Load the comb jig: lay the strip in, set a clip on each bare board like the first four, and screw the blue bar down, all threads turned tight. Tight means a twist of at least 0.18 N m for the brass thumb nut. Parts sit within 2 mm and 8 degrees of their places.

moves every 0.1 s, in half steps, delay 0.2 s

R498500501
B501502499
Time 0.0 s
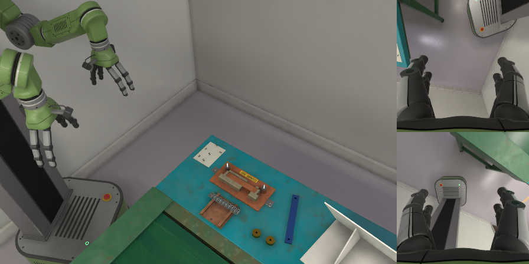C545 R389669414502600501483501401126t518426647i518574647m482574647r482426647e318634424 L409682496501600497415502552126t518574647i518426647m482426647r482574647e339640522

L498498501 B503506495
B505512489
B508518482
B511524477
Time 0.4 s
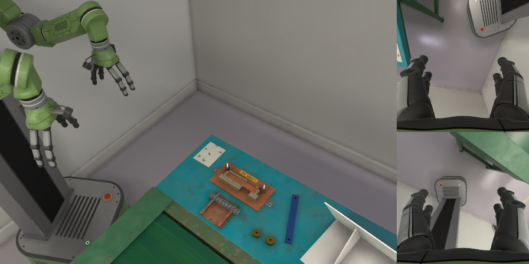C545 R389669414502600502482502402126t518426647i518574647m482574647r482426647e318634427 L411682496501600497416502554126t518574647i518426647m482426647r482574647e341640524

B514529472
B517535467
B520540462
B522544458
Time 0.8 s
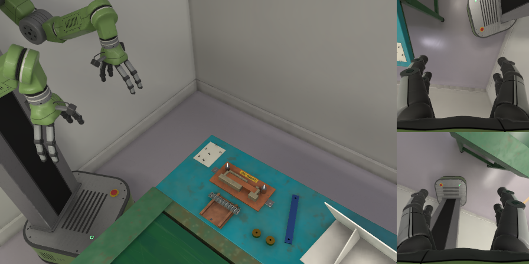C545 R392669420502600501474502403126t518426647i518574647m482574647r482426647e322634437 L420682499500600497420502560126t518574647i518426647m482426647r482574647e353640532

B524548453
B526553449
B528556446
B530559443
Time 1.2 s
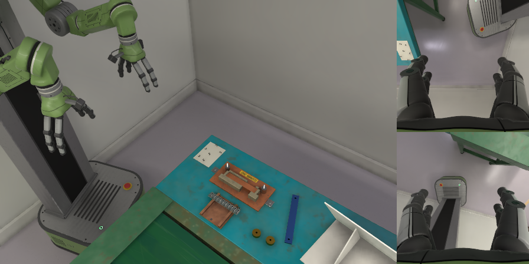C545 R399669428502600501459502409126t518426647i518574647m482574647r482426647e331634454 L439682503500600497430502572126t518574647i518426647m482426647r482574647e374640544

B532561440
B533564438
B534565437
B534566436
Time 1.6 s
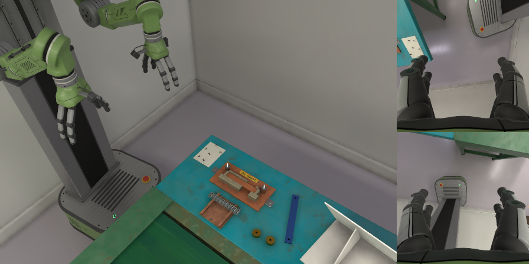C545 R408668437502600500444502417126t518426647i518574647m482574647r482426647e346634474 L461682503499600497444502583126t518574647i518426647m482426647r482574647e403640555

B535566435
B535567435
B534566436
R501500497 B533565437
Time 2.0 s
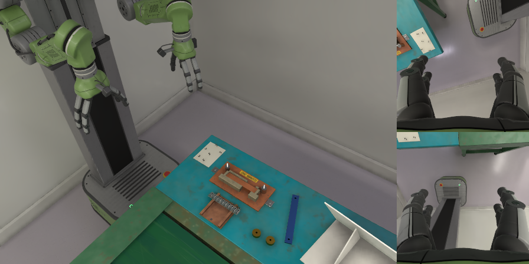C545 R418668444502600500431501428126t518426647i518574647m482574647r482426647e365634492 L481682500499600497459502591126t518574647i518426647m482426647r482574647e437640561

B533564438
B532562440
B530558443
B529556445
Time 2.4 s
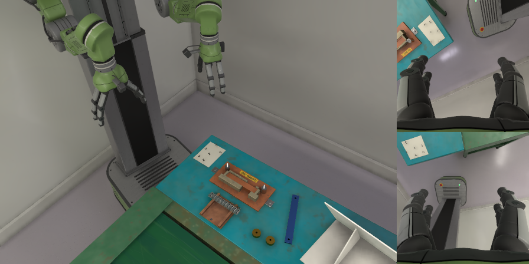C545 R431668449502600500419501442126t518426647i518574647m482574647r482426647e387634506 L502682493498600497476502597126t518574647i518426647m482426647r482574647e470640560

B526552449
B524549453
B522545457
B520540462
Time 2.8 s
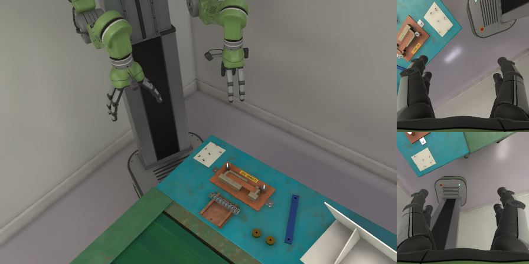C545 R442668451502600499410501456126t518426647i518574647m482574647r482426647e406634514 L520682482498600498493502600126t518574647i518426647m482426647r482574647e497640555

B517535466
B514529472
B511524477
B509518483
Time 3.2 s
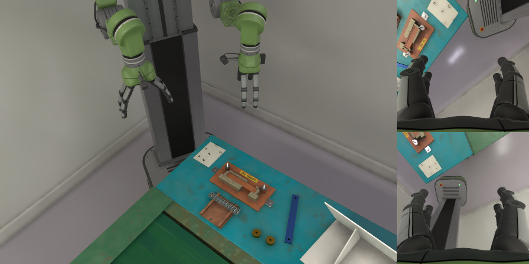C545 R448668451502600499407501464126t518426647i518574647m482574647r482426647e420634518 L529682476497600498502502600126t518574647i518426647m482426647r482574647e515640550

L494498502 B506513488
B503506494
hold
hold
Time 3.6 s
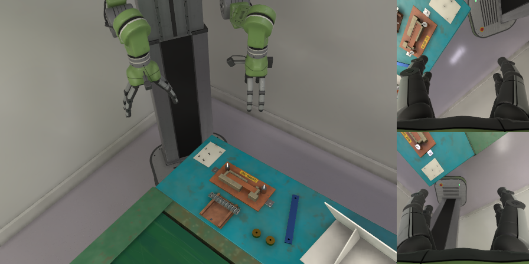C545 R451669451502600499405501468126t518426647i518574647m482574647r482426647e425634519 L532682472497600498505502600126t518574647i518426647m482426647r482574647e521640547

hold
hold
hold
hold
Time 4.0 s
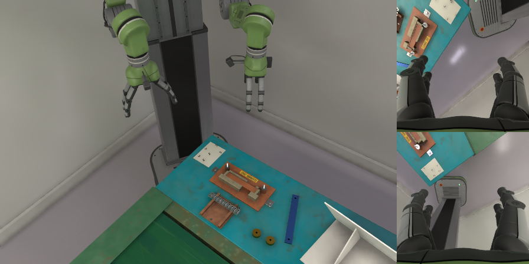C545 R450669451502600499405502468126t518426647i518574647m482574647r482426647e425634519 L531682473498600498505502600126t518574647i518426647m482426647r482574647e521640547

R501502502 L501504502
R498512501e500512500 L498512501e500512500
R498526501e500526500 L498524501e500526500
R498538501e500538500 L498538501e500538500
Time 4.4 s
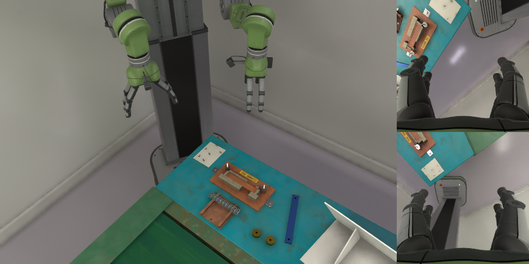C545 R450670451502600499405501468126t518426647i518574647m482574647r482426647e425635519 L532683472497600498505502600126t518574647i518426647m482426647r482574647e521641547

R501548502e500548500 L501548502e500546500
R501554502e500554500 L501554502e499550503
R501552502e500552500 L499550503e500550500
R498544501e500546500 L498546501e500546500
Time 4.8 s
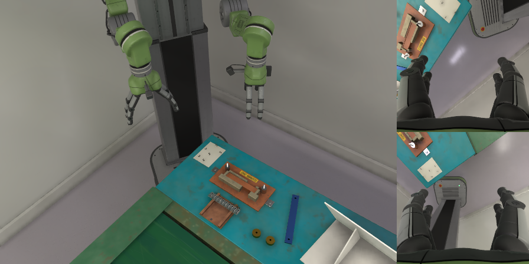C545 R450680451502600499405501468126t518426647i518574647m482574647r482426647e425645519 L532693473497600498505502600126t518574647i518426647m482426647r482574647e521650547

R498540501e500542500 L498542501e500542500
R498542501e500542500 L498542501e500542500
R501542502e500542500 L501540502e500544500
R501542502e500542500 L501540502e500544500
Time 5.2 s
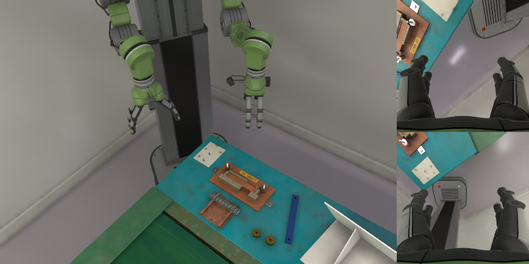C545 R450689451502600499405501468126t518426647i518574647m482574647r482426647e425655519 L532703473497600498505502600126t518574647i518426647m482426647r482574647e521659547

R500540500e500542500 L500540500e500542500
R498538501e500540500 L498540501e500540500
R498538501e500540500 L498540501e500540500
R499540503e500540500 L499540503e500540500
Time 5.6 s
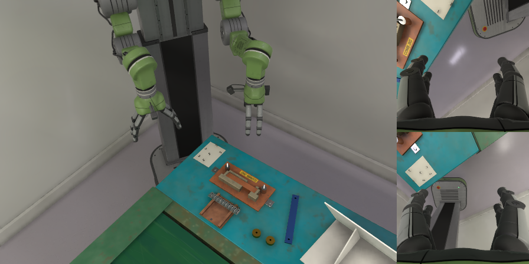C545 R450698451502600499405501468126t518426647i518574647m482574647r482426647e425663519 L532711472497600498505502600126t518574647i518426647m482426647r482574647e521668547

R501540502e500540500 L501540502e500540500
R501536502e500536500 L501536502e500538500
R500528500e501532497 L500528500e501534497
R498518501e501522497 L498516501e501524497
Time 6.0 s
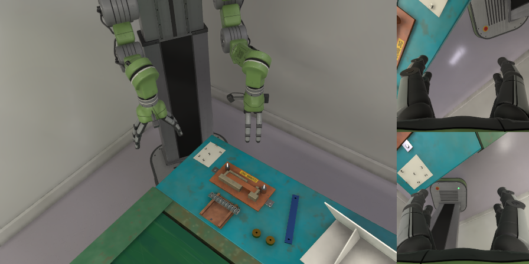C545 R450707451502600499405501468126t518426647i518574647m482574647r482426647e425672519 L532720473497600498505502600126t518574647i518426647m482426647r482574647e521677547

Re500506500 Le500508500
Re500500500 Le500500500
hold
Re501502497 Le501502497
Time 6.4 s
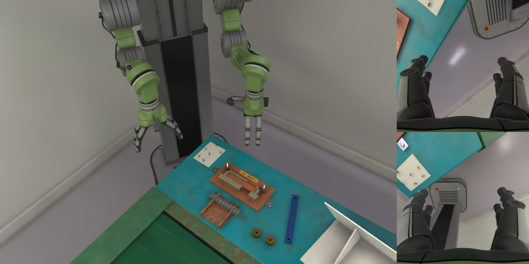C545 R450709451502600499405501468126t518426647i518574647m482574647r482426647e425674519 L532722473497600498505502600126t518574647i518426647m482426647r482574647e521680547

hold
hold
hold
hold
hold
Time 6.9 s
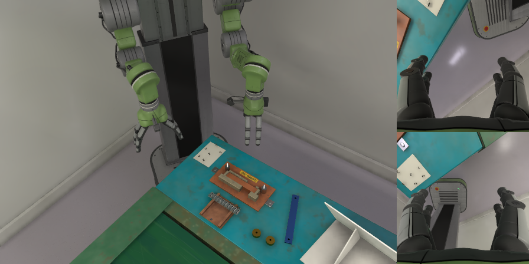C545 R450709451502600499405501468126t518426647i518574647m482574647r482426647e425674519 L532722473497600498505502600126t518574647i518426647m482426647r482574647e521680547

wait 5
R515500487498496497500t500505500i500495500m500495500r500505500 L501500494
R530504472493494493500t500510500i500490500m500490500r500510500 L503500486
R538506464492492491500t500511500i500489500m500489500r500511500e510524472 L505500475
R542506462492490491500t500510500i500489500m500489500r500511500e511518470 L505500465
R542506462492490491500t500507500i500489500m500489500r500511500e511512473 L510500454
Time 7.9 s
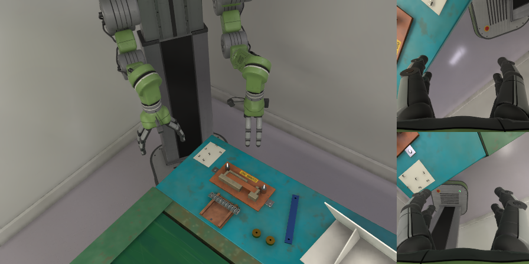C545 R455709446506600496407504464113t518436647i518564647m482564647r482436647e427678515 L532722470497600498505502600126t518574647i518426647m482426647r482574647e522680544

R542506462490492490500t500505500i500489500m500489500r500511500e510506476 L514498449500498500500
R542504462490492490500t500505500i500489500m500489500r500511500e510508476 L523498448500494500500
R542504462489490491500t500506500i500489499m500489499r500511499e512514475 L531498450497492499500e512490450
R540506463489490491500t500507500i500489495m500489495r500511495e507510485 L539498458497490499500e512492458
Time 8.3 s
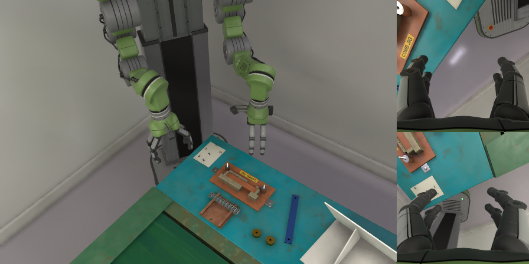C545 R465711438512599491410507458091t518444647i518551647m482551647r482449647e429679509 L535722459497600499503501600126t518574647i518426647m482426647r482574647e524680533

R540504463489490491500t500508499i500488489m500488489r500512489 L546498468497488499500
R540506463490490492500t500509498i500488485m500488485r500512485 L552500484500486500500
R542508462490488492500t500509495i500489489m500489489r500511489 L555498496500484500500
R543508463488488494500t500509491i500490494m500490494r500510494 L554498509499482498500
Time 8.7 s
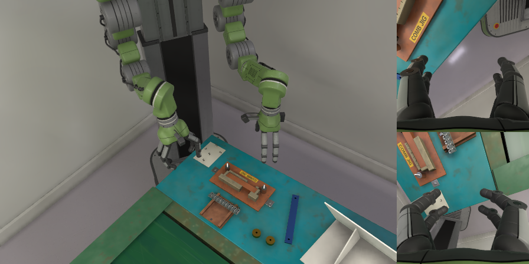C545 R475712428520597485414509449062t518456646i518533634m482533634r482467634e432681503 L546722452497600498493501600126t518574647i518426647m482426647r482574647e527679525

R541508464489488495500t500510488i500492498m500492498r500508498 L555500516499482498500
R540508463489488495500t500511489 L556498522499482498500
R540510463489486495500t500509493 L556498525499482498500
R540512463491486497500t500508497 L551500525500482500500
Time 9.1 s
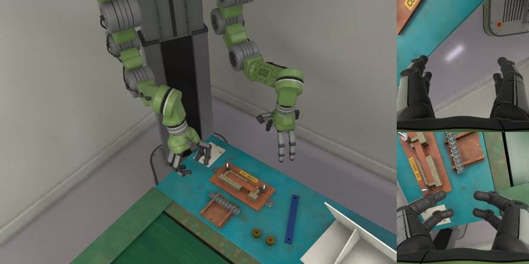C545 R483714421524595480419508442041t518468634i518525631m482525631r482475631e436683497 L557722454498600497482502598126t518574647i518426647m482426647r482574647e529679525

R540512463492486498500t500497502i500496499m500496499r500504499 L549500525500484500500
R540512463492486498500t500506497i500486494m500486494r500514494 L543500524500486500500
R540512463489484498500t500502499i500498500m500498500r500502500 L538498523502486499500
R540512463489484498500t500510496i500494497m500494497r500506497 L531498520502488499500
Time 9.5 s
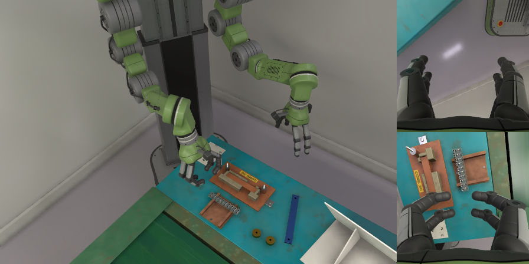C545 R492717412527594478426506433031t518472632i518519629m482519629r482481629e440684490 L567722459498600497470502595126t518574647i518426647m482426647r482574647e532680526

R538512464490484500500t500501501i500507503m500507503r500493503 L523498516499490498500
R533510467492486498500t500500501i500506502m500506502r500494502 L516500513499494498500
R528508474493490500500 L510500508
R514504485494494499500 L503498505502498499500
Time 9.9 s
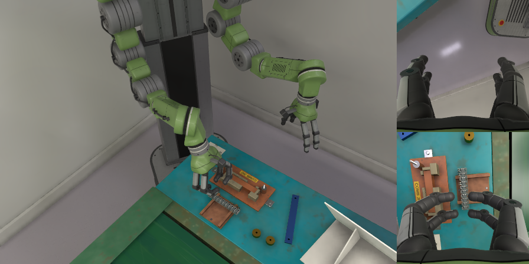C545 R501720403531592475434501425028t518477630i518521630m482521630r482479630e444683484 L573722463498600497463503593126t518574647i518426647m482426647r482574647e533680527

Re507516493
R498498501 L498498501500500500500
R498498501500500500500 L498498501
hold
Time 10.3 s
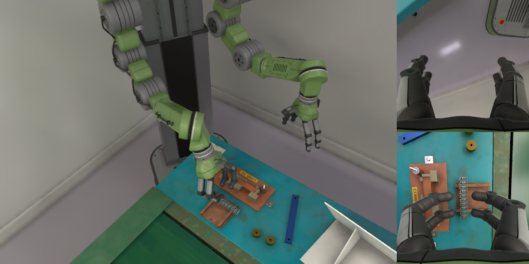C545 R503720402531591474436500423030t518477631i518523630m482523630r482477630e445684482 L574722463499600497463502593126t518574647i518426647m482426647r482574647e533680526

hold
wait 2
R498498504 L497498502
R496498505
hold
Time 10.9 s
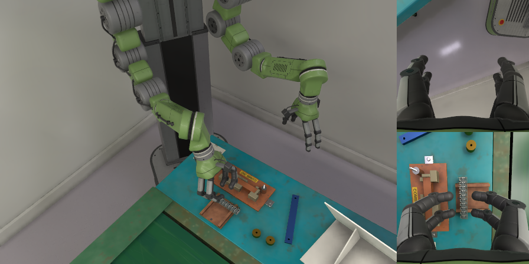C545 R503720402531591474436500423030t518477631i518523630m482523630r482477630e445684482 L574722463499600497463502593126t518574647i518426647m482426647r482574647e533680527

hold
hold
R512498489502500506500
R526498477504500512500
R536502468504502517500
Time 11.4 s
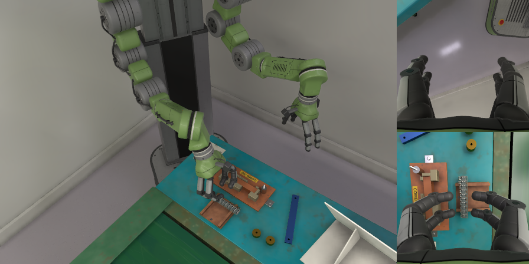C545 R502720402531592474436500423030t518477631i518523630m482523630r482477630e446683481 L573722463499600497463502593126t518574647i518426647m482426647r482574647e533680527

R538510467505502518500
R529524475505502514500 L499498503
R515536487501500509500
R503538498501500504500
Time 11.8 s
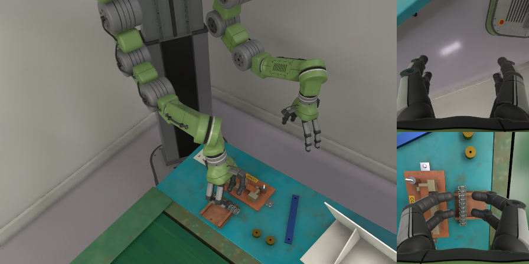C545 R510723395518596478435495424030t518477631i518523630m482523630r482477630e456677472 L574722463499600497463502593126t518574647i518426647m482426647r482574647e533680527

R498528501
R498516501
R498504501
R498498501498500501500
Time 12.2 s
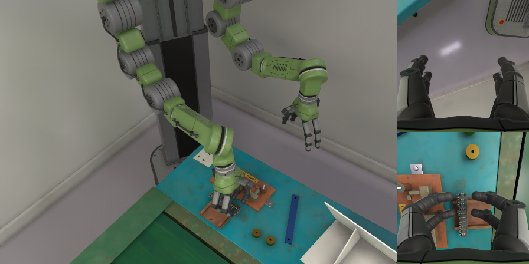C545 R511729395516596479435494424030t518477631i518523630m482523630r482477630e457678471 L574722463499600497463502593126t518574647i518426647m482426647r482574647e533680527

R498498501
hold
R498500501
R498508501
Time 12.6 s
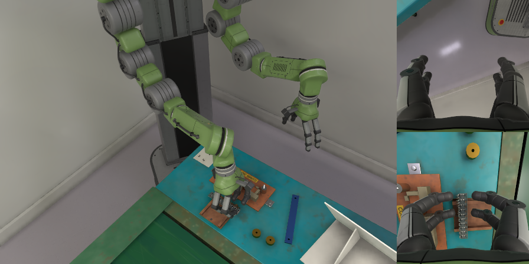C545 R511730394515596478435493424030t518477631i518523630m482523630r482477630e457678471 L574722463499600497463502593126t518574647i518426647m482426647r482574647e533680527

R497516502
R497518502
R498514501
R498508501
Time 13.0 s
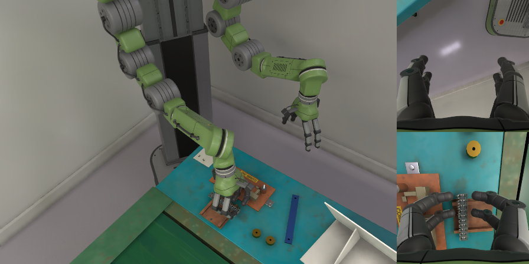C545 R511733395515596478435493424030t518477631i518523630m482523630r482477630e457679471 L574722463499600497463502593126t518574647i518426647m482426647r482574647e533680527

hold
hold
Rt500505500i500497500m500497500r500503500
Rt500507500i500495500m500495500r500505500
hold
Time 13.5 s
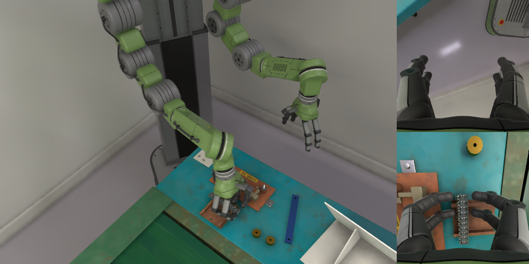C545 R511734394515596478435493424030t518477631i518523630m482523630r482477630e457679471 L574722463499600497463502593126t518574647i518426647m482426647r482574647e533680527

Ri500495500m500495500r500505500
Rt500502500i500495500m500495500r500505500
Rt500502500i500495500m500501500r500499500
Rt500503500i500495500m500501500r500499500
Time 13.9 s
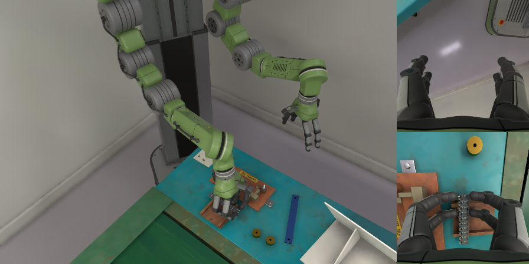C545 R511734394515596478435493424017t518484631i518516630m482518631r482482631e457679471 L574722463499600497463502593126t518574647i518426647m482426647r482574647e533680527

Rt500503500i500495500
Rt500504500i500495500
Ri500495500
Rt500503500i500495500
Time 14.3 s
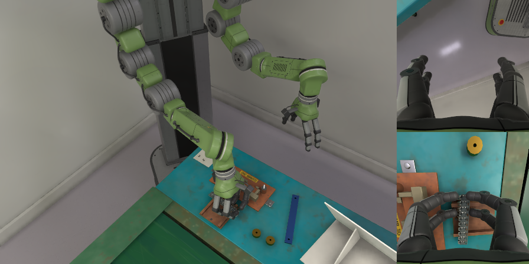C545 R511734394515596478435493424009t518487631i518511630m482519631r482481631e457679471 L574722463499600497463502593126t518574647i518426647m482426647r482574647e533680527

Rt500503500i500495500
Rt500501500
Rt500500498i500498498m500496498r500504498
Rt500502497i500495496m500493497r500507497
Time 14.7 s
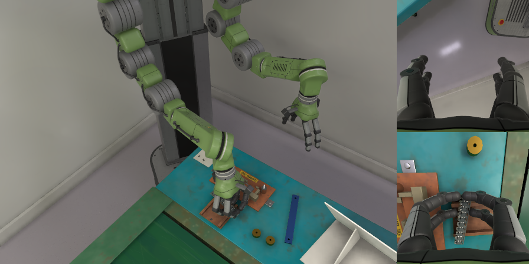C545 R511734394515596478435493424000t518490631i518506631m482519631r482481631e457679471 L574722463499600497463502593126t518574647i518426647m482426647r482574647e533680527

Rt500503496i500494495m500492496r500508496
Rt500504498m500493497r500506497
Rr500505498
hold
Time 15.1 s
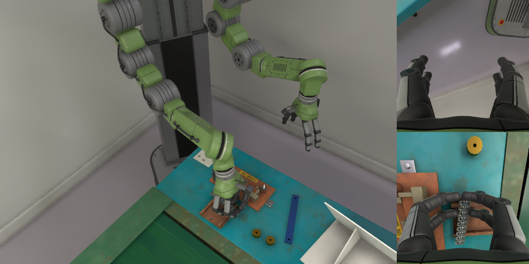C545 R511734394515596478435493424001t518489629i518506630m482518630r482484629e457679471 L574722463499600497463502593126t518574647i518426647m482426647r482574647e533680527

hold
R498496501
R498492501
R498486501
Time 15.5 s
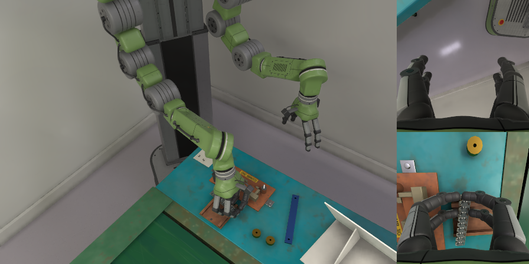C545 R511734394515596478435493424001t518489630i518506630m482518630r482484630e457679471 L574722463499600497463502593126t518574647i518426647m482426647r482574647e533680527

R499484503
R502480506498502501500
R508476512497502502500
R521480527495500503500
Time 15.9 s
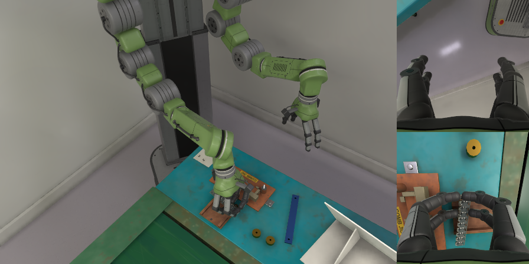C545 R511731395515596478435493424001t518489630i518506630m482518630r482484630e457678472 L574722463499600497463502593126t518574647i518426647m482426647r482574647e533680527

R534490542493500507500
R541494552491500508500
R545498559492500510500 L498498501
R543500555493500507500
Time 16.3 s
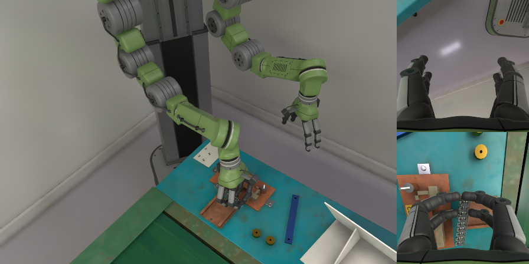C545 R516728401512596473435487425001t518489630i518506630m482518630r482484630e460679477 L574722463499600497463502593126t518574647i518426647m482426647r482574647e533680527

R539500546493500507500
R528502537493500507500
R520504525495500506500
R507504514
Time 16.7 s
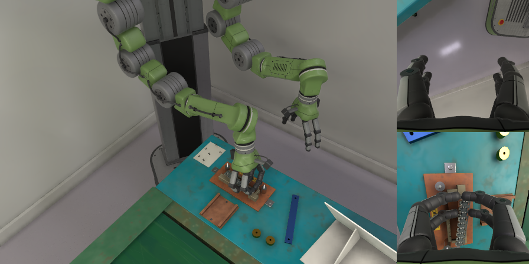C545 R526728412505594467436478426001t518489630i518506630m482518630r482484630e464679482 L574722463499600497463502593126t518574647i518426647m482426647r482574647e533680527

hold
hold
hold
hold
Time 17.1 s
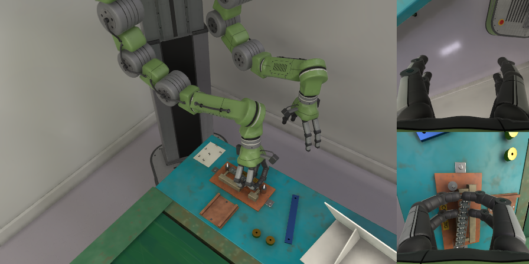C545 R527729414504594466437476426001t518489630i518506630m482518630r482484630e465680483 L574722463498600497463502593126t518574647i518426647m482426647r482574647e533680527

R498502501493482500500
R498506501488466501500
R498508501489474502500
R497506499494490502500
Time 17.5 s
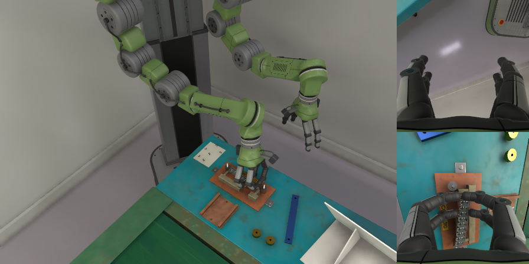C545 R527730414506593464443474422001t518489630i518506630m482518630r482484630e462682485 L574722463498600497463502593126t518574647i518426647m482426647r482574647e533680527

R498508501
R499506503t500503499i500493495r500504499
hold
hold
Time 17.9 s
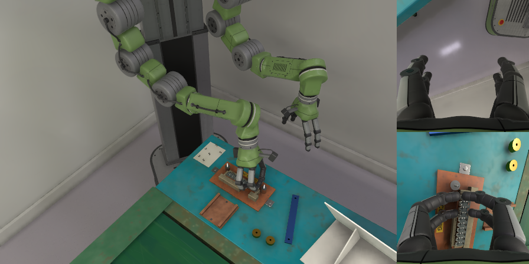C545 R527731413508592461450470419001t518489630i518506630m482518630r482484629e462682485 L574722463498600497463502593126t518574647i518426647m482426647r482574647e533680527

hold
R497500502498500497500t500502499i500495496m500495498r500503499
R497498502494500495500t500501500i500498499m500498500r500501500
R497498502492500491500t500499500i500501500m500501500r500499500
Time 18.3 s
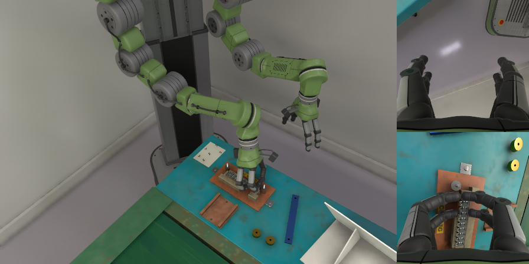C545 R527731413509592461450470419001t518489630i518506630m482518630r482484630e461683486 L574722463498600497463502593126t518574647i518426647m482426647r482574647e533680527

R497496502490500490500t500499500m500502500r500498500
R497496502490500490500t500498500i500503500m500503500r500497500
R497496502495502489500t500497500i500503500m500503500r500497500
R497498499511516485500t500493500i500508500m500506500r500493500
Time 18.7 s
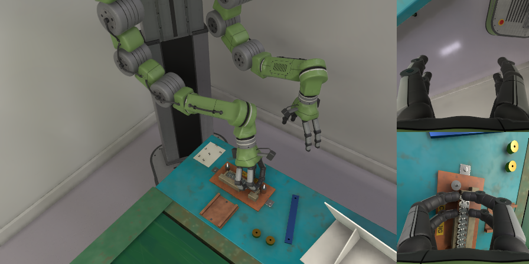C545 R527731413514589456448469421003t518488630i518506630m482518630r482483630e458686489 L574722463498600497463502593126t518574647i518426647m482426647r482574647e533680527

R499500498526528482500t500491500i500515500m500507500r500490500
R503500501523522487500m500505500r500492500
R505500507m500501500r500498500
Rm500498500r500503500
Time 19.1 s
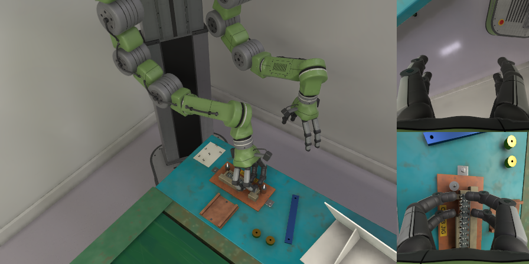C545 R527731414518591463435483426021t518480630i518517630m482525630r482475630e458685486 L573722463499600497463502593126t518574647i518426647m482426647r482574647e533680527

Rr500504500
R493496497t500499500m500497500
R490496492
R492492491
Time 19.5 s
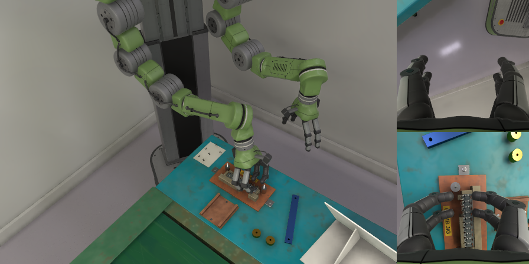C545 R528731414518591464434484426029t518477630i518523630m482525631r482476630e458685486 L573722463499600497463502593126t518574647i518426647m482426647r482574647e533680527

R494484495
R497476499
R498472504
R492470513502500499500
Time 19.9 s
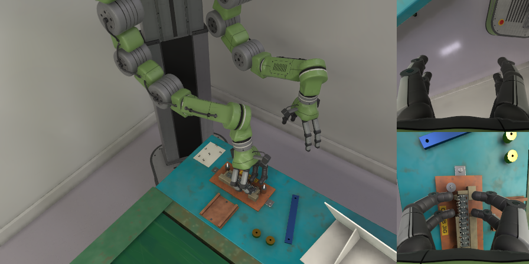C545 R526729413519592464434485426030t518477630i518523630m482523630r482477630e458684486 L574722463498600497463502593126t518574647i518426647m482426647r482574647e533680527

R483470524505500497500
R469480546505498494500
R457490568507498493500
R449498581508498494500
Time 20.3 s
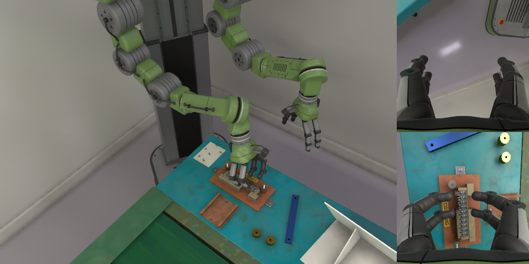C545 R523723418521592466434488426030t518477630i518523630m482523630r482477630e454685489 L574722463498600497463502593126t518574647i518426647m482426647r482574647e533680527

R447498582508498494500
R451502577508498494500
R459504564508498494500
R471514546508498497500
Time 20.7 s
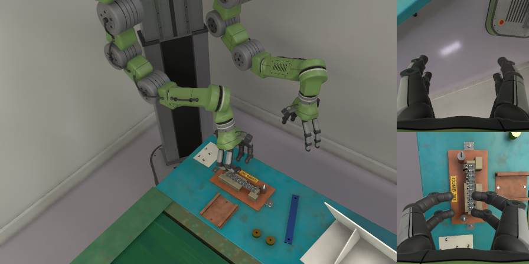C545 R514722433526592471435494424030t518477630i518523630m482523630r482477630e441689500 L573722463498600497463502593126t518574647i518426647m482426647r482574647e533680527

R480520528506500498500
R490516514503500498500
hold
hold
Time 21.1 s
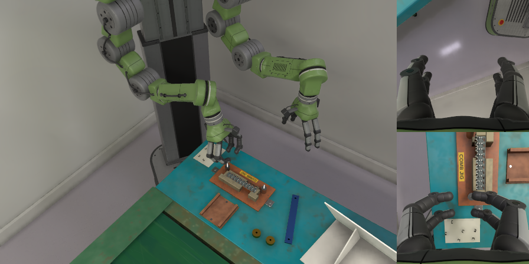C545 R509725441528593475435499424030t518477630i518523630m482522630r482477630e436691505 L573722463498600497463502593126t518574647i518426647m482426647r482574647e533680526

hold
R486498505507516500500t500504500i500496500m500495500r500505500
R474498508514536500500
R463498513519552499500t500504500i500496500m500495500
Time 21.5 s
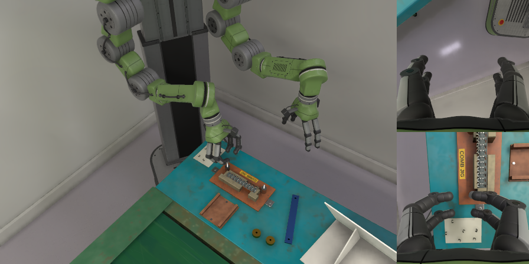C545 R509726441528593476435500424030t518477630i518523630m482522630r482477630e435690505 L573722463499600497463502593126t518574647i518426647m482426647r482574647e533680527

R455498516520564501500t500503500i500496500m500495500r500505500
R446500517521576502500t500503500i500496500
R440500519522586504500t500503500
R439498520521590505500t500501500i500500501m500499500r500500501
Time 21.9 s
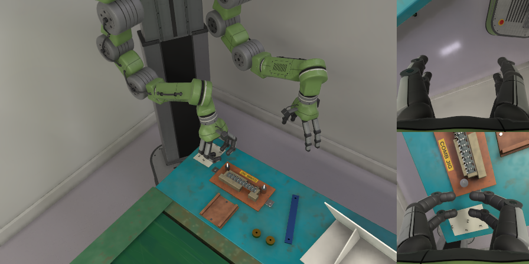C545 R499726445517596479407509464019t518482630i518517630m482515630r482484630e434690507 L573722463499600497463502593126t518574647i518426647m482426647r482574647e533680527

R439500520518590505500t500502499i500495498m500494498r500505498
R442502518512586506500t500501500i500499500m500500501r500501500
R446506517510582510500t500502499i500496498m500496498r500504498
R459514514507574510500t500501501i500501501m500503501r500499501
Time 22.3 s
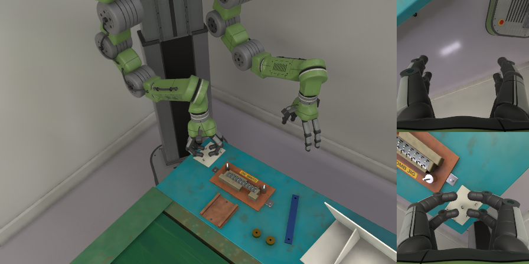C545 R486726449503599485404507529013t518485630i518514629m482512630r482487630e431689509 L573722463499600497463502593126t518574647i518426647m482426647r482574647e533680527

R472524509505562507500
R486534505502548506500
R494534502501534504500
R498522501499518503500
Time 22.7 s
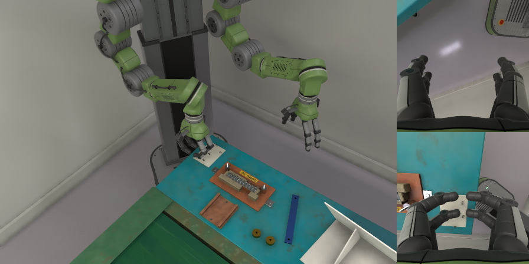C545 R479729451493599490425502566013t518486631i518514630m482514630r482486630e431690509 L573722463499600497463502593126t518574647i518426647m482426647r482574647e533680527

hold
hold
hold
R499504503500508500500
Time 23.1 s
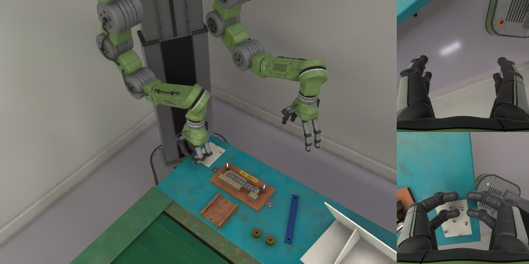C545 R479733451490599491433500574013t518486631i518514630m482515631r482486630e432691508 L573722463499600497463502593126t518574647i518426647m482426647r482574647e533680527

R499512503500514500500
R499512503500510500500
R498508501
R498504501
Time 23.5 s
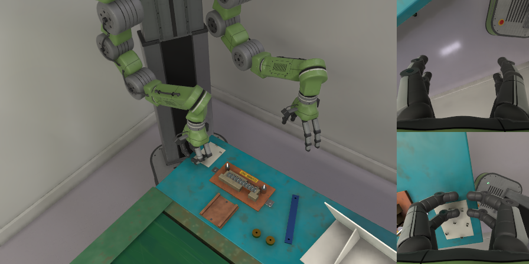C545 R479735451489599491438500579013t518486631i518514630m482515631r482486630e432692508 L573722463499600497463502593126t518574647i518426647m482426647r482574647e533680527

hold
hold
Rt500505500i500495500m500495500r500505500
hold
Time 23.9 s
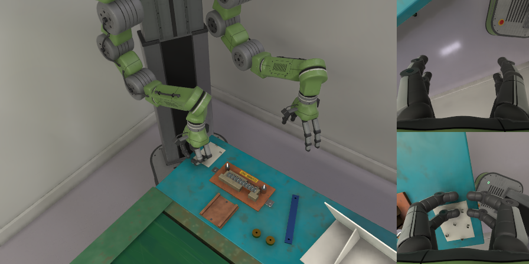C545 R479736451489599491438500579013t518486631i518514630m482515631r482486630e432693508 L573722463499600497463502593126t518574647i518426647m482426647r482574647e533680527

Rt500505500m500495500r500505500
Rt500504500i500495500m500495500r500505500
Rt500504500i500495500m500495500r500505500
Rt500504500i500495500m500495500r500504500
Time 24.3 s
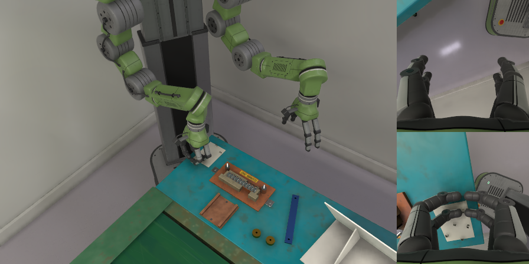C545 R479736451489599491438500579000t518492631i518508630m482509631r482492631e432693508 L573722463499600497463502593126t518574647i518426647m482426647r482574647e533680527

Rt500500499i500499499m500498498r500502499
Rt500500498i500498498m500496497r500503497
hold
Ri500497498m500495497r500504497
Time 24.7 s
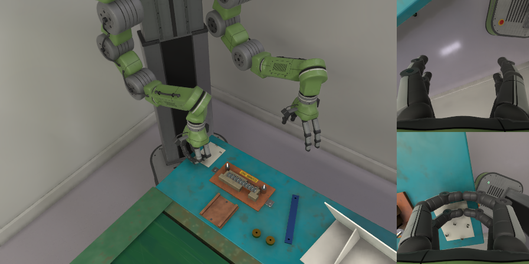C545 R479736451489599491438500579000t518493630i518507630m482508631r482492631e432692508 L573722463499600497463502593126t518574647i518426647m482426647r482574647e533680527

R498496501i500499499m500496498r500503498
R498488501
R498474501500494500500
R500458500501486497500
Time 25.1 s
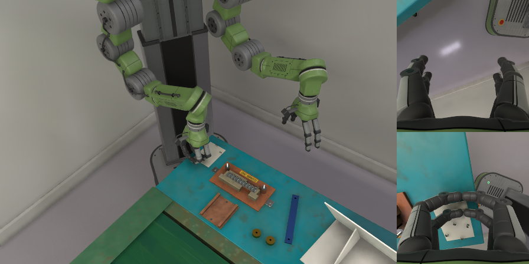C545 R479734451489599491438500578000t518493630i518506630m482508631r482492630e432692508 L573722463499600497463502593126t518574647i518426647m482426647r482574647e533680527

R510442493499472496500
R525436480498458494500
R552454462497438492500
R574476445494424492500
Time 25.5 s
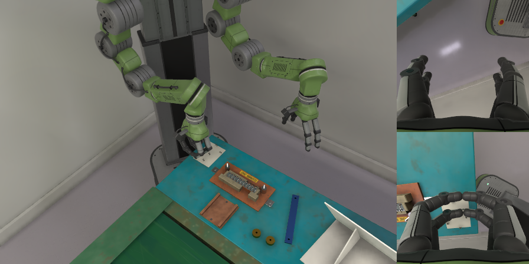C545 R483723448495599489421503561000t518493630i518506629m482508631r482492630e433687507 L573722463499600497463502593126t518574647i518426647m482426647r482574647e533680527

R587494435490418492500
R590498433487418492500
R590498433483418492500
R586498434481418494500
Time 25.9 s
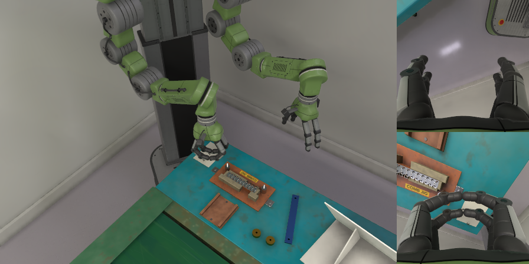C545 R499722436506599484401508513000t518493630i518506629m482508631r482492630e443686497 L574722463499600497463502593126t518574647i518426647m482426647r482574647e533680526

R585500437478420493500
R580502440477424494500
R567508449475430495500
R547518463476438497500
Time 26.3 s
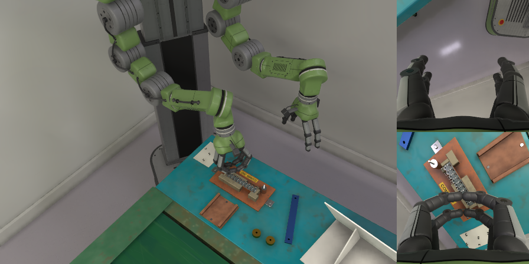C545 R518722422520596479411509456000t518493630i518506629m482508631r482492630e453684488 L573722463499600497463502593126t518574647i518426647m482426647r482574647e533680527

R525526480479450498500
R508528494483464497500
R499518503489480498500
hold
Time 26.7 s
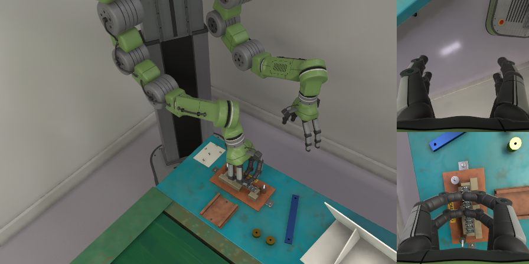C545 R525726417530592475433501426000t518493630i518506629m482508631r482492630e453686486 L574722463499600497463502593126t518574647i518426647m482426647r482574647e533680527

R498500501
hold
hold
hold
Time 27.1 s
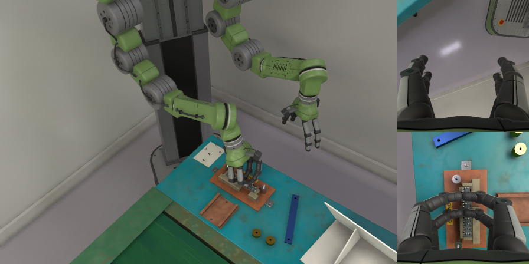C545 R525727417531591474436500423000t518493630i518506629m482508631r482492630e452687487 L574722463499600497463502593126t518574647i518426647m482426647r482574647e533680527

R499502503
R499506503
R498506501
R498504501
R498504501
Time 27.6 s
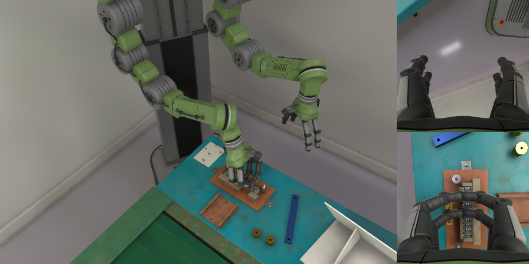C545 R525728417531591474436500423000t518493630i518506629m482508631r482492630e452687487 L573722463499600497463502593126t518574647i518426647m482426647r482574647e533680527

hold
R497500502
R496500505
R498500504506500505500
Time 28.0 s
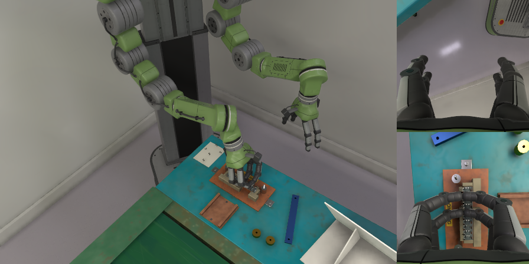C545 R525729417531591474436500424000t518493630i518506629m482508631r482492630e452687487 L574722463499600497463502593126t518574647i518426647m482426647r482574647e533680527

R498500504511500512500
R498502501513500515500
R498504501513500515500
R499500503510500510500
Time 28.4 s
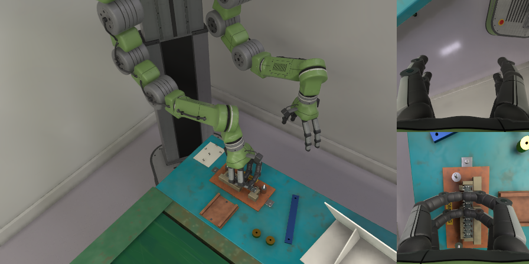C545 R524730418524595479436500424000t518493630i518506629m482508631r482492630e455684484 L573722463499600497463502593126t518574647i518426647m482426647r482574647e533680527

hold
hold
hold
Rt500499500i500500499m500498498r500502499
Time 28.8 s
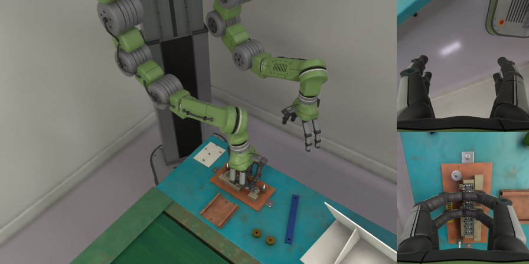C545 R524730418520597483436500424000t518493630i518506629m482508631r482492630e458682482 L574722463498600497463502593126t518574647i518426647m482426647r482574647e533680527

R498500501t500496501i500504501m500502499r500498500
Rt500494501i500507501m500505500r500494500
Rt500494500i500507501m500506500r500493500
Rt500496500
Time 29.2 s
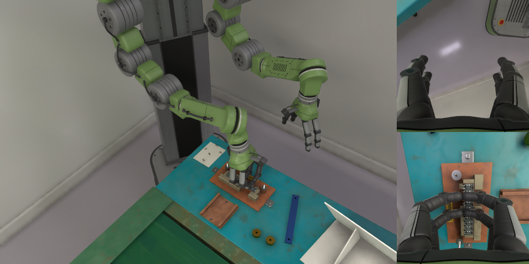C545 R524730418520597483436500424005t518489630i518510630m482510630r482491630e458682482 L574722463499600497463502593126t518574647i518426647m482426647r482574647e533680527

hold
hold
hold
hold
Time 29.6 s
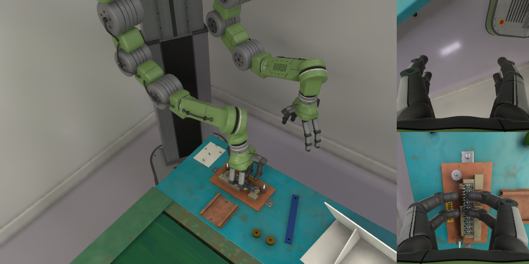C545 R524730418520597483436500424013t518485630i518514630m482514630r482485630e458682482 L574722463499600497463502593126t518574647i518426647m482426647r482574647e533680527

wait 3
R498494501
R498488501
R493478505504504502500
R485468513508508504500
R467472530510512508500
R445484550514514510500
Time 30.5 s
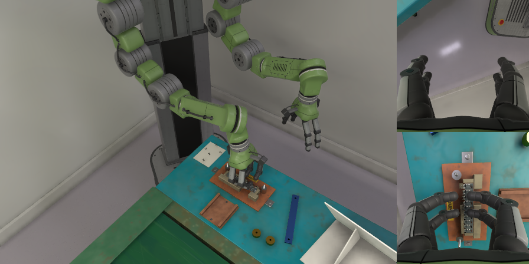C545 R524727419519597485434501425013t518485630i518514630m482514630r482485630e458681482 L574722463499600497463502593126t518574647i518426647m482426647r482574647e533680527

R429494563517516510500
R419498570517516510500
R417500574516516513500
R417500574517516515500
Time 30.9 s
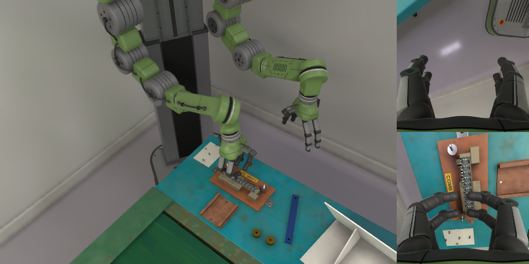C545 R512724429511599493426503432013t518485630i518514630m482514630r482485630e451681489 L574722463498600497463502593126t518574647i518426647m482426647r482574647e533680527

R417502574517518515500
R421504572515518514500e452482547 Le500502500
R431514562515516514500
R448530548515514514500
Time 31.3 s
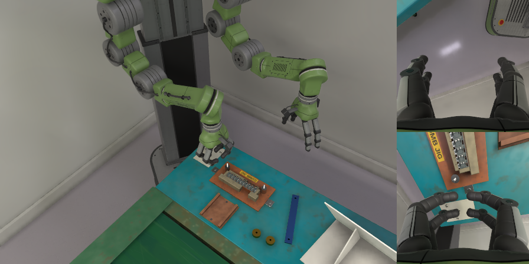C545 R492724446501600503417503444013t518485630i518514630m482514630r482485630e440680499 L573722463498600497463502593126t518574647i518426647m482426647r482574647e533680527

R467542530511512512500
R486544512507508510500 Le498494501
R497530502503504505500
hold
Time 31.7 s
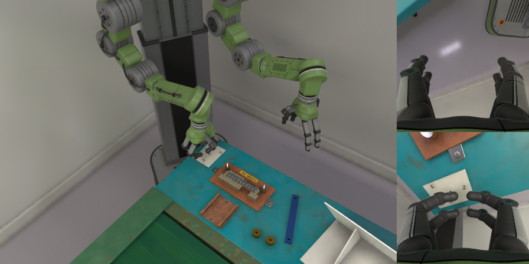C545 R485732453494599511413500451013t518485630i518514630m482514630r482485630e437681502 L573722463499600497463502593126t518574647i518426647m482426647r482574647e533680527

R498502501500500500500
hold
hold
R500504500
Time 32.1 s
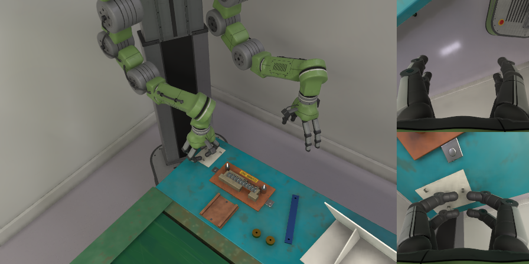C545 R485734453493599512412500452013t518485630i518514630m482514630r482485630e437681502 L573722463499600497463502593126t518574647i518426647m482426647r482574647e533679527

R500510500
R498512501
R498510504
hold
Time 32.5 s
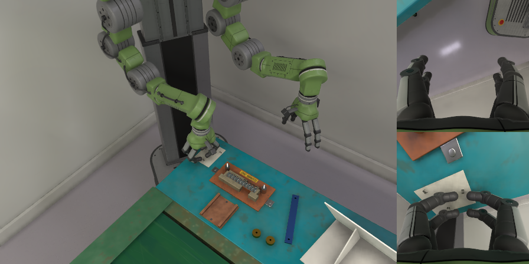C545 R485735453493599512412500452013t518485630i518514630m482514630r482485630e437682502 L573722463499600497463502593126t518574647i518426647m482426647r482574647e533679527

hold
R498500501t500502500i500499500m500499500r500501500
Rt500506500i500495500m500495500r500505500
hold
Rt500504500i500495500m500495500r500505500
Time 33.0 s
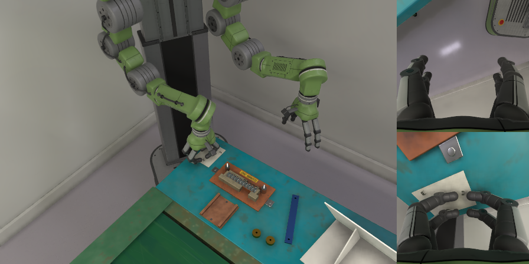C545 R485736453493599512412500452010t518487630i518513630m482513630r482487630e437683502 L573722463499600497463502593126t518574647i518426647m482426647r482574647e533679527

Rt500503500i500495500m500495500r500505500
Rt500503500i500495500m500495500r500505500
Rt500501500i500498500m500495500r500505500
Rt500500499i500498498m500498499r500501499
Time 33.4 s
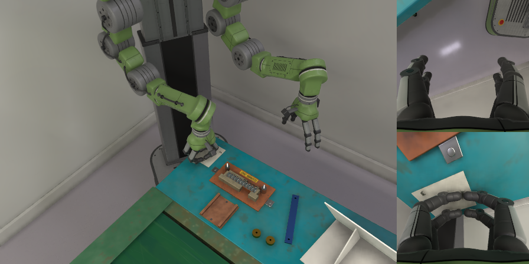C545 R485736453493599512412500452000t518492631i518508631m482507631r482493630e437683502 L573722463499600497463502593126t518574647i518426647m482426647r482574647e533679527

Rt500502498i500496497m500497497r500503497
hold
R498496501t500503499i500495498m500496498r500504498
R498490501
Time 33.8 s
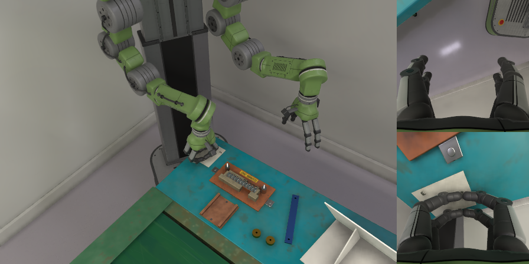C545 R485736453493599512412500452000t518492630i518507630m482506630r482493630e437683502 L573722463499600497463502593126t518574647i518426647m482426647r482574647e533679527

R500476500497510499500
R502460499494524499500
R508452494493544497500
R517452486491560497500
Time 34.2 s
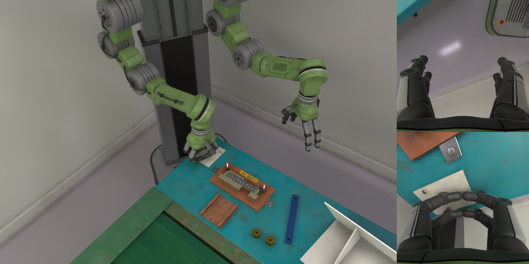C545 R485733453494599511410499456000t518491631i518507631m482506630r482493630e437681502 L573722463499600497463502593126t518574647i518426647m482426647r482574647e533679527

R531468471489578495500e516502481
R545484459488590494500e525514473 Le502500499
R552496452489596491500
R555498450491598487500
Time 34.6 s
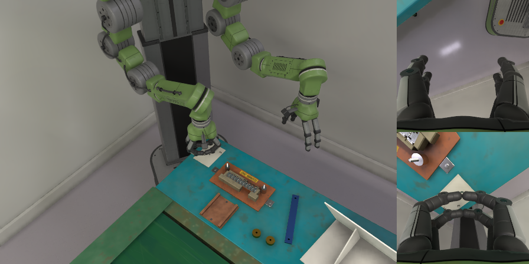C545 R490725448501600505400501503000t518491631i518507631m482506630r482493630e440682499 L573722463499600497463502593126t518574647i518426647m482426647r482574647e533679527

R555498450493598483500
R554498451495598482500
R554498451497596478500
R554498451499596477500
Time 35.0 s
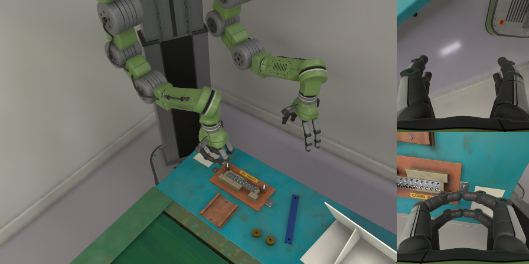C545 R502725437510599496427510567000t518491631i518507631m482506630r482493630e447689492 L573722463499600497463502593126t518574647i518426647m482426647r482574647e533679527

R553500449502596474500
R554500451504596471500
R547502455506592469500
R540502463508584470500
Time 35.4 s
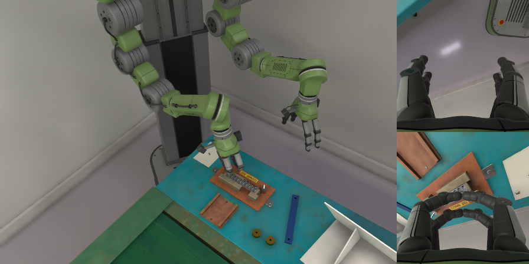C545 R514725426520597486489517598000t518491631i518507631m482506630r482493630e453692487 L573722463499600497463502593126t518574647i518426647m482426647r482574647e533679527

R525506476508572473500
R512510489507560475500t500504497i500496498
R502512499505546479500
R498510501504534485500
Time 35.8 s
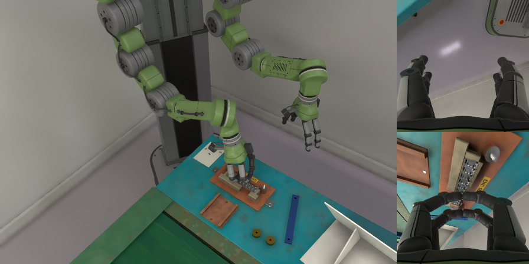C545 R522726419528593477547507588000t518491631i518507631m482506630r482493630e454694486 L574722463499600497463502593126t518574647i518426647m482426647r482574647e533679527

R498506501502518492500
R498500501501506497500
R498500501
hold
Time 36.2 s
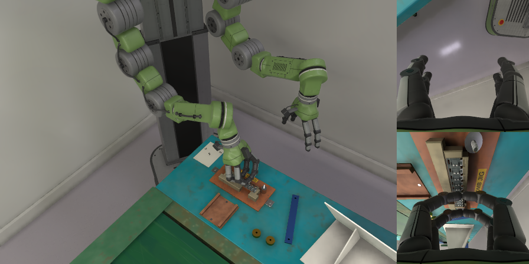C545 R523728419531591474565500576000t518492631i518507631m482506630r482493630e452696487 L573722463499600497463502593126t518574647i518426647m482426647r482574647e533679527

hold
hold
R498500501
R499504503
R499506503
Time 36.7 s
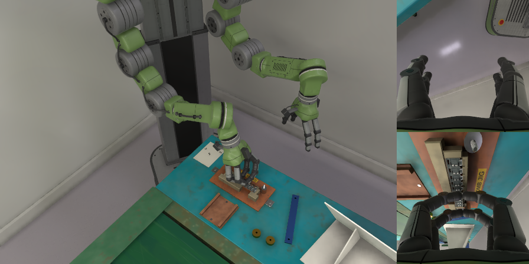C545 R523728419531591474565500576000t518492631i518507631m482506630r482493630e452696487 L573722463499600497463502593126t518574647i518426647m482426647r482574647e533679527

hold
R498502501
R497502502
hold
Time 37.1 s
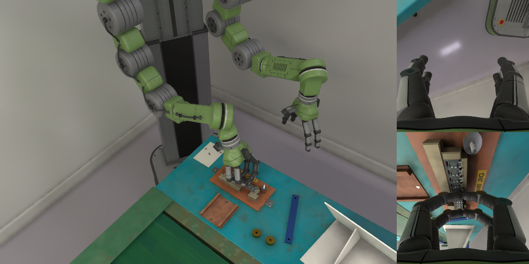C545 R523729419531591474565500576000t518492631i518507631m482506630r482493630e452696487 L574722463499600497463502593126t518574647i518426647m482426647r482574647e533679527

R498498504
R498500504505500504500
R498502504510500510500
R498502501513500515500
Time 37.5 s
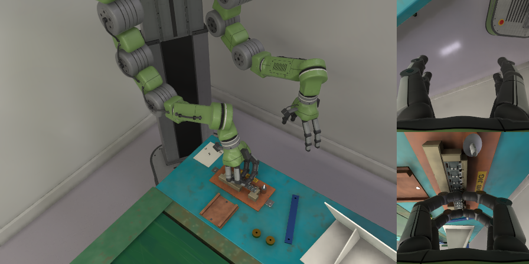C545 R522729419530592475564500576000t518492631i518507631m482506630r482493630e452696487 L573722463499600497463502593126t518574647i518426647m482426647r482574647e533679527

R499502503514500517500
R499500503510500510500
hold
hold
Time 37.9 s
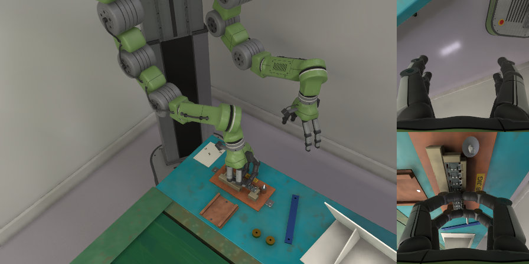C545 R522730420520596483565500576000t518492631i518507631m482506630r482493630e457692483 L574722463499600497463502593126t518574647i518426647m482426647r482574647e533679527

Rt500502498i500497498m500497498r500503498
R498500501t500501500i500499500m500499500r500501500
Rt500499500i500501500m500501500r500499500
Rt500498500i500502500
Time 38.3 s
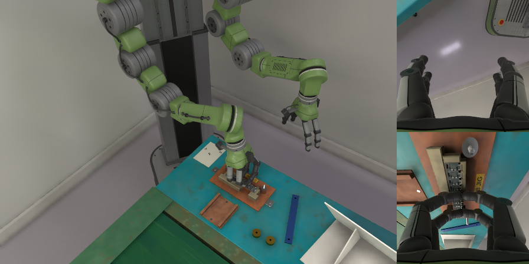C545 R522730420520596483564500576000t518492631i518507631m482506630r482493630e457692483 L573722463499600497463502593126t518574647i518426647m482426647r482574647e533679527

Ri500503500m500502500r500498500
Rt500497500i500504500m500503500r500497500
Rt500495500i500507500m500507500r500494500
Rt500496500i500507500
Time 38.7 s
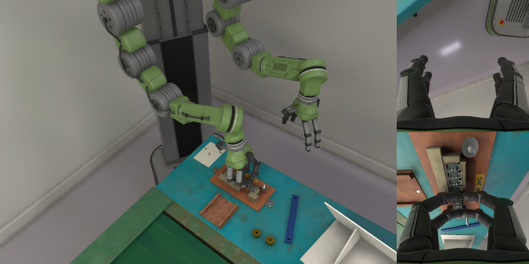C545 R522730420520596483565499576004t518489631i518509630m482508631r482491630e457692483 L574722463499600497463502593126t518574647i518426647m482426647r482574647e533679527

hold
Ri500501500
hold
hold
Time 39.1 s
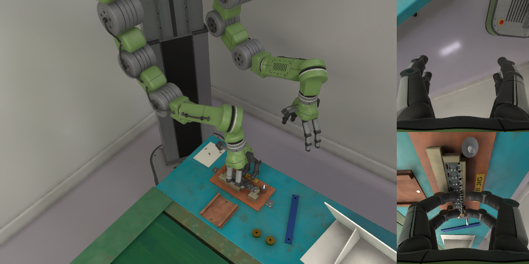C545 R522730420520596483565500576014t518485631i518515630m482514631r482486630e457692483 L574722463499600497463502593126t518574647i518426647m482426647r482574647e533679527

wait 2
R498496501
R498492501
R498486501499498503500
R496472505499492506500
R491462511498482508500
R472468529499472513500
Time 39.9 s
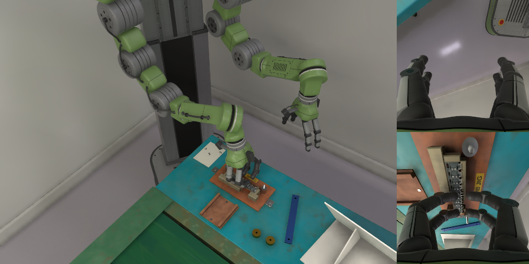C545 R522728420519597483564501577013t518485631i518515630m482514631r482486630e458691482 L573722463499600497463502593126t518574647i518426647m482426647r482574647e533679527

R453480552500464517500
R437492567499460520500
R430498575500456522500
R430500578503456522500
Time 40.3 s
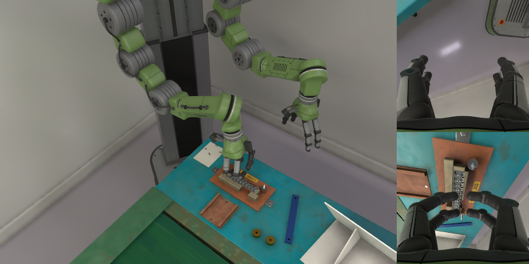C545 R515723427513598486545507589013t518485631i518515630m482514631r482486630e454690487 L574722463498600497463502593126t518574647i518426647m482426647r482574647e533679527

R430500578505456521500
R430502578505456521500
R431502576506456520500
R432504574508456519500
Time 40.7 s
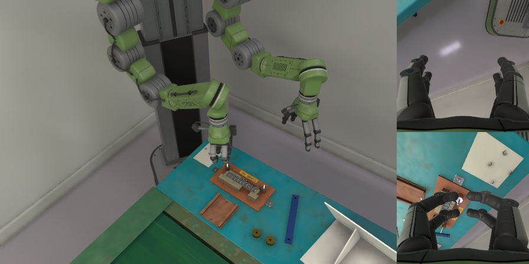C545 R500722443503599489514510599013t518485631i518515630m482514631r482486630e444689499 L573722463498600497463502593126t518574647i518426647m482426647r482574647e533679527

R436512569508456519500
R451530553507460517500
R469546533507468514500
R487548516507476510500
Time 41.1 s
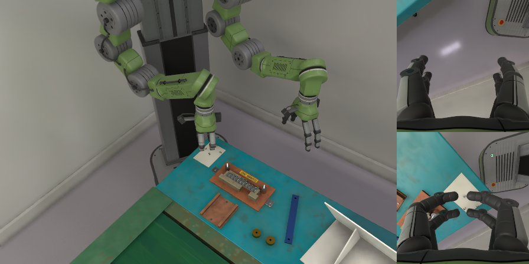C545 R486725459492599493478505597013t518485631i518515630m482514631r482486630e433686508 L573722463499600497463502593126t518574647i518426647m482426647r482574647e533679527

R496540505505484507500
R498524501502492503500
hold
R498498501500500500500
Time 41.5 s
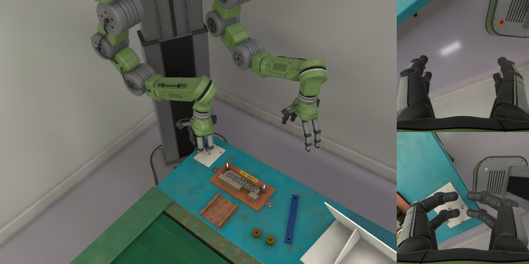C545 R484733461487599495465500594013t518485631i518515630m482514631r482486630e432689509 L574722463499600497463502593126t518574647i518426647m482426647r482574647e533679527

hold
hold
R498496501498520497500
R499494503497544495500e498498501
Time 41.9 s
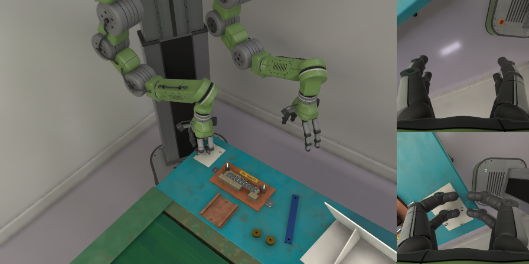C545 R484733461487599495465500594013t518485631i518515630m482514631r482486630e432689509 L573722463499600497463502593126t518574647i518426647m482426647r482574647e533679527

R504494502494566492500e498496501
R507496503493580490500
R508498504495592489500e500508500
R511498505495600489500e500508500
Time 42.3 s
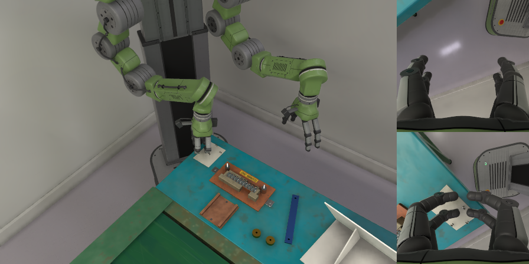C545 R485733461490599496500504600013t518485631i518515630m482514631r482486630e432689509 L573722463499600497463502593126t518574647i518426647m482426647r482574647e533679527

R512500506498602489500e500508500
R512500506498602489500e502510499
R512498504500604490500
R513498505500604490500e502512499
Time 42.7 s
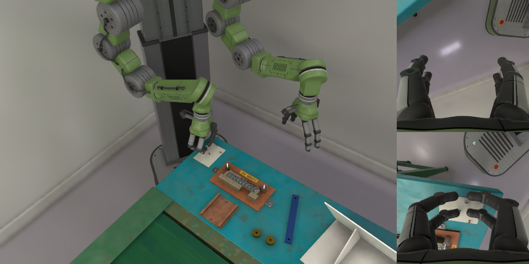C545 R487733462496600499566504575013t518485631i518515630m482514631r482486630e432691509 L573722463499600497463502593126t518574647i518426647m482426647r482574647e533679527

R513498505503604491500
R512500506506602491500
R512500504507602493500e502512499
R511500505508602494500e498504501
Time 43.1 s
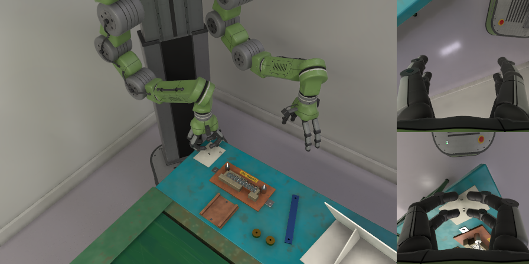C545 R491732463503600501600497500013t518485631i518515630m482514631r482486630e432695508 L573722463499600497463502593126t518574647i518426647m482426647r482574647e533680527

R511500505510602493500
R511500505510598493500
R507500503509588496500
R502502503509574496500
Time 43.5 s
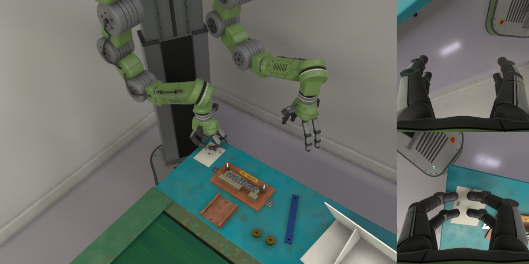C545 R494733464509600503574496432013t518485631i518515630m482514631r482486630e433697508 L573722463499600497463502593126t518574647i518426647m482426647r482574647e533679527

R499504503509560496500
R498504501506544498500
R498500501504524499500
R498500501502508499500
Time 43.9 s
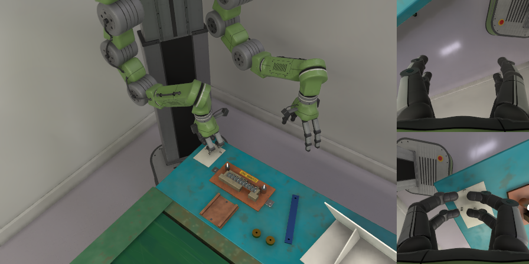C545 R494733464513599504539499408013t518485631i518515630m482514631r482486630e433700508 L573722463499600497463502593126t518574647i518426647m482426647r482574647e533679527

hold
hold
R499494498496480501500
R498492494489460502500
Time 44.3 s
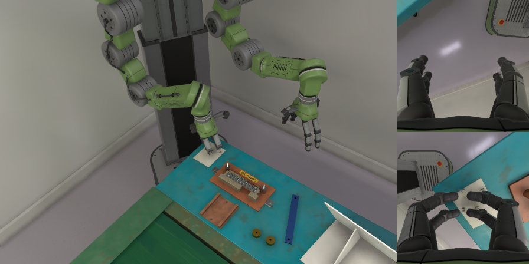C545 R494734464513599505533500406013t518485631i518515630m482514631r482486630e432701508 L573722463499600497463502593126t518574647i518426647m482426647r482574647e533679527

R500494486485442503500
R500496478482428502500
R500496471482416505500
R499498467481408508500
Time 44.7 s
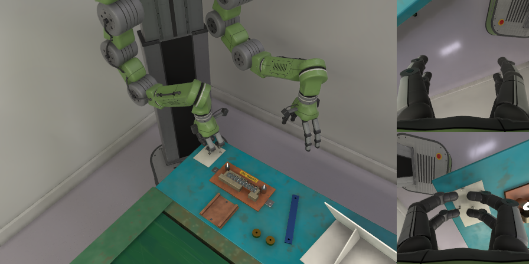C545 R494733461511599500567493426013t518485631i518515630m482514631r482486630e433699507 L573722463499600497463502593126t518574647i518426647m482426647r482574647e533679527

R498500465480406509500
R497500468481410511500
R497500475484420511500
R499500481488432511500
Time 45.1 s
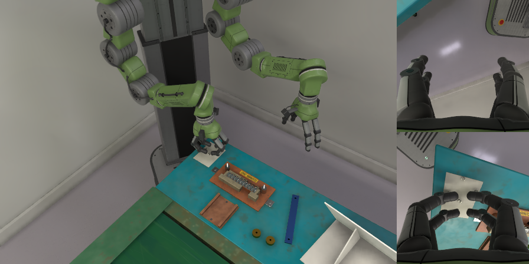C545 R494733454507600493597492477013t518485631i518515630m482514631r482486630e435696506 L573722463499600497463502593126t518574647i518426647m482426647r482574647e533679527

R500502490491446508500
R501504497493460507500
R498504501495478503500
hold
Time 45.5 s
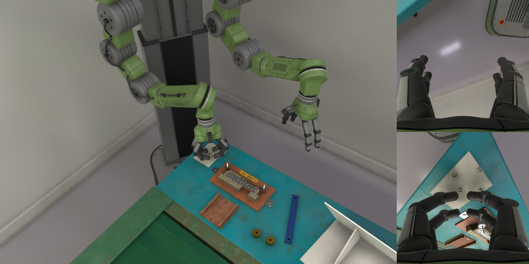C545 R494733450504599488597499523013t518485631i518515630m482514631r482486630e436695505 L573722463499600497463502593126t518574647i518426647m482426647r482574647e533679527

hold
R498504501500496500500
R498510501500490500500
R498512501
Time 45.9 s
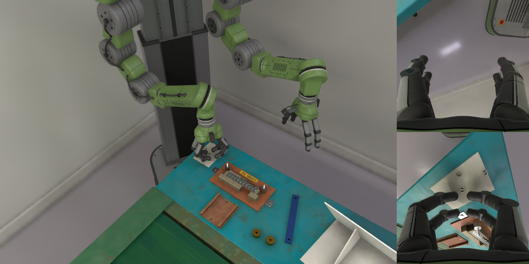C545 R494734450504599487596500529013t518485631i518515630m482514631r482486630e435695506 L573722463499600497463502593126t518574647i518426647m482426647r482574647e533679527

R498510501
hold
hold
hold
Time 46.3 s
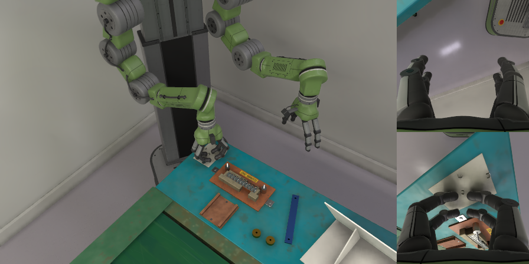C545 R494736450505599487594500533013t518485631i518515630m482514631r482486630e435696506 L573722463499600497463502593126t518574647i518426647m482426647r482574647e533679527

Rt500506500i500495500m500495500r500505500
hold
Ri500495500m500495500r500505500
Rt500504500i500495500m500495500r500505500
Rt500503500i500495500m500495500r500505500
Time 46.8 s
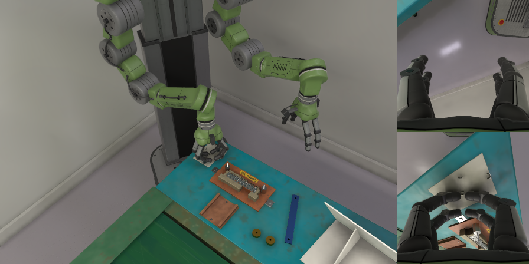C545 R494736450505599487594500533003t518491631i518510630m482509631r482491630e435696506 L573722463499600497463502593126t518574647i518426647m482426647r482574647e533679527

Rt500504500i500495500m500495500r500504500
Rt500500498i500498498m500498498r500502498
Rt500501497i500496497m500497497r500503497
hold
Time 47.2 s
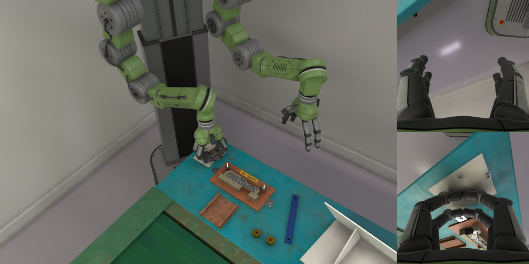C545 R494736450505599487594500533000t518492631i518508631m482506631r482493631e435696506 L573722463499600497463502593126t518574647i518426647m482426647r482574647e533679527

Rt500504499i500496498m500495498r500505498
R498494501
R498488501
R498476501499498498500i500495498r500504498
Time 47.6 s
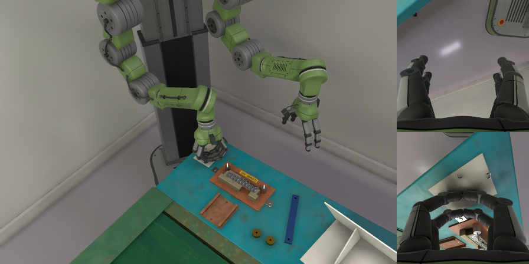C545 R494735450505599487594500533000t518492631i518508631m482506631r482494630e435696506 L573722463499600497463502593126t518574647i518426647m482426647r482574647e533679527

R500464500499496498500
R504448495498492497500
R513440484495488496500
R534452462493480493500e528478474
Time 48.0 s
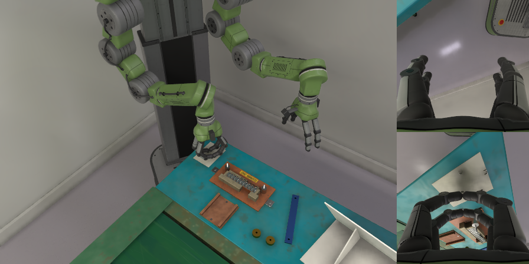C545 R495728450507599486593499536000t518492631i518508631m482506631r482494630e436694505 L573722463499600497463502593126t518574647i518426647m482426647r482574647e533679527

R553472439490472490500
R562488428488468489500
R564496424486468490500
R564500427485470489500
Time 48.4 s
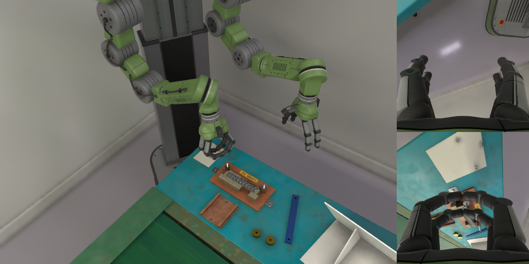C545 R505722438515597482585496553000t518492631i518508631m482506631r482494630e443691498 L573722463499600497463502593126t518574647i518426647m482426647r482574647e533679527

R558502433483472490500
R547508445484474491500
R537516458486476490500
R520526476488482494500
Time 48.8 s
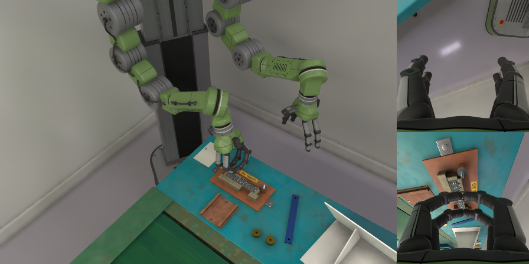C545 R517722424525594477572498569000t518492631i518508631m482506631r482494630e450690490 L574722463499600497463502593126t518574647i518426647m482426647r482574647e533679527

R507530493491488494500
R501520502
hold
hold
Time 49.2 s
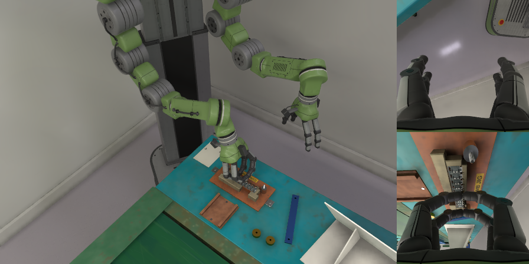C545 R520727421531591474565500576000t518492631i518508631m482506631r482494630e449693490 L573722463499600497463502593126t518574647i518426647m482426647r482574647e533679527

hold
R497502499
R497506499
R497506499
R498506501
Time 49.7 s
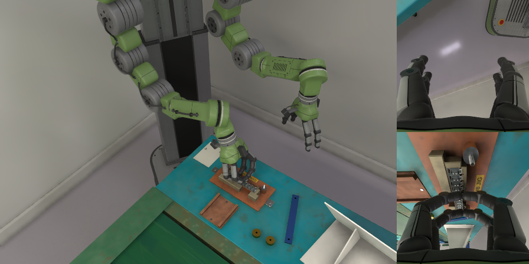C545 R520728421531591474565500576000t518492631i518508631m482506631r482494630e449693490 L574722463498600497463502593126t518574647i518426647m482426647r482574647e533679527

hold
R498502504
hold
R498500504501498502500
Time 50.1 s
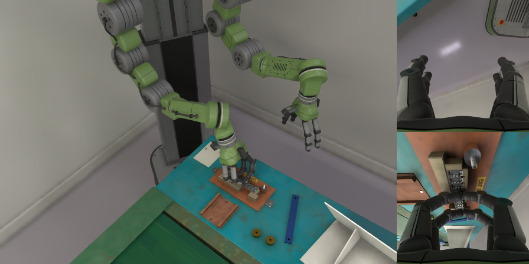C545 R520729421531591474565500576000t518492631i518508631m482506631r482494630e449693490 L573722463499600497463502593126t518574647i518426647m482426647r482574647e533679527

R498502504505498507500
R497502502508500512500
R497502502513502515500
R499504503514500517500
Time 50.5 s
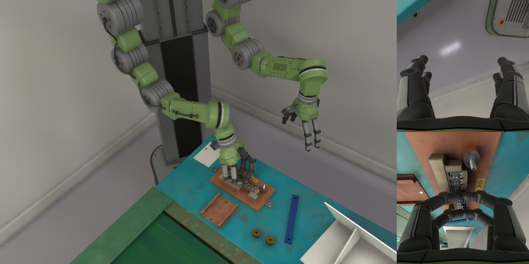C545 R520729421529593476564500576000t518492631i518508631m482506631r482494630e451692489 L573722463499600497463502593126t518574647i518426647m482426647r482574647e533679527

R499502503510500510500
hold
hold
R498500501
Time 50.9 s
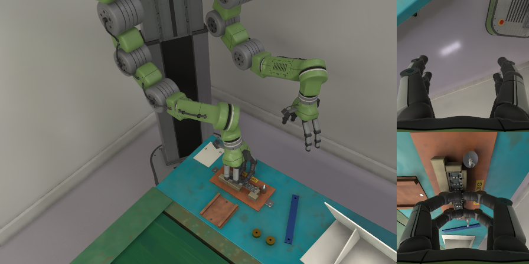C545 R520730422520597483565500576000t518492631i518508631m482506631r482494630e455689485 L574722463498600497463502593126t518574647i518426647m482426647r482574647e533679527

Rm500496498
Rt500501499i500498499m500498499r500502499
Rt500499500i500500501m500500501r500500501
Ri500501500m500501500r500499500
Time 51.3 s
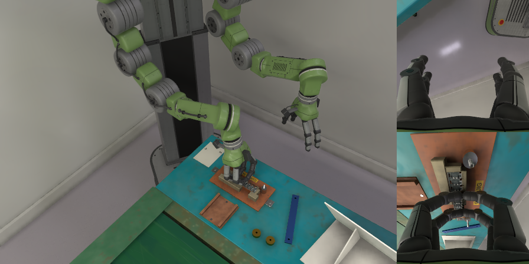C545 R520730422520597483565500576000t518492631i518508631m482506631r482494630e455689485 L573722463499600497463502593126t518574647i518426647m482426647r482574647e533679527

Rt500498500i500502500m500502499r500498499
Rt500497500i500504500m500502499r500498499
Rt500496500i500505501m500503500r500497500
Rt500495500i500508501m500506500r500494500
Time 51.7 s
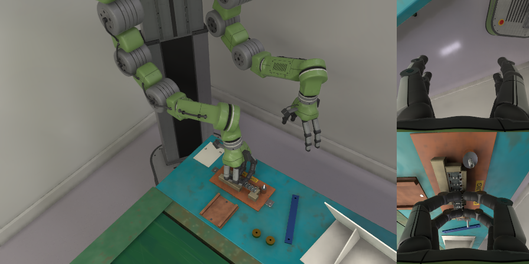C545 R520730422520597483565500576002t518490631i518508630m482508630r482492630e455689485 L573722463499600497463502593126t518574647i518426647m482426647r482574647e533679527

Ri500508501
Ri500507500m500504500r500496500
Ri500501499
Ri500498499
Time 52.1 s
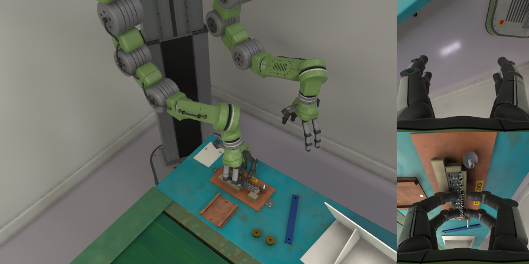C545 R520730422520597483565500576016t518485631i518517631m482514631r482486630e455689485 L574722463499600497463502593126t518574647i518426647m482426647r482574647e533679527

hold
Ri500498500
hold
R498494501
R498490501
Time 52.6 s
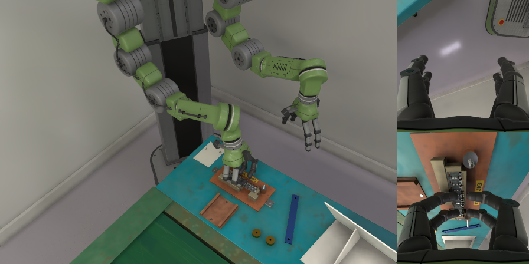C545 R520730422520597483565500576014t518485631i518515630m482514631r482486630e455689485 L574722463499600497463502593126t518574647i518426647m482426647r482574647e533679527

R496478505499492503500
R491462511498482508500
R475462527499470516500
R453478552499462520500
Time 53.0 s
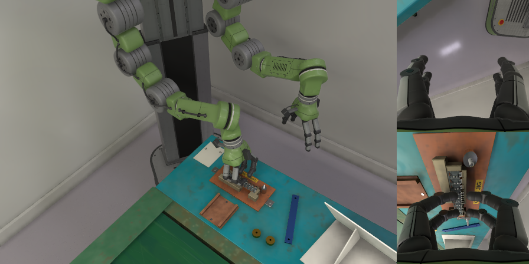C545 R519727422519597484562501579013t518485631i518514630m482514631r482486630e455687485 L574722463499600497463502593126t518574647i518426647m482426647r482574647e533679527

R437490570500454522500
R427496582501450523500
R422498585503448525500
R422500585504448524500
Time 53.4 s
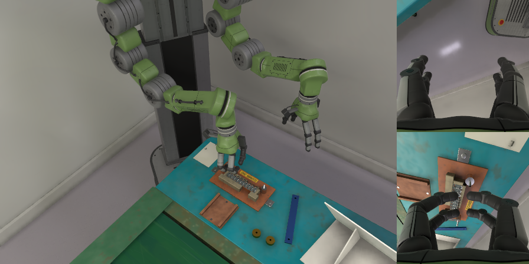C545 R509723433510599487536509593013t518485631i518514630m482514631r482486630e448686493 L574722463498600497463502593126t518574647i518426647m482426647r482574647e533679527

R424502584506448523500
R427504582509448523500
R437518570510452522500e452474543 Le500502500
R454538553511458519500
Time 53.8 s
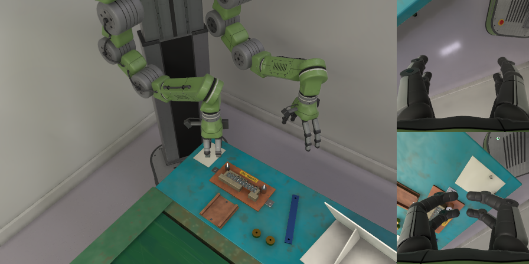C545 R493723451498600491498509600013t518485631i518514630m482514631r482486630e436683505 L573722463498600497463502593126t518574647i518426647m482426647r482574647e533679527

R473550531507466514500
R487550513505476511500
R497532502503488505500
R498514501501496502500
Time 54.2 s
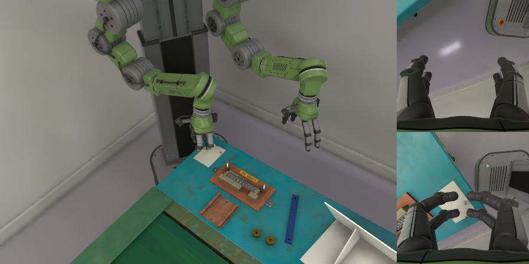C545 R484732460488599495467501595013t518485631i518514630m482514631r482486630e432683509 L573722463499600497463502593126t518574647i518426647m482426647r482574647e533679527

R499502503
hold
hold
R498502501
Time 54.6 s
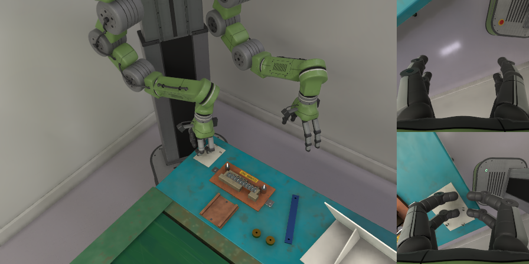C545 R484734460487599495466500594013t518485631i518514630m482514631r482486630e432683509 L573722463499600497463502593126t518574647i518426647m482426647r482574647e533679527

R498508501500504500500
R498510501
R498508501
R499506503
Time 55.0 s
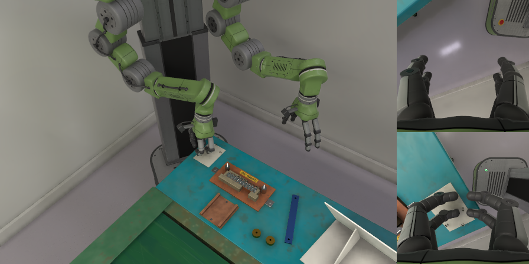C545 R484735460487599495467500594013t518485631i518514630m482514631r482486630e432684509 L573722463499600497463502593126t518574647i518426647m482426647r482574647e533679527

hold
hold
Rt500501499m500499500
Rt500505499i500495500m500495500r500505500
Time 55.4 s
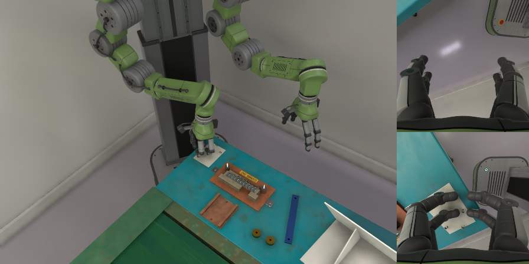C545 R485736461487599495467500594013t518485631i518514630m482514631r482486630e432684509 L573722463499600497463502593126t518574647i518426647m482426647r482574647e533679527

Rt500505500
Rt500504500i500495500m500495500r500505500
Rt500503500i500495500m500495500r500505500
Rt500504500i500495500m500495500r500505500
Ri500495500m500496500r500505500
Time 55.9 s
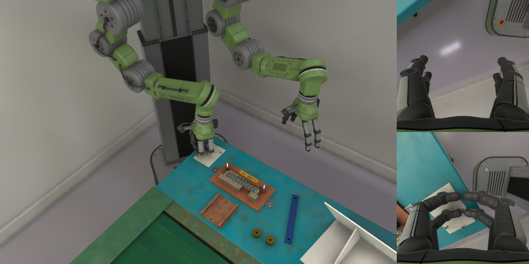C545 R485736461487599495467500594002t518491630i518509630m482508631r482491631e432684509 L573722463499600497463502593126t518574647i518426647m482426647r482574647e533679527

Rt500504500m500499499r500500499
Rt500500499i500498498m500496497r500503498
Rt500500498i500498497r500504497
Rm500495497r500504498
R498496501i500498499
R498490501
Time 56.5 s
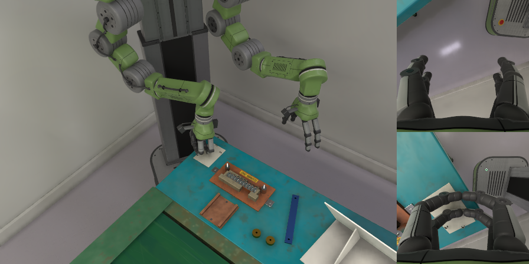C545 R485736461487599495467500594000t518492630i518506630m482508631r482492631e432684509 L573722463499600497463502593126t518574647i518426647m482426647r482574647e533679527

R498474501501494497500
R499458498501484497500
R508442490499466496500
R519438478500448493500
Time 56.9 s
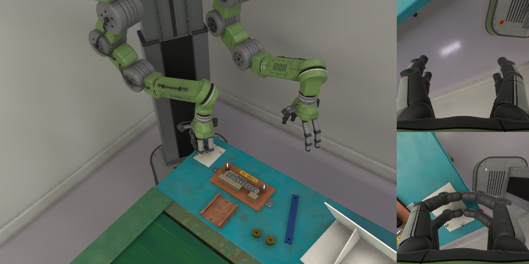C545 R484732461488599495464500593000t518492630i518506630m482508631r482492631e431682509 L573722463499600497463502593126t518574647i518426647m482426647r482574647e533679527

R538454457496426491500e524488479
R555476435493408490500
R564492424489398491500
R568496422486396490500
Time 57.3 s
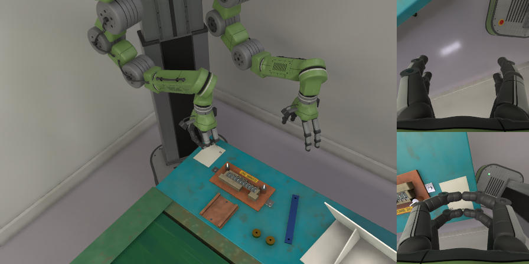C545 R491722454497599490428504569000t518492630i518506630m482508631r482492631e436679505 L573722463499600497463502593126t518574647i518426647m482426647r482574647e533680526

R568500422480398492500
R568498422475398493500
R565500426472402495500
R558504433470408499500
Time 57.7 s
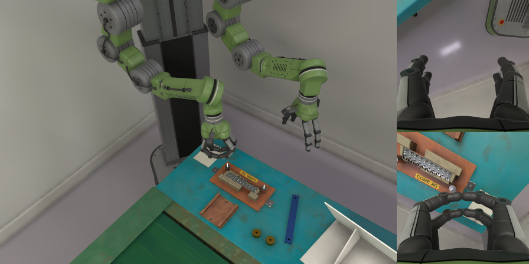C545 R507722435514597482401512491000t518492630i518506630m482508631r482492631e444679497 L573722463499600497463502593126t518574647i518426647m482426647r482574647e533680527

R543512449470420499500
R528520466474434498500
R511526485480450499500
R502526496483464500500
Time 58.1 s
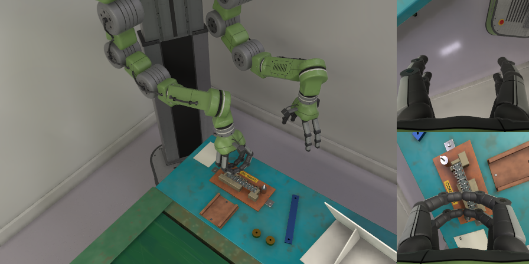C545 R518724423526593476423505436000t518492630i518506630m482508631r482492631e448680492 L574722463499600497463502593126t518574647i518426647m482426647r482574647e533680527

R498516501490480500500
hold
R498500501499500498500
hold
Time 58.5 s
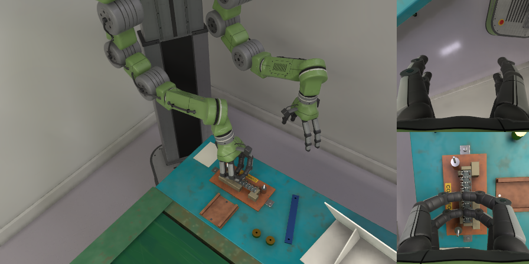C545 R518727422531592474436500424000t518492630i518506630m482508631r482492631e446682493 L573722463499600497463502593126t518574647i518426647m482426647r482574647e533680527

hold
R499502503
R499504503
R498506501
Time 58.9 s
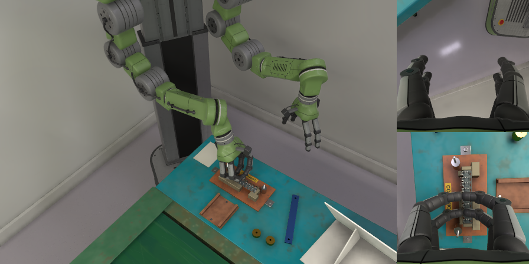C545 R518728422531591474435500424000t518492630i518506630m482508631r482492631e446682494 L573722463499600497463502593126t518574647i518426647m482426647r482574647e533680527

R498504501
R498504501
hold
R498500504
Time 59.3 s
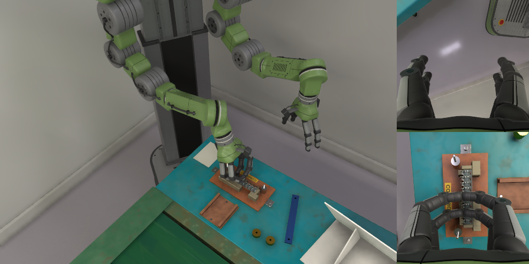C545 R518729422531591474435500424000t518492630i518506630m482508631r482492631e446682494 L573722463499600497463502593126t518574647i518426647m482426647r482574647e533680527

R496500505501500502500
R498500504505500507500
R499500503510500510500
R499502503513500515500
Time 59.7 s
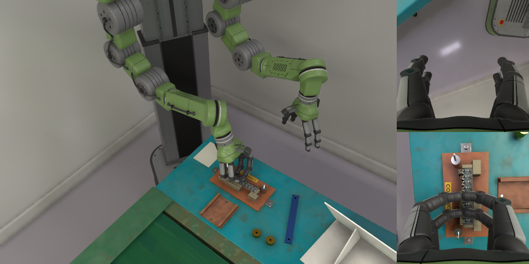C545 R518729423530592474435500424000t518492630i518506630m482508631r482492631e446682493 L573722463499600497463502593126t518574647i518426647m482426647r482574647e533680527

R498502501514500517500
R500502500510500510500
hold
hold
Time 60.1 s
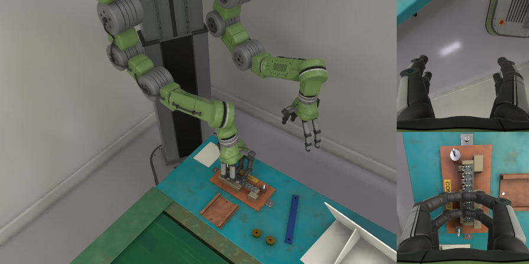C545 R518730423520596483435500424000t518492630i518506630m482508631r482492631e451678488 L574722463499600497463502593126t518574647i518426647m482426647r482574647e533680527

Rm500496498
Rt500499500i500501499m500498498r500502498
Rt500496500i500505500m500503499r500497499
Rt500494501i500508501m500506500r500494500
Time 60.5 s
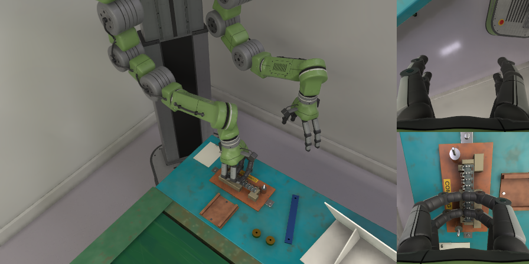C545 R518730423520597483435500424000t518492630i518506630m482508631r482492631e452678488 L573722463499600497463502593126t518574647i518426647m482426647r482574647e533680527

Ri500508501m500507500r500493501
Ri500505501r500496501
Rm500502500r500498500
hold
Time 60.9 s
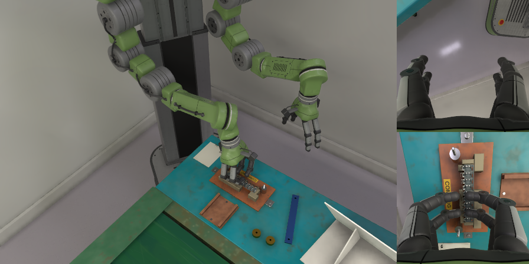C545 R518730423520597483435500424011t518486631i518513630m482513631r482487631e451678488 L574722463499600497463502593126t518574647i518426647m482426647r482574647e533680527

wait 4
R498496501
R498492501
R498486504
R495472511501502502500
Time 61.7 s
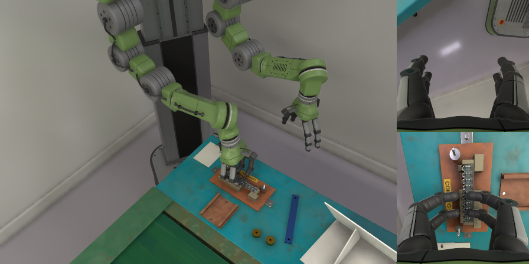C545 R518730423520597483435500424013t518486631i518514631m482514631r482486630e452678488 L573722463499600497463502593126t518574647i518426647m482426647r482574647e533680527

R492460520502504503500
R480466548504506502500
R468482578505508504500
R460494598506508505500
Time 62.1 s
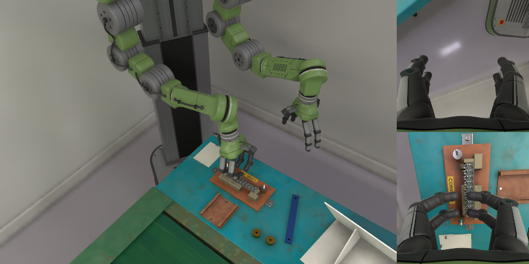C545 R515723430518597484433501426013t518486631i518514631m482514631r482486630e450676491 L574722463498600497463502593126t518574647i518426647m482426647r482574647e533680527

R459498603506508505500
R459502606507510507500
R461508602507510507500e454518546 Le502498499
R469526582506508505500
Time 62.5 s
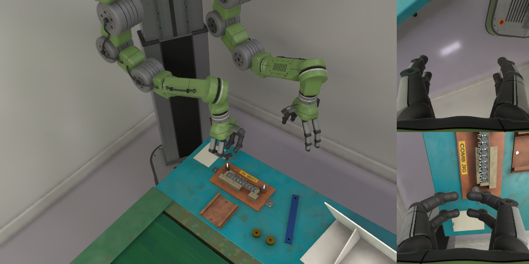C545 R508722449514598487429501430013t518486631i518514631m482514631r482486630e439678503 L573722463498600497463502593126t518574647i518426647m482426647r482574647e533680527

R476544557506506505500
R487548531503506505500
R495544511502504503500
R499528503
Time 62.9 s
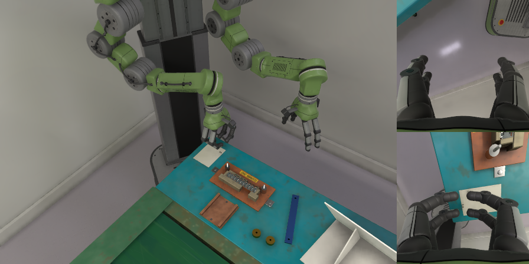C545 R503731462509599489425500434013t518486631i518514631m482514631r482486630e433682509 L573722463499600497463502593126t518574647i518426647m482426647r482574647e533680527

R498510501
hold
hold
R497506502500496500500e497492502
R497512502500492500500
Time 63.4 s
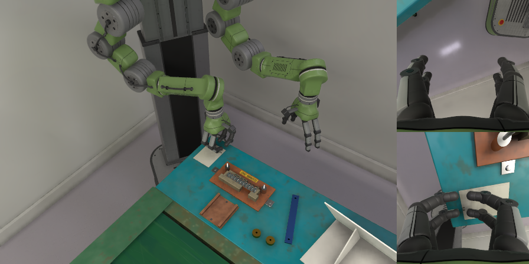C545 R503733462509599489425500434013t518486631i518514631m482514631r482486630e433684509 L573722463499600497463502593126t518574647i518426647m482426647r482574647e533680527

R498512501
R498510501
hold
hold
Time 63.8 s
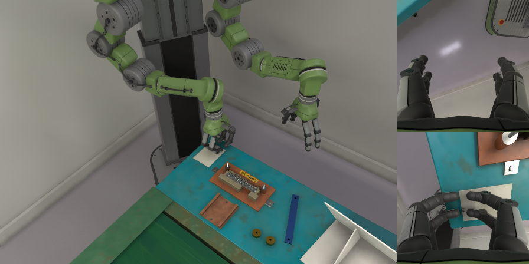C545 R503736462509599490427500432013t518486631i518514631m482514631r482486630e432683509 L573722463499600497463502593126t518574647i518426647m482426647r482574647e533679527

hold
Rt500506500i500495500m500495500r500505500
hold
Rt500505500i500495500m500495500r500505500
Rt500504500i500495500m500495500r500505500
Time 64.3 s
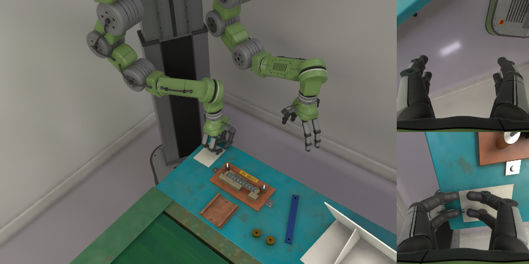C545 R502736462509599490427500432008t518489631i518512631m482512631r482488630e432683509 L573722463499600497463502593126t518574647i518426647m482426647r482574647e533679527

Rt500503500i500495500m500495500r500505500
Rt500504500i500495500m500495500r500505500
Rt500500499i500497498m500497498r500503499
Rt500500498r500503498
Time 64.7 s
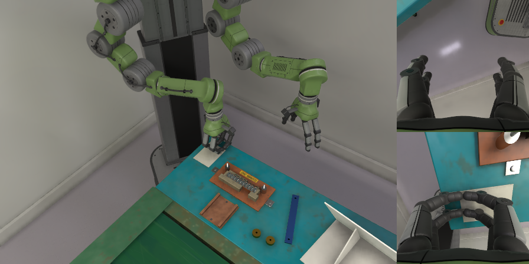C545 R502736462509599490427500432000t518494631i518507632m482508632r482492631e432683509 L573722463499600497463502593126t518574647i518426647m482426647r482574647e533679527

Rm500497497
hold
R498496501
R498490501
R498476501499500498500
R500462500
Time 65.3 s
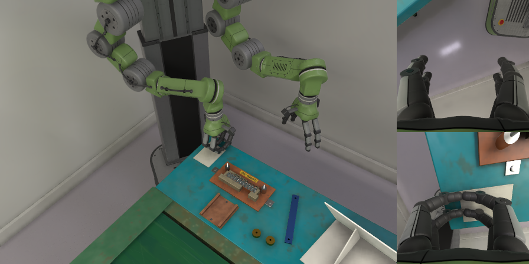C545 R502735462509599490427500432000t518493630i518506630m482508631r482493631e432683509 L573722463499600497463502593126t518574647i518426647m482426647r482574647e533679527

R502446492498498497500
R507438478497496495500
R516452450493494493500
R526472424490494490500
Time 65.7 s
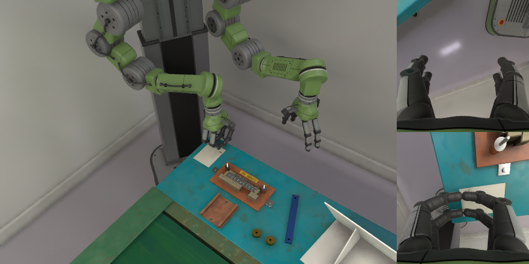C545 R503727461511599489428500431000t518493630i518506630m482508631r482493631e433680509 L573722463499600497463502593126t518574647i518426647m482426647r482574647e533679527

R531488408488494486500
R532496405487494487500
R531500408487494487500
R527502416487494487500
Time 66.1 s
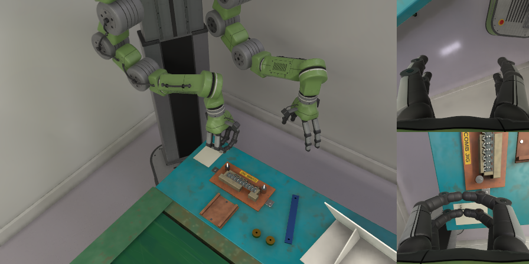C545 R509721444519597483431501428000t518493630i518506630m482508631r482493631e440680501 L573722463499600497463502593126t518574647i518426647m482426647r482574647e533679527

R523508428489494488500
R519518446490494490500
R508526470492496491500
R502530492493498493500
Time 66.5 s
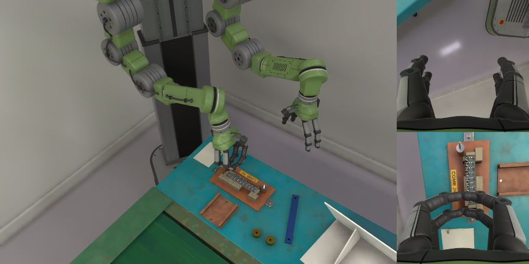C545 R515723427527593477434501425000t518493630i518506630m482508631r482493631e445681494 L573722463499600497463502593126t518574647i518426647m482426647r482574647e533679527

R498520501
hold
hold
hold
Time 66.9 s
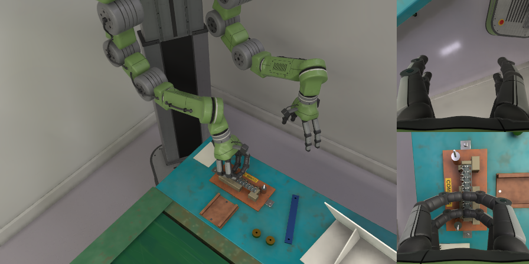C545 R516727424531591474435501424000t518493630i518506630m482508631r482493631e444684495 L573722463499600497463502593126t518574647i518426647m482426647r482574647e533679527

R498502501
R499506503498500501500
R499506503
R499506503
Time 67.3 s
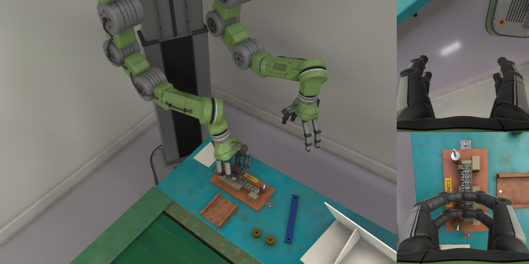C545 R516728424531591474435500424000t518493630i518506630m482508631r482493631e444684496 L573722463499600497463502593126t518574647i518426647m482426647r482574647e533679527

hold
hold
R497500502
R496500505501500502500
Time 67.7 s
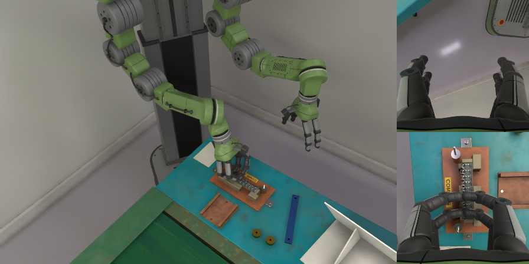C545 R516729425531591473435500424000t518493630i518506630m482508631r482493631e444684496 L573722463499600497463502593126t518574647i518426647m482426647r482574647e533679527

R498502504506500505500
R499502503510500510500r500502498
R498502501513500515500
R498504501514500517500
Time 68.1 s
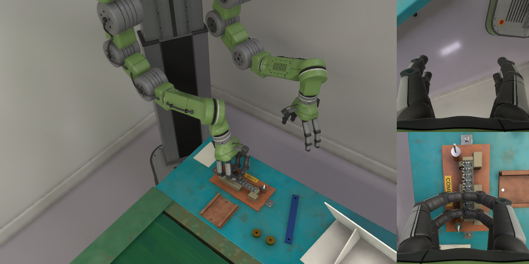C545 R516730425527593477435500424000t518493630i518506630m482508631r482493631e446683494 L573722463499600497463502593126t518574647i518426647m482426647r482574647e533679527

R499502503510500510500
R499500503
hold
hold
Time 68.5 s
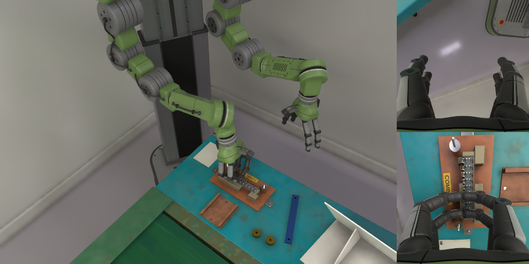C545 R516730425520597483435500424000t518493630i518506630m482508631r482492630e450680490 L574722463499600497463502593126t518574647i518426647m482426647r482574647e533679527

Ri500499499
Rt500498500i500502500m500500499r500499500
Rt500495500i500506500m500504499r500496500
Rt500493501i500508501m500506500r500493501
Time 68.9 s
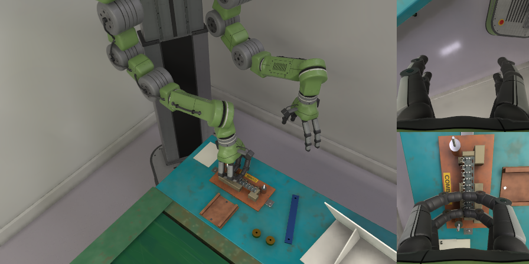C545 R516730425520597483435500424000t518492630i518507630m482508631r482492630e450680490 L573722463499600497463502593126t518574647i518426647m482426647r482574647e533679527

R498498501
Rr500495501
Rr500498500
hold
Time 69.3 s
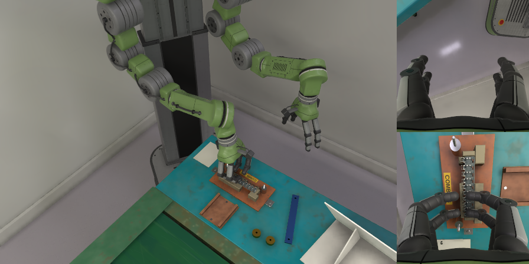C545 R516730425520597483435500424013t518486631i518514631m482514630r482485631e449680490 L573722463499600497463502593126t518574647i518426647m482426647r482574647e533679527

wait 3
R498498501
R498496501
R498492501
R498484504
R495468511501500502500
R491460526502500503500
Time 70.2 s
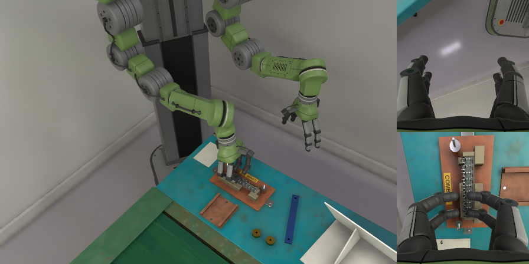C545 R516729425520597483435500424013t518485631i518514631m482514631r482485630e449680490 L573722463499600497463502593126t518574647i518426647m482426647r482574647e533679527

R481468554503498505500
R472486583506498508500
R466498599508498509500
R468508598508500509500
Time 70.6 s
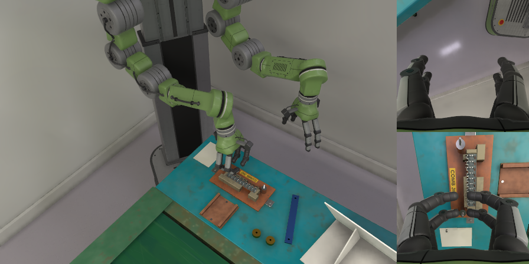C545 R513723433517597485436500423013t518485631i518514631m482514631r482485630e446678496 L574722463498600497463502593126t518574647i518426647m482426647r482574647e533679527

R474528579507500507500
R482544551506500505500
R491550526
R497542507502500503500
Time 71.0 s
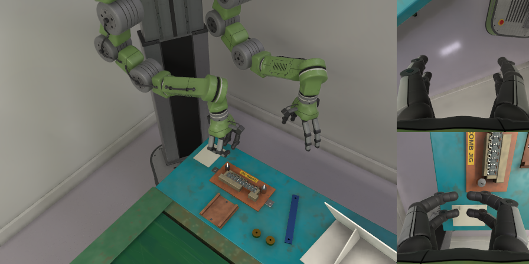C545 R506728452512599490436500423013t518485631i518514631m482514631r482485630e439680504 L573722463499600497463502593126t518574647i518426647m482426647r482574647e533679527

R498524501
hold
hold
hold
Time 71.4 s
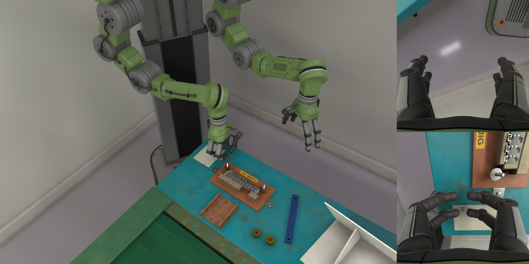C545 R506734453510599491436500423013t518485631i518514631m482514631r482485630e439682504 L574722463499600497463502593126t518574647i518426647m482426647r482574647e533679527

R498504501
R498510501
R500510500
R498508501
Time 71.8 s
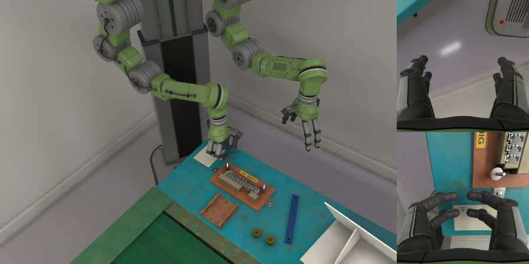C545 R506734453510599491436500423013t518485631i518514631m482514631r482485630e438683504 L573722463499600497463502593126t518574647i518426647m482426647r482574647e533679527

hold
hold
hold
Rt500506500i500494500m500495500r500505500
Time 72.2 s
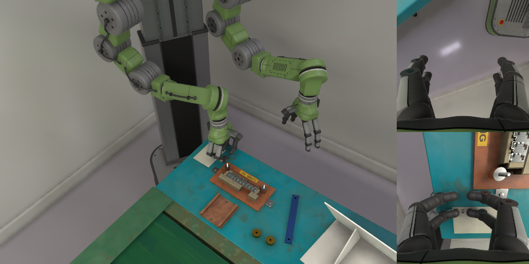C545 R506736453510599491436500423013t518485631i518514631m482514631r482485630e438683504 L573722463499600497463502593126t518574647i518426647m482426647r482574647e533679527

hold
Rm500495500r500505500
Rt500504499i500494499m500495500r500505500
Rt500504500i500495500m500495500r500505500
Rt500504500i500496500m500495500r500505500
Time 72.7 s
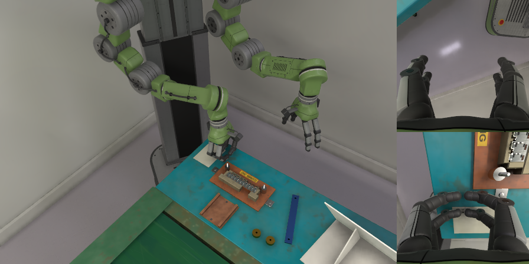C545 R506736453510599491436500423002t518491631i518509631m482509631r482490630e438683504 L573722463499600497463502593126t518574647i518426647m482426647r482574647e533679527

Rt500499499i500498499m500498499r500501499
Rt500500498i500497497m500497497r500503497
Rr500503497
hold
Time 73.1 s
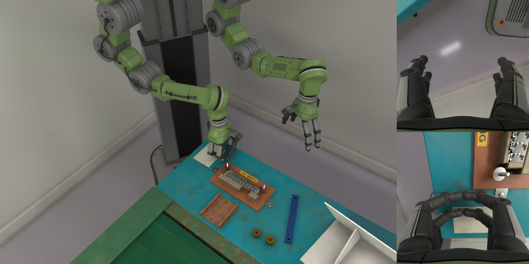C545 R506736453510599491436500423000t518492630i518506631m482507631r482492631e438683504 L573722463499600497463502593126t518574647i518426647m482426647r482574647e533679527

R501496502
R499488503499500498500
R498474501
R497462499499500498500
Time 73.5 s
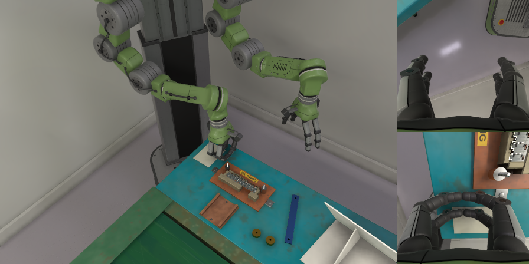C545 R506735453511599491436500423000t518492630i518506630m482508631r482492630e438683504 L573722463499600497463502593126t518574647i518426647m482426647r482574647e533679527

R501446494498500497500
R503436486497500495500
R510452454490500490500
R518476424487502485500
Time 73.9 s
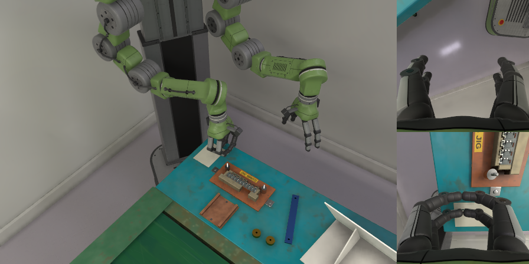C545 R507726452513599490436500423000t518492630i518506630m482508631r482492630e439680504 L573722463499600497463502593126t518574647i518426647m482426647r482574647e533679527

R523492409486502483500e518500470
R522498412486500483500e517504471 Le500496500
R518508427486500483500
R513518445488500486500
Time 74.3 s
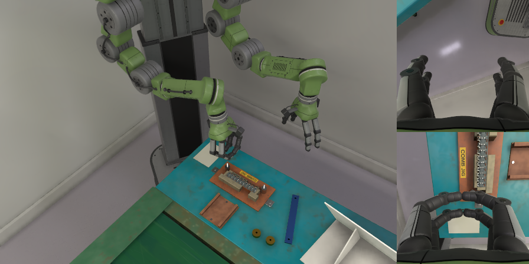C545 R512721434524595481436500423000t518492630i518506630m482508631r482492630e442680498 L574722463499600497463502593126t518574647i518426647m482426647r482574647e533679527

R506524469490500490500
R502530492493500493500
R498520501
hold
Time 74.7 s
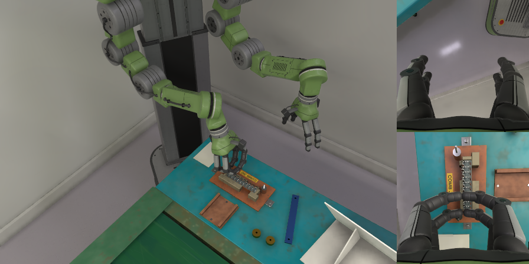C545 R514726426531592475436500423000t518492630i518506630m482508631r482492630e442683497 L573722463499600497463502593126t518574647i518426647m482426647r482574647e532679527

R498500501
hold
hold
R499502503
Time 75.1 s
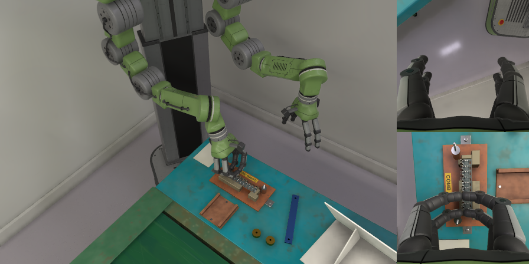C545 R514727426531591474436500423000t518492630i518506630m482508631r482492630e442684497 L573722463499600497463502593126t518574647i518426647m482426647r482574647e533679527

R499504503
R498506501
R498506501
R498504501
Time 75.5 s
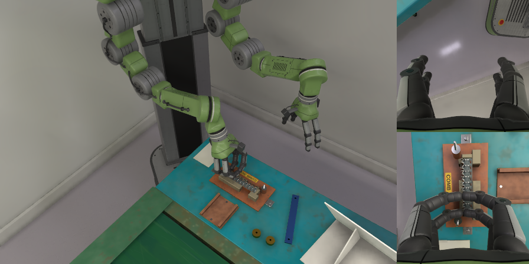C545 R514728426531591474436500423000t518492630i518506630m482508631r482492630e442684498 L573722463499600497463502593126t518574647i518426647m482426647r482574647e533679527

R498502501
hold
R498500504
R496500505502500503500
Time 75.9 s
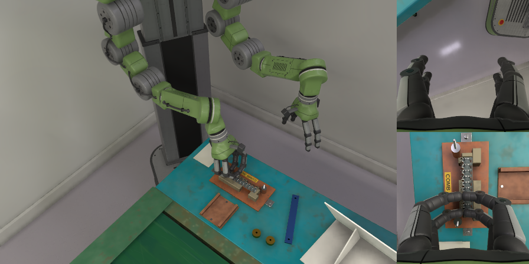C545 R514729426531591474436500423000t518492630i518506630m482508631r482492630e442685498 L573722463499600497463502593126t518574647i518426647m482426647r482574647e533679527

R498502504507500510500
R499502503512500514500
R501504502514500517500
R500502500512500514500
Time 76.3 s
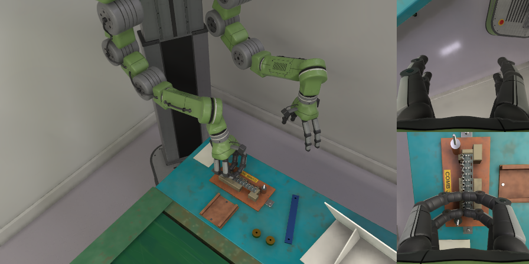C545 R513730427524595480436500423000t518492630i518506630m482508631r482492630e444683495 L573722463499600497463502593126t518574647i518426647m482426647r482574647e533679527

R498500501
hold
hold
hold
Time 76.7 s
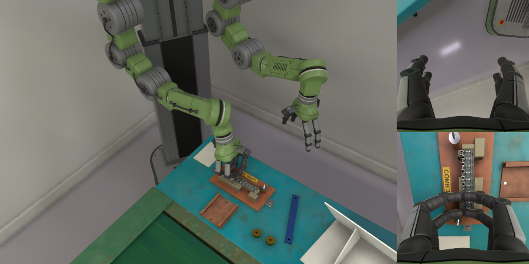C545 R513730427520597483436500423000t518492630i518506630m482508631r482492630e447681492 L574722463499600497463502593126t518574647i518426647m482426647r482574647e532679527

Rt500499500i500500499m500498499r500501499
Rt500493500i500508500m500506500r500494500
Rt500487500i500515500m500513500r500487500
Rt500487501i500516501m500515500r500486501
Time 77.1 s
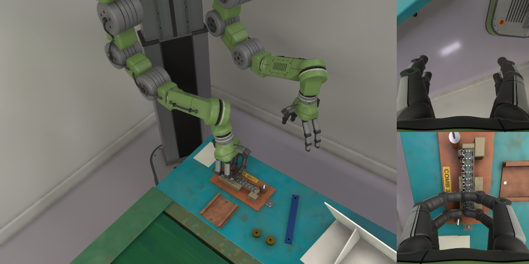C545 R513730427520597483436500423001t518490630i518507630m482508630r482491630e447681492 L573722463499600497463502593126t518574647i518426647m482426647r482574647e532679527

hold
Rm500505500
hold
hold
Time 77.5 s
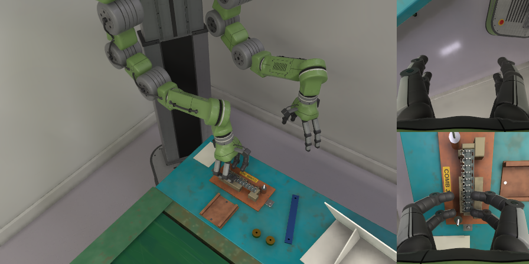C545 R513730427520597483436500423030t518477631i518523631m482523630r482478631e447681492 L573722463499600497463502593126t518574647i518426647m482426647r482574647e532679527

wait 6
R498494501
R498490501
R496480505501500502500
R493470507502500503500
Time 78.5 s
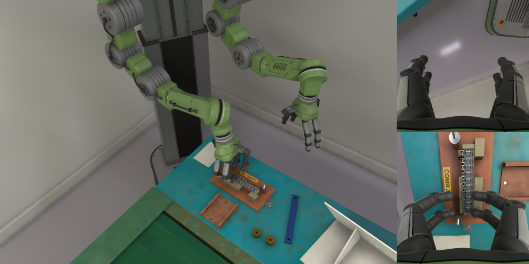C545 R513729427520597483436500423030t518477631i518523631m482523630r482477631e447680492 L573722463499600497463502593126t518574647i518426647m482426647r482574647e532679527

R483470514505500507500
R469482526508500509500
R464492529510500510500
R468498527510500510500
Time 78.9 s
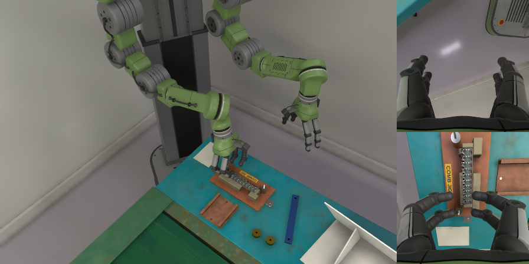C545 R509724431515598487436500423030t518477631i518523631m482523630r482477631e447678493 L574722463498600497463502593126t518574647i518426647m482426647r482574647e532679527

R478498518
R491498508502502503500
hold
R498500501
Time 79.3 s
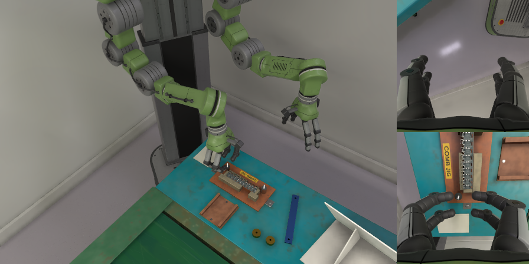C545 R505724434511599491435500424030t518477631i518523631m482523630r482477631e445677494 L573722463499600497463502593126t518574647i518426647m482426647r482574647e533679527

hold
B502498505
B507495518
B514491535
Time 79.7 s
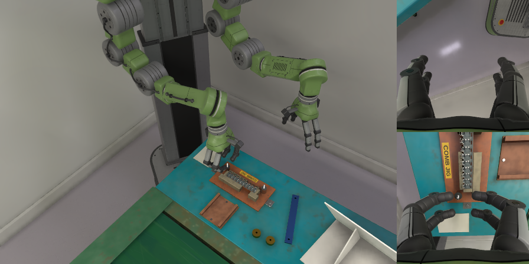C545 R506724434511599491435500424030t518477631i518523631m482523630r482477631e445677494 L574722463499600497462502593126t518574647i518426647m482426647r482574647e532679527

B520487551
B525485562
B527484567
B526484566
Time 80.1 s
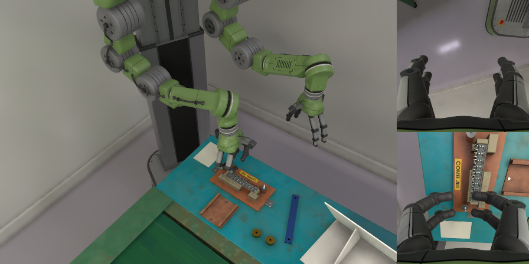C545 R518724431512599492446500416030t518477631i518523631m482523630r482477631e451677482 L582722470499600497450502587126t518574647i518426647m482426647r482574647e533679527

B523485560
B519488549
B513491534
B506496517
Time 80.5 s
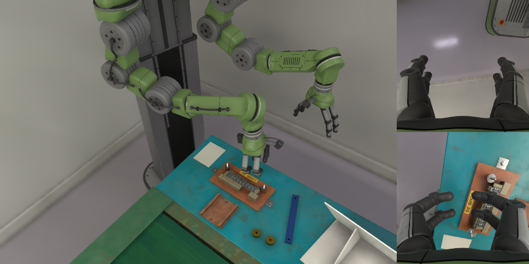C545 R535724430513599495462500407030t518477631i518523631m482523630r482477631e460677469 L591722479500600497436502577126t518574647i518426647m482426647r482574647e532679527

hold
hold
hold
hold
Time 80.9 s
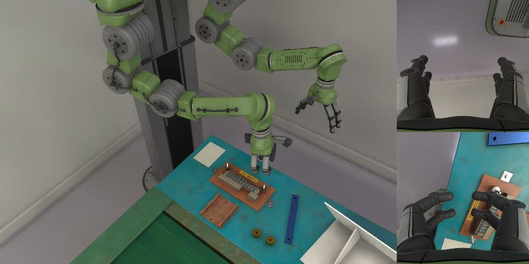C545 R538724431513599495465500406030t518477631i518523631m482523630r482477631e461677467 L592722481500600497433502575126t518574647i518426647m482426647r482574647e532679527

hold
hold
hold
hold
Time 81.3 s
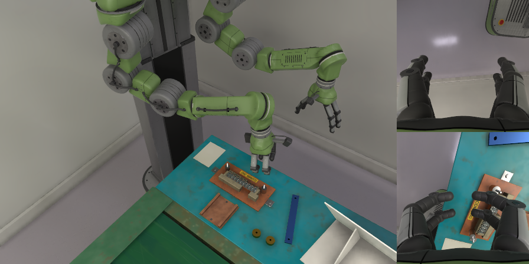C545 R538724430513599495465500406030t518477631i518523631m482523630r482477631e462677467 L593722481500600497433502575126t518574647i518426647m482426647r482574647e532679527

R501492494503518501500t500502500i500498500m500499500r500502500
R506486481506538501500t500503499i500497499m500498499r500503499
R515488455508554502500t500505498i500494498m500494498r500506498
R522494434509562503500t500500499i500499500m500499500r500501500
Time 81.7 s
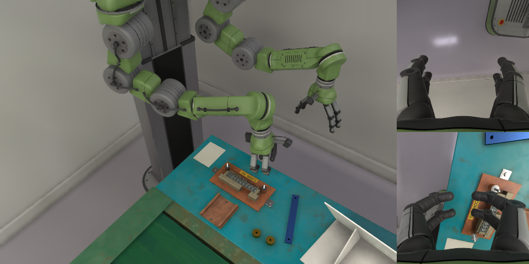C545 R539723429512599495453501412027t518479631i518522631m482522630r482479631e464676465 L592722481500600497433502575126t518574647i518426647m482426647r482574647e532679527

R528496417509570503500t500499501r500499501
R531496408508576504500t500498501i500502501
R532498405507580503500m500501501
R532498405505578504500r500499500
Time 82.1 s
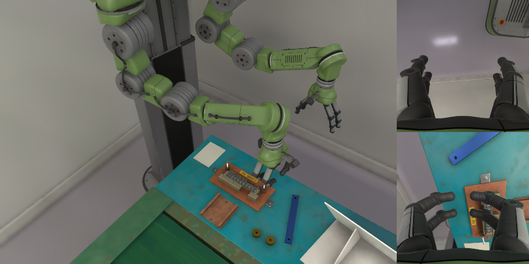C545 R546722410506600498412504452025t518479631i518520630m482521630r482480631e476672454 L593722481500600497433502575126t518574647i518426647m482426647r482574647e532679527

R531500408505578504500
R530504414502576503500
R521522435502568503500
R513536459501556502500
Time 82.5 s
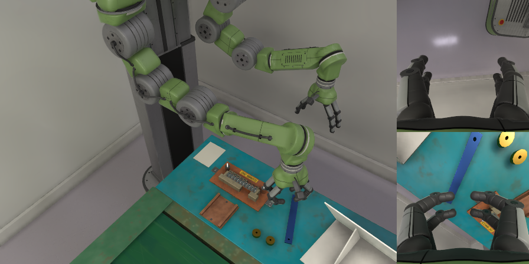C545 R552723393502600499400502500026t518479631i518521630m482521631r482479631e489665440 L593722481500600497433502575126t518574647i518426647m482426647r482574647e532679527

R506542481500540500500
R501538494498526501500
R498522501
R498508504499504498500
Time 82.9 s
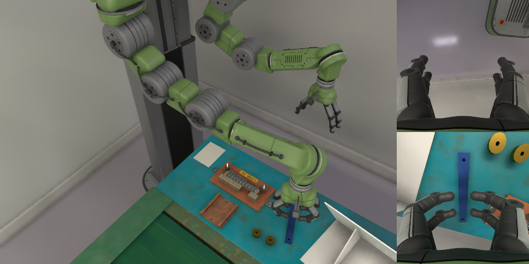C545 R554731387499600500405499531026t518479631i518521630m482521631r482479631e493663435 L593722481500600497433502575126t518574647i518426647m482426647r482574647e532679527

hold
hold
R498508504500498500500
R499520506500496500500
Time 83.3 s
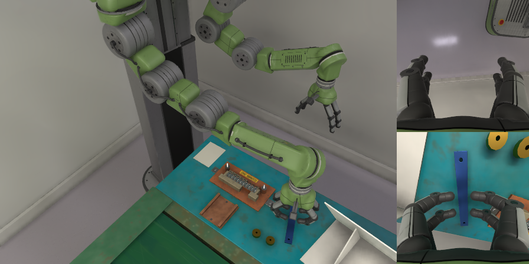C545 R554732387500600500406500533026t518479631i518521630m482521631r482479631e493664435 L593722481500600497433502575126t518574647i518426647m482426647r482574647e532679527

R498520504
R498514501
R498508501
R497506502
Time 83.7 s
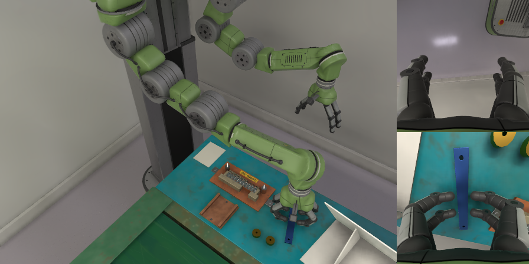C545 R554736388500600500405500532026t518479631i518521630m482521631r482479631e493665435 L593722481500600497433502575126t518574647i518426647m482426647r482574647e532679527

hold
hold
hold
hold
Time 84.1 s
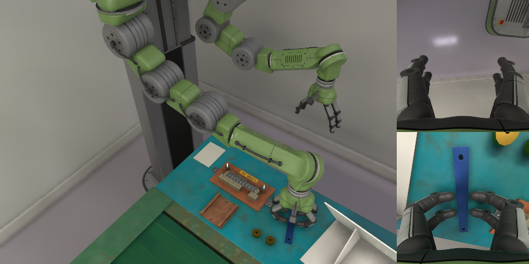C545 R554737388500600500405500532026t518479631i518521630m482521631r482479631e493666435 L593722481500600497433502575126t518574647i518426647m482426647r482574647e532679527

Rt500503500i500497500m500497500r500503500
Rt500505500i500495500m500495500r500505500
Rt500505500m500495500r500505500
Ri500495500m500495500r500505500
Rt500499500i500495500m500495500r500505500
Rt500500499i500497498m500497498r500503498
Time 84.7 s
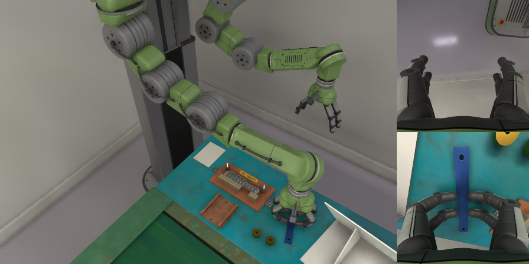C545 R554737388500600500405500532017t518484631i518516631m482517631r482484631e493666435 L593722481500600497433502575126t518574647i518426647m482426647r482574647e532679527

Rt500502498i500495497m500495497r500505497
hold
Rr500506497
Ri500495498m500495498
R498496501t500503499i500494497m500494497r500507497
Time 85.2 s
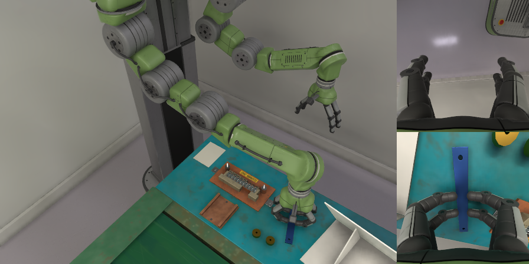C545 R554737388500600500405500532015t518484630i518515630m482515630r482484631e493666435 L593722481500600497433502575126t518574647i518426647m482426647r482574647e532679527

R498490501t500503498m500493496r500508496
R498474501500496500500t500504498i500493496m500492496r500509495
R497458502500492500500i500492496r500510495
R490442510500484500500t500505497i500491495m500490495r500511494
R480436521500474500500i500490495
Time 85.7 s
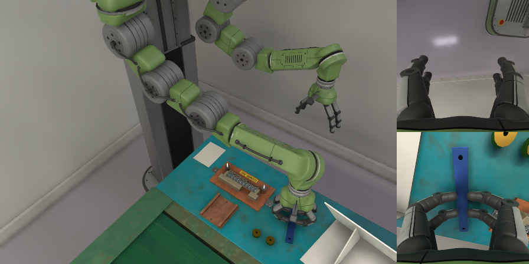C545 R554732388500600500404500529015t518484630i518515630m482515630r482484631e493665435 L593722481500600497433502575126t518574647i518426647m482426647r482574647e532679527

R464450539500462500500t500506496i500489494m500489494r500512493
R448472558500452500500m500488494r500513493
R437488567501446502500t500507496i500488493m500487493r500514492
R434496570501446502500t500508496i500487493r500515492
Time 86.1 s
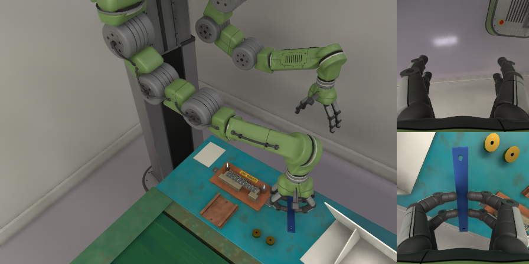C545 R547722395501600499400501503015t518484630i518515630m482515630r482484631e486667442 L593722481499600497433502575126t518574647i518426647m482426647r482574647e532679527

R435500571501446502500t500508495i500486492m500486492r500516491
R435502571501446502500
R438500569499448503500t500509495i500485491m500484491r500517490
R440502568501448504500t500510494i500484490m500483490
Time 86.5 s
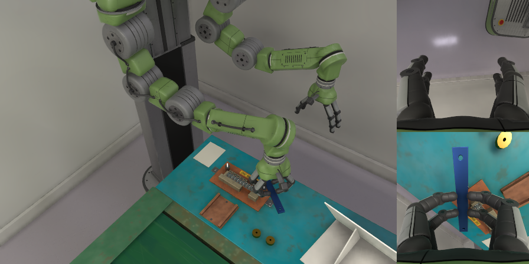C545 R536722408501600499405501470015t518484630i518515630m482515630r482484631e471672454 L593722481499600497433502575126t518574647i518426647m482426647r482574647e532679527

R444504560502448503500i500483490r500518489
R454506549501452502500
R473510531501460502500
R487512513501468502500
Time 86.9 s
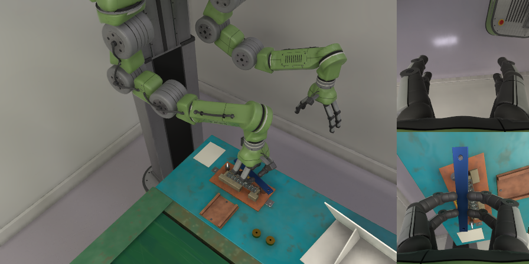C545 R524722421500600499423500437015t518484630i518515630m482515630r482484631e459674464 L593722481499600497433502575126t518574647i518426647m482426647r482574647e532679527

R495508503501482502500
hold
R498500501
hold
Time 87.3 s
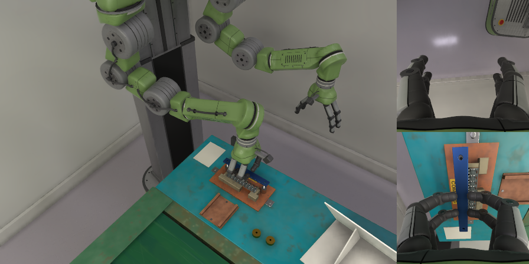C545 R521724424500600499436499423015t518484630i518515630m482515630r482484631e458674465 L593722481500600497433502575126t518574647i518426647m482426647r482574647e532679527

hold
R498502501
R497506499503502501500
R497506499
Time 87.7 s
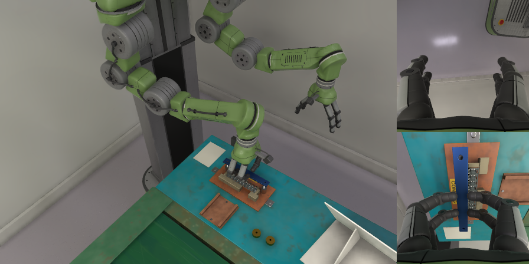C545 R521725424500600499436499424015t518484630i518515630m482515630r482484631e458674465 L593722481500600497433502575126t518574647i518426647m482426647r482574647e532679527

R498504501
R498504501
R498504501
R498504501
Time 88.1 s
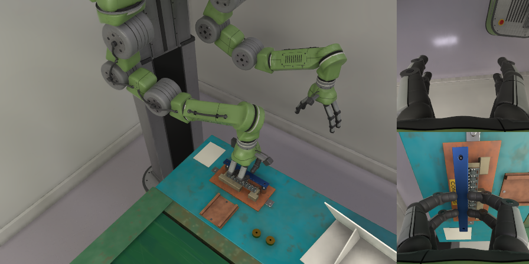C545 R521726424499600501435500424015t518484630i518515630m482515630r482484631e458674465 L593722481500600497433502575126t518574647i518426647m482426647r482574647e532679527

R498504501
hold
R497500499
hold
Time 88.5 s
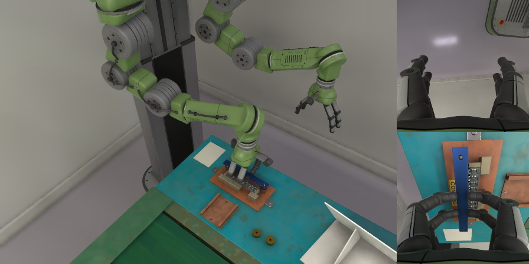C545 R521727424499600501435500424015t518484630i518515630m482515630r482484631e458675465 L593722481500600497433502575126t518574647i518426647m482426647r482574647e532679527

R498500501
hold
R498504501
R498510501
R498512501
R498510501
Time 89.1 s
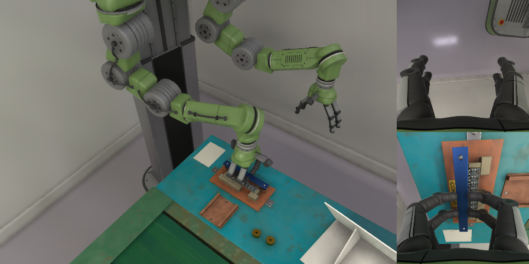C545 R521728424499600501435500424015t518484630i518515630m482515630r482484631e458676465 L593722481500600497433502575126t518574647i518426647m482426647r482574647e532679527

R498508501
R498504501
hold
hold
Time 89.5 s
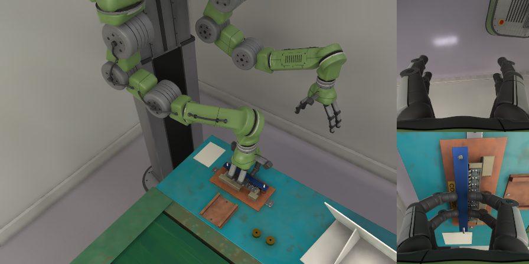C545 R521730424499600501435500424015t518484630i518515630m482515630r482484631e458676465 L593722481500600497433502575126t518574647i518426647m482426647r482574647e532679527

Rt500505497i500491495m500491495r500510495
Rt500500501i500499500m500499500r500501500
Rt500499500i500501500m500501500r500499500
Rt500498500i500502500m500502500r500498500
Rt500497500i500503500m500503500r500497500
Rt500496500i500504500m500504500r500496500
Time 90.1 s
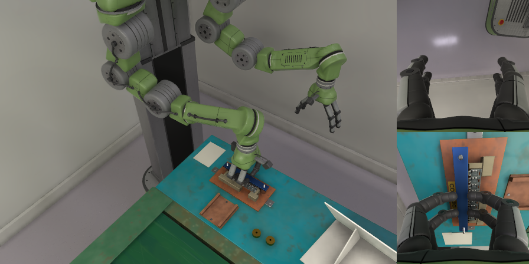C545 R521730424499600501435500424017t518483630i518515630m482516630r482483631e458677465 L593722481500600497433502575126t518574647i518426647m482426647r482574647e532679527

Rt500494500i500507500m500507500r500494500
hold
hold
Rm500502500
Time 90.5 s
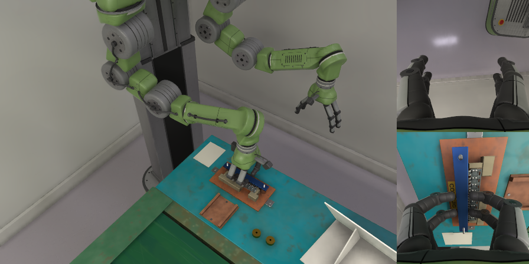C545 R521730424499600501435500424027t518478630i518521630m482521630r482479631e458677465 L593722481500600497433502575126t518574647i518426647m482426647r482574647e532679527

hold
Ri500501500
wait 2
R498496501
R498490501
R499484491500498500500
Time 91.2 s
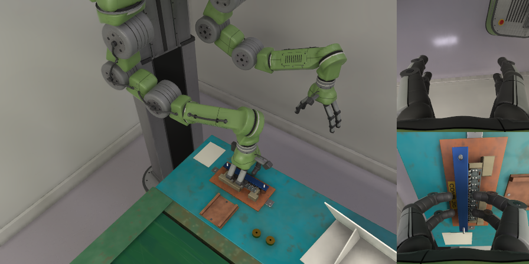C545 R521730424499600501435500424032t518476630i518524630m482524630r482477631e458676465 L593722481500600497433502575126t518574647i518426647m482426647r482574647e532679527

R499482474500494500500
R499484450500492500500
R499490425499490498500
R500496408499490498500
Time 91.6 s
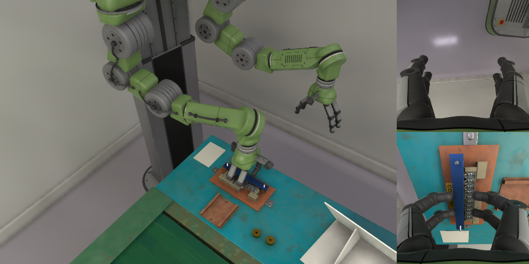C545 R521727418499600501438500422032t518476630i518524630m482524630r482477631e460674462 L593722481500600497433502575126t518574647i518426647m482426647r482574647e532679527

R499498396499490498500
R497498393499490498500
R498498392497488499500
R498500402497490499500
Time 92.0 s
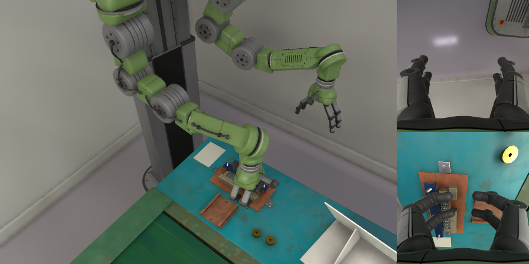C545 R522727397500600501444501417032t518476630i518524630m482524630r482477631e467671450 L593722481500600497433502575126t518574647i518426647m482426647r482574647e532679527

R500504415497490499500
R499512438497492499500
R499524464499492498500
R497524485
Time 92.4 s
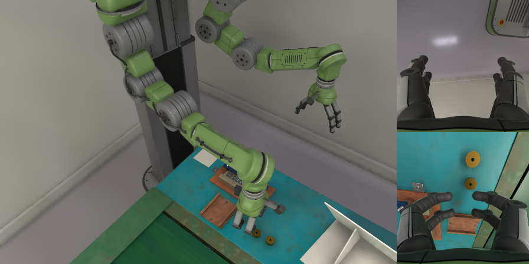C545 R522729378499600501450500413032t518476630i518524630m482524630r482477631e472667438 L593722481500600497433502575126t518574647i518426647m482426647r482574647e532679527

R499514498
hold
R499500503
hold
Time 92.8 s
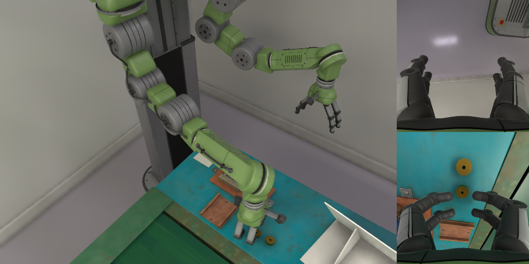C545 R522731377500600501452500413032t518476630i518524630m482524630r482477631e473668436 L593722481500600497433502575126t518574647i518426647m482426647r482574647e532679527

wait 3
R501498502
hold
R498498501
hold
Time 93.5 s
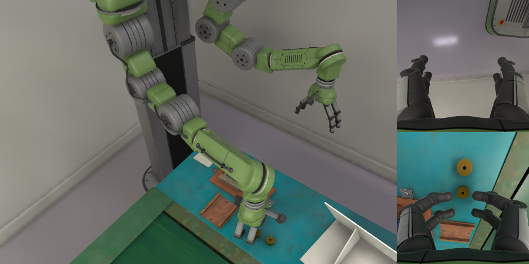C545 R522731377500600501452500413032t518476630i518524630m482524630r482477631e473668436 L593722481500600497433502575126t518574647i518426647m482426647r482574647e532679527

R498500501
R497506502499498498500
R493512505
R495518503
R498518501
R498516501
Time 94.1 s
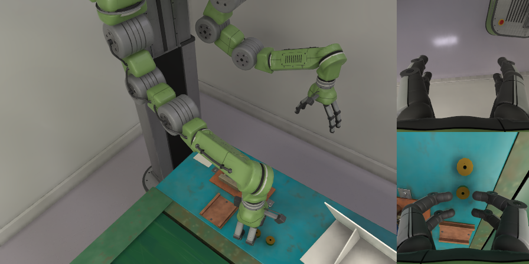C545 R521733377500600500452500412032t518476630i518524630m482524630r482477631e472669437 L593722481500600497433502575126t518574647i518426647m482426647r482574647e532679527

R498512501
R498508501
hold
R498498501
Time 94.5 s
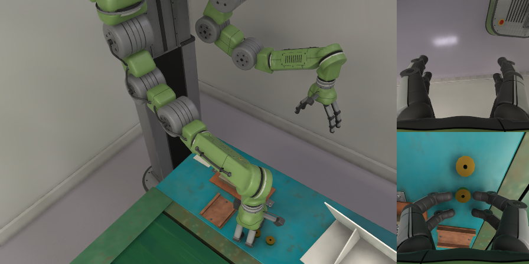C545 R521737377500600500452500412032t518476630i518524630m482524630r482477631e472671437 L593722481500600497433502575126t518574647i518426647m482426647r482574647e532679527

hold
Rt500503500i500498500m500497500r500503499
Rt500509500i500492500m500492500r500509499
Rt500503501i500497500m500497500r500503500
Rt500502499i500496498m500496498r500504498
Rt500503497i500493496m500494496r500506496
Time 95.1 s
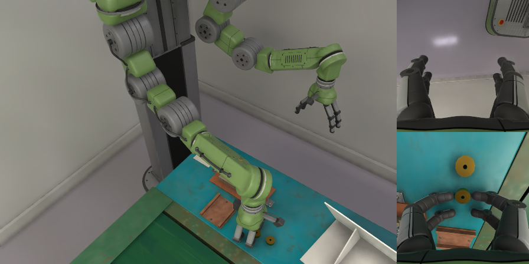C545 R521737377501600500452500412023t518481630i518520630m482519631r482482630e472671437 L593722481500600497433502575126t518574647i518426647m482426647r482574647e532679527

Rt500507496i500489494m500489494r500511494
Ri500490496m500491496r500509496
R498492501t500508498i500489496m500493498r500507498
R498484501r500504500
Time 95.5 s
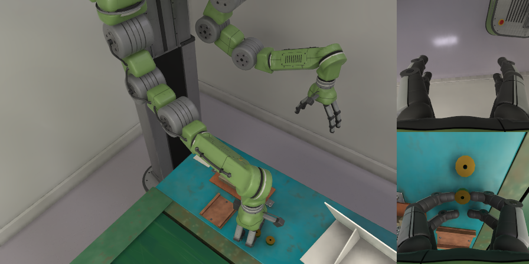C545 R521737377501600500452500412020t518482629i518518628m482512626r482489626e472671437 L593722481500600497433502575126t518574647i518426647m482426647r482574647e532679527

R498468501t500509497i500488496m500497500r500503500
R499454503498498501500t500509496i500487495
R502440518498494501500
R509438538501490502500
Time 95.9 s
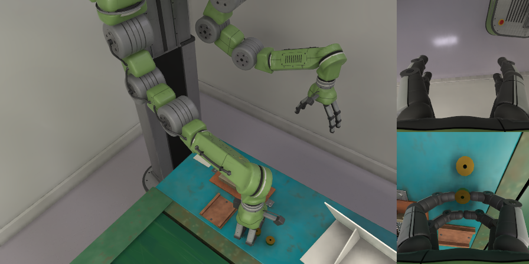C545 R521733377501600500452500412019t518483631i518518630m482507625r482493625e472668437 L593722481500600497433502575126t518574647i518426647m482426647r482574647e532679527

R518454568501486502500
R524478595500482500500
R527494606502480499500
R528498600503480501500
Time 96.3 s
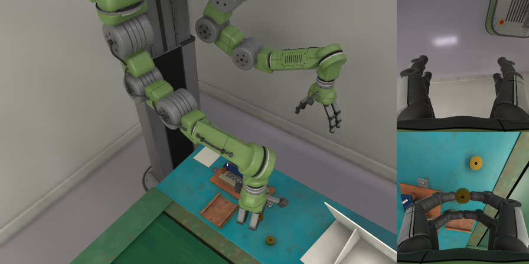C545 R525722390500600499462499408019t518483631i518518630m482507626r482494625e471667446 L593722481500600497433502575126t518574647i518426647m482426647r482574647e532679527

R523500586501484502500
R518504572501486502500
R512510550502486499500
R507514532502488499500
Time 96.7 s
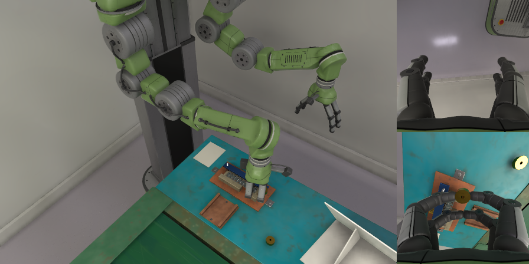C545 R530722409500600499473499404019t518483631i518518630m482507626r482494625e469669455 L593722481500600497433502575126t518574647i518426647m482426647r482574647e532679527

R503508515
R499504506
hold
hold
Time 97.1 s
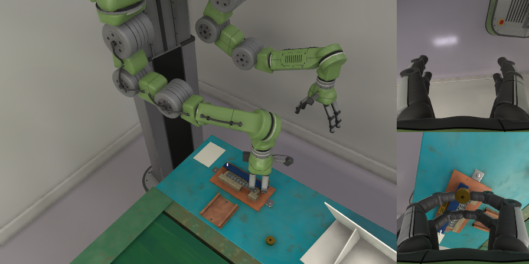C545 R531724413500600500479500402019t518483631i518518630m482507626r482494625e468670457 L593722481500600497433502575126t518574647i518426647m482426647r482574647e532679527

R497500499500486500500
R496504498500474500500
R496506498500480500500
R499504498
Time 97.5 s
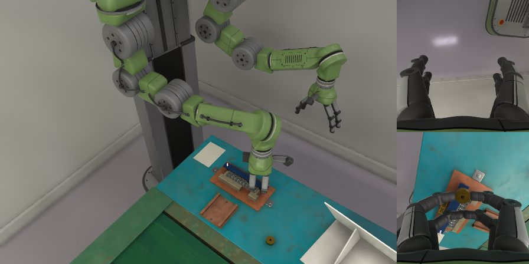C545 R531725413500600500488500401019t518483631i518518630m482507626r482494625e468670457 L593722481500600497433502575126t518574647i518426647m482426647r482574647e532679527

R499504498
R498504501
R497506502
R497508502
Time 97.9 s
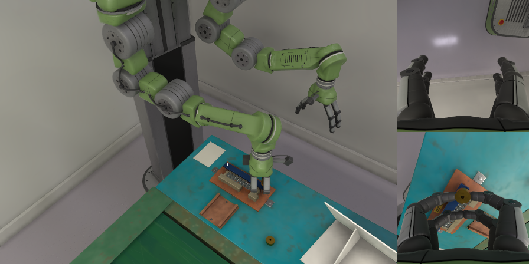C545 R531726412500600500491500400019t518483631i518518630m482507626r482494625e468670457 L593722481500600497433502575126t518574647i518426647m482426647r482574647e532679527

hold
hold
hold
R498502501
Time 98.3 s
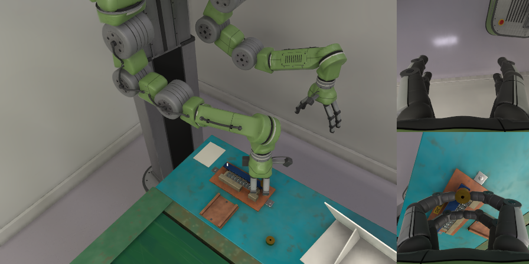C545 R531727412500600500491500400019t518483631i518518630m482507626r482494625e468671457 L593722481500600497433502575126t518574647i518426647m482426647r482574647e532679527

R498506501
R498504501500506500500
R499500503500514500500
R499500506500532500500
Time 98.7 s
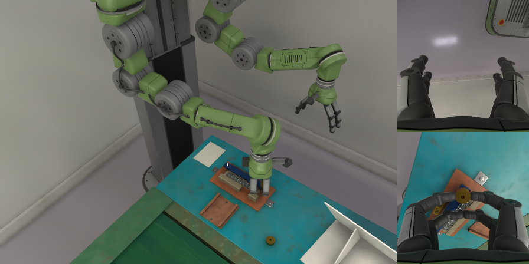C545 R531728412500600500489500401019t518483630i518518630m482507626r482494625e468671457 L593722481500600497433502575126t518574647i518426647m482426647r482574647e532679527

R500500507500552500500
R504500512500582500500
R507500514500606500500
R511500512500618500500
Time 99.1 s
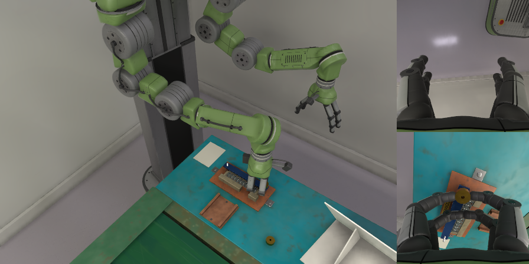C545 R531728414500600500453500412019t518483630i518518630m482507626r482494625e468673457 L593722481500600497433502575126t518574647i518426647m482426647r482574647e532679527

R512500511500620500500
R515500507500620500500
R517500503500622500500
R516500499500622500500
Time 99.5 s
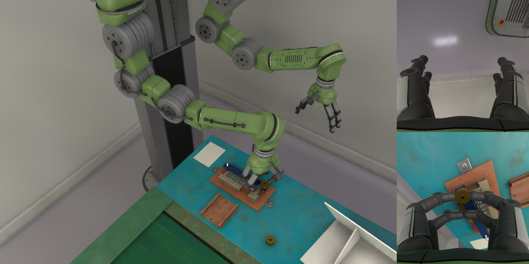C545 R535728416500600500402500478019t518483630i518518630m482507626r482494625e470677458 L593722481500600497433502575126t518574647i518426647m482426647r482574647e532679527

R515500494500622500500
R513500491500622500500
R511500488500622500500
R507500485499620498500
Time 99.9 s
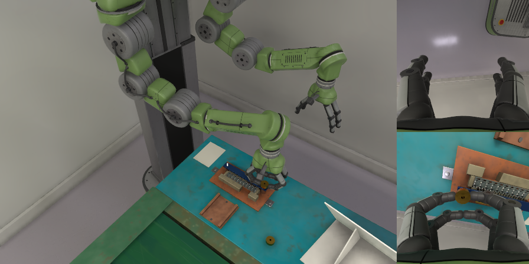C545 R538728415499600500421500562019t518483630i518518630m482507626r482494625e474680456 L593722481500600497433502575126t518574647i518426647m482426647r482574647e532679527

R503500483499620498500
R500500483502622499500
R496500483502622499500
R491500484500622500500
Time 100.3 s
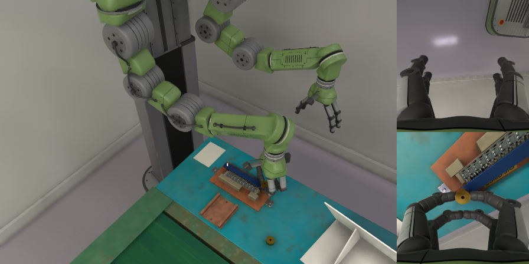C545 R540728411500600500509500600019t518483630i518518630m482507626r482494625e477682453 L593722481500600497433502575126t518574647i518426647m482426647r482574647e532679527

R488500486500620500500
R485500489500620500500
R483498490499622498500
R481500494499620498500
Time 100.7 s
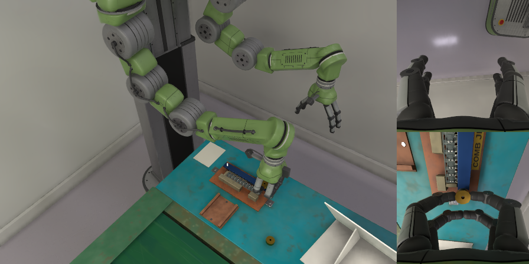C545 R538728408499600500583500556019t518483630i518518630m482507626r482494625e477685451 L593722481500600497433502575126t518574647i518426647m482426647r482574647e532679527

R479500498500620500500
R480500502500620500500
R480500506500620500500
R481500511500620500500
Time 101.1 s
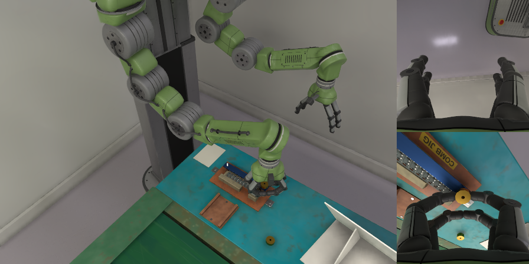C545 R534728407500600500596500473019t518483630i518518630m482507626r482494625e475689451 L593722481500600497433502575126t518574647i518426647m482426647r482574647e532679527

R485500513500622500500
R487500516500620500500
R490498517500612500500
R494500512500572500500
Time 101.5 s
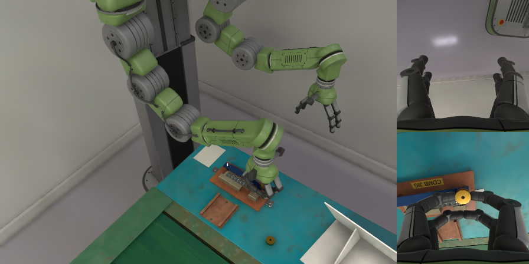C545 R531728410500600500550500413019t518483630i518518630m482507626r482494625e473693452 L592722481500600497433502575126t518574647i518426647m482426647r482574647e532679527

hold
R498498501500504500500
hold
hold
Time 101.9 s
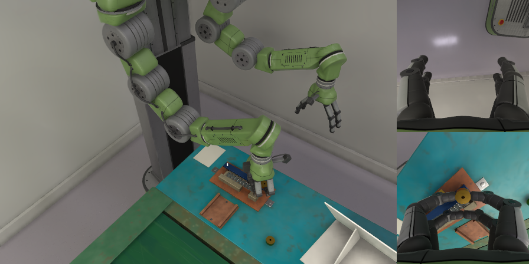C545 R531728411500600500519500402019t518483630i518518630m482507626r482494625e473694453 L593722481500600497433502575126t518574647i518426647m482426647r482574647e532679527

Rt500506497i500489495
R497498499500498500500t500502499i500496499m500499500r500501500
R497498499500492500500t500499500i500501500m500501500r500499500
R499500498500484500500t500499500
R501500494500464500500t500498500i500502500m500502500r500498500
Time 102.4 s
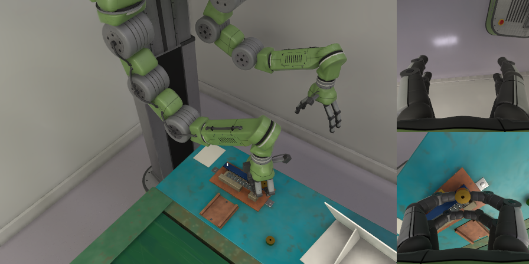C545 R531728411500600500522500402021t518482631i518519631m482507626r482493626e473693453 L593722481500600497433502575126t518574647i518426647m482426647r482574647e532679527

R502498492500438500500t500498500i500502500m500503500r500497500
R505498489499412498500t500495500i500505500m500508501r500492501
R508498487499392498500m500510503r500489503
R512498489500384500500t500498500i500502500m500510504r500490504
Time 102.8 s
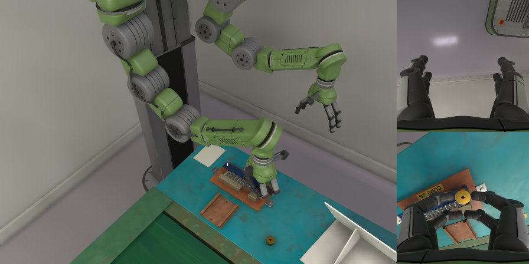C545 R532728409500600500560500420027t518479631i518522631m482511626r482490626e473692452 L593722481500600497433502575126t518574647i518426647m482426647r482574647e532679527

R514498493500382500500t500501500i500499500r500493503
R517498496499382498500i500498500m500504502r500496502
R517498500499382498500
R516498506500382500500
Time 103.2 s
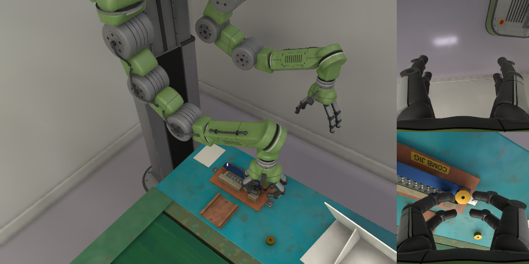C545 R535728407500600500600500493030t518477631i518523631m482520630r482480630e476689451 L593722481500600497433502575126t518574647i518426647m482426647r482574647e532679527

R516498509500382500500
R512498511500382500500
R509498513499384498500
R507498517499384498500
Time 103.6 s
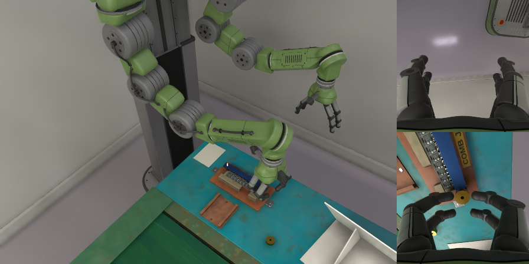C545 R539728409500600501570500571029t518478631i518522631m482521630r482479630e478685451 L593722481500600497433502575126t518574647i518426647m482426647r482574647e532679527

R504500519500382500500
R499498520500382500500
R495498518500382500500
R492498517500382500500
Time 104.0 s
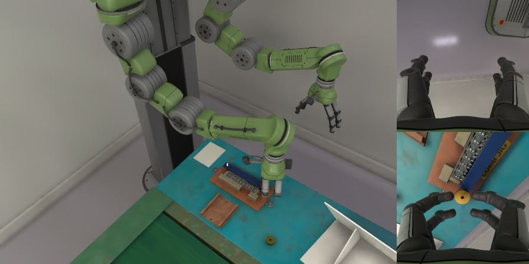C545 R540728413500600500482500598029t518478631i518522631m482521630r482479630e477683453 L593722481500600497433502575126t518574647i518426647m482426647r482574647e532679527

R490500517500382500500
R486500515500382500500
R482498510500380500500
R480498506500380500500
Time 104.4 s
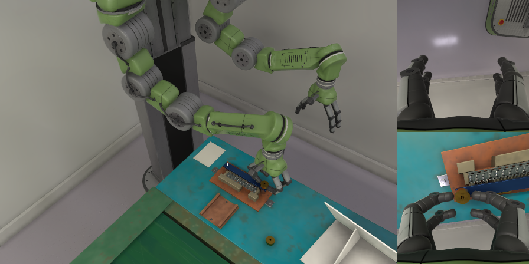C545 R538728416499600500419499559029t518478631i518522631m482521630r482479630e474681456 L593722481500600497433502575126t518574647i518426647m482426647r482574647e532679527

R480498502499382498500
R480500499500382500500
R481498496500382500500
R483498492500382500500
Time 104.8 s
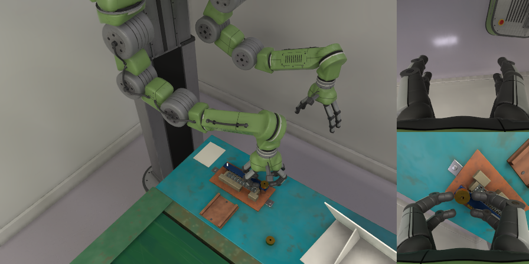C545 R534728416500600500403500477029t518478631i518522631m482521630r482479630e470679457 L593722481500600497433502575126t518574647i518426647m482426647r482574647e532679527

R483500490500382500500
R487500485500382500500
R490498485500390500500
R494498492500430500500
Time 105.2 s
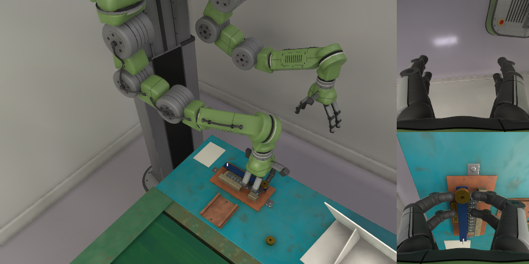C545 R531728413500600500464500407029t518478631i518522631m482521630r482479630e468675457 L593722481500600497433502575126t518574647i518426647m482426647r482574647e532679527

R496500498500474500500
R498500501
hold
Rt500504500i500497500m500498501r500502501
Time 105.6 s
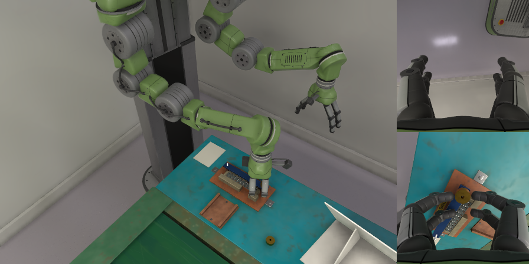C545 R531728413500600500484500401029t518478631i518522631m482521630r482479630e468674457 L593722481500600497433502575126t518574647i518426647m482426647r482574647e532679527

Rt500509500i500491500m500492501r500508501
R498498501500502500500t500501500i500498500m500499500r500501500
R498498501500504500500t500502498i500496497m500496497r500503497
R498498501500508500500t500504497i500492495m500495496r500505496
R499498503500518500500t500506496i500490494m500492495r500508495
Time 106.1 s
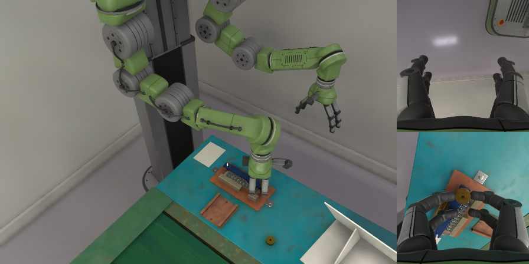C545 R531728413500600500483500402023t518481631i518520631m482518630r482482630e468674457 L593722481500600497433502575126t518574647i518426647m482426647r482574647e532679527

R502498506499534498500i500491496m500494497r500506497
R504498512499568498500t500508497i500490496m500495499r500505499
R507496514500602500500
R512498514500618500500i500489496m500497500r500503500
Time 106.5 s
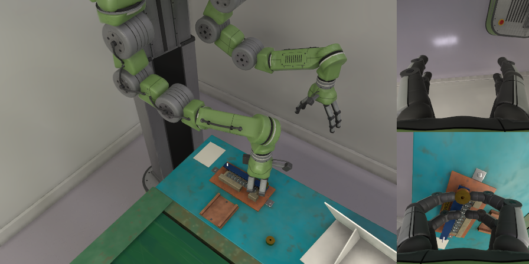C545 R532728414500600500448500415020t518483630i518518630m482509626r482490626e468675458 L593722481500600497433502575126t518574647i518426647m482426647r482574647e532679527

R515498511500622500500i500489495
R515498507500624500500
R517498503500624500500
R516498499500622500500
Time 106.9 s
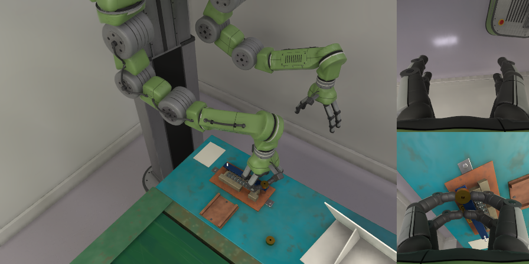C545 R535728416500600500401500487020t518483631i518518631m482507626r482492626e471679457 L593722481500600497433502575126t518574647i518426647m482426647r482574647e532679527

R517498496499622498500
R513498491499622498500
R511498488500622500500
R507498485500622500500
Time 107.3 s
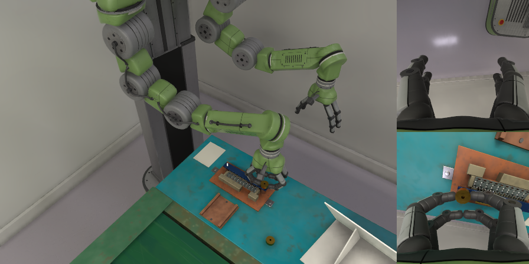C545 R538728415500600500420500560020t518483631i518518631m482507626r482492626e474682456 L593722481500600497433502575126t518574647i518426647m482426647r482574647e532679527

R506498484500622500500
R500498483500624500500
R496498483500624500500
R493498483499622498500
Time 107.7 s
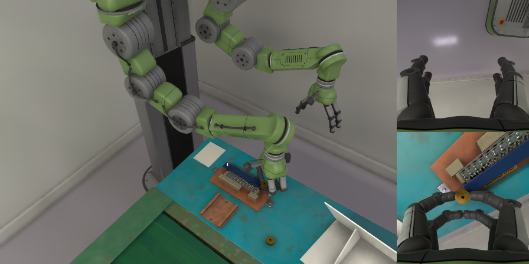C545 R540728411499600500509500600020t518483631i518518631m482507626r482492626e477684453 L593722481500600497433502575126t518574647i518426647m482426647r482574647e532679527

R490498485499622498500
R485498489500622500500
R482498491502622499500
R481500494500622500500
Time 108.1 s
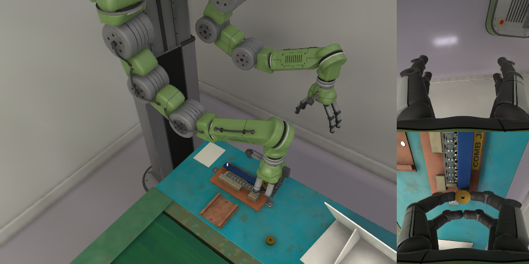C545 R538728408500600500576500565020t518483631i518518631m482507626r482492626e478687451 L593722481500600497433502575126t518574647i518426647m482426647r482574647e532679527

R479498498500624500500
R480498502500622500500
R480498506500622500500
R482498510500622500500
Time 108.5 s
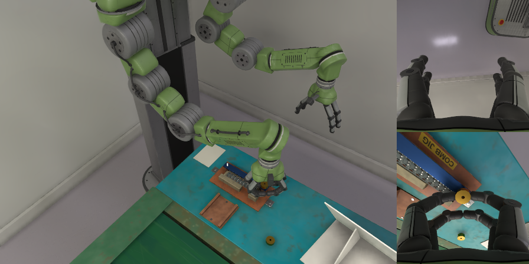C545 R535728407500600500598500482020t518483631i518518631m482507626r482492626e476690451 L593722481500600497433502575126t518574647i518426647m482426647r482574647e532679527

R485498513500622500500
R487498516500622500500
R490498517500612500500
R495498511500572500500
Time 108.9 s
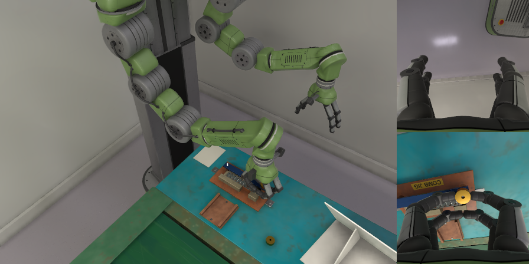C545 R531728410500600500547500412020t518483631i518518631m482507626r482492626e473694452 L593722481500600497433502575126t518574647i518426647m482426647r482574647e532679527

R498498504500528500500
R498498501
hold
Rt500506497i500491496
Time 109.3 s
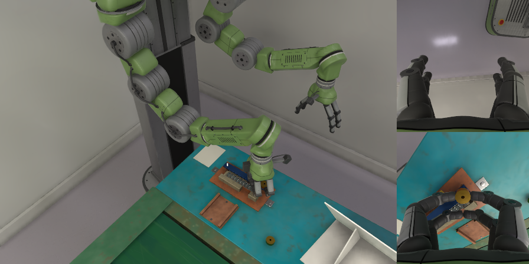C545 R531728411500600500517500401020t518483631i518518631m482507626r482492626e473694453 L593722481500600497433502575126t518574647i518426647m482426647r482574647e532679527

Rt500502499i500497499
R498498501500498500500t500499500i500501500m500501500r500499500
R497498499500494500500t500499500i500501500m500502500r500498500
R499500498500484500500t500498500i500502500m500503500r500497500
R501500494500462500500t500498499i500502499m500503500r500497500
R502498492500438500500t500495500i500505499m500508501r500492501
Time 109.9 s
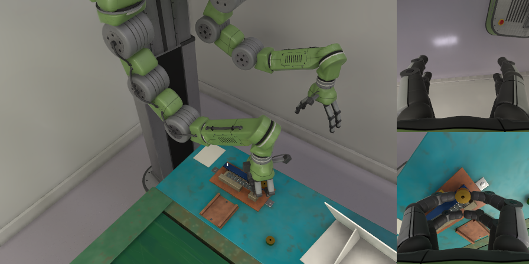C545 R531729411500600500526500403024t518480631i518521631m482509626r482490626e473694453 L593722481500600497433502575126t518574647i518426647m482426647r482574647e532679527

R505498489500412500500t500496500m500510503r500491503
R508498487500392500500t500499500i500502500m500509503r500491503
R512498489500384500500i500498500m500506503r500494503
R514498493499382498500
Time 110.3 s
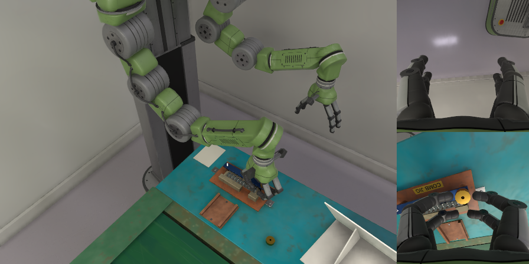C545 R532728409500600500574500432032t518477631i518524630m482518628r482482628e474691452 L593722481500600497433502575126t518574647i518426647m482426647r482574647e532679527

R517498496499380498500m500502501r500498501
R516498499500382500500
R515498504500382500500
R516498509500382500500
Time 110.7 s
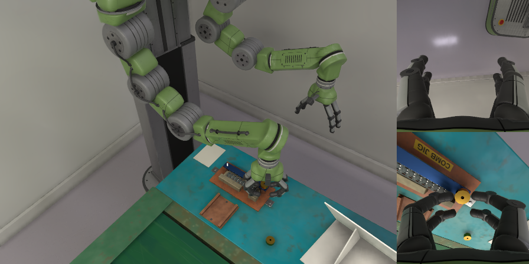C545 R536728407500600500599500512029t518478631i518522630m482521630r482479630e476688451 L593722481500600497433502575126t518574647i518426647m482426647r482574647e532679527

R513498513500382500500
R509498513500382500500
R507500517500382500500
R504500519500380500500
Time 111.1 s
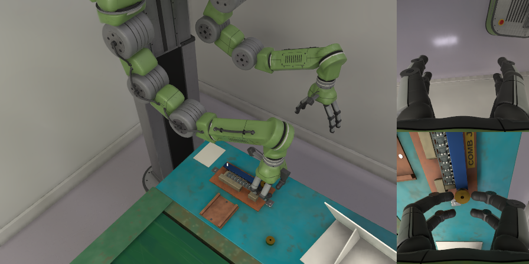C545 R539728409499600500555500583029t518478631i518522630m482521630r482479630e478685451 L593722481500600497433502575126t518574647i518426647m482426647r482574647e532679527

R501498519500380500500
R495498518500382500500
R492498517500382500500
R490498517502382499500
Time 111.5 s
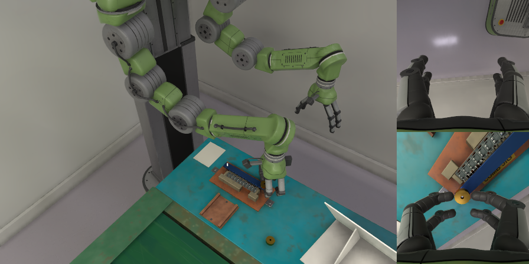C545 R540728413499600500472500596029t518478631i518522630m482521630r482478630e477683454 L593722481500600497433502575126t518574647i518426647m482426647r482574647e532679527

R486498515502382499500
R482498510500382500500
R480500506500380500500
R479500505500382500500
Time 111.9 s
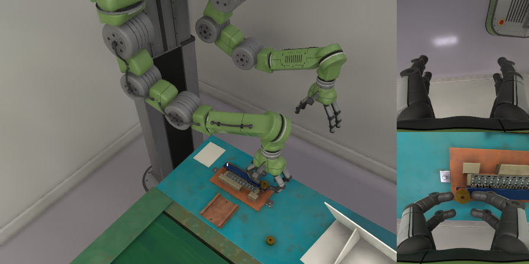C545 R537728416500600500409500541029t518478631i518522630m482521630r482478630e473681456 L593722481500600497433502575126t518574647i518426647m482426647r482574647e532679527

R478500500500382500500
R481498496500380500500
R482498491500380500500
R485498489500382500500
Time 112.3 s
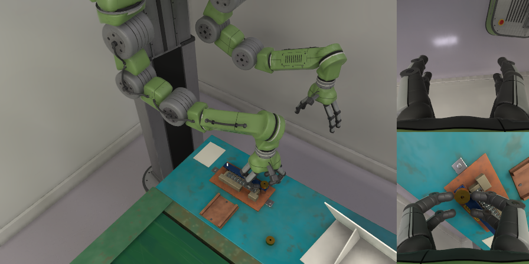C545 R533728416500600500415500447029t518478631i518522630m482521630r482478630e470678458 L593722481500600497433502575126t518574647i518426647m482426647r482574647e532679527

R487498485500382500500
R491500487500390500500
R494500492500430500500
R498498497500472500500
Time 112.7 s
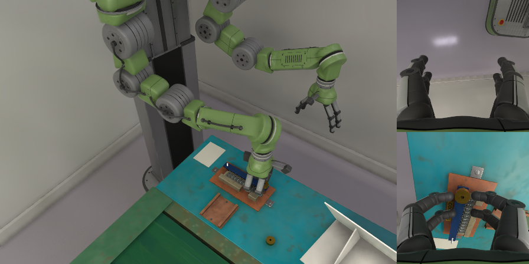C545 R531729413500600500479500402029t518478631i518522630m482521630r482478630e468674457 L593722481500600497433502575126t518574647i518426647m482426647r482574647e532679527

hold
Re497464502
hold
hold
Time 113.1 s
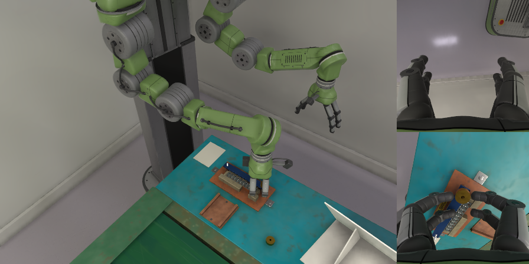C545 R531728413500600500485500401029t518478631i518522630m482521630r482478630e468673457 L593722481500600497433502575126t518574647i518426647m482426647r482574647e532679527

Rt500503500i500498500m500498500r500502500
R497500502499502498500t500509500i500492500m500492500r500508500
R497500502499506498500t500503500i500497500m500497500r500503500
R497500502500508500500t500501499i500497499m500497499r500503499
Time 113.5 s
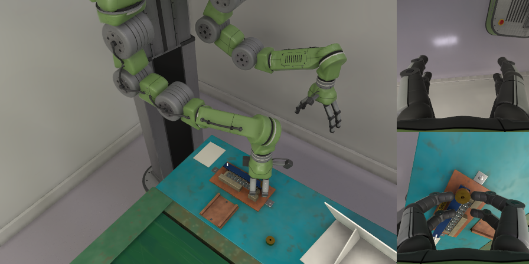C545 R531728413500600500484500401023t518481631i518520630m482519630r482481630e468673457 L593722481500600497433502575126t518574647i518426647m482426647r482574647e532679527

R499500503500518500500t500503497i500493496m500496497r500504497
R501500504500534500500t500506496i500490495m500493496r500507496
R502498511500568500500t500505497i500491496
R507498514500602500500t500507497i500490496m500494498r500506498
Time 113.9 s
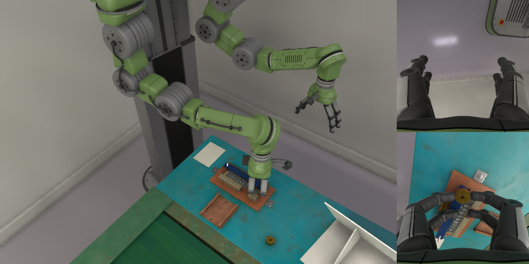C545 R531729413500600500465500407020t518482630i518518630m482512627r482488627e468673457 L593722481500600497433502575126t518574647i518426647m482426647r482574647e532679527

R510498515500618500500t500508497i500490496
R513498513499622498500i500489496
R516498509499622498500
R517498503502622499500
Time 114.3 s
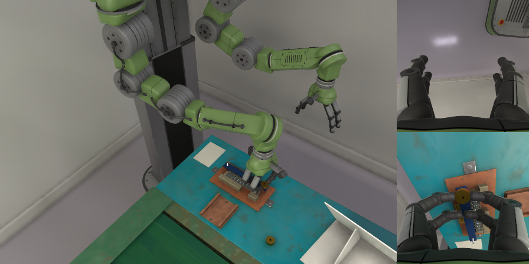C545 R533729416500600499411499455020t518482630i518518630m482508626r482492626e470677458 L593722481500600497433502575126t518574647i518426647m482426647r482574647e532679527

R517498500502622499500
R517500496500622500500
R514500493500622500500
R512498489500622500500
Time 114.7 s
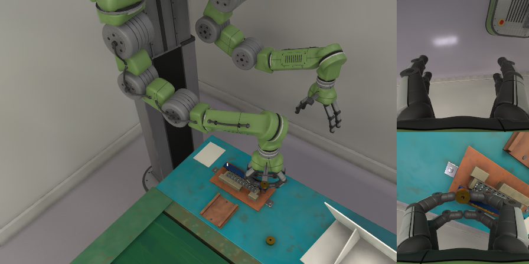C545 R537729416500600500409500541020t518482630i518518630m482508626r482492626e473680456 L593722481500600497433502575126t518574647i518426647m482426647r482574647e532679527

R509498484500622500500
R506500484500622500500
R500500483499622498500
R498498482499624498500
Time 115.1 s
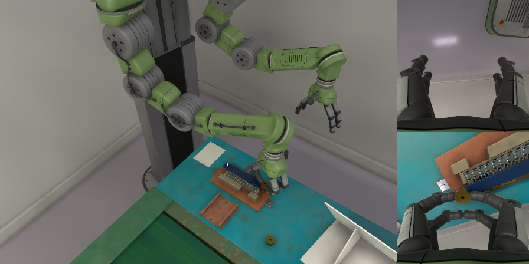C545 R540729413499600500474499597020t518482630i518518630m482508626r482492626e477682453 L593722481500600497433502575126t518574647i518426647m482426647r482574647e532679527

R493500483500624500500
R489500484500622500500
R485498486500622500500
R482498491500622500500
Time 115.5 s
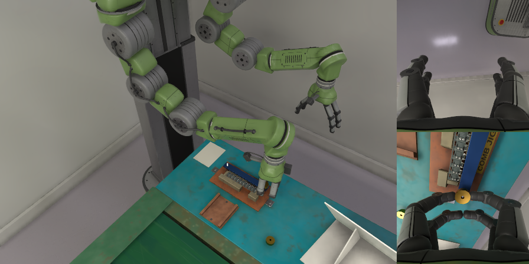C545 R539729409500600500559500581020t518482630i518518630m482508626r482492626e478685451 L593722481500600497433502575126t518574647i518426647m482426647r482574647e532679527

R481500494500622500500
R479500498500622500500
R480498502500622500500
R479500505500622500500
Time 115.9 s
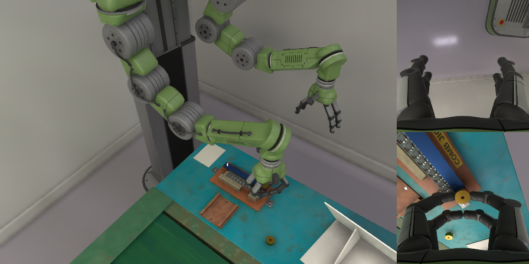C545 R535729407500600500600500494020t518483630i518518630m482508626r482492626e476688451 L593722481500600497433502575126t518574647i518426647m482426647r482574647e532679527

R480500509500622500500
R483498514500622500500
R487500516500622500500
R490500517500614500500
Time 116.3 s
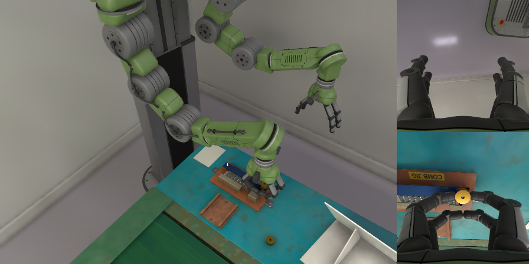C545 R532729409500600500557500418020t518483630i518518631m482508626r482492626e474692452 L593722481500600497433502575126t518574647i518426647m482426647r482574647e532679527

R494498512500572500500
R496498505500528500500
hold
hold
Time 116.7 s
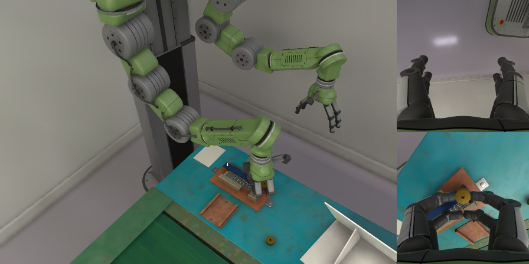C545 R531729411500600500517500401020t518483630i518518631m482508626r482492626e473694453 L593722481500600497433502575126t518574647i518426647m482426647r482574647e532679527

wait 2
Rt500503498i500494497
R498498501500498500500t500499500i500499500
R497500499500492500500i500501500m500501500r500499500
R499500498500484500500t500499500i500501500m500502500r500498500
R499500496500462500500t500498500i500502500m500503500r500497500
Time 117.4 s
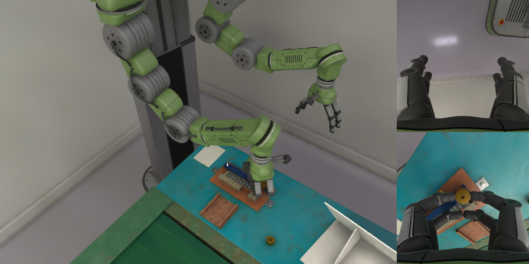C545 R531729411500600500518500402022t518481630i518519631m482508626r482492626e473694453 L593722481500600497433502575126t518574647i518426647m482426647r482574647e532679527

R502498492500438500500t500497500i500502500m500504500r500496500
R505498489500412500500t500495500i500505499m500509502r500491502
R508498487500392500500t500498500m500510504r500491504
R512498489500384500500i500501500m500508504r500492504
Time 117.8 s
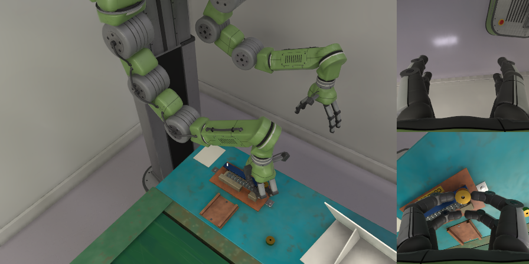C545 R532729409500600500558500419028t518478630i518522631m482513626r482487626e473693452 L593722481500600497433502575126t518574647i518426647m482426647r482574647e532679527

R514498493499382498500t500501500i500498500m500505503r500495503
R517498496499382498500
R516498499500382500500m500502501r500498501
R517498503500382500500
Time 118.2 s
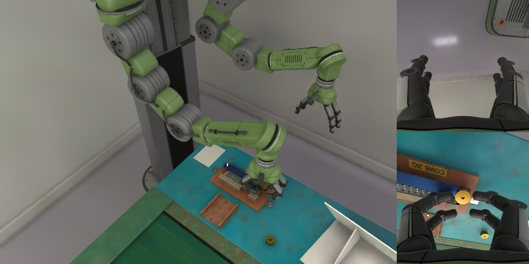C545 R535729407500600500598500480030t518477630i518523630m482521630r482480630e476689451 L593722481500600497433502575126t518574647i518426647m482426647r482574647e532679527

R516498509500380500500
R513498513500380500500
R510498515499382498500
R507498517499382498500
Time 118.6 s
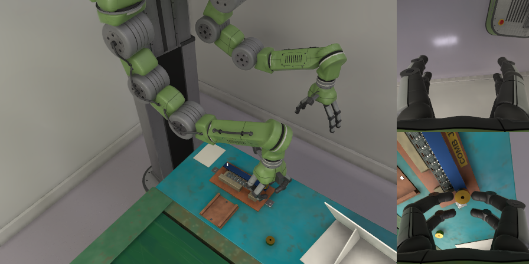C545 R538729408499600501578500562029t518477630i518522630m482522631r482478631e478686451 L593722481500600497433502575126t518574647i518426647m482426647r482574647e532679527

R502498518500382500500
R498498518500382500500
R495500518500382500500
R492500517500382500500
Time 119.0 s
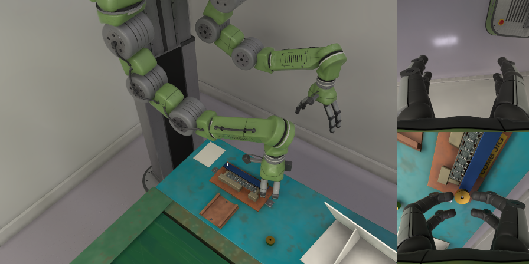C545 R540729412499600500503500600029t518478630i518522630m482522631r482478631e477684453 L593722481500600497433502575126t518574647i518426647m482426647r482574647e532679527

R490498517500382500500
R486498515500382500500
R484498511500380500500
R481500508500382500500
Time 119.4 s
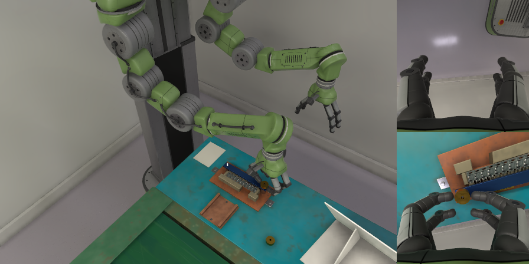C545 R539729415500600500426500567029t518478630i518522630m482522631r482478631e474682456 L593722481500600497433502575126t518574647i518426647m482426647r482574647e532679527

R480500502500382500500
R479498498500382500500
R481498496500380500500
R481500494500382500500
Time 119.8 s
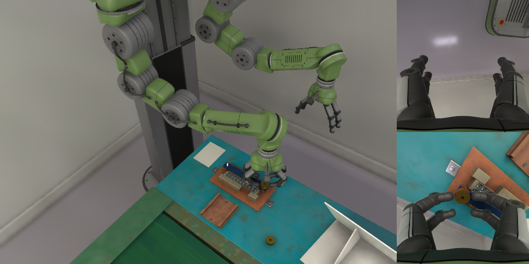C545 R534729416500600500403500477029t518478630i518522630m482522631r482478631e470679457 L593722481500600497433502575126t518574647i518426647m482426647r482574647e532679527

R483500490500382500500
R487498485500382500500
R491498484500388500500
R496498491500428500500
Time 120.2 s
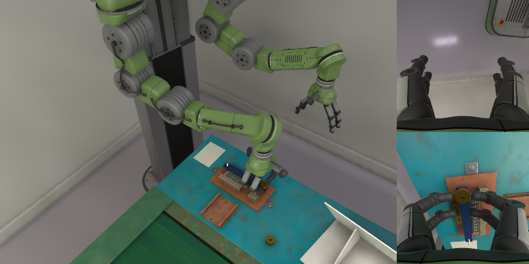C545 R532729414500600500445500417029t518478630i518522630m482522631r482478631e468676457 L593722481500600497433502575126t518574647i518426647m482426647r482574647e532679527

Re497458502
R498498501500496500500
hold
Re496474501
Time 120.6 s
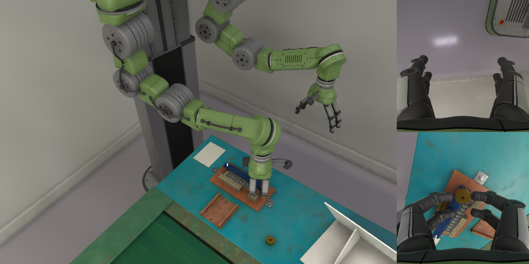C545 R531729413500600500485500401029t518478630i518522630m482522631r482478631e468673457 L593722481500600497433502575126t518574647i518426647m482426647r482574647e532679527

Re497472502
hold
hold
Rt500503500i500498500m500497500r500503500
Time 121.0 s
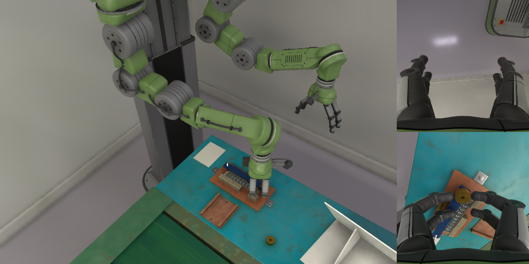C545 R531729413500600500485500401029t518478630i518522630m482522631r482478631e468670457 L593722481500600497433502575126t518574647i518426647m482426647r482574647e532679527

R498498501499502498500t500509500i500492500m500491500r500508500
R498498501499504498500t500503500i500497500m500497500r500503500
R498500501500508500500t500501499i500496498m500497498r500503498
R499500503500518500500t500503497i500493496m500495496r500505496
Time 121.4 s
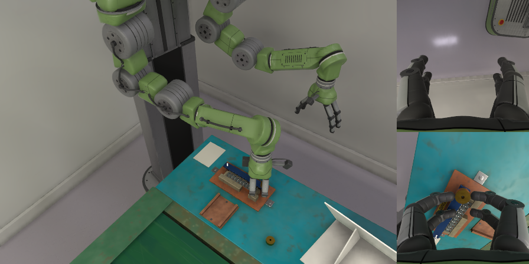C545 R531729413500600500484500401022t518482631i518520631m482517631r482483631e468671457 L593722481500600497433502575126t518574647i518426647m482426647r482574647e532679527

R499500506500534500500t500506496i500490495m500492495r500508495
R502498511500568500500i500491496m500494497r500506497
R507498514500602500500t500508498i500490496m500495499r500505499e505508504
R510498515500618500500t500508497i500490496
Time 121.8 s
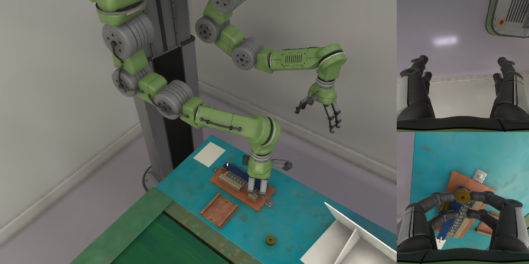C545 R531729414500600500457500410021t518482630i518518630m482511626r482489626e468672458 L593722481500600497433502575126t518574647i518426647m482426647r482574647e532679527

R513498513500622500500t500508497i500489496m500497500r500503500
R516498509500624500500
R517498503499624498500
R517500500499622498500
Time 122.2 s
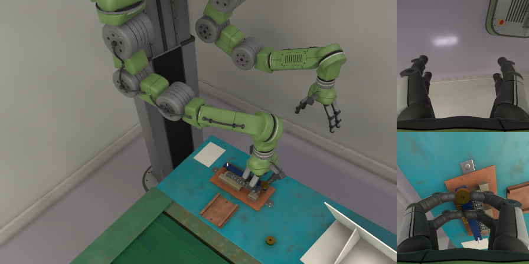C545 R534729416499600500403499475020t518482630i518518630m482507626r482493626e470675458 L593722481500600497433502575126t518574647i518426647m482426647r482574647e532679527

R517500496500622500500
R514498493502622499500
R512498489502622499500
R510498486500622500500
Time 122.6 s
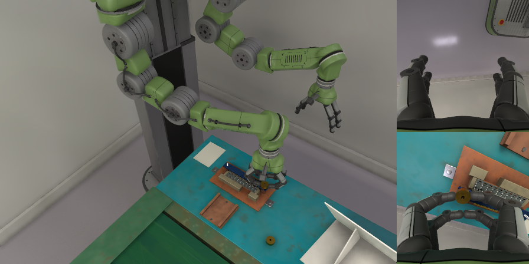C545 R538729415499600500420500560020t518483631i518518630m482507626r482493626e474678456 L593722481500600497433502575126t518574647i518426647m482426647r482574647e532679527

R506500484500622500500
R500498483499622498500
R498498482500622500500
R493498483500622500500
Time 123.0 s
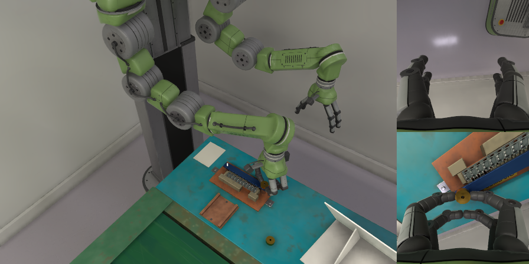C545 R540729412500600500485500599020t518483631i518518631m482507626r482493626e477681453 L593722481500600497433502575126t518574647i518426647m482426647r482574647e532679527

R489498484500622500500
R485498486500622500500
R483498490500622500500
R481498494500624500500
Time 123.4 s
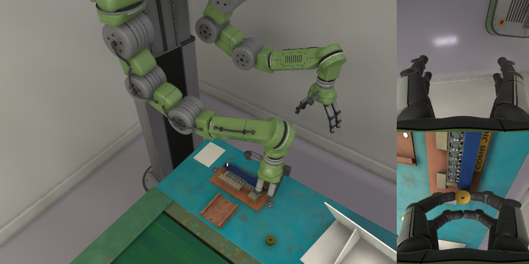C545 R539729409500600501567500574020t518483631i518518631m482507626r482493626e477684451 L593722481500600497433502575126t518574647i518426647m482426647r482574647e532679527

R481500496500624500500
R478498500500622500500
R479498505500622500500
R482500510500622500500
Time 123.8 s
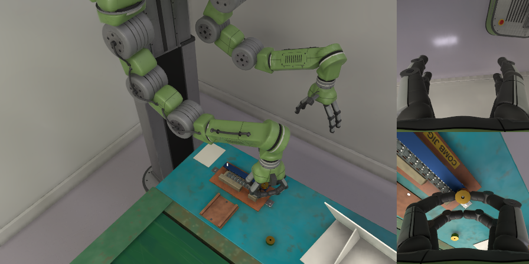C545 R535729407500600501598500482020t518483631i518518631m482507626r482493626e475688451 L593722481500600497433502575126t518574647i518426647m482426647r482574647e532679527

R485498513500622500500
R487498516500622500500
R490498517500614500500
R494498512500572500500
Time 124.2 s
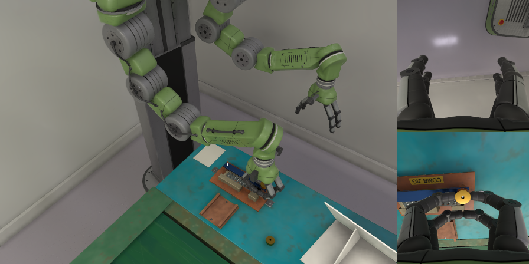C545 R532729409501600500558500418020t518483631i518518631m482507626r482493626e473692453 L593722481500600497433502575126t518574647i518426647m482426647r482574647e532679527

R496498505500526500500
hold
hold
hold
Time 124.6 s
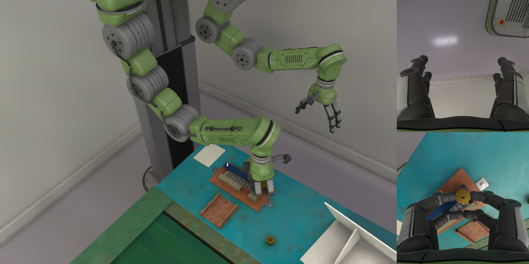C545 R531729411500600500518500402020t518483631i518518631m482507626r482493626e472693454 L593722481500600497433502575126t518574647i518426647m482426647r482574647e532679527

hold
Rt500504498i500494497
R497498499t500499500i500499500
R497498499500494500500i500501500m500501500r500499500
R499500498500484500500t500499500i500501500m500502500r500498500
R499500496500462500500t500498499i500502499m500503500r500497500
R502498492500438500500t500497499i500503499m500504500r500496500
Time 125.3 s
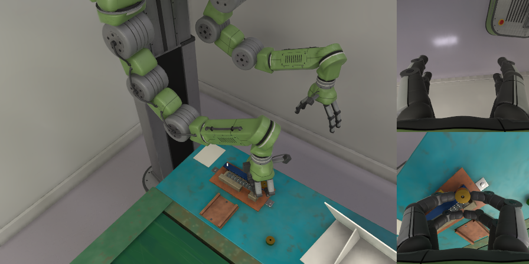C545 R531729411500600500523500403023t518481631i518520631m482508626r482492626e472693453 L593722481500600497433502575126t518574647i518426647m482426647r482574647e532679527

R505498489500412500500t500495500i500506499m500510502r500490502
R510498486500392500500t500498500i500504500m500510503r500490503
R512498489500382500500i500501500m500509503r500491503
R514498493500380500500t500501500i500497500
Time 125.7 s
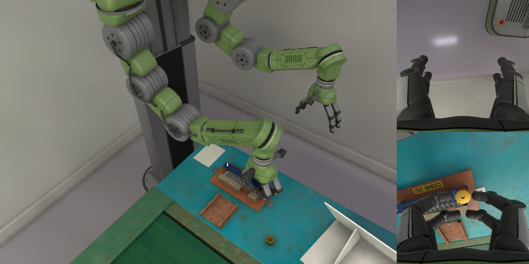C545 R533729408500600500581500441032t518477630i518525630m482518629r482482628e474691452 L593722481500600497433502575126t518574647i518426647m482426647r482574647e532679527

R517498496500380500500r500497501
R517498500500382500500m500502501r500498501
R516498506500380500500m500501501r500499501
R516500509500380500500
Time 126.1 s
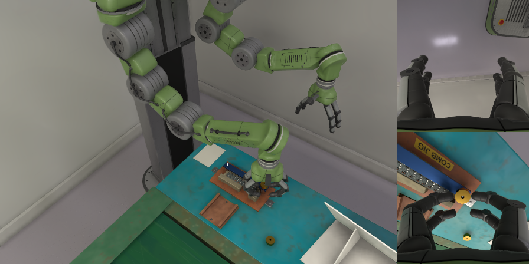C545 R536729407499600500599500514029t518477631i518522630m482521630r482479630e476687451 L593722481500600497433502575126t518574647i518426647m482426647r482574647e532679527

R512498511499380498500
R510498515499380498500
R507498517500380500500
R504498519500380500500
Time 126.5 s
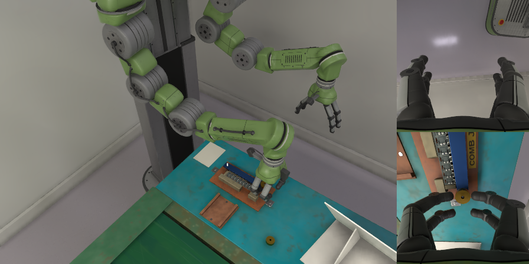C545 R539729409500600500552500585029t518477631i518522630m482522631r482478630e477684452 L593722481500600497433502575126t518574647i518426647m482426647r482574647e532679527

R499498520500382500500
R495500518500382500500
R491500516500380500500
R487498516500380500500
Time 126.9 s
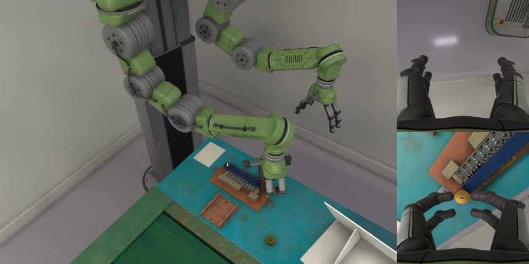C545 R540729413500600500469500595029t518477631i518522630m482522631r482478630e476682454 L593722481500600497433502575126t518574647i518426647m482426647r482574647e532679527

R483498514500380500500
R484498511500380500500
R482498505500380500500
R480500502500380500500
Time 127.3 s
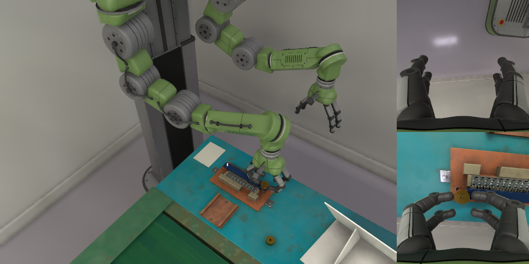C545 R537729416500600500403500526029t518477631i518522630m482522631r482478630e473680457 L593722481500600497433502575126t518574647i518426647m482426647r482574647e532679527

R480500499500380500500
R481500496500380500500
R482498491500380500500
R485498489500380500500
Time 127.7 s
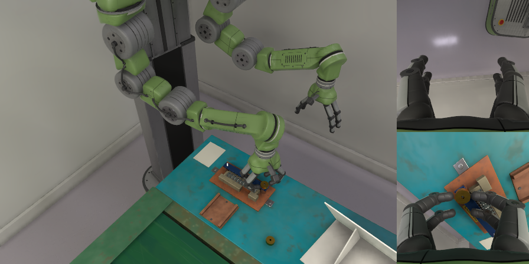C545 R533729416500600500412500452029t518477631i518522630m482522631r482478630e469677458 L593722481500600497433502575126t518574647i518426647m482426647r482574647e532679527

R487498485500380500500
R491498484500388500500
R496500491500430500500
R498498497499474498500
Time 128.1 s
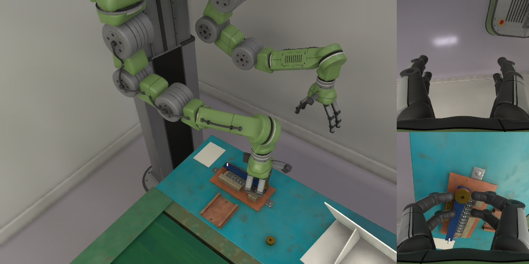C545 R531729413500600500479500402029t518477631i518522630m482522631r482478630e468673457 L593722481500600497433502575126t518574647i518426647m482426647r482574647e532679527

hold
R498498501500500500500
R498500501
hold
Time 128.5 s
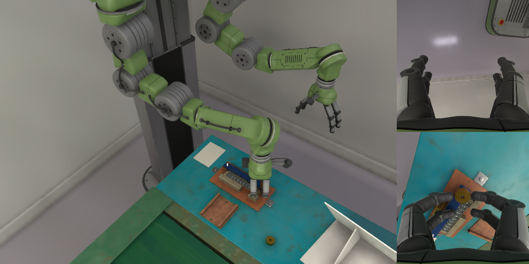C545 R531729412501600500490500400029t518477631i518522630m482522631r482478630e468672457 L593722481500600497433502575126t518574647i518426647m482426647r482574647e532679527

hold
hold
Rt500506500i500495500m500494500r500505500
R498498501500502500500t500512500i500489500m500489500r500511500
R498498501500504500500t500502499i500498499m500497499r500503499
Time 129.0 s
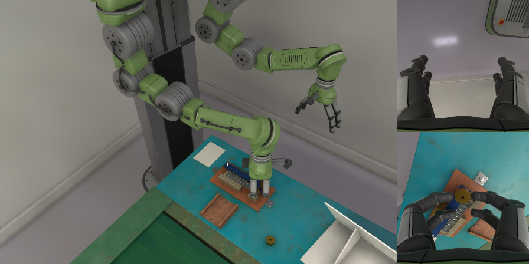C545 R531729412500600500490500400023t518481631i518520630m482519631r482480631e468672457 L593722481500600497433502575126t518574647i518426647m482426647r482574647e532679527

R498498501500508500500t500502497i500495497m500497497r500504497
R498500504500518500500t500505495i500491493m500495495r500505495
R499498506500534500500i500491495
R502498511500566500500t500507497i500489496m500494498r500506498
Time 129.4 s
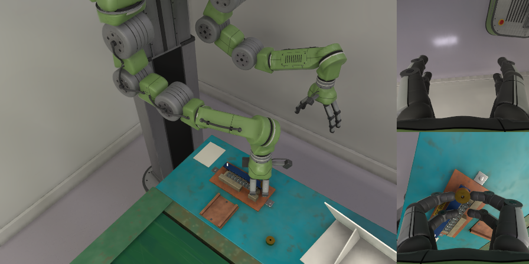C545 R531729413500600500480500402021t518482630i518518629m482513627r482487627e468673457 L593722481500600497433502575126t518574647i518426647m482426647r482574647e532679527

R506496515500596500500t500508497
R510496515498612501500m500497500
R513498513500614500500
R513498508499614498500
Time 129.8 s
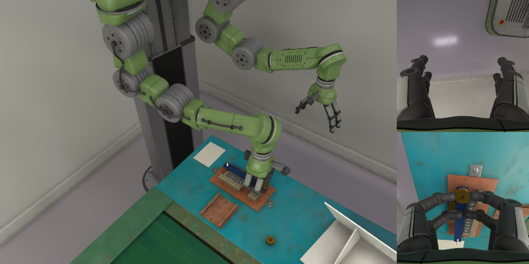C545 R533729415499600500422499437020t518483630i518518631m482508626r482492626e469676458 L593722481500600497433502575126t518574647i518426647m482426647r482574647e532679527

R513498505499616498500
R516498501500616500500
R516498499500616500500
R514498495500616500500
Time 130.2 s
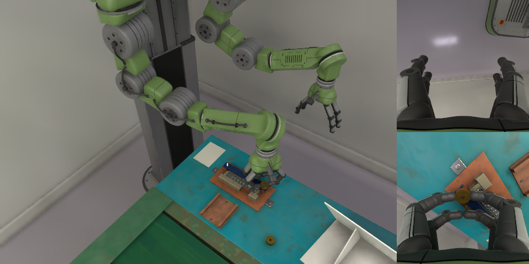C545 R536729416500600500400500505020t518482631i518518631m482507626r482492626e472679457 L593722481500600497433502575126t518574647i518426647m482426647r482574647e532679527

R512498492500614500500
R509498489499614498500
R507498485499616498500
R504498485500616500500
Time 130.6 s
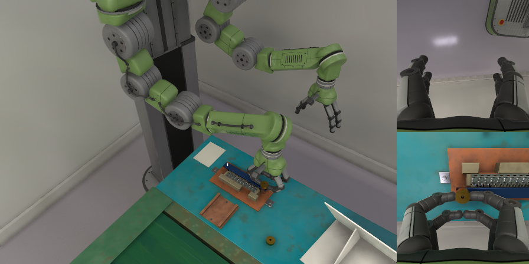C545 R539729415499600500437500578020t518482631i518518631m482507626r482492626e475682455 L593722481500600497433502575126t518574647i518426647m482426647r482574647e532679527

R500498483500616500500
R499498484500616500500
R496498483499616498500
R490498485499616498500
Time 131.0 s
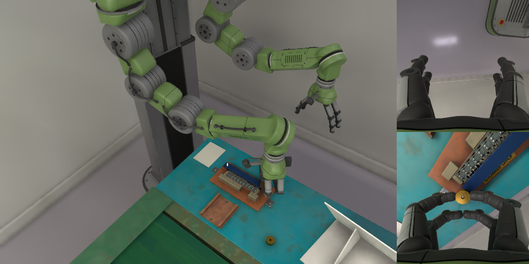C545 R540729411499600500516500599020t518482631i518518631m482507626r482492626e478684452 L593722481500600497433502575126t518574647i518426647m482426647r482574647e532679527

R487498487500616500500
R485498489500616500500t500507497i500488494
R484500491500614500500
R483498492500614500500
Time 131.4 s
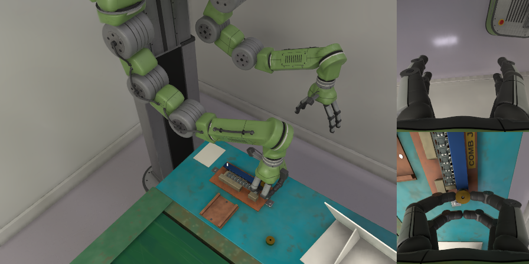C545 R538729408500600500584500554020t518483630i518518631m482507626r482492626e477687451 L593722481500600497433502575126t518574647i518426647m482426647r482574647e532679527

R480500499500616500500
R481500504500616500500
R480500509500616500500
R481498511500616500500
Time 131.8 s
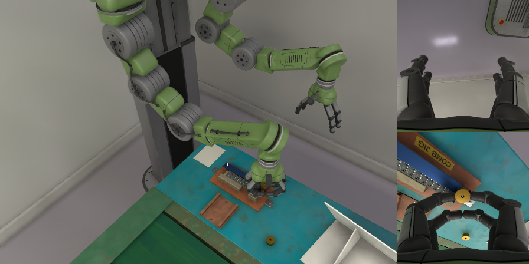C545 R534729407500600500596500474020t518482631i518518630m482507626r482492626e475690451 L593722481500600497433502575126t518574647i518426647m482426647r482574647e532679527

R485498513500608500500
R491498508500568500500
R495500503500526500500
hold
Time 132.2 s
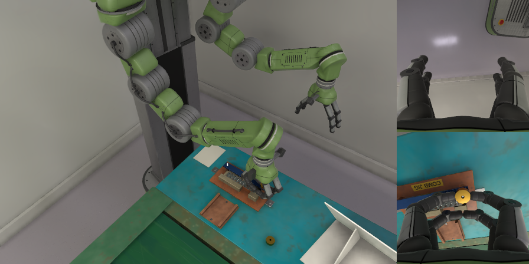C545 R531729409500600500555500416020t518482631i518518630m482507626r482492626e473693452 L593722481500600497433502575126t518574647i518426647m482426647r482574647e532679527

hold
R501498502500500500500t500509495i500486493m500497499r500503499
R499498503500502500500t500516490i500477486m500488493r500512493
Rt501521485i500470478m500482486r500519486
R499498503500504500500t501521485
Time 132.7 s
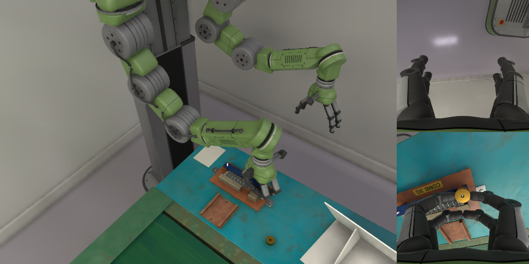C545 R531729409500600500554500416019t518482631i518518630m482506626r482493625e473693452 L592722481500600497433502575126t518574647i518426647m482426647r482574647e532679527

R501498504500516500500t502523484i500467477m500480485r500520486e498494504 Le502502499
R499498506499528498500m500480486
R500498507499532498500
R500498507500534500500
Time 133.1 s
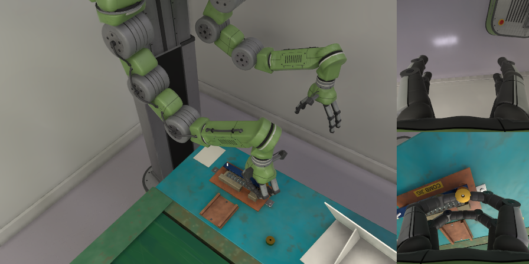C545 R531729410500600500547500412017t516485631i518517630m482506626r482494625e473692453 L592722481500600497433502575126t518574647i518426647m482426647r482574647e532679527

R500498507500534500500
R502498506500532500500
R502498506500520500500
Rt504523483i499467477m500480484
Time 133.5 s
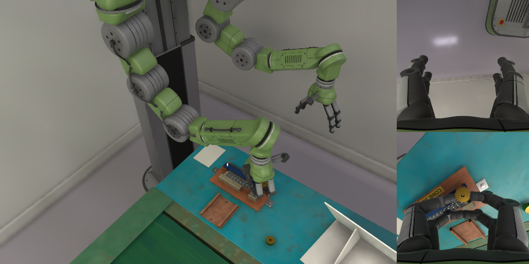C545 R530729411501600500525500403016t515485631i518517630m482505626r482494626e472693453 L592722481500600497433502575126t518574647i518426647m482426647r482574647e532679527

Ri498467477
R503500501498502501500t504522482i498467477
Ri498467477
Ri498467477
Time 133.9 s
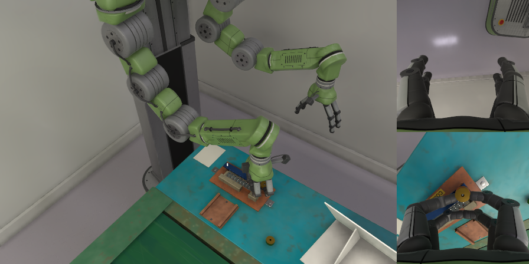C545 R530729411501600500519500402016t515485631i518517630m482505626r482494626e472693453 L592722481500600497433502575126t518574647i518426647m482426647r482574647e532679527

R504498502t503520488i498474484m500484489r500516489
R504498502t501507497i499489496m500494497r500506497
Rt499500500i500499500m500500501r500500501
Rt498500499i500501500m500501500r500499500
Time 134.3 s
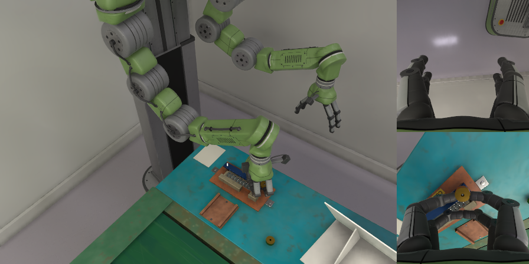C545 R530729411500600500519500402018t518483632i518517631m482505627r482494626e472693453 L592722481500600497433502575126t518574647i518426647m482426647r482574647e533679527

Rt499500498m500502499r500498499
Rt500500498i500501500m500502499r500498499
Rt501496499i500504499m500507501r500494501
Rt502493499i500511499m500513503r500487503
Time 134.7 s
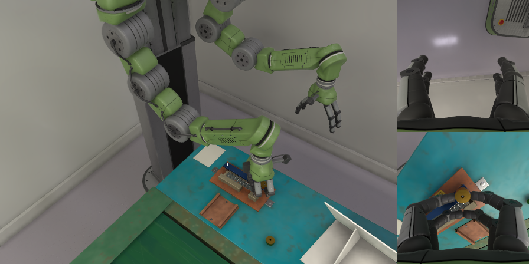C545 R531729411500600500519500402023t515481631i518519631m482508627r482492626e472693453 L593722481500600497433502575126t518574647i518426647m482426647r482574647e532679527

Rt502493499i500512499m500514503r500486503
Rt502497500i500506500r500489503
Rt501501500i500499500m500506501
Ri500496500m500503501
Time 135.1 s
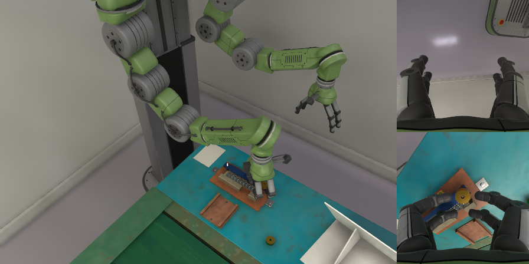C545 R531729411500600500519500402040t518474630i518530630m482521630r482479629e473693453 L593722481500600497433502575126t518574647i518426647m482426647r482574647e532679527

Ri500495500
hold
hold
hold
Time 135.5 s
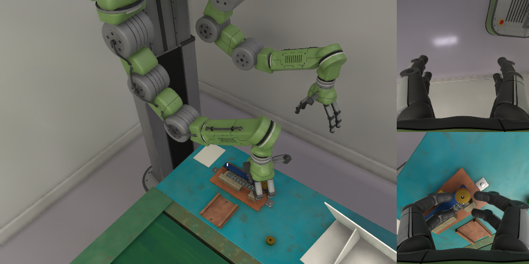C545 R531729411500600500519500402033t518476630i518525630m482524630r482476630e472693453 L593722481500600497433502575126t518574647i518426647m482426647r482574647e532679527

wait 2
R498496501
R498490501
R498484501500496500500
R498482501500480500500
R498484497500460500500
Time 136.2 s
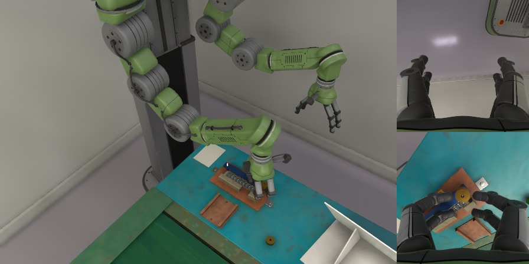C545 R531727411500600500521500402033t518476630i518524630m482524630r482476630e473692453 L593722481500600497433502575126t518574647i518426647m482426647r482574647e532679527

R499488488500438500500
R503490476500424500500
R506494462500412500500
R507496454500404500500
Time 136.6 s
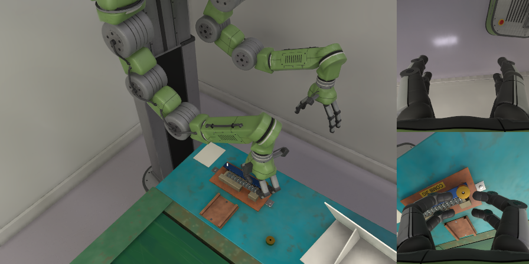C545 R531725408500600500557500418033t518476630i518524630m482524630r482476630e474689452 L593722481500600497433502575126t518574647i518426647m482426647r482574647e532679527

R508498451500400500500
R509498450499400498500
R508498448499402498500
R506498449500400500500
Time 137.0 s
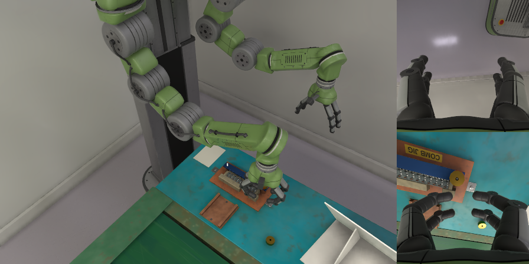C545 R534725398500600500597500475033t518476630i518524630m482524630r482476630e477684445 L593722481500600497433502575126t518574647i518426647m482426647r482574647e532679527

R506498449500400500500
R508498451499400498500
R508498451499402498500
R508498451499400498500
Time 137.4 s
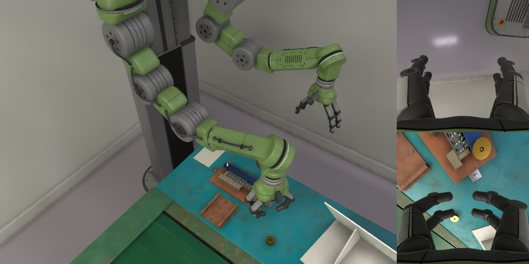C545 R536725387500600501589500546033t518476630i518524630m482524630r482476630e481678438 L593722481500600497433502575126t518574647i518426647m482426647r482574647e532679527

R508496451499402498500
R508498451499402498500
R507502454499402498500
R506508462497406499500
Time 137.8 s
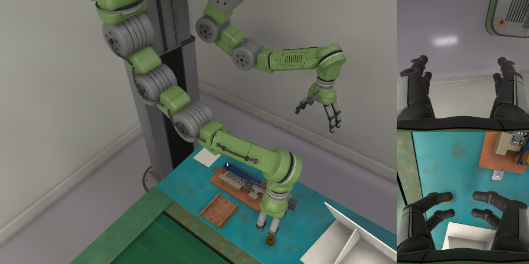C545 R538725375500600501527499596033t518476630i518524630m482524630r482476630e484670431 L593722481500600497433502575126t518574647i518426647m482426647r482574647e532679527

R503516476497416499500
R500524490499428498500
R498526497499444498500
R498522501499458498500
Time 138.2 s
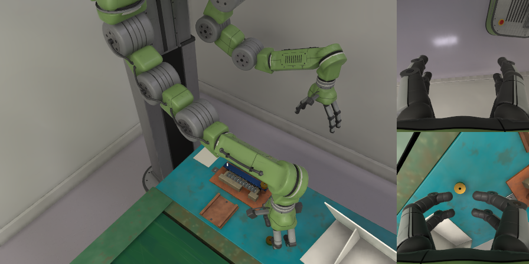C545 R539728371499600501474499597033t518476630i518524630m482524630r482476630e486665427 L593722481500600497433502575126t518574647i518426647m482426647r482574647e532679527

R498512501498476501500
hold
R498498501499500498500
hold
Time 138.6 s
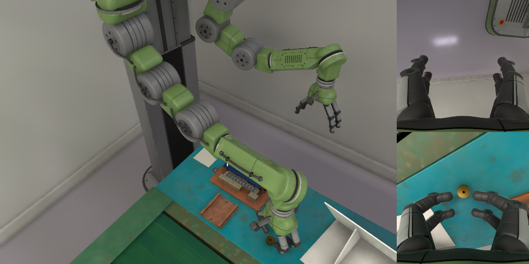C545 R539731370499600500455500589033t518476630i518524630m482524630r482476630e487665427 L593722481500600497433502575126t518574647i518426647m482426647r482574647e532679527

hold
hold
hold
R498506504
R497514507
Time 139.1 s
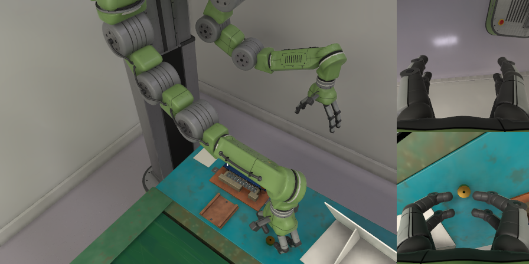C545 R539731370500600500456500590033t518476630i518524630m482524630r482476630e486666427 L593722481500600497433502575126t518574647i518426647m482426647r482574647e532679527

R497518507
R499518503
R498516501
R498512501
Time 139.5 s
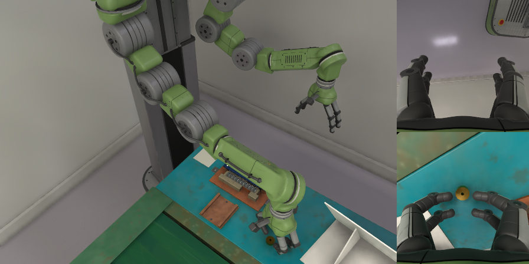C545 R539735371500600500456500590033t518476630i518524630m482524630r482476630e486667427 L593722481500600497433502575126t518574647i518426647m482426647r482574647e532679527

R498506501
R498502501500500500500
hold
hold
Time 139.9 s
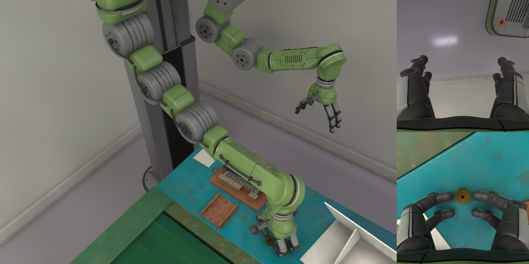C545 R539737371500600500456500590033t518476630i518524630m482524630r482476630e486667427 L593722481500600497433502575126t518574647i518426647m482426647r482574647e532679527

Rt500502500i500497500m500497500r500503500
Rt500508500i500492500m500492500r500508500
Rt500511500i500489500m500489500r500511500
Rt500501499i500497499m500497499r500503499
Rt500501497i500494496m500495496r500505496
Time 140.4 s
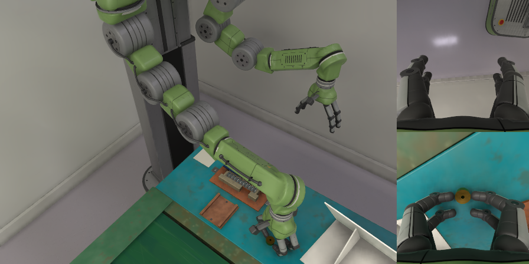C545 R539737371500600500456500590021t518482631i518519631m482516631r482484631e486667427 L593722481500600497433502575126t518574647i518426647m482426647r482574647e532679527

R497498502t500505496i500489493m500493495r500507495
R497492502m500492496
R498484501t500509497i500489496m500492497r500508497
R498468501500492500500t500510497i500488496
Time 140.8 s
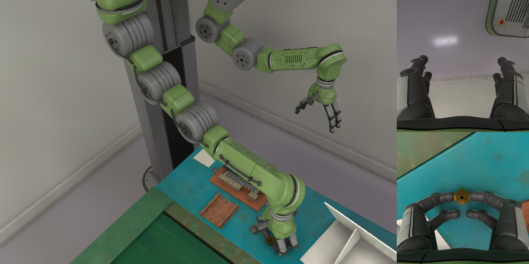C545 R539737371500600500456500590020t518481630i518517629m482510626r482490626e486667427 L593722481500600497433502575126t518574647i518426647m482426647r482574647e532679527

R498454504500482500500t500510496m500496499r500504499
R491440516500466500500i500487495
R481438532500450500500i500486494m500498500r500502500
R466454560500434500500
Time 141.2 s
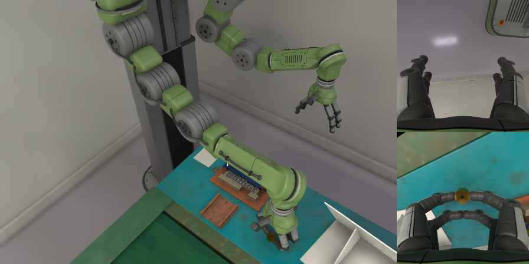C545 R538726373500600500440500580019t518483630i518518631m482507626r482493626e485666428 L593722481500600497433502575126t518574647i518426647m482426647r482574647e532679527

R453478583501422502500
R448494597501418502500
R446498598501418502500
R446500598502420503500
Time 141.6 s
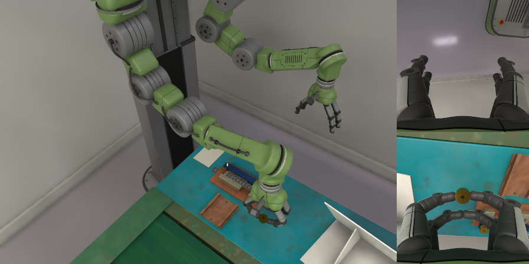C545 R530722387501600499410501544019t518483630i518518631m482507626r482493626e476673441 L593722481499600497433502575126t518574647i518426647m482426647r482574647e532679527

R446502598502420503500
R447502600501418502500
R447502600501418502500
R446500598501418502500
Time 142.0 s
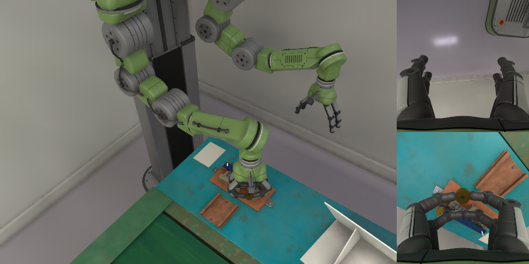C545 R519722408501600499401500487019t518483630i518518631m482507626r482493626e462676458 L593722481499600497433502575126t518574647i518426647m482426647r482574647e532679527

R446502598502418503500
R448502594502420503500e435508557 Le500498500
R454504585501422502500e439508549
R465508563501428502500e453506535
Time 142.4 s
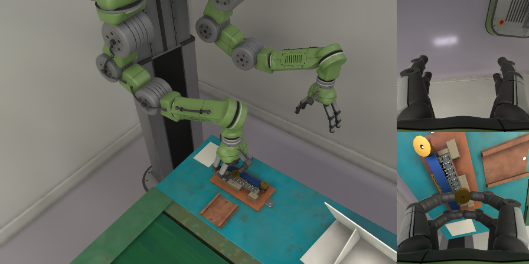C545 R508722428500600499425500434019t518483630i518518631m482507626r482493626e447677472 L593722481500600497433502575126t518574647i518426647m482426647r482574647e532679527

R477510540501436502500e472504519
R488512518501450502500e488504508
R496510508503462501500e497500502
R498504501503480501500e502498499
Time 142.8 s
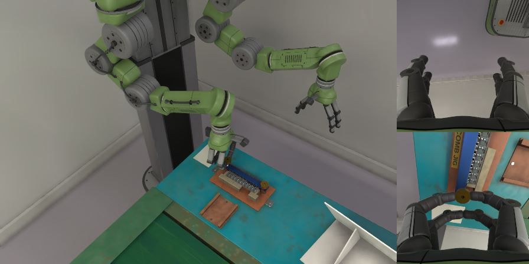C545 R503723437500600499462499407019t518483630i518518631m482507626r482493626e439678477 L593722481500600497433502575126t518574647i518426647m482426647r482574647e533679527

hold
hold
hold
R498504501500488500500
R497506499500478500500
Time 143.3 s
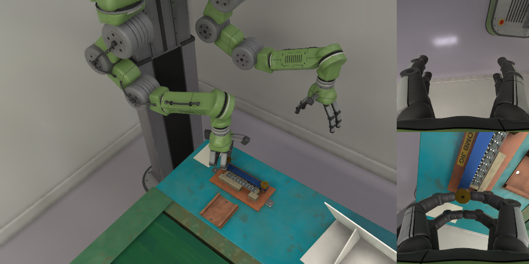C545 R503724437500600500471500404019t518483630i518518631m482507626r482493626e440678477 L593722481500600497433502575126t518574647i518426647m482426647r482574647e532679527

R497506499500484500500
R499506498
R500506500
R498504501
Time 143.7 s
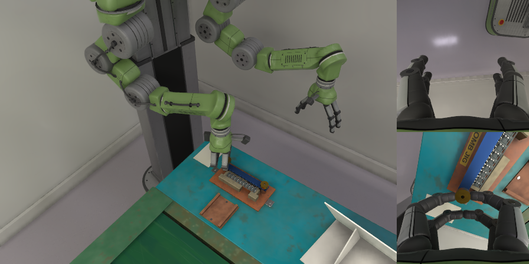C545 R503725437500600500481500402019t518483630i518518631m482507626r482493626e440678477 L593722481500600497433502575126t518574647i518426647m482426647r482574647e532679527

R498504501
R498506501
hold
hold
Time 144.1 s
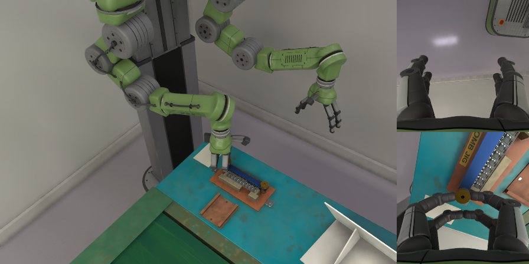C545 R503727436500600500481500402019t518483630i518518631m482507626r482493626e439679477 L593722481500600497433502575126t518574647i518426647m482426647r482574647e532679527

hold
R498502501
R498506501
R499506503500504500500
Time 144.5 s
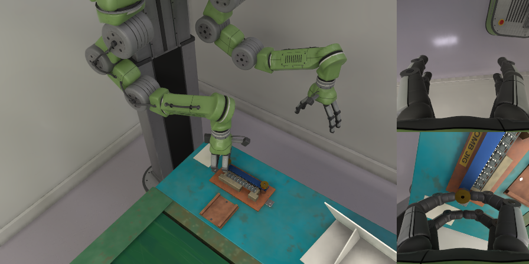C545 R503727436500600500481500402019t518483630i518518631m482507626r482493626e439679477 L593722481500600497433502575126t518574647i518426647m482426647r482574647e532679527

R498504504500514500500
R500500507499532498500
R502500511500552500500
R506500513500580500500
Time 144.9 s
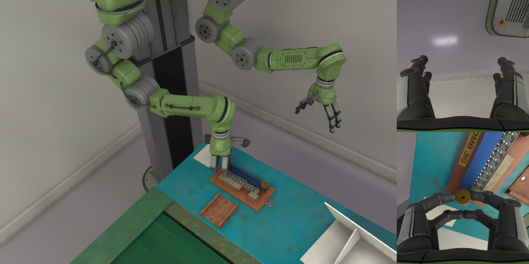C545 R503728437500600500469500405019t518483630i518518631m482507626r482493626e439680478 L593722481500600497433502575126t518574647i518426647m482426647r482574647e532679527

R510500515500606500500
R512500514500618500500
R514500510500620500500i499485492
R516500506500620500500
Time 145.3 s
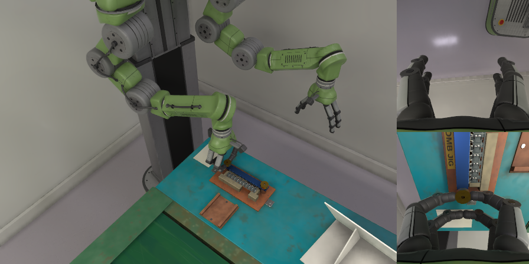C545 R505728439500600500421500438019t518483630i518518631m482507626r482493626e440684477 L592722481500600497433502575126t518574647i518426647m482426647r482574647e532679527

R517500503500620500500
R516500499502620499500e519506489
R515500494502620499500e516498491
R513500491500622500500e516498491
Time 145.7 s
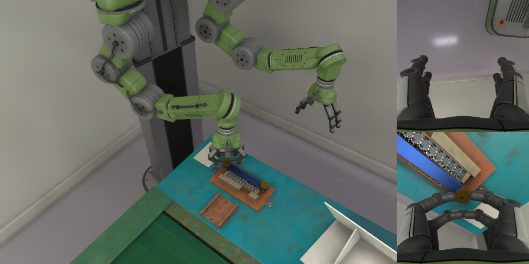C545 R509728440500600500402500520019t518483630i518518630m482507626r482493626e444688475 L593722481500600497433502575126t518574647i518426647m482426647r482574647e532678527

R511500488500620500500i499486493e514500493
R507500485500620500500e512500492
R503500483500620500500e510502493
R499500484500622500500e507502493
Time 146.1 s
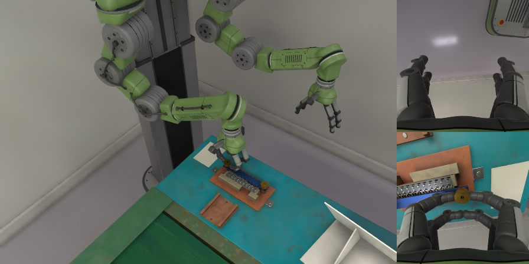C545 R512728438500600500453500588019t518482630i518517630m482507626r482493626e447687473 L593722481500600497433502575126t518574647i518426647m482426647r482574647e532678527

R494500485500622500500e504502495
R490500485500620500500e502506496 Le502498499
R485500486500620500500e497504499
R483500490499622498500e492500503
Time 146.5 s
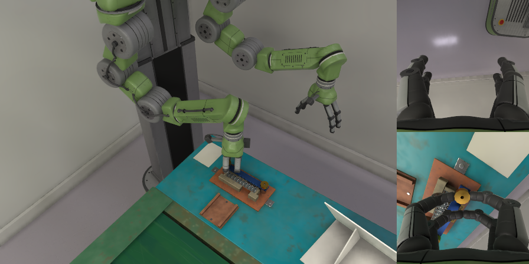C545 R512728434500600500538500592019t518482630i518517630m482507626r482493626e449688472 L593722481500600497433502575126t518574647i518426647m482426647r482574647e532678527

R480500492499622498500e489500505
R479500498500620500500i499487494e487502506
R478500500500620500500i499486494e487504506
R479500505500620500500i499486493e484502509
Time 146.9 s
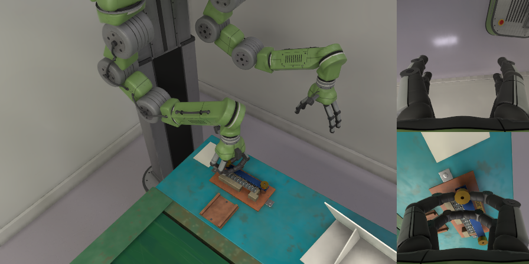C545 R509729431500600500596500529019t518482630i518517630m482507626r482493626e447688472 L593722481500600497433502575126t518574647i518426647m482426647r482574647e532678527

R480500509500620500500i499486493e482500512
R482500512500620500500i499486493e482500512
R484500516500620500500i499486493e485508510 Le502498499
R486500519500620500500i499486493
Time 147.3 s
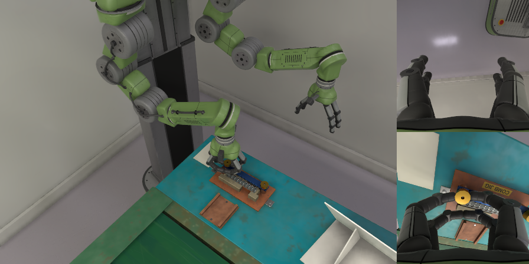C545 R505729431500600500584500445019t518483630i518518630m482507626r482493626e444688474 L592722481500600497433502575126t518574647i518426647m482426647r482574647e532678527

R491500518500612500500i499486493
R495500513500572500500i499486493
Ri499486493
R498500504500504500500i499486493
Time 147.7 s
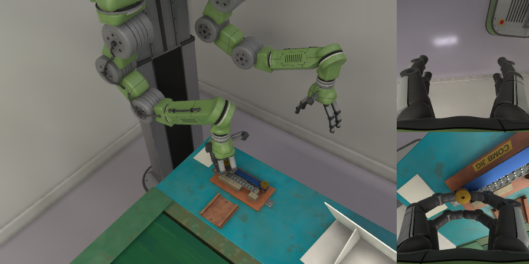C545 R503729435500600500514500401019t518483630i518518631m482507626r482493626e443692475 L593722481500600497433502575126t518574647i518426647m482426647r482574647e532678527

Ri499486493
Rt501508496i499485493
Rt500506497i499489495
R498498501t500502499i500496499m500499500r500501500
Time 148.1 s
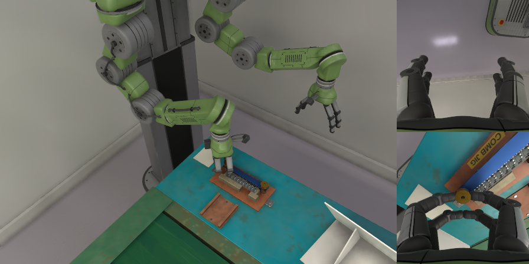C545 R503729435500600500512500401019t518483630i518518631m482507626r482493626e443692475 L593722481500600497433502575126t518574647i518426647m482426647r482574647e532678527

R498498501500496500500t500499500i500500501m500501500r500499500
R498498501500492500500t500499500i500501500
R500498500500484500500t500498500i500501500m500502500r500498500
R501500494500462500500t500498499i500502499m500503500r500497500 Le503508498
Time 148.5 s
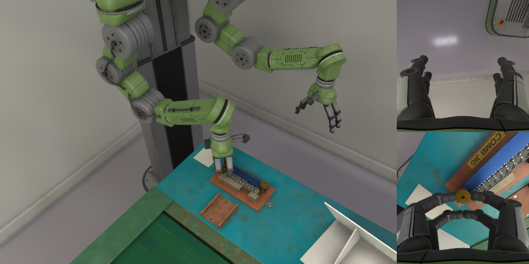C545 R503728435500600500514500401022t518482630i518520632m482507626r482493626e443691475 L593722481500600497433502575126t518574647i518426647m482426647r482574647e532678527

R502500492499438498500t500495500i500505499m500508501r500492501
R505500489499410498500t500497500i500505499m500511503r500489503
R508498487498390501500i500503499m500510503r500490503
R514498488498382501500i500499500m500507503r500493503e510474493
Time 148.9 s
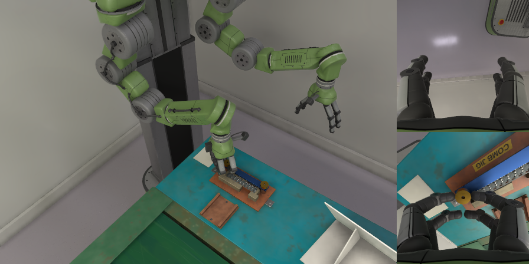C545 R504729434501600500546500411029t518478630i518523631m482512627r482488627e443690475 L593722481500600497433502575126t518574647i518426647m482426647r482574647e533679527

R516498491500380500500i500497500
R517498496500380500500m500502501r500498501
R516500499500380500500
R517498503499380498500
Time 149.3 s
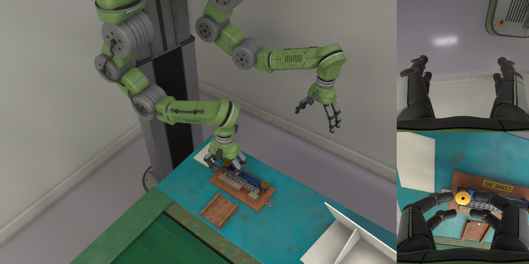C545 R507729431500600500599501487030t518477630i518523630m482521630r482479630e446685473 L592722481499600497433502575126t518574647i518426647m482426647r482574647e532678527

R515498507501380497500m500501500
R513500513500380500500r500499500
R512498514500380500500
R509498516500380500500
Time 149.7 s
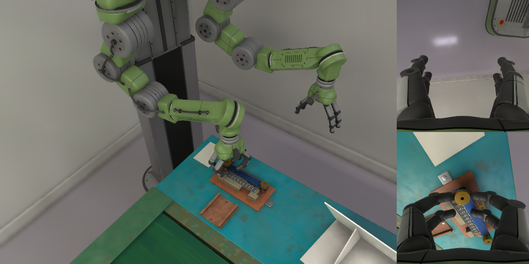C545 R510728432500600501580500560029t518477630i518522630m482522630r482479630e447681473 L593722481500600497433502575126t518574647i518426647m482426647r482574647e532678527

R505500518500380500500
R501500519500380500500e495494506
R496498519500380500500e490504507
R494498519499380498500e488506508
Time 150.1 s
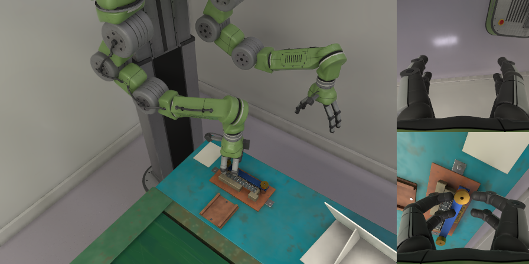C545 R512729436499600500494500600029t518477630i518522630m482522630r482478630e446678473 L593722481500600497433502575126t518574647i518426647m482426647r482574647e532678527

R490500517500380500500e487502509
R485498513500380500500e486502507
R481498511500380500500e484502509
R481500508500380500500e484502509
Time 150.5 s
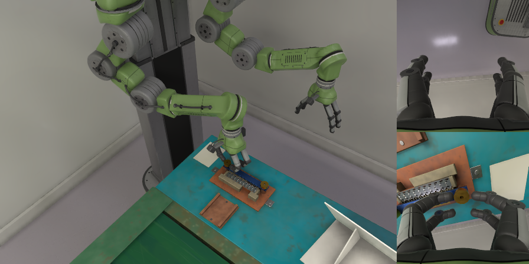C545 R510728439500600500420500560029t518477630i518522630m482522630r482478630e444679475 L593722481500600497433502575126t518574647i518426647m482426647r482574647e532679527

R481500504500380500500e486500507
R480500499500380500500e487500506
R481498496500380500500e489502505
R483498492500380500500e493502505
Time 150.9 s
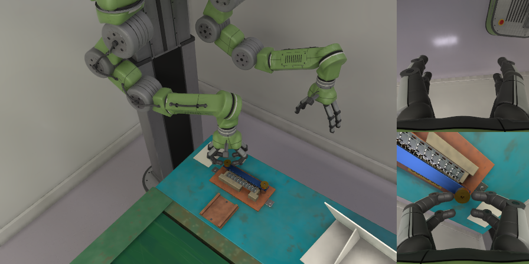C545 R507729440500600500401500487029t518477630i518522630m482522630r482478630e440679477 L593722481500600497433502575126t518574647i518426647m482426647r482574647e532679527

R485500489500380500500e497500502
R487500485500380500500e500498500
R491500484500386500500e502498499
R496498491500426500500
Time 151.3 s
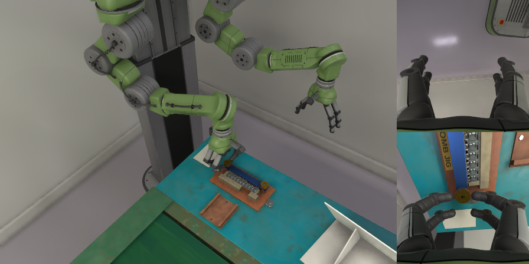C545 R504728438500600500446500416029t518477630i518522630m482522630r482478630e439679478 L593722481500600497433502575126t518574647i518426647m482426647r482574647e532679527

hold
hold
hold
Rt500506500i500495500m500495500r500505500
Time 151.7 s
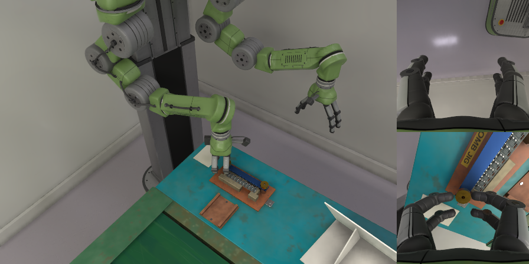C545 R503728436500600500487500401029t518477630i518522630m482522630r482478630e439679477 L593722481500600497433502575126t518574647i518426647m482426647r482574647e532679527

R497500499497502499500t500512500i500489500m500489500r500511500
R498500501497504499500t500501499i500498499m500498499r500502499
R498500504500508500500t500500498i500496497m500498498r500502498
R498500504501518502500t500503496i500492494m500497496r500503496
R501500504500534500500i500491495m500494496r500506496
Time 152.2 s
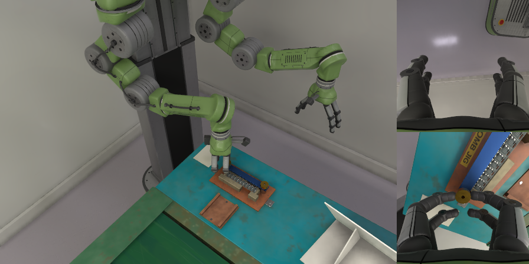C545 R503728436500600499484499401023t518481630i518520631m482517629r482483629e439679478 L593722481500600497433502575126t518574647i518426647m482426647r482574647e532679527

R505498511500568500500t500507498i500489496m500493497r500507497
R507498517500602500500t500505499i500493498m500498500r500502500
R510498515499618498500
R513498513499622498500t500505498i500491497m500500501r500500501
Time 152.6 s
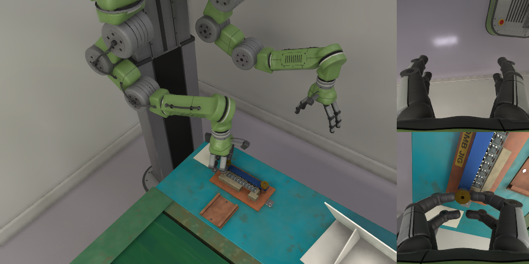C545 R504728438499600500441499419020t518482630i518519630m482510626r482490626e440681477 L592722481500600497433502575126t518574647i518426647m482426647r482574647e532679527

R516500509500622500500t500506498i500490496m500498500r500502500
R517500503500622500500t500506497
R517500500500622500500i500490495
R515500497502624499500e519510489
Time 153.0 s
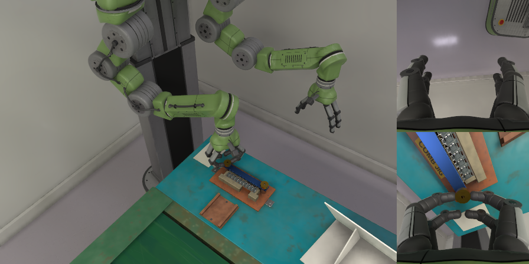C545 R507728440499600499401499484020t518482630i518518630m482510627r482490627e443686476 L593722481500600497433502575126t518574647i518426647m482426647r482574647e532679527

R514500493502624499500e518502490
R512500489500622500500e516498491
R508500487500622500500e515500490
R504498485500622500500e510500493
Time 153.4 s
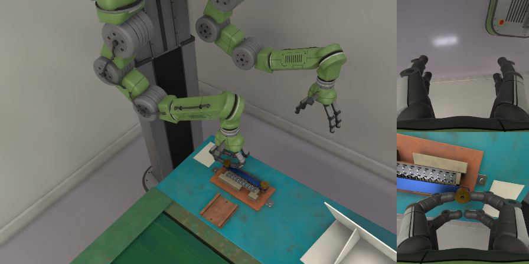C545 R511729438499600500434499575020t518482630i518518630m482509626r482491626e446688474 L593722481500600497433502575126t518574647i518426647m482426647r482574647e532679527

R500498483500624500500e508500494
R498498482500624500500e505500494
R493500483500622500500e502502496
R490500485500622500500e499504498
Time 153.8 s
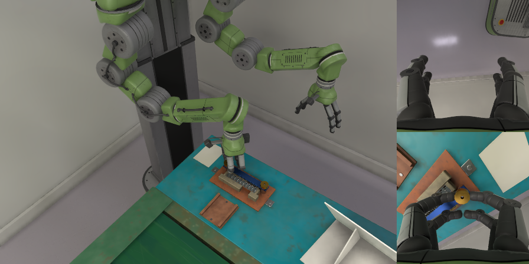C545 R512728435500600501505499600020t518482630i518518630m482509626r482491626e449688472 L593722481500600497433502575126t518574647i518426647m482426647r482574647e532679527

R487498487500622500500e496502501
R483498490500622500500e491500504
R481498494500622500500e487502506
R479498498500622500500e486502507
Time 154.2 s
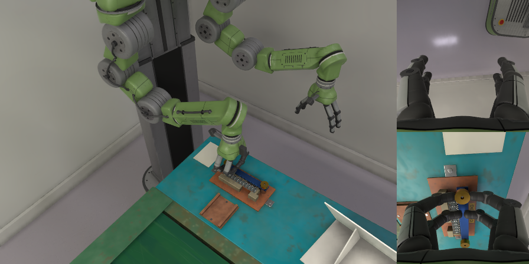C545 R510729432500600501581500559020t518482630i518518630m482509626r482491626e448688472 L593722481500600497433502575126t518574647i518426647m482426647r482574647e532679527

R478500503500622500500e484502509
R477500506500622500500e484502511
R480498509500622500500e482502512
R483498514500624500500
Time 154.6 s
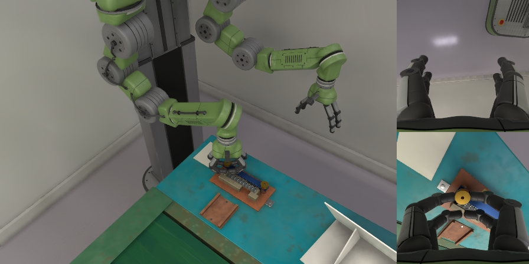C545 R507729431500600500597500474020t518482630i518518630m482509626r482491626e445688473 L593722481500600497433502575126t518574647i518426647m482426647r482574647e532679527

R485498517500622500500
R490500517500612500500
R494500512500572500500
R496498505500528500500
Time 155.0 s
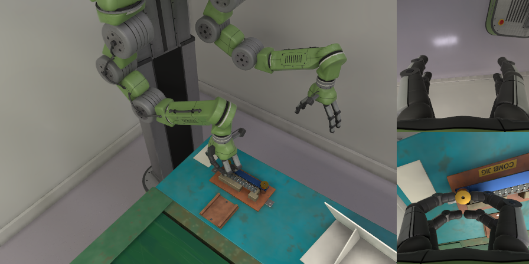C545 R503729434500600500540500409020t518483630i518519630m482509626r482491626e443692475 L593722481500600497433502575126t518574647i518426647m482426647r482574647e532679527

hold
hold
Rt500505498i500492498
R498498501500496500500t500502499i500497499
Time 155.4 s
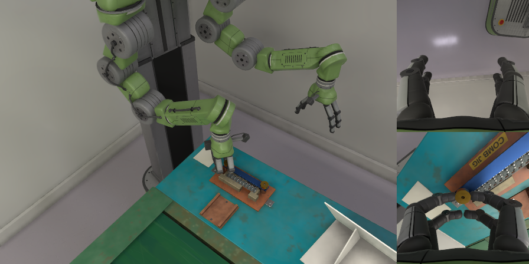C545 R503729435500600500519500402020t518483630i518518630m482509626r482491626e443692475 L593722481500600497433502575126t518574647i518426647m482426647r482574647e532679527

R498500501500492500500t500499500i500501500m500501500r500499500
R497500499500484500500m500502500r500498500
R499500496500464500500t500498499i500501499m500503500r500497500
R502500492500438500500t500497499i500502499m500503500r500497500e503486498
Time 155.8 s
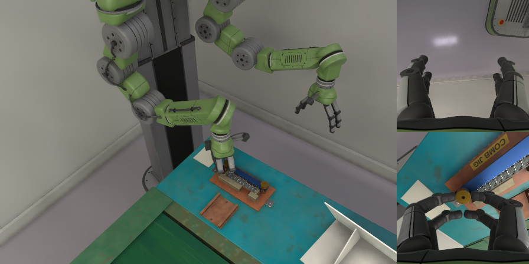C545 R503729434500600500525500403023t518481630i518520631m482510626r482490626e443692475 L593722481500600497433502575126t518574647i518426647m482426647r482574647e532679527

R508498490499412498500t500495500i500504500m500507501r500493501
R509498489499392498500t500497501i500505501m500508503r500492503
R512500489500384500500i500502501m500508503r500492503
R516498491500382500500t501501500i500499500
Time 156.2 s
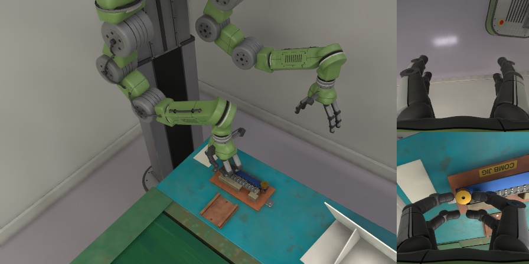C545 R505729432500600500575500434031t518477630i518524630m482516628r482484628e444689474 L592722481500600497433502575126t518574647i518426647m482426647r482574647e532678527

R517498496499382498500t501501500i500497500m500503502r500497502
R517498500499382498500m500502501r500498501
R516498506500382500500
R516498509500384500500
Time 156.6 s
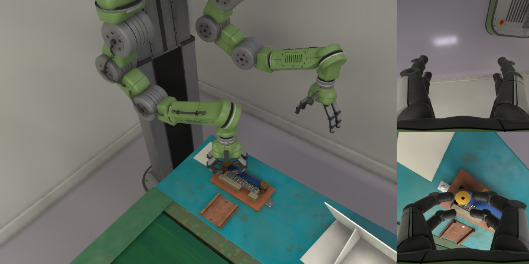C545 R508729431500600500599500515029t519478630i518523631m482521630r482479630e446685473 L593722481500600497433502575126t518574647i518426647m482426647r482574647e532678527

R512500511500384500500
R512498514499382498500
R509498516499382498500
R502498518500382500500
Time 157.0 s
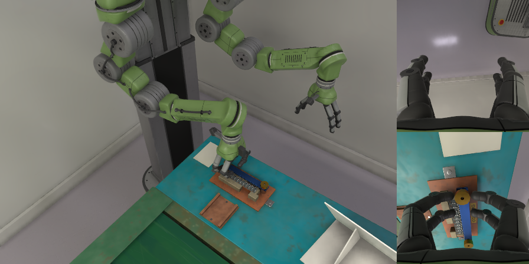C545 R512729434500600501544499590028t519478630i518522631m482522630r482478630e447681472 L593722481500600497433502575126t518574647i518426647m482426647r482574647e532678527

R499500520500382500500
R496500519500382500500e490496507
R492498517500382500500e488504508
R490498517500382500500e487504509
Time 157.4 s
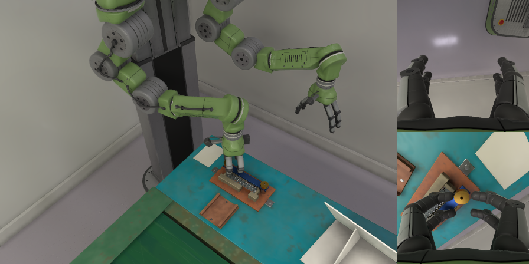C545 R512729437499600500471499596028t519478630i518522631m482522630r482478630e446678474 L593722481500600497433502575126t518574647i518426647m482426647r482574647e532678527

R486498515500382500500e484502509
R482500510500382500500e484500509
R480500506500382500500e484502509
R481498504500382500500e486502507
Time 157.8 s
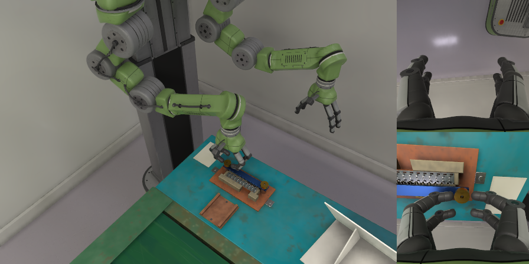C545 R509729440499600500408499540028t519478630i518522631m482522630r482478630e443679476 L593722481500600497433502575126t518574647i518426647m482426647r482574647e532678527

R480500499500382500500e487500506
R482500495500382500500e489500505
R483500492500382500500e493502505
R485498489500382500500e495500503
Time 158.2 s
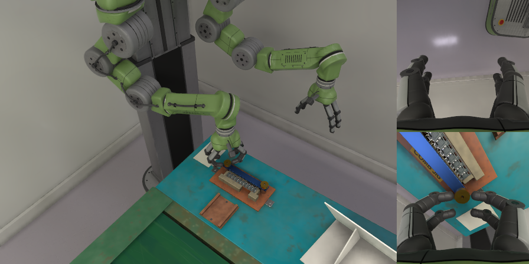C545 R505729439500600500415500448028t519478630i518522631m482522630r482478630e440679477 L593722481500600497433502575126t518574647i518426647m482426647r482574647e532678527

R488498486500382500500e498498501
R491500487500390500500e500494500
R493500490500428500500e500494500
Re500496500
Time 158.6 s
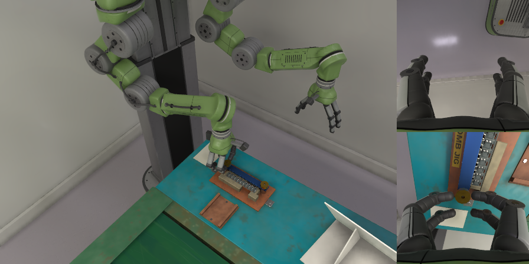C545 R503729437500600500472500404028t519478630i518522631m482522630r482478630e439679478 L592722481500600497433502575126t518574647i518426647m482426647r482574647e532678527

hold
hold
Rt500506500i500494500m500495500r500505500
R499498503t500511500i500489500m500489500r500511500
R499498503500504500500t500502500i500497499m500497499r500503499
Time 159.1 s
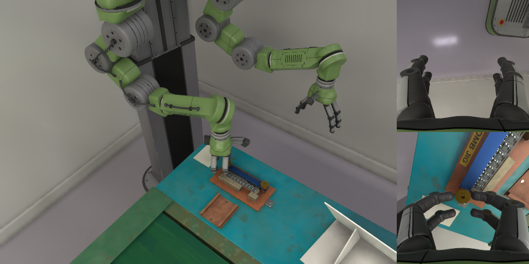C545 R503729436500600500483500401026t519479630i518521631m482521630r482479630e439678478 L593722481500600497433502575126t518574647i518426647m482426647r482574647e532678527

R499500503500508500500t500501498i500494496m500497497r500503497
R501500504500518500500t500504496i500490493m500496496r500504496
R502500506500534500500
R504498512500568500500t500507497i500488495m500493498r500507498
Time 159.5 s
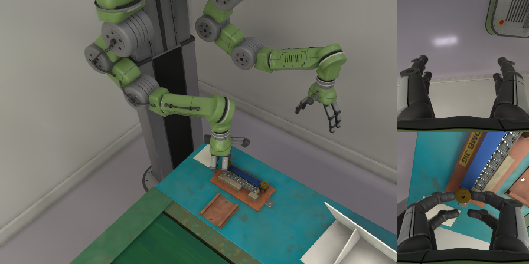C545 R503729437500600500477500403021t519482630i518519630m482514628r482486628e439679478 L592722481500600497433502575126t518574647i518426647m482426647r482574647e532678527

R507498514500602500500
R512498514500618500500t500507497
R513498513500622500500
R516498509500622500500
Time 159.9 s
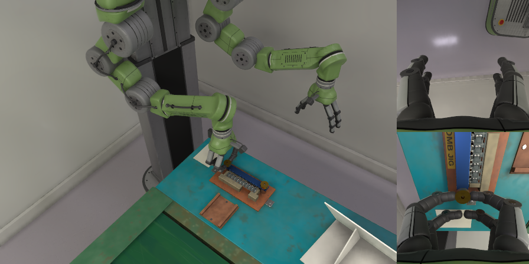C545 R505729439500600500423500437020t519482630i518518630m482508626r482492626e440682477 L592722481500600497433502575126t518574647i518426647m482426647r482574647e532678527

R518500505500622500500
R517500500500624500500
R517498496500624500500e521514488
R514498493500622500500e521506488
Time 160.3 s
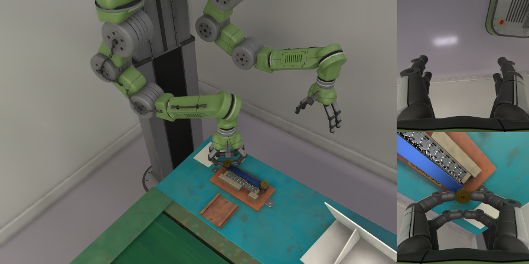C545 R509729440500600500405500532020t519482630i518518631m482508626r482492626e444687475 L593722481500600497433502575126t518574647i518426647m482426647r482574647e532678527

R512500489500622500500e518502490
R507500485500622500500e513500491
R504498485500622500500e512498492
R500498483500622500500e510500493
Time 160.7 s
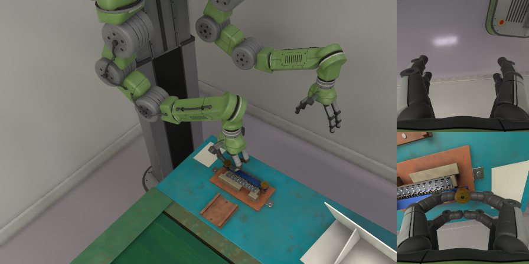C545 R512729437500600500455499589020t519482630i518518631m482508626r482492626e447688473 L593722481500600497433502575126t518574647i518426647m482426647r482574647e532678527

R496500483500622500500e507502493
R491500484500622500500e502502496
R490498485500622500500e499500498
R487498487500624500500e496500501
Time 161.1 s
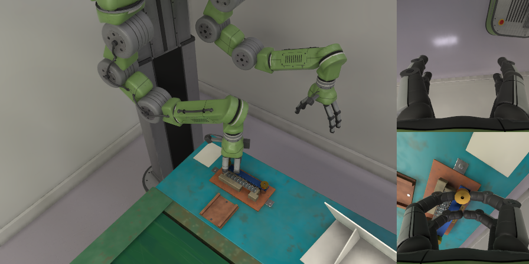C545 R512729434500600501540499592020t519482630i518518630m482508626r482492626e449688472 L593722481500600497433502575126t518574647i518426647m482426647r482574647e532679527

R482498491500624500500e492502503
R479498495500622500500e487502506
R479498498500622500500e486500507
R478498503500622500500e485502510
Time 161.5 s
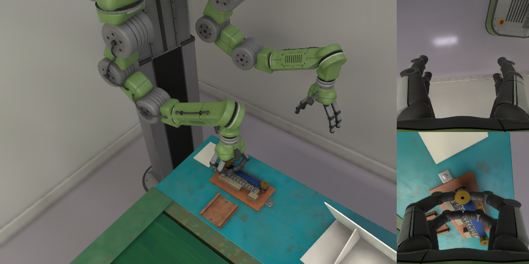C545 R509729431500600501597500526020t519482630i518518631m482508626r482492626e447688472 L593722481500600497433502575126t518574647i518426647m482426647r482574647e532679527

R480498506500622500500e484502511
R481500511500622500500e484502511
R483498514500622500500e484500511
R486498519500622500500
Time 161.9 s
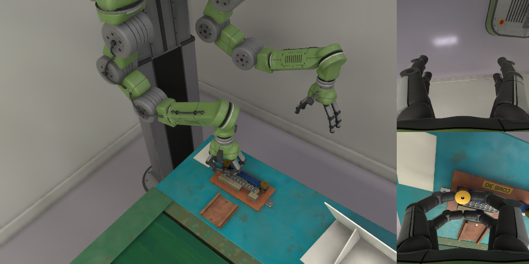C545 R505729432501600500574500432020t519483630i518518631m482508626r482492626e444689474 L592722481500600497433502575126t518574647i518426647m482426647r482574647e532679527

R491498518500614500500
R495500513500574500500
hold
R498498501500504500500
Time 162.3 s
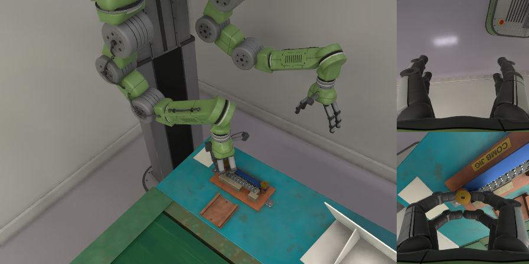C545 R503729435500600500517500401020t519483630i518518631m482508626r482492626e442691475 L593722481500600497433502575126t518574647i518426647m482426647r482574647e532679527

R498498501
Rt500505498i500491496
Rt500502499i500497499
R498498501500498500500t500499500i500501500m500501500r500499500
R498500501500492500500t500499500i500501500m500502500r500498500
R499500498500484500500t500498500i500501500m500503500r500497500
R499500496500462500500t500497499i500502499m500503500r500497500
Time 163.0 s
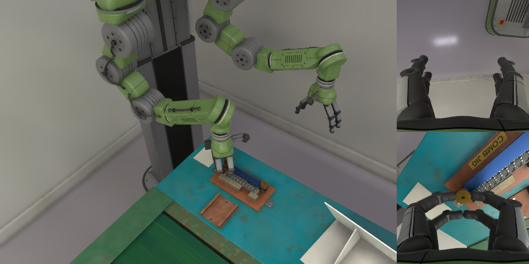C545 R503729435500600500519500402023t519482631i518520631m482508626r482492626e443691475 L593722481500600497433502575126t518574647i518426647m482426647r482574647e532679527

R502498492500438500500t500494500i500505499m500508501r500492501
R506498488500412500500t500497500m500509503r500491503
R511500488499392498500i500502500m500509504r500491504
R512500489499382498500t499501500i500499500m500506503r500494503
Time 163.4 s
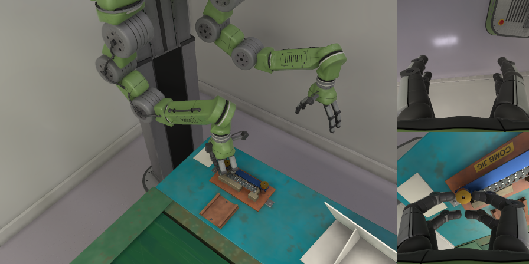C545 R504729433500600500549500413030t519477630i518523631m482514627r482486627e443689475 L593722481500600497433502575126t518574647i518426647m482426647r482574647e532679527

R514498493500380500500i500497500
R517498496500380500500m500502501r500498501
R517498500500380500500
R516498506500380500500
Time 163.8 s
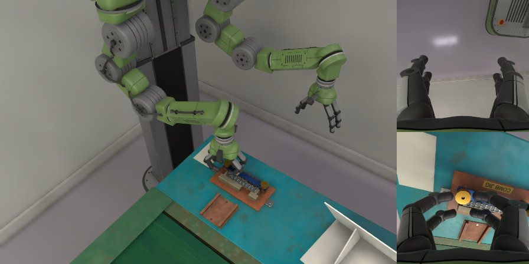C545 R507729431500600500600500491029t518478630i518523630m482521630r482479630e446685473 L593722481500600497433502575126t518574647i518426647m482426647r482574647e532679527

R516498509499382498500
R512500511499382498500
R512500514500380500500
R509498516500380500500
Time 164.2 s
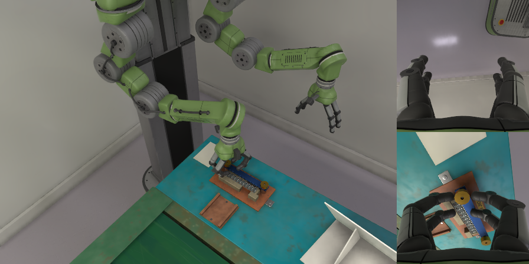C545 R510729432500600500578500562029t518478630i518522630m482522631r482478631e447682473 L593722481500600497433502575126t518574647i518426647m482426647r482574647e532679527

R504498519500380500500
R499500520499380498500e493492507
R496500519500380500500e490500507
R492498517500380500500e490502507
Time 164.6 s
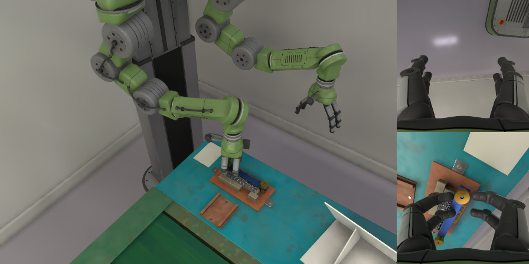C545 R512729436499600500502500600029t518478630i518522630m482522631r482478631e446678474 L593722481500600497433502575126t518574647i518426647m482426647r482574647e532679527

R489498515500380500500e487502509
R485498513500382500500e484502509
R484500511500382500500e484502509
R481500508500380500500e484502509
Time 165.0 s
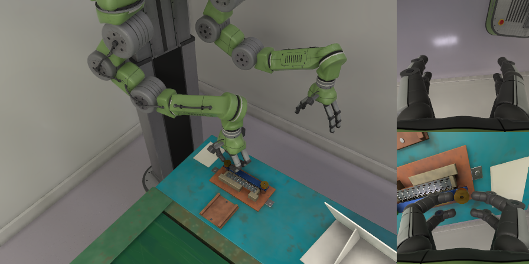C545 R510729439499600500418499557029t518478630i518522630m482522631r482478631e444679475 L593722481500600497433502575126t518574647i518426647m482426647r482574647e532679527

R480500502500380500500e484500509
R479498498500380500500e487500506
R481500496500380500500e489504505
R483500492500380500500e493504505
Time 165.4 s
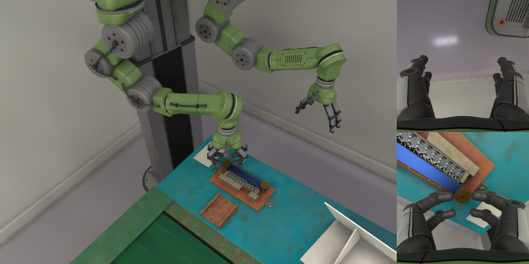C545 R506729440500600500403500474029t518478630i518522630m482522631r482478631e440679477 L593722481500600497433502575126t518574647i518426647m482426647r482574647e532679527

R485500489500380500500e497498502
R490498485500380500500e500496500
R491498484500386500500e502498499
R495498489500428500500
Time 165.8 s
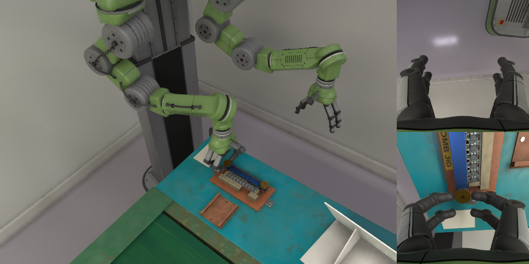C545 R504729438500600500448500414029t518478630i518522630m482522631r482478631e439679478 L593722481500600497433502575126t518574647i518426647m482426647r482574647e533679527

hold
R498500501
hold
Rt500503500i500497500m500497500r500503500
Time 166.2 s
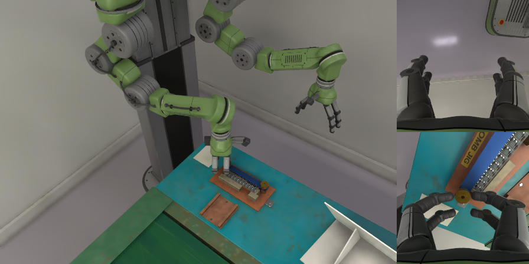C545 R503729436500600500489500401029t518478630i518522630m482522631r482478631e439679477 L593722481500600497433502575126t518574647i518426647m482426647r482574647e532679527

Rt500509500i500492500m500492500r500508500
Rt500501500i500499500m500499500r500501500
R499500503500504500500t500501499i500497498m500497498r500503498
R499500503500508500500t500503497i500493495m500495496r500505496
R499500506500518500500t500505497i500490495m500492496r500508496
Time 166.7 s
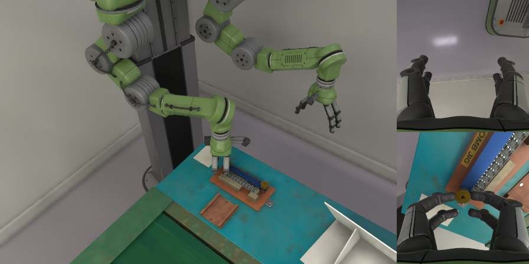C545 R503729436500600500488500401023t518481631i518520631m482518631r482482631e439679477 L593722481500600497433502575126t518574647i518426647m482426647r482574647e532679527

R500498507499534498500
R504498512499568498500t500506498i500489496m500494498r500506498
R506498515500602500500t500507498i500489496m500496499r500504499
R511498516500618500500i500488496
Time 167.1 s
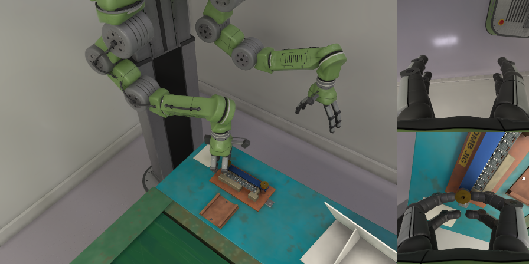C545 R503729437500600500469500405021t518482629i518519629m482511627r482489627e439681478 L593722481500600497433502575126t518574647i518426647m482426647r482574647e532679527

R513498513500622500500
R516498509500622500500
R516500506500622500500
R517500500500622500500
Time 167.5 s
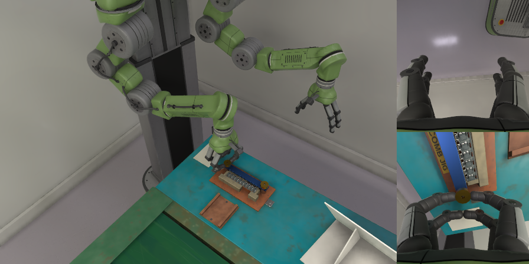C545 R506729440500600500408500461020t518482630i518518631m482508626r482492626e441685476 L593722481500600497433502575126t518574647i518426647m482426647r482574647e532679527

R518500498500622500500e521510488
R514500493500622500500e518502490
R512500489500622500500e514498493
R508500487502622499500e513500491
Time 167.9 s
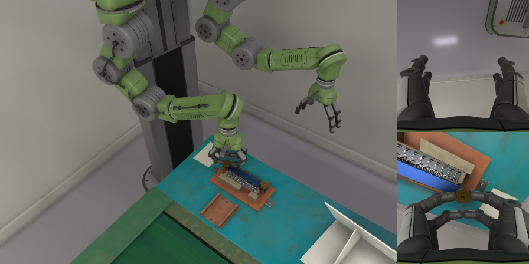C545 R510729440499600500412500547020t518482631i518518631m482508626r482492626e445688474 L593722481500600497433502575126t518574647i518426647m482426647r482574647e532679527

R507500485502624499500e512502492
R503500483500622500500e510502493
R498498482500622500500e505500494
R493500483500622500500e504506495 Le502498499
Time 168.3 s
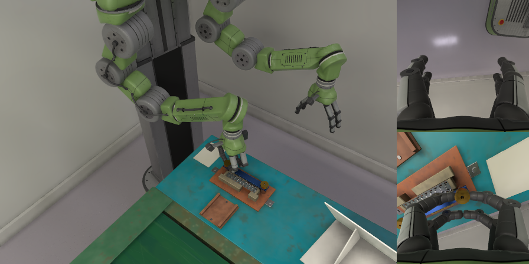C545 R512729436500600501481499598020t518482631i518518631m482508626r482492626e448688472 L593722481500600497433502575126t518574647i518426647m482426647r482574647e532679527

R490500485500624500500e499504498
R487498487500624500500e494500502
R483500490500622500500e491500504
R481500494500622500500e489504505
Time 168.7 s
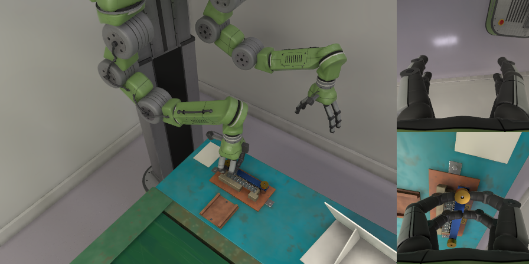C545 R511729432500600501573500568020t518482631i518518631m482508626r482492626e449688471 L593722481500600497433502575126t518574647i518426647m482426647r482574647e532678527

R479498498500622500500e486504507
R478500503500622500500e484502509
R480500506500622500500e484500511
R481498511500622500500e484502511
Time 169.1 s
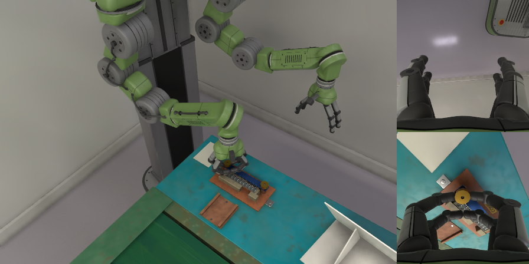C545 R508729431500600501600500498020t518482631i518518631m482508626r482492626e446688473 L593722481500600497433502575126t518574647i518426647m482426647r482574647e532678527

R483498514500622500500e485508510 Le502498499
R485500517500622500500
R489500520500614500500
R495498513500572500500
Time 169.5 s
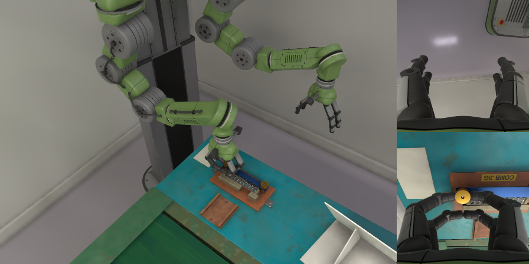C545 R504729433500600500552500415020t518482630i518518631m482508626r482492626e443690475 L593722481500600497433502575126t518574647i518426647m482426647r482574647e532678527

R497498507500528500500
hold
hold
Rt500505497i500491496
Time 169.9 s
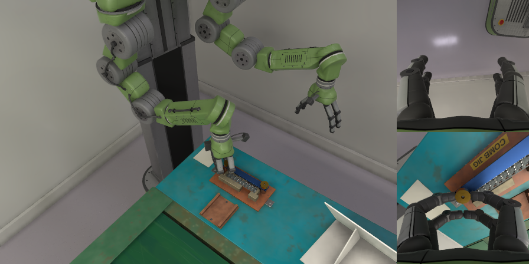C545 R503729434500600500521500402020t518483630i518518631m482508626r482492626e443692475 L593722481500600497433502575126t518574647i518426647m482426647r482574647e532678527

R498500501500496500500t500502499i500497499
R498500501500492500500t500499500i500501500m500501500r500499500
R500498500500484500500m500502500r500498500
R499500496500462500500t500498500i500501500m500503500r500497500
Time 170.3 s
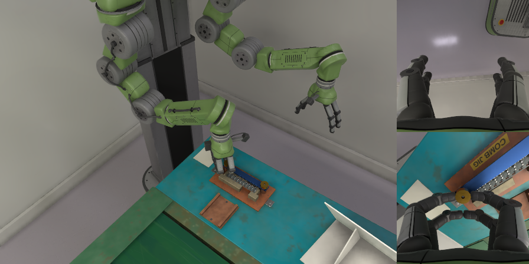C545 R503729434500600500524500403022t518482631i518520631m482508626r482492626e443692475 L593722481500600497433502575126t518574647i518426647m482426647r482574647e532678527

R503500491500438500500t500497500i500501500m500503500r500497500
R506498488499412498500t500495499i500505499m500508501r500492501
R509498489499392498500t500497500m500509503r500491503e508478494
R513498491498384501500i500502499m500509503r500491503e508474494 Le502508499
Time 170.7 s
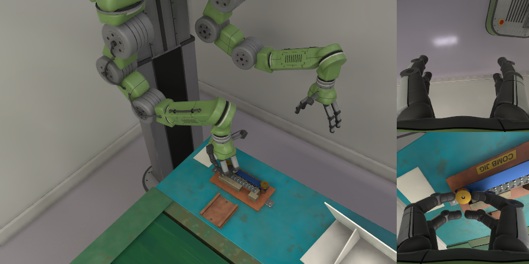C545 R504729433500600500562500421028t518479630i518522631m482512626r482488626e444690474 L593722481500600497433502575126t518574647i518426647m482426647r482574647e532678527

R515498494498382501500i500499500m500506503r500494503
R515502497500382500500i500497500m500504502
R517498500501382497500
R518498505499382498500t500501500r500499501
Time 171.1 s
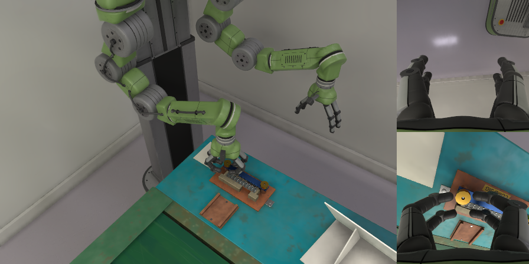C545 R507729431500600500600500495030t518477631i518523631m482521630r482479630e446685473 L593722481500600497433502575126t518574647i518426647m482426647r482574647e533679527

R516498509500382500500r500499501
R512498511500382500500
R510498515500382500500
R507500517500382500500
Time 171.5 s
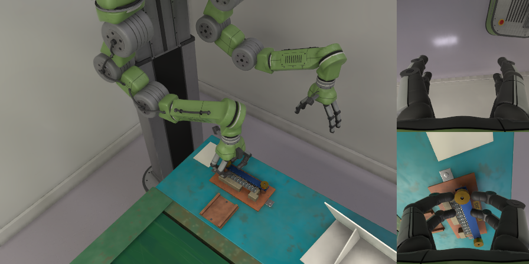C545 R511729432500600501569500573028t518478631i518522630m482522630r482478631e447681472 L593722481500600497433502575126t518574647i518426647m482426647r482574647e533679527

R504500519500382500500
R499500520499382498500e492496506
R495498518499382498500e490500507
R492498517500382500500e490502507
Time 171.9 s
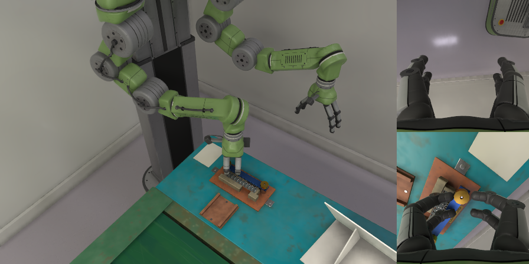C545 R512729436500600500490500599028t518478631i518522630m482522630r482478631e446679474 L593722481500600497433502575126t518574647i518426647m482426647r482574647e533679527

R490498517500382500500e488502508
R485500513500382500500e486504507
R482498510500382500500e484500509
R480500506500384500500e486500507
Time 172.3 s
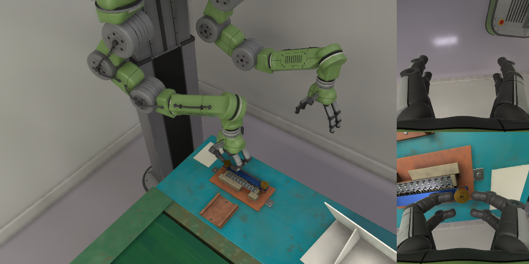C545 R510729439500600500418500557028t518478631i518522630m482522630r482478631e443679475 L593722481500600497433502575126t518574647i518426647m482426647r482574647e533679527

R481500504500382500500e486502507
R480500499500382500500e487504506
R481498496500382500500e489500505
R483500492498382501500e493502505
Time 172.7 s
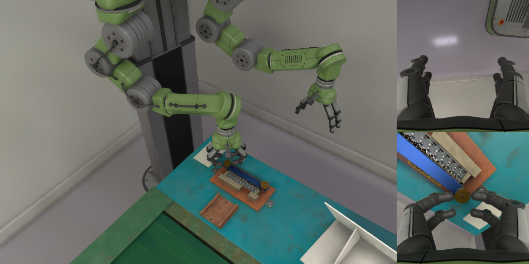C545 R506729440500600500403500475028t518478631i518522630m482522630r482478631e440679477 L593722481500600497433502575126t518574647i518426647m482426647r482574647e533679527

R485500489498382501500e497502502
R488500486500382500500e498498501
R491498484500390500500
R495500489500428500500
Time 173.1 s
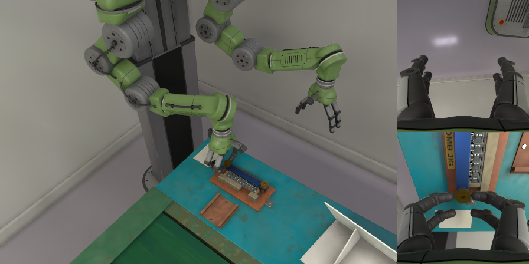C545 R504729438500600500456500410028t518478631i518522630m482522630r482478631e439679478 L593722481500600497433502575126t518574647i518426647m482426647r482574647e533679527

R496500498500472500500
R498498501
hold
Rt501503500i500497500m500498500r500503500
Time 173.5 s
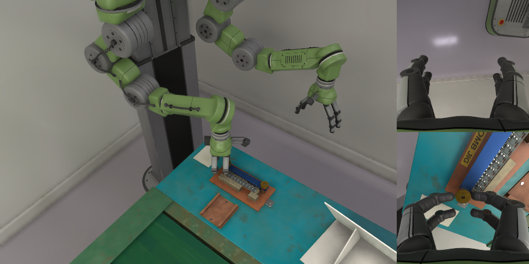C545 R503729436500600500487500401028t518478631i518522630m482522630r482478631e439678478 L593722481500600497433502575126t518574647i518426647m482426647r482574647e533679527

R498500501500502500500t501508500i500492500m500492500r500508500
Rt500501500i500499500m500499500r500501500
R499498503500504500500t500501499i500497498m500497499r500503498
R499498503500508500500t500503497i500493496m500496497r500505496
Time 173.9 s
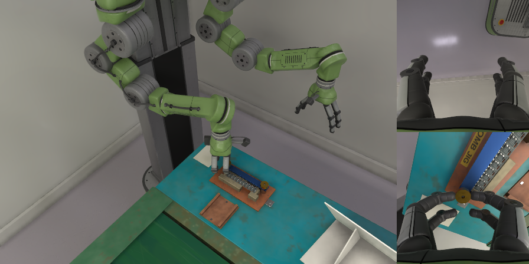C545 R503729436500600500486500401022t519482631i518519631m482517630r482483631e439678478 L593722481500600497433502575126t518574647i518426647m482426647r482574647e533679527

R501500504500518500500t500505497i500490495m500492496r500508496
R500500507500534500500m500494497
R504498512500566500500t500507498i500489496m500494498r500506498
R507498514500596500500r500504499
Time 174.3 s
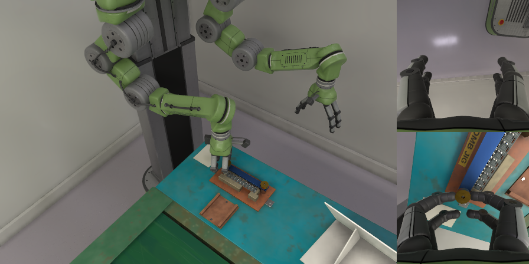C545 R503729437500600500472500404020t518482629i518519630m482512627r482489627e439679478 L593722481500600497433502575126t518574647i518426647m482426647r482574647e533679527

R510498515500612500500i500488496
R513498513500616500500i500488495
R514500510500614500500
R516500506500616500500
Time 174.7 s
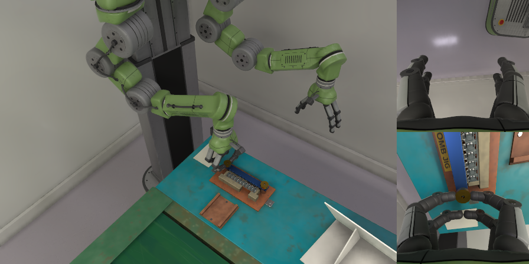C545 R505729439499600500413500450020t519483630i518518631m482508626r482493626e441683477 L592722481500600497433502575126t518574647i518426647m482426647r482574647e533679527

R516500501500616500500
R516500499500616500500
R514500495500616500500e518512490
R512500492500614500500e516502491
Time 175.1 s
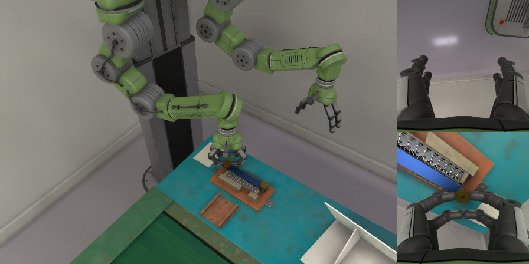C545 R510729440499600500409499541020t519483631i518518631m482508626r482493626e444687475 L593722481500600497433502575126t518574647i518426647m482426647r482574647e533679527

R509500489500614500500e514498493
R508498487500616500500e513502491
R504500485500618500500e512502492
R500500483500618500500e508502494
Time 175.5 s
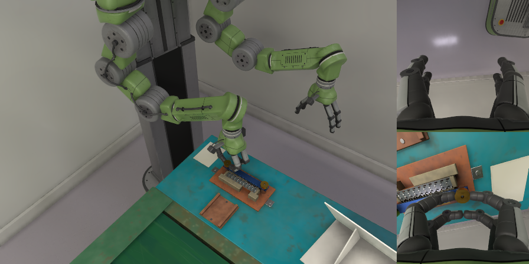C545 R512729437500600500470499595020t519482631i518518631m482508626r482493626e448688473 L593722481500600497433502575126t518574647i518426647m482426647r482574647e533679527

R496498483500616500500e504502495
R493500486500616500500e501502497
R490498485500616500500e499500498
R488498486500616500500e496500501
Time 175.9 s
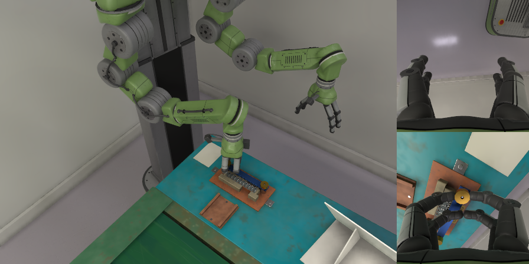C545 R511729433500600501551499586020t519482631i518517630m482508626r482493626e449688472 L593722481500600497433502575126t518574647i518426647m482426647r482574647e533680527

R487498487497616499500t500508495i500490495e494502502
R484500491500616500500e491500504
R481498496500618500500e487502506
R481498496500616500500e487502506
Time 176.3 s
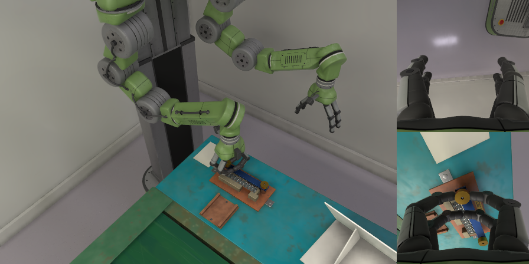C545 R509729432500600501595499530019t519482630i518517630m482508626r482493626e447688472 L593722481500600497433502575126t518574647i518426647m482426647r482574647e533680527

R482500502500616500500e487502509
R481498504500616500500e485500510
R482498510500616500500e487498509
R485500510500608500500t500506497i500490496m500501501r500499501e488502508
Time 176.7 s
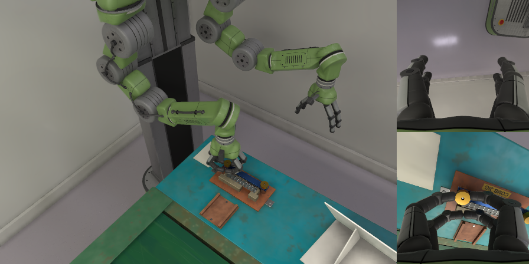C545 R505729432501600500580500439019t519483630i518518630m482508626r482493626e445689474 L593722481500600497433502575126t518574647i518426647m482426647r482574647e533680527

R488500508500570500500t500507497i500489495m500500501r500500501e493504505
Re497502502
Rm500499500r500501500
hold
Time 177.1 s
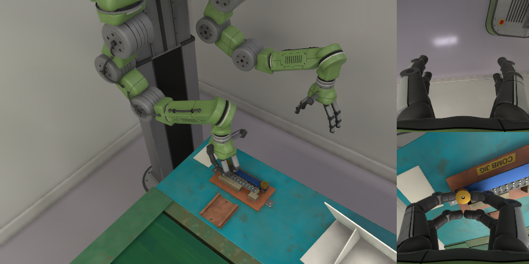C545 R504729433500600500548500412020t519483630i518519631m482509627r482492627e443689475 L593722481500600497433502575126t518574647i518426647m482426647r482574647e533680527

R497500499500500500500t500509496i500485493m500496498r500503498
Rt500515491i500476485m500488492r500512492
Rt500521486i500469477m500481485r500519485
R496500501500502500500m500482486
R496498501500504500500t499522486i500467476m500480486r500520485
R494498502500514500500t498522487i500467477r500520486
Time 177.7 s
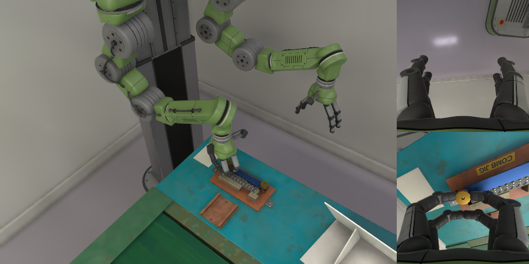C545 R504729434500600500548500412017t520484629i518518630m482506625r482494625e443689475 L593722481500600497433502575126t518574647i518426647m482426647r482574647e533680527

R492498503499526498500
R492498503499532498500
R492500503500534500500
R492500503500534500500
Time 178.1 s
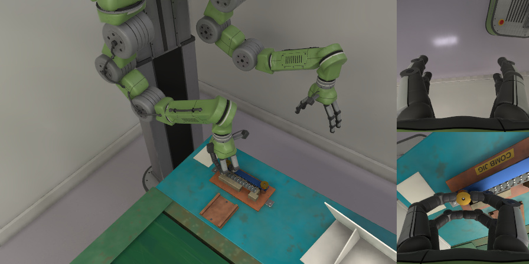C545 R504729434500600499533499406017t517485630i518518631m482506626r482495626e443690475 L593722481499600497433502575126t518574647i518426647m482426647r482574647e533680527

R491500504500532500500
R491500501500522500500
hold
hold
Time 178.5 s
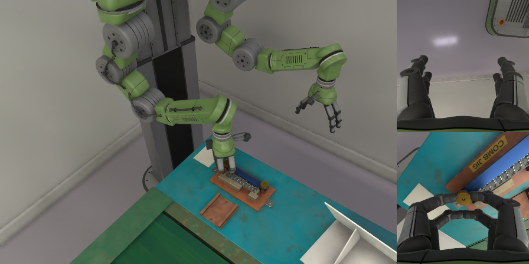C545 R504729435500600500514500401017t517485630i518518631m482506626r482495627e443691475 L593722481499600497433502575126t518574647i518426647m482426647r482574647e533680527

Rt502518488i500473483m500484489r500516488
R490500500499498498500t501506497i500489496m500494497r500506497
R492500498499494498500t500499500i500499500m500500501r500500501
R492502496500486500500i500500499m500501500r500499500
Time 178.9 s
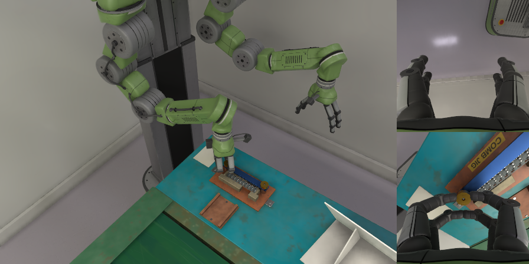C545 R504728435500600499513499401018t518485631i518518631m482506626r482495627e443691475 L593722481499600497433502575126t518574647i518426647m482426647r482574647e533680527

R494502495500464500500t499499499i500500499m500502499r500498499
R499500491500438500500t500499499i500501499m500502499r500498499
R504500488500414500500t500495500i500504499m500507500r500493500
R508500487500398500500t500493501i500504499m500512502r500488502
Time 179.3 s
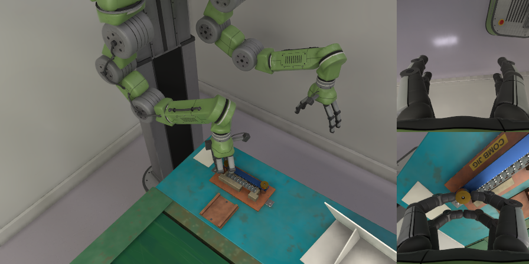C545 R503729434500600499531499405023t517482631i518521631m482508627r482493627e443690475 L592722481500600497433502575126t518574647i518426647m482426647r482574647e533680527

R512498489500392500500t501495500m500511503r500488503
R513498491500390500500t501500499i500499500m500508503
R514498495500390500500t501502499
R514498500500390500500m500503501r500498501e507478495
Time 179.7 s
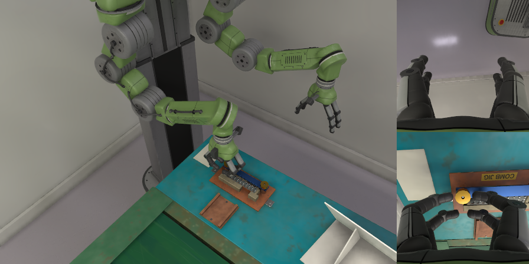C545 R506729432500600500587500450033t517476631i518524630m482518629r482481629e445686474 L593722481500600497433502575126t518574647i518426647m482426647r482574647e533680527

R516498501500390500500
R514500503500398500500r500499501
R508500504500436500500
R501498502499476498500
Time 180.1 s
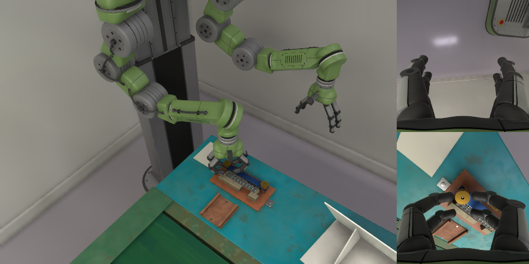C545 R509729431500600500593500536029t518478630i518522631m482522630r482479630e447682473 L593722481500600497433502575126t518574647i518426647m482426647r482574647e533679527

hold
R498500501
Rt500503500i500497500m500498501r500503500
Rt500505500i500495500m500496501r500505500
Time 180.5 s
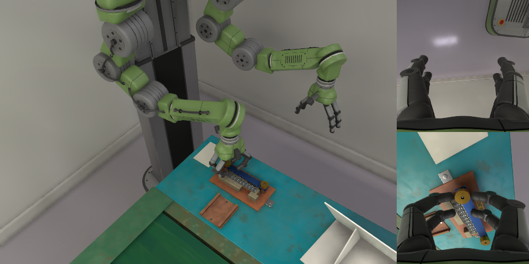C545 R510729431500600500589500545029t518478630i518522631m482522630r482478631e447682473 L593722481500600497433502575126t518574647i518426647m482426647r482574647e533679527

Ri500495500m500495500r500505500
Rt500499500i500495500m500495500r500505500
Ri500500499m500495500r500505500
Rm500495500r500505500
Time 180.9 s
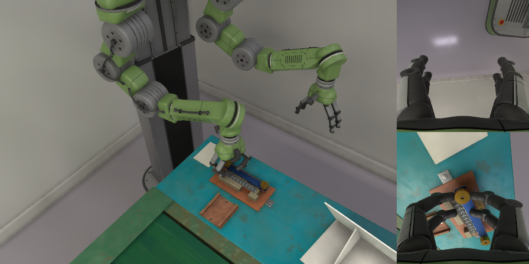C545 R510729431500600500589500545022t518481631i518519631m482518631r482483631e447682473 L593722481500600497433502575126t518574647i518426647m482426647r482574647e533679527

Ri500501500m500495500r500505500
Rm500495500r500505500
Rm500495500r500505500
Rm500495500r500505500
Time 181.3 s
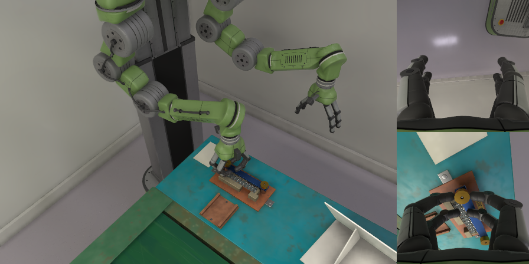C545 R510729431500600500589500545025t518479631i518519631m482512631r482489631e447682473 L593722481500600497433502575126t518574647i518426647m482426647r482574647e533679527

R498498501500502500500m500495500r500505500
Rt500503500i500499500m500499500r500501500
R498498501500504500500t500511496i500486493m500488492r500512492
R496500501502514499500t501519490i500475484m500478482r500522482
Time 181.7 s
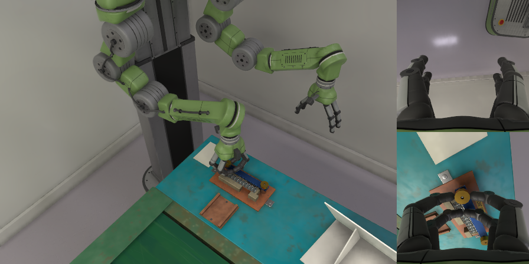C545 R510729431500600500590500544025t518479631i518520631m482507631r482494631e447682473 L593722481500600497433502575126t518574647i518426647m482426647r482574647e533679527

R494500499502528499500t501523485i500469477m500472475r500528474
R494498499500536500500i500470478r500527475
R493496497498534501500t499521487i500470479r500527476
R497496495500522500500t498520488m500473477
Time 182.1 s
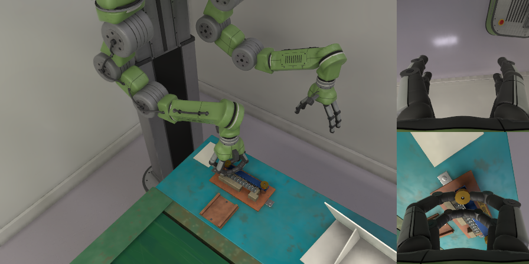C545 R509729432500600501596500529017t520484629i518517629m482505629r482495629e446683473 L592722481500600497433502575126t518574647i518426647m482426647r482574647e533679527

R499496496
hold
hold
R498498494497516499500e500496500
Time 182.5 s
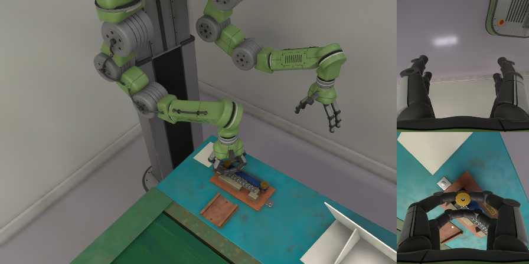C545 R508729432500600501598500520017t518485630i518517630m482505629r482495629e446684473 L592722481500600497433502575126t518574647i518426647m482426647r482574647e533679527

R498498494497530499500
R498498494500524500500
Rt501520485
hold
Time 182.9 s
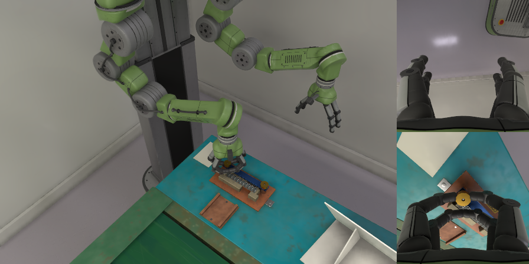C545 R508729432500600500600500507017t518484630i518517630m482505629r482495629e445683473 L592722481500600497433502575126t518574647i518426647m482426647r482574647e533679527

hold
Rt501517490i500475485m500478484r500522483
R500498493499500498500t501506497i500490496m500491495r500509495
R503498493499494498500t500499500i500499500m500499500r500501500
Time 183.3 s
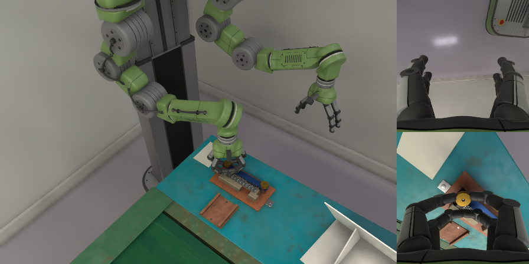C545 R508729432500600501600500506017t517484630i518517630m482505629r482495629e446683473 L592722481500600497433502575126t518574647i518426647m482426647r482574647e533679527

R503500493500486500500t500499500i500501500m500501500r500499500
R505500497500464500500t500499499i500501499m500502499r500499499
R507500500500440500500t500499499i500501499m500502499r500498499
R511498505500414500500t500497499i500504499m500506500r500493500
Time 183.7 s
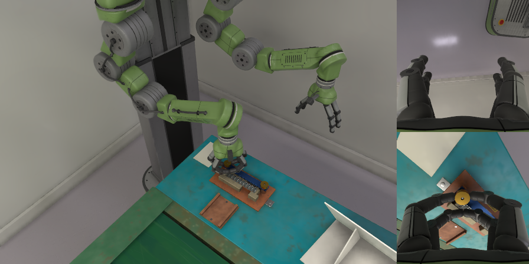C545 R509729431500600501598500519023t517481631i518519631m482507630r482494630e446683473 L593722481500600497433502575126t518574647i518426647m482426647r482574647e533679527

R512498511500400500500t500493500i500510500m500513501r500485501
R512498514499392498500t501495500i500509500m500512501
R510498515499390498500t501500500i500504500
R506498515500390500500i500498500m500504500
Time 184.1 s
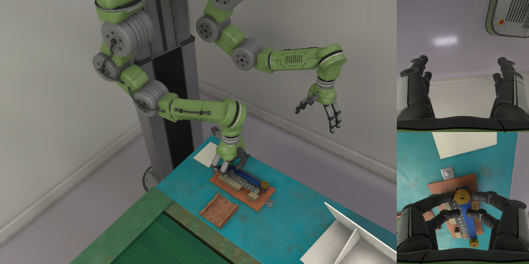C545 R511729433500600501564499577036t517475630i518527630m482518630r482482630e447680473 L593722481500600497433502575126t518574647i518426647m482426647r482574647e533679527

R501500516500390500500i500495500m500502500e498498504
R500500517500392500500i500495500e495504506
R497500517500398500500e493506505
R497498509500434500500
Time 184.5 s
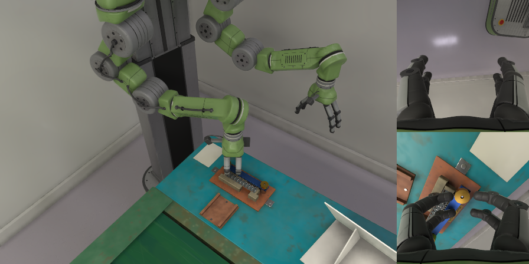C545 R512729436500600501489499599031t518477630i518524630m482522630r482478631e446679473 L592722481500600497433502575126t518574647i518426647m482426647r482574647e533679527

R496500505
hold
hold
Rt500502500i500498500m500497500r500503500
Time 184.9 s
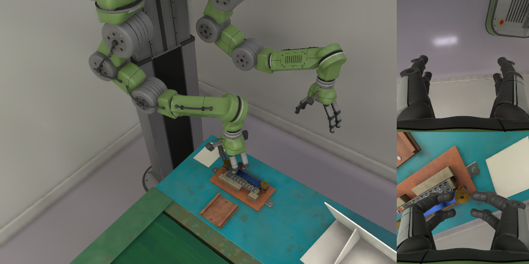C545 R512729437499600501461499592029t518478630i518522630m482522630r482478631e446679474 L593722481500600497433502575126t518574647i518426647m482426647r482574647e533679527

R500498500t500504500i500495500m500495500r500505500
Rr500505500
R498498501499500498500t500504500i500495500m500495500r500505500
Rt500498500i500501500m500495500r500505500
Ri500501500m500495500r500505500
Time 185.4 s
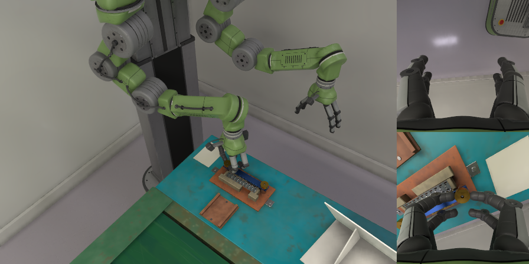C545 R512729437500600500461500592022t518481630i518519631m482517630r482483631e446679474 L593722481500600497433502575126t518574647i518426647m482426647r482574647e533679527

Rm500495500r500505500
R498500501500502500500m500495500r500505500
Rm500495500r500505500
Rm500495500r500505500
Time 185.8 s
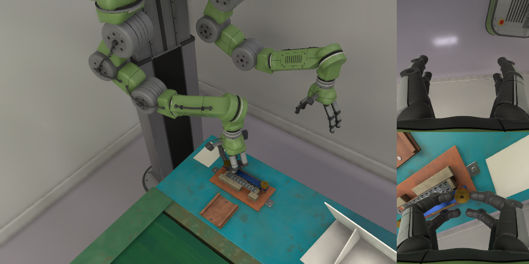C545 R512729437500600500462500592025t518478630i518520631m482510630r482490631e445679474 L593722481500600497433502575126t518574647i518426647m482426647r482574647e533679527

Rm500495500r500505500
R499498498500502500500t500507498i500494497m500495497r500505496
R499498498500514500500t500515494i500481490m500484489r500517488
R501500497500528500500t500503500i500499500m500498499r500502499
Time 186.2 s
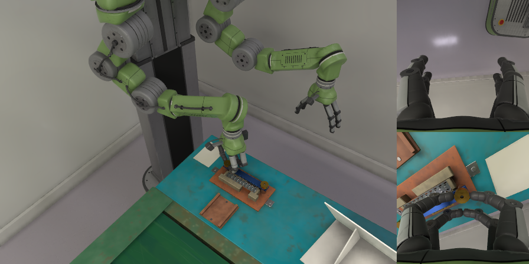C545 R512729437500600500463500593021t518481630i518518630m482506630r482494630e446679474 L593722481500600497433502575126t518574647i518426647m482426647r482574647e533679527

R499498496500536500500t500509496i500488494m500487492r500513492
R499498496500536500500t500517490i500477485m500477482r500523482
R499500498500522500500t500520487i500472480m500474478r500526477
Rt501521486i500471479m500473476r500528475
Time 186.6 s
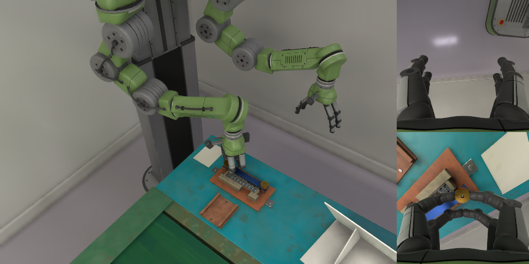C545 R513729436500600500486500599019t517483630i518517629m482505629r482495629e447680473 L593722481500600497433502575126t518574647i518426647m482426647r482574647e533679527

R496498501500502500500r500528476
R494498502t501520488
R494498502500504500500i500472481
R497498499500516500500
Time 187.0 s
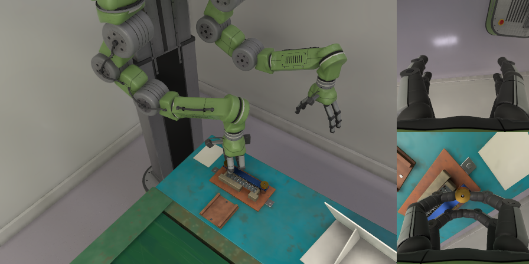C545 R513729436500600500488500599018t519483629i518517629m482505629r482495629e447681473 L593722481500600497433502575126t518574647i518426647m482426647r482574647e533679527

R496498498500528500500
R497498499500522500500t501520486i500471480
hold
hold
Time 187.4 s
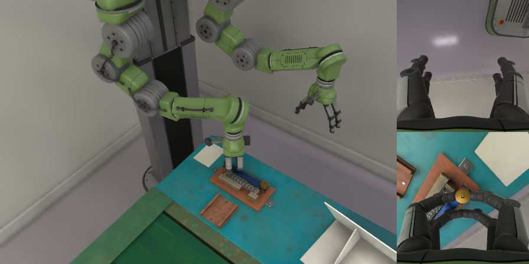C545 R512729435499600500502500600018t519483630i518517629m482505629r482495629e447681473 L593722481500600497433502575126t518574647i518426647m482426647r482574647e533679527

hold
R497498499500516500500
R498498497500530500500
R496498498499524498500
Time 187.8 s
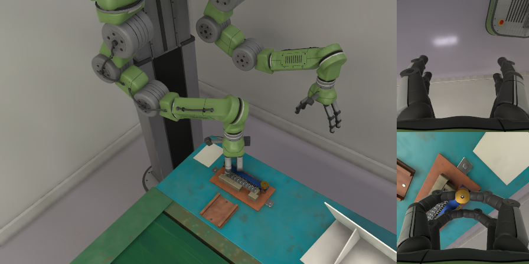C545 R512729435499600500505500600018t520483629i518517629m482505629r482495629e447681473 L593722481500600497433502575126t518574647i518426647m482426647r482574647e533679527

hold
hold
R497498499500518500500
R498498497500530500500
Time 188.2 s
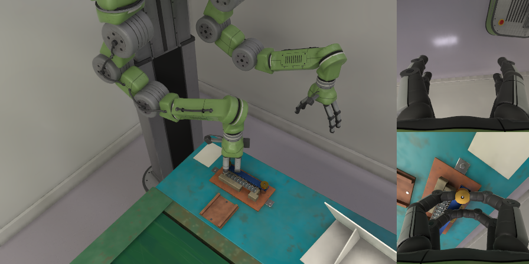C545 R512729435500600500515500599018t520483629i518517629m482505629r482495629e447682473 L593722481500600497433502575126t518574647i518426647m482426647r482574647e533679527

R497498499500524500500i501472481
hold
R498498501
hold
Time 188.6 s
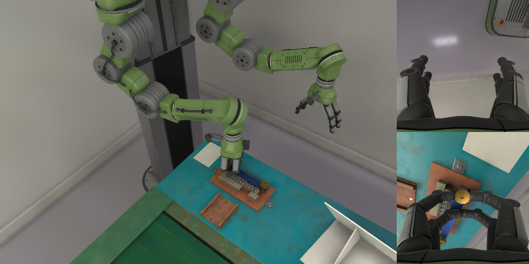C545 R512729434500600500528500596018t520483629i518517629m482505629r482495629e447683473 L593722481500600497433502575126t518574647i518426647m482426647r482574647e533679527

R498498501500506500500t498520487i501472481
R497498499500518500500i502472481
R496498498500530500500i502472481
R499498498500524500500i502472481
Ri502472481
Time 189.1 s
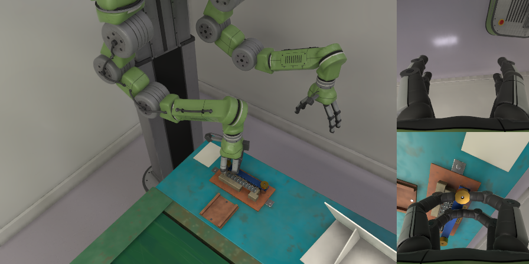C545 R512729434500600500535500594018t517483629i518517629m482505629r482495629e447684472 L592722481500600497433502575126t518574647i518426647m482426647r482574647e533679527

Ri502472481
Ri501472481
Rt501517490i501478487m500478483r500522483
Rt501506497i500491496m500491495r500509495
Rt500499500i500499500m500499500r500501500
Ri500501500m500501500r500499500
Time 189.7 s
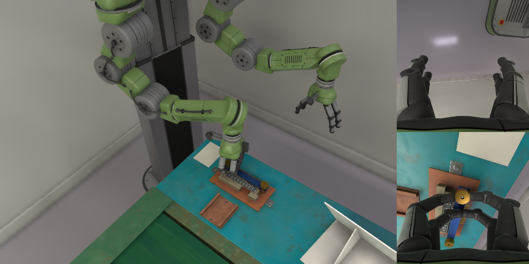C545 R512729433500600500542499591019t517482630i518517630m482505629r482495630e448684472 L592722481500600497433502575126t518574647i518426647m482426647r482574647e533679527

Rt500498501m500502500r500499500
Rt500498501i500501500m500502499r500498499
Rt500495501i500505500m500506500r500494500
Rt500487503i500512500m500517500r500482500
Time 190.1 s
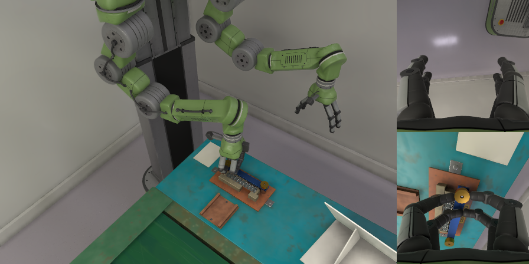C545 R512729434500600500542500591023t517480631i518519630m482508630r482493631e448684472 L593722481500600497433502575126t518574647i518426647m482426647r482574647e533679527

Rt501485508i500516504m500525503r500475503
Rt500483514i500515509m500524508r500475508
Rt501490510m500516508
Rt501498503i500504504
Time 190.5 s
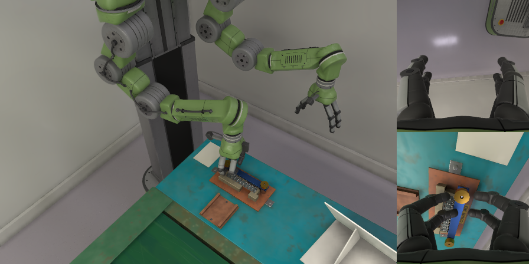C545 R512729434500600500542500591050t517465637i518532633m482526632r482474632e448684472 L593722481500600497433502575126t518574647i518426647m482426647r482574647e533679527

Rt501498499
Rt501496498
Rt501499497
R496500501500500500500t501501496
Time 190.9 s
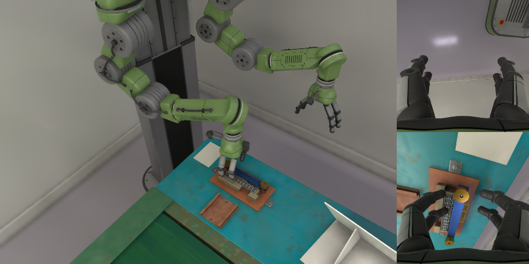C545 R512728434500600500542500591061t518461642i518538639m482538639r482462638e448683472 L593722481500600497433502575126t518574647i518426647m482426647r482574647e533679527

hold
Rt499500500
Rt499500501
Rt499500500
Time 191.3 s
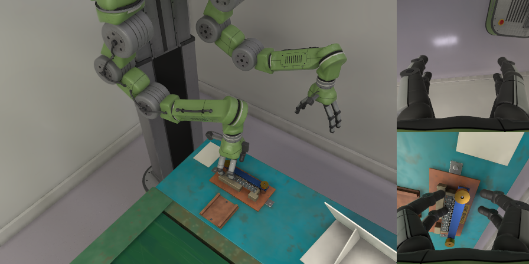C545 R512729434500600500542500591061t518461639i518538639m482538639r482462638e448684472 L593722481500600497433502575126t518574647i518426647m482426647r482574647e533679527

R500496500t500501499
R500490500
R499482503
R501470504499496498500
R508456509499492496500
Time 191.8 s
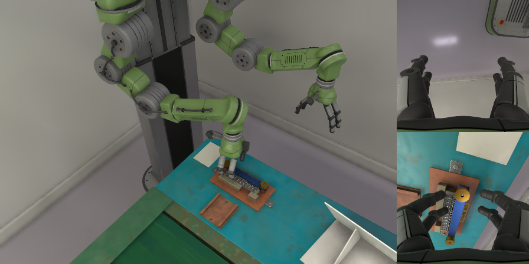C545 R512726434500600500542500591060t518462638i518538639m482538639r482462638e448683472 L593722481500600497433502575126t518574647i518426647m482426647r482574647e533679527

R526446521497488492500
R542442532496486491500
R553440541496482488500
R558440545495482486500
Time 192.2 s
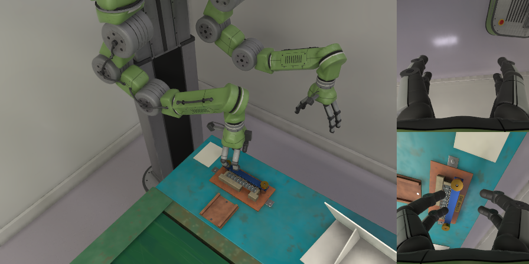C545 R517716437505600498535500594060t518462638i518538639m482538639r482462638e450679472 L592722481500600497433502575126t518574647i518426647m482426647r482574647e533679527

R553446541495484489500
R547452536495486489500
R535462527497488492500
R526470521498490494500
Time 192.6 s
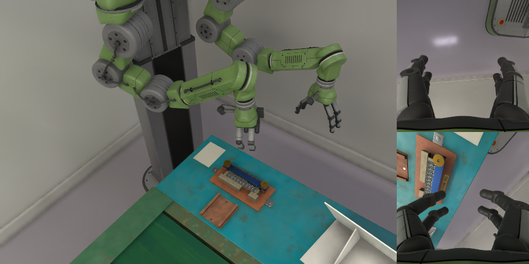C545 R530704447514599495523501597060t518462638i518538639m482538639r482462638e455675472 L593722481500600497433502575126t518574647i518426647m482426647r482574647e533679527

R513484513
hold
R496500501499500498500
hold
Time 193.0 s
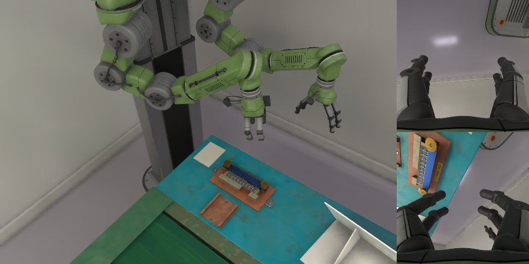C545 R533701449516599495519502598060t518462638i518538639m482538639r482462638e457674472 L593722481500600497433502575126t518574647i518426647m482426647r482574647e533679527

hold
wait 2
R500498500
hold
hold
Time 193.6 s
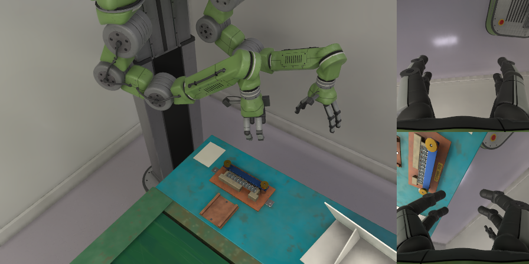C545 R533701449517598495519502598060t518462638i518538639m482538639r482462638e457674472 L593722481500600497433502575126t518574647i518426647m482426647r482574647e533679527

hold
hold
hold
hold
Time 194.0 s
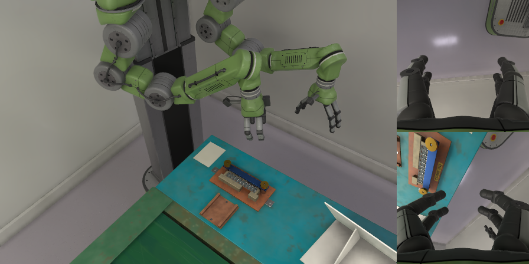C545 R533701449517598495519502598060t518462638i518538639m482538639r482462638e457674472 L593722481500600497433502575126t518574647i518426647m482426647r482574647e533679527

hold
hold
hold
hold
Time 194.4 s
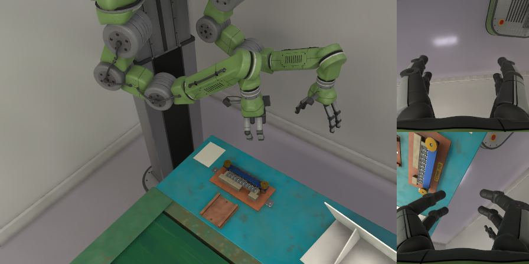C545 R533701449517598495519502598060t518462638i518538639m482538639r482462638e457674472 L593722481500600497433502575126t518574647i518426647m482426647r482574647e533679527

done
